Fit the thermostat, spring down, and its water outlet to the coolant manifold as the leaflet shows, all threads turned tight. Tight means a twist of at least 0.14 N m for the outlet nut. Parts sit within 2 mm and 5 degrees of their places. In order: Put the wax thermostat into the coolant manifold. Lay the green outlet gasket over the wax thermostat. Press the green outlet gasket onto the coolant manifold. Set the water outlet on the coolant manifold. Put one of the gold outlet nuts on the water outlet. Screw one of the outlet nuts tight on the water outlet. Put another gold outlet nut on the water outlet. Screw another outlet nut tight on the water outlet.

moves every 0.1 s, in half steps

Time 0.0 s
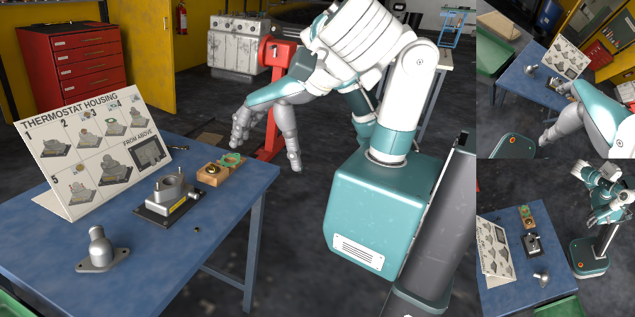C530 R512557366500600500421500561096t515488623i521606624m504606625r487607622l472604602e548524430

R501500499
hold
Ri501500500r500489501l500498501
Ri502500500m501500500r500458494l502476507
Ri502500500m502500500r502437467l506446496
Rm502500500r503451448l507440468
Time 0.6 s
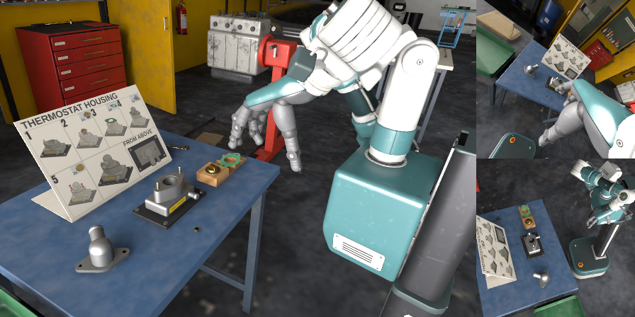C530 R512557366500600500421500561096t515488623i523605624m505606625r488561612l474575609e548524430

Rl505463455
Rl501490466
Rl500500486
Rr500500498l500502495
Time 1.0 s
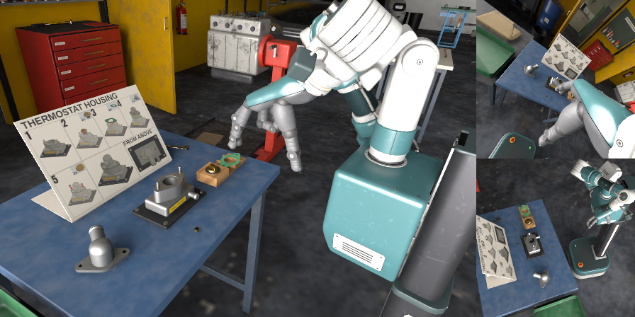C530 R512557366500600500421500561096t515488623i523606624m506606625r490540571l478538563e548524430

Rr500501496l500501497 B499505506
B498516519
R502500496 B495530536
B493540548
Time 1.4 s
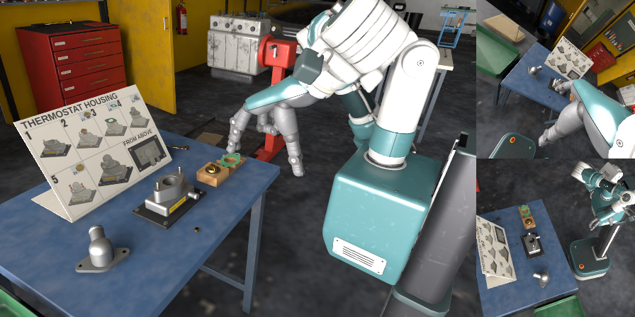C530 R511557359500600500418500557096t515488623i523606624m506606625r490541567l478539560e543524423

B492543551
B494536543
B496522527
hold
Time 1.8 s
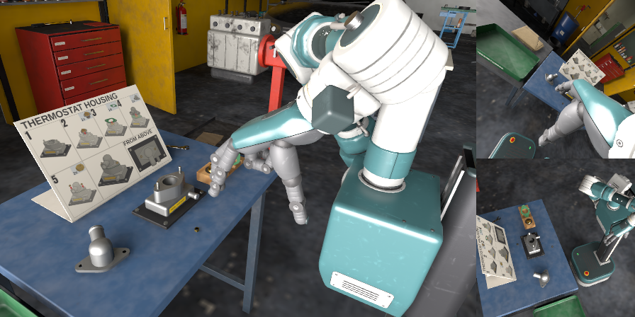C530 R507557333500600501412500547096t515488623i523606624m506606625r490541567l478539560e532524404

hold
hold
hold
hold
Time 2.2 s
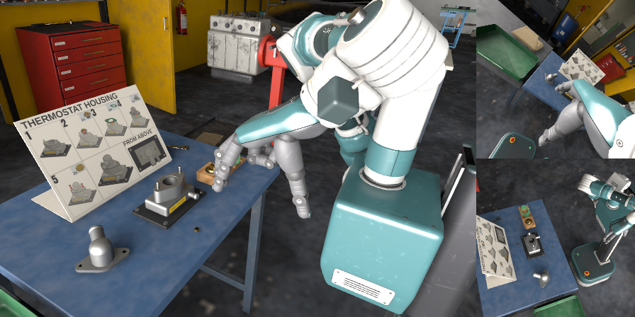C530 R508557336500600500412500547096t515488623i523606624m506606625r490541567l478539560e533524405

hold
hold
hold
R499510525500494500500t500502501i500495501m500498500e509490533
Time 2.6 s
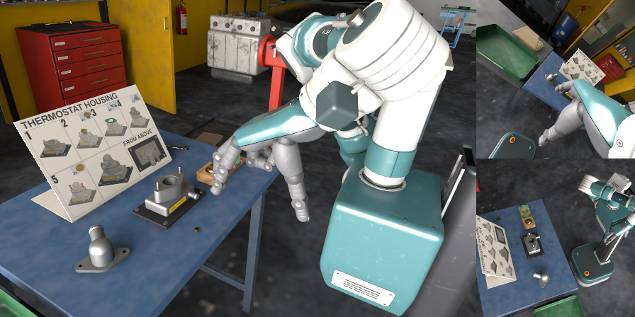C530 R508557335500600500412500547096t515488623i523606624m506606625r490541567l478539560e533524405

R495522552500490500500t500507501i500489501m500492500e524480568
R488532586499484501500t500511501i500486501m500488500e541474604
R488540606500478500500t500512501i501488500m500488500e552478624
R486546618500476500500t500512500i501489500m500488500e536502637
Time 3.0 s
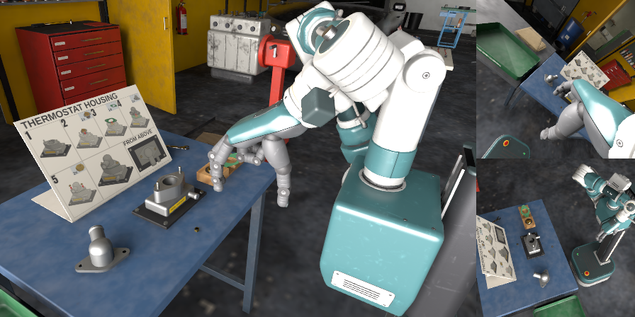C530 R505563350500600500407500537079t515499624i523590626m506594625r490541567l478539560e540519423

R484548620500476500500t500512500i500489500m500488500e514532639
R483550618500476500500t500512500i500489500m500488500e505554639
R483550616500476500500t500512500i500488500m500488500e511566636
R485550614500476500500t500510500i500488500m500488500e520576631
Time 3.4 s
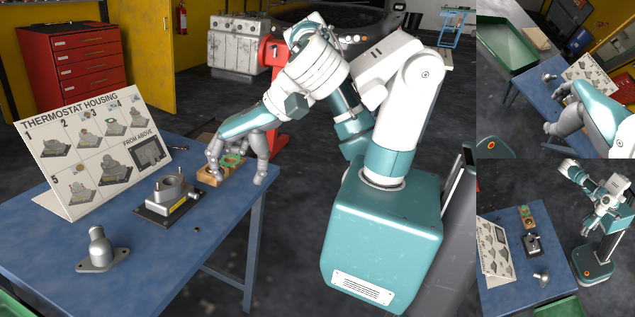C530 R502573375500600500402500520049t515514625i524576626m506579625r490541567l478539560e543529452

R485550614500476500500t500509500m500488500e527590627
R483550616501476499500t500510500i500494500m500495500e533604621
R483548616503476500500t500509500i500496500m500495500
R482548614501476501500t500504499i500495499m500496499r500500499l501500499
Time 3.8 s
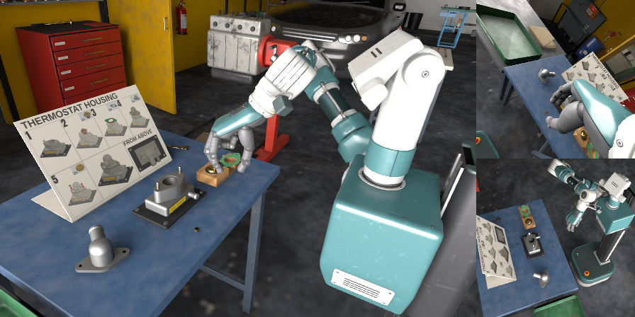C530 R498584400500600500400500503027t515526625i524566626m506569625r490541567l478539560e550549477

R483550616500476500500t501517495i499490497m500488496r500500497l501500498
R483550616500476500500t500504499i500498499m500498499r500500499l501500500
R483550616501476501500t501513496i499495498m500496498r500500498l500500499
R483550616501476501500t499493502i500506501m500505502r500500501l500500501
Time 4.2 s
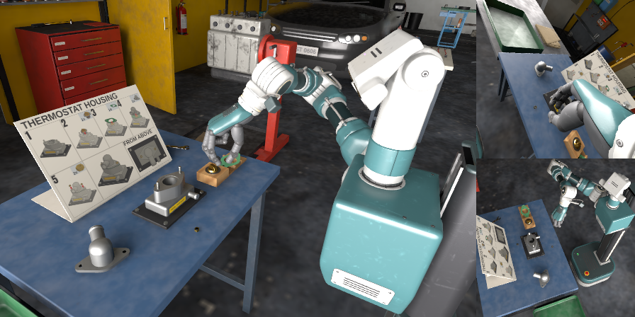C530 R495594424500600500401500486010t516536622i523560624m506562623r490541565l479539559e566569492

R483550616500476500500i500505502
R482548617500476500500t499491503e576556519
R482548617501476501500m500501501e562542510
R483548616501476501500
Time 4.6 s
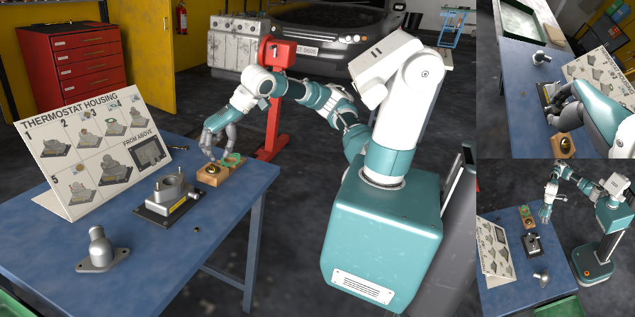C530 R491604449500600499405500469022t515529624i523565626m506566625r490541566l479539560e581581496

R483550616501476501500
R483550616503476500500
R483548616503476500500
R483546610501476501500
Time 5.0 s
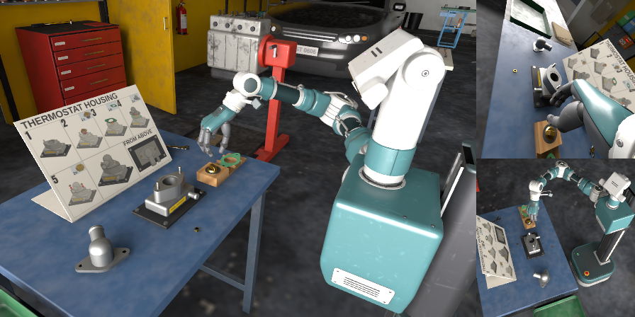C530 R487614473500600500411500454022t515528625i523565626m506566625r490541566l479539560e585588497

R485544600501478501500
R490540573503484500500
R493532542503490500500
R498520516
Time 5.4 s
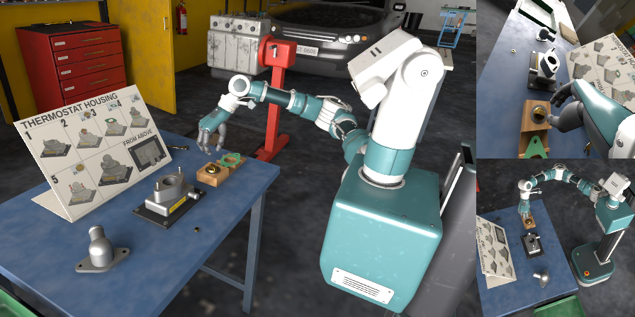C530 R484623490500600500418500443022t515528625i523565626m506566625r490541566l479539560e582592497

R500512503500498500500
R501506499
hold
hold
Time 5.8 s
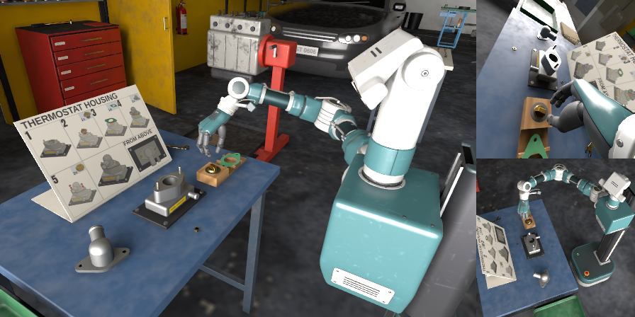C530 R484625490500600500418500443022t515528625i523565626m506566625r490541566l479539560e581592497

hold
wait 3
R502496496e501492501
hold
hold
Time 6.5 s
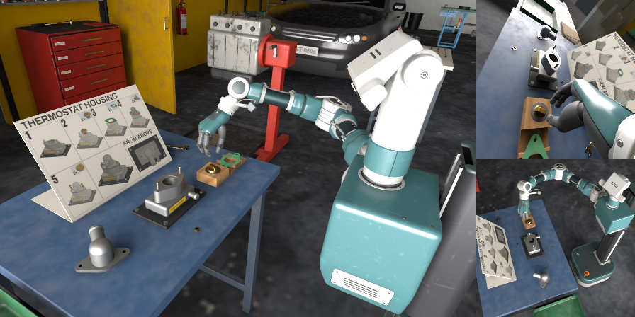C530 R484624490500600500418500443022t515528625i523565626m506566625r490541566l479539560e582591497

hold
hold
R502516490500494500500
R503534486500488500500
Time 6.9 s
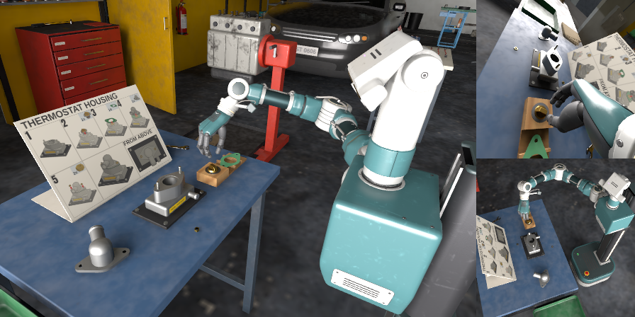C530 R485626489500600500420500441022t515528625i523565626m506566625r490541566l479539560e582592497

R503548486501488499500
R503548489503492500500
R503540492
R502526496500498500500
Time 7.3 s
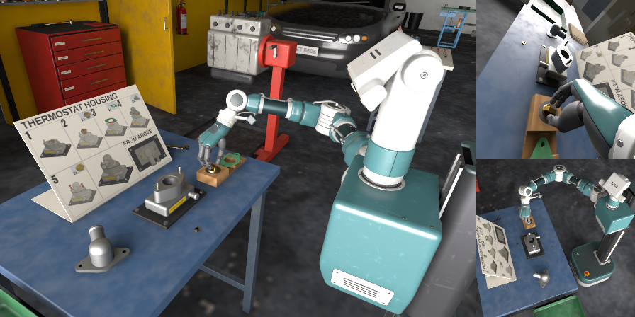C530 R485635488500600501423501437022t515528625i523565626m506566625r490541566l479539560e582595496

R500512497
hold
hold
Rt500504500i500496500m500497500
Rt500506500i500494500m500495500
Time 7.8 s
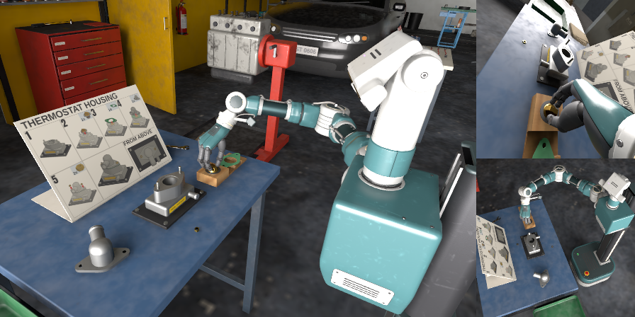C530 R485637488500600500423500436020t515529625i523564626m506565625r490541566l479539560e581596496

Rt500506500i500494500m500495500
Rt500505500i500494500m500495500
Rt500505500i500494500m500495500
Rt500500499i500498500m500494500
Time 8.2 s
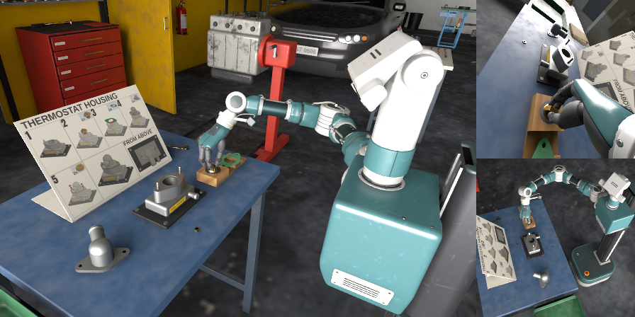C530 R485636488500600500423500436009t515534625i524558626m506559626r490541566l479539560e581596496

Rt501505498i500496498m500498498
Rt501512496i499494497m500497497r500500498l500500498
Rt502518494i499493497m500496497r500500497
Rm500494498l501500497
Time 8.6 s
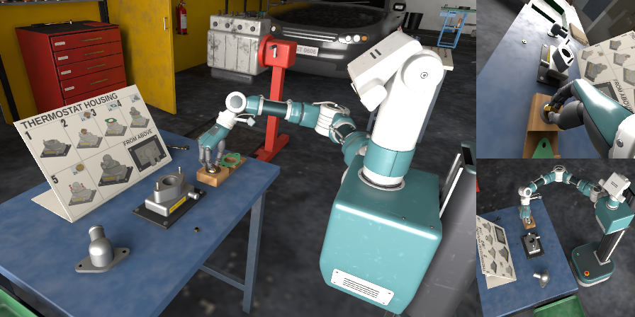C530 R485637488500600500423500436008t515535624i524557626m506558625r490541564l479539558e582596496

Rt502515495m499494497r500500497
Ri498492497m499493497r500500497l501501498
Rl500500498
Rr500500497l500500498
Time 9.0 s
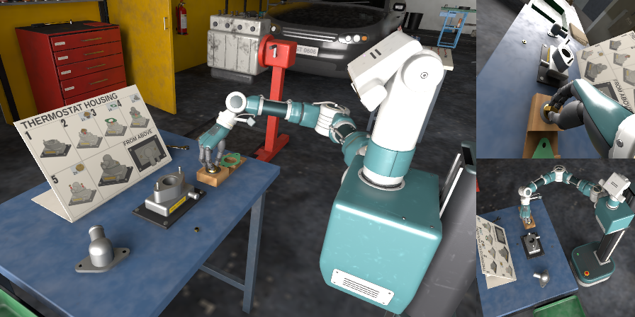C530 R485637488500600500423500436007t515535624i524557625m506558625r490540560l479540555e582596496

hold
R502496496r500501497l500501498
R500482497
R499462496500502500500
R492436486500510500500m500494497r499501498l500501498
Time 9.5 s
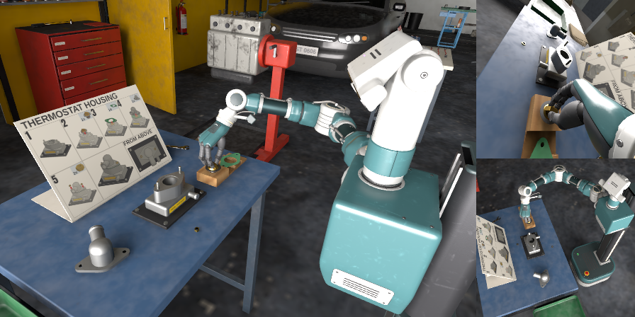C530 R485633488500600500423500437007t515535624i524557625m506558625r491541558l479541553e581595496

R481418471501524501500
R463420450501542501500e484468498
R451436434500556500500e476466498
R444446424500562500500e462460495
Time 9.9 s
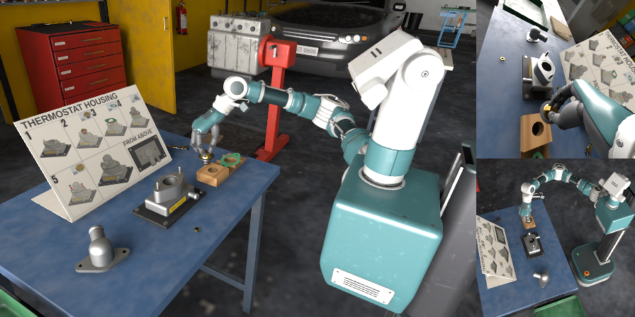C530 R478618479500600500409500459007t515535624i524557625m507558625r490542556l478541551e578589496

R444446424501566501500e451458492
R444444424501566501500
R444444424500566500500
R444450424500566500500
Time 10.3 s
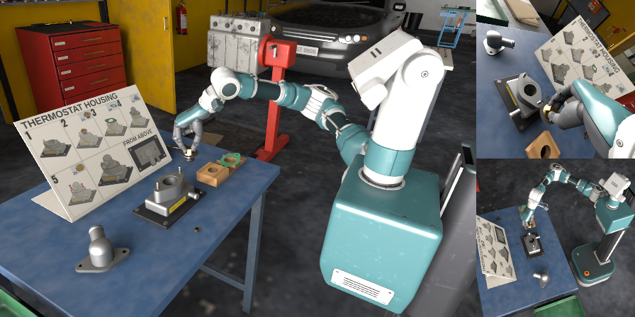C530 R466608464501600500400501504007t515535624i524557625m507558625r490542556l478541551e565579493

R447460427501566501500
R452498435501558501500
R462536448501546501500
R478554468500528500500
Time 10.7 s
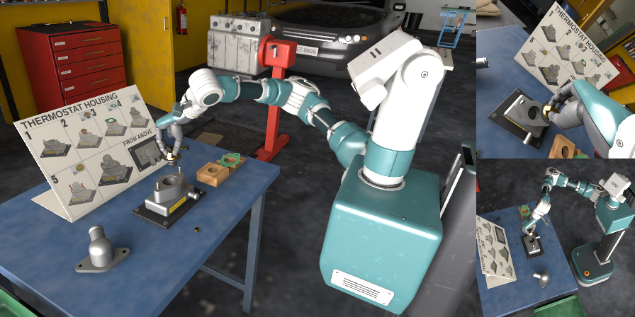C530 R456607451500600501410500543007t515535624i524557625m507558625r490542556l478541551e547573486

R493546487e489512497
R502530496t503515495r500501500
R503514497
R502506496
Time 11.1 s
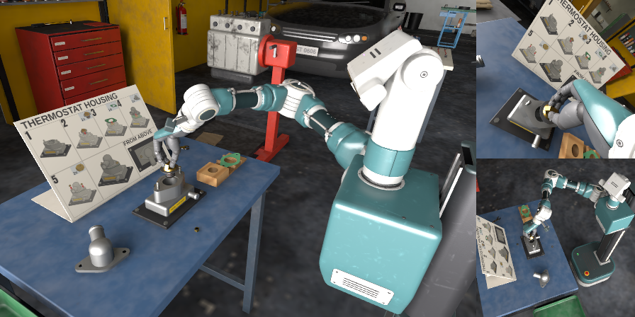C530 R455614450500600500412500548007t515535624i524557625m507558625r490542556l478541551e545575485

hold
hold
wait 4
R499504499499506501500
R497512500499510501500
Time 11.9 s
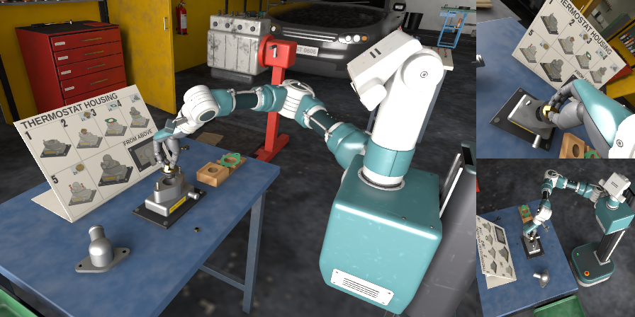C530 R455614450500600500413500549007t515535624i524557625m507558625r490543556l478541551e545576485

R499526499
R500536497
R500538497
R500532497
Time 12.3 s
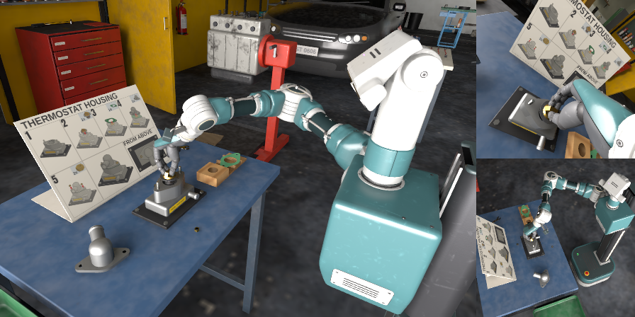C530 R455621450500600500414500551007t515535624i524557625m507558625r490543556l478541551e545579486

R500524497
R502518496t502511496i499494498m499496498
R503510497t501504499i499498499m500498499
R501504499t500499500i500501500m500501500
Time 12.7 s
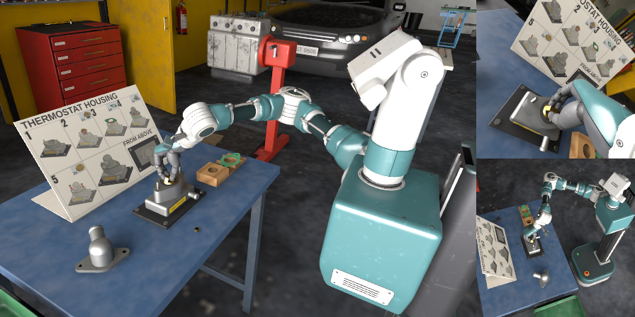C530 R455625450499600500414500551008t515535624i524557625m506558625r490543556l478541551e545581486

Rt500499500i500501500m500501500
Rt500498500i500502500m500502500
Rt500498500i500503500m500503500
Rt500495500i500509500m500506500r500499501l500499501
Rt500495500i500511500r500497503l501498503
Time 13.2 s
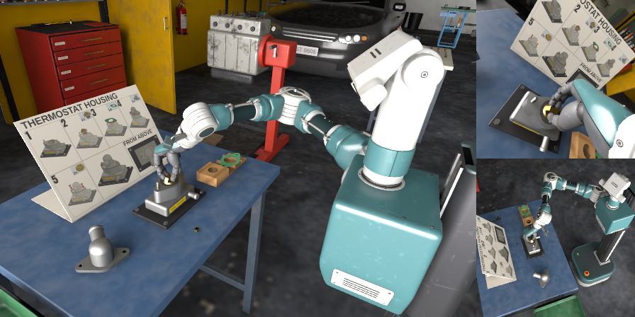C530 R455625450500600500414500551015t515531624i524560625m506562625r490542556l478541551e545581486

Rr500498506l500498505
Ri500502500m500503501
Ri500499500r500500503l500500502
Ri500498500r500500502l501500502
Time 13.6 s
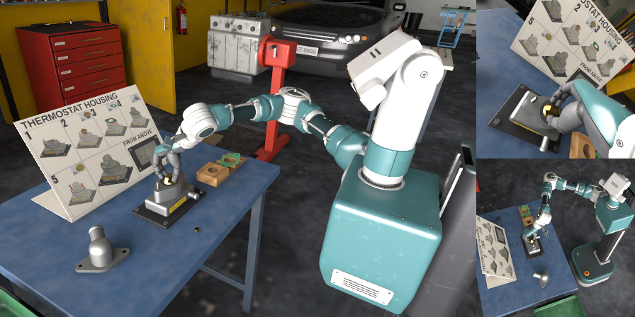C530 R455625451500600500414500551025t515527624i524567625m506567625r490540562l478539556e545581486

Rr500500502
Rr500500502
Rr500500502l500500502
R501496499r500500502
R504478502
R511460512
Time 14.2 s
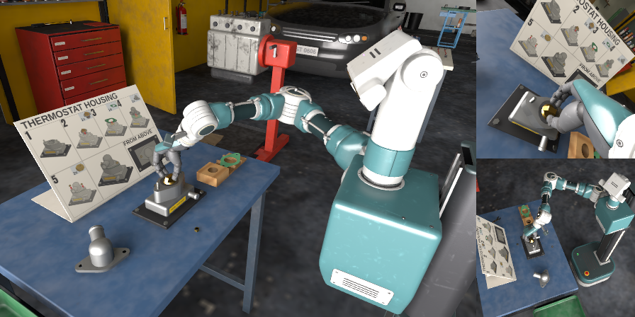C530 R455622451500600500414500551024t515527624i524567625m506567625r490540566l478539559e545580486

R534470542e549486522
R556494573
R571512592500498500500
R573516596
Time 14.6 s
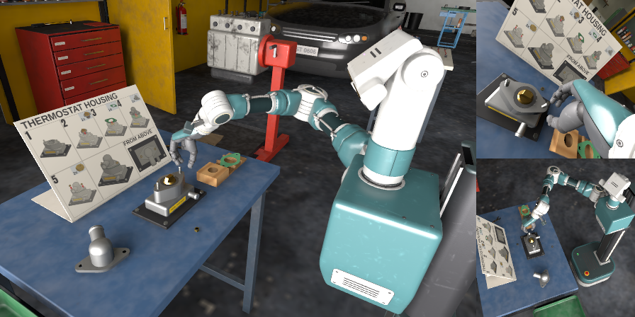C530 R466621467499600500414500550024t515527624i524567625m506567625r490540566l478539559e559580492

R573516594
R571514592e604516519
R573512594500498500500e599512511
R573512596t500497500i500503500m500503500e599512505
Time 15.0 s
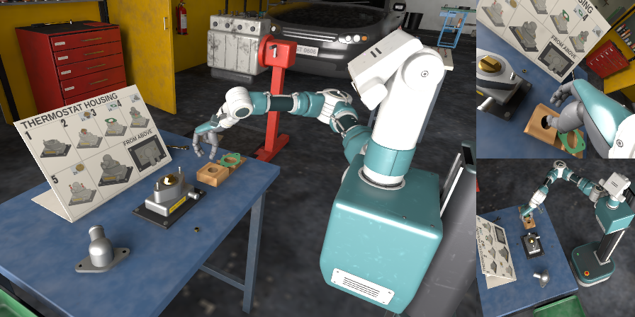C530 R481624486499600500413500550025t515527624i524567625m506567625r490540566l478539559e580584496

R573514596500498500500t500491500i500509500m500509500
R571514595t500486500i500514500m500513500
R567512588501498499500t500483500i500516500m500516500
R559512576t500483500i500517500m500517500
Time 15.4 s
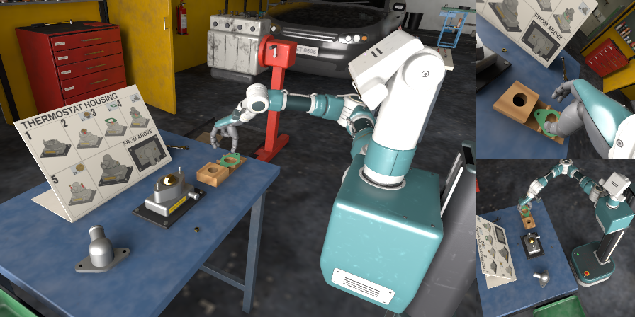C530 R495628506500600500413500548058t515511625i524583625m506583625r490540566l478539559e598587496

R543514553t500485500i500515500m500515500
R525518532i500509500
R512516513500500500500
R504512502
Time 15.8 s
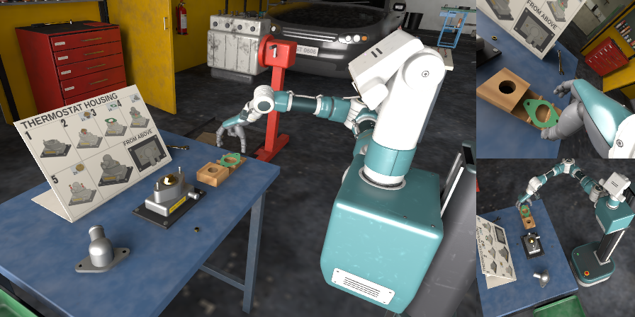C530 R500631512500600500412500548081t515499625i524595625m507595625r490540566l478539559e604589494

hold
hold
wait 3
R499516499
R497534500500498500500
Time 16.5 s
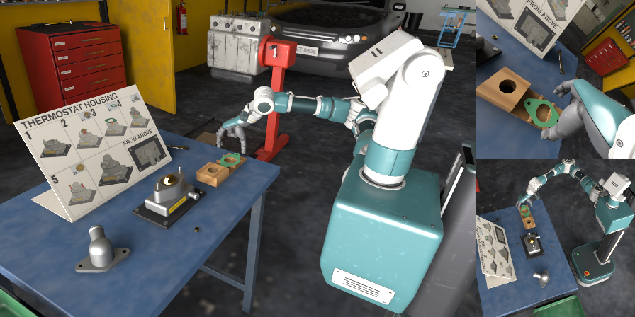C530 R500632512500600500412500548082t515498625i524595625m507595625r490540566l478539559e604589494

R497548500
R499548499
R500540497
R500526497
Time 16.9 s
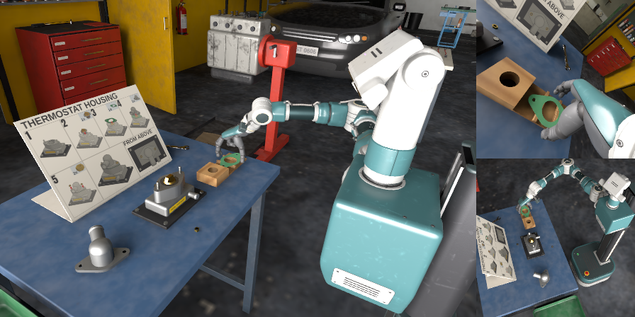C530 R499642513500600500412500548082t515498625i524595625m507595625r490540566l478539559e604591495

R500512497
hold
hold
Rt500502500i500497500m500497500
Rt500504500i500495500m500495500
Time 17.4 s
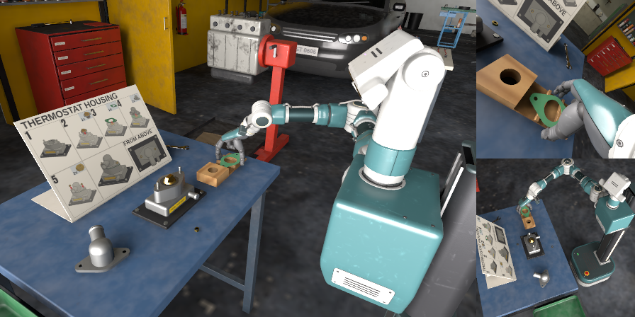C530 R499644513500600500412500548081t515499625i524594625m506595625r490540566l478539559e604591495

Rt500504500i500495500
Rt500504500i500496500m500496500
Rt500501500i500499500m500499500
Rt500505500i500497500m500497499r500500499l501500499
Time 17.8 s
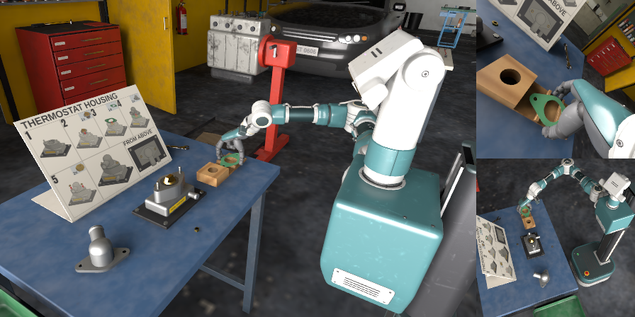C530 R499644513500600500412500548071t515504625i524589625m506589625r490540566l478539559e604591495

Rt501500500i500499500m500499500r500500501l501500500
Rt500504500i500497500m500497500r500500499
Rt500505500r500500497l500500498
Rt500506500i500496500m500497500
Rt500506500m500497500r500500497l500500497
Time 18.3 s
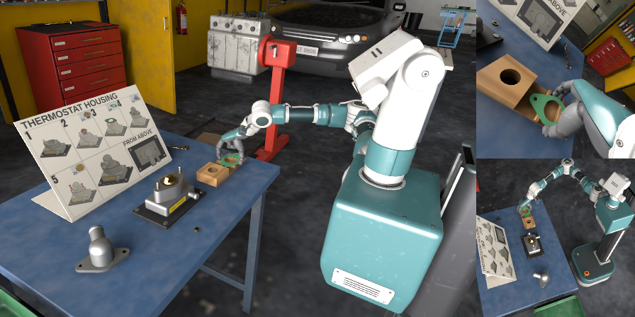C530 R499644513500600500412500548067t515505624i524587625m506588625r490540563l479539557e604591495

Rt500505500r500500497
Rt500503500i499498500r500501498l500501498
R501496499t500502500m500498500l500501499
R501480499m500499500r500501501l500500501
R499462496t499502500i500499500r500500502
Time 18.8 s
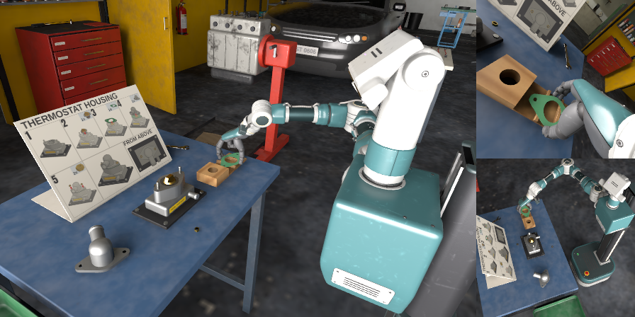C530 R499643513500600500412500548066t515505624i523586625m506587625r490541561l479540555e604591495

R488438478t500502500i500501500l500500502e490484501
R473424460t500499500i500502500m500501500r500499504l500499504e476480504
R453430434r500499503l501499503e455480507
R440450414r500500502l500500502e436482508
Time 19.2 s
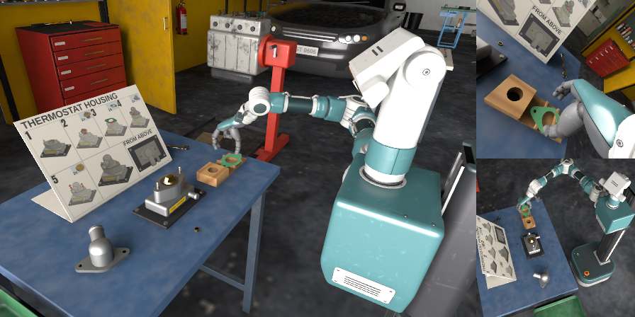C530 R494630506500600500412500548066t515506624i523587625m506587625r490540565l479539559e599588495

R432460402r500500501
R432464399
R433464398
R432464399l501500500
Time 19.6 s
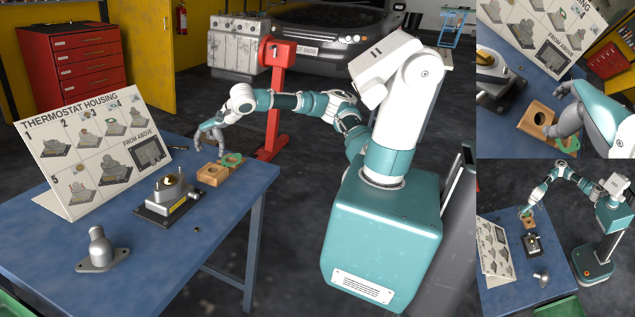C530 R480622486500600500412500548067t515506624i523588625m506588625r490540566l478539560e582584496

R432464399e404472486
R433466401e403468479
R433466401e402470472
R434468402e405474467
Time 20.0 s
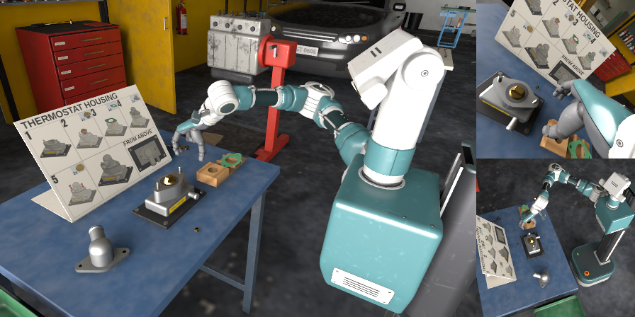C530 R466615466500600500412500548067t515506624i523588625m506588625r490540566l479539560e561578492

R437484408501500501500
R447502421
R467524448
R486532477
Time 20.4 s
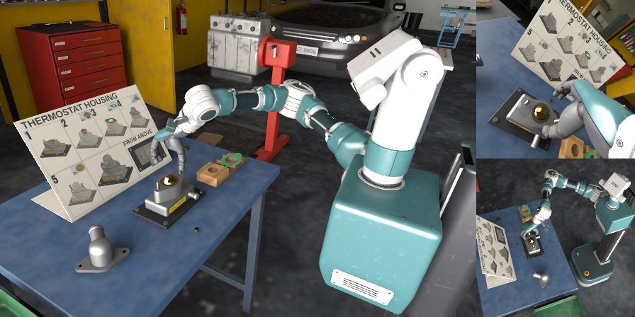C530 R455615450500600500412500548067t515506624i523588625m506588625r490540566l479539560e546576486

R500526494
R501516499
hold
hold
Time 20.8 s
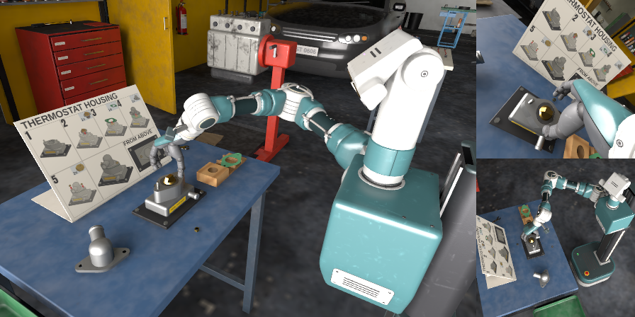C530 R455619450500600500412500548067t515506624i523588625m506588625r490540566l479539560e545578486

hold
hold
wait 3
R517498517500498500500t500495500i500506500m500506500
R534496542t500493500i500508500m500508500
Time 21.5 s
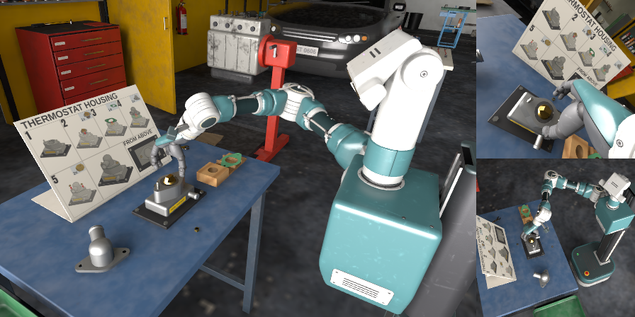C530 R457619453500600500412500547073t515503624i523591625m506591625r490540566l479539560e547578487

R555502572500498500500m500506500e577506534
R569512592500496500500e600512538
R577518604500496500500e615520537
R580520604499496499500
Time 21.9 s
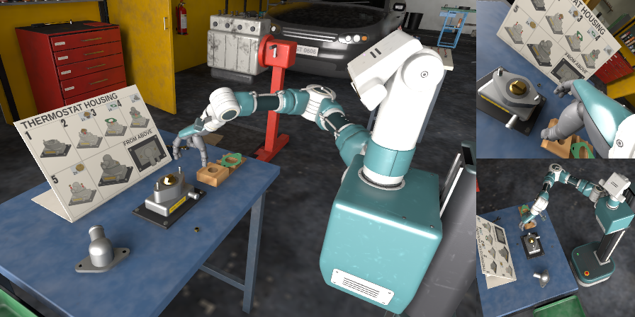C530 R471621472499600500411499545082t515499624i523595625m506595625r490540566l479539560e566581494

R578518602501494499500
R578518602501494499500
R578518605
R578518605500496500500
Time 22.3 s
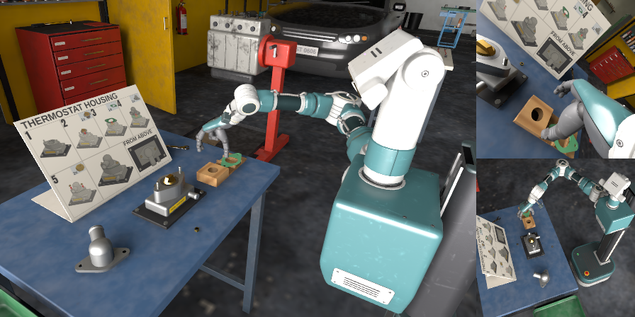C530 R487625494500600500409500542082t515499624i523595625m506595625r490540566l479539560e588586496

R575518599500496500500
R570516591500496500500
R552516569
R533518543501498499500
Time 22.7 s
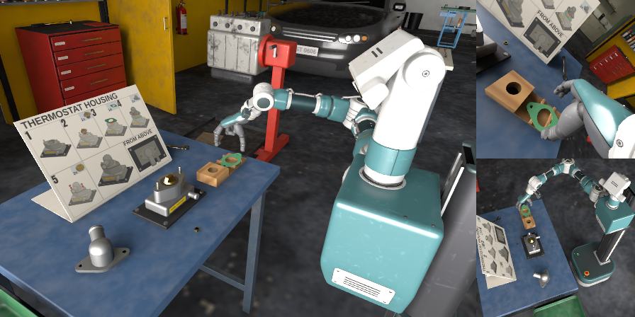C530 R499629511500600500408500540082t515499624i523595625m506595625r490540566l479539560e603589495

R515518519
R504514504
R501508499500500500500
hold
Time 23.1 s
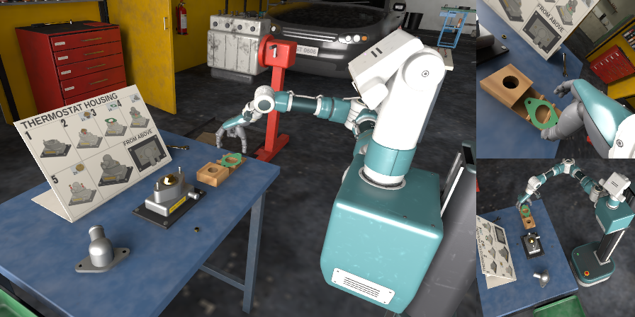C530 R500632513500600500408500539082t515499624i523595625m506595625r490540566l479539560e605589494

hold
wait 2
R502514496
R502532496
R503548497
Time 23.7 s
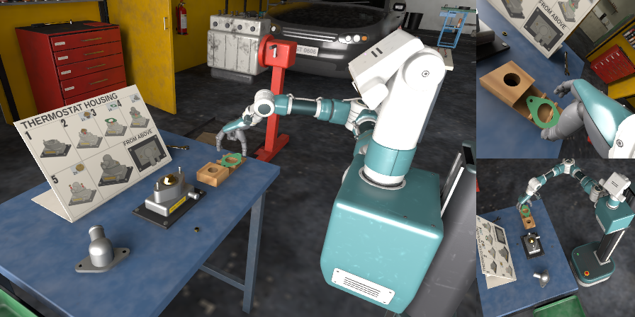C530 R500636513500600500408500539082t515499624i523595625m506595625r490540566l479539560e605590494

R503552497e503502500
R502542496
R502528496
R500514497
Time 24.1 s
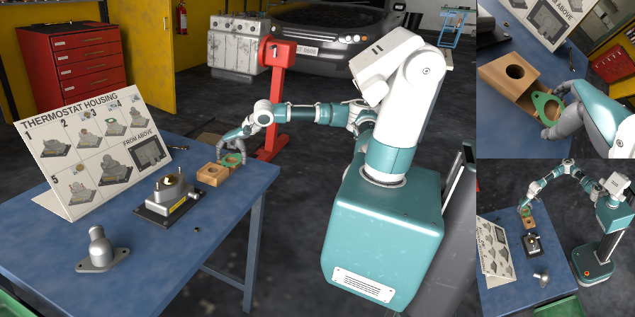C530 R501644513501600500408500539082t515499624i523595625m506595625r490540566l479539560e605591494

hold
hold
Rt500503500i500496500m500497500
Rt500505500i500494500m500495500
Rt500505500i500494500
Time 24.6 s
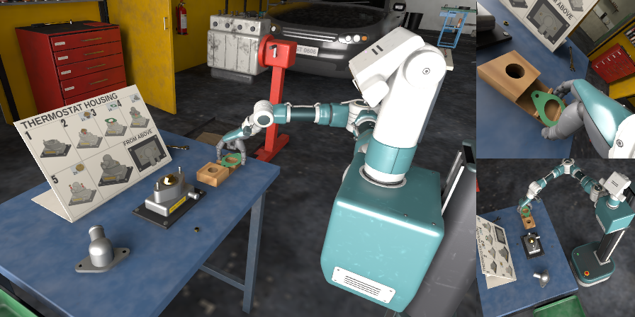C530 R500644513500600500408500539074t515502624i523591625m506591625r490540566l479539560e605591494

Rt500501500i500499500m500499500
Rt500506500i500497500m500497499r500501499l500500499
Rt500502500i500498500m500498500r499500500l500499500
Rt500503500i500497500l500499500
Rt500505500i500496500m500498500r500500498l500500498
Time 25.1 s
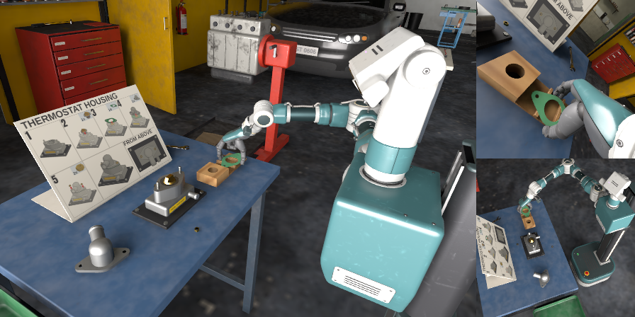C530 R500644513500600500408500539069t515505624i523588625m506589625r490540566l479539559e605591494

Ri500497500r500500497
Rt500506500i500496500m500497500l501500497
Rt500504500r500500497l501501498
Ri500497500m500498500r500501498l500501498
Rt501503500i500498500l500501499
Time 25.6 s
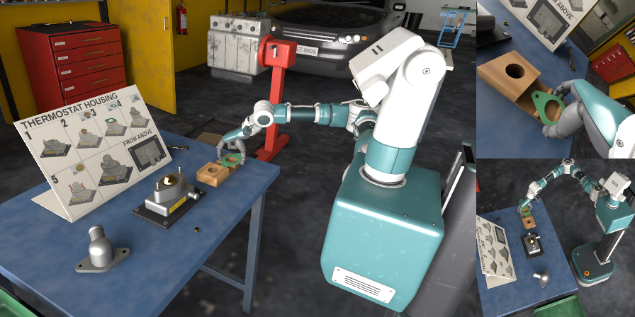C530 R500644513500600500408500539067t515505624i524587625m506588625r490540561l479540555e605591494

Rt501502500m500499500r500501501l500500501
R500494497
R500490497r500500502
R500482497t500502500l500500501
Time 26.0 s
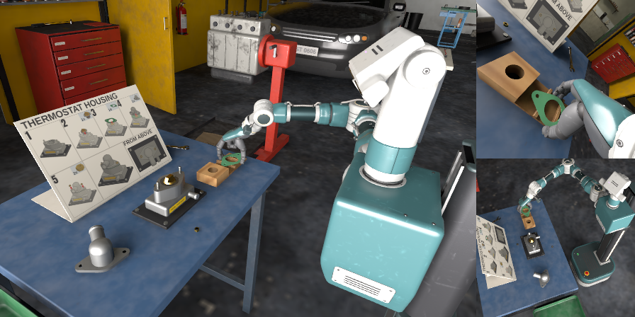C530 R500643513500600500408500539068t515505624i524587625m506588625r490541563l479540557e605591494

R502476496i500499500
R502470496r500500501l500500501
R500466497
R500470497
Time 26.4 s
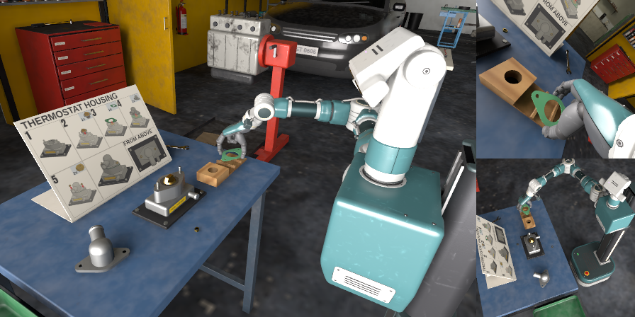C530 R500637513500600500408500539068t515504624i524587625m506588625r490541564l478540558e605590494

R500478497r500500501
R500486497
hold
Rl501499501
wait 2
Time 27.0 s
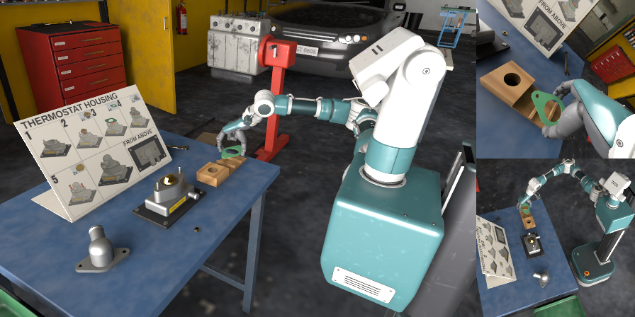C530 R500635513500600500408500539068t515504624i524587625m506588625r490541565l479539559e605589494

R488492478
R470482457
R451470431
R440464414
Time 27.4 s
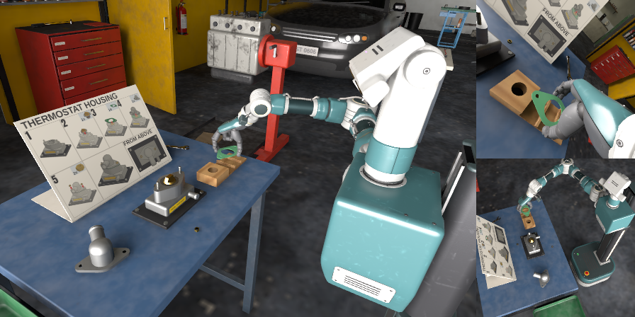C530 R495632505500600500408500539068t515504624i524587625m506588625r490541565l479539559e600589495

R433462404e429480507
R430460401e422472505
R432458402
R432460402
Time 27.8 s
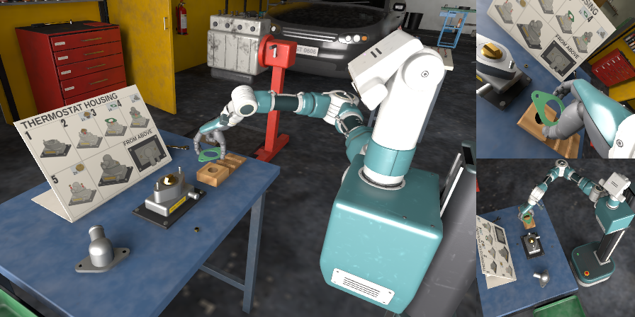C530 R481624486500600500408500539068t515504624i524587625m506588625r490541565l479539559e584584496

R432460402
R430458401e404474484
R430460401500498503500e404466475
R433464404
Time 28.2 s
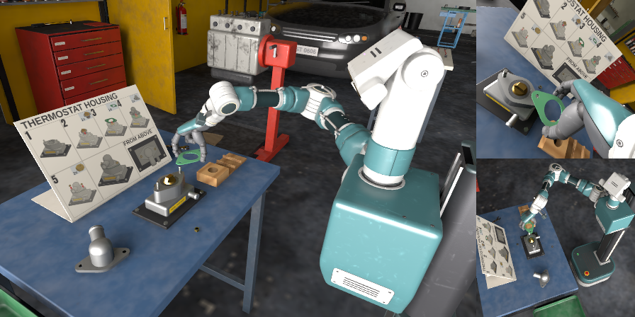C530 R466616466500600500408500539068t515504624i524587625m506588625r490541565l479539559e563579493

R438478409
R447496421500500500500
R466520447
R485530476
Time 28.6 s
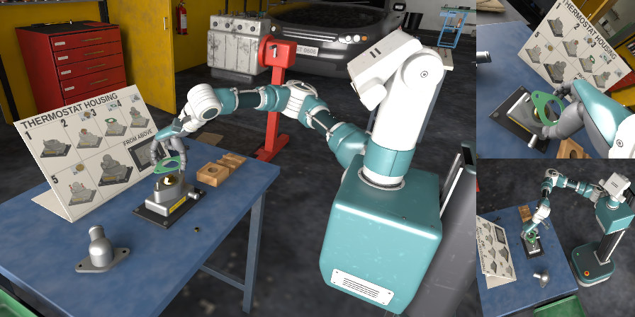C530 R455615451500600500408500538068t515504624i524587625m506588625r490541565l479539559e548576487

R497528494
R501516499
hold
R502500496
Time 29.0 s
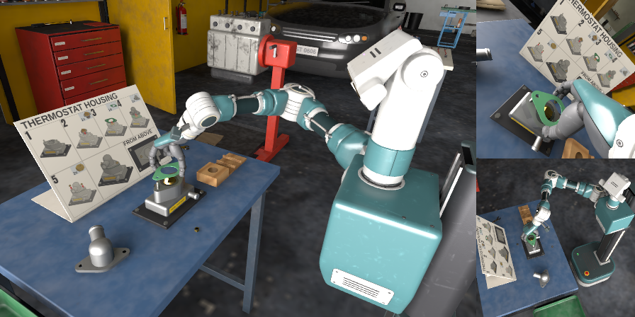C530 R455619450500600500408500538068t515504624i524587625m506588625r490541565l479539559e547578487

hold
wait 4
R500506497
R500512497
R500514497
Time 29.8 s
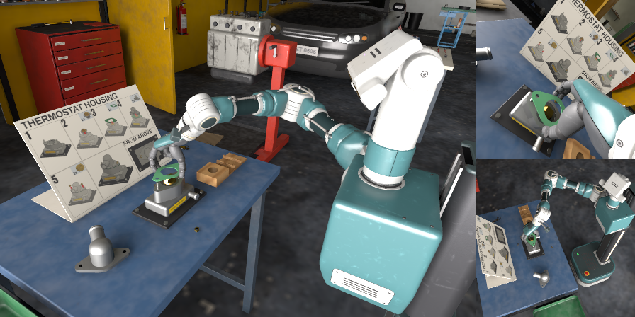C530 R455621450500600500408500538068t515504624i524587625m506588625r490541565l479539559e547579487

R501510499
R501508499
R502508496
R502508496
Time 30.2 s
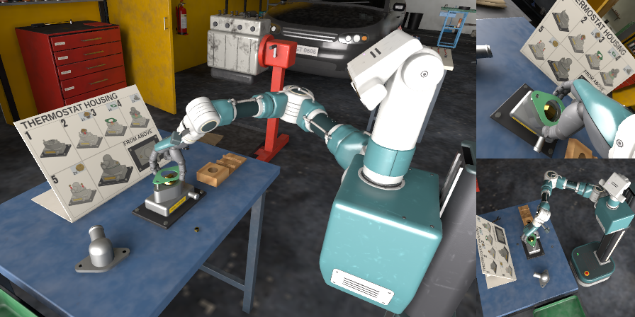C530 R455623450500600500408500538068t515504624i524587625m506588625r490541565l479539559e547580487

R500508497
hold
R501502499
hold
hold
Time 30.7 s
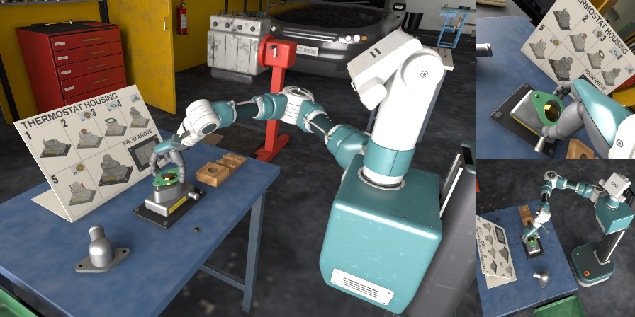C530 R455624450500600500408500538068t515504624i524587625m506588625r490541565l479539559e547581487

R500506497501500499500e500496500
R500514497
R500518497
R502518496t500501500m500499500
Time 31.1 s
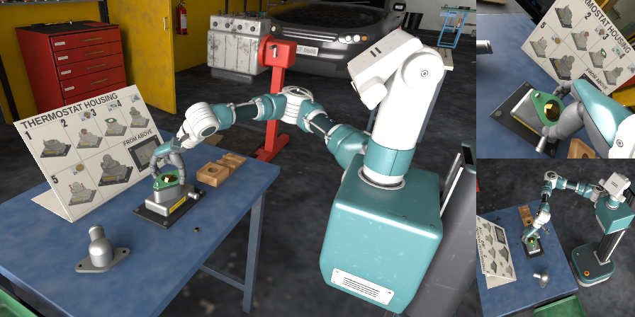C530 R455626450500600501408500538068t515504624i524587625m506588625r490541565l479539559e547581487

Ri500499500m500499500
Rt500499500i500501500m500501500
Rm500502500
R501500499t500498500i500502500m500503500
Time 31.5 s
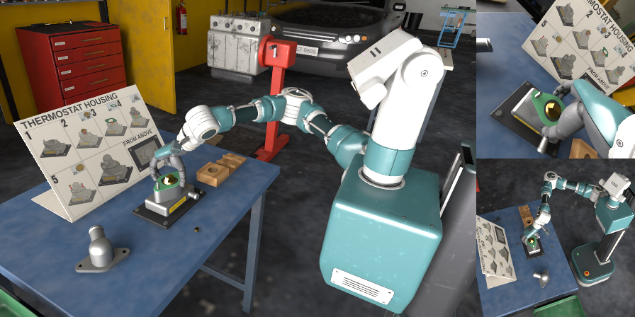C530 R455628450500600501408500538070t515504624i524588625m506589625r490541565l479539559e547582487

Rt500497500i500503500m500503500
Rt500494500i500507500m500505500
Rt500494500i500507500m500505500r500500501
Rt500496500m500504500l500500501
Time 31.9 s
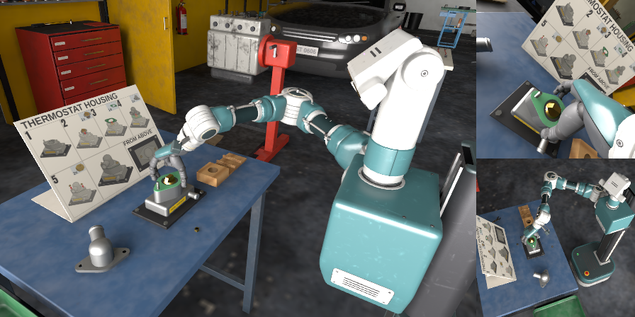C530 R455628450500600501408500538082t515498624i524595625m506594625r490540565l479539559e547582487

Rt500499500
hold
hold
R496478487500496500500
R489462474500490500500t500504500i500496500m500497500
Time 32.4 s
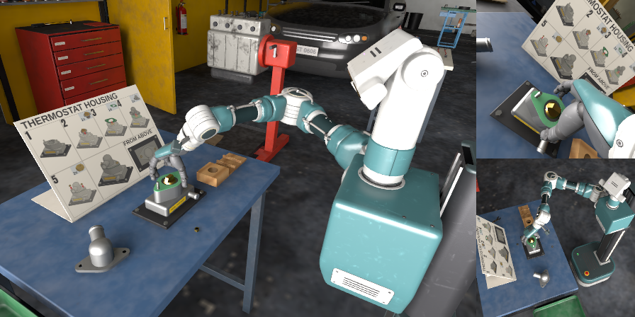C530 R455627450500600500407500538085t515497624i524597625m506596625r490540566l479539560e547581487

R472466441500474500500t500506500i500493500m500495500
R455486410500462500500t500506500m500495500e447494468
R444496393500454500500t500505500i500496500m500495500e435498457
R443496388500452500500t500506501i499496501m500497500e432502452
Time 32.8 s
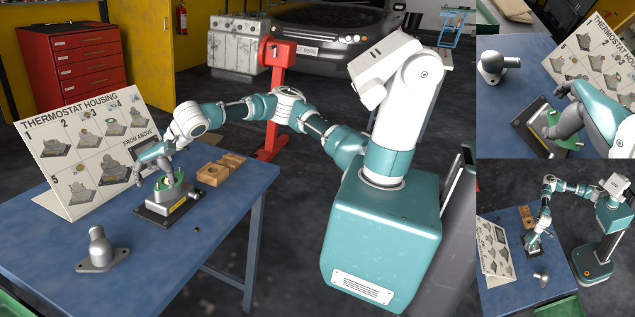C530 R446622435501600501401501515072t515504624i524590625m506591625r490540566l479539560e537579481

R446496388500452500500t500515500i499491500m500493499r500500498l500501498e435506449
R446496388499452501500t499500500i500499500m500499500r500499500l501500500
R446496388499452501500t500496500i500503500r500500501l500500501
R446496391499452501500
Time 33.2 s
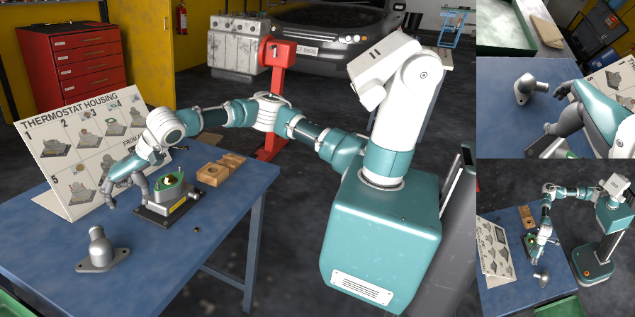C530 R435622412501600501402501480064t515508625i524587625m506587625r490540566l479539559e523581469

R449496397499456501500
R454498406499460501500e444510424
R468506431499470501500
R481512457501482501500
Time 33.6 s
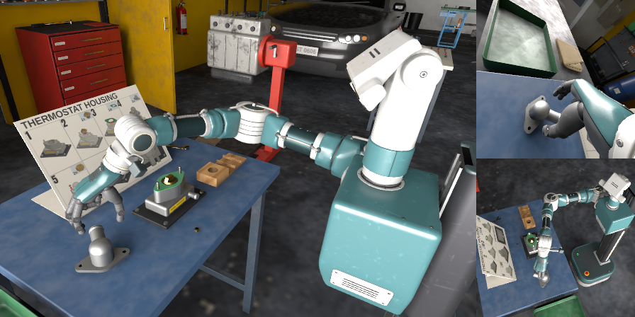C530 R425622393501600500411501454068t515506625i523589626m506588625r490540566l478539560e512583454

R492514483
R499510493
R501506499499500501500
hold
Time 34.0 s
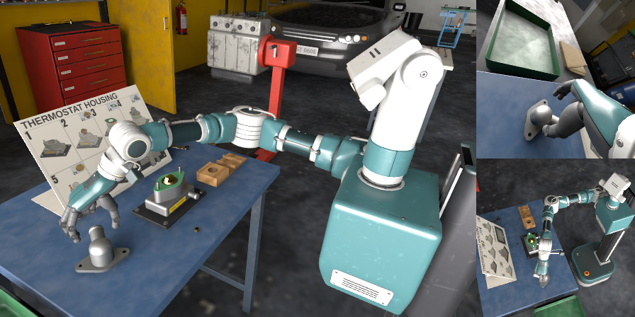C530 R424624391501600501413501451068t515506625i523589626m506588625r490540566l478539560e510585452

hold
hold
hold
R501526501
R503552503
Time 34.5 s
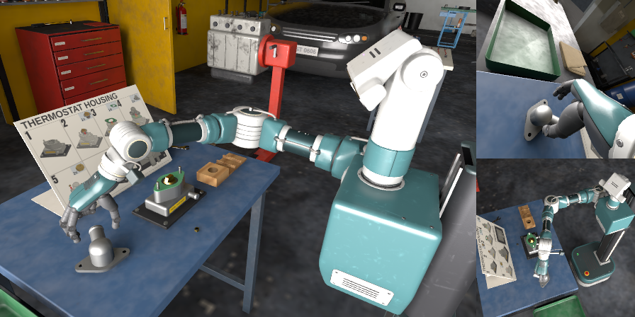C530 R424625391500600500413500451068t515506625i523589626m506588625r490540566l478539560e511586453

R503572503
R501568501
R501554499
R501536499e499512499
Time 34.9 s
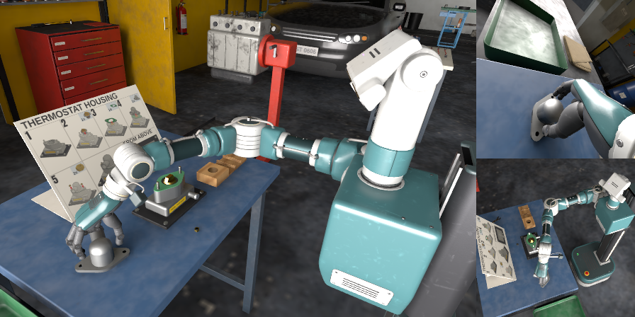C530 R424639392501600500413501451068t515506625i523589626m506588625r490540566l478539560e511594453

R501518499e499502499
Re499500499
hold
Rt500501500i500498500m500497500
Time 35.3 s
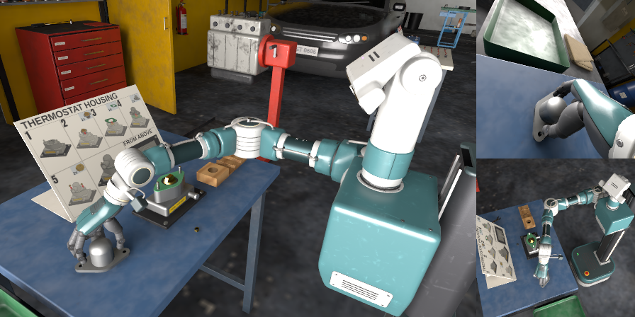C530 R424641392500600500413500451068t515506625i523589626m506588625r490540566l478539560e511594454

Rt500503500i500496500m500495500
Rm500495500
Rt500503500i500496500m500495500
Rt500503500i500496500m500495500
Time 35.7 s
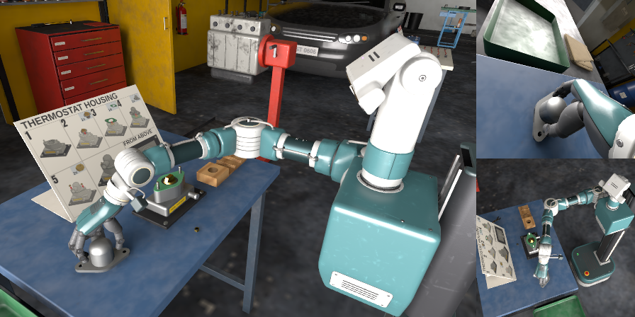C530 R424641392500600500413500451060t515509625i523584626m506583625r490540566l478539560e511593454

Rt500503500i500496500m500495500
Rt500503500i500495500m500495500
Rt500503500i500495500m500495500
Rt500504500i500495500m500500499
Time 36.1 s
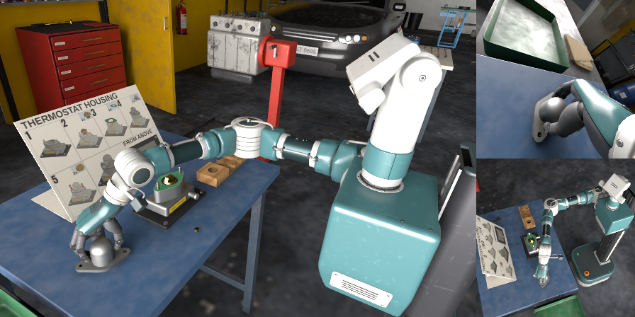C530 R424641392500600500413500451051t515512625i523578626m506577625r490540566l478539560e511593454

Rt500504500i500495500m500502500
Rt500499500i500495500m500502500
Rt500505499i500497499m500497500l500500499
Rt501516497i499492498m500491498r500500497l501500498
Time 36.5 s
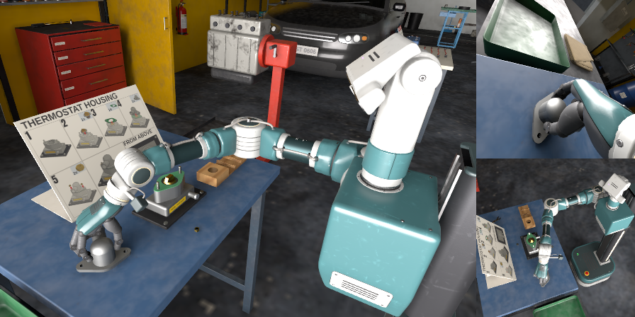C530 R424641392500600500413500451049t515512625i524575626m506578625r490540566l478539560e511593454

Rt502528494i499488497m500487496l501500497
Rt502529493i499486497m499488496r500500497
Rt502529493i499484497m499486496r500500497l501500497
Rr500500497
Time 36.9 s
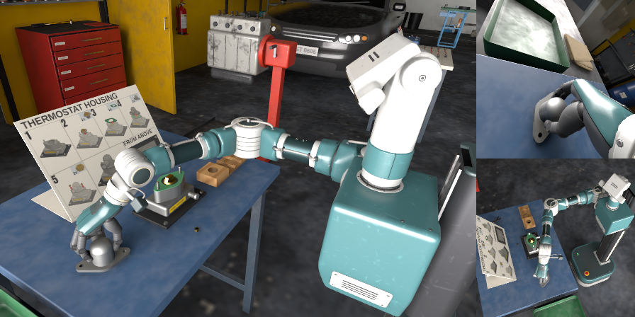C530 R424642392500600500413500451044t515516624i524575625m506575625r490540562l479539556e511594454

Rr500500497l500500498
Rr500500497l500500498
R501496499
R501484499r500501497l500501498
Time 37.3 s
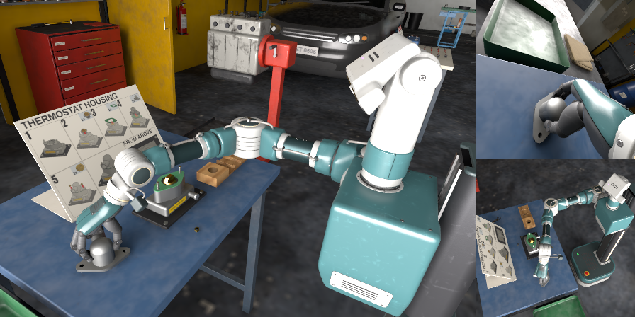C530 R424641392500600500413500451044t515516624i524575625m506575625r491540559l479539554e511594454

R501472499
R503472497
R503480497r499501499l500501499
hold
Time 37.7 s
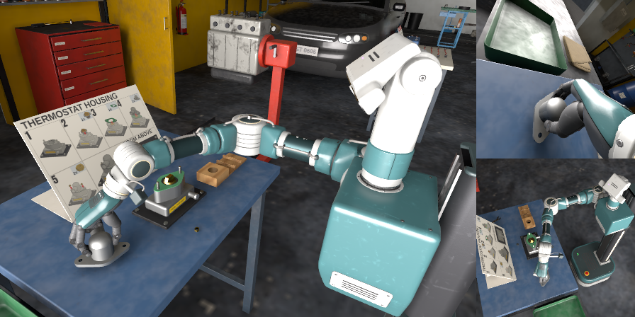C530 R424637392500600500413500451044t515516624i524575625m506575625r490541557l478541552e511591454

hold
R501498499r500501499l500501499
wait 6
R501496499
R501488499e500490500
R501476499e500478500
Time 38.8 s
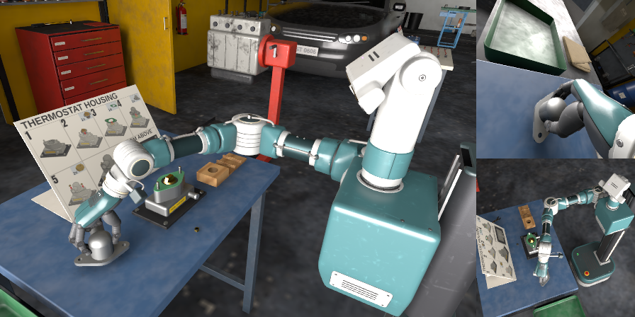C530 R424636392500600500413500451044t515516624i524575625m506575625r490542556l478542551e511590454

R501464499e499466499
R503456497e499458499
R501446499e499450499
R503438497e499446499
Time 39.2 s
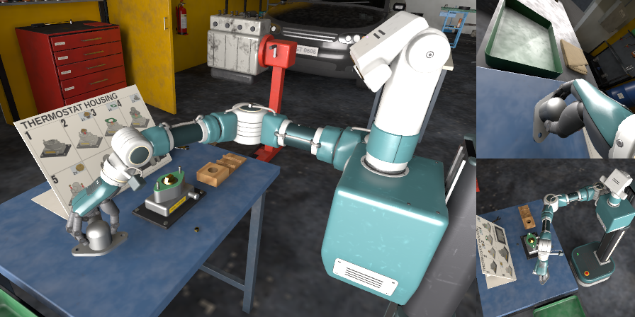C530 R424627392500600500413500451044t515516624i524575625m506575625r490542556l478542551e511582454

R501440499e499448499
R501444499e499452499
R501452499e499454499
R502450496e499454499
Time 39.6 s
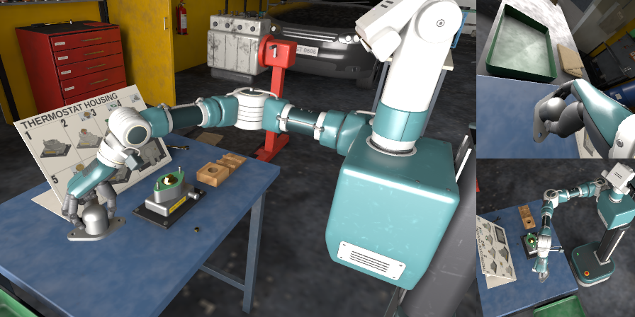C530 R424616392500600500413500451044t515516624i524575625m506575625r490542556l478542551e511571454

R503450497e499454499
R501450499t503529493i497484496m500486496r500501500e499454499
R501450499e499452499
R501452499e499454499
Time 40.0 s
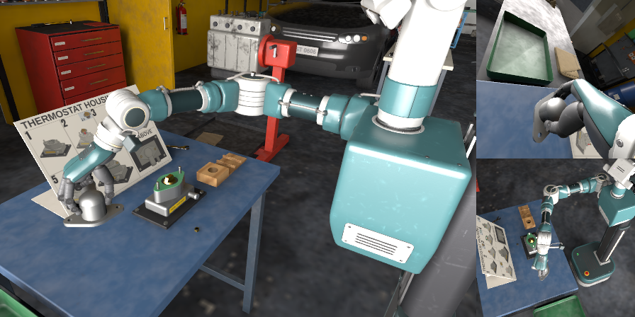C530 R424606393500600500413500451044t516515624i523575625m506575625r490543556l478542551e511561454

R502450496e499452499
R503452497e499454499
R503448497e499452499
R501450499e499454499
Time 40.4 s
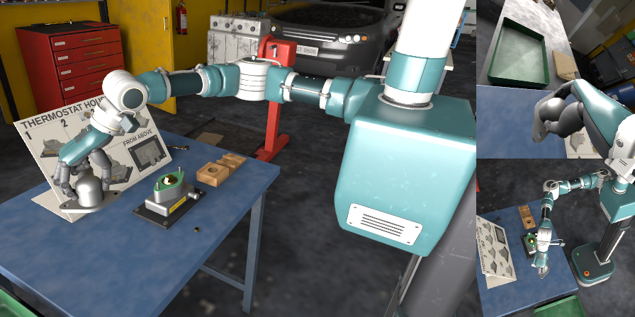C530 R424596392500600500413500451044t516515624i523575625m506575625r490543556l478542551e511551454

R501454499e499456499
R500464497e499460499
R503474497e497474497
R503486497e499490499
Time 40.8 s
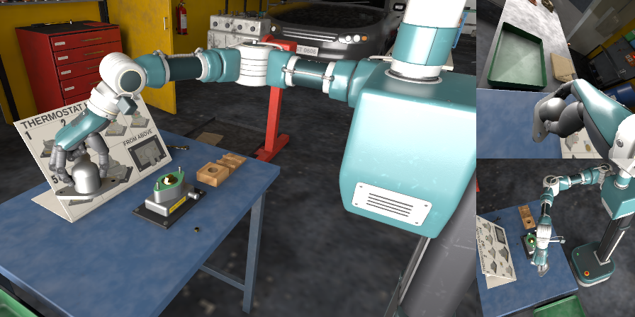C530 R424588392500600500413500451044t516515624i523575625m506575625r490543556l478542551e511543454

Re499500499
hold
Rt501529493
hold
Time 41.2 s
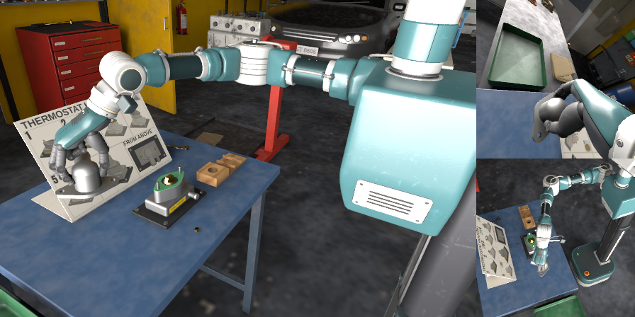C530 R424588392500600500413500451044t516515624i523575625m506575625r490543556l478542551e511543454

hold
R506500506501510501500
R511504517501524501500
R519510532500540500500
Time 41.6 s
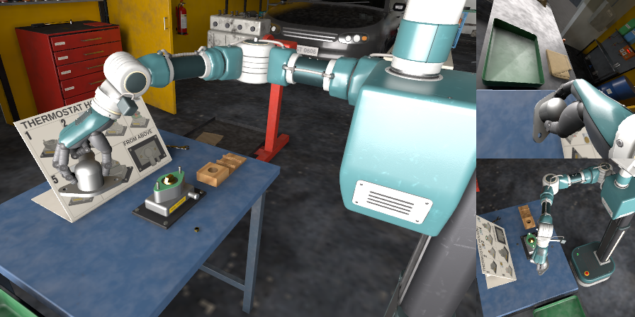C530 R425589395500600501408500461044t515515624i523575625m506575625r490543556l478542551e512542456

R526514542500554500500
R529516547500564500500e521482527
R530518549500568500500
R530518549500568500500
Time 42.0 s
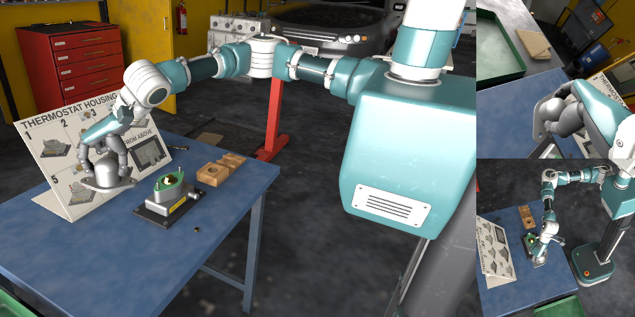C530 R431593405500600500400500505044t515515624i523574625m506575625r490543556l478542551e516539461

R529516547500568500500
R529518547501568499500
R530520549501568499500
R530518549501566499500e496502496
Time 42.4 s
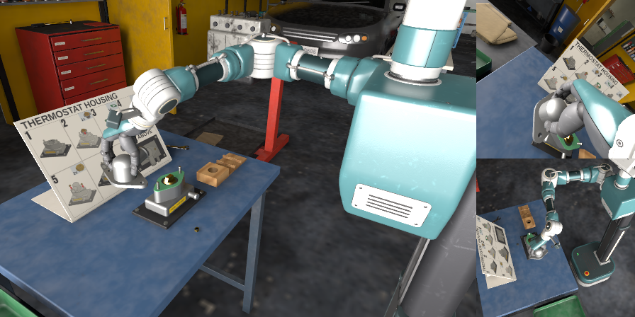C530 R437597416499600500413500550044t515515624i523574625m506575625r490543556l478542551e517540463

R530518549501566499500
R529518547501568499500
R529522547501568499500
R529520547501568499500
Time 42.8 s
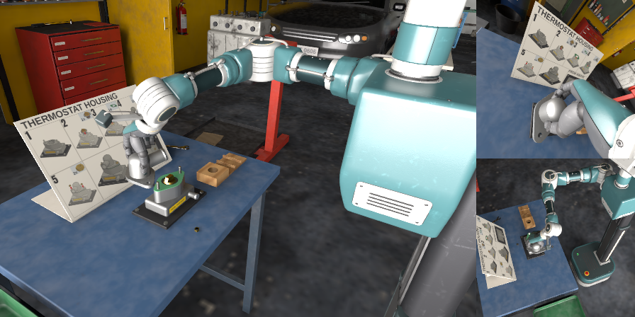C530 R442601426499600500446500584044t515515624i523574625m506575625r490543556l478542551e517542462

R530518549501568499500e494514494
R530518549500568500500e496516493
R529518550500568500500e496520496
R530520549500566497500e497520494
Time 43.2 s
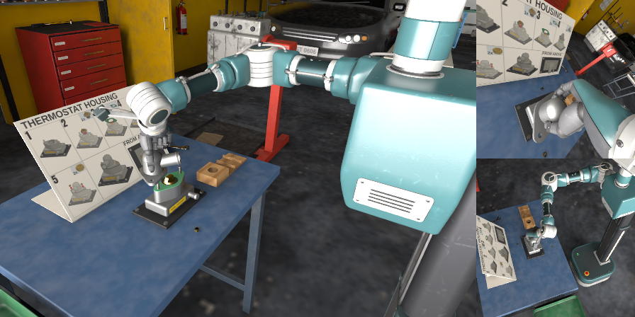C530 R448605437499600500491500600044t515515624i523574625m506575625r490543556l478542551e516545462

R530520549501566499500e493498493
R527514546501564499500e493478493
R526516544500562500500e494492494
R520510536500550500500
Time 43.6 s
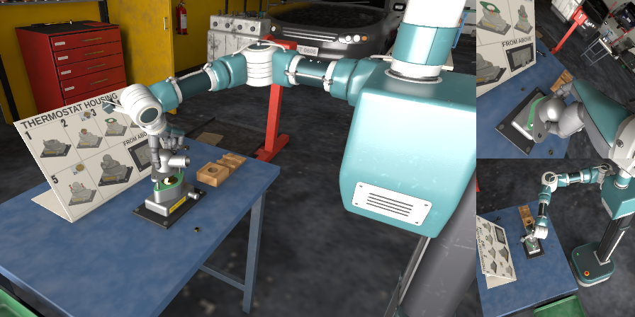C530 R453609447499600500535500594044t515515624i523574625m506575625r490543556l478542551e516544461

R518514524500536500500
R511514512501520499500
R504510504501510499500
R501506499
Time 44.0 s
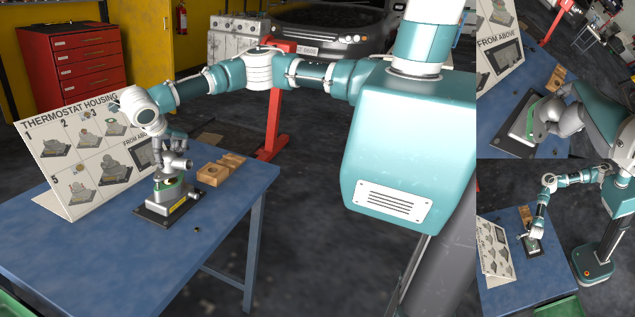C530 R455612450500600500548500588044t515515624i523574625m506575625r490543556l478542551e516547461

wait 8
R502498496
hold
hold
R499504499500502500500
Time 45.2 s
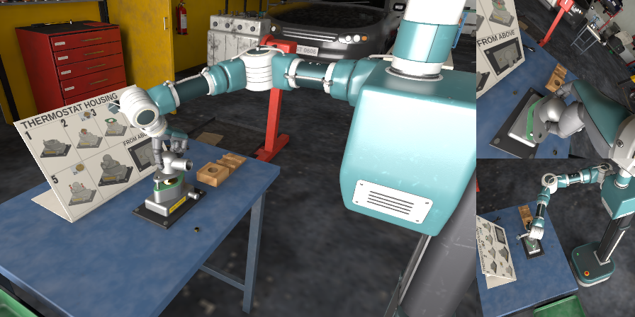C530 R455612450500600500548500588044t515515624i523574625m506575625r490543556l478542551e516547461

R499510501500504500500
R499516501
R501518499
R502522496
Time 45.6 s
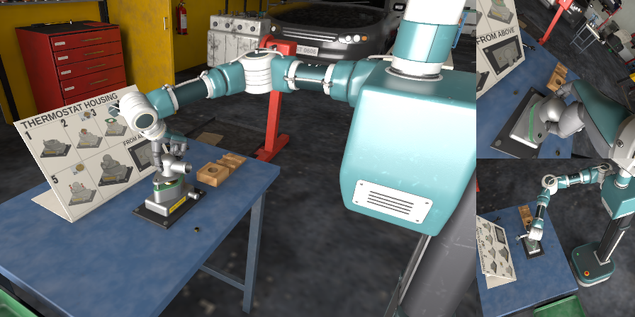C530 R455615451500600500549500587044t515515624i523574625m506575625r490543556l478542551e516549460

R502522496
R502520496
R502518496
R501512499
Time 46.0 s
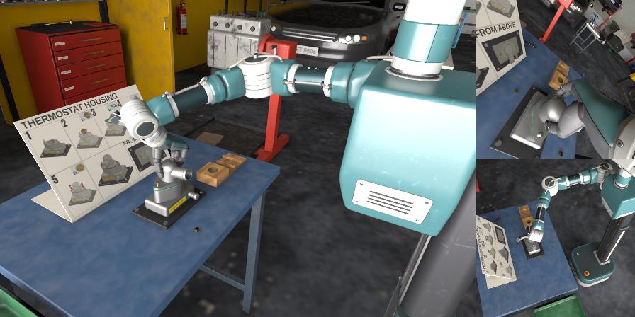C530 R455620450500600500549500587044t515516624i523575625m506575625r490543556l478542551e515552460

hold
R502500496
hold
R502502496t500522496i500488498m500489497
Rt500508499i500496499m500496499
Rt500499500i500501500m500501500
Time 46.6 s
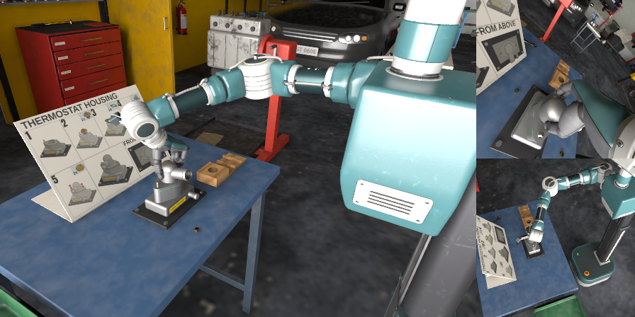C530 R455620451500600500549500587046t515515624i523575625m506576625r490543556l478542551e515552460

Rt500499500i499501500m500501500
Rt500498500i499501500m500501500
Rt500498500i499502500m500502500
Rt500495500i500505500m500505500r500499501l500499501
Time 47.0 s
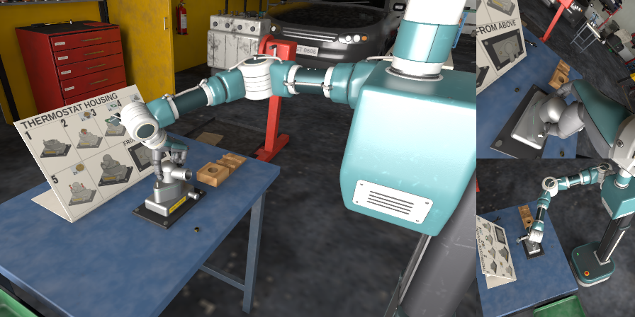C530 R455621450500600500549500587051t515512624i522578625m506578625r490543556l478542551e515553459

Rt500494500i501508500m500508500r500500503
Rt500496500m500506500r500498506l501498505
Rt500499500r500499504l501499503
R501494499r500497504l501499506
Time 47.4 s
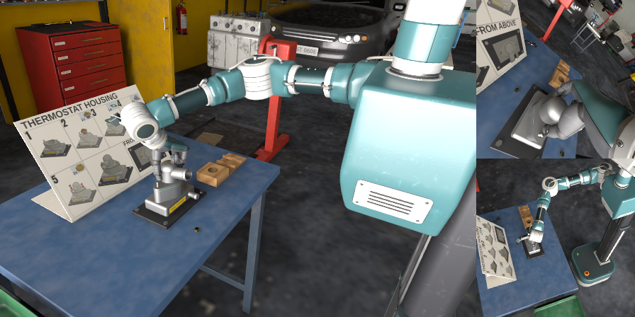C530 R455621450500600500549500587062t515508624i523585625m506585625r490541561l479540555e515553459

R501472499r500498503
R501448499r500499503l500499504
R500442497r500500502e503466506
R502452496e497464500
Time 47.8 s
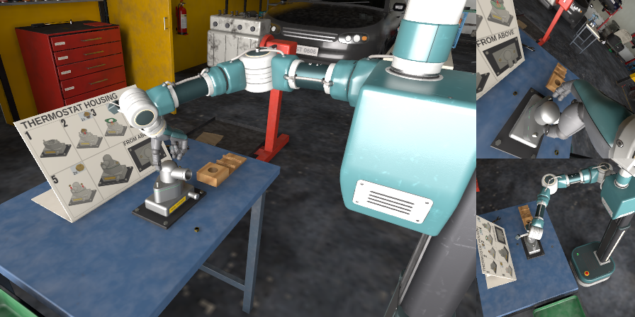C530 R455611450500600500549500587062t515508624i523585625m506585625r490540565l478539559e516548461

R502468496r500501501e499464499
R500480497e497474497
hold
hold
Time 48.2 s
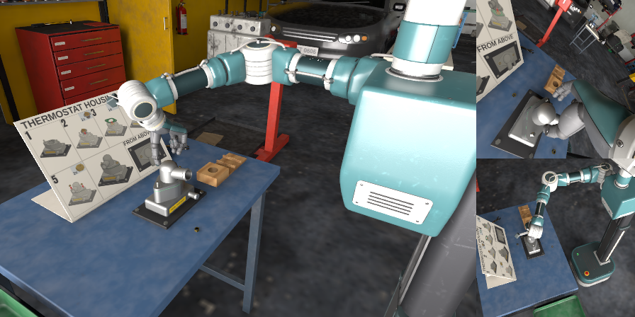C530 R455608450500600500549500587062t515508624i523585625m506585625r490540566l478539560e515543461

R503498497
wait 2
Rt500498501i499503501m500495499
Rt500492501i497510501m499479490
Rt500485500i494516500m499465472
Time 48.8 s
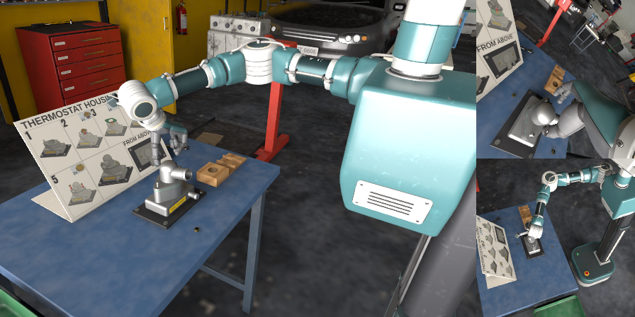C530 R455608450500600500549500587064t515502625i521593626m505570618r490540566l478539560e516543461

Rt500484498i493515498m500468458
Rt500489498m501482466
Ri498503499m501494483
Rm501498493
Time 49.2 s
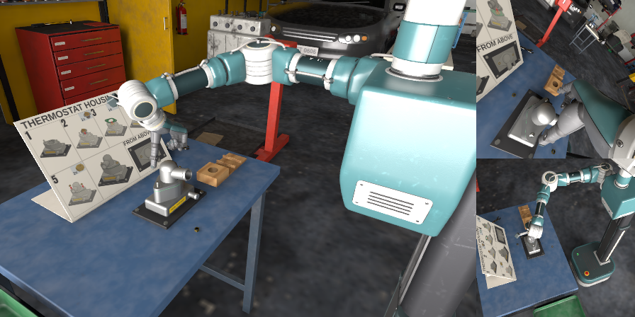C530 R455608450500600500549500587071t515489623i516604624m506544579r490540566l478539560e516543461

Rt500499500m500499495
R502498496500498500500t500502501i499497501m500500496
R509496486500488500500t500508501i499491501
R518490475500474500500t500512501i500488501
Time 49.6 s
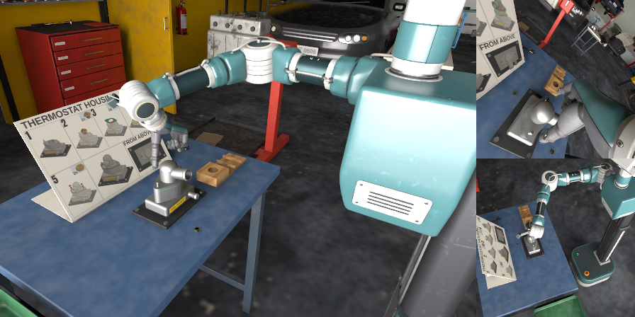C530 R456607449500600500544500590062t515494624i515598626m506544574r490540566l478539560e516542461

R531484463500456500500t500512500i500488498e518466522
R539480451500444500500t500510496i500488490e522460526
R544478444500438500500t500510490i501487483e525462526
R544478444500438500500t500512483i501490485e524468522
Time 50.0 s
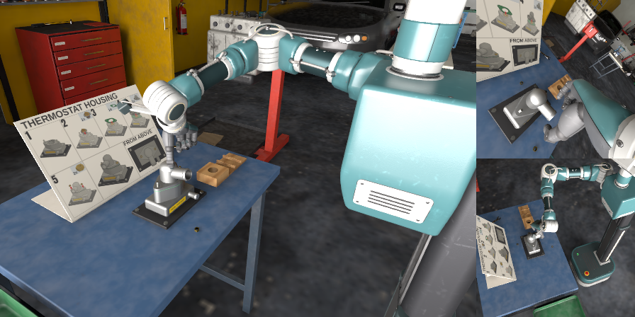C530 R463604439499600500506500600037t515509618i516579612m506544574r490540566l478539560e520535466

R542478446500438500500t501509486i502490492
R541478444499436499500t501511492i501490499
R541484444499436499500t501511497i500495500
R542498446500436500500t501510499i500495500
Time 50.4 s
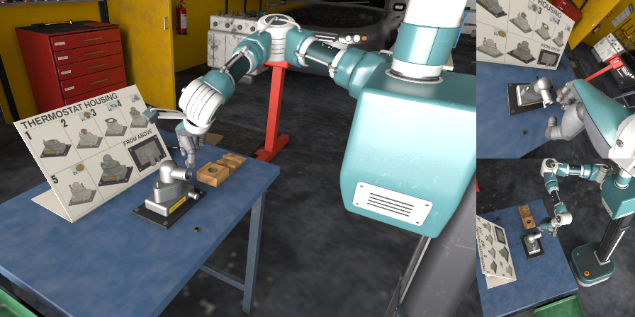C530 R472600429499600500461500592018t517523606i517570608m506544574r490540566l478539560e525530471

R541528447500442500500t500500499i501497499e511500512
R536562454500448500500t500505498i502490496m500500497r500500498l500501498
R523594469499468499500t500498500i500498500m500500499r500500501l501500500
R510612488499486499500t500502501m500500501r500500501
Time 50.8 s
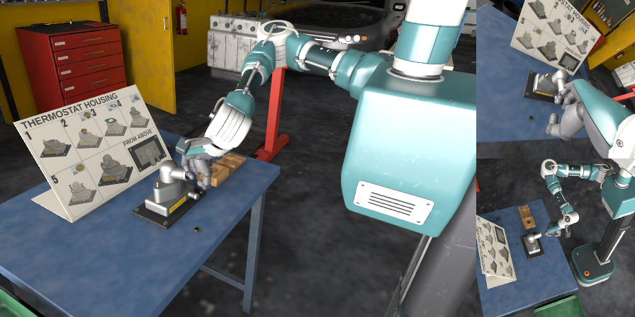C530 R478614421500600500436500576013t517526606i518564606m506543573r490540565l479539559e526534472

R502616496t500501500i500499501m500500501r500500501e483570491
R500606497t501511496i502490495m500500498r500500498l500500498
R502578496t500501500i500499500m500500501r499500500l499500500
R503552497i499505502m500500501r500500501l500500501
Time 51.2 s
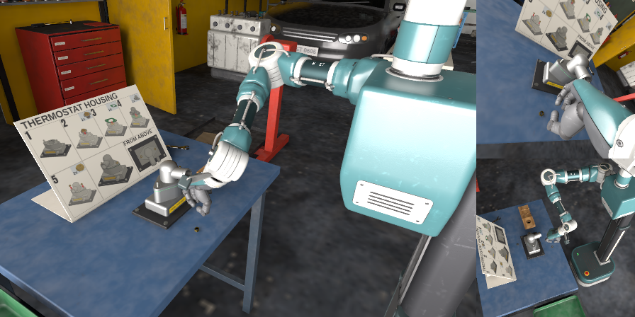C530 R478634421500600500435500576006t517531605i518561606m506543573r490540565l478539559e523548470

R501528499t500496502l500500501
R501514499
R500504497e497498497
hold
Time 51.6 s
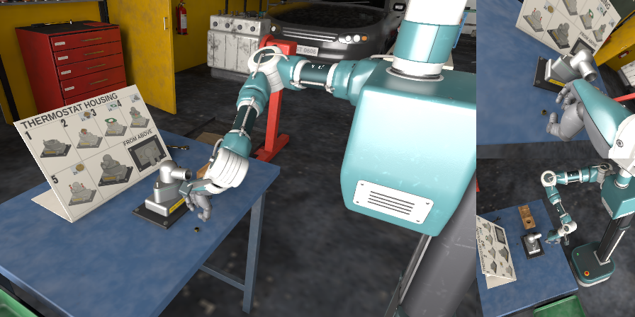C530 R478636421500600500435500576011t517528606i517566608m506543574r490540566l479539560e523550469

R500500497
hold
hold
hold
hold
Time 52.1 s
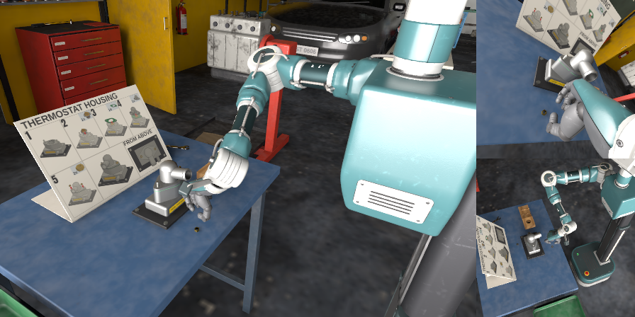C530 R478637421500600500435500576012t517528606i517566608m506543574r490540566l479539560e523550469

R501518499501504501500
R500540500501510501500
R500560500501512499500
R500562500501510499500e492544480
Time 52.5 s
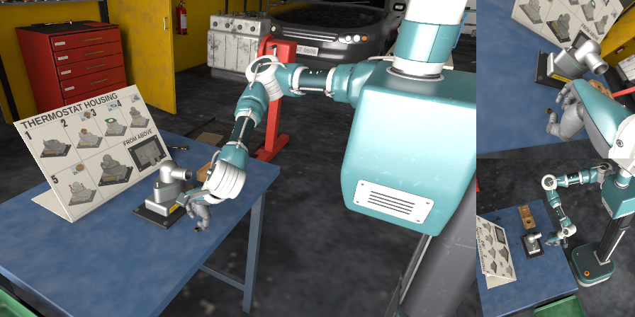C530 R477646422500600500440500580012t517528606i517566608m506543574r490540566l479539560e522556467

R501552499e493530484
R501534499
R500516497
R500504497
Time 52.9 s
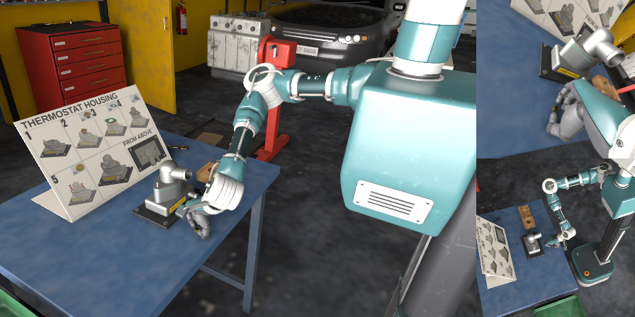C530 R477652422500600501441500581011t517528606i517566608m506543574r490540566l479539560e521561465

hold
Rt500502500i500497500
Rt500505500i500495500
hold
Ri500495500
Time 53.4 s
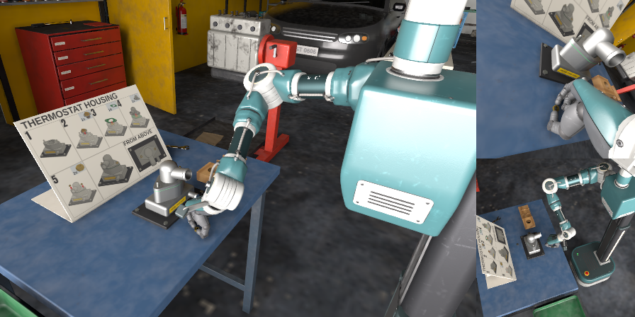C530 R477652422500600501441500581005t517532606i518562608m506543574r490540566l479539560e521561465

Ri500495500
Rt500501500i500495500
Ri500499500
Rt500500499i500499499r500500499
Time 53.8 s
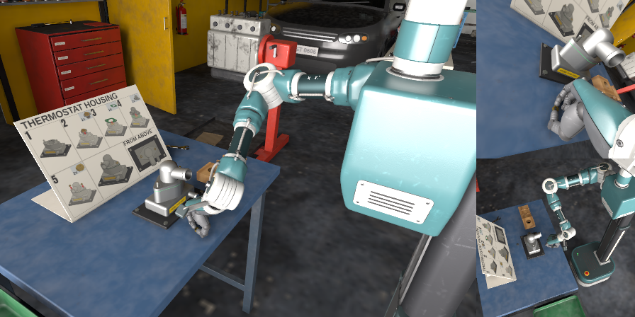C530 R477652422500600501441500581003t517533606i518558608m506543574r490540566l479539560e521561465

Rt501502498i501497498m500500497r500500497l501500497
hold
Rt500503499i500496499m500500497r500500497
Ri500496499m500500497r500500497l500500497
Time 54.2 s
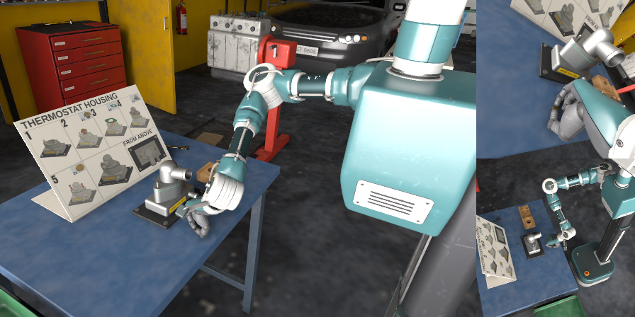C530 R477652422500600501441500581002t518534606i518558608m506543571r491540563l479539557e521561465

Rm500500497
Ri501496498m500500497r500500497
R501492499m500500497l500501498
R500482497
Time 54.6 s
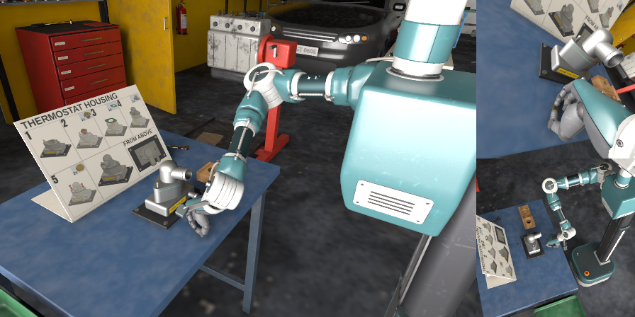C530 R477651422500600501441500581002t518534606i519558608m506544567r491540559l479540554e521560465

R500458497m500501498r499501498
R500434497e502458514
R500404497m500501499l500501499e504436518
R499382499r500501499e508424520
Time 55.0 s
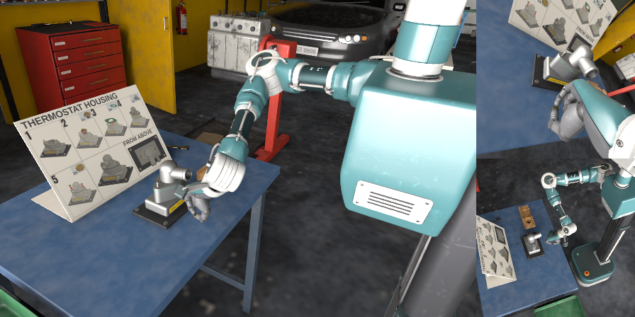C530 R477636422500600501441499581002t518534606i519558608m506545565r490541558l478541553e522552468

R497368506500494500500
R493368515500486500500e535412533
R484380538500470500500e560410548
R473392562499452499500e588418560
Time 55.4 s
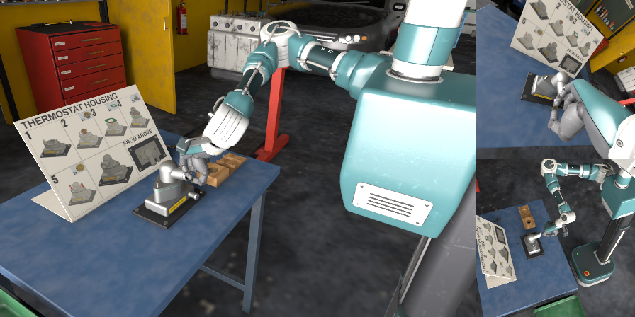C530 R475610428499600501430499571002t518534606i519558608m506545565r490542557l478541552e529535475

R466408580499440499500
R463422588500434500500
R461432590501430499500
R460436588500430500500
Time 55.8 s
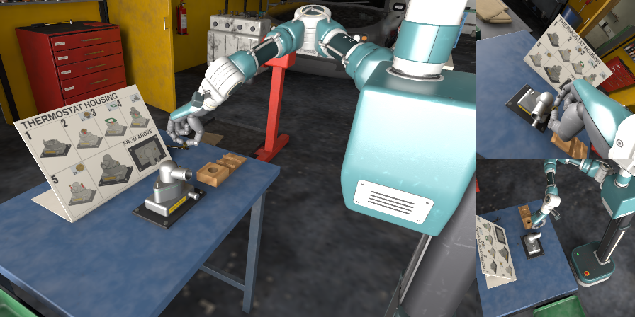C530 R467594446501600501405501531002t518534606i519558608m506545565r490542557l478541552e551525487

R463454583500434500500e567492524
R466474577499440501500e542504515
R472522560500454503500e515524510
R482580536501470501500e494548508
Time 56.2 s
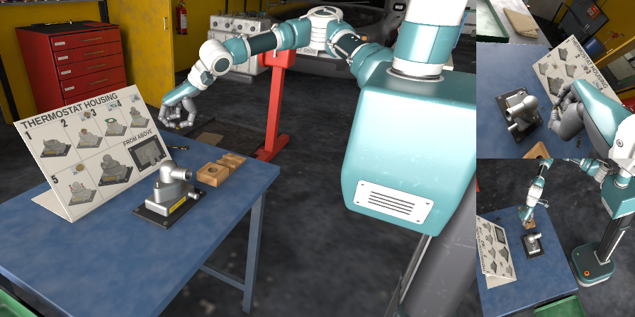C530 R461593460500600500400500494002t518534606i519558608m506545565r490542557l478541552e560525491

R495620515e483558505
R500626503501494501500e479558501
R503606497
R504576496
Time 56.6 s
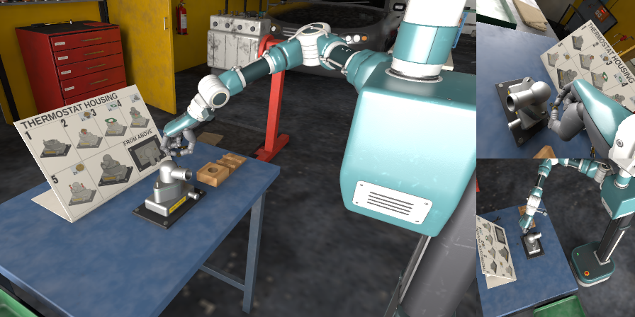C530 R460616462500600500401500490002t518534606i519558608m506545565r490542557l478541552e556536491

R503546497
R502526496
R502510496
R502502496
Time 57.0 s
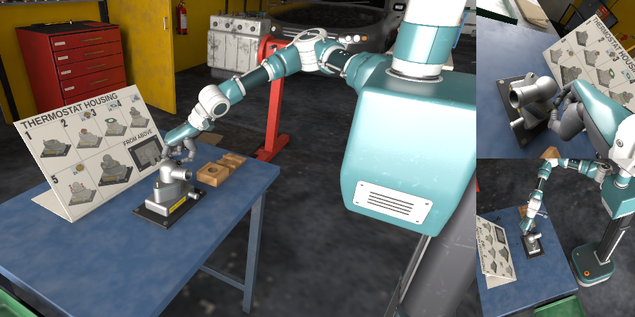C530 R460621462499600501401499490002t518534606i519558608m506545565r490542557l478541552e555540491

hold
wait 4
R502506496499500499500
R503512494
R503514494
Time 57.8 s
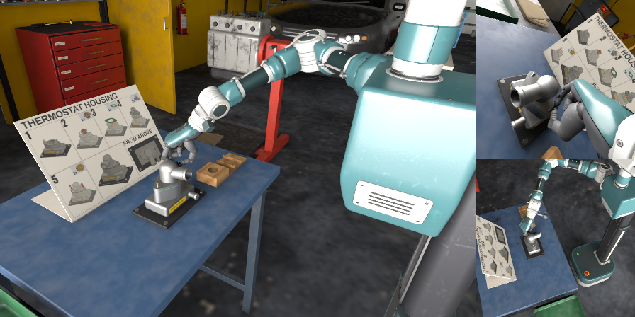C530 R460623461500600500401500490002t518534606i519558608m506545565r490542557l478541552e555541491

R502512496
R503510497
R503510497t500502499i500497498
Rt500501500i500499500
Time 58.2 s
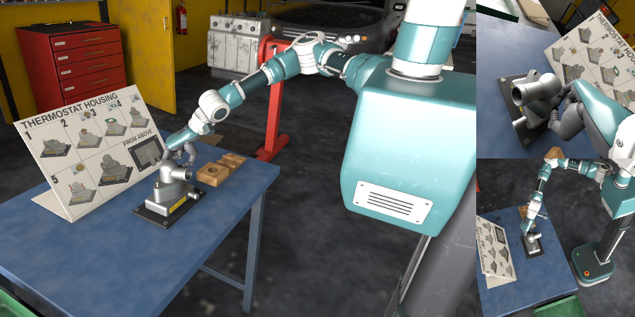C530 R460625461500600500401500490002t518534606i518558608m506545565r490542557l478541552e555542491

Rt500499500i500501500
Rt500498500i500501500
Rt500497500i500502500
Rt500498500i500502500
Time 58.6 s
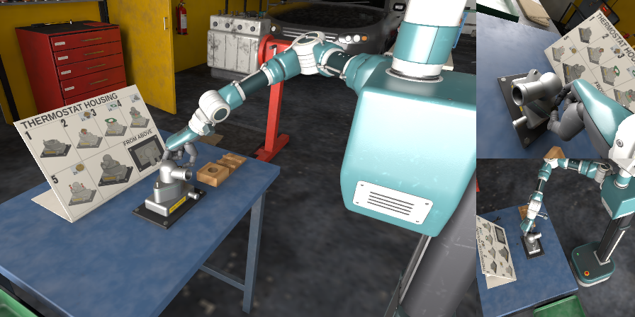C530 R461625461500600500401500490005t518532606i518560608m506545565r490542557l478541552e555542491

hold
R500500497500502500500i500502500m500499504r500500503l500499503
R500502497500504500500t500502501i500498500m500499510r500498509l501498507
Rt500501500i500498499m500499508
Rt500503499i500496498m500500503r500500503l500500502
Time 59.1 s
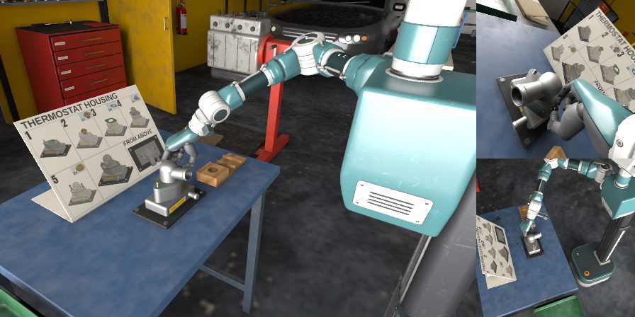C530 R460626462500600500400500492004t518532607i518560608m506543573r490540565l479539558e555543491

Rt500503500i500499500m500500501r500500501l500500501
Rt500501500i500498500
Rt500502499i500497499m500500497r500500498l500500498
Rr500500497l501500497
Rt501503498i501496498m500500497r500500497
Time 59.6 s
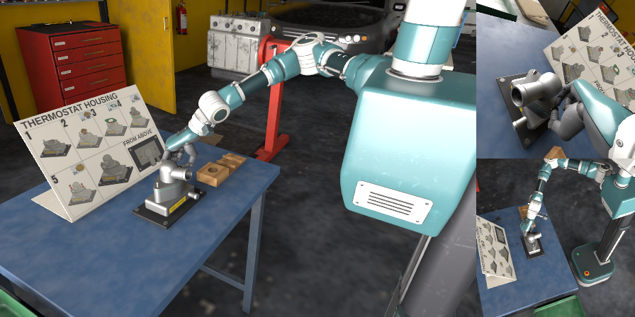C530 R460626461500600500400500492002t518534606i518558607m507543570r490540563l479539556e554543491

Rm500500497r500500497l501501498
Rm500500497r500500497l500500498
Rt500503499m500500497r500500497l500500498
R503500497501506499500t500504498i501495498m500500497r500501498l500501498
R503500494501532499500t500507497i501493497m500501498
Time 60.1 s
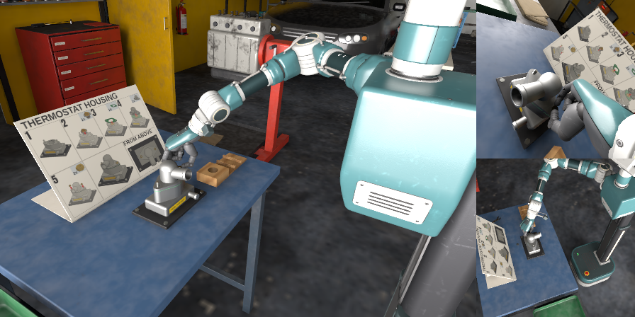C530 R460626462500600500400500493002t518534606i519558607m507543566r490540560l479540554e554543491

R503500494501562499500i501492496r500501499
R504500496501584501500t501508497i501491496m500501499r500501499l500501499e503588494
R504502496501602501500t502509496i502490495r500501498
R506502497501616501500t502507497i502493496m500500499
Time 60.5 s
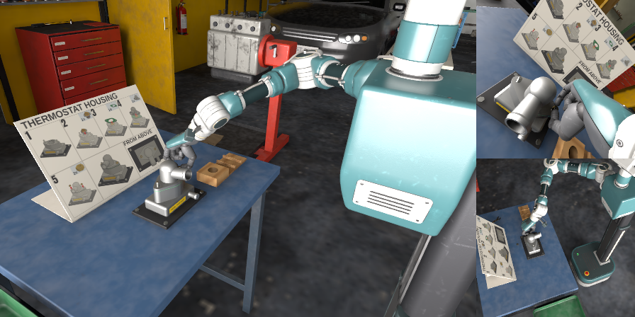C530 R461625462500600499411501546002t518535606i518559608m507545565r490541558l479541552e553555490

R504502496503622500500t499501499i500497499m500499500r500500501e422534456
R503502494503602500500t499499500i499500500m500500501r500499501l500499501
R504502496501518499500t499498500i499501500m500500501
R503502497499432499500t500497501i500502500e547482529
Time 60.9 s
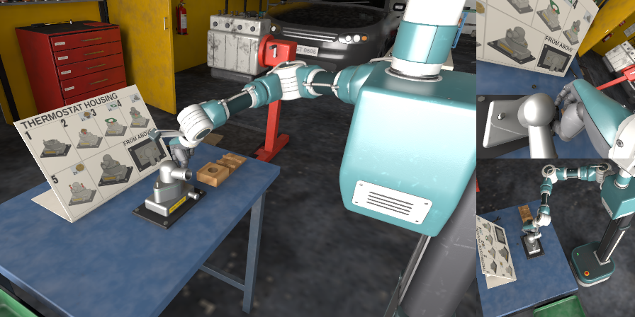C530 R461626461500600500450500587003t517534606i518560609m507544565r490541559l478540553e543560483

R504498502499388499500t500498500i500501499
R501498499500380500500t501503500i500499499m500499509r500499507l501499507
R499498496499390501500t501506498i501494497m500499508l501499506e550460527
R497500494499402501500t502513494i503486493m500500503r500501503l500500502e517428515
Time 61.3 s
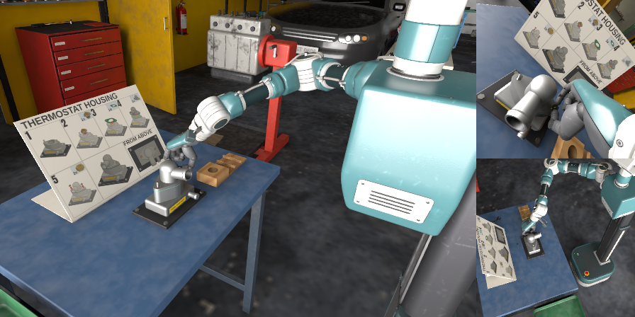C530 R461626462501600500404501527002t517535606i518561608m507543572r491540564l479539558e555554491

R499496496499436501500t503519488i505479487m500500497r500501498l500500497e500432506
R500496497499500501500t503521487i504478485e504498502
R500498497499556501500t503520487i504479486m500500497r499500497l501501498e506556497
R501498499501588501500t502518488i504481487m500500497r499500497l501501498
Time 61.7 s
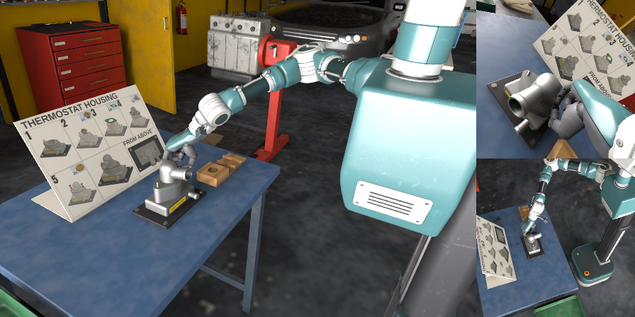C530 R461626461501600500402501517000t518536606i518560609m507543569r490541562l479540555e556551491

R503498497501606501500t502515490i503483489m500500497l500501498
R503498497503618500500t501509495i502490494m500500499r500500499l500500499e433532464
R503498497503622500500t500501500i500499500m500500502r500500501l500499501
R503498497503580500500t499499500i499501500l500500501
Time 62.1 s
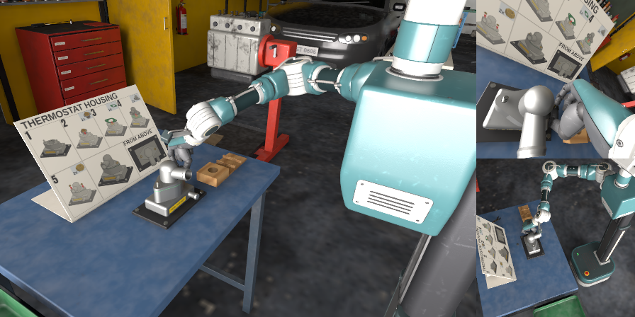C530 R461626461501600499442501582000t518536606i519560609m507543567r490540560l479540554e544559485

R501498499501490501500t499498500i499502500l500500501e507498504
R503500500500416500500t500497501i500502499r500500501
R503498500500384500500e573470541
R499498499500384500500t500502499i500497498m500500505r500500505l501499505
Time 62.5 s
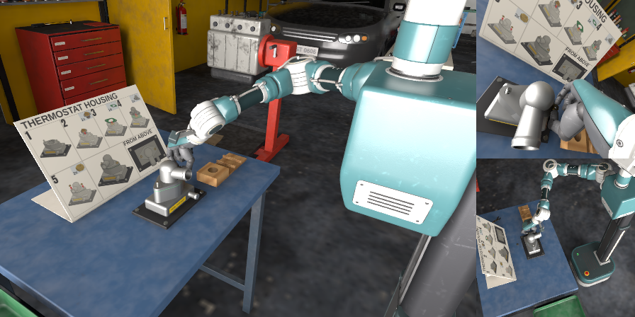C530 R461626462501600500418501557004t518534607i518562608m507543569r490540561l478540555e551556489

R496498496499394501500t500509496i501490496m500500503r500500503l501499503e536454521
R497498494499406501500t502516491i503484491m500501500r500501499l501500500e510426510
R500496497499454501500t503521487i505479486m500500497r500500497
R500496497500520503500m500500497r500500497l501500497e503516500
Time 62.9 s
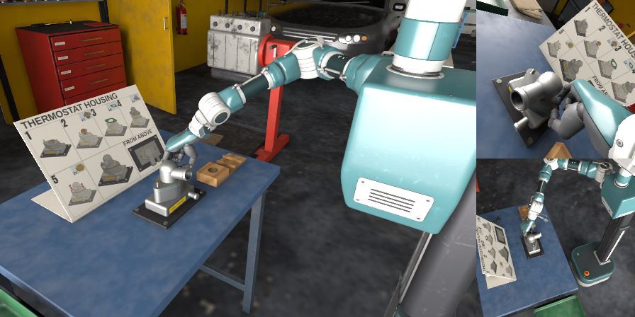C530 R461626461501600501400501500001t518536606i518560608m507544570r490541563l479540557e555545491

R501496499500568503500t502520488i504481487m500500497r500500497l500500498e502562496
R501496499501594501500t502518489i504482488m500500497l500500498
R501496499501610501500t501515491i503484490r500500498l500500498
R500496497501620501500t500507496i501492496m499500500r500500499l501500500e426530460
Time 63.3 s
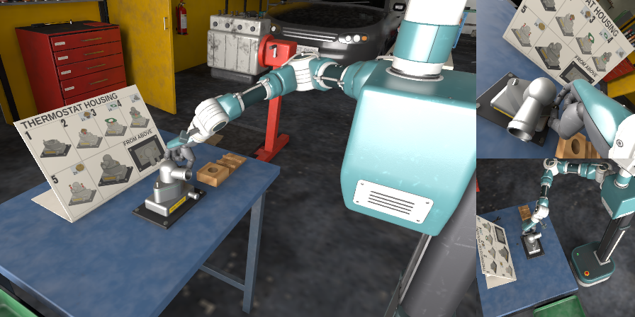C530 R461626461501600500417501556000t519537606i519560608m507543567r490541560l479540554e551556489

R502496496501620501500t499500500i499500500m500500502r500500501l500500501
R500498497503554500500t500499500i498501500
R501500499501462499500t500498500i499502500l500500501e522488515
R504500502500400497500
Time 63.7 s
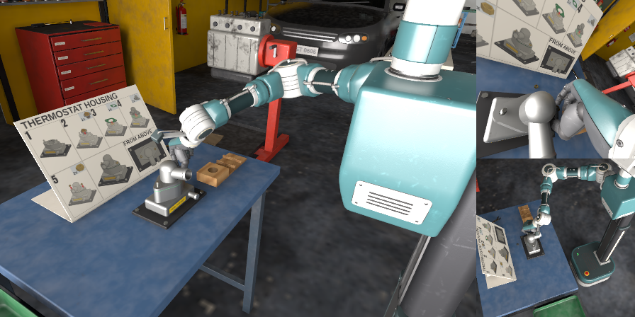C530 R461626461500600500442500582002t518536606i518561609m507543568r490540561l478540555e544558485

R504498502499380499500t499499500i500498499m499500506r500500505l501500504
R499498499499386501500t500503498i501495497e560466531
R497498494499398501500t500510495i502489494m500500501r500500501l500500501e528442518
R496498493499416501500t501516492i503484491m500500497r500500497l500500498e500426506
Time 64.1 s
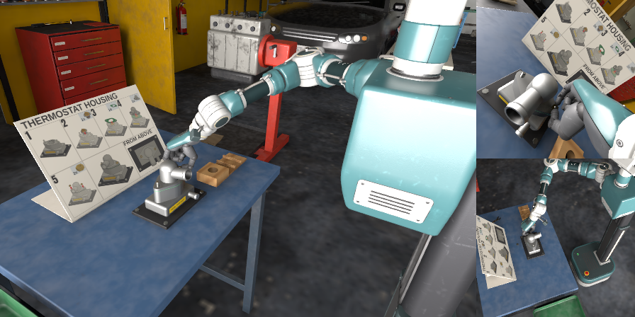C530 R461626462501600501402501518001t518536605i518561608m506543573r490540565l479539558e555550491

R499498493499472501500t502519489i504481488
R500498497500536503500t503519489i503481488m500500497r500500497l501501498e504540499
R502498496499576501500t503518489i500483489m500500497r500500497l501501498
R501500499500600500500t504517490i502484490m500500497l501501498
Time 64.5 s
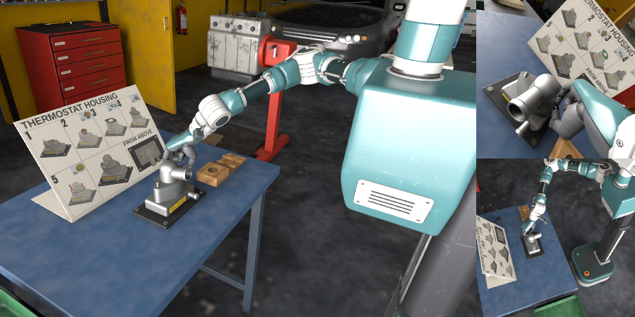C530 R461626461501600500403501526000t516536606i519560608m506543568r490540561l479540555e555551491

R501500499503616500500t503512493i502488493
R503500497503624500500t501504498i500496498m500500501r500500501l500500501
R502498496503608500500t499499500i499500500m500500502e426528454
R501500499501528501500t499498500i498502500
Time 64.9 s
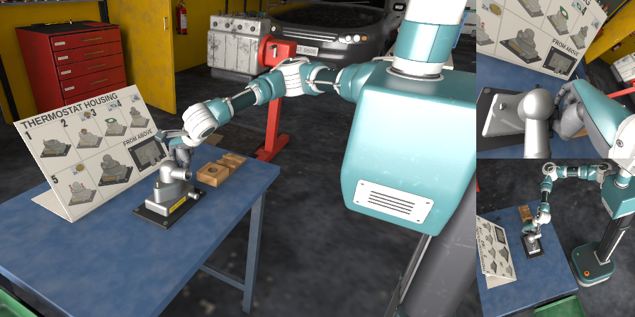C530 R461626461501600499450501587000t517536606i520560608m506543568r491540561l479540555e542558483

R501500499501440501500t499497500i499502500
R504498502500392500500t500498501e575474544
R503496500500382500500t502500500i500497499m500500505r500500505l500499504
R497496497499392501500t502507497i501492496m500500504r500500504e550458527
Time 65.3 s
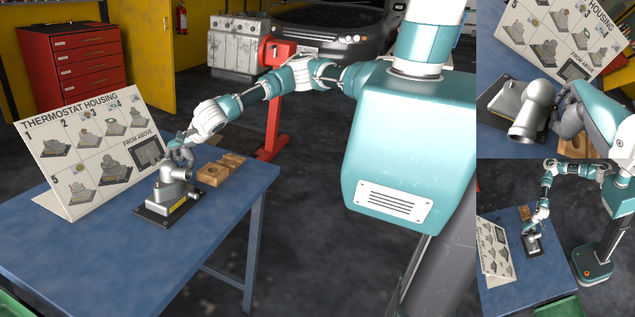C530 R461626462501600500411501546004t517534606i518562609m506543570r491540562l479540556e553554489

R497498494499402501500t502514493i502485492m500501500r499501501l500500501e518434513
R497498494499430501500t503520488i504480487m500500497r500500497l500500497e498432504
R499498496499494501500m500500497r500500497l501500497
R502498496499552501500t502518490i504482488m500500497r500500497l501501498e508552500
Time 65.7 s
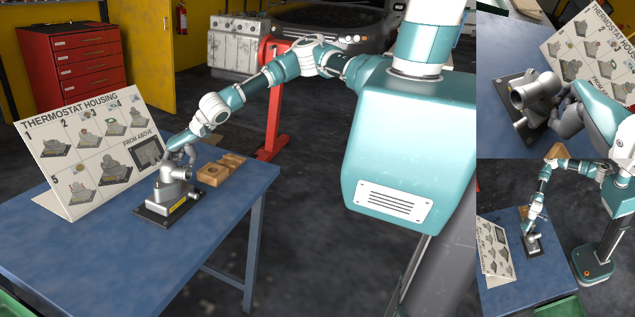C530 R461626462501600500400501504000t519536605i518560608m506543570r490540562l479540556e554544491

R502498496501586501500t501517490i504483488m500500497r500500497l501501498
R502498496501606501500t501515491i504484489m500500497l500500498
R502498496503618500500t500509495i502489494m500500499r500500499l500500499
R500498494501624501500t500501499i501498499m500500501r500500501l500500501e419532453
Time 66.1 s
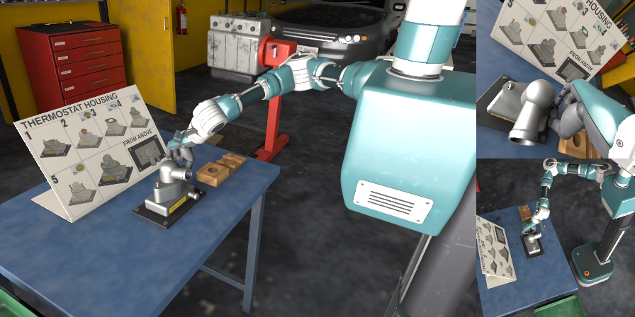C530 R461626461501600499425501566000t519537606i518560609m506543566r490540559l479540554e548555487

R502498496503588500500t500499500i500501500m500500502
R500498497503500500500t500498500i500502500
R501500501500422500500t500497501e553484532
R503498503499386501500t500499500
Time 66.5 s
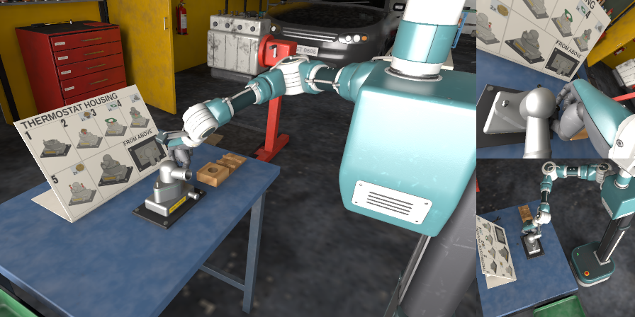C530 R461626461501600500432501573003t518535606i518562609m506543568r490540561l479540555e546556486

R501496501499386501500t499500501i500498499m500500506r500500505l500499505e566472534
R497496497500402503500t500506498i501492496m500500505r500500504l500499503e543464522
R496498496499416501500t501513493i503486492m500500501r499501501l500500501
R497498497499430501500t502519488i504481488m500500497r500500497l501500497
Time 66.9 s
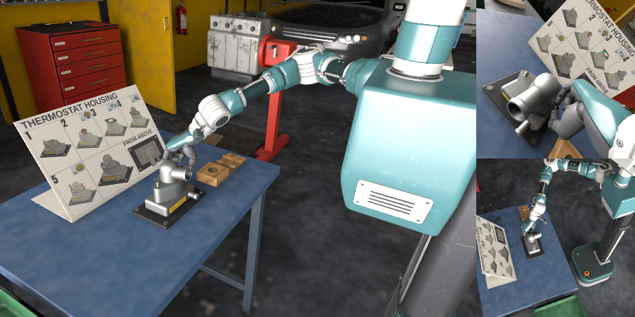C530 R461626461502600500401501511001t518536606i518560608m506543572r490541564l479539558e555549491

R499496499500458503500t503521487i504480487r500500497
R499496499500484503500i503482488m500500497r500500497l501501498
Rt502519488i503483488m500500497r500500497l500500498
Rt501517489i503484489m500500497l500500498
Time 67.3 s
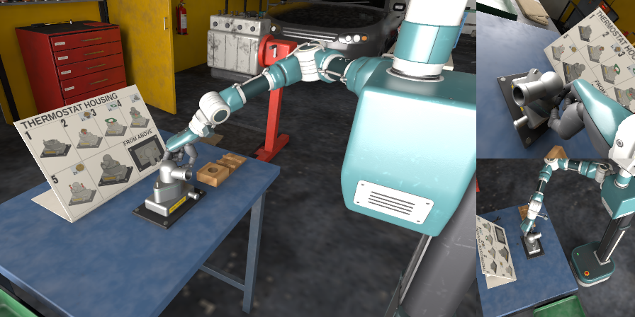C530 R461626461500600500400500492000t518536606i519560608m506543568r490541560l479540555e556548492

R499498499500508500500t501514491i502486491m500500497r500501497l500500498
R500498497501538499500t501513492i502488492m500500497l500501498e504532499
R500498494501568499500t501512493i499489493l500501498e504570493
R502498496503590500500t501511494i496492495m500501498r499501498
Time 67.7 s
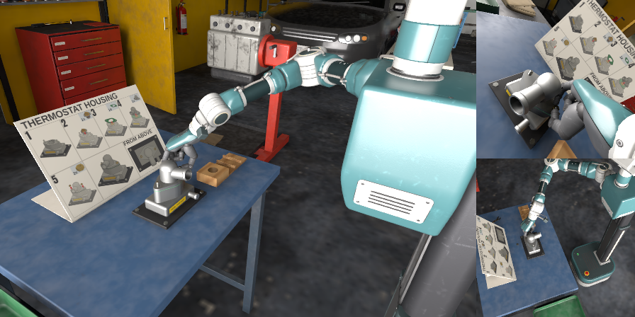C530 R461626461501600500401501515000t518536606i520559608m506543564r490541557l479541552e557554491

R503498500503606500500l500501499
R503498500503618500500t501506497i501494497r500501500
R504498499504622502500t500501499i501498499m500499501r501500501l500500501
R504498499504588502500t500499500i501500500
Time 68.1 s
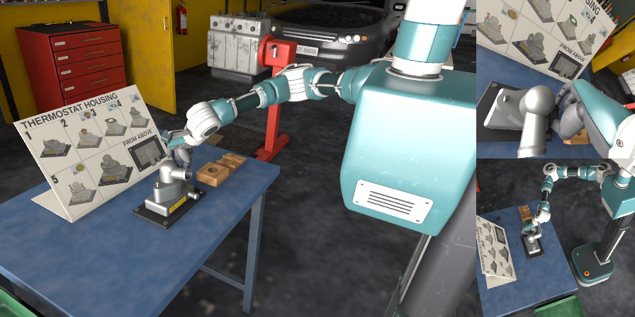C530 R461626461500600499441501581001t518536606i520560608m506544564r490542557l478541551e546564484

R503498497503498500500t499498500i500501500
R501500499499420499500t500497501i500502500e553476535
R503500500499384499500t500498500
R500498500499380501500t500501499i499498499m500500510r499498509l501498507
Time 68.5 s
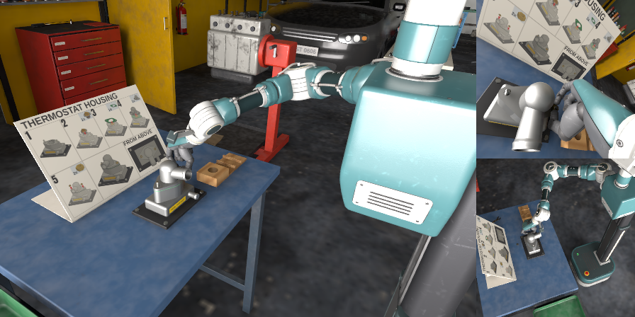C530 R461626462501600500419501559004t518534607i520562608m506543564r491542557l478541552e552561488

R497496494499390501500t500508497i499493497m500500508r499498507l501498506e545452527
R497498494499402501500t501515493i501486493m500501503r499500503l501499503e514420517
R499496496500450503500t503520488i504479487m500500497r500500497l500500498
R500496497500520503500t503521487i505478486r500500497e508520500
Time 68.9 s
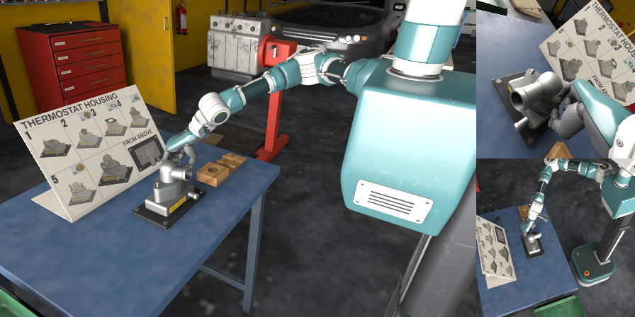C530 R461626461501600501400501501000t518536606i518560608m506543570r490540563l479539557e557550492

R500498497500570503500t502520488i504481487m500500497r500500497l501501498e500562492
R502498496501596501500t502518489i504482488m500500497r500500497l501501498
R502498496501612501500t501514492i503485491
R502498496501620501500t500506497i501493497m500500501r500500501l500499500e426534457
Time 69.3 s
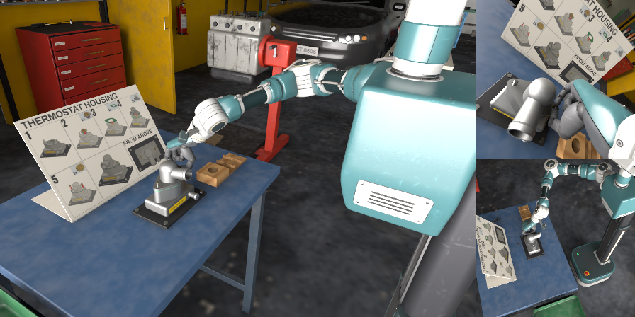C530 R461626461501600500418501558000t518537606i518560609m506543566r490540559l479540554e552561488

R503498497503616500500t500499500i501500500m500500502l500499501
R503498497503546500500t500498500i500501500
R501500499500456500500t500497501i500502500l500500501e531488521
R501498501500396500500t500498500
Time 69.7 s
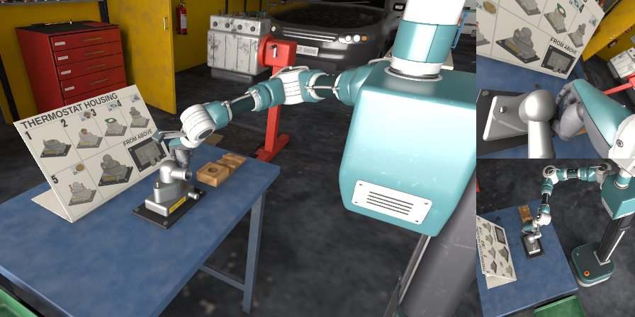C530 R461626461501600500441501580002t518535606i518562609m506543568r490540561l479539555e546563485

R501496501500380500500t499501500i500498499m500501506r500500505l500500505
R497498497499386501500t500505498i501494497m500501505l500500504e556466530
R497498494499398501500t501510495i502488494m500501501r500501501l501500500e525434520
R497498494499422501500t502515492i503484491m500500497r500500497e501430510
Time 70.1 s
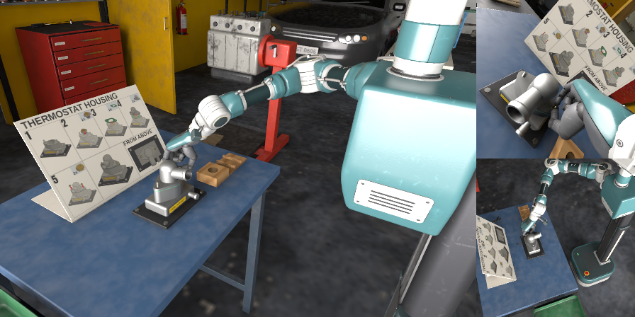C530 R461626462501600501401501515001t518536606i518561608m506544573r490540565l479539559e557554491

R499496496499486501500t502517490i503482489r500500497e503486503
R502498496499548501500m500500497r500500497l501500498e503550494
R502498496501586501500t501515491i502485490m500500497r500500497l501500498
R502498496501606501500t501513492i501487491m500500497l500500498
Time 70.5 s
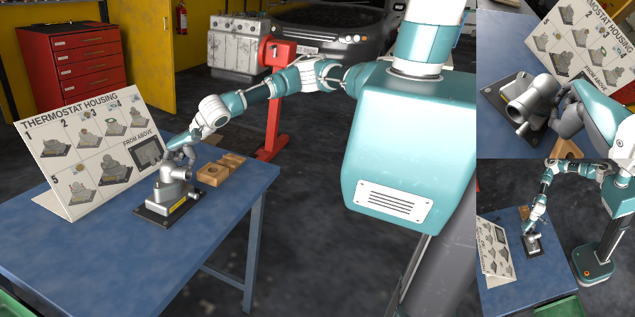C530 R461626462501600500405501531000t518536606i521560609m506544568r490540561l479539555e556557490

R500498494501618501500t500508496i499491495m500500499r500500499
R502498496503624500500t500501499i499498499m500500501r500500501l500500501e419532453
R503498497503590500500t501499500i502500500m500500502
R503498497503502500500t501498500i501502500
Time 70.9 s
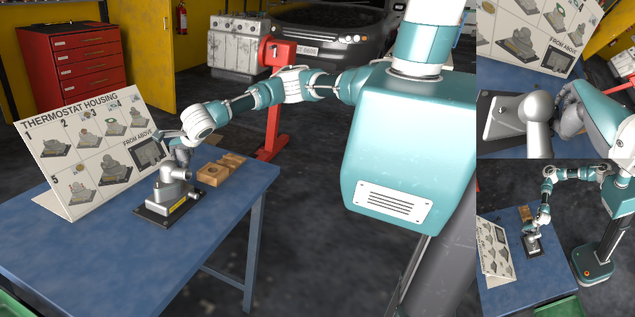C530 R461626461500600499452501588001t518536606i519560609m506544568r490540561l479539555e543564483

R501500499500422500500t501497501e554480534
R503500503500384500500t500499500i500502500
R500498500499382501500t499501500i499498499m500500505r500500505l500500504
R497496497499394501500t500507497i500492496m500500504r500500503l500500503e543456525
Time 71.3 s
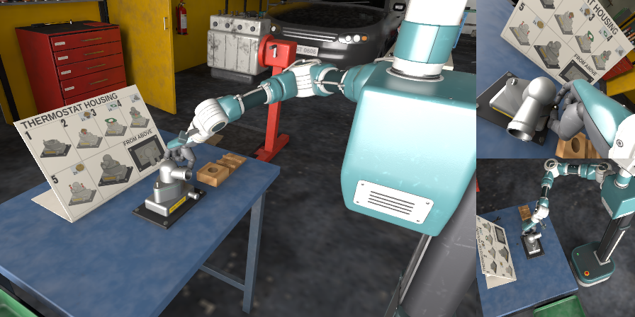C530 R461626462502600500408501540003t518534606i519562609m506543570r490540562l479539557e555559490

R497498494499406501500t501513494i501486493m500501500r500501500l500501500e512422516
R497496497500450503500t502518489i503481488m500500497r500500497l501500497
R500496500500516503500t502519488i504481488m500500497l501500497e506514500
R501496499499566501500t502518489i504483489m500500497r500500497l500500498e502558493
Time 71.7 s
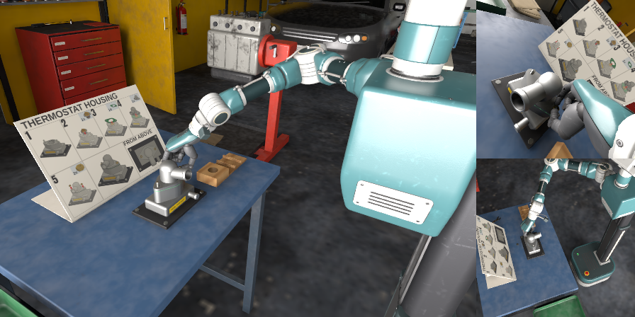C530 R461626461501600500400501507001t518536606i519560608m506544570r491540562l479539556e557552491

R501498499500596500500t501517490i503484490m500500497l500500498
R501498499503612500500t501514492i503486491
R501498499504620502500t500506497i501493497m500499500e427534459
R503498497504620502500t500499500i501500500m500500502r500500501l500500501
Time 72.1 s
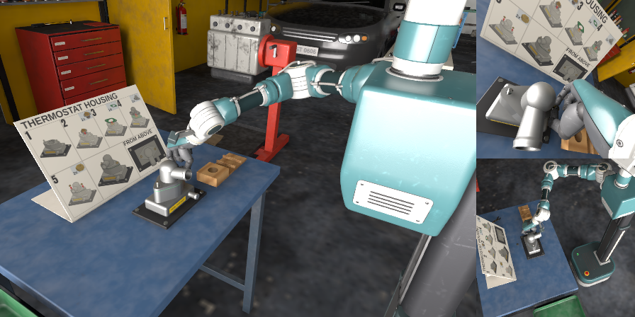C530 R461626461501600500431501573000t519536606i518560609m507544567r491540560l479539554e548561486

R504498499501554501500i500501500
R501498499500462500500t500498500i500502500e525488518
R503498503499398499500
R503498500499380499500t499499500i500498499m500500506r499500505l500500504e573466541
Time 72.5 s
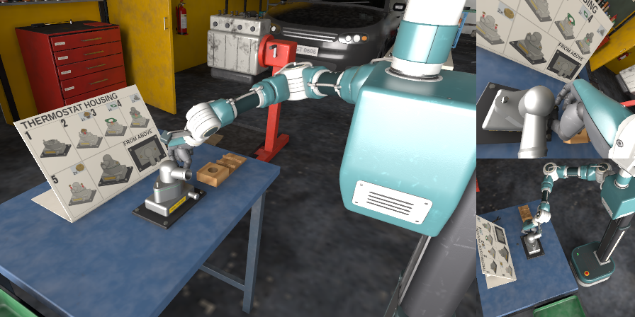C530 R461626462501600500427501569003t519534606i518562609m507544569r491540561l479539555e550561487

R500498497500386500500t499504498i501495497m500500505
R496498493499398501500t500506498i501493497m500500501r500500502l500500502e531446521
R496498493499414501500t500505498m500500497r500501498l501500498e501428510
R500498494499472501500r500500497e501470504
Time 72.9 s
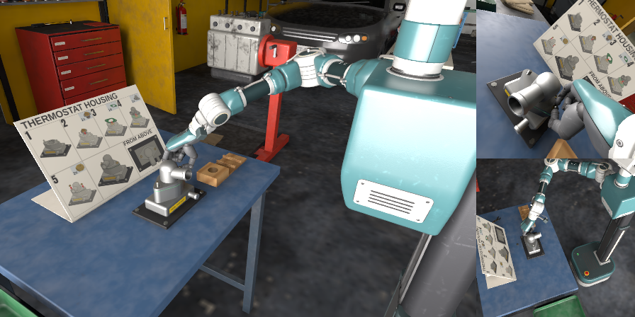C530 R461626462501600500400501503001t518536606i518560608m507544572r490540564l479539558e557550491

R502500496500538503500t500505498i501493497m500500498r500501498e502538496
R503500497500582503500t501507497m500500498r500500498l500501499
R503500497501604501500t501507496i501493496r500501498l500501499
R503500497503616500500t501505497i501495497r500500499
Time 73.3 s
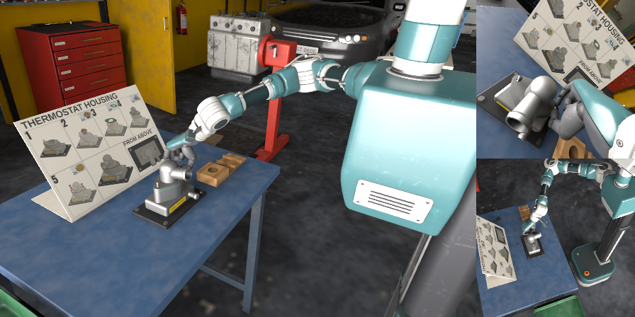C530 R461626462501600500411501545001t518536606i518560608m507544569r490541561l479540556e554557489

R502500496503622500500t500501499i500498499m500500501r500500501l500499500
R503500494501602501500t500499500i500501500l500499501e430528456
R502500496501520501500t500498500
R501500499500434500500t500497501i500501500
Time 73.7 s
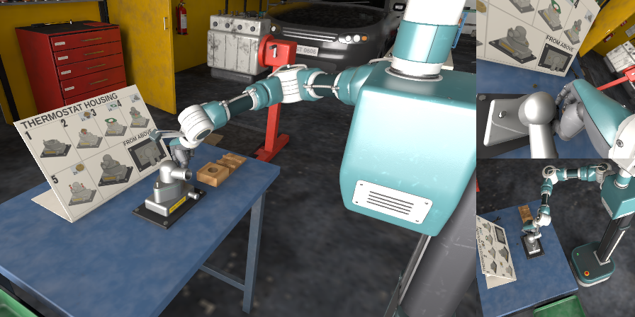C530 R461626461500600500450500586002t518535606i518561608m507544570r490541562l478539556e543562483

R503498503500388500500e575472544
R501496501500382500500t500500501i500499499m499500504r500499504l501500503
R499496499499396501500t500506498i501494497m500500503r500499503l501500502e546464525
R496498496499412501500t502514493i503486493m500501500r500500499l500501500
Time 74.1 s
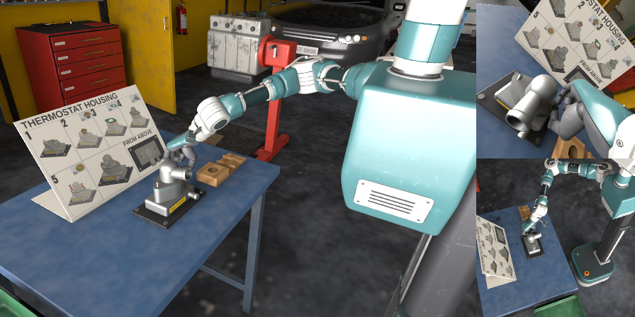C530 R461626462501600500404501528002t518535606i518561608m506543573r490540565l479539558e556556490

R499498496499424501500t502520488i504480488m500500497r500500497l500500497e515466510
R499498496499452501500t503522486i504479486m500500497r500500497l500500497
Rm500500497r500500497l501501498
R500498500t502520487i503482487m500500497r500500497l501501498
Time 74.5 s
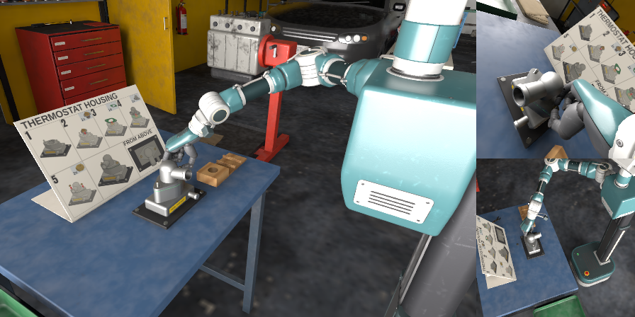C530 R461626461501600500400501492001t518536606i519559608m506544569r490540561l479540555e558552492

Rt502518489i503483489m500500497r500500497l500501498
R499498499501506501500t502515491i503485491m500500497r500501497l500500498
R500500497500534500500t501513492i502487492m500500497l500500498e504540496
R500500497500568500500t501512492i503488492m500500497r500501498l500501498e506576489
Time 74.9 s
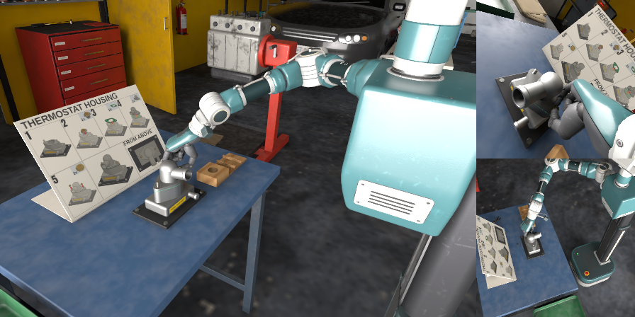C530 R461626461501600500400501500001t518536606i518559608m506544565r490541558l479541553e558554492

R501500499501592501500t501510494i502490494m500501498r499501498e493580481
R501498499503610500500l500501499
R503498497503620500500t500506497i500494497r500501500
R503498497503624500500t500501500i501499500m500499501r501500501l500499500e419536450
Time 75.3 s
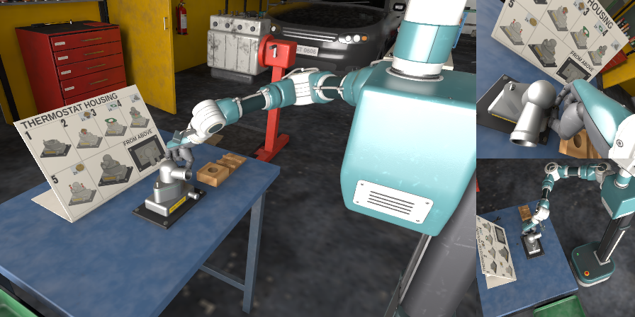C530 R461626461501600499425501566001t518536606i518560608m506545563r490542556l478542551e552567486

R504498499504590502500t500499500i501500500l500499501
R504498499503502500500t500498500i501501500
R503500500500422500500t500497501i500502500e556478535
R503498503499384501500t500498500
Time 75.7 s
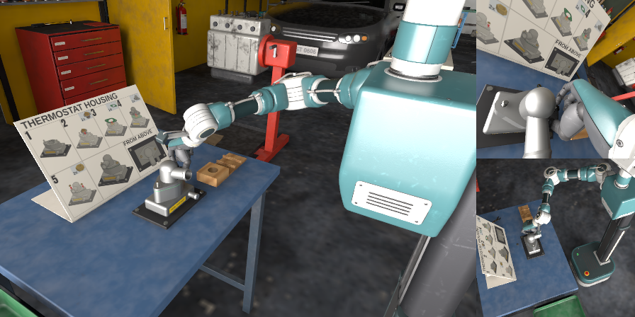C530 R461627461501600500433501574003t518534606i519561608m506544564r491542557l478541552e550568485

R500496500499382501500t499501500i499498499m500500510r499499509l501498508
R496496496500394503500t500507497i500492497m500500509r499499507l501498506e540452528
R496498493499404501500t501514493i502485492m500500504r499500503l501500503e512422522
R499498496499454501500t503519488i505480487m500500497r500500497l501500498e501454510
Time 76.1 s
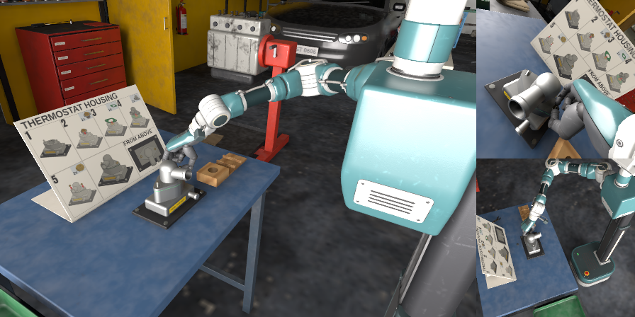C530 R461627461502600500400502506001t517536606i518560608m506543572r490541564l479539558e558557491

R500496500500524503500i504481488r500500497l501500497e506524497
R501496499500574503500t502518489i504483489m500500497r500500497l500500498e499560487
R501498499501600501500t502517490i504484489m500500497r500500497l500500498
R501498499503616500500t501513493i503487492
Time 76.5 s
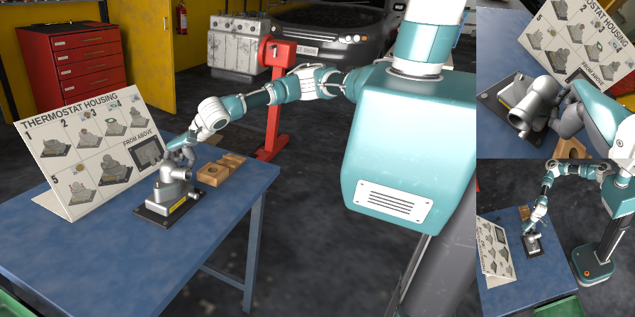C530 R461626461501600500409501541000t518537606i518560608m507543567r490541560l479539555e556564489

R501498499503624500500t500505497i501495497m500500501r500500501l501500500e423536454
R503496497501614501500t500499500i499500500l500500501
R501498499501538501500t500498500i498501500
R503498500503448500500t500497501i499502500e538484525
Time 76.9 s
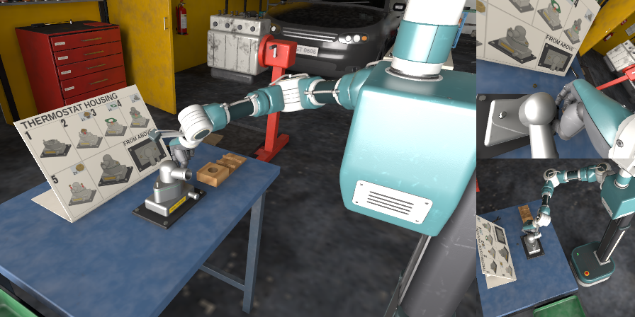C530 R460626461500600499452501588001t518536606i518561609m507543568r490540561l479539555e545570482

R506498503500392500500t500498500
R503496500500380500500t499501500i500497499m500500506r500500505l500500505
R497498497499388501500t500505498i501493497m500500505r500500504l500500504e553458532
R494498494499400501500t501512494i503487493m500501501r500500501l500501501e523430525
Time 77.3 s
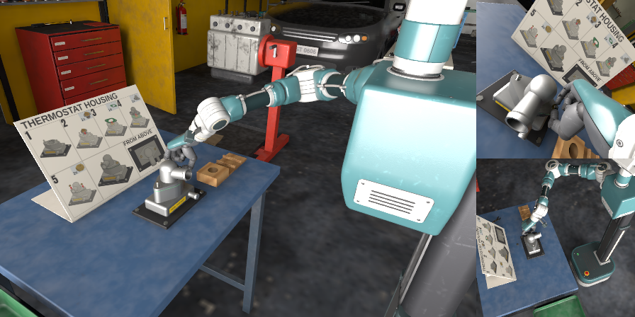C530 R461626462501600500405501530001t518536606i518561608m507543573r490540564l478539559e558563490

R497498494499428501500t502517490i504482489m500500497r500500497l501501497e507432516
R499496496500494503500t502519489i504481488m500500497e506494503
R500498497500554503500t502518489i503483489m500500497r500500497l501501498e502552490
R501498499501592501500t502517490m500500497r500500497l500500498
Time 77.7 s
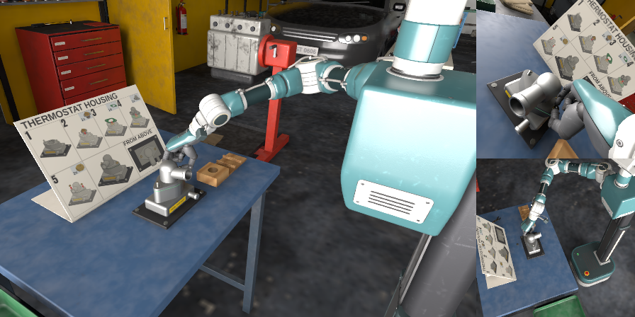C530 R461626461501600500402501518000t518536606i518560608m507543569r490540561l479540556e559560491

R501498499501610501500t502515491i503485490m500500497l500500498
R503498497501620501500t500508496i501492496m500500499r500500499l500500499
R502498496501624501500t499500500i499500500m500500502r500500502l500500501e418534449
R502498496503574500500t500499500i499501500r500500502
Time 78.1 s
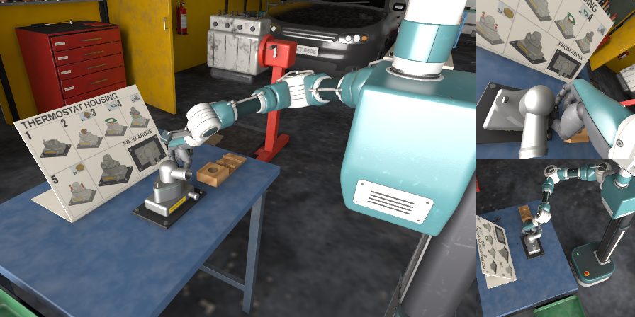C530 R461626461500600499444501583000t518537606i518560609m507543567r490540560l479540554e547568483

R501498499503482500500t500497501i499502500
R504498502500410500500t500498500
R503498503500382500500e577468546
R499498499499384501500t500501499i501497498m500500505r500500505l500499504
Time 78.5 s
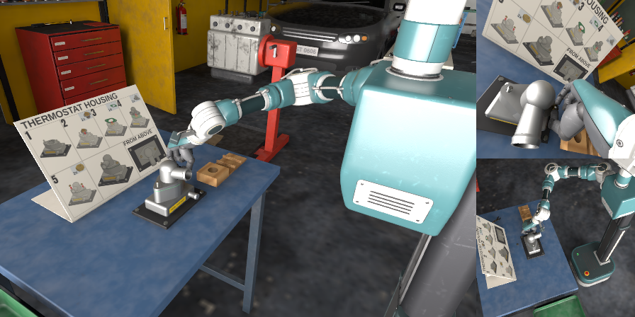C530 R461627462501600500416501555003t518535606i518563609m507543569r490540561l478540555e554565488

R496498496499396501500t501507497i502491496m500500503r500500503l501499503e538442528
R496496496499410501500t502514493i503485492m500500499r500501500l501500500e509424519
R497496497499466501500t502520488i504480487r500500497e501464507
R500496497500534503500t503521487i504480487m500500497l500500497e503534494
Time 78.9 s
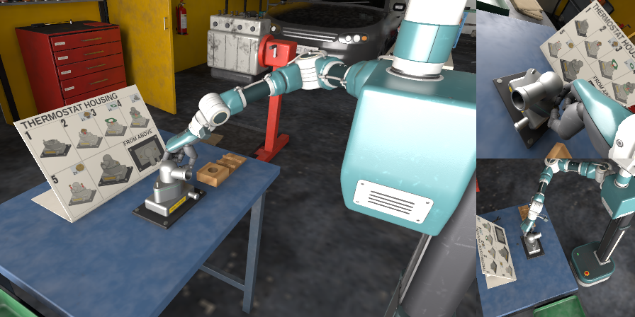C530 R461627461501600500400501501001t518536606i519559608m507543570r490541563l479540557e558555491

R501496499501582501500t502520488i504482488m500500497r500500497l500500498
R501498499501604501500t502518489i504483489m500500497l500500498
R501498499501618501500t501512493i503488493
R503498497501622501500t500503498i501496498m500500501r500500501l500500501
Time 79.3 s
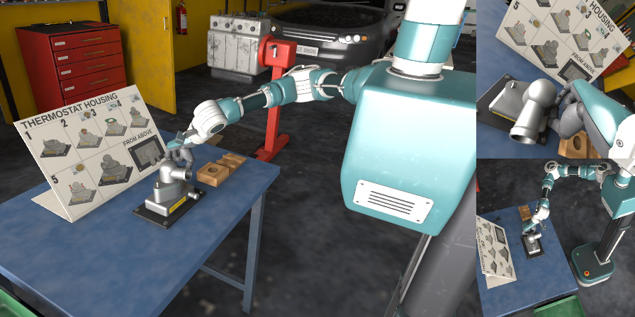C530 R461627461500600500422501563000t519537606i518560609m507543567r491540560l479540554e552565487

R503498497503602500500t499499500i500501500m500500502
R501498499501520499500t500498500m500500502e483502491
R501498499500434500500t500497501i499502500r500500501
R504498502500388500500t500498500
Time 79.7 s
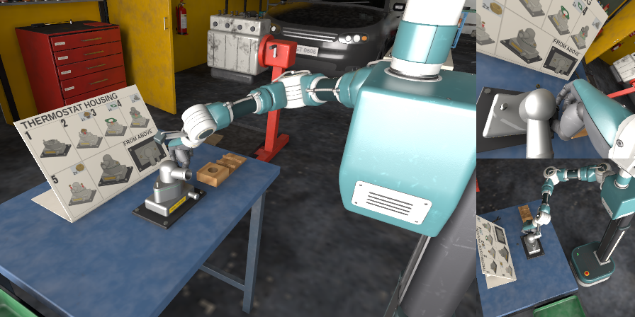C530 R461627461501600500436501577003t519535606i518561609m507543569r491540561l479540556e549567485

R503498500500380500500t499500500i500499499m499500506r499500505l500499504e571466540
R497498497499390501500t499507497i501492496m500500504r499500503l500499503e547454529
R494498494499400501500t501513493i503486492m500501500r500501500l501500500e518426522
R497498494499440501500t502519489i504480488m500500497r500500497l501501497e503444511
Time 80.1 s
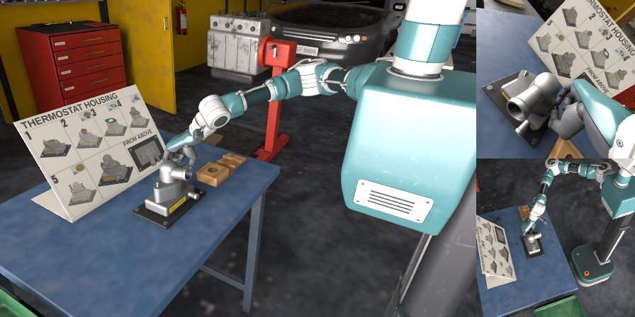C530 R461627462501600501400501510001t518536605i518561608m506543572r490540564l479539558e558557491

R499496496499508501500t503521488i505479487m500500497r500500497e506510500
R502498496499564501500t502520488i503481488m500500497r500500497l500500498e502556490
R503498497501596501500t502519489i503482488m500500497r500500497l500500498
R503500497503614500500t502515491i503485490
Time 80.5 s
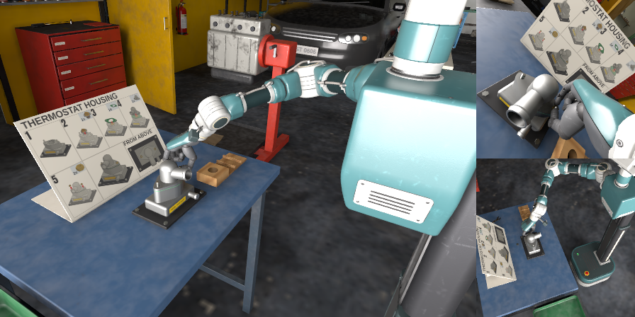C530 R461626462501600500407501537000t518537606i519560609m506544568r490540560l479540555e557562490

R502500496503622500500t501507496i501493496m500499500r500501500
R502500496501622501500t500499500i499500500m500500502r500500502l500500501e418534449
R502498496501556501500t499498500i498501500
R500500497503464500500t500497501i499502500
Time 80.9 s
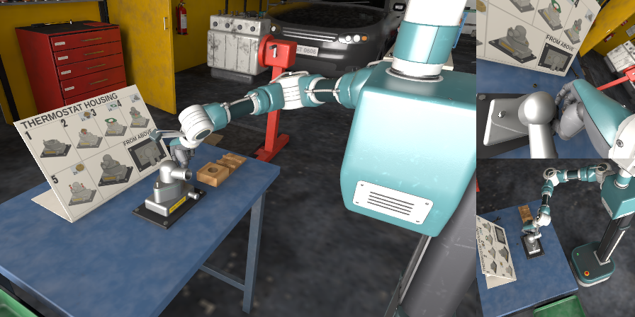C530 R461626461500600499453501588001t518536606i519561609m506543569r490540561l478540555e544568482

R503500503500400500500t500498500e568472543
R503498500500380500500t499500500i500497499m500500505r500500505l501499504
R499496499499388501500t499503499i500496498r500500504
R497498494499404501500t501509496i502490495m500500501r500500501l500500501e533464521
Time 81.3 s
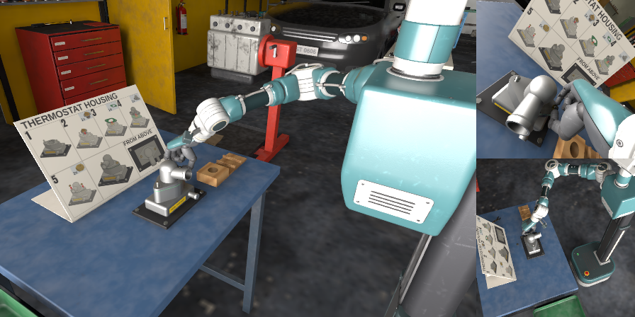C530 R461627462501600500406501533002t517535606i518561609m506543573r490540565l479539558e557562490

R499498496499416501500t502514492i503485491m500500497r500500497l500501498
R499498496499442501500t503517490i504482489
R499498499499474501500t502517490m500500497r500500497l501501498
Rt502516491i504484490m500500497r500500497l501501498
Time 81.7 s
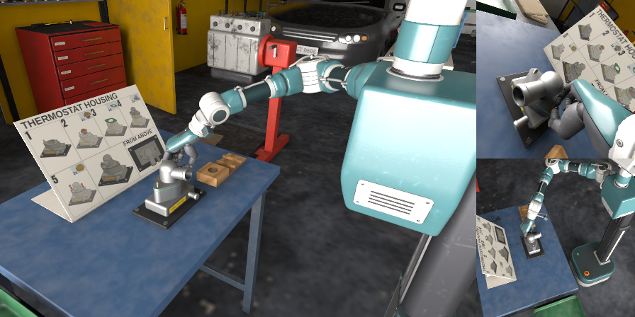C530 R461626462501600500400501492000t518536606i518560608m506543570r490540562l479540556e560557492

Rt501513493i503487492m500500497l501501498
Rm500500497r500500497l500500498
R499500496500526500500t500511494i502488493m500500497l500500498e506522497
R500500494500562500500t500510494i500490493m500500497r500501497l500500498e505562487
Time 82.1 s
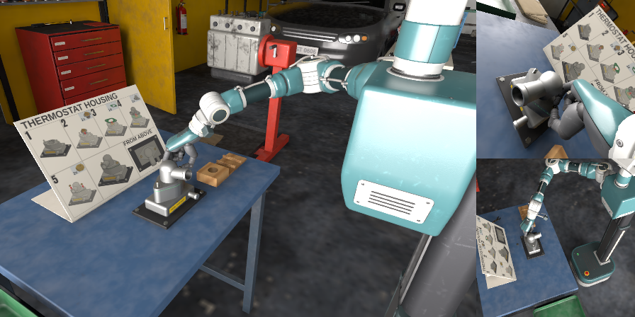C530 R461626462501600500400501498000t518536606i520559608m507543566r491540559l479540553e560558491

R502500496501590501500t500509495i500491494m500501498l500501498e491580476
R503500497503608500500
R503500497503618500500t501506497i501494497
R503498497503622500500t500501499i500498499l500499501
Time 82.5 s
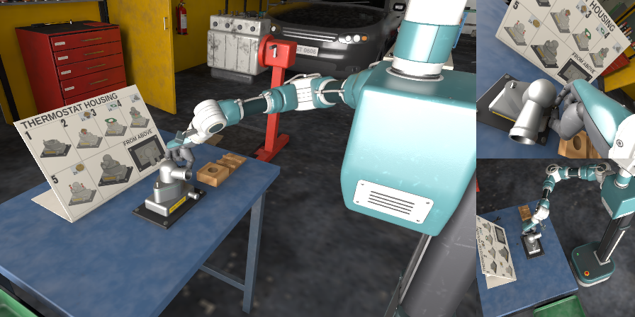C530 R461626461501600499422501563001t517536606i518560608m506544564r491541557l479541552e554572485

R504498496503602500500t500499500i500501500m500499501r500500501e429530452
R503498497503520500500t500498500
R501500499501436501500t500497501i500502500
R503498503500390500500e574466548
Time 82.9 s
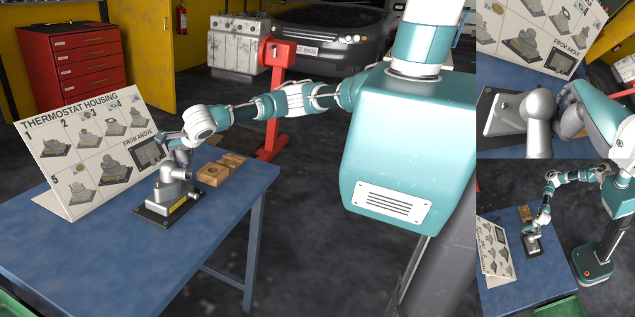C530 R461627461501600500436501576003t517535606i518562608m507543564r491541558l478540553e550574483

R501498501499382501500t500500501i500499499m500500510r499499508l501499507
R497496497499390501500t501506498i501493497m500500509r499499507l501499506e547448535
R497500494499400501500t502514493i503486493m500501504r500500503l500500503e518426527
R497496497t502520488i504480488m500500497r500501498l500500498
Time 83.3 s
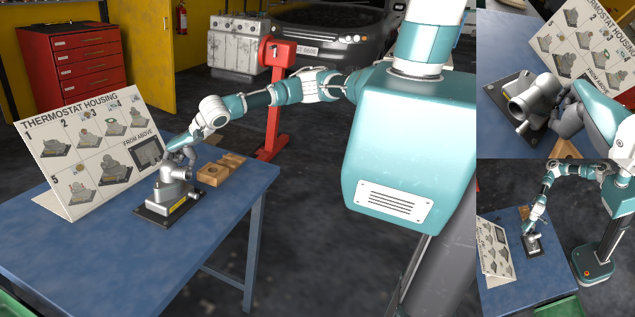C530 R461627461501600501400501509001t518536606i519560608m507543572r490540564l479539558e560563490

R500496500500516503500t503522486i504479486r500500497e504518496
R501498499500572503500t502521487i503482487m500500497r500500497l501501498e493560481
R501498499501604501500t502518488i503483488m500500497r500500497l501501498
R503498500501618501500t502514492i503486492
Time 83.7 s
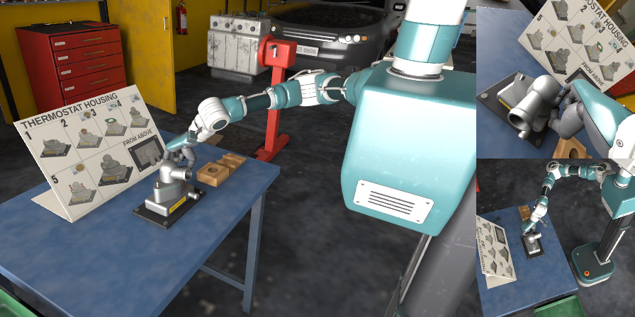C530 R461627461501600500409501541000t518536606i518560608m507543568r490540560l479540555e558569488

R503498500503622500500t500505497i501494497m500499500r500500501l500499500
R503498497503612500500t499499500i499500500m500500502l500499501e423530449
R503498497501536499500t499498500i497502500
R501500499500446500500t499497500i499502500l500500501
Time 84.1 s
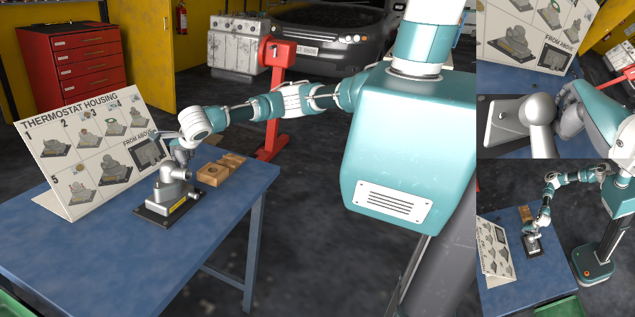C530 R461627461500600500452500588001t518536606i519560609m507543569r490540561l479539555e546574480

R504500502500392500500t500499500
R501498499499380501500t500501500i500497499m500501505r500500505l500500504e571462546
R499496496499386501500t500506498i500493497m500501504r500500504l500500503e553448538
R496496493499394501500t501512494i502487493m500501500r500501500l501500500e526428530
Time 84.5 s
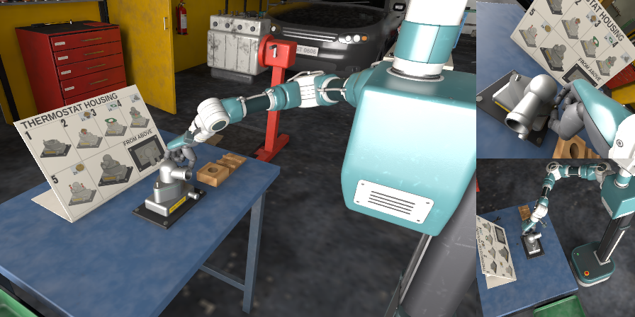C530 R461627462501600500405501531002t518535606i518561608m507543573r490540565l478539559e559567489

R497496494499428501500t502517490i504483489m500500497r500500497l501500497e509440519
R499496496500500503500m500500497r500500497e506504500
R502498496500562503500i504485490m500500497r500500497l500500498e499556484
R502498496501598501500t501515491i503485491m500500497r500500497l500500498
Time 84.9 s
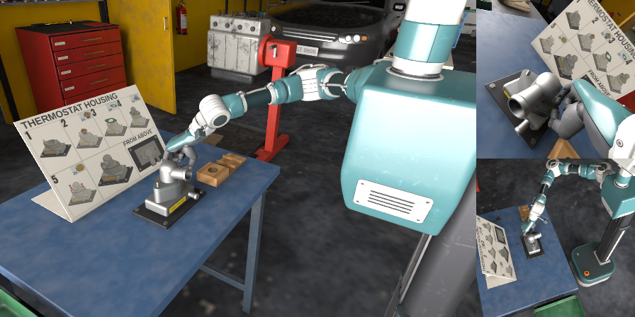C530 R461627462501600500402501521001t518536606i518560608m507544569r490540561l479539556e560565490

R502498496501612501500t501513493i503487492
R502498496501620501500t500506497i501494497m499500500r499500500e427536456
R502498496501620501500t500499500i498500500m500500502r500500502l500500501
R502498496503556500500t500498500i498501500
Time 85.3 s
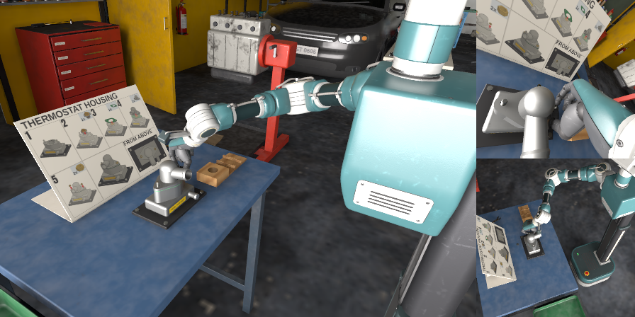C530 R461627461500600499448501585001t517536606i518560608m506544568r490540560l479539554e547574481

R502500496501462499500t500498500i499502500
R504500502500400500500e570468547
R503498503499380501500t500500501i500499499m499500505r500500505l500500504
R499496499499384501500t500503499i501496498e557458537
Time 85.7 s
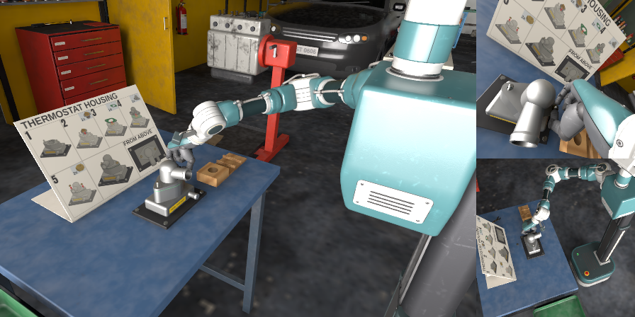C530 R461627462501600500414501551003t518534606i518562609m506544570r491540563l479539556e556570487

R496498493499396501500t501509496i502490495m500500501r499500501l500500501e530438529
R497498494499420501500t502515491i503485491m500500497r500500497l501500498e508432520
R499496496499486501500t503520488i504480487r500500497e504486504
R500496497500552503500i504481488m500500497r500500497l501501498e499548487
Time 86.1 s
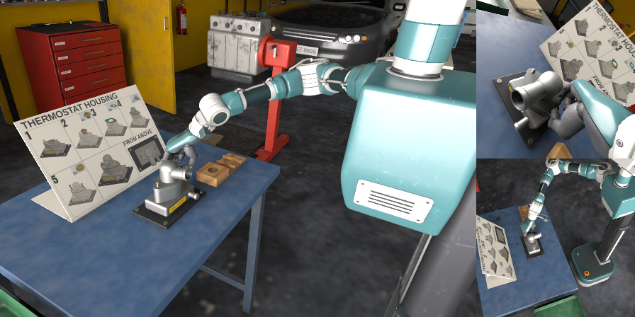C530 R461627462501600500400501504001t518536606i518560608m506543570r490540563l479539557e560560491

R502498496501594501500t502519488i504482488m500500497r500500497l501501498
R502498496501612501500t501517489i503483489m500500497l500500498
R502498496501620501500t501509495i502491495m500500499r500500499
R502498496501624501500t500499500i500499500m500500502r500500502l500500501e418536446
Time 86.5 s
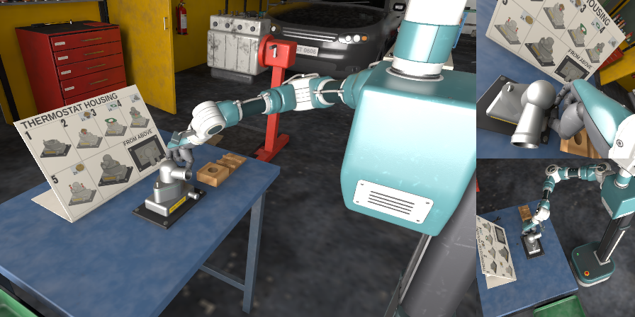C530 R461627461500600499428501569000t518537606i519560608m506543567r490540560l479540554e552571485

R502498496503572500500i499501500r500500502
R501498499501482499500t500498501i499502500
R503500500500410500500t500498500
R504498502500382500500e577464548
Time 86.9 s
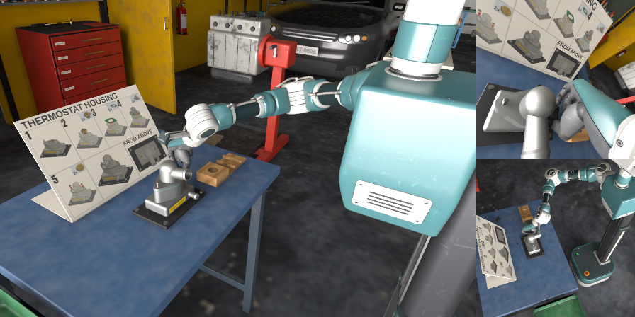C530 R461627461501600500430501571003t518535607i518562609m506543569r491540562l479540556e552572484

R500498497499384501500t499502499i500496498m500500505r500500504l500499504
R496496496499394501500t500509496i501489495m500500503r500501502l500499502e535440531
R496498496499410501500t501516491i503484490m500500499r499501498l500500499e511424523
R500496497499472501500t502519488i504481487e503470509
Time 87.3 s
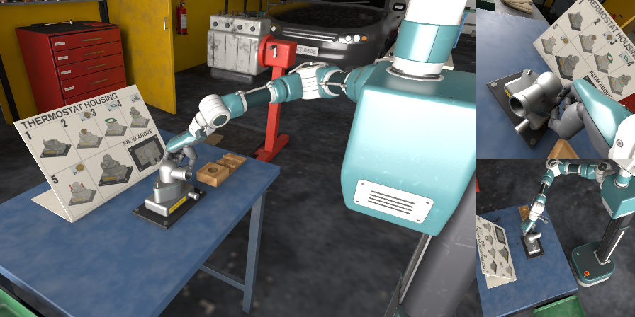C530 R461627461501600501400501504001t518536606i518560608m506543572r490541564l479539557e559560491

R501498499499542501500i504482488m500500497l501501498e502540490
R501498499500588503500t502518489i503483489m500500497r500500497l501501498
R501498499501610501500t502517490i503484490m500500497l501501498
R501498499503620500500t501510494i502489494m500500499r500500499l500500499
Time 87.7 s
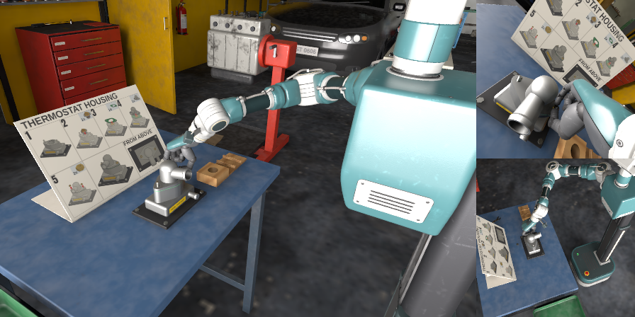C530 R461627461501600500413501549000t519537606i518560608m506543567r490541560l479541554e556568487

R503498497503624500500t500502499i501498499m500500502r500500501l500499501
R503498497503588500500t499499500i500501500r500500502e439524459
R501498499501500501500t499498500i499502500
R501500499500420500500
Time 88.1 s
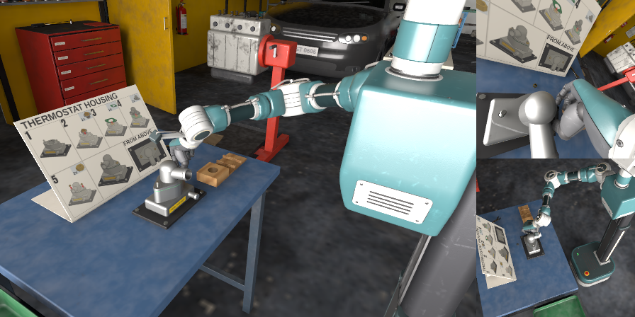C530 R461627461500600500448500585002t518536606i518561608m506543569r490541561l479540555e547573481

R504500502499384499500t500498500l500500501e574464548
R501498499497382500500t499500500i500499499m500500505r500500505l500499504
R496496496499396501500t500506498i501493497m500500504r500500503l501500503e546456531
R496498493499408501500t501514493i502486493m500501500r500501500l501500500
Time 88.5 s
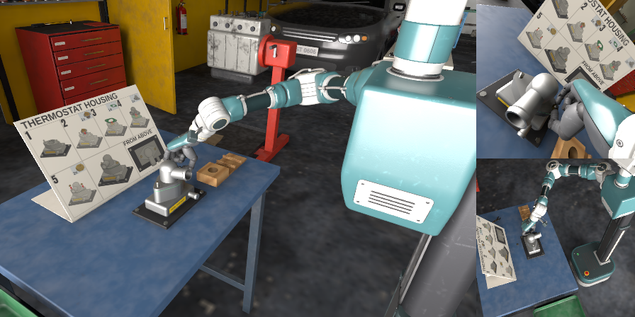C530 R461627462501600500403501524002t518536606i518561608m506543573r490540565l479539558e559565490

R496496496499430501500t503520488i504480488m500500497r500500497l501501497
R499496496497462503500t503522486i505479486m500500497r500500497
Rt503521487m500500497r500500497l500500498
R500498497t502519488i504482488m500500497r500500497l500500498
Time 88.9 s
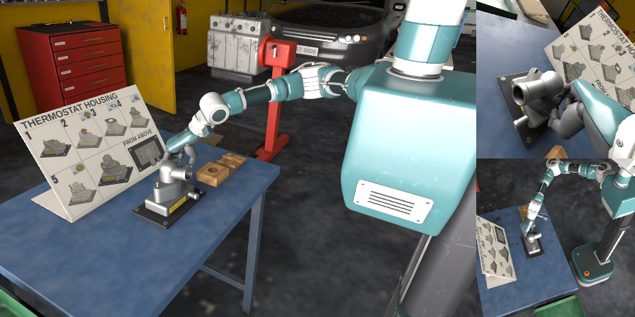C530 R461627462501600500400501492000t518536606i518560608m506544569r490541561l479540555e561562491

R499498496501500501500t502517489i504484489m500500497l500500498
Rt501515490i503485490m500500497r500501497l500501498
Rt501514492i503487492m500500497l500501498
R499500496500518500500t500512493i502488492r500501498l500501498
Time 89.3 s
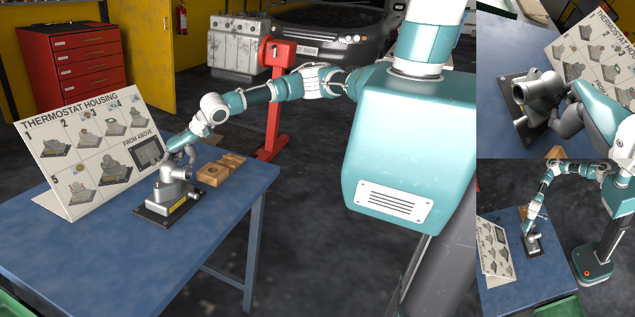C530 R461627462500600500400500492000t518536606i520560608m506544565r490541558l478541553e561562491

R500500494500552500500i500489493m500501498r500501498e499552484
R502500496501584499500t501511494i501490494l500501499e495582472
R503500497500606500500t502511494m500501499r499501499
R503500497503618500500t501508495i501492495
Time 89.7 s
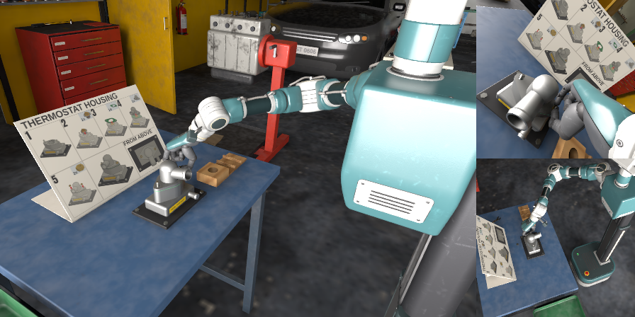C530 R461627462501600499409501541001t517536606i519560608m506545563r490542556l478542551e559574486

R502500496503622500500t500503498i500497498r500501500
R502500496503614500500t499499500i499500500r501500500l500499500
R503498497503538500500t500498500i500501500e472510482
R503500497501448499500t500497501i499502500r500499500
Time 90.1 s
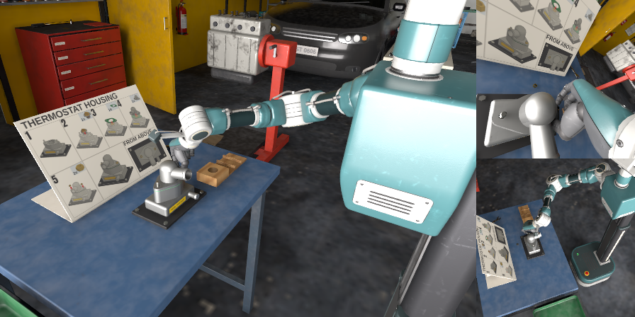C530 R460627461500600499452501588002t517536606i518561608m506545563r491543556l478541551e547581478

R504500502500394500500i500501500
R501498501499380501500t501501501i501497500m500499511r499498510l501498509e571458548
R499498499499386501500t501505498i501495498r500498509l501498508e554452539
R497498497499398501500t502512494i502489494m500500506r500500505l501500504e533452529
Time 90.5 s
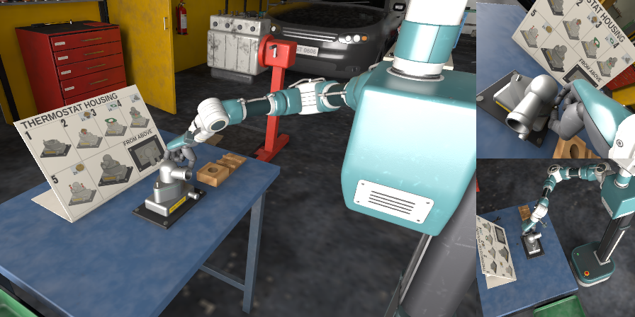C530 R461627462501600500404501529002t517535607i518561608m506543572r490540564l479539558e560573487

R499498496499432501500t502517490i503484490m500500497r500501497l501501498
R500498497500504503500t502518489i503483489m500500497r500500497e507524493
R500498497501568501500m500500497r500500497l501500498e495572469
R503498497501606501500t502517490i503485490m500500497r500500497l500500498
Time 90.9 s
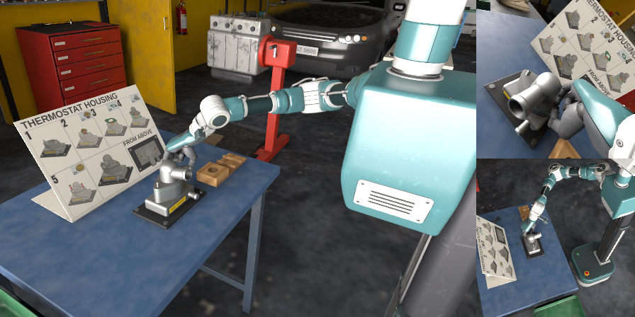C530 R461627462501600500403501523001t518536606i520560608m506544569r490541561l479540556e562576487

R502498496500618500500t501513492i501487492m500500498r500500498
R503498497503622500500t500505497i501495497m500500501r500500501l500500501
R504498496503614500500t500499500i501500500
R503498497503538500500t500498500i501501500m500500502
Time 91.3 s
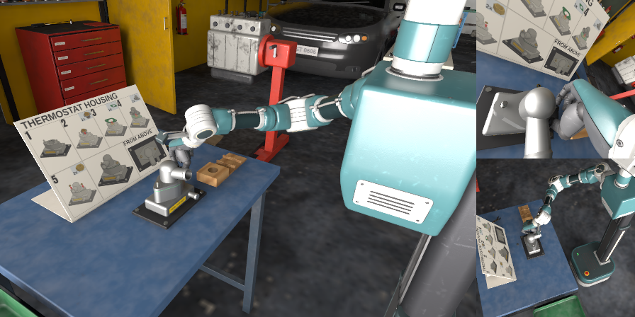C530 R461627461500600500450501586001t518536606i519560608m506544569r490541561l479540555e549586476

R501500499500448500500t500497501i501502500e535480531
R504500502500394500500t500498500
R503498500500380500500t499501500i499497500m500500505r500500505l500499504
R499498496499386501500t499504498i499495498m500500504r500500504l500499503e554456542
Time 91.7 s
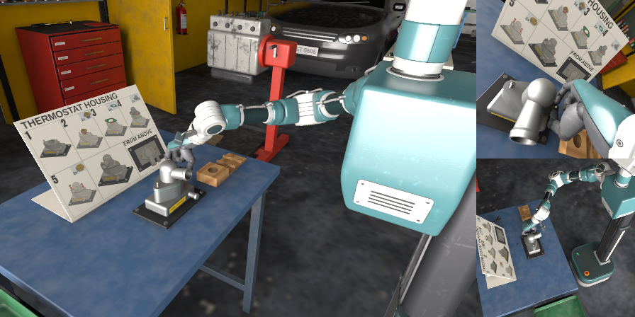C530 R461627462501600500412501547003t518534606i519562608m506543571r490540563l479539557e559581483

R496498496499398501500t501511495i501489494m500500501r500500501l500500501e533450535
R497498497499434501500t502516491i503484490m500500497r500500497l501500497e518476516
R500498497499508501500t502517490i503484490e506540483
R501498499500576500500m500500497r500500497l501501497e490574460
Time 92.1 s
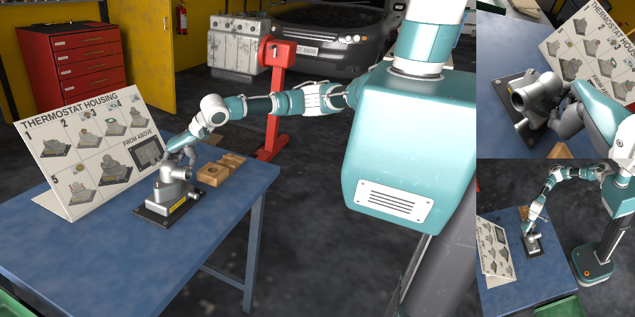C530 R461627462501600500400501508001t519536606i519559608m506544571r491540562l479539556e563578486

R503498497501612501500i502485491m500500497r500500497l500500498
R503498497503622500500t500511494i501489494m500500498r500500498
R502498496501624501500t500503498i500497498m500500501r500500501l500499501
R503498497503602500500t500499500i499500500m500500502
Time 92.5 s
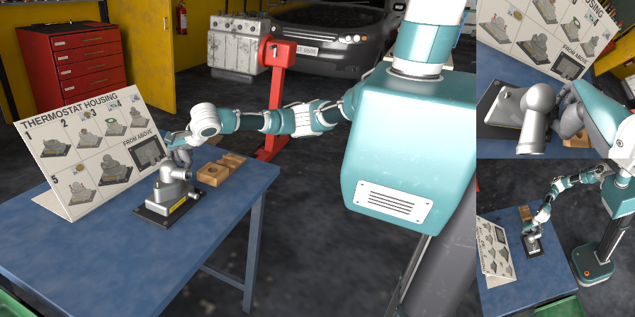C530 R461627461500600499437501578001t518536606i518560608m506543568r491540560l479539555e553590475

R503500497503520500500t500498500i500501500e486502491
R501500499501434499500t501497501i500502500r500500501
R504500502499388499500t501498500
R503498500497380500500t499500500i499499499m500500504r499500504l500501504
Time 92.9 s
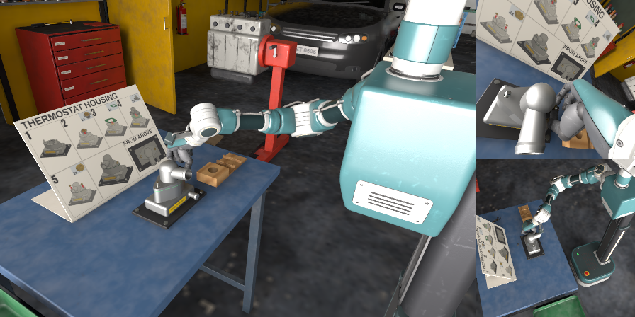C530 R461627462501600500421501562004t519534607i519562608m506544570r491540562l479539556e557588478

R499498496499382501500t499506498i500494498m500500503r499500503l500501503e551450548
R496498496499394501500t500513494i502487494m499500500r500501500l500501500e526434544
R499498496500466503500t502518489i504482489m500500497r500500497l500500497e510482513
R501498499500550503500t502519489i503483489m500500497r500500497l501500497e496548473
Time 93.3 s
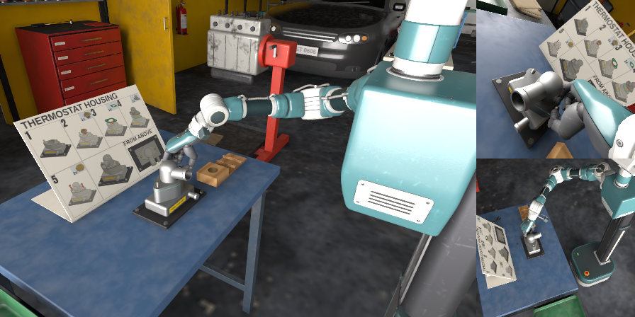C530 R461627462501600501400501504001t518535606i519559608m506543571r490541563l479540557e564580485

R503498497500602500500t502518489m500500497r500500497l501501498
R503498497500618500500t501515491i503486491m500500498l500500498
R503498497501622501500t501507496i501493496m500500499r500500499l500500499
R504498496503622500500t500499500i499500500m500500502r500500502l500499501
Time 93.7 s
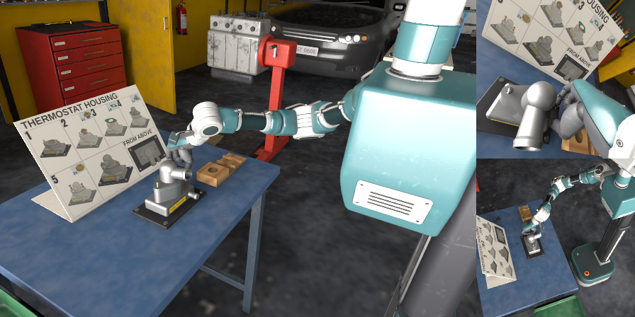C530 R461627461500600499430501572000t518536606i518560608m506543568r490540560l479540555e555592475

R503498497503556500500t500498500i500501500m500500502r500500502
R503500497501464499500t500497501i500502500
R504500502500400500500t499498500e568468560
R503500500500380500500t499500500i500499499m500500504r500500504l500500504
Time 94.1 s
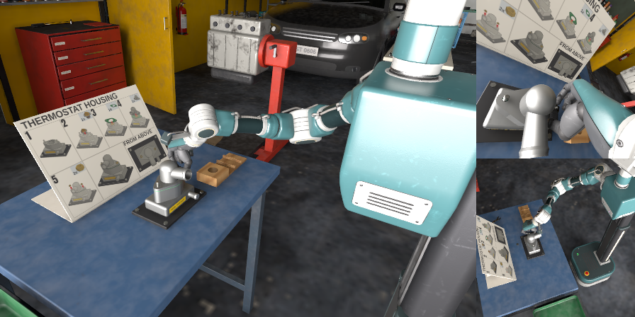C530 R461627462501600500427501568004t519534607i518562609m506543570r490540562l479539556e556592475

R497498497499380501500t499503498i500496498r500500503l500500503
R494498494497384500500t501510495i502490495m500500501r499500500l500500501e534438547
R496496496497436503500t502516491i503484491m500500497r500500497l501500497e516460529
R500496497500522503500t503522487i504480487e500528483
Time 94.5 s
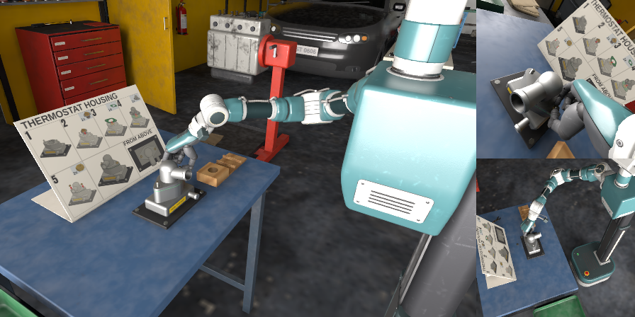C530 R461627462501600501400501503001t519535606i520559607m506543572r490540564l479539558e564582484

R502498496501588501500t502521487i502482488m500500497r500500497l501501497
R502500496500618500500t502519488i501483489m500500497r500500497l501501498
R503500497501624501500t501511494i501489494m500500499r500500499l500500499
R503500497503624500500t501501499i502498499m500500501r500500502l500499501
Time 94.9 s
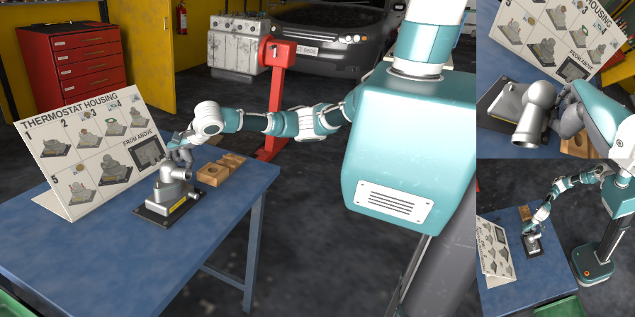C530 R461627461500600500426500568000t518536606i518560608m506543568r490540560l479540555e556593474

R504500496503580500500t500499500i502500500m500500502r500500502
R503500497501490499500t500498500i501502500
R501500499499416499500t500497500
R503500500499384499500t500499500
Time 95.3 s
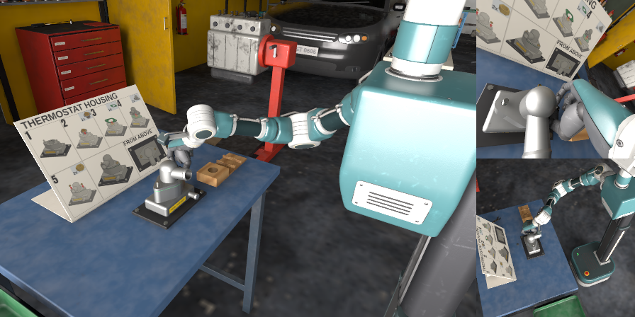C530 R461627462501600500431501572003t518535606i520561608m506543570r490540562l479539556e555594472

R500498497499382501500i498499499m500500504r500500504l500500504
R496498496499388501500t500505498i499494497m500500503r500500503l500500503e543448551
R496496496497402503500t501512494i501488493m500500499r500501500l500501500
R499496499497438503500t502518490i503483490m500500497r500500497l501500497e511464526
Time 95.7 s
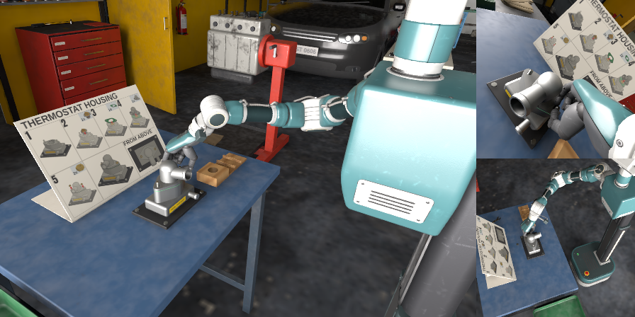C530 R461627461501600501400501503001t518535606i519559607m506543573r490540565l479539558e564585482

Rt502520488i503483489m500500497l501501497
R499496499t502519488m500500497r500500497l501501498
Rt501518489i503484490m500500497r500500497l500500498
R499498499500506500500t501516490i503485491m500500497l500500498
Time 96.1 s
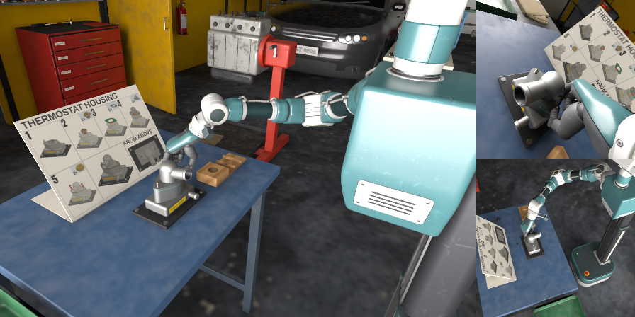C530 R461627461501600500400501492000t519536606i519559608m506543568r491540561l479540555e565584484

R499498496500544500500t500515491i502486492m500500497r499500497l500500498e497548467
R500498497501586499500t500513492i501488493m500500497l500501498e486576444
R502500496503614500500t500512492i498491494m500500497r500501498l500501498
R500498497503622500500t502508495i495493496
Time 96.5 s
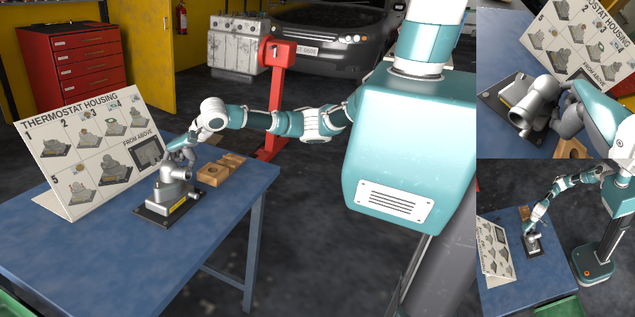C530 R461627461501600500409501541000t516536606i522559608m506543564r490540558l479540552e561595475

R503498500503624500500t502503498i501496498m500500501l500500501
R506498500503612500500t501500500i505498499r500499501
R506498497503536500500t499499500i504499499e474504481
R501498499501446499500t500497501i502501500
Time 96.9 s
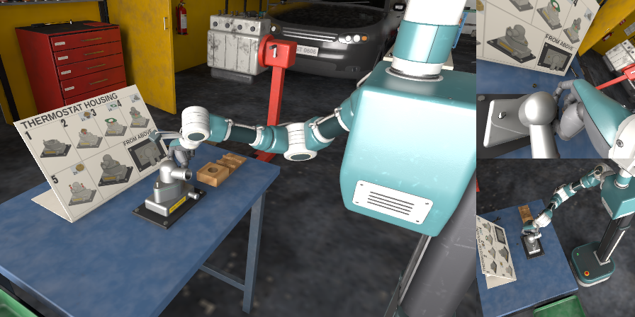C530 R461627461500600500453500588000t518536606i525558607m506543565r490540558l478540553e550600464

R501500501499390499500t500497500i501503500m500500502r500500501l500499501
R501500499497378500500t500501500i497502501m500500509r500500508l501499507
R499500496497380500500i493499501l501499506
R496498493499388501500t500505498i494496498m500501505r500501504
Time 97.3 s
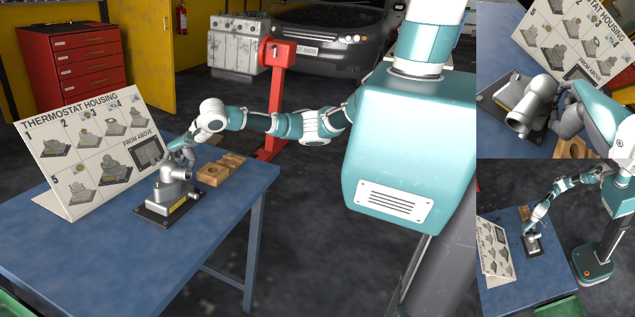C530 R461627462502600500404501529002t517535607i522561609m506543573r491540565l479539559e563593476

R497498494497446503500t501511493i498489493m500501498r500501498l500500498e514490512
R502498496500530503500t502513492i502487491m500500497
R503498494501592501500i502487492m500500497r500500497
R502498493501616501500t501515492i502486492m500500497r499500497l501501498
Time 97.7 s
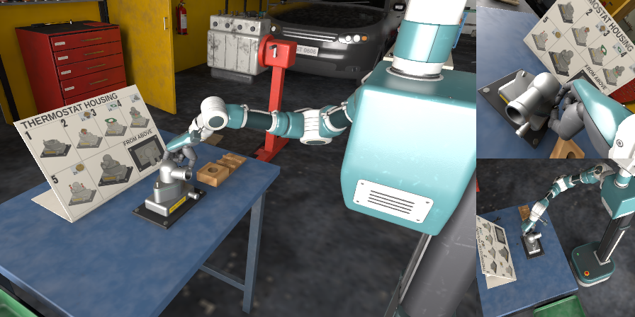C530 R461627462501600500406501534002t518535606i519560608m506544571r491541563l479539557e563595475

R502498493501620501500t500508496i501492496m500500499r500500499l500500499
R502496493501622501500t499500500i501500500m500500502r500500502l500500501
R502498493501570501500t500498500i501501500m500500502r500500502
R500498494501480499500t500497500i501502499
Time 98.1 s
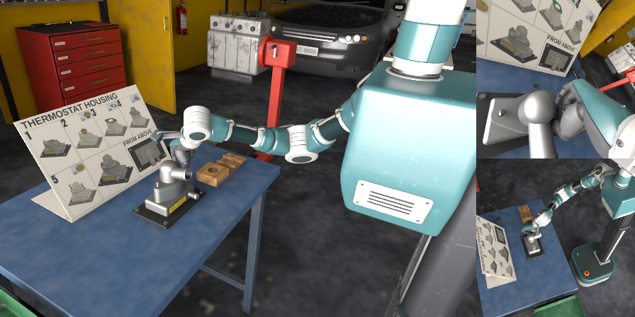C530 R461627461499600500454500589002t518535606i519561609m506544571r490540563l479539557e550602462

R503500500500408497500t500498500
R503500503499380499500t500499500m500500501r500500501
R499500499497378500500i499499500m500500503r500500503l500500502
R496498496497382503500t501506497i500494497m500500502r500500501l500500501
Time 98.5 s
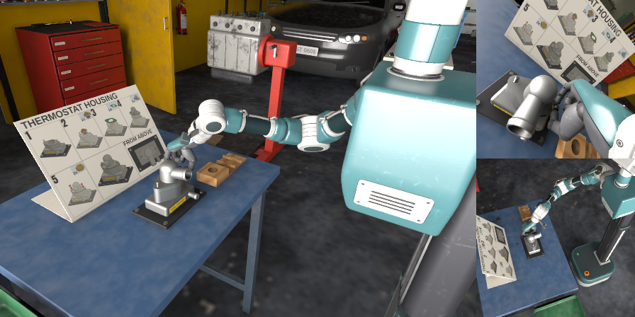C530 R461627462502600500407501536005t518533606i519562608m506544572r490540564l479539558e562597473

R497496494497418503500t502515492i502486492m500500498r500500498l500500499
R499496496500500503500t503522487i504480487l501500497
R500496494500572503500t502523486i504479486m500500497r500500497
R500496494501610501500m500500497r500500497l501501498e464536457
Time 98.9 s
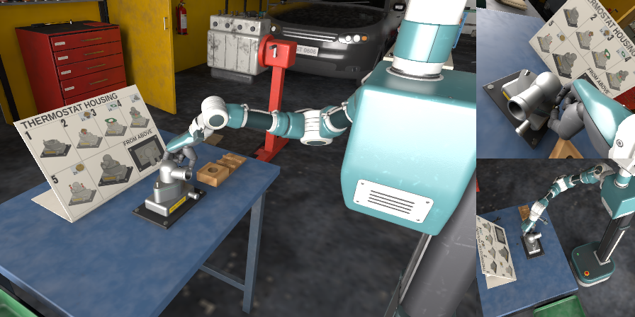C530 R461627462501600500403501526002t518535606i518561608m506544570r490540562l479539556e563596475

R502498496501620501500t502517490i503484490m500500498r500500498l500500499
R502498496503622500500t501505497i501494497m500500501r500500501l500500501
R502498496503602500500t500499499i500500499
R502498496500518500500t500498499i500501499
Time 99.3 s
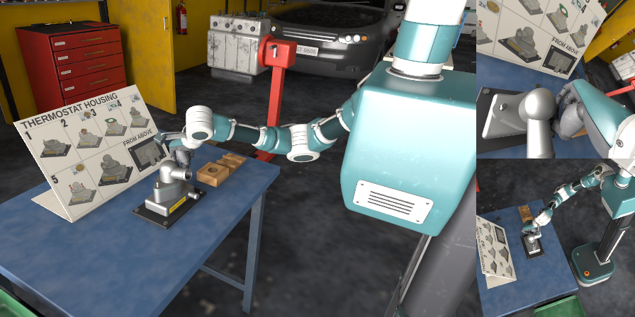C530 R461627462500600500452500588002t518536606i518561608m506544570r490540562l479540556e551602462

R500498497500432500500e544482546
R504500502499388499500t500499500
R501498501499378499500t499501501i500497500m500500504r500500504l500499503
R497498497499380501500t500502500i500498499r500500503
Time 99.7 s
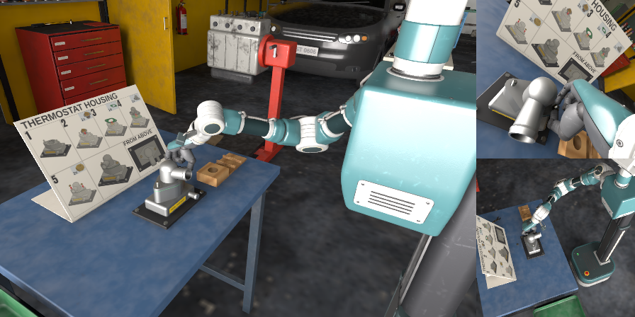C530 R461627462502600500410501544003t518534606i518562607m507544571r490540563l479539557e561597473

R496498496497394503500t501510495i502490495m500500501r499500500l500500501
R499498496497466503500t501511494i502489494m500500497r500500497l501501498
R502498496499548501500t501513493
R502498496501602501500t501514493i502489494m500500497r500500497l500500498
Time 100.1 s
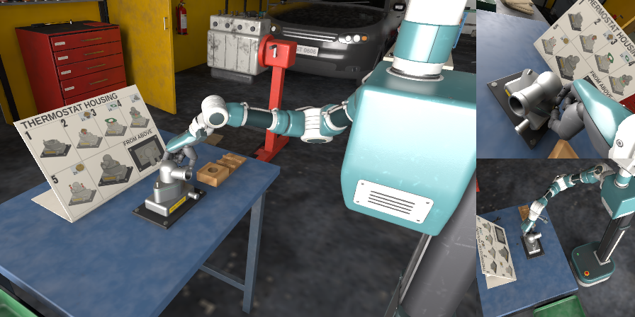C530 R461627462501600500402501518002t517535606i518560607m507544571r490540563l479540557e564594476

R502498496503618500500t502513493m500500498l500500498
R502498496503622500500t502505497i501495498m500500499r500500499l500500499e431534436
R503498494503620500500t501499500i499501500m500500502r500500502l500500501
R502498496503556500500t501498500i499502500m500500502r500500502
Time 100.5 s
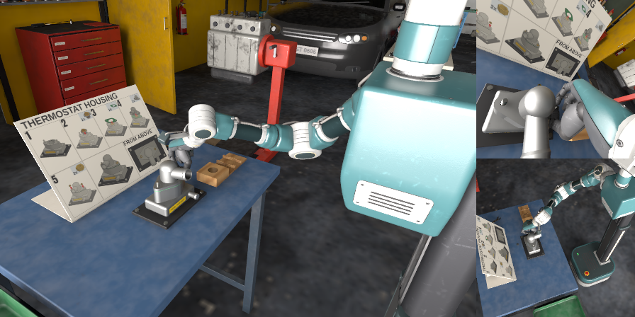C530 R461627462500600499448501585001t517536606i519560607m507544570r490540562l479540556e552601464

R502498496501462499500
R503500500500400500500t500498500e566472564
R501500501499380501500t500500501i499500501m500500503r500500503l500500503
R499500499497380500500t500501500
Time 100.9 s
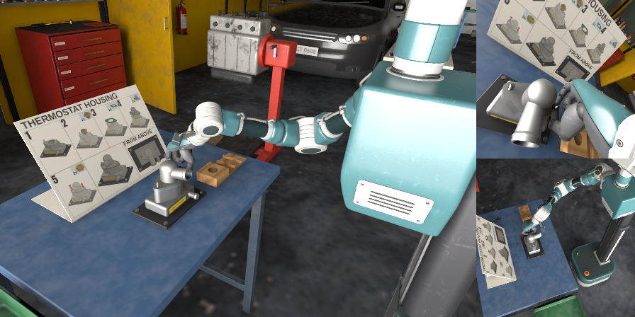C530 R461627462501600500414501551004t517534606i519562607m507544572r490540564l478539558e560597472

R496498496497384500500t501508497i500494497m500500501r500500501l501500501
R496496496499436501500t503516491i503485492m500500497r500500497l501500498
R500496497500518503500t504523485i505480486
R502498496500584503500m500500497r500500497l501500497
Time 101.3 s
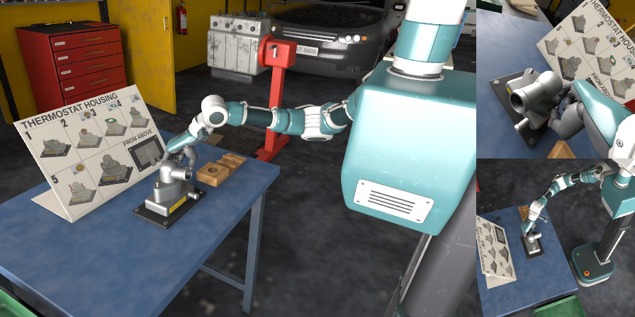C530 R461627462501600501401501512001t518536606i519560607m507544571r490540563l479539557e564593477

R502498496501612501500m500500497r500500497
R502498496501622501500t501514492i503487493m500500499r500500499l500500499
R502498496503624500500t500502499i501497499m500500501r500500501l500500501e420530430
R502498496503588500500t500499500i500501500m500500502
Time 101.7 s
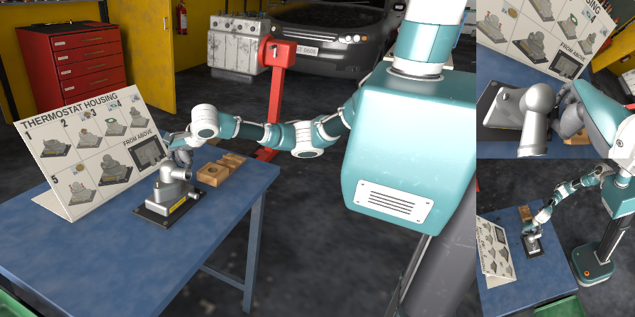C530 R461627462500600500441500581000t519537606i520560608m507544569r490540562l479539556e553601465

R500498497501500499500t500498500
R501500499499420499500l500500501
R504500502499384499500r500500501
R501498499499380501500t499499500i499499500m500500504r500500504l500500503e562456565
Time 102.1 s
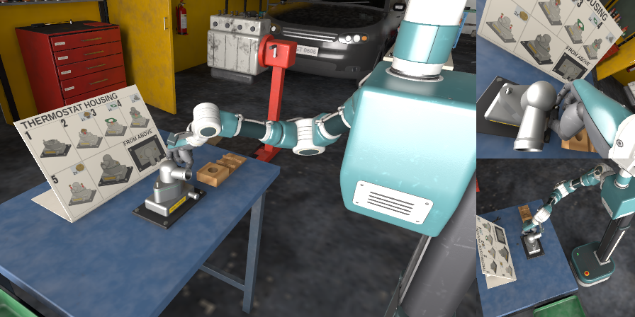C530 R461627462501600500419501558002t519535606i519562608m507544571r490540563l479539557e559598471

R496498496499384501500t499504498i500496498m500500503r500500502l500500502
R496498496497396503500m500500501l501500500
R497498497497436503500i501496498m500500498r500501498l500500498
R499496499t501504498
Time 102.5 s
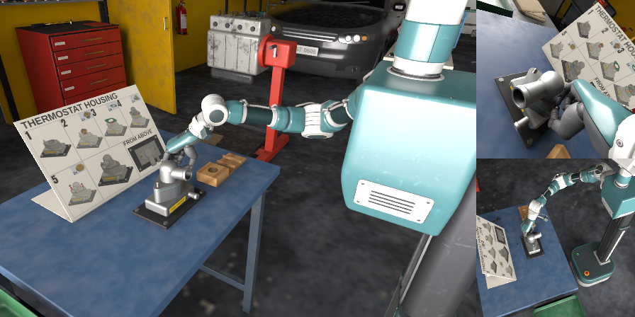C530 R461627462500600501400500494001t518535606i518560607m507543572r491540564l479539558e565590479

R500498497499496501500t500505498i500497499m500500498r499501498l500500498
Rt500506497i500496498m500500498
Rt501507497i501495498r500500498
Rt501508496
Ri501494497m500500499
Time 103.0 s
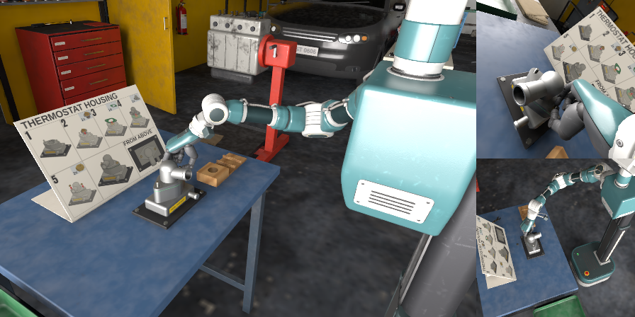C530 R461627462500600500400500492001t518536606i519560607m507543570r490541562l479539556e565590479

R499500496500506500500t501509496i501493497l500501499
R500500497501526499500t501510495
R500500497501546499500i501492496m500500499
R500500497501558499500t501511494r500501499
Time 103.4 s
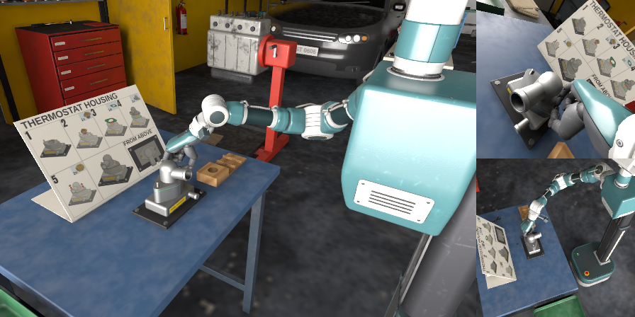C530 R461627462500600500400500509001t518536606i518560607m507543569r490541561l478540555e565592478

R500500497500560500500t501512493i502491495
R502500496500562500500
R502500496501556501500t502513493i502490495m500500499l500500499
R502500496503536500500t502514492i502489494
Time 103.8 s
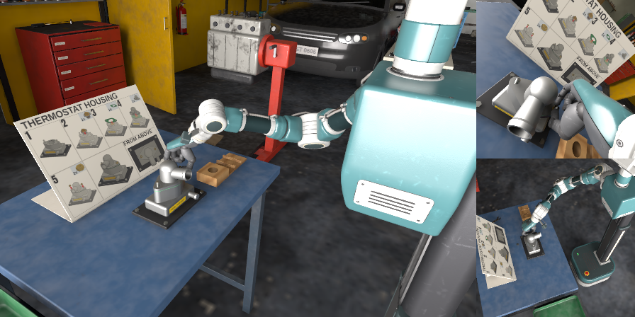C530 R461627462500600500413500548001t517536606i519560607m507543568r490542560l478540555e561597473

hold
Rt502515491i502488493r500500499
hold
Rt502516490i502487492m500501499l501500499
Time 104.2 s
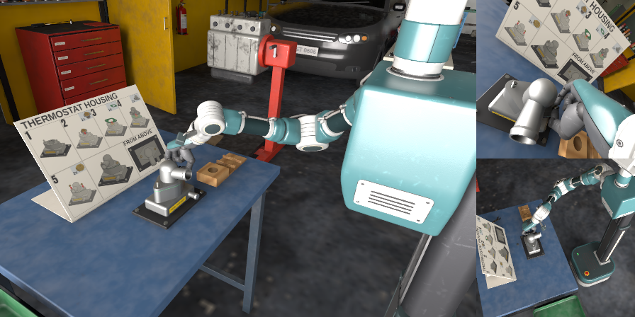C530 R461627462500600500416500554000t518536606i519560608m507543567r490542560l478540554e560597472

hold
R501500499500514500500t503517489i503485491r499500499
R501500499500538500500
R503500497500556500500
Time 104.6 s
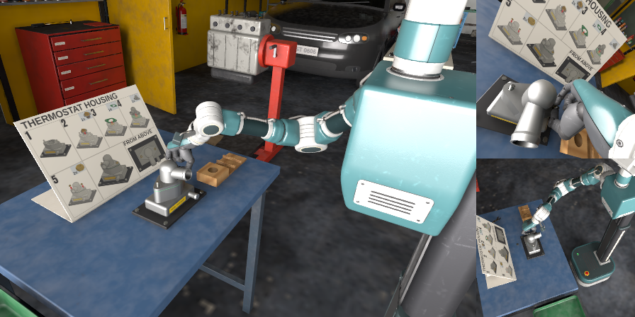C530 R461627462500600500422500563001t518536606i519560608m507544567r490542559l479540553e558599470

R502500496501560499500t503519488i503484491m500500499r500501499l500501499e458512468
R502500496501560499500
R503500497501560499500t502519487i503483490m500500499
R503500497500546500500t502520486i504482489m500500499r500500499
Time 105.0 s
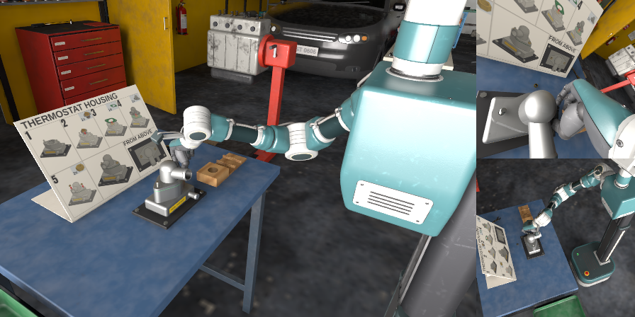C530 R461627462500600500455500590001t519537606i518560608m507544566r490542558l478541553e549601463

R503500497500524500500
Rt502521485i503481488m500500499
hold
Rl500500499
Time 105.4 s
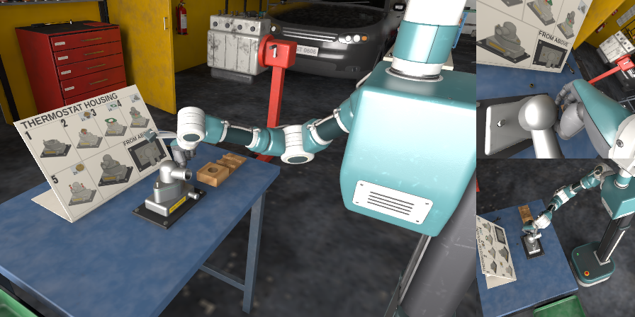C530 R461627462500600500465500594001t519537607i519560608m507544564r490542558l478541552e547602461

R503498497t501511494i502490495
R503498497500496500500t500499500i499500500l500500501
R502498496500468500500i499501500l500500501
R500498497500424500500t499498500i499502500
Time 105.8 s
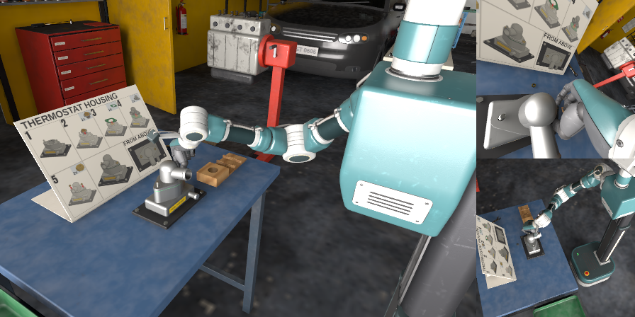C530 R461627461501600500452500588002t519536606i518561608m507544564r490542557l478541553e549601462

R500498497500392500500t500497500i500502500e573472571
R500498500499380501500t499499500i500499500m500499503r500499503l501499502
R499498499499380501500t499503500i500495500m499499510r500498509l501498507
R497498497497384503500
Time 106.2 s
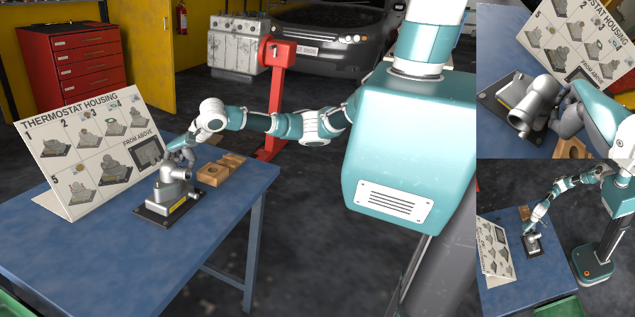C530 R461627462501600501403501525001t518536607i518560609m506543571r490540564l479539557e562595475

R497498497497406503500t500502499i501498499r500500504
R499498499497450503500t501510494i502491494m500501499r500500499l500500499
R499498499499494501500t502519487i504483488m500500497r500500497l501500497
R501498499499530501500t503524483i505479484m500500497r500500497
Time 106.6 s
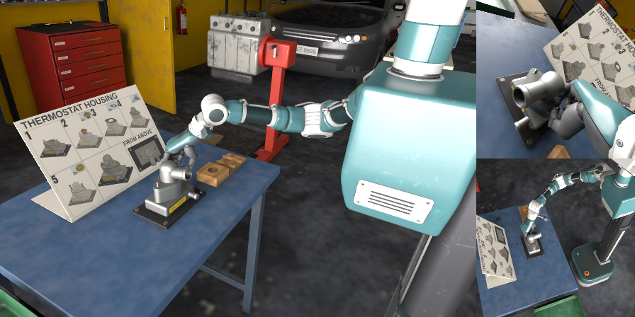C530 R461627461501600500400501497001t518536607i518560608m506543571r490540564l479539557e565590479

R500498500501552501500m500500497r500500497l501501497
R500498500501560501500t503524482i505478484m500500497r500500497
R501498499501560501500t504524482m500500497r500500497l500500498
R501498499500560500500m500500497r500500497l500500498
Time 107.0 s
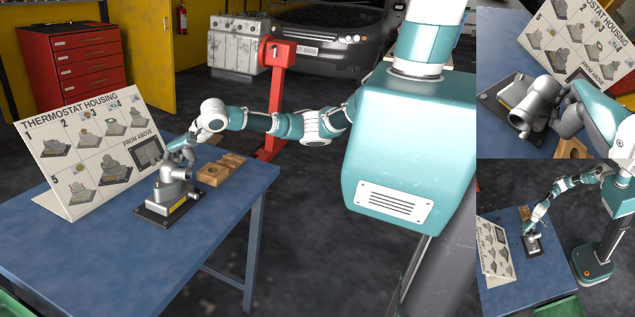C530 R461627461500600500407500538000t517536607i519560608m506544568r490540560l479540554e563595475

R501498499501550499500
R501498499501528499500t504522484i504480486m500500497r500501497l500501498
Rt504521485i504481487m500500497
Rt504520486i504482488
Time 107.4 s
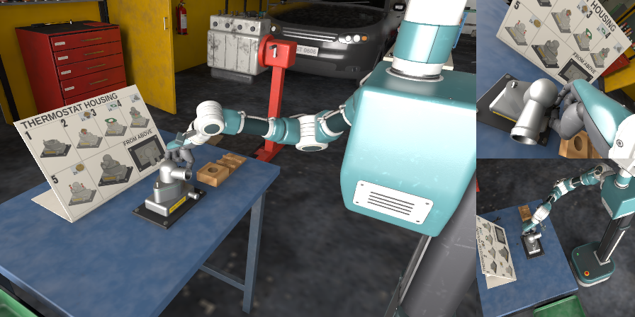C530 R461627461500600500416500554000t517536607i518560608m506544564r490541557l479541552e560597472

Rt504519487i504482489m500501498r500501499l500501499
R501498499501510501500i504483489
R501498499501532501500t503518487r499501499
R503498497500552500500i504484490r499502499e467510474
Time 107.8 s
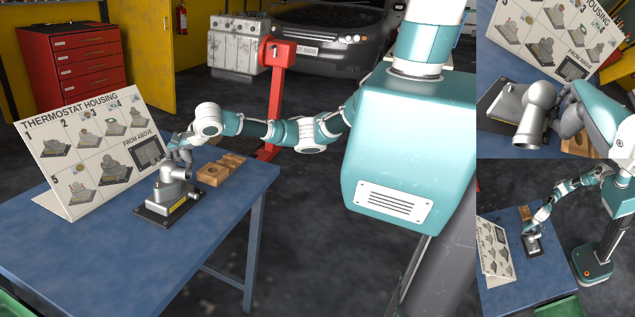C530 R461627461500600500424500565001t518536607i518560608m506545563r490542556l478542551e558598470

R503498497501560499500t503518488
R503498497501560499500
R506498497501560499500
R506498497501550499500
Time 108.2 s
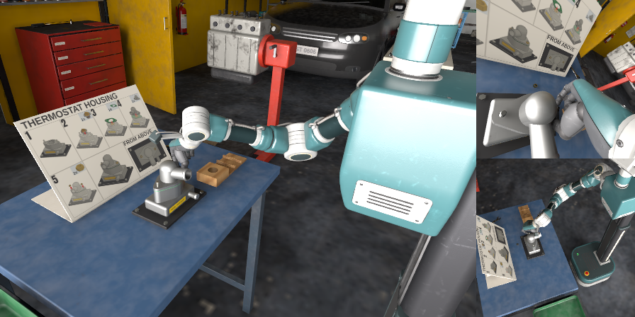C530 R461627462500600500458500591001t517536607i518560608m506545563r490543556l478542551e550601463

R504498496501528499500
hold
hold
Rt503515490i503486492
R506496497500490500500t501506497i501494498
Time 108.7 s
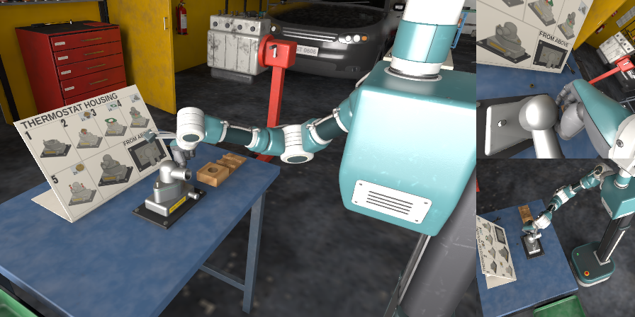C530 R461627462500600500465500594001t517536607i518560608m506545563r490543556l478542551e547601461

R503496497500452500500t500499500i500501500
R501496499497408500500t499498500e562480562
R500498497497384500500t499497500i499502500
R500500497497378500500t500502500i500496500m500499512r501497510l501497509
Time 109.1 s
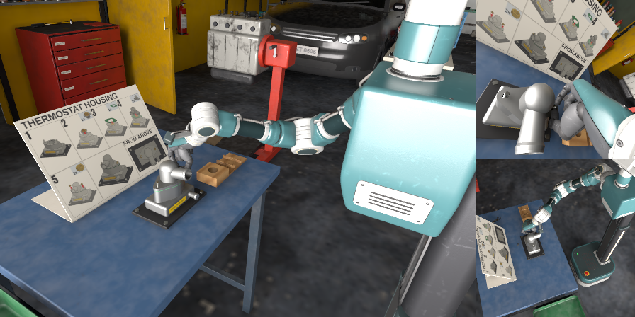C530 R461627462501600500423501564003t517535607i518561609m506545563r490543556l478542551e558598470

R497502494499382501500t501503498i501496498m500499511l501497508
R497502494497388503500t501504498i501495497m500500507r500499506l501499505
R499500496497420503500t501504498i501495497m500501500
Rt501505498i501495497m500500498r500500498l500501498
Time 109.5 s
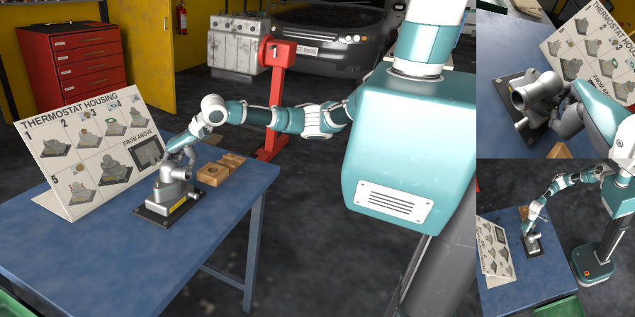C530 R461627462501600501400501497001t518536606i518560608m506544572r490541564l479539558e564591479

R500500497500506503500t500506497r500500498
R502500496500538503500i501494498m500500499
R502500496499554501500t500507496i501494497m500500499l500500499
R502500496500560500500t501508496i501493497m500500499r500500499e488518481
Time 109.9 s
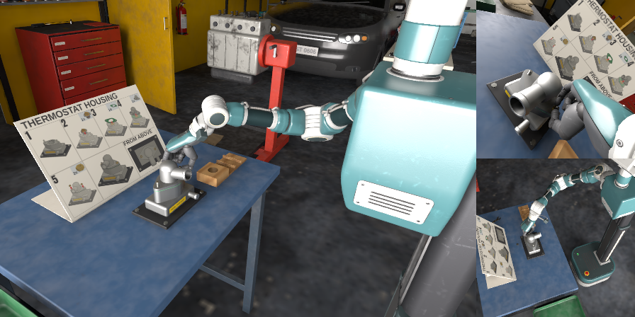C530 R461627462500600500401500515001t516536606i518559608m506544571r490541562l479540557e564593477

R502500496501560499500
R502500496501560499500t503510495i501492496m500500499
R501500499500544500500
Rt504511494i502490495m500500499r500501499l500500499
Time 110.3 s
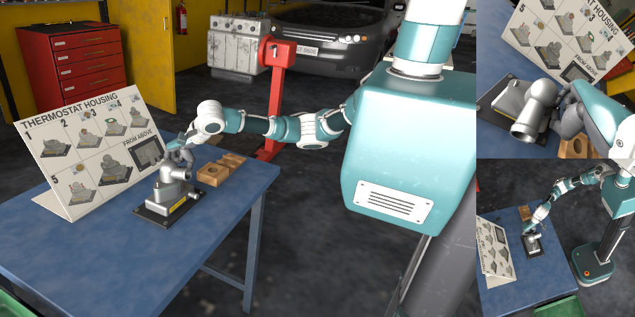C530 R461627461500600500414500552001t515535607i518560608m506544569r490541562l479540556e560597473

hold
Rt505513493i502489495m500500499
Rt504512493i501490495r500500499
Rt501506497i500495498
R501498499t499500500i499500500m500500501r500500501
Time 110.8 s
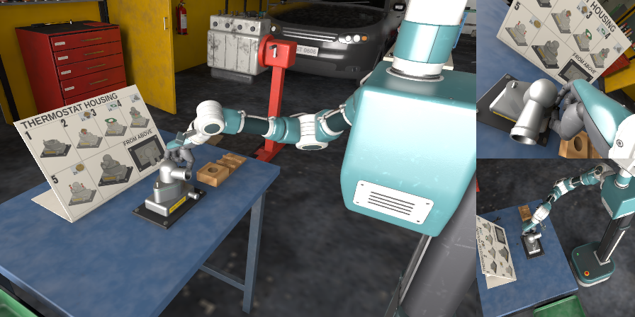C530 R461627461500600500415500553001t516535607i519559608m506544568r490541560l478540555e560597472

R501498499500474500500t500499500i500501500r500500501
R501498499500440500500t502500499i499499499m500500506r500499505l501499505
R501498499500416500500t503510494i501489494m500500503r500499503l501500503
R500498497499410501500t504519488i503481488m500500499r500500499l500501500
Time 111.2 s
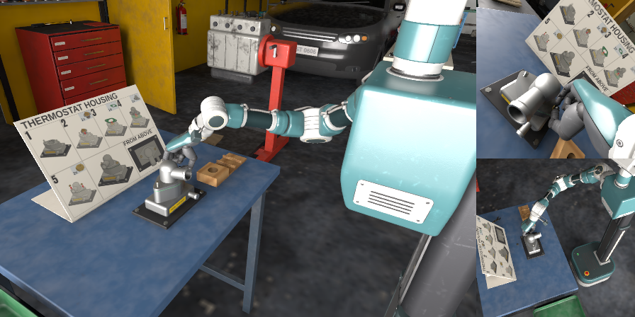C530 R461627462501600501401501515001t518536606i518560608m506543572r490540564l479539558e564593477

R500500497499434501500t504524484i506477483l500500497
Rm500500497r500500497l500500498
R500500494499508501500m500500497r500500497l501501498
R500500494501536501500t501523484m500500497l501501498
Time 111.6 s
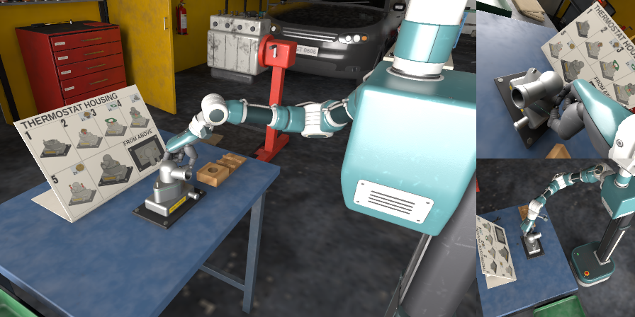C530 R461627462501600500400501501000t519536606i518560608m506543568r490541560l479540555e565590479

R502500496501552501500m500500497r500500497l500501498
R500500497500560500500
R500500497500562500500t503522485i505477484m500500497r499501498l500500498e481518480
R501500499501560501500
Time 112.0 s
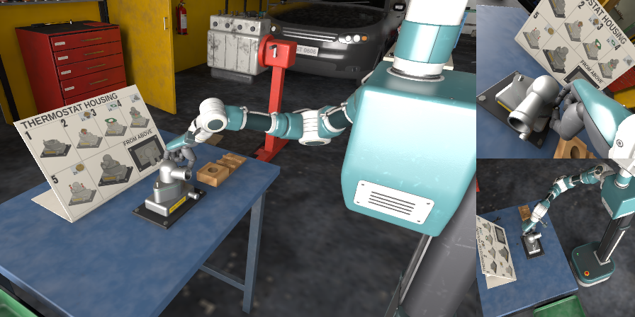C530 R461627461500600500409500541001t515536607i518560609m506543565r490541558l479541553e562594475

R501500499501544501500i505478484m500501498r500501498l500501498
Rt506520486i504479485r500501499
Rt506519488i503481487m500501499r500501499
Rt507518489i503482488r500501499
Rt506516490i502484490
Rt503507496i501492496
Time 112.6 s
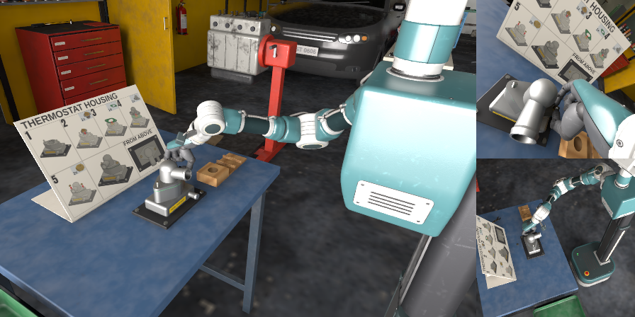C530 R461627461500600500415500553001t514536607i520559609m506545563r490543556l478542551e560596473

R501498499t499500500i499500500r500499500
R501498499500474500500t499499500i499501500
R501498499499440499500t503500500i498498499m500499506r500498505l500498504
R501498499499416499500t505508496i501490495m500499510r500499509l501497507
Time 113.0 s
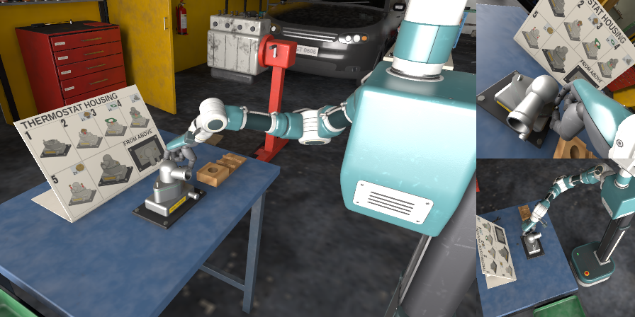C530 R461627462501600500405501530001t516535607i518560609m506544566r490541559l478540553e562594476

R500500497499410501500t505516490i503483489m500499506r500500505l501499504
R499500496500434503500t504522485i505478484m500501499r500501499l501501499
Rt502522486i504479485m500500497l501501498
R500500494500508500500i505479485m500500497l500500498
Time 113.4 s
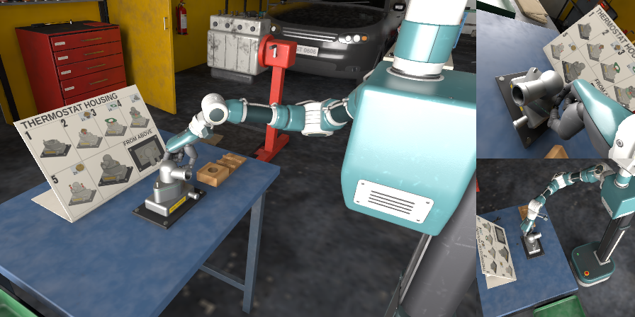C530 R461627462500600501400500494001t519536606i518559609m507544568r490541560l479540555e565589480

R500500494500538500500t501521486m500500497r499500497l500500498
R500500494500554500500m500500497
R502500496500560500500
R502500496501560501500t503520487i504480486m500501498r500501498l500501498
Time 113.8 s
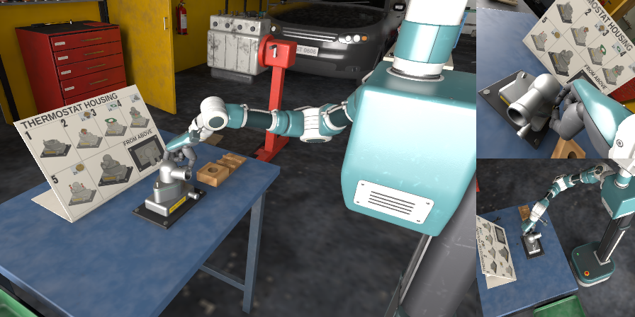C530 R461627462501600500405501531001t515536607i518559609m507544565r490541558l478540553e563593477

R502500496501560501500m500501498
R502500496500544500500t505519487
R501500499500522500500t506519488i503480487r500501499
R501500499t507518488i503481487
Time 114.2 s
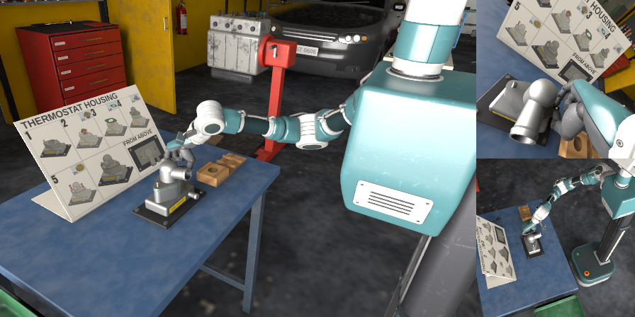C530 R461627461500600500416500553001t513536607i519559609m507545563r490542556l478541551e560596473

Ri503482488
Rt506516490i502483489
Rt503508496i501492496
Rt501500500i501500500
Rt500499500i500501500
Rt500498500i500502500
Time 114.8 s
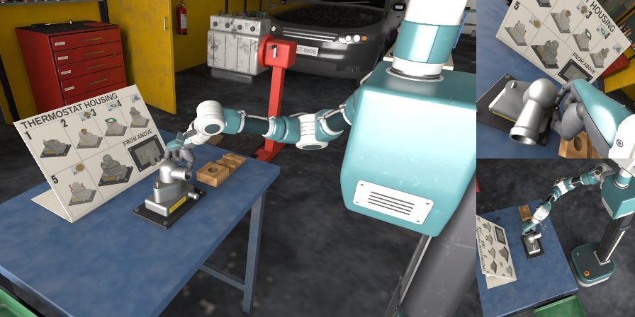C530 R461627462500600500416500554002t513535606i520560609m507545563r490543556l478541551e560596473

Rt499497501i499503500
Rt499496500i499504500
Rt501498500m500500502r500499501l500499501
Rt503499499m500499506r500499502l501498503
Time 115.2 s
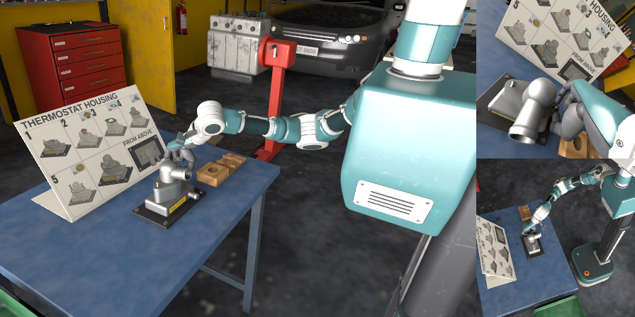C530 R461627462500600500416500554008t513532607i519564609m507545563r490542556l478541551e560597473

R502480496t503499500i499500499m500500506r500498506l501498505
R500454497t503499500m500500506e488480511
R500426497t502496500i499502499m500500505e480470517
R500410497m500499504r500500502l500500502
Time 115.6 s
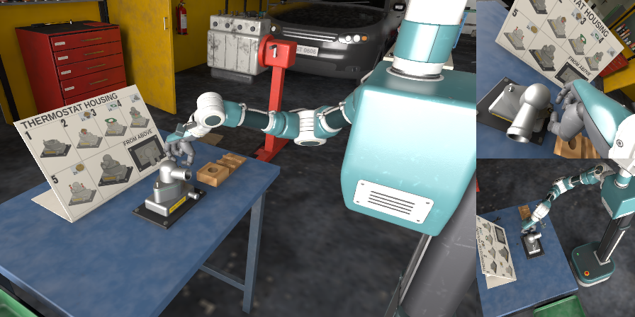C530 R461619462500600500416500554009t517530606i518564608m507544571r490540562l479539556e558593475

R500416497r500500502
R500438497m500500501r500500502l500500502
R500462497r500500502
R500478497r500500502l500500502
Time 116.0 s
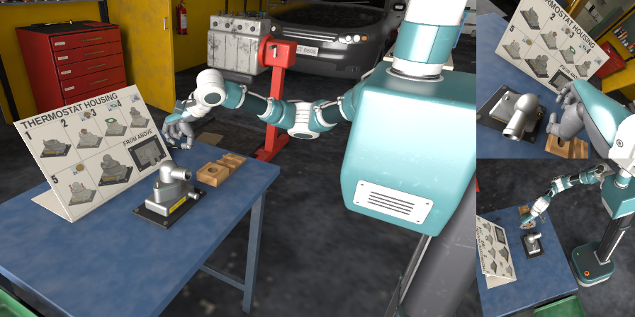C530 R461606462500600500416500554012t517528606i517566608m507544574r490540564l478539558e554589476

R500490497r500500502
hold
hold
Rl501500500
B502497505
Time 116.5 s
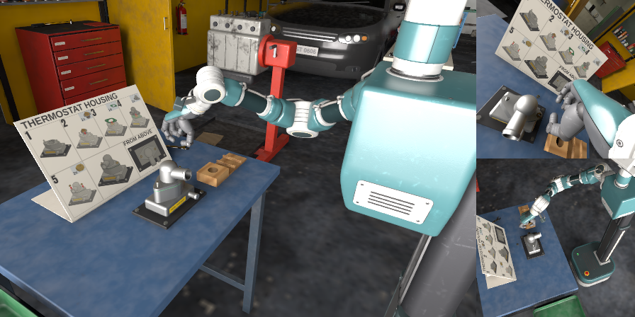C530 R461605462500600500416500554012t517528606i517566608m507544574r490540566l478539560e553588476

B508491516
B516482532
B525475547
B531469560
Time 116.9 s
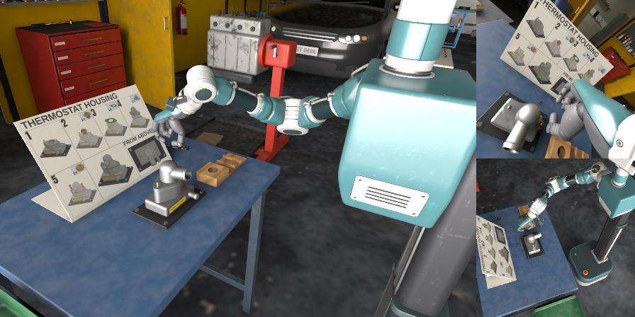C530 R452604460500600500412500547012t517528606i517566608m507544574r490540566l479539560e543588482

B536464569
B539461575
B541460577
B540462576
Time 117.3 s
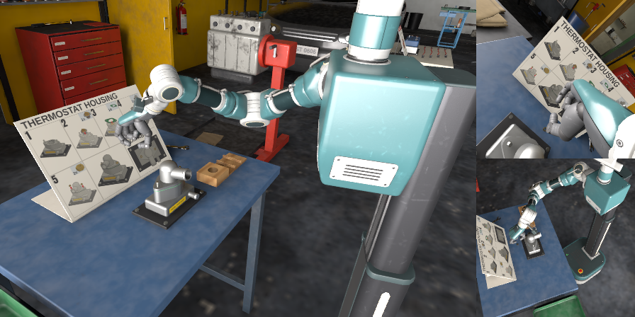C530 R428605453500600500404500528012t517528606i517566608m507544574r490540566l479539560e513588493

B538464572
B534468564
B528472553
B520479540
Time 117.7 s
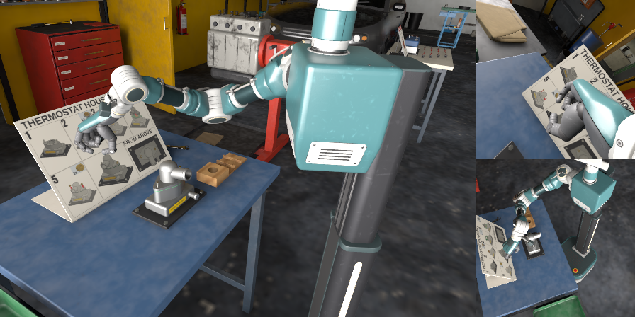C530 R408605442500600500400500509012t517528606i517566608m507544574r490540566l479539560e484588497

B512487526
hold
hold
hold
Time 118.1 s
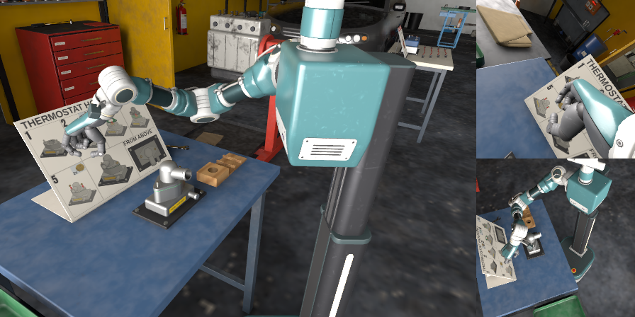C530 R404604438500600500400500505012t517528606i517566608m507544574r490540566l479539560e477588497

hold
hold
hold
hold
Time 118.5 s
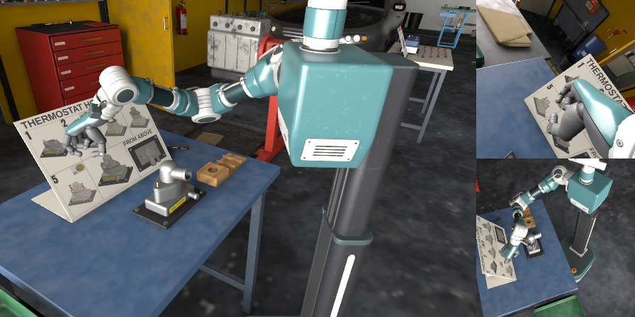C530 R404605438500600500400500505012t517528606i517566608m507544574r490540566l479539560e478588497

hold
R506500500500498500500
R518512513500488500500
R532526530500474500500
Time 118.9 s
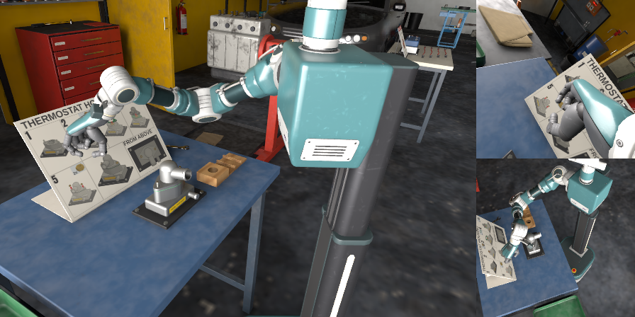C530 R405605439500600500400500501012t517528606i517566608m507544574r490540566l479539560e479589499

R551542551500460500500
R566550564500448500500
R576558571500442500500
R578560573497438500500
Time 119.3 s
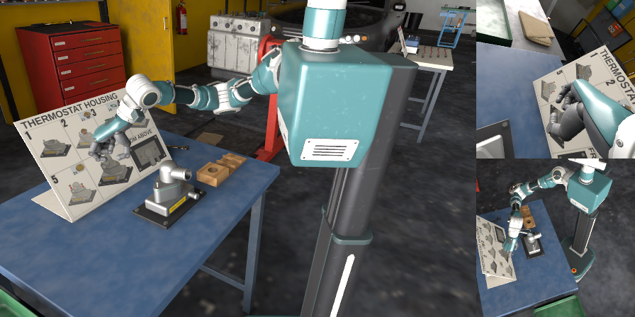C530 R417616452500600501405500468012t517528606i517566608m507544574r490540566l479539560e497587517

R576562571497438500500
R573560571497440500500
R569558570499444499500
R562552562500450500500
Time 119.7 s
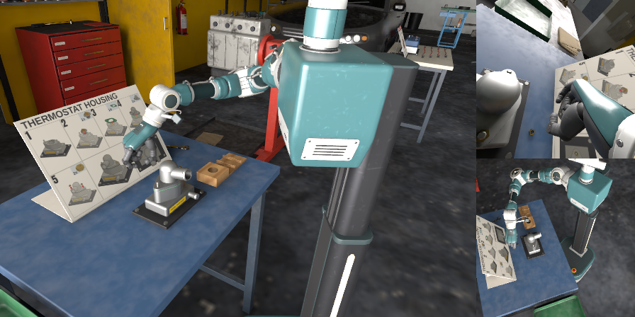C530 R432628466500600500427500432012t517528606i517566608m507544574r490540566l479539560e515576532

R544542543500464500500
R526534522500478500500
R511524509
R506514500
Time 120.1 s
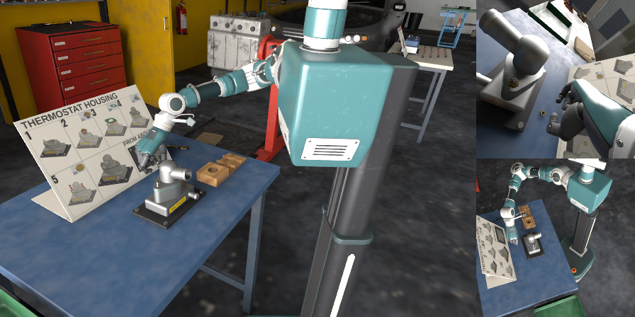C530 R438636473500600500441500420012t517528606i517566608m507544574r490540566l479539560e520572534

R501506499
hold
hold
R503498497
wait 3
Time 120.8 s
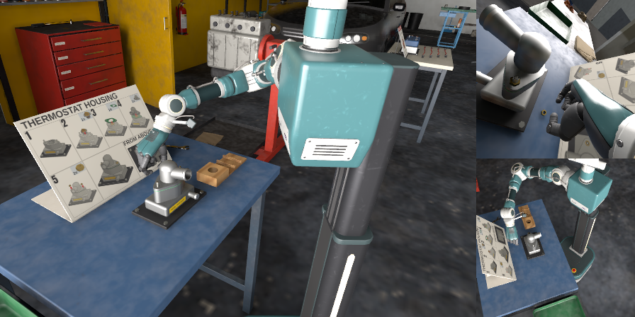C530 R438636473500600500440500420012t517528606i517566608m507544574r490540566l479539560e520573534

R503520497500496500500
R502540496500494500500
R503560494499494499500
R502564496500494500500
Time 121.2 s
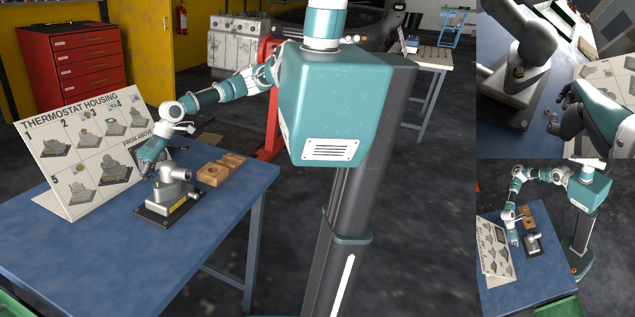C530 R438644472500600500443500418012t517528606i517566608m507544574r490540566l479539560e519577533

R502554496
R503534497
R503516497
hold
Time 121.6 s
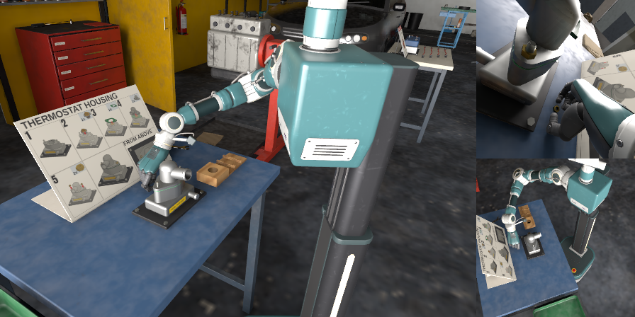C530 R438652472500600500444500417012t517528606i517566607m507544574r490540566l479539560e519581530

hold
Rt500503500i500498501
Rt500505500i500496501
hold
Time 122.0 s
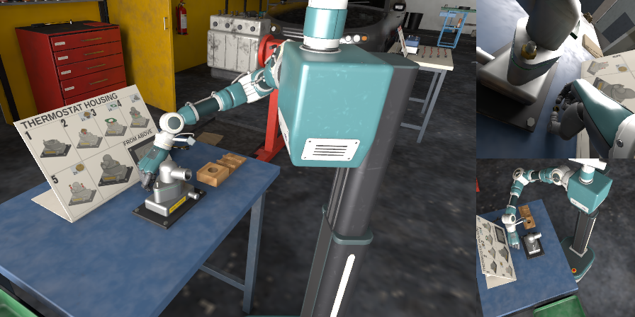C530 R438652472500600500444500417007t517531606i518563607m507544574r490540566l479539560e519581530

Ri500496500
Rt500502500i500496500
Ri500496500
Rt500502500i500496501
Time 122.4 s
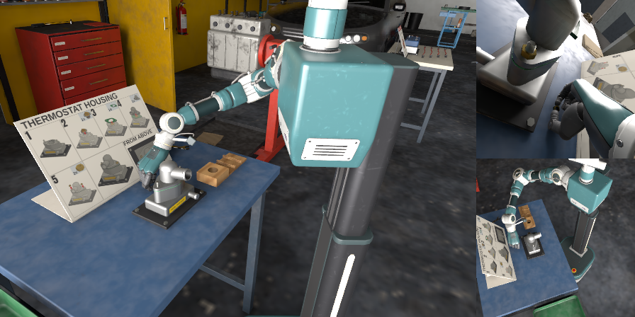C530 R438652472500600500444500417003t517533606i518559607m507544574r490540566l479539560e519581530

Rt501499500i500500501
Rt500501499i500499499m500500499r500500499l500500499
R503502500t501502498i501498498m500500497r500500497l500500497
hold
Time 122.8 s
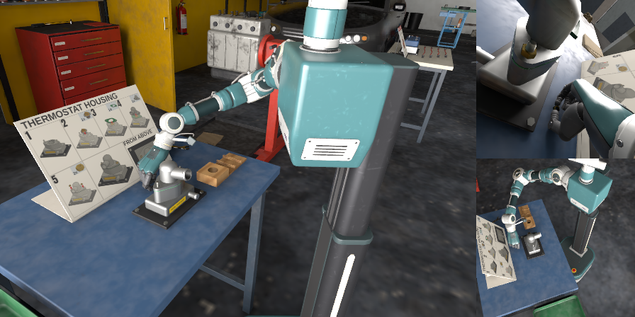C530 R438652472500600500444500417002t518534605i519559606m507544572r490540564l479539558e519581530

Rt500503499i500497500m500500497r500500497l501500497
Rm500500497r500500497
Rm500500497r500500497l501501498
Rt500503499m500500497r500500497l500501498
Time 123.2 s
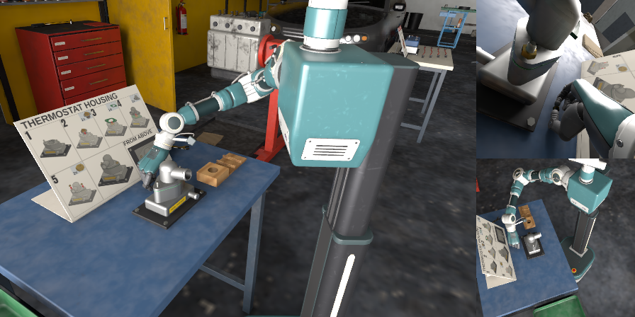C530 R438652472500600500444500417002t518534606i518558607m507544568r490540561l479540555e519581530

R501500499i500497499m500500497l500501498
R501494499
R501482499m500501498r500501498l500501499
R501460499
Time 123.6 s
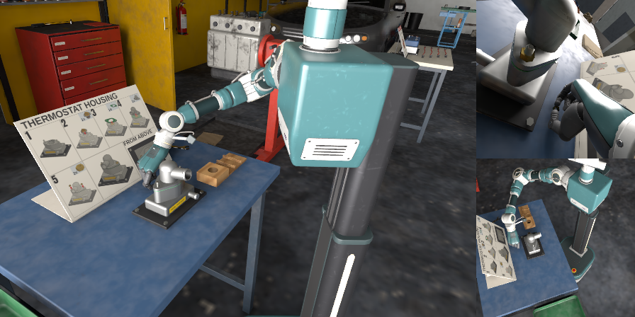C530 R438650472500600500444500417002t517534606i518558607m507544565r490541558l479541553e519580531

R501436499
R500406497t500504499i500496499r499501499l500500499
R502382496500498500500
R502372490499488499500
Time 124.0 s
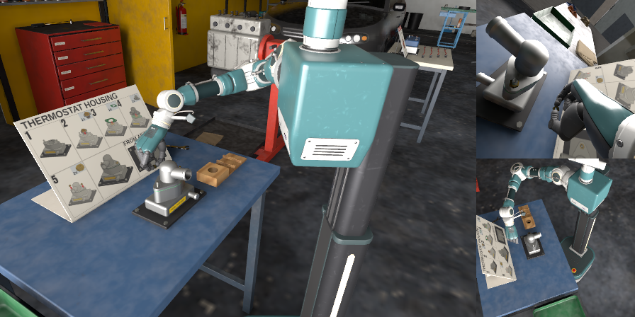C530 R438630472500600500445500416002t517534606i518558608m507545565r490542557l478541552e519572534

R505376482499472499500
R508400470499454499500
R512426464500440500500
R514450459499432499500
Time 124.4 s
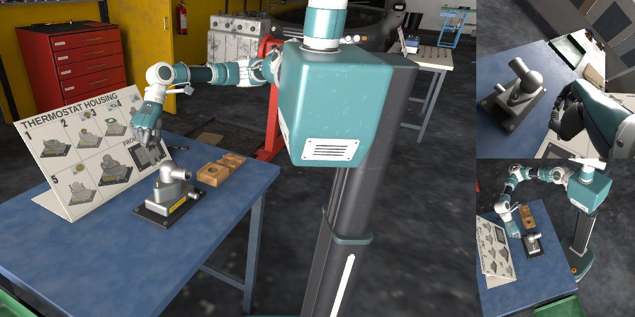C530 R440611467500600500477500403002t517534606i518558608m507545565r490542557l478541552e513570533

R512460461499430499500
R514470459499430499500
R514476459500432500500e432514460
R514478459500432500500
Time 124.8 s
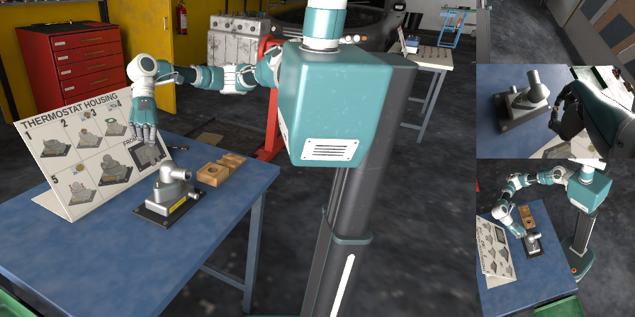C530 R443605459500600500525500403002t517534606i518558608m507545565r490542557l478541552e500575526

R514478459500432500500i501496497r500501500
R514480459500432500500
R514480459501432499500e436494453
R514482459501432499500e436468462
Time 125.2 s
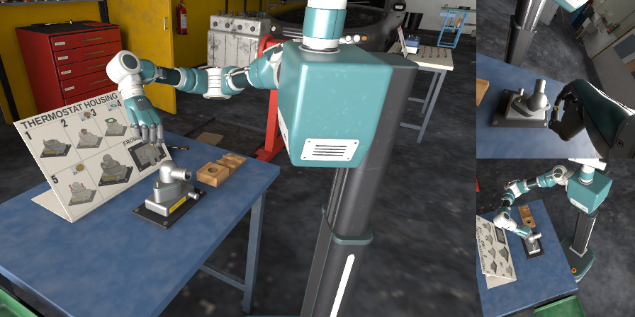C530 R445601451500600500568500427002t517534606i518558608m507545565r490543557l478541552e487576516

R514484459500432500500e439452467
R514490462500434500500e444450468
R514496462500434500500e446448463
R515512461500432500500e450454459
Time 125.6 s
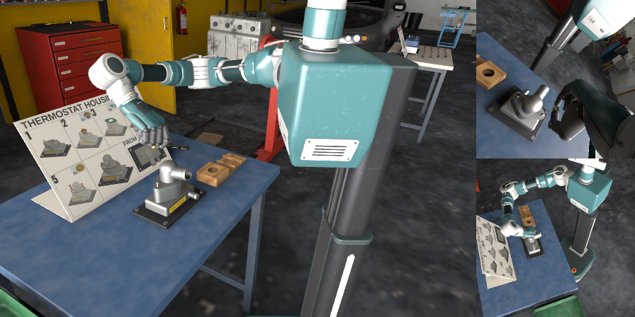C530 R447600443500600500594500466002t517534606i518558608m507545565r490543557l478541552e475566509

R514534462500436500500e454456458
R512568472499454499500e468472467
R507592485500474500500e483490480
R506586497500490500500
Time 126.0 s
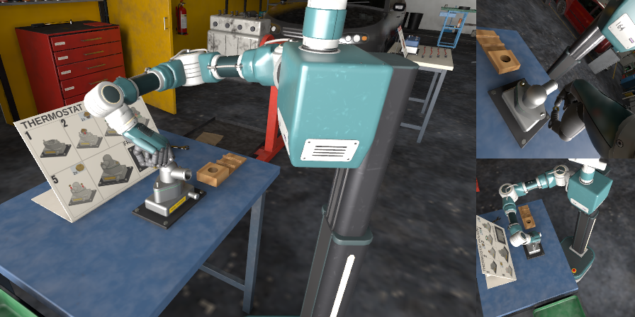C530 R449615439500600500600500495002t517534606i518558608m507545565r490543557l478541552e468560503

R504562499
R503536497
R503518497
R501506499
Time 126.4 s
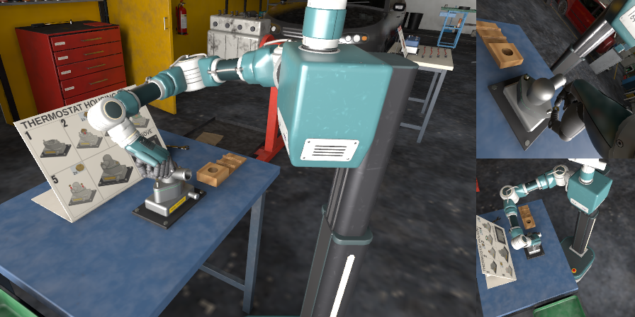C530 R449621439500600500600500495002t517534606i518558608m507545565r490543557l478541552e468564501

hold
hold
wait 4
R501506499
R500512500
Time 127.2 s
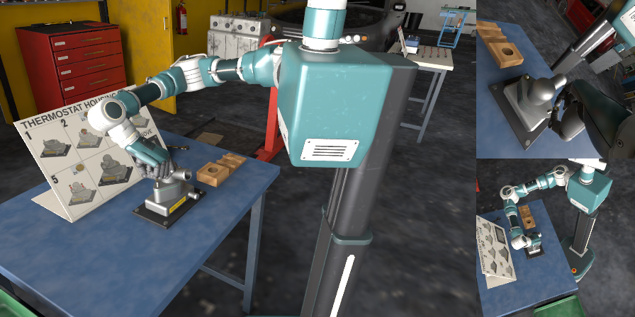C530 R449622439500600500600500495002t517534606i518558608m507545565r490543557l478541552e468564502

R500514500
R501512499
R503510497
R503510497t501503499i501497498
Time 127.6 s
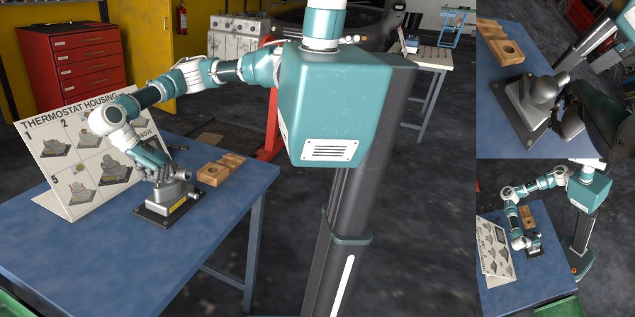C530 R449625439500600500600500495002t517534606i518558607m507545565r490543557l478541552e468565501

Rt500501500i500499500
Rt500499500i500501500
R501498499
Rt500497500i500502500
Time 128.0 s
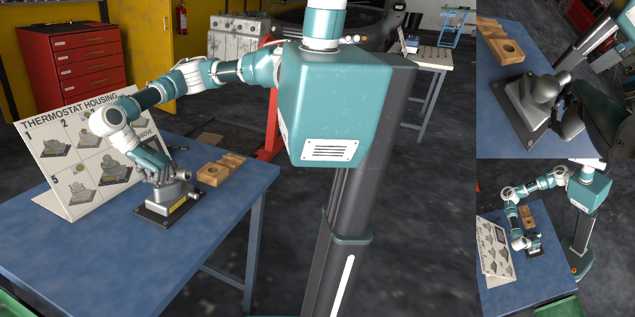C530 R449626439500600500600500495003t517534606i519559607m507545565r490543557l478541552e468566501

Rt500498500i500503500m500500502r500499502l500500501
Ri499503500m500499505l501498503
R503500497501500501500m500499507r500497504l501498505
R502502496t500503500i500497500m499499507r500499507l501499506
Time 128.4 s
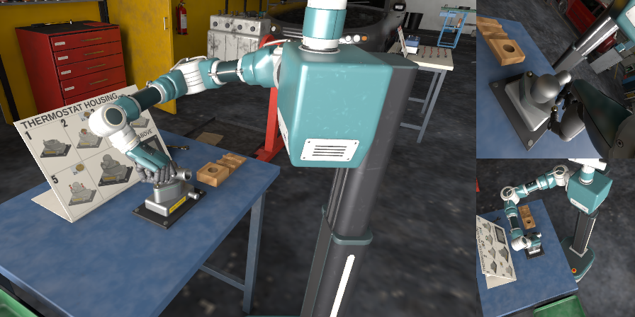C530 R449626439500600500600500495006t517532606i518562608m507544569r490541560l479539555e468566501

R502502496500502500500t500502499i500498499
Rt501504498i501497498m500500499r500501501l500501500
Rt500501500i500500501m500500501r500500501l500500501
Rt500501500i500498500m500500501
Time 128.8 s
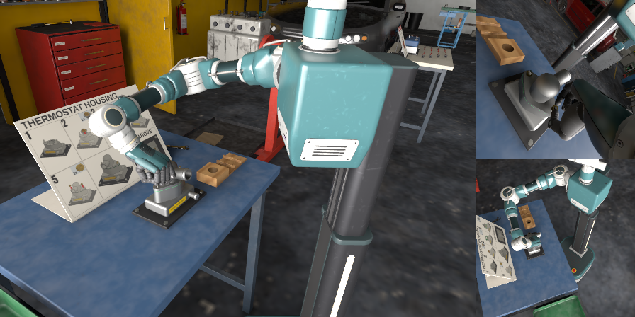C530 R448626439500600500600500494002t518535606i518560608m506543573r490540565l479539559e468566501

Rt500501499i500497499m500500498r500500498l500500498
Rl501500497
Rt500502499i500497499m500500497r500500497
Rt500503499m500500497r500500497l501501498
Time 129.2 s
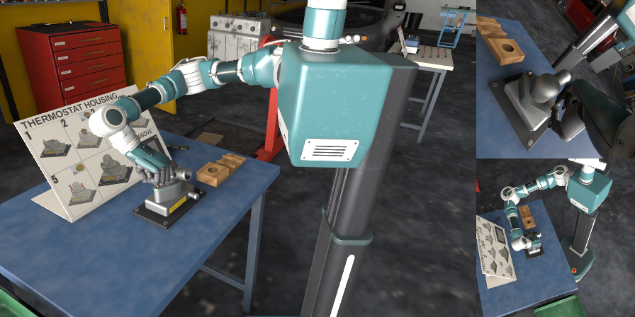C530 R449626439500600500600500494001t518535605i518559607m506543570r490540562l479539556e468566501

Rm500500497l500500498
Ri500497499m500500497r500500497l500500498
Ri501496499m500500497r500501497l500500498
Rm500501498l500501498
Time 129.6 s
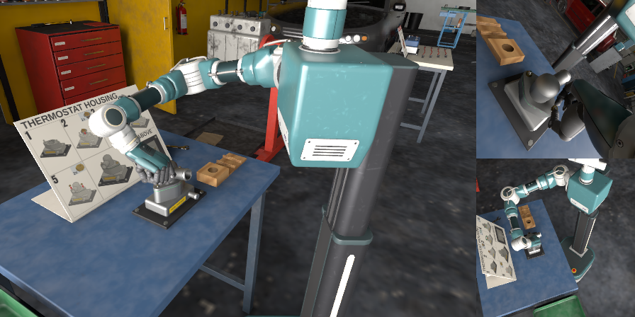C530 R449626439500600500600500494001t518535606i518559608m506543566r490541558l479540553e468566501

R501500499501508501500t501505498i501495498
R501502499501546501500t501508497i501492496m500501499r500501499l500501499e519498529
R500502497500590500500t501509496i501491495
R500502500500616500500m500501498r500501499l500501499
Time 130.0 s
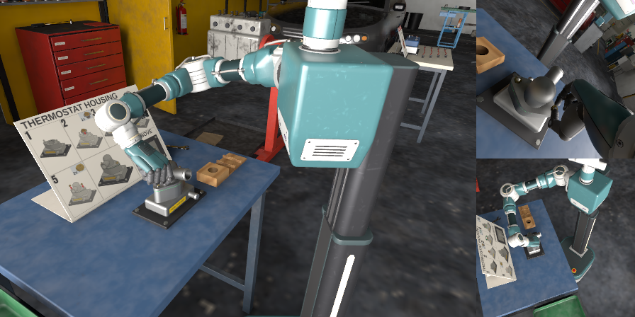C530 R448626439500600500589500454002t518535606i518559608m506544565r490542557l478541552e472566506

R500502500500622500500t500507497i501493496m500500499e572496581
R500502500501624501500t500502499i500497499
R500502500499608501500t500499500i500501500m500499501r500499501l500499501
R501502499499528501500t500498500m500500501
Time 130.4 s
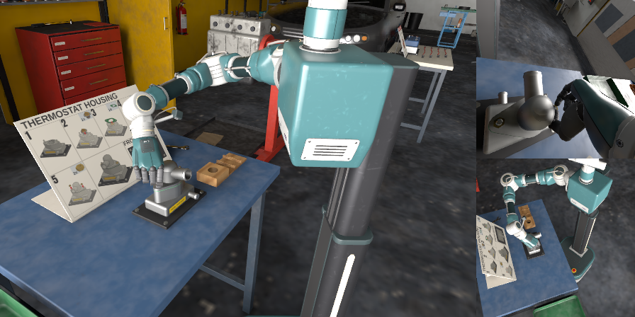C530 R448626439500600500532500405002t517535606i518560608m506544564r490542557l478541552e486565521

R503502497500440500500t501497501i500502500
R502500493499390499500t501498500e428506433
R503498494499378499500t500502501i500499500m500499510r500499508l501498507
R506498497500376500500t500503499i501497499m500499509
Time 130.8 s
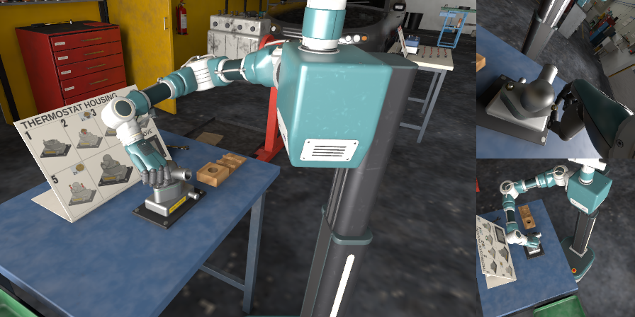C530 R448626439500600500588500452003t518534606i518561608m506543570r490540562l479539556e476566511

R507498499501392499500t501510495i502490494m500500505r500500504l501500503
R504498499501472499500t502517490i504483490m500500497r500501498l501501498e485496481
R503500500503560500500t502519489i503482488m500500497r500500497
R501500501501612501500m500500497r500500497l500500498
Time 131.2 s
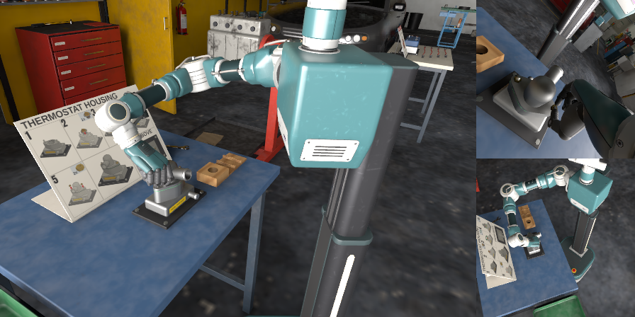C530 R448626439499600500589501454001t519536606i518559608m506543570r491541562l479540556e472566507

R501502501500622500500t501514492i503486492m500500498e572500578
R503502503500624500500t500505497i500495497m500500501r500501500
R503502500500608500500t500499500i499500500r500500502l500500501
R504502499500528500500t501498500i500501500
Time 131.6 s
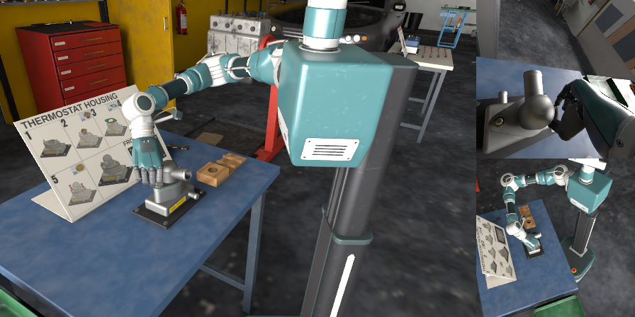C530 R448626439500600501532501405001t518535605i518560608m506543570r491541562l479539556e487565521

R506502497500440500500t501498500i500501500r500500501e461506465
R502500493499390499500
R502498493499378499500t498502501i500498500m500500504r499499503l500500503e424500423
R506498497500376500500t499505499i501495498m500500503r499499502l500500502
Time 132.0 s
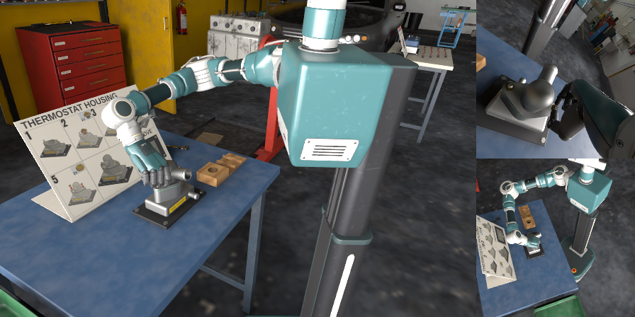C530 R448626439500600499588500452002t518534606i518560608m506543573r490540565l479539558e476566511

R507498499500394500500m500501500r499500500l501500500
R504498499501474499500t501503498m500500498r500501498
R503500500503560500500m500500498l500500499e527502535
R500502503503610500500l500500499
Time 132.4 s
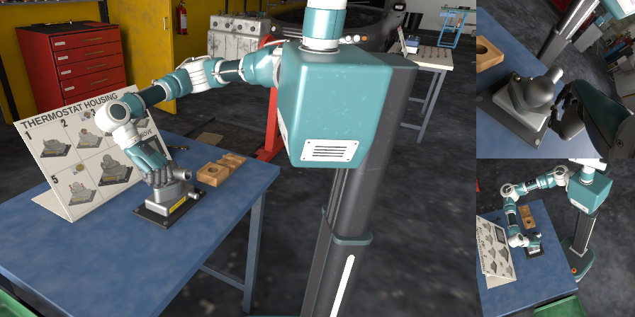C530 R448626438499600500589501455001t518535606i519559607m506543571r490541563l479539557e472566507

R500502503500622500500i500498499e570496579
R501502501500624500500t500501500i500499500
R501502501500608500500t500499500i500501500m500500501l500500501
R504500499500528500500i500501500
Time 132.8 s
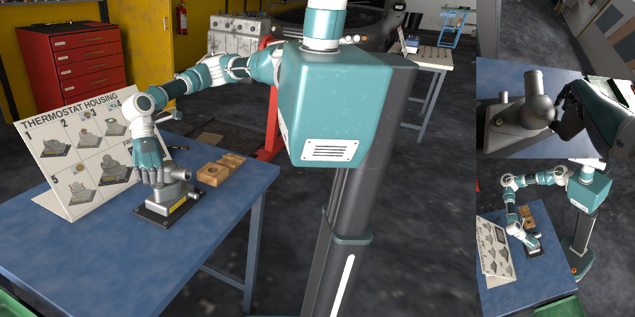C530 R448626440500600501533501406002t517535605i518560608m506543571r490541563l478539557e486565521

R504500496499440501500t501498501i500501500e463504467
R500500492499390501500i500501500r500500501
R500500494499380499500t500502501i500498501m500500503r500499503l501500502
R506498497501378499500t500505498i501495498m500500501r500499502l501500501e433500421
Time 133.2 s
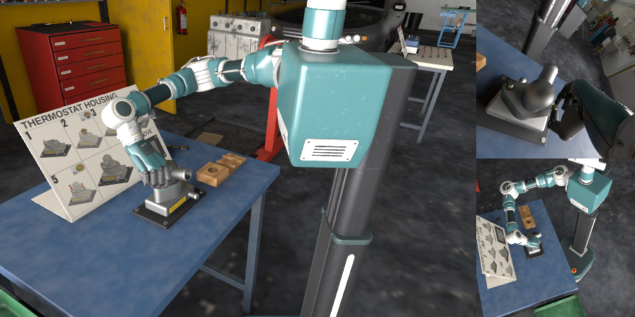C530 R448627439500600500588500452003t518534606i518561608m507543573r490540565l479539559e476567511

R507496499501394499500t501514493i502487493m500500498r500500499l500500499
R504498499501472499500t502520487i504481487r500500497l500500497
R501500499501560501500m500500497r500500497e529500539
R503500503501612501500t502519489i504482488m500500497r500500497l501501498
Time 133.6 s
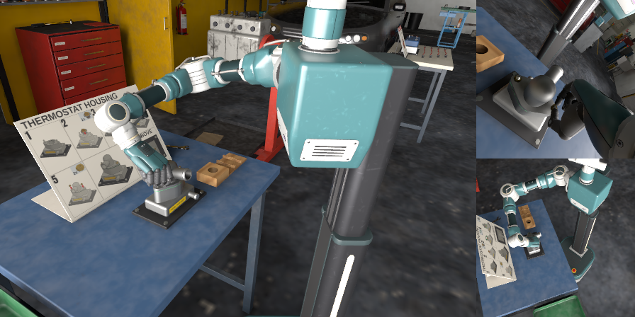C530 R448626439499600500589501455001t518536606i518559608m507543570r490540562l479539556e472566507

R503500503501622501500t501514493i503486492
R503502503500624500500t500505498i501495498m500500501r500500501l500500501e576490577
R503502500500608500500t500499500i500500499
R504502499500528500500t501498500i500501499m500500502
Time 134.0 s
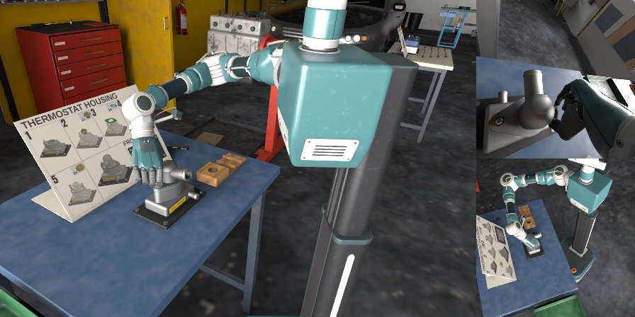C530 R448626439500600501532501405001t518536606i518560608m507543570r490540563l478540557e486564521

R506502497500440500500t501498500i500501500
R502500493499390499500
R502498493499378499500t499501501m500500504r500500503l501499503e425504422
R504498496500376500500t500507498i501493497m500500502r500500502l501500502
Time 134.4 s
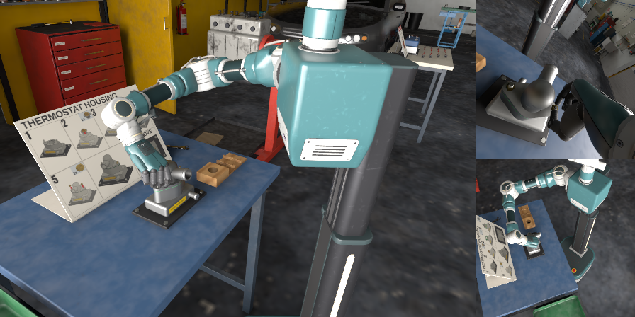C530 R448626439500600499588500452003t518534606i518561608m507543573r490540565l479539559e476566511

R507498499500394500500i501494497m500500499r500501499l500500499
R504500499501474499500t500504498i501496498
R503500500503560500500m500500498e527498537
R501502501501610501500t500505498i501496498m500500498r500500499l501500499
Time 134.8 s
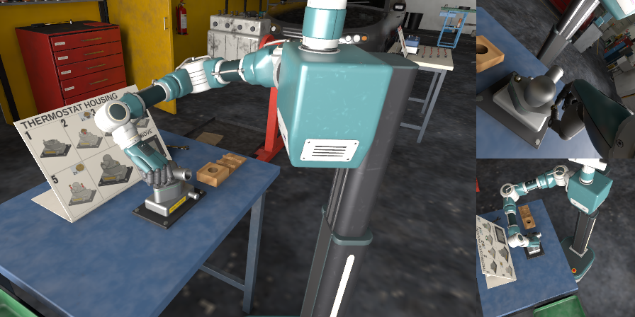C530 R448626439500600500589500455001t518535606i519560607m507543571r490541563l478539557e473566507

R501502501501622501500t500504498m500500499l500500499
R501502501500624500500t501501499i500499499m500500501l500501500e577492578
R503502500500608500500t501499500i500501500r500500501l500500501
R504502499500530500500t501499500
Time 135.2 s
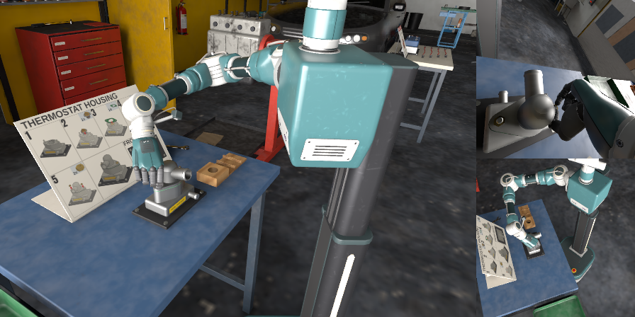C530 R448626439500600501533501406002t518535606i519560607m507543571r490541563l478540557e486565521

R504500496500442500500i500501500
R502500493499390499500t500499500e431508433
R502498493499378499500t499500501i499498501m499500503r500500503l500500502
R506498497500378500500t500503500i500498500r500500502
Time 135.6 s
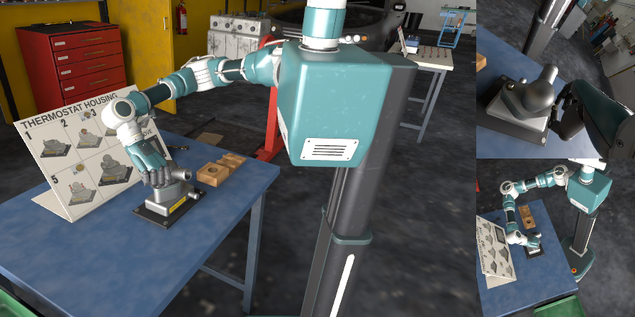C530 R448626439500600500588500453003t518534606i518560608m506543573r490540565l478539558e476566511

R507498499500386500500t500504499i500497499m500500501l501500500e442496428
R506498500501426499500t500504498i501497498m500500499r500500499
R504498499503470500500t500504498m500500498r500500498
R503500500l500500499
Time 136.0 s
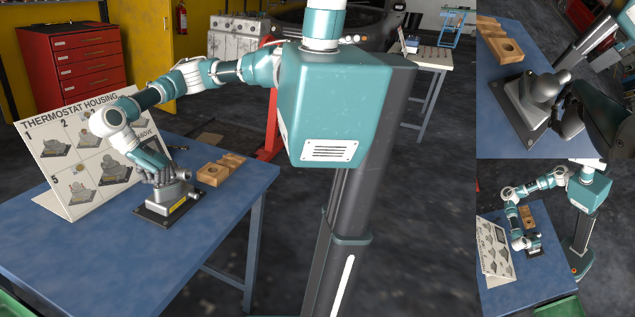C530 R448626439500600500600500494001t518535606i519559607m506543572r490540564l479539558e468566501

Ri500497499
R501500499500508500500t501505498m500500499r500500499l500500499
R501500499500548500500t501506498i500496498m500501498r500500498
R501502499501592501500i501495498l500501499
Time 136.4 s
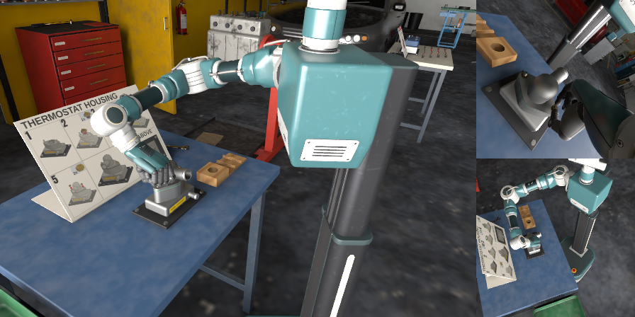C530 R448626439500600500596500473001t518536606i518560607m506544570r490540562l479539557e470566503

R500502500501616501500t500507497m500500498r500501498l500501498e560500575
R501502501500622500500t501505498m500500499l500500499
R501502501500622500500t500502499i500498499m500500501r500500501l500499500
R503502500499608501500t500499500i500501500m500500501l500499501
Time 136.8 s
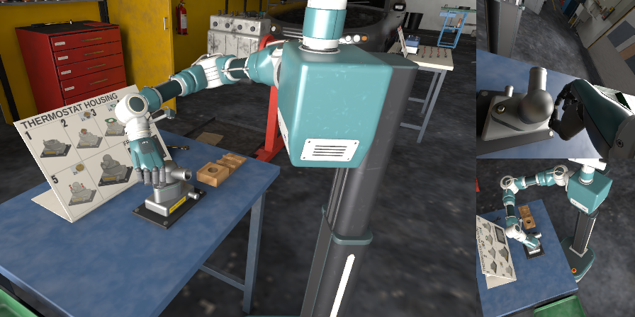C530 R448626439500600501544501410001t517536606i518560607m506544570r490541562l478539556e483566518

R503502497499528501500t500498500e521494519
R504502496499440501500i500502500
R500500492500390500500
R502498493500378500500t500502501i500497501m500500504r500500504l501500503
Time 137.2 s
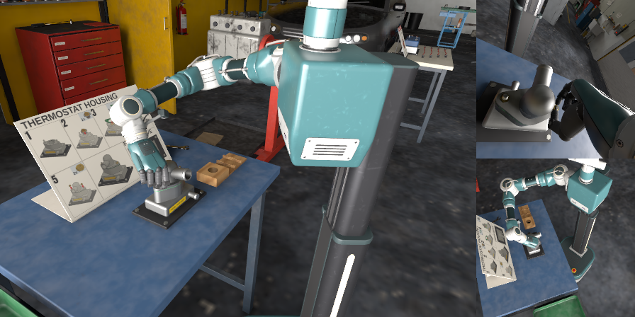C530 R448627439499600500575501434004t518534606i518562607m506544570r490541563l478539556e480566515

R506496497500376500500t500503499i500497499r500500503e430498421
R507496499501392499500t501511495i502490495m500500501r499500500l500500501
R504498499501472499500t502519489i503483489m500500497r500500497l500500497
R501500499501560499500t503520488i504482488r500500497e529502536
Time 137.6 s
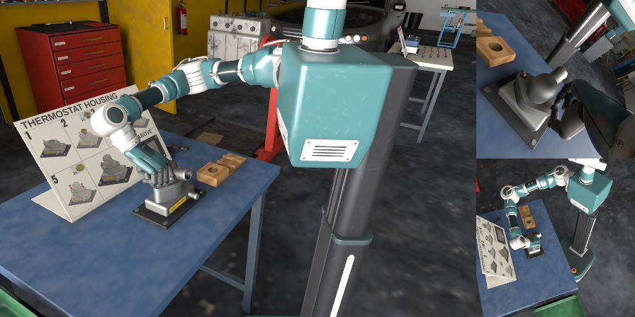C530 R448626438500600500596500473001t518536606i520559608m506544571r490541563l479539557e470566504

R501500501500610500500t502520488i503482488m500500497r500500497l501501497
R503502503501622501500t501515492i501486492
R503502500501624501500t501505497i501495497m500500501r500500501l500500501e577492578
R503502500500608500500t501499500i499500500
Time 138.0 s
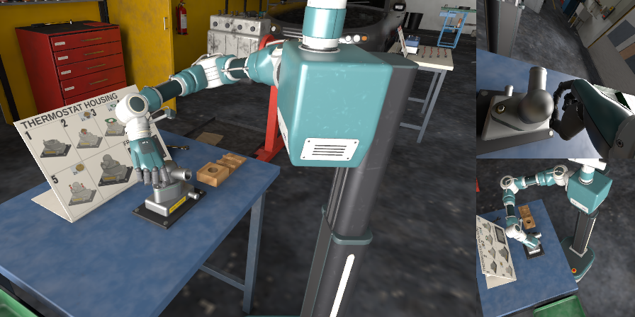C530 R448626439500600501544501410000t517536606i522559607m506543570r490540562l479540556e483566518

R504502499497526500500t502498500i497502500
R503502497500440500500i499502500
R499500493500390500500t500499500e428506433
R502498493500378500500t499501500i498498500m500500504r500500503l500500503
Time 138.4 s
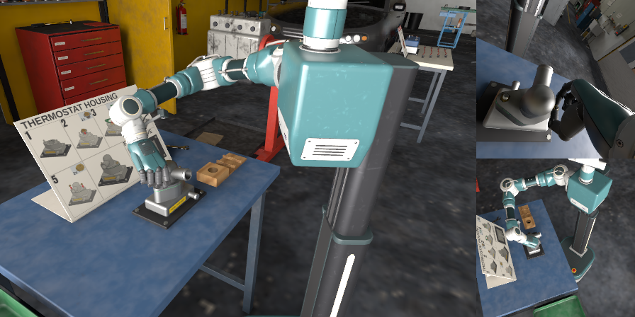C530 R448627439500600500576500435003t518534606i520561607m506543571r490541563l479539557e480566515

R504496496499376499500t500505498i499495498m500500503l500500502
R507498499500394500500t501514493i501488493m500500499r500500499l501500500e445496431
R504498499501474499500t502520488i503482488m500500497l501500497
R503500500503560500500t502519489i504483489m500500497r500500497
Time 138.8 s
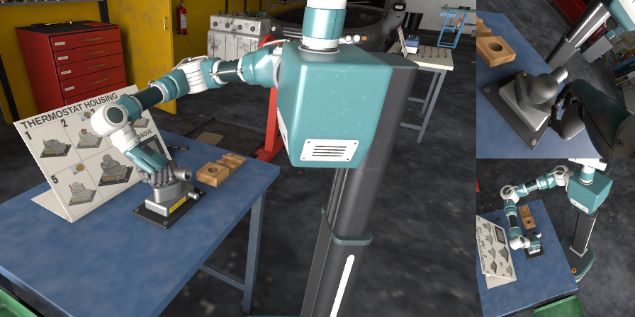C530 R448626439500600500596500473001t519536605i519560607m506543571r490540563l479539557e470566504

R503500500501610501500t501517491i503484491m500500497r500500497l501500498
R503500500501622501500t501513493i502487493e570496579
R503502500500624500500t501505498i501495498m500500501r500500501l500500501
R503502500500608500500t501499500i501501500
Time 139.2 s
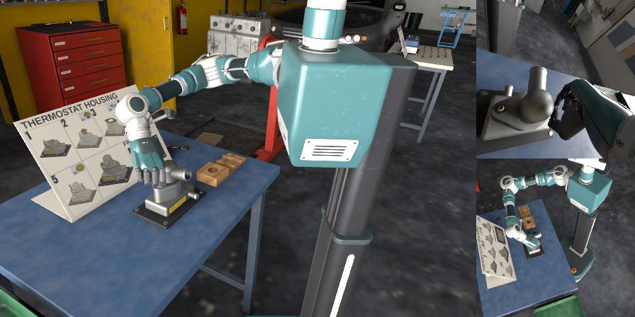C530 R448626439500600501544501410001t518536606i518560608m506543570r491540562l479539556e483566518

R504502499500528500500t500498500i500502500
R504502496500440500500e461504465
R500500492499390499500
R500498494499378499500t499501501i499497500m500500504r500500503l500500503
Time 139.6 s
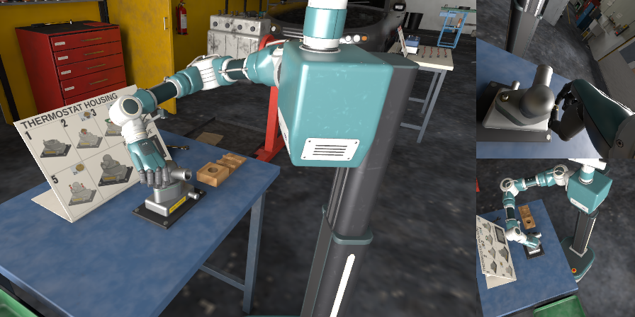C530 R448627439500600500576500435003t518534606i519561608m506543571r490540563l479539557e480566515

R506498497500378500500t500504499i500496498m500500503l500500502e431498422
R507498499500394500500m500500501r500500501l500500501
R504498499501472499500t500505498i501496498m500500498r500500498l500500499
R501500499503560500500l500500498
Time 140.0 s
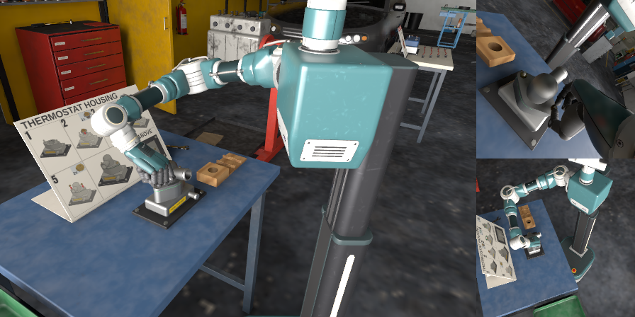C530 R448626438500600500596500473001t518535606i518559607m506543572r491540564l479539558e470566504

R501500501501610501500t500504498i500498499m500500498e559502571
R501502501501622501500t500503498m500500499
R501502501500624500500t501501500i500499500m500500501l500500501e577490578
R503500500500608500500t501499500i501500500m500500501r500500501
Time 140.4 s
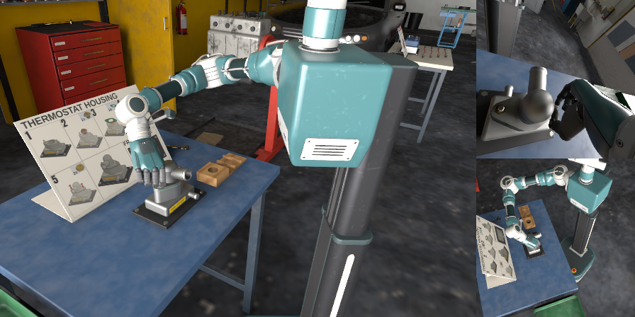C530 R448626439500600501544501410001t517535606i518560607m506543571r491540563l478539557e483566518

R503500497499528501500t501498501i500501500
R503502497499440501500
R500500494500390500500t500499500e429510432
R502498493500378500500t500502500i500498501m500500503r499500502l501500502
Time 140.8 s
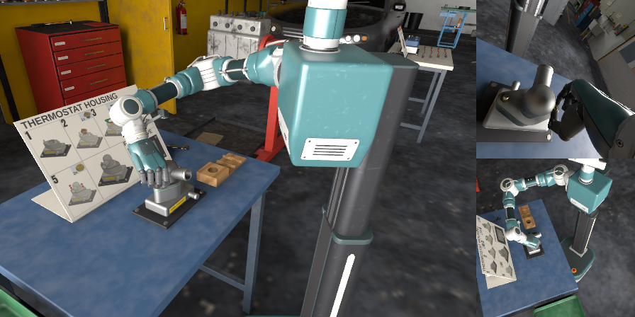C530 R448627439500600500575501434003t518534606i518561607m506543572r491540564l478539558e480567515

R504496496500376500500t500505498i500497499m500500502l501500501e430496421
R507498499500392500500t501513494i502489494m500500499r500500499l500500499
R504498499501472499500t502519489i503484489m500500497r500500497l500500497
R501500499501560499500m500500497e527504535
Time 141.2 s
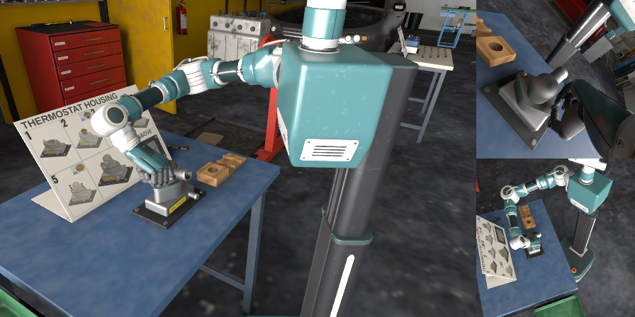C530 R448627439500600500596500473001t518535606i520560608m507543571r490540563l479539557e470566504

R501500501501612501500t502519489i503483489m500500497r500500497l501501497
R501500501501622501500t502515492i501486492e570494579
R503502500500624500500t502505498i500495498m500500501r500500501l500500501
R501502499500608500500t502499500i501500500
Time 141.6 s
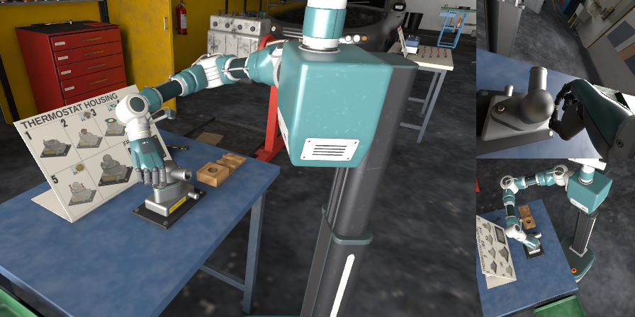C530 R448626439500600500544500410001t517535606i519560608m507543570r490540562l479540556e483566518

R504502499500528500500t501498500i500501500
R504502496500440500500e461506465
R500500494500390500500i500501500
R500498494500378500500i499497500m500500504r500500503l500500503
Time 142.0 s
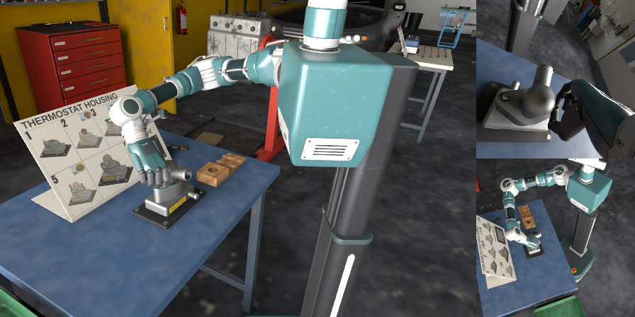C530 R448627439500600500575501434004t518533606i519561608m507543571r490540563l478539557e480566515

R506498497499376499500t500505498i499495498m500500503r500500502l501500502e430498421
R507496499500384500500m500501500r500501500l501500500
R504496499501426499500t500506498i501495498m500500497r500501498l500500498
R503498500503470500500t500506498i501495498m500500497r500500497l500500497
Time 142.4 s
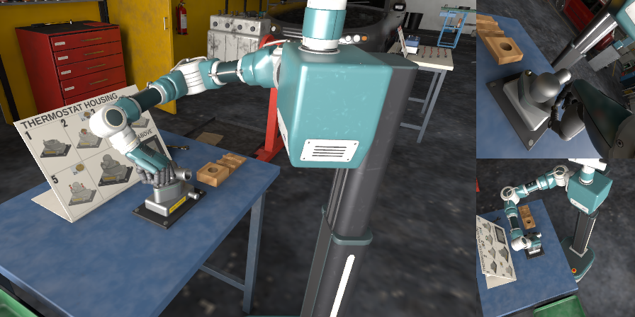C530 R449627439500600500600500493001t518534606i519558607m507543571r490541564l479539557e469566502

Rt501507497i501495498m500500497r500500497
R503500500t501508496i501494497l500501498
R501500499500508500500t501509496i501493497m500500498r500501498
R501500499500548500500t501509495i501493496m500500498r500501498l500501498
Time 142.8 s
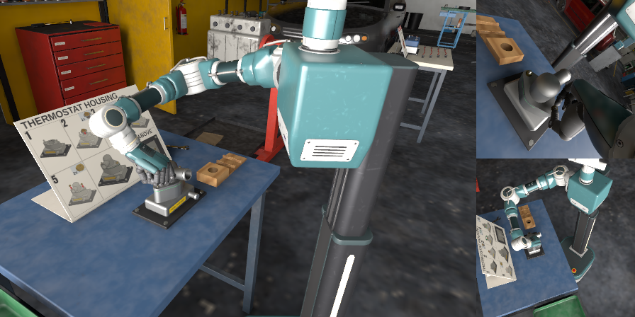C530 R448626439500600500599500490001t517535607i518558608m507544569r490541561l478540555e469566501

R500502500501592501500t502510495i502492496m500500497r500501498e543502556
R500502500501616501500t502511494i502491495r500501498l501500498
R500502500501622501500t501508496i501493497l500500499
R501502501500622500500t501503499i500498499m500500501r500499500e577492578
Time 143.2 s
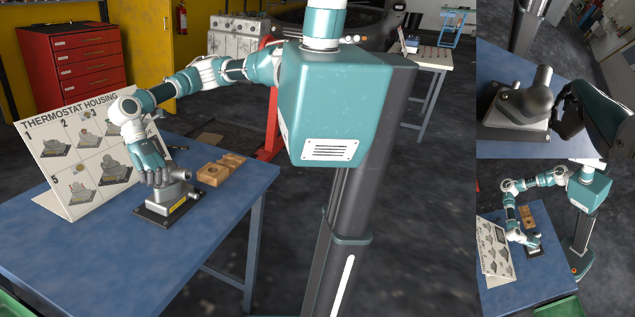C530 R448626439500600501562501421001t517535606i519559607m507544566r490542559l478541553e479566514

R501502501499606501500t500499500i499500500r500499501l500500501
R503502500499528501500t500498500i499501500
R503502497500440500500t500497501i499502500l500500501
R500500494499390499500t500498500e429512432
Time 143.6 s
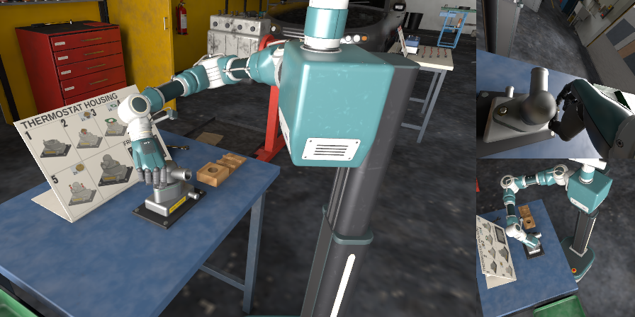C530 R448627439500600501560501420004t517533607i518561608m507544567r490541560l478541554e484566519

R502498493499378499500t501502500i500499500m500500507r500499507l501498506
R504498496500376500500t501507497i501494497m500500506r500499506l501499505e430496421
R507498499500392500500t502516492i503485492m500500502r500500502l501500501
R504498499501472499500t503522486i504480487m500500497r500500497
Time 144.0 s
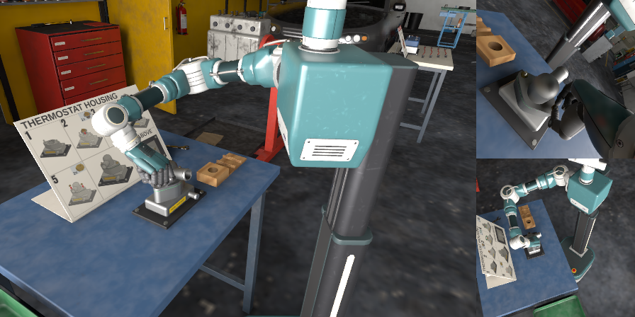C530 R448627439500600499599500484001t518536606i518559608m507543572r490540564l479540558e470566504

R503498500503560500500l501500497
R501500501501612501500t502520487m500500497r500500497l500500498e556498571
R501500501501622501500t501515491i502485491
R501500501500624500500t501505497i501494497m500500501r500500501l500500501
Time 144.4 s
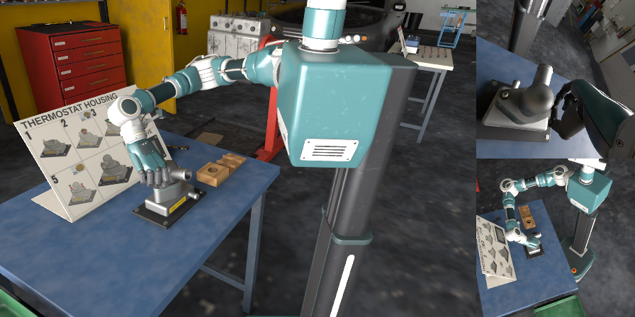C530 R448627439500600501562501422000t518536606i521559608m507543568r491540561l479540555e479566514

R503500500500608500500t500499500i499500500
R504500499500528500500t500498500i498501500
R504502496500440500500t500498500i499502500e461504465
R499502493499390499500
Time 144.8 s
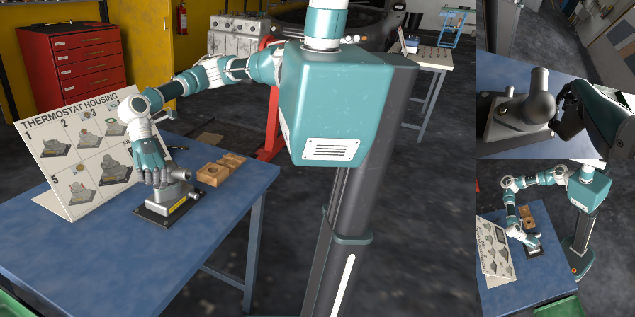C530 R448627439500600500560501420003t518534606i519561608m507543570r491540563l479540557e484566519

R502500493499380499500t500501500i500497499m499500504r499500504l500499503
R506498497500378500500t500506498i500493497m500500503r499500502l500500502e432498423
R507496499500394500500t501513494i502488494m500500499r500501499l500500499
R504496499503472500500t502519489i503484490m500500497r500500497
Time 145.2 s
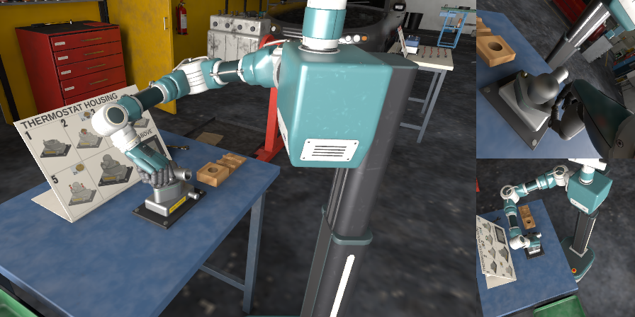C530 R448627439500600500599500484001t518536606i519559608m506543571r490540564l479539557e470566504

R503500500503560500500t502517490m500500497r500500497l501500497
R501500501501612501500m500500497r500500497e558498572
R503500503500622500500t501512493i501488493
R501502501500624500500t500504498i500496498m500500501r500500501l500500501
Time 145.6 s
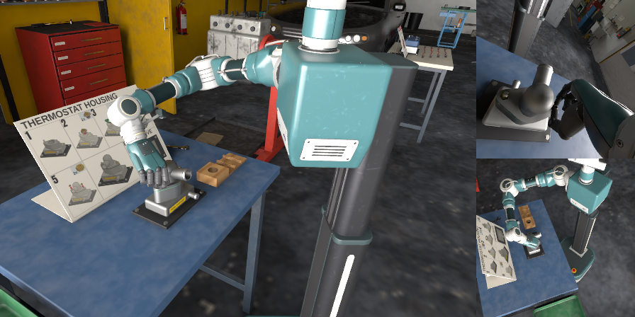C530 R448627439500600500562500422000t518536606i518560608m506543568r490540561l479539555e479566514

R503500500500608500500t500499500i501500500
R504500499500528500500t501498500i501501500e519496517
R504502496500440500500t501498501i500502500
R499500493500392500500t501498500e428506433
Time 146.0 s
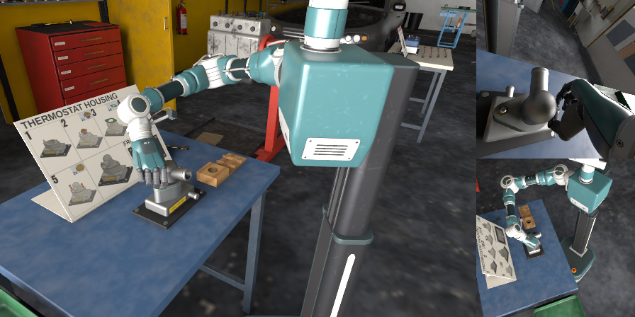C530 R448627439500600500560500420003t519534606i519561608m506543570r490540562l479539556e484566519

R502500493499380499500t499501501i499497500m500500504r500500504l500500503
R506498497500378500500t499507497i500493497m500500503r500500503l500500502
R507498499500392500500t501514492i502486492m500500499r500501499l500500499e446494432
R504498499501472499500t502520488i504482488m500500497r500500497
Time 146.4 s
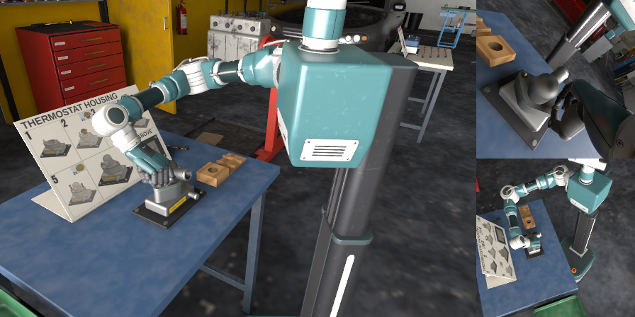C530 R448627439500600500599500484001t518535606i518559608m506543571r490541564l478539557e471567504

R501498499503562500500t502518489i504484489m500500497r500500497l501501497
R501500501501612501500t501517491i503485490m500500497r500500497l501501498e558500572
R501500501501622501500t501512493i502488493
R501500501500624500500t501504498i501496498m500500501r500500501l500499501
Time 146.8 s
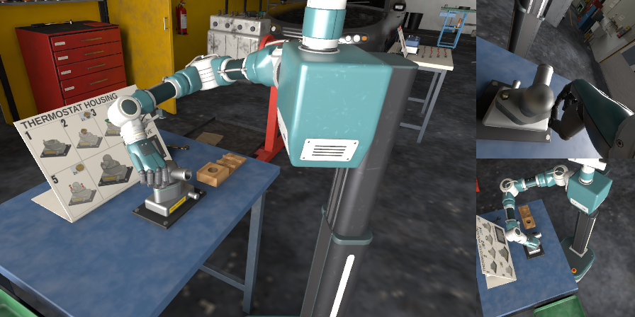C530 R448627439500600501562501421001t518536606i518559608m506543568r490540561l479540555e479566514

R503500500500608500500t500499500i500501500
R504500499500528500500t500498500
R504500496500440500500t501497501i500501500e461504465
R499500493499390501500t501498500i500501500
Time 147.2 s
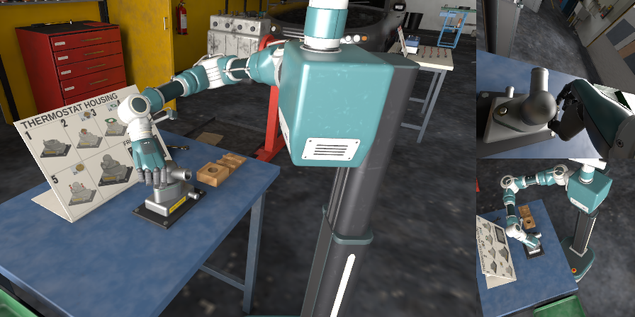C530 R448627439500600501560501420003t519534606i518561608m507543570r490540562l479539556e484566519

R500500494499378499500t499502501i500498500m500500505r500500504l500500503
R506498497499378499500t499507497i501493496m500500503r500500503l500500502e431498422
R507498499500394500500t501514493i503486492m500501499r500501499l500501500
R504498499501472501500t502520488i504481488m500500497r500500497l501500497
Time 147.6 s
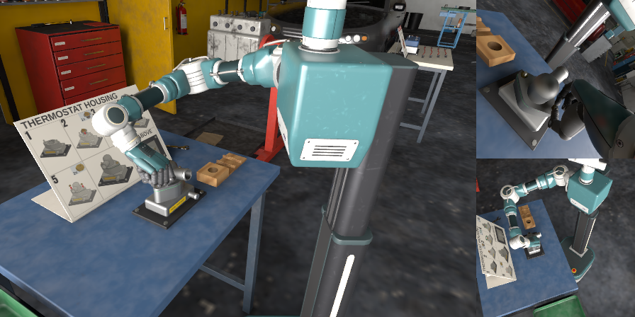C530 R448627439500600499599500484001t518535606i519559608m507544571r490541564l478540557e471566504

R503500500503560500500t502519489i503482489m500500497l501501497
R501500501503612500500t501518489i502483489m500500497r500500497e556498571
R501502501501622499500t502513492i502487492m500500498l500500499
R501502501500622500500t501504498i501495498m500500501r500500501l500499500
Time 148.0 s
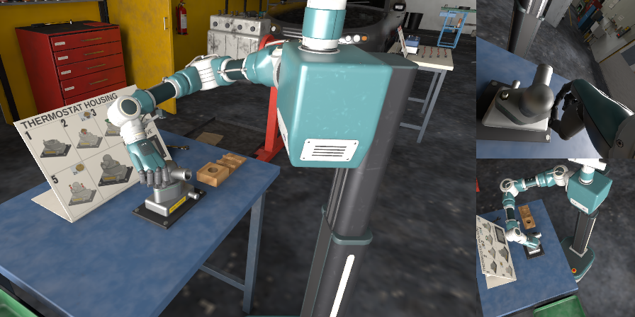C530 R448627439500600500562500421000t519536606i520559608m507543568r491540561l479540555e479566514

R501502501500608500500t500499500i499500500l500499501
R504500499500528500500t500498500i499501500
R504502496500440500500t500497501i499502500e461504465
R500500494499390501500t500498500
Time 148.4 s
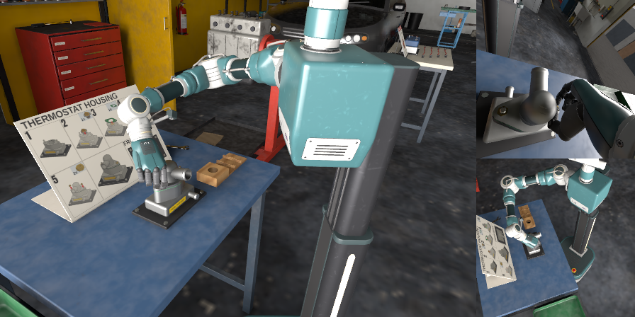C530 R448627439500600500560500420004t518533606i519561608m507543570r491540562l479539556e484566518

R500500494500378500500t499502500i499498499m500500504r499500504l500500504
R506498497500378500500t500507497i500493496m500500503r499500502l500500503e431498422
R507496499500386500500t501514493i502486492m500500499r500501499l500501500
R504496499501426499500t502520488i504482488m500500497r500500497l501500497
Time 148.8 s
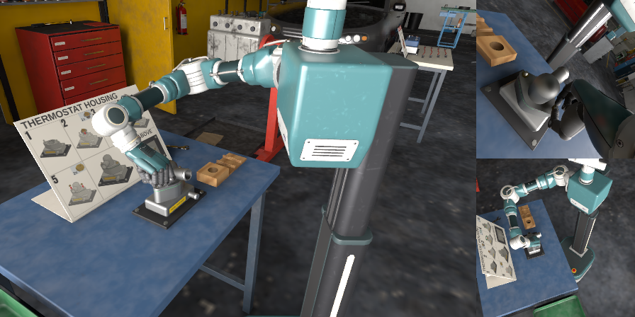C530 R448627439500600499599500489001t518535606i518559608m507543571r490541564l478540558e470566504

R504498499501468499500t502519489m500500497r500500497l501501497
Rt501516491i503484491m500500497r500500497l501501498
Rt501512493i503488493m500500497r500500497l500501498
R503500500503510500500t501511494i502489494m500500497l500500498
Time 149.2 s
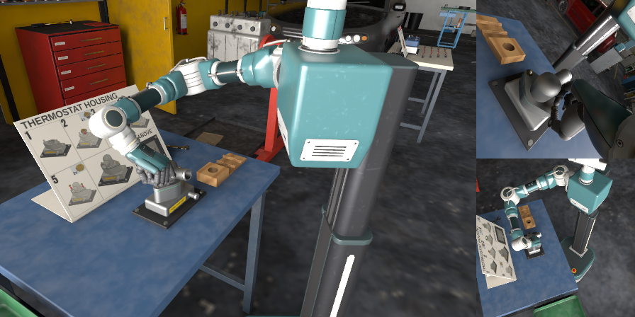C530 R448627439500600500600500495000t518535606i521558608m507543567r490540560l479541554e468566501

R501502499501550501500i500490494m500500497r500501497l500500498
R500502500501592501500t501510494m500500497l500501498e544502558
R500502500501616501500
R499502499500622500500t501507496i501493496m500501499r500500499l500500499
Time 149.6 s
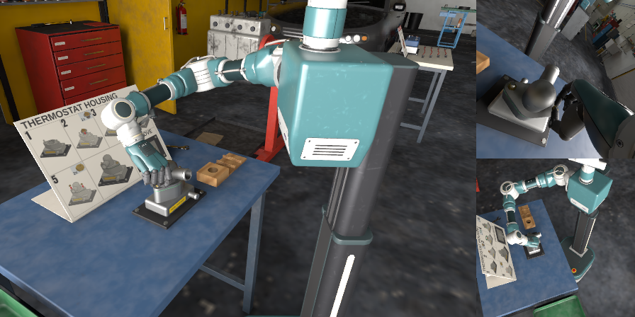C530 R448627439500600501578501437001t517535606i519559608m507543564r490541558l478541552e476567510

R499502499499624501500t501503499i501498499m500500501r500499500l500499500e579492580
R499502499499610501500t500499500i501500500r500500501l500499501
R501500499500530500500i500501500r500500501
R503500497500440500500t500497501i500502500
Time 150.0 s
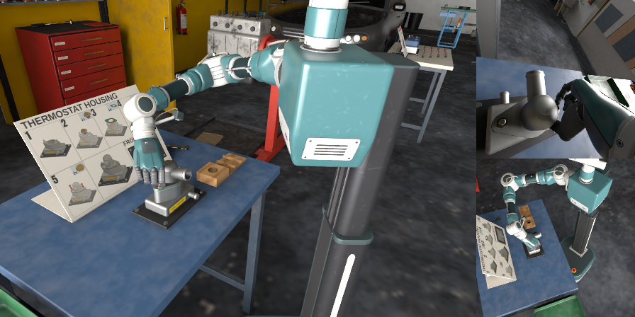C530 R449627440500600501543501410002t517534606i519560608m507543565r490541558l478540553e487565521

R499500493500390500500t500498500e429506435
R502500493499380499500t500502500i499500500m500500509r500499508l501499507
R506498497499378499500t501507497i500494497m500500508r500499507l501499506
R506496500500394500500t502515492i502486492m500501504r500500503l501500502
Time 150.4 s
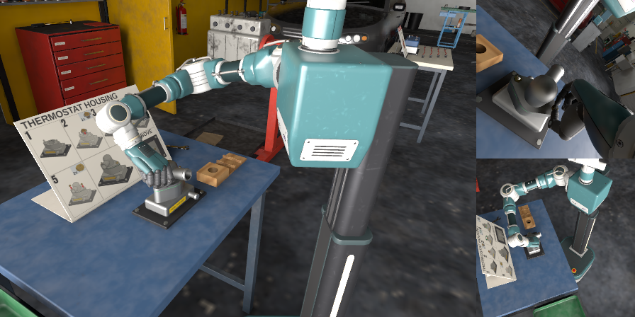C530 R448627439500600499596500472001t518535606i519559607m507543572r490540565l479539559e473567507

R504498499503474500500t503522487i504480487m500500497r500500497l500500497e485496481
R501500499503560500500t503521487
R501500501500610500500m500500497r500500497l500500498
R500500500500622500500t502515491i502486491e570500577
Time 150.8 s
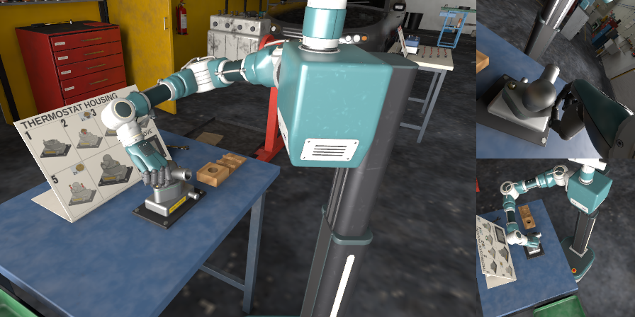C530 R448627439500600500577500437001t517536606i518559608m507543569r490540561l479539555e476567510

R500502500501624501500t501505497i501494497m500500501r500500501
R501500499501608501500t501499500i501500500l500500501
R501500499500528500500t500498500i500501500e518492519
R503502497499440499500i500502500
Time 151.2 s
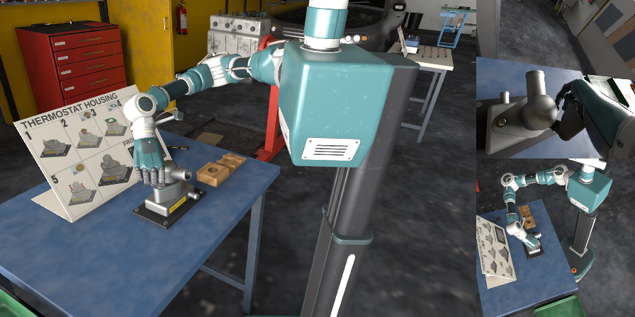C530 R448627440500600501543501410002t518535606i519560608m507543570r491540562l478539556e487565521

R499502493499390499500i500501500
R502500493499378499500t500502500i499500500m499500505r500500504l500500504
R506496497500378500500t501507497i500493497m500500503r500501503l501500503e432496423
R507496499500394500500t502515492i502485492m500501499r499501499l501500500
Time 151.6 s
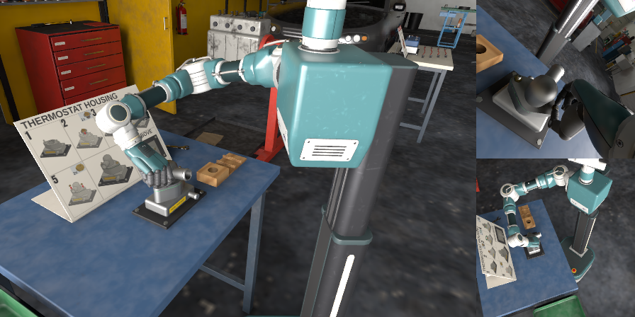C530 R448627439500600500596500471001t518535606i518560608m506543573r490540565l479539559e473567507

R504498499500472500500t503520487i504481487m500500497r500500497l501500497
R503500500503560500500t502519489i503482488m500500497r500500497
R501500501501612501500m500500497r500500497l500500498e556498571
R501502501501622501500t501514492i502487492m500500498
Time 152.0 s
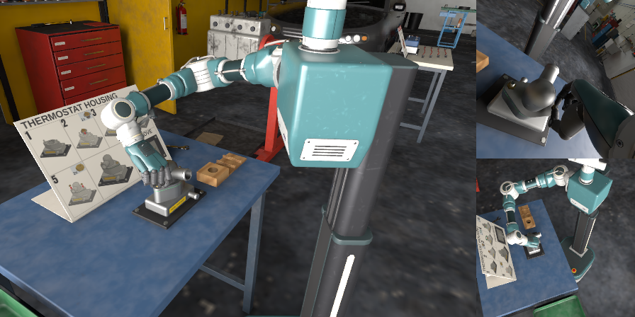C530 R448627439499600500577501437001t518536606i519560608m506544569r490540561l479539555e476567510

R501502499500624500500t501505497i501495497m500500501r500500501l501500500
R501502499500608500500t501499500i501500500l500500501
R501502499499528499500t501498500i501501500
R504502496499440499500i500502500e463504467
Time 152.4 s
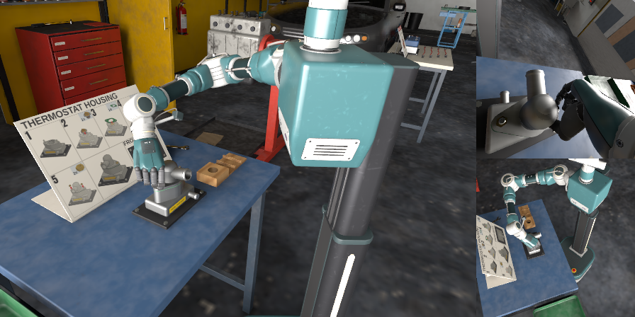C530 R448627440500600500544500410002t518535606i519561608m506544570r490540562l479539556e487566521

R502500493500392500500
R503498494500380500500t499501501i499500500m500500504r500500504l500500503
R506498497500378500500t500507497i501493497m500500503r500500503l500500502e433502421
R507498499500394500500t501515492i502485492m500500499r500501499l500500499
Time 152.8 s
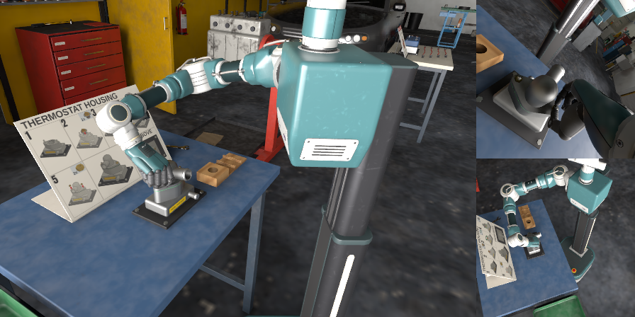C530 R448627439499600499596500472001t518535606i519560608m506543573r490540565l478539558e473567507

R503498497501474499500t501514493i502487493m500500497r500500497
R501500499501562499500m500500497e526498536
R500500500501612501500t500514492i503487492m500500497r500500497l501501498
R501500501501622501500t500511494i502490494r500500498
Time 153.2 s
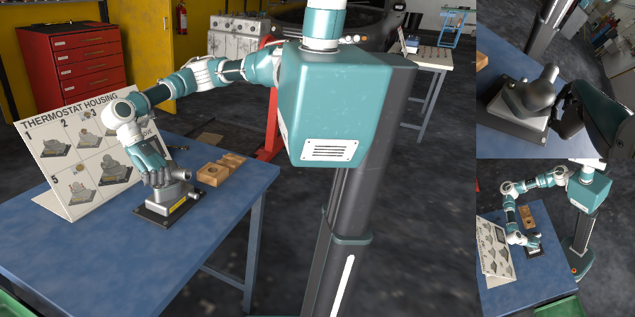C530 R448627439500600500577500436001t519536606i520559608m506544568r491540561l479540555e476566511

R501502501501622501500t500504498i500496498m500500501r500501500l500499500
R503500500500606500500t501499500i499500500r500500502l500499501e569488564
R503500497500528500500t501498500i499501500
R502500496500440500500t501498501l500500501
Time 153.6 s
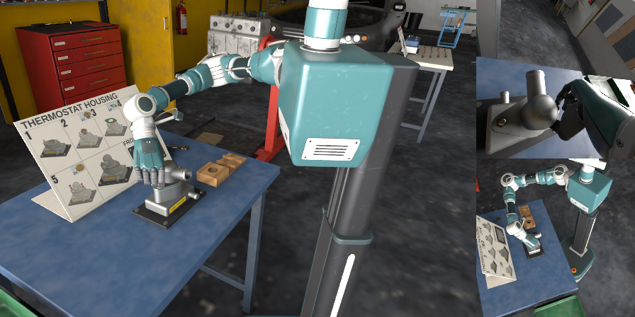C530 R448627440500600501543501410002t519535606i518560608m506543570r491540562l479539556e487565521

R499502493500390500500t500499500i499501500
R503500494499380499500t498501501i500498500m500500504r499500504l500500504e427504423
R506498497499378499500t499506497i501493497m500500503r499500502l501500502
R507496499500392500500t501514493i503487493m500500499r500500499l501501499
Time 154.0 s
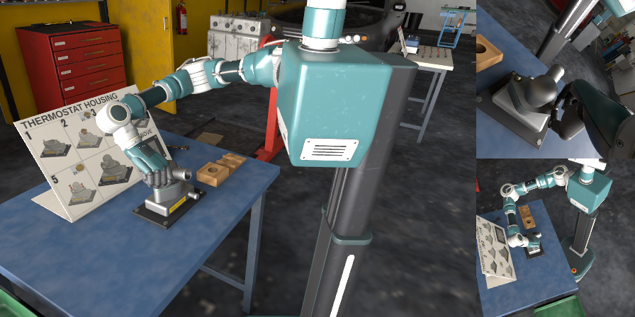C530 R448627439500600499596500471001t518535606i518560608m507543573r490540565l479539559e473567507

R504498499503472500500t502518489i504483489m500500497r500500497e485498481
R503500500503562500500t502517490i503485490m500500497r500500497l501500497
R501500501501612501500t501516491m500500497r500500497l500500498e558500572
R501500501500622500500t501512494i502489494
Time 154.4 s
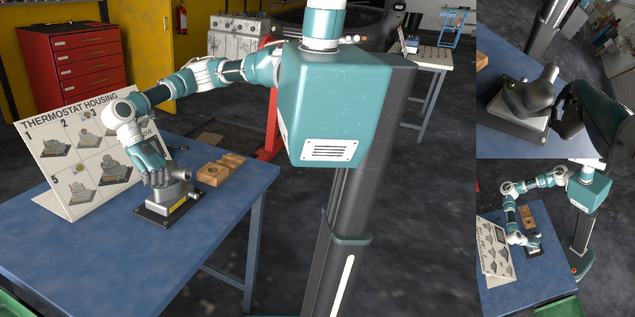C530 R448627439499600500577501436001t518536606i518559608m507543568r490540561l479540555e476567511

R501502501500622500500t501504498i501496498m500500501r500500501l500500501
R503502500500606500500t500499500i501500500e569488564
R504502499500528500500t501498500i500501500
R504502496500440500500t501497501i500502500
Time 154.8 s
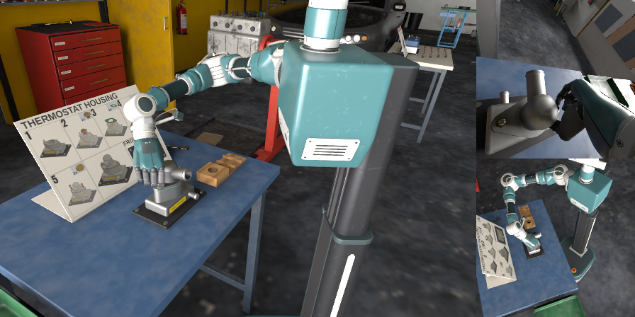C530 R448627440500600500543500410002t518534606i518560608m507543570r490540562l479540556e487565521

R500500494500390500500t501498500
R500498494500378500500t499502501i500498500m500500505r500500504l500499503e425504422
R506498497500378500500t500507497i501493497m500500503r500500503l500500502
R507498499501386499500t501515493i503486492m500500499r500501499l500500499
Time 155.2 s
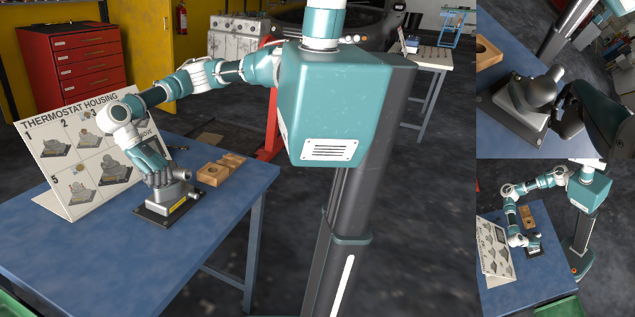C530 R448627439499600499596500471002t518535606i519559608m507543573r490540565l478539558e473567507

R506498500501424499500t502521487i504481487r500500497e463494452
Rt502519488i502483488m500500497r500500497l501501497
Rt501518489i500484490m500500497r500500497
Rt502516490i502485490m500500497l501501498
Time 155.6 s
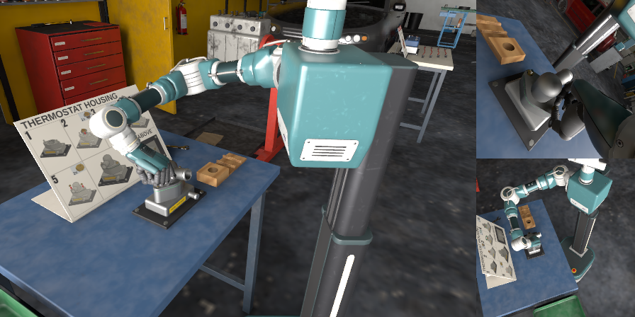C530 R448627439500600500600500494001t517536606i519559608m507543568r490541561l479540555e469566501

R503500497501508501500t503514492i502487492m500500497r500500497l500500498
R503500497501548501500t502512493i501489493m500500497l500500498
R501500499500592500500t502511494i501490494m500500497r500501497l500500498
R500502500500616500500t501510494i502491495l500501498e562504574
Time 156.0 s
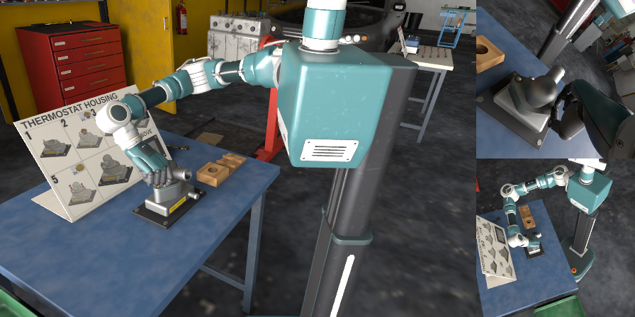C530 R448627439500600500589500454001t518535606i518559608m507543565r490541558l479540552e473567507

R500502500501620501500t500507496i501494497
R500502500501622501500t500502499i500498499m500500501r500499501l500500501e576488577
R500500500499608501500t500499500i500501500
R500500500499528501500
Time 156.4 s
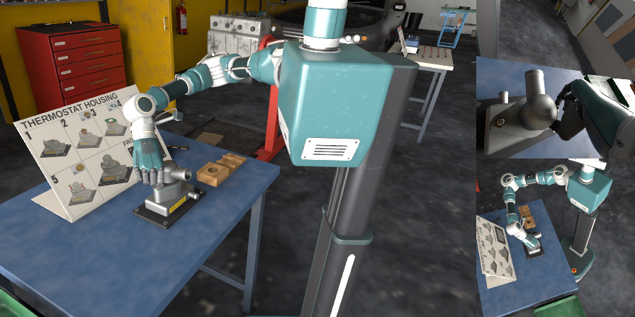C530 R448627440500600500532500405002t518535606i518560608m507543565r491540558l478541553e487565521

R503502497500438500500t501497501i500502500
R499500493500388500500e427508432
R502500493499378499500t499500500i500499500m500500509r500500508l501498507
R506498497500378500500t500507497i501494498m500500508r500500507l501498506
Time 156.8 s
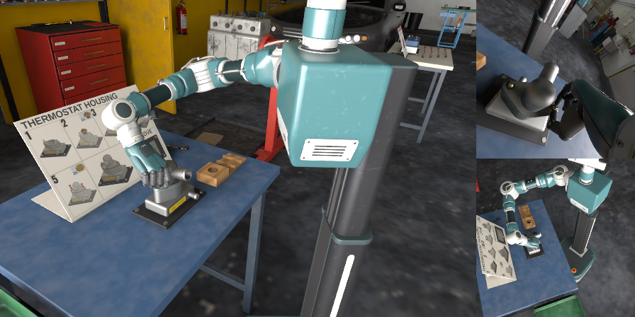C530 R448628439500600499588500452004t518533607i518561608m507543570r491540563l479539557e476567511

R507498502501394499500t501516492i503486493m500501503r499501503l500500502e445496431
R504498502501472499500t502522486i504481487m500500497r500500497l500500498
R501498501503560500500t502520488i503482488r500500497l501500497
R501500501501610501500t502518489i502483489m500500497r500500497l501501498e558498572
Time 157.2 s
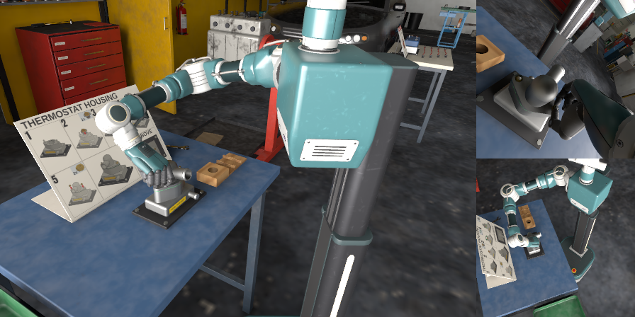C530 R448627439500600500589500454000t517536606i518559608m507543569r490540562l479539556e473567507

R500500500501622501500t502513492i502487492l500501499
R500500500500624500500t501505497i501495497m500500501r500500501
R500500500500608500500t501499500i501500500l500499501
R503500500500526500500t500498501i499501500
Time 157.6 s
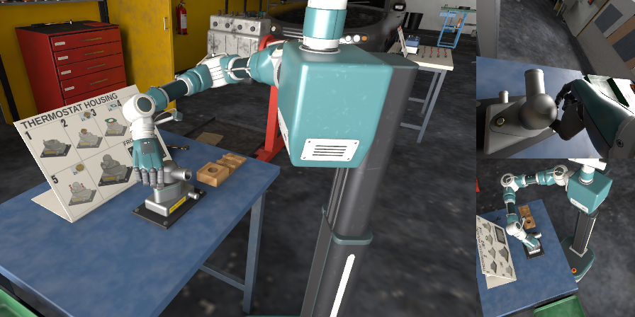C530 R448627440500600501532500405001t518536606i519560608m507543570r490540562l479539556e487566521

R503500497499438501500t500497500i500501500e461504465
R502502493499390501500t500498500
R502500493500380500500t500500499i499499500m499500505r500500504l500500504
R506498497501378499500t501505498i500495497m500500504r500500503l500500503e430498421
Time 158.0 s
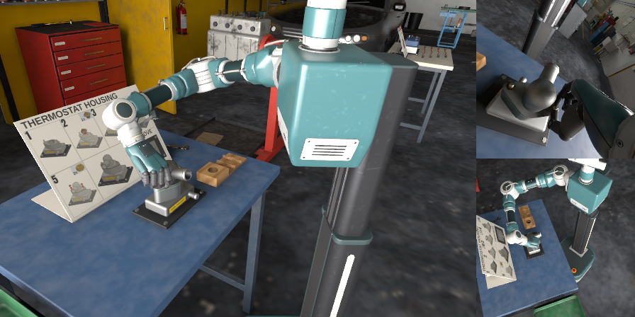C530 R448627439500600500588500452003t518534606i519561608m506543573r490540565l479539558e477567511

R507498499501392499500t501513494i501488493m500501500r500501500l500501500
R504498499501472499500t502519490i503483490m500500497r500500497l501500497
R501500499503560500500i504483489m500500497l501501497
R501500501501610501500t501518490m500500497r500500497l501501498e556498571
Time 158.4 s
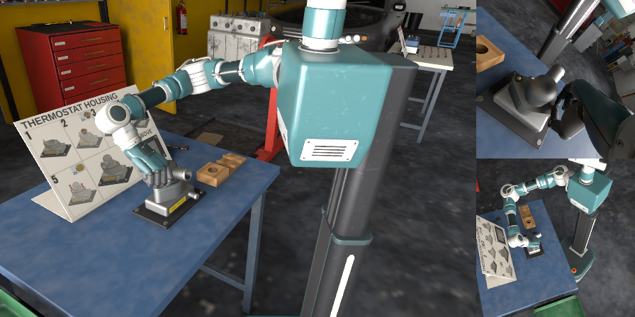C530 R448627439500600500589500454001t518536606i518559608m506543570r491540562l479540556e473567507

R501502501501622501500t501513493i503487493m500500498l500500499
R501502501501624501500t500505498i501495498m500500501r500500501l500499500
R501502501500608500500t500499500i499500500l500499501
R504502499499528501500t500498500i497502500
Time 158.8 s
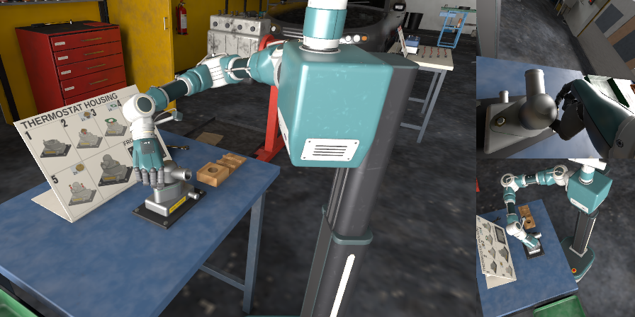C530 R448627440500600500533500405001t518536606i519560608m506543570r491540563l479539556e487566521

R503502497500440500500t501497500e461504465
R500500494500390500500t501499500
R500498494499378499500t499502501i500499500m500500504r499500503l500500503
R506498497500378500500t499507497i501492496m500500502r499500502l500500502e431498422
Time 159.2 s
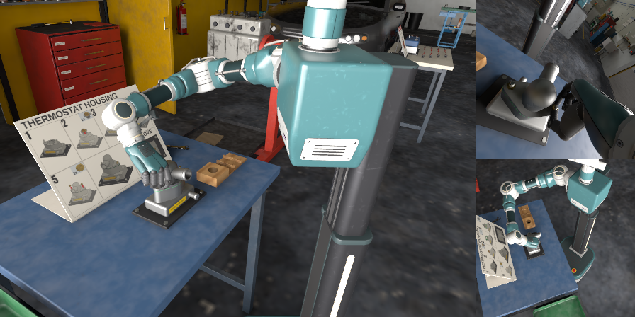C530 R448627439500600499588500452002t518535606i518561608m506543573r490540564l479539558e477567511

R507498499501394499500t501514492i503485491m500500499r500501499l500501500
R504498499503474500500t502520487i504481487m500500497r500500497l501500497
R503500500503560500500t502519489i503482489m500500497r500500497l501501497
R501500501501610501500t502518489i502483489m500500497r500500497e558498572
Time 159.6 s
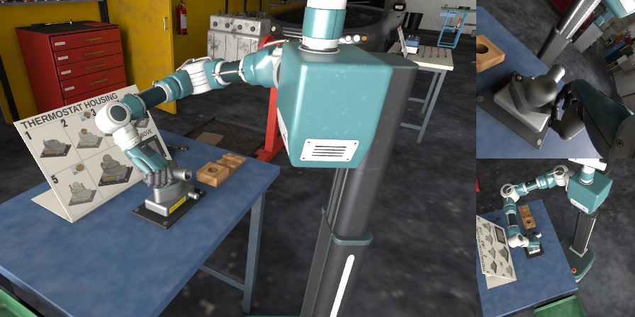C530 R448627439500600500589500454001t517536606i519559608m506543570r490540562l479540555e473567507

R501502501500622500500t502513492i502487492l500500499
R500502500500624500500t501505497i501495497m500500501r500500501l500499500
R503502500500608500500t500499500i499500500l500499501
R504500499500528500500t500498500i498502500e519496517
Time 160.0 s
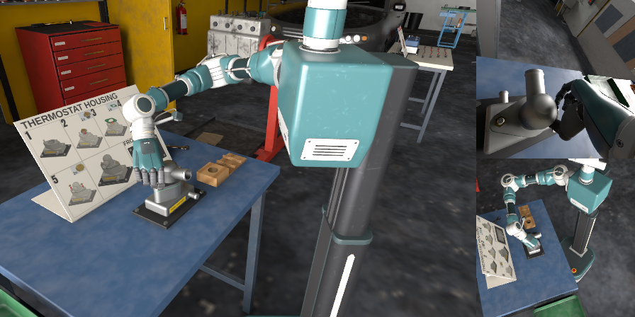C530 R448627440500600500533500405001t518536606i519560608m506543570r490540562l479539556e487566521

R503500497500440500500t501498501i500502500
R499500493499390501500t501499500i500501500
R502500493500378500500t499501501i498497500m500500504r500500504l500500504e427506423
R506498497500376500500t500505498i499495498m500500503r500500503l500500503
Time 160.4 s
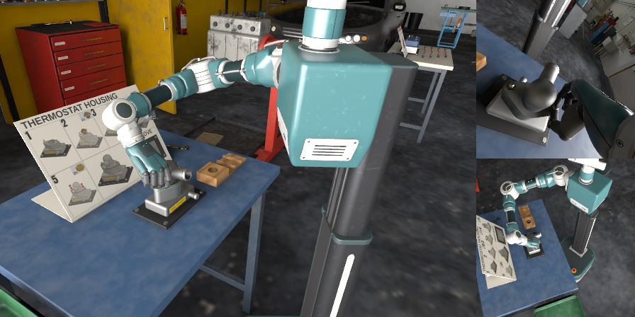C530 R448628439500600500588500452002t518534606i518560608m507543572r490540564l479539558e477567511

R507498499500392500500t501513493i502488493m500501500r500501500l500501500e444492432
R504498499501474499500t502520488i503483489m500500497r500500497l501500497
R501500499503562500500t502518490i503484490m500500497r500500497l501501497
R501500501501612501500m500500497r500500497l501501498e558502569
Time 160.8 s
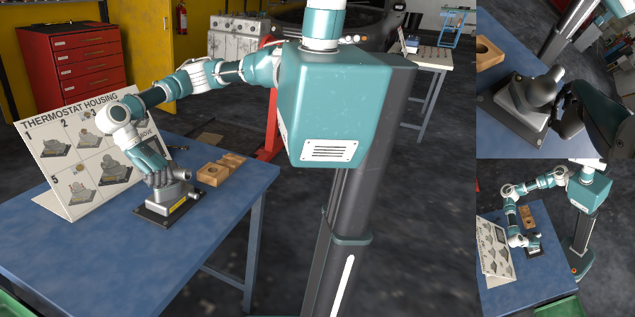C530 R448627439500600500589501454001t518536606i518559608m507544570r490541562l479540556e473567507

R501500501501622501500t501513493i501488493m500500498l500500499
R500502500500622500500t501505498i502495498m500500501r500500501l500499500
R500502500500606500500t501499500i502500500l500499501e569488564
R501502499500528500500t501498500i502501500
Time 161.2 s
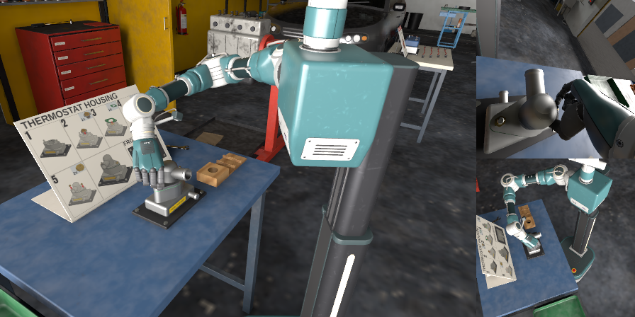C530 R448627440500600501533501405001t518536606i520560608m507544570r490541562l479539556e487566521

R503502497500440500500i501502499
R502500493497390500500
R503498494499378499500t499502500i498500500m500500504r500500504l500500504e425502425
R506498497500378500500t499507497i499493498m500500503r500500502l500500502
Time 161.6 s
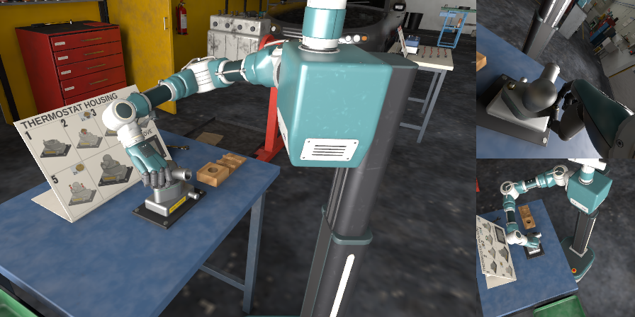C530 R448628439500600500588500452003t519534606i519561607m507543573r490540565l479539558e476567511

R506496497500386500500t500516492i501485493m500500499r500500499l500501500
R506498497501424499500t502522486i504480486l501500497
R504498499t502521487i504481487m500500497r500500497l501501497
Rt502519489i504482488m500500497r500500497
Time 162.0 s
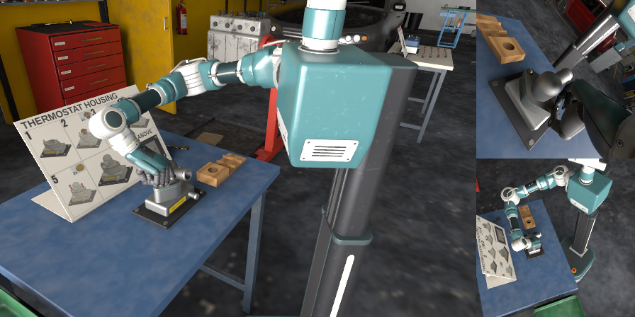C530 R448627439500600500600500494001t518536606i518560608m507544570r490541562l479540556e469567501

R504498499501500501500t501517490i503484489m500500497l500500498
Rt501515491i503486490m500500497r500500497l500500498
R503500500501508501500t500513493i502487492m500500497l500500498
R503500500501548501500t501512493i500489493m500500497r499501497l500501498e519498529
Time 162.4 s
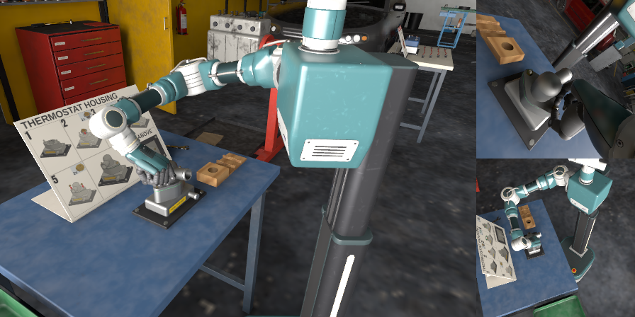C530 R448627439500600500599500490001t518536606i519559608m507544566r491541559l479540553e469567501

R501500499500592500500t501510495i500491495m500500497l500501498
R501502499500616500500t501511494i502490494m500501498
R501502499500622500500t501508496i501492496r500501499e572500578
R500502500501624501500t500503499i500497499m500500501r501500500
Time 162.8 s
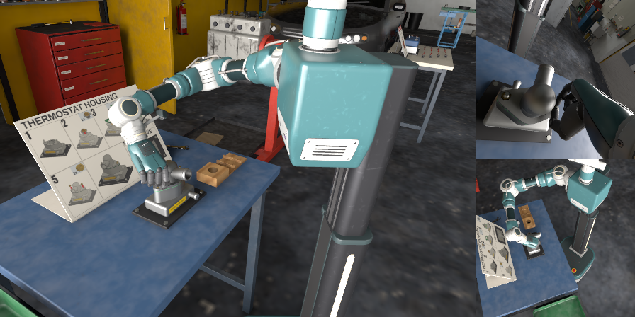C530 R448627439500600501562500421001t518536606i518559608m507545563r490542557l478541552e480567514

R500502500500608500500t500499500i500501500r500500501l500500501
R500500497499528501500
R502502496499440501500t500497500i500502500e461504465
R500500494500390500500
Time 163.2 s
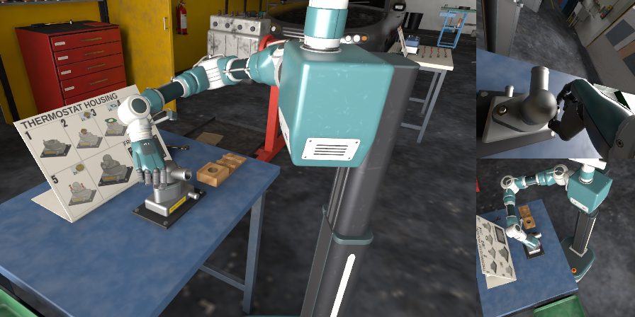C530 R448628439500600500560500420004t518534606i518561608m507544565r490541558l478541553e484567518

R503498494500378500500t500499500i500497500m500500510r500499508l501498507
R506498497500376500500t501508497i501493497m500500508r500499507l501498506e431498422
R507498499501394499500t502516492i503485492m500500503r500500503l501499502
R503498500501474499500t503522487i504481487m500500497r500500497l500500497
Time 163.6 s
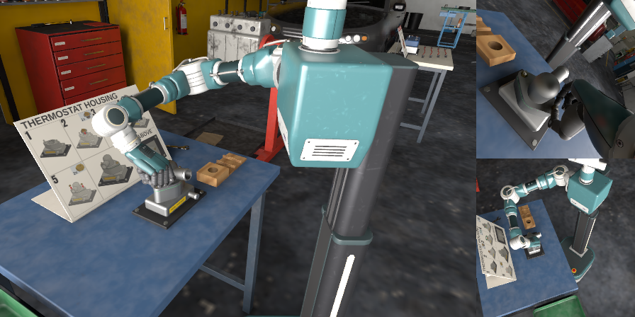C530 R448627438500600500599500484001t518535606i520559608m507544571r490541564l479539557e470567504

R501500501503562500500t502519489i503483488l501500497
R501500501501610501500t501518490i501484489m500500497r500500497l501501498e558498572
R501502501501622501500t502513493i502487492
R500502500500624500500t501504498i501495498m500500501r500500501l499500500
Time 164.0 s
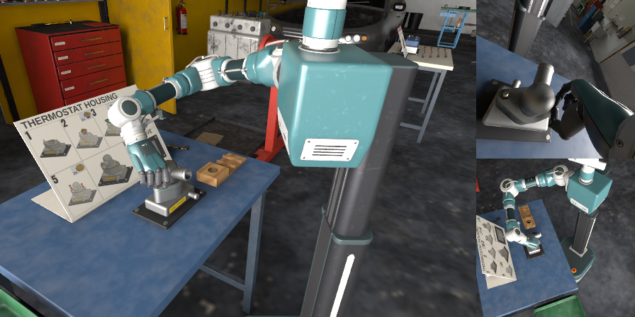C530 R448627439500600501562501422000t518536606i521559608m507544568r490541560l479540554e479567514

R501502501500608500500t501499500i499500500l500499501
R504500499500528500500t500498500i498501500l500499501
R503502497500442500500t501497501i500502500e463504467
R500502494499392499500t500498500
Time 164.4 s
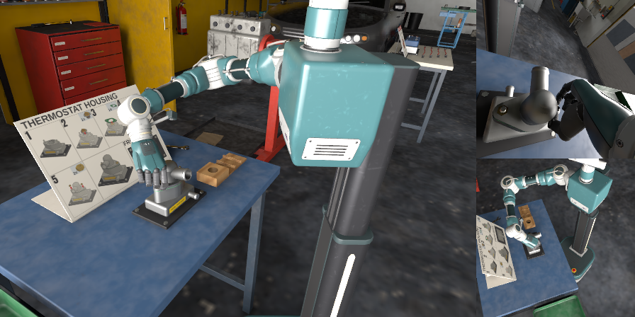C530 R448628439500600501560501420004t518534606i520561608m507544570r490540562l479539556e484567518

R500500494499380499500t500502500i499499499m499500505r500500504l500500504
R506496497500378500500t500506497i500493497m500500504r500500503l500500503e431498422
R507496499500394500500t501513494i501487493m500500499r500501500l500501500
R504496499501474501500t502519489i503482489r500500497l501501497
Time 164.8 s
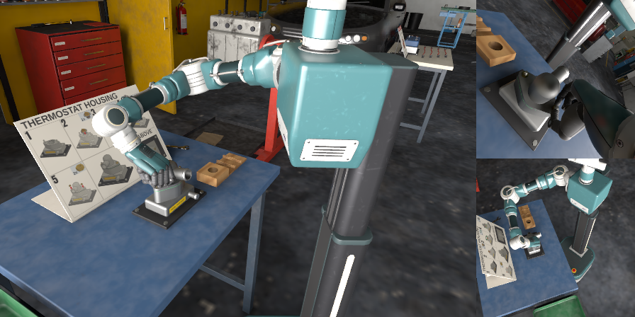C530 R448628439500600500599500484001t519535606i518559608m507544571r490541564l478539557e471567504

R501500499503562500500t502519489m500500497r500500497e529502536
R501500501501612501500t501518489m500500497r500500497l501501498
R501502501500622500500t500513493i502487493
R501502501500624500500t500504498i500495498m500500501r500500501l500500501e577490578
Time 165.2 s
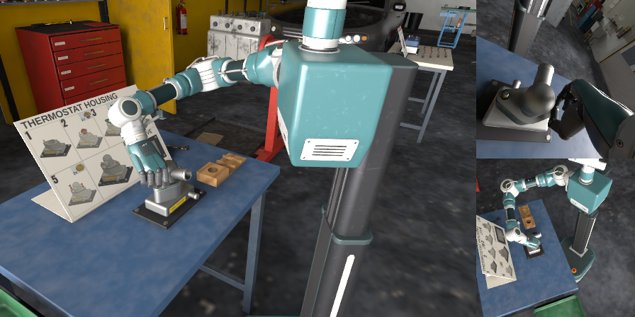C530 R448627439500600500562500421001t518536606i518559608m507544568r490541560l479540555e480567514

R500500500500608500500t500499500i501500500
R501502499500528500500t500498500i500501500
R503502497500440500500i500502500
R500500494500390500500t501498500e429506435
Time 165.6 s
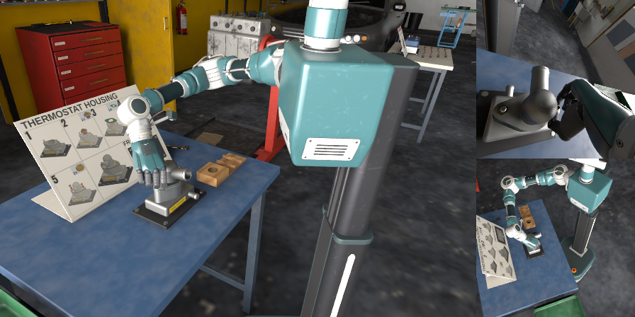C530 R448628439500600500560501420003t518534606i518561608m507544570r490540562l479540556e484567518

R503498494499380499500t499502500i500499499m500500504r500500504l500499503
R506498497500378500500t500506498i501493497m500500503r500500503
R507498499500394500500t500513494i502486493m500500499r500500499l501500500
R504498499501474499500t502519488i504482488m500500497l501500497e485496481
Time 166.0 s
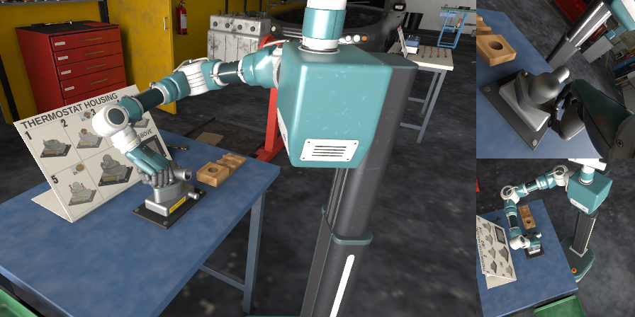C530 R448628439500600499599500484001t518535606i518559608m507543571r490540564l479539558e471567504

R503500500503562500500t502519488i504482488m500500497r500500497
R501500501501612501500t501518489i504483489m500500497r500500497l500500498
R501500501501622501500t501513493i503487493e573500580
R501500501500624500500t500504498i501495498m500500501r500500501
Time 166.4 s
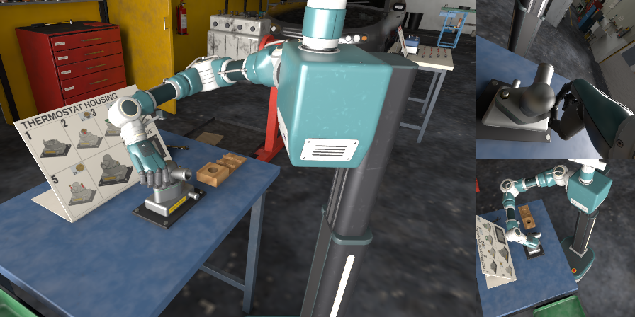C530 R448627439500600501562501422000t518536606i521559608m507543568r490540561l479539555e480567514

R501502501500608500500t500499500i499500500l500500501
R503502500500528500500t500498500i497502500e518492519
R503502497500440500500t501497501i499502500
R500500494500392500500t500498500i499501499
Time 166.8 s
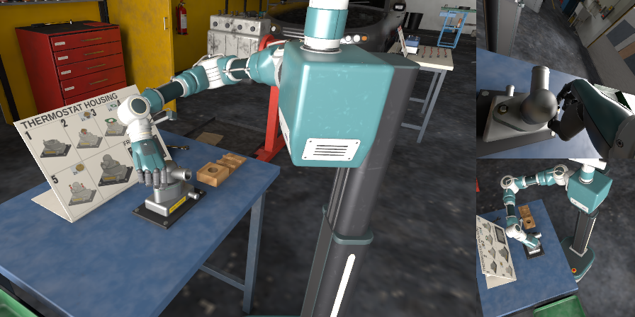C530 R448628439500600500560500420004t519534606i518561608m507543570r490540562l479539556e484566518

R503498494499380499500t499502500i500499499m500500504r500500504l500500504
R506498497500378500500t499505498i500495498r500500503l500500503e432496423
R507498499501394499500t501513493i503487493m499500500r499500500l500501500
R504498499503474500500t502520488i504481488m500500497r500500497l501500497
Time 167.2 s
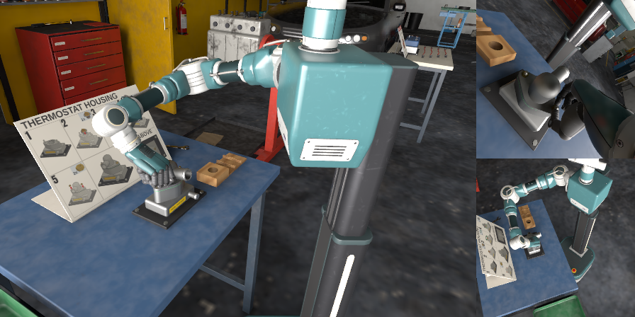C530 R448628439500600500599500484001t518535606i519559607m506543572r490540564l479540558e470567504

R501500499503562500500t503521487i504480487r500500497l501500497
R501500501501612501500t502520488i503481488m500500497r500500497l501501498e559504571
R500502500500622500500t501515491i502486491l500500499
R500502500500624500500t501505497i501495497m500500501r500500501e577490578
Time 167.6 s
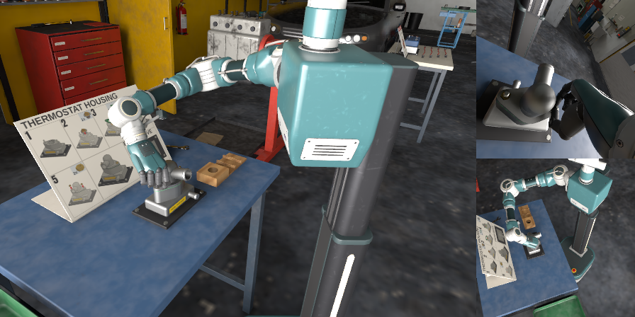C530 R448627439500600501562500421000t518536606i521559608m506543569r490540561l479540555e480567514

R501502499500608500500t500499500i500500499l500499501
R504502499499528501500t500498501i498501500
R503500497499440501500t501498501i500502500
R500500494500390500500t500498500i500501500e429506435
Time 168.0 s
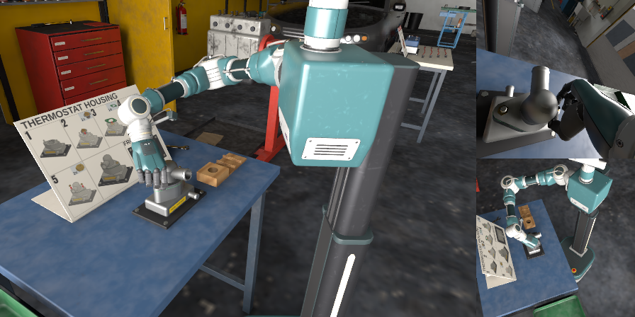C530 R448628439500600500560500420003t518534606i519561608m506543571r490540563l479539556e484567519

R502498493500380500500t499501500i499500500m500500504r500500503l500500503
R506498497500378500500t500507497i500494497m500500502r500500502l500500502
R507498499501386499500t502515493i502486493m500500499r500501499l500501500
R504498499501424499500t503522487i504481488m500500497r500500497l501500497
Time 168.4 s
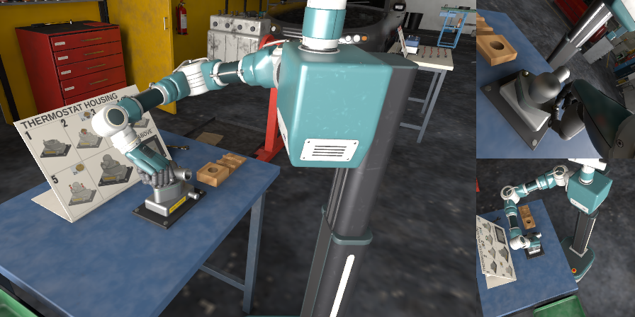C530 R448628439500600500599500489001t518535606i519559607m506543572r490541563l479540558e471567503

Rt503522486i504481487m500500497l501501497e483492480
Rt501521487i503482488m500500497r500500497
Rt502519488i504483489m500500497l500500498
Rt502520486i504481487m500500497r500500497l500500498
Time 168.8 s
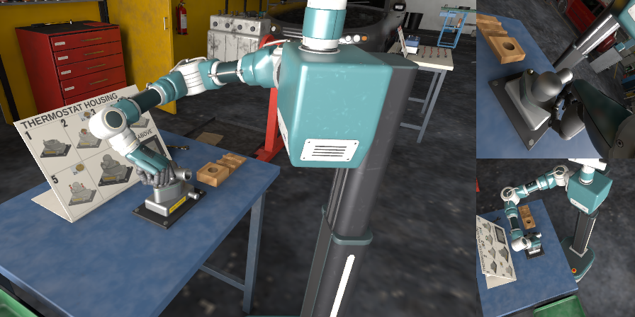C530 R448627439500600500600500494000t518536606i518560608m507543568r491540560l479540554e468566501

Rt503522484i505479485m500500497r500500497l500500498
R503500500501504501500t503523484m500500497l500501498
R503500500501524501500i505479484r499501498l500501498
R503502500500546500500m500501498
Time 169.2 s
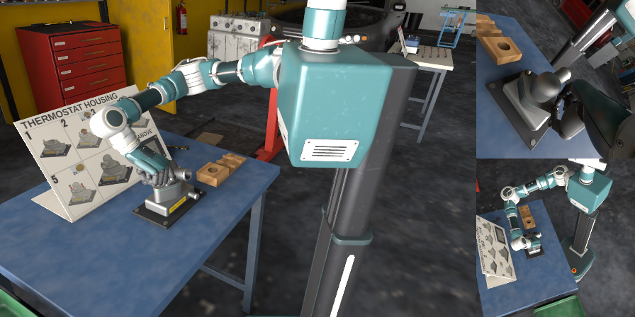C530 R448627439500600500599500484000t518536607i518560608m507543564r490541557l479541552e469566502

R503502500500558500500
R503502500500562500500i505478484m500501499r500502499l500501499
R503502500500562500500
R503502500500558500500e533500538
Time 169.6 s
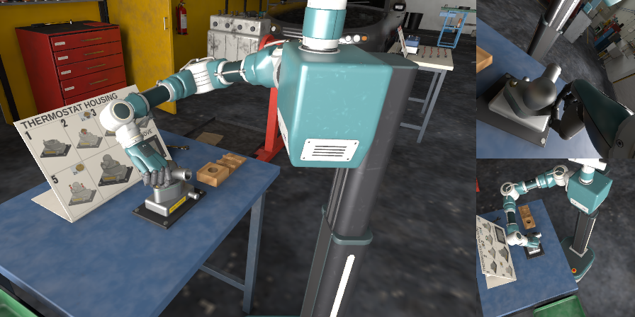C530 R448627439500600500583500445001t518536606i518560608m507545563r490543556l478542551e475568509

R504502499500538500500
hold
hold
hold
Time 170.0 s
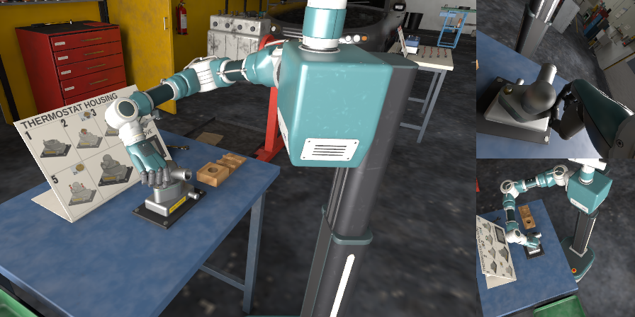C530 R448627439500600500576500435001t518536607i518560608m507545563r490543556l478542551e478567513

R504502499501524501500
R504502499501548501500
R503502500500560500500
R503502500500562500500e539492538
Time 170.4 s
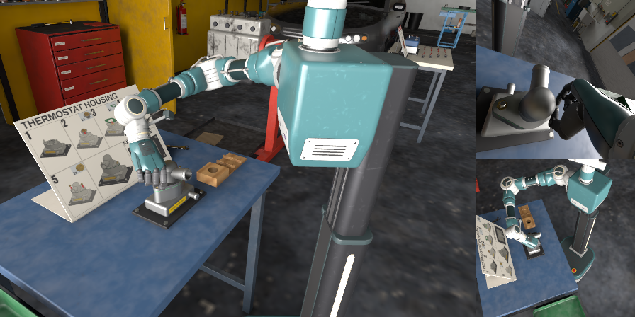C530 R448627439500600500553500415001t518536607i518560608m507545563r490543556l478542551e483567517

R503502500500562500500
R504502499500558500500
R503502497500538500500
hold
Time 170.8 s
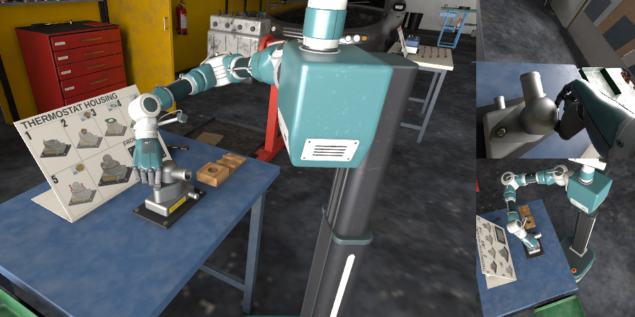C530 R448627440500600500522500403001t518536607i518560608m507545563r490543556l478542551e490565523

hold
hold
R503500497t501512493i502488493
R503500497500490500500t500501500i500499500
R503498497501452501500t500499500i500501500
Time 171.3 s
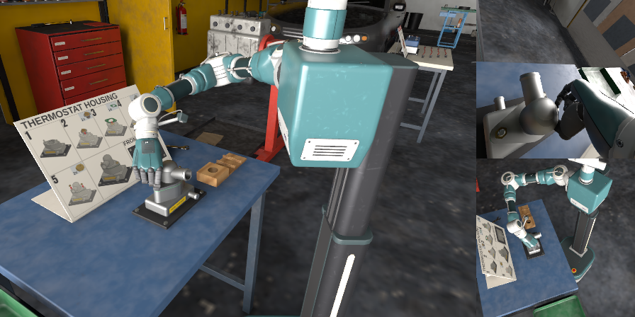C530 R448627440500600500524500403001t518536607i518560608m507545563r490543556l478542551e489566523

R506498497500410500500t500498500i500502500e442506451
R504498496500384500500t500497500i500502500
R502498496500378500500t499500500i500497500m500499511r500498510l501497509
R504500496500378500500t500505498i501495498
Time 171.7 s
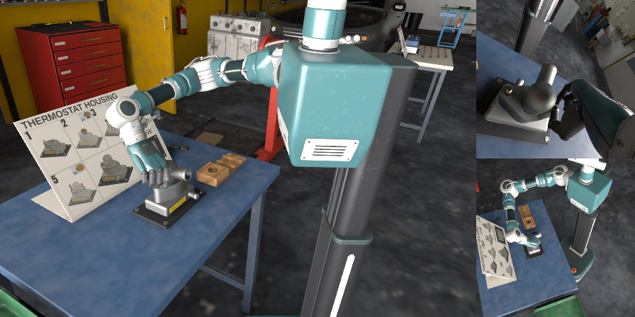C530 R448627439499600500582501443003t518534607i518561608m507544566r490542558l478541553e477567511

R506502497501386499500t502515492i503487492m500500506r500499505l500499505e442494428
R504500499501426499500t502515492i503488492m500500498r500501498l500501498
R503500500501474499500t501514493i501489494r500500497
R503502500501518499500i500488493m500500497r500500497
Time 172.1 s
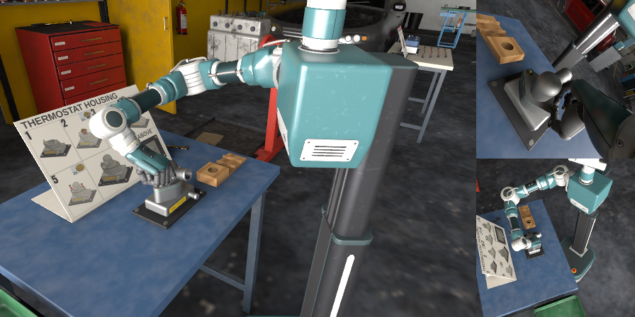C530 R448627439500600500600500493000t518536606i521559607m507543570r490541562l479540556e469566501

R503502500501544501500t502514492m500500497r500500497l500500498
R501502499501558501500t503515491i501487492
R503502500501562501500
R503502500500562500500t503516490i497487491m500501498r500501499l500501499
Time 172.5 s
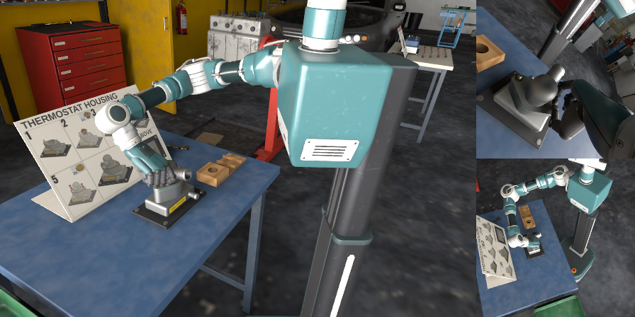C530 R448627439500600500591500459000t517536606i525558607m507543568r490541560l478540554e473567507

R504502502500558500500e533496540
R504502499500538500500t504517489i497486491r500501499
R503502497500516500500
Rt505518489i501484490m500500499l501500499
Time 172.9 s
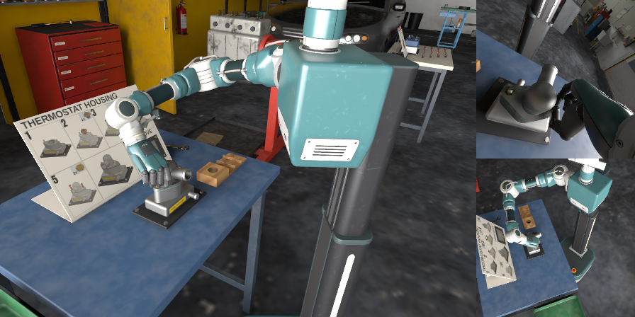C530 R448627440500600500577500436001t516536606i518559608m507544566r490542559l478541554e478567513

Rt505519488r500500499
R500502497500506500500
R500502497501526501500t505520487i503483488m500500499l500500499
R501502499501546501500
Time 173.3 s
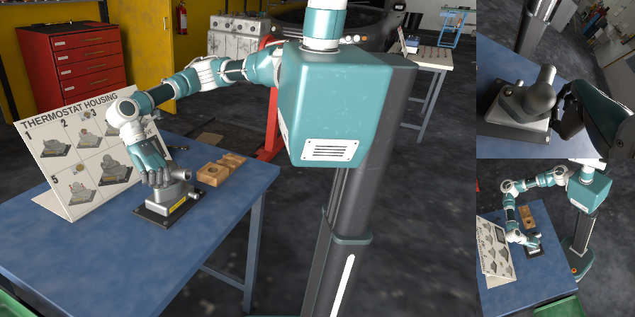C530 R448627439500600500572500431001t517536606i519559608m507544565r490542558l479541553e479567514

R500502497501558501500t505521486i503482488r499501499
R500502497500562500500
R500502497499564501500t505522485i504481487m500501499
R500502497499560501500
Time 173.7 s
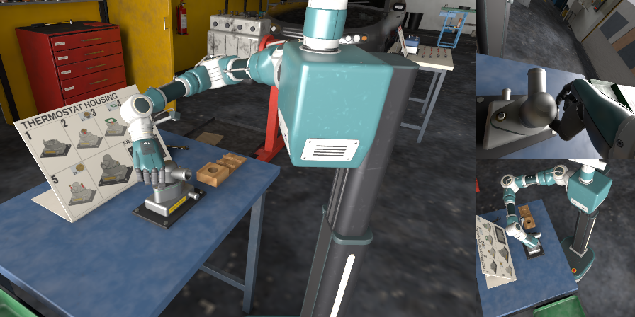C530 R448627439500600500539500408001t517536606i519559608m507545564r490543557l478541552e487566521

R500502497500538500500t505523484i504480486r500500499l500501499
R500502497500516500500
hold
hold
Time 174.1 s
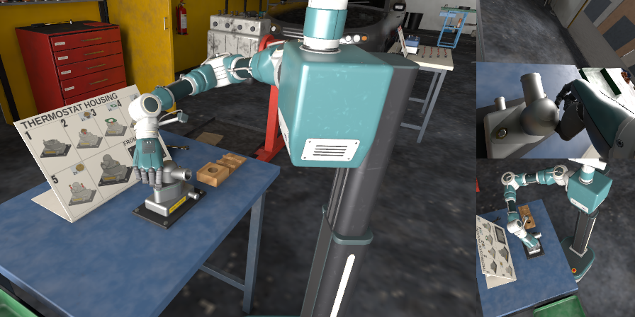C530 R448627439500600500523500403002t517536606i519559608m507545563r490543556l478542551e490566523

Rt505518489i503484490
R500500497501494501500t502507497i501494497e494494497
R500500497501454501500t500499500i500501500e469500477
R500498497500410500500t500498500
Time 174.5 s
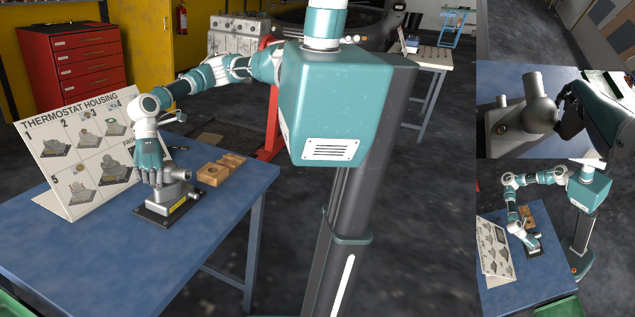C530 R448627440500600501535501406002t517536606i519559608m507545563r490543556l478542551e487566522

R503498497499386499500t499497500i500502500
R504498496500380500500t501504499i500496499m500498511r500498509l501497508e427506423
R506500497500378500500t501505498i500495498m500498509r500498508l501497507
R504500499501384499500t501505498m500499506r500499505e440492425
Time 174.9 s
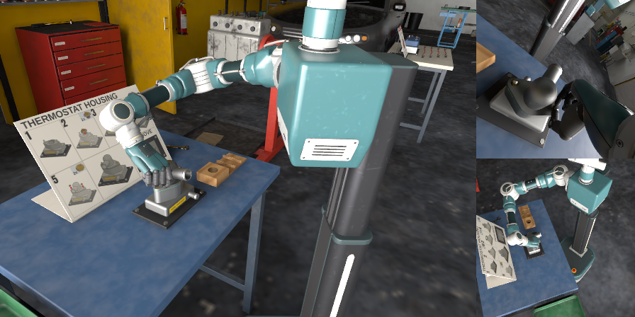C530 R448627439499600500592500462001t517535606i518560608m507543571r490541563l479539557e473567507

R504502499501426499500m500501500l500501500
R503500497501474499500t500505498i501495498m500500498r500500499
R501500499501518501500t500506497i501495497l500500499
R501502499501546501500t500507497i501494497r500500499l501500499
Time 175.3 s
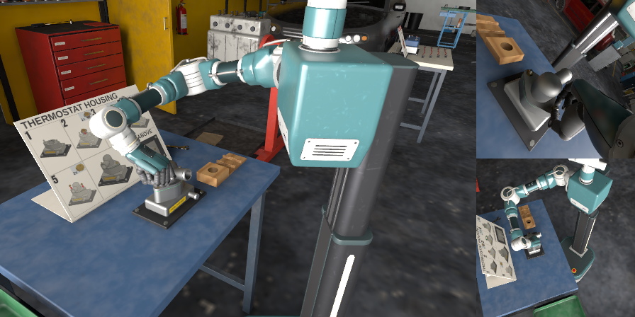C530 R448627439500600500599500488001t518535606i518559607m507543570r490541563l478540557e469567502

R501502499501558501500
R501502499500560500500t501508496i501493497m500501499r500500499
R500502497500562500500
R500502497500558500500t503510495i501491495m500500499r500501499l500500499e532496539
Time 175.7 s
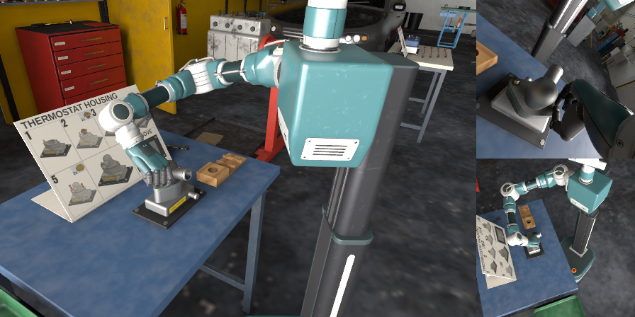C530 R448627439500600500586500449002t515535606i518560608m507544569r490541562l479540556e476568509

R500502497500538500500
R501502499500516500500t504511495i502490495m500500499r500500499
hold
Rt504512494i502489494r500500499l500500499
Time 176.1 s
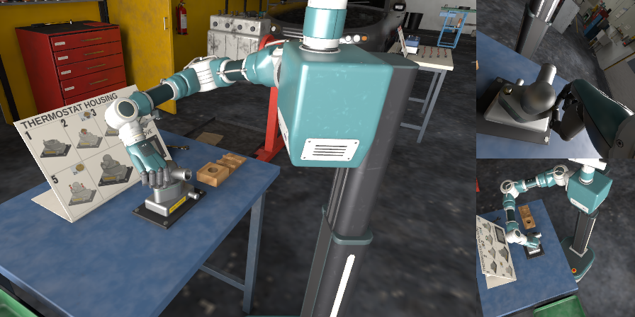C530 R448627439500600500576500435002t516535606i518560608m507544568r490541561l479540555e478567512

Rt503510495i502491495
R503500500t501503499i501497499
R503500500501494501500t500499500i500501500r500500501l500500501
R506498500501464501500t500498500
R506498500500432500500t502503499i500496499m499500506r500499505l501499504
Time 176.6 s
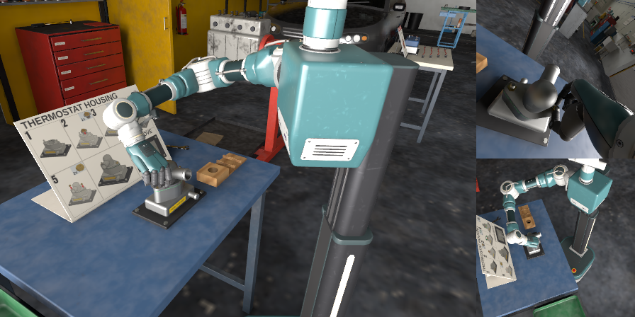C530 R449627440500600500586500449003t516534606i518560608m507544569r490541562l478540556e477567511

R502498496499414499500t503505498i501494498m499500504r500499503l501499503
R502502496500414500500t502506498i501494498m500500501r500500501l501500501e456492445
R502502496500444500500i501494497r500501498l500501499
R503500497501482501500t500507497i501494497m500500498l500501498
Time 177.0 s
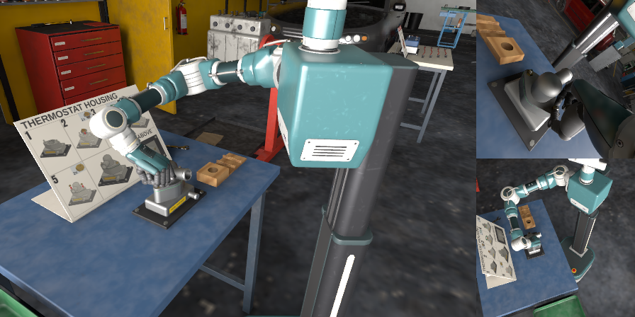C530 R448627439500600500600500493001t519535606i518559608m506544571r490541563l479540557e469566501

R501500499501520501500i501493496r500500498
R501502499500544500500t499508496i501492496m500500499
R501502499500558500500t500509496m500500499l500500499
R500502497500562500500t501510495i502491495m500500499r500500499
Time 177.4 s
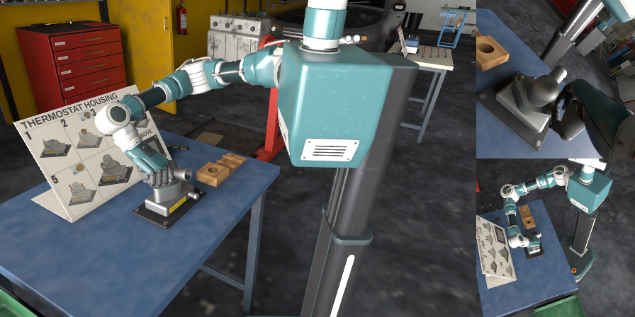C530 R449627440500600500593500464001t516535606i518559608m506544570r490541562l478540556e472567506

R500502497500562500500
R499502496500558500500t503511494i502489494m500500499
R499502496500538500500
Rt505512494m500500499r500501499l501500499
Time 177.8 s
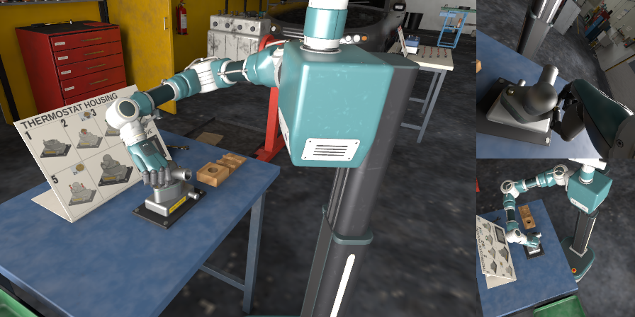C530 R449627440500600500577500436002t513534606i518559608m506544568r490541561l478540555e478568512

Rt506513493i503488493m500500499
hold
Rt504511495i501490495
R503500497t499503498i497496498
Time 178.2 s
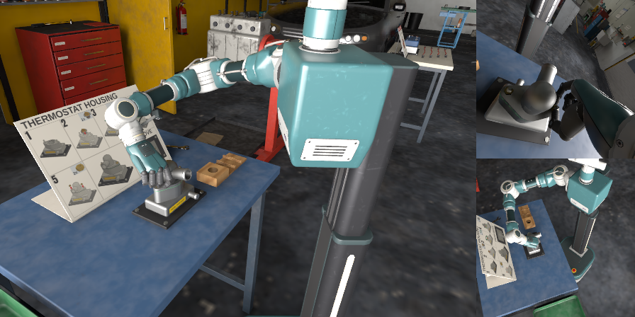C530 R448627439501600500577500436001t516535606i522559608m506544568r490542560l479540555e478568512

R503498497500494503500t497499500i496501500
R502498496500464503500t499498500i498502500e478496477
R500498494500432500500t504504499i500496498m500500506r500499505l500499505
R502500496501414499500t505514494i502487493m500500504r500499503l500500503
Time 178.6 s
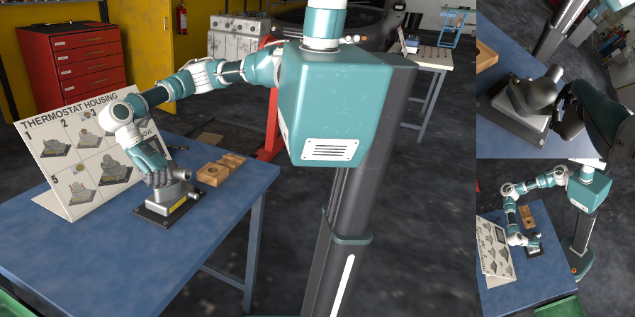C530 R448627439500600500593500463002t516535606i519559607m506543571r490541563l479539557e474568508

R503500497500416500500t505522487i504480487m500500499r499500500l500501500e457492447
R503502500500444500500t504523484i505478484m500500497r500500497l501500497
R503502500500482500500i505478484m500500497l501500498
R503502500501520499500t502523484m500500497r500500497l500500498
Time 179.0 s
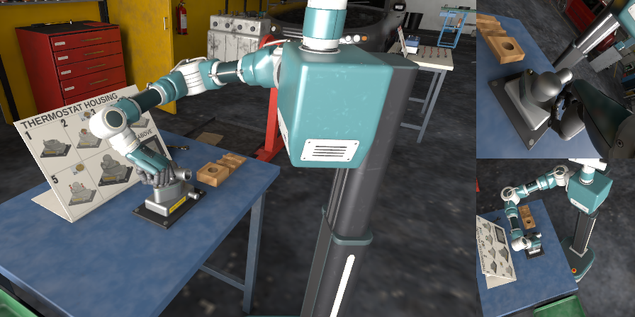C530 R448627439500600500600500492001t519536606i518559608m506544568r490541561l479540555e469566501

R503502500501546499500m500500497l500500498
R503502500501558501500m500500497r500500497l500500498
R501502499501562501500
R501502499500564500500t504521485i505478484m500501498r500501498l500501498
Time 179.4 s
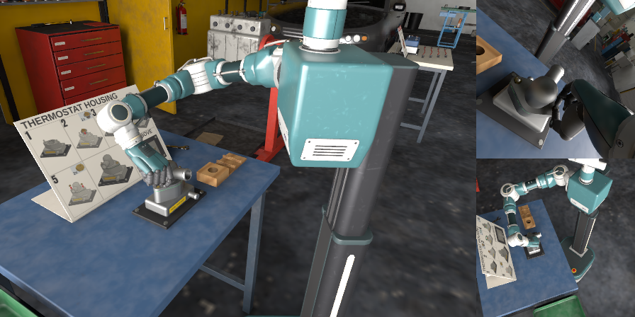C530 R448627439500600501589500455001t516536606i518559608m506544565r490541558l479540553e474567507

R501502499500560500500e533496540
R500502497500540500500t505521486i505479485m500501498
Rr499501499l500501499
Ri504479486
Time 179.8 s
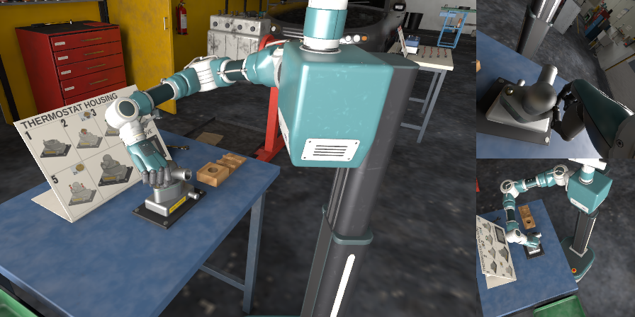C530 R448627439500600500577500436002t513535606i519559608m506545563r490542556l478542551e478567512

Rt506520487i504480486r500501499
Rt505516490i503484490
R500502497t502506497i501494497
R500500497500496500500t500499500i500501500
R502500496500466500500t500498500r500499500
R502500496500434500500t504503498i500496498m500499511r500498510l501497508
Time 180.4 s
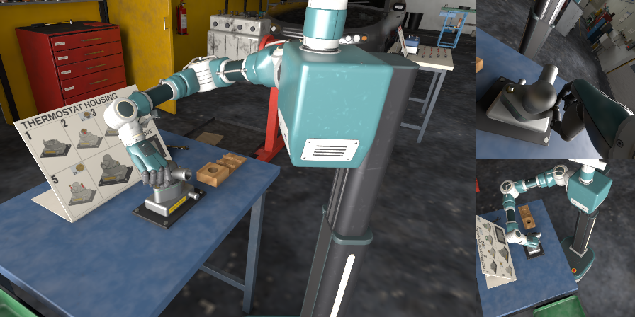C530 R448627439500600500583500444003t514535606i519560608m506545563r490542556l478542551e476567511

R503500497500414500500t505513493i502487493m500499509r500498508l501498507
R504500499500416500500t506521487i504480487m500500504r500500503l500500503
R504500499500446500500t504524485i504478484m500500497r500500497l500500498
R503502500500484500500t503524484r500500497l501501498e492492491
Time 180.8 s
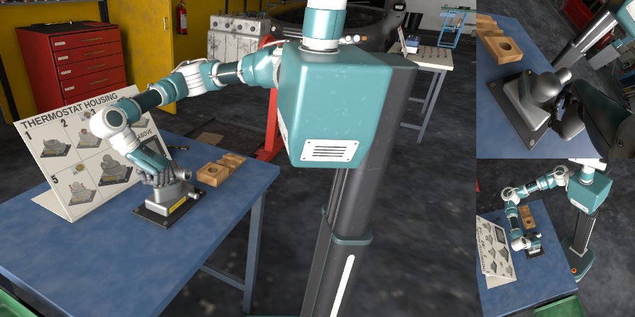C530 R448627439500600500600500493001t518535606i518559608m507544569r490541562l478540556e469568501

R503502500500520500500m500500497r500500497l501501498
R503502500503546500500m500500497r500500497l501501498
R503502500503558500500t503523484m500500497l500500498
R503502500500562500500t504523485m500500497r500501498l500500498
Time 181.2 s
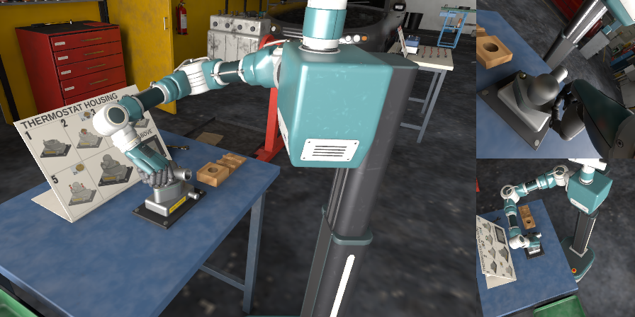C530 R448627439500600501595500469001t516536606i519559608m507544565r491540558l479541553e472567505

R501502499500562500500t504522485i504479485m500501498
R501502499500560500500t505521486i504480486m500501498r499501499l500501498
R500502497500540500500r499501499
hold
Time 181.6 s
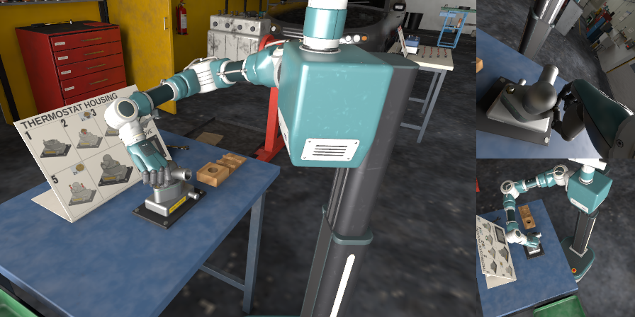C530 R449627440500600500578500437001t512536606i519559608m507545563r490542557l479541551e478568512

Rt508520487i504481487r500501499
Rr500501499
Rt507515491i503485491
Rt502505497i501494497
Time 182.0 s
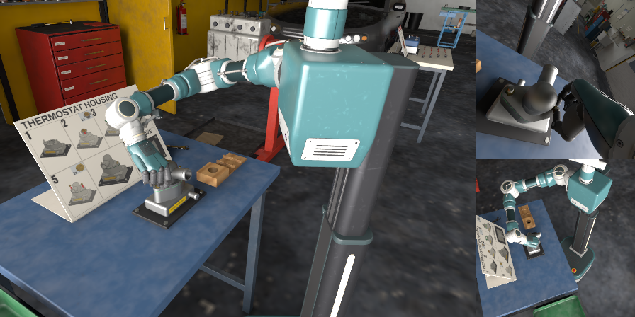C530 R449627440500600500578500437002t512535606i518559608m507545563r490543556l478542551e478568512

Rt500499500i501500500r500499501
R499502496t500499500i500502500
Rt500498500i500503500
Rt499497500i499503500
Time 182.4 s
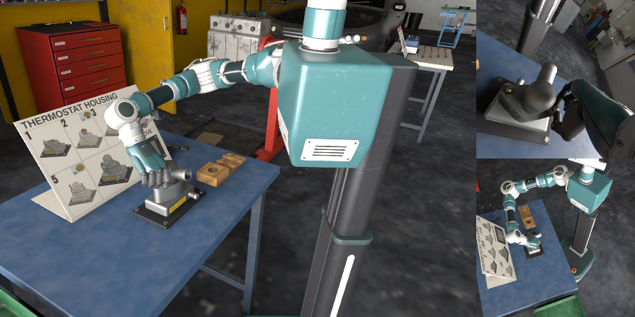C530 R448628439500600500577500436004t512534606i519561608m507545563r490542557l478542551e478568512

Rt500497500i500503500
Rt502498501m500499504r500499502l500498502
R503496497t504499501i500501500m500499506r500499506l500498505
R501478499t504499501m500500506l500499504
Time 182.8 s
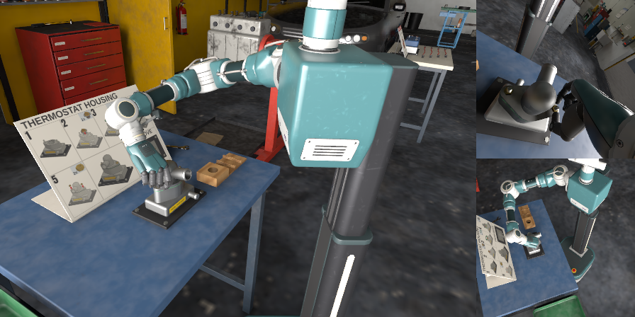C530 R448627439500600500577500436007t514531607i518564608m507544567r490540561l478540554e478568512

R503454497t503499500m500500506l500500502e498478507
R513428490m500500505r500500502l500500502e497464511
R526416484t501497500i499502500m500500504r500500502
R537418478t500492500i498508500r500500502
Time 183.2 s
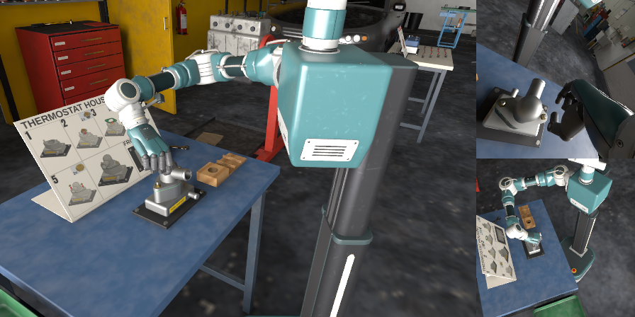C530 R451613437500600500577500436010t517529607i518565608m507544573r490540564l478540557e478562514

R542432477t500488501i498513499r500500502l501500502
R536452480t499488502i498513501r500500502
R524468485t499491501
R513482490l500500501
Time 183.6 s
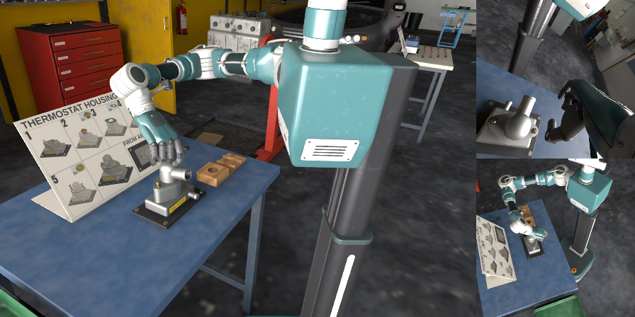C530 R457603434500600500577500436031t516515608i516579609m507544574r490540566l479540559e478559515

R507490493
R506496494
hold
hold
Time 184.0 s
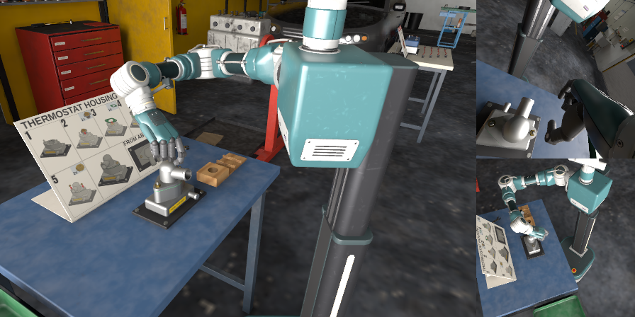C530 R458603434500600500577500436032t516514608i515579609m507544574r490540566l478539559e478559515

hold
hold
hold
hold
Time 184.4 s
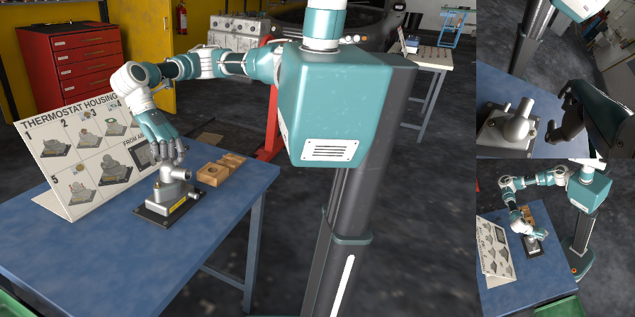C530 R458603434500600500577500436032t516514608i515579609m507544574r490540566l479539559e478559515

hold
hold
hold
hold
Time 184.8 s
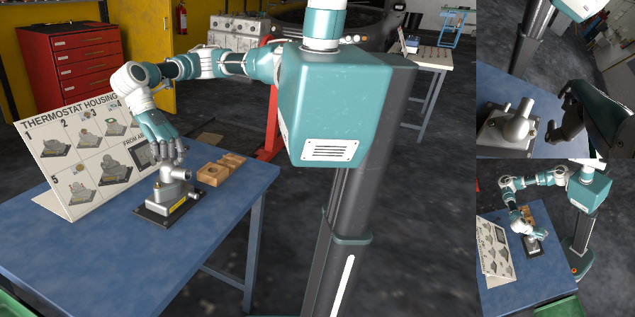C530 R458603434500600500577500436032t516514608i515579609m507544574r490540566l479539559e478559515

done
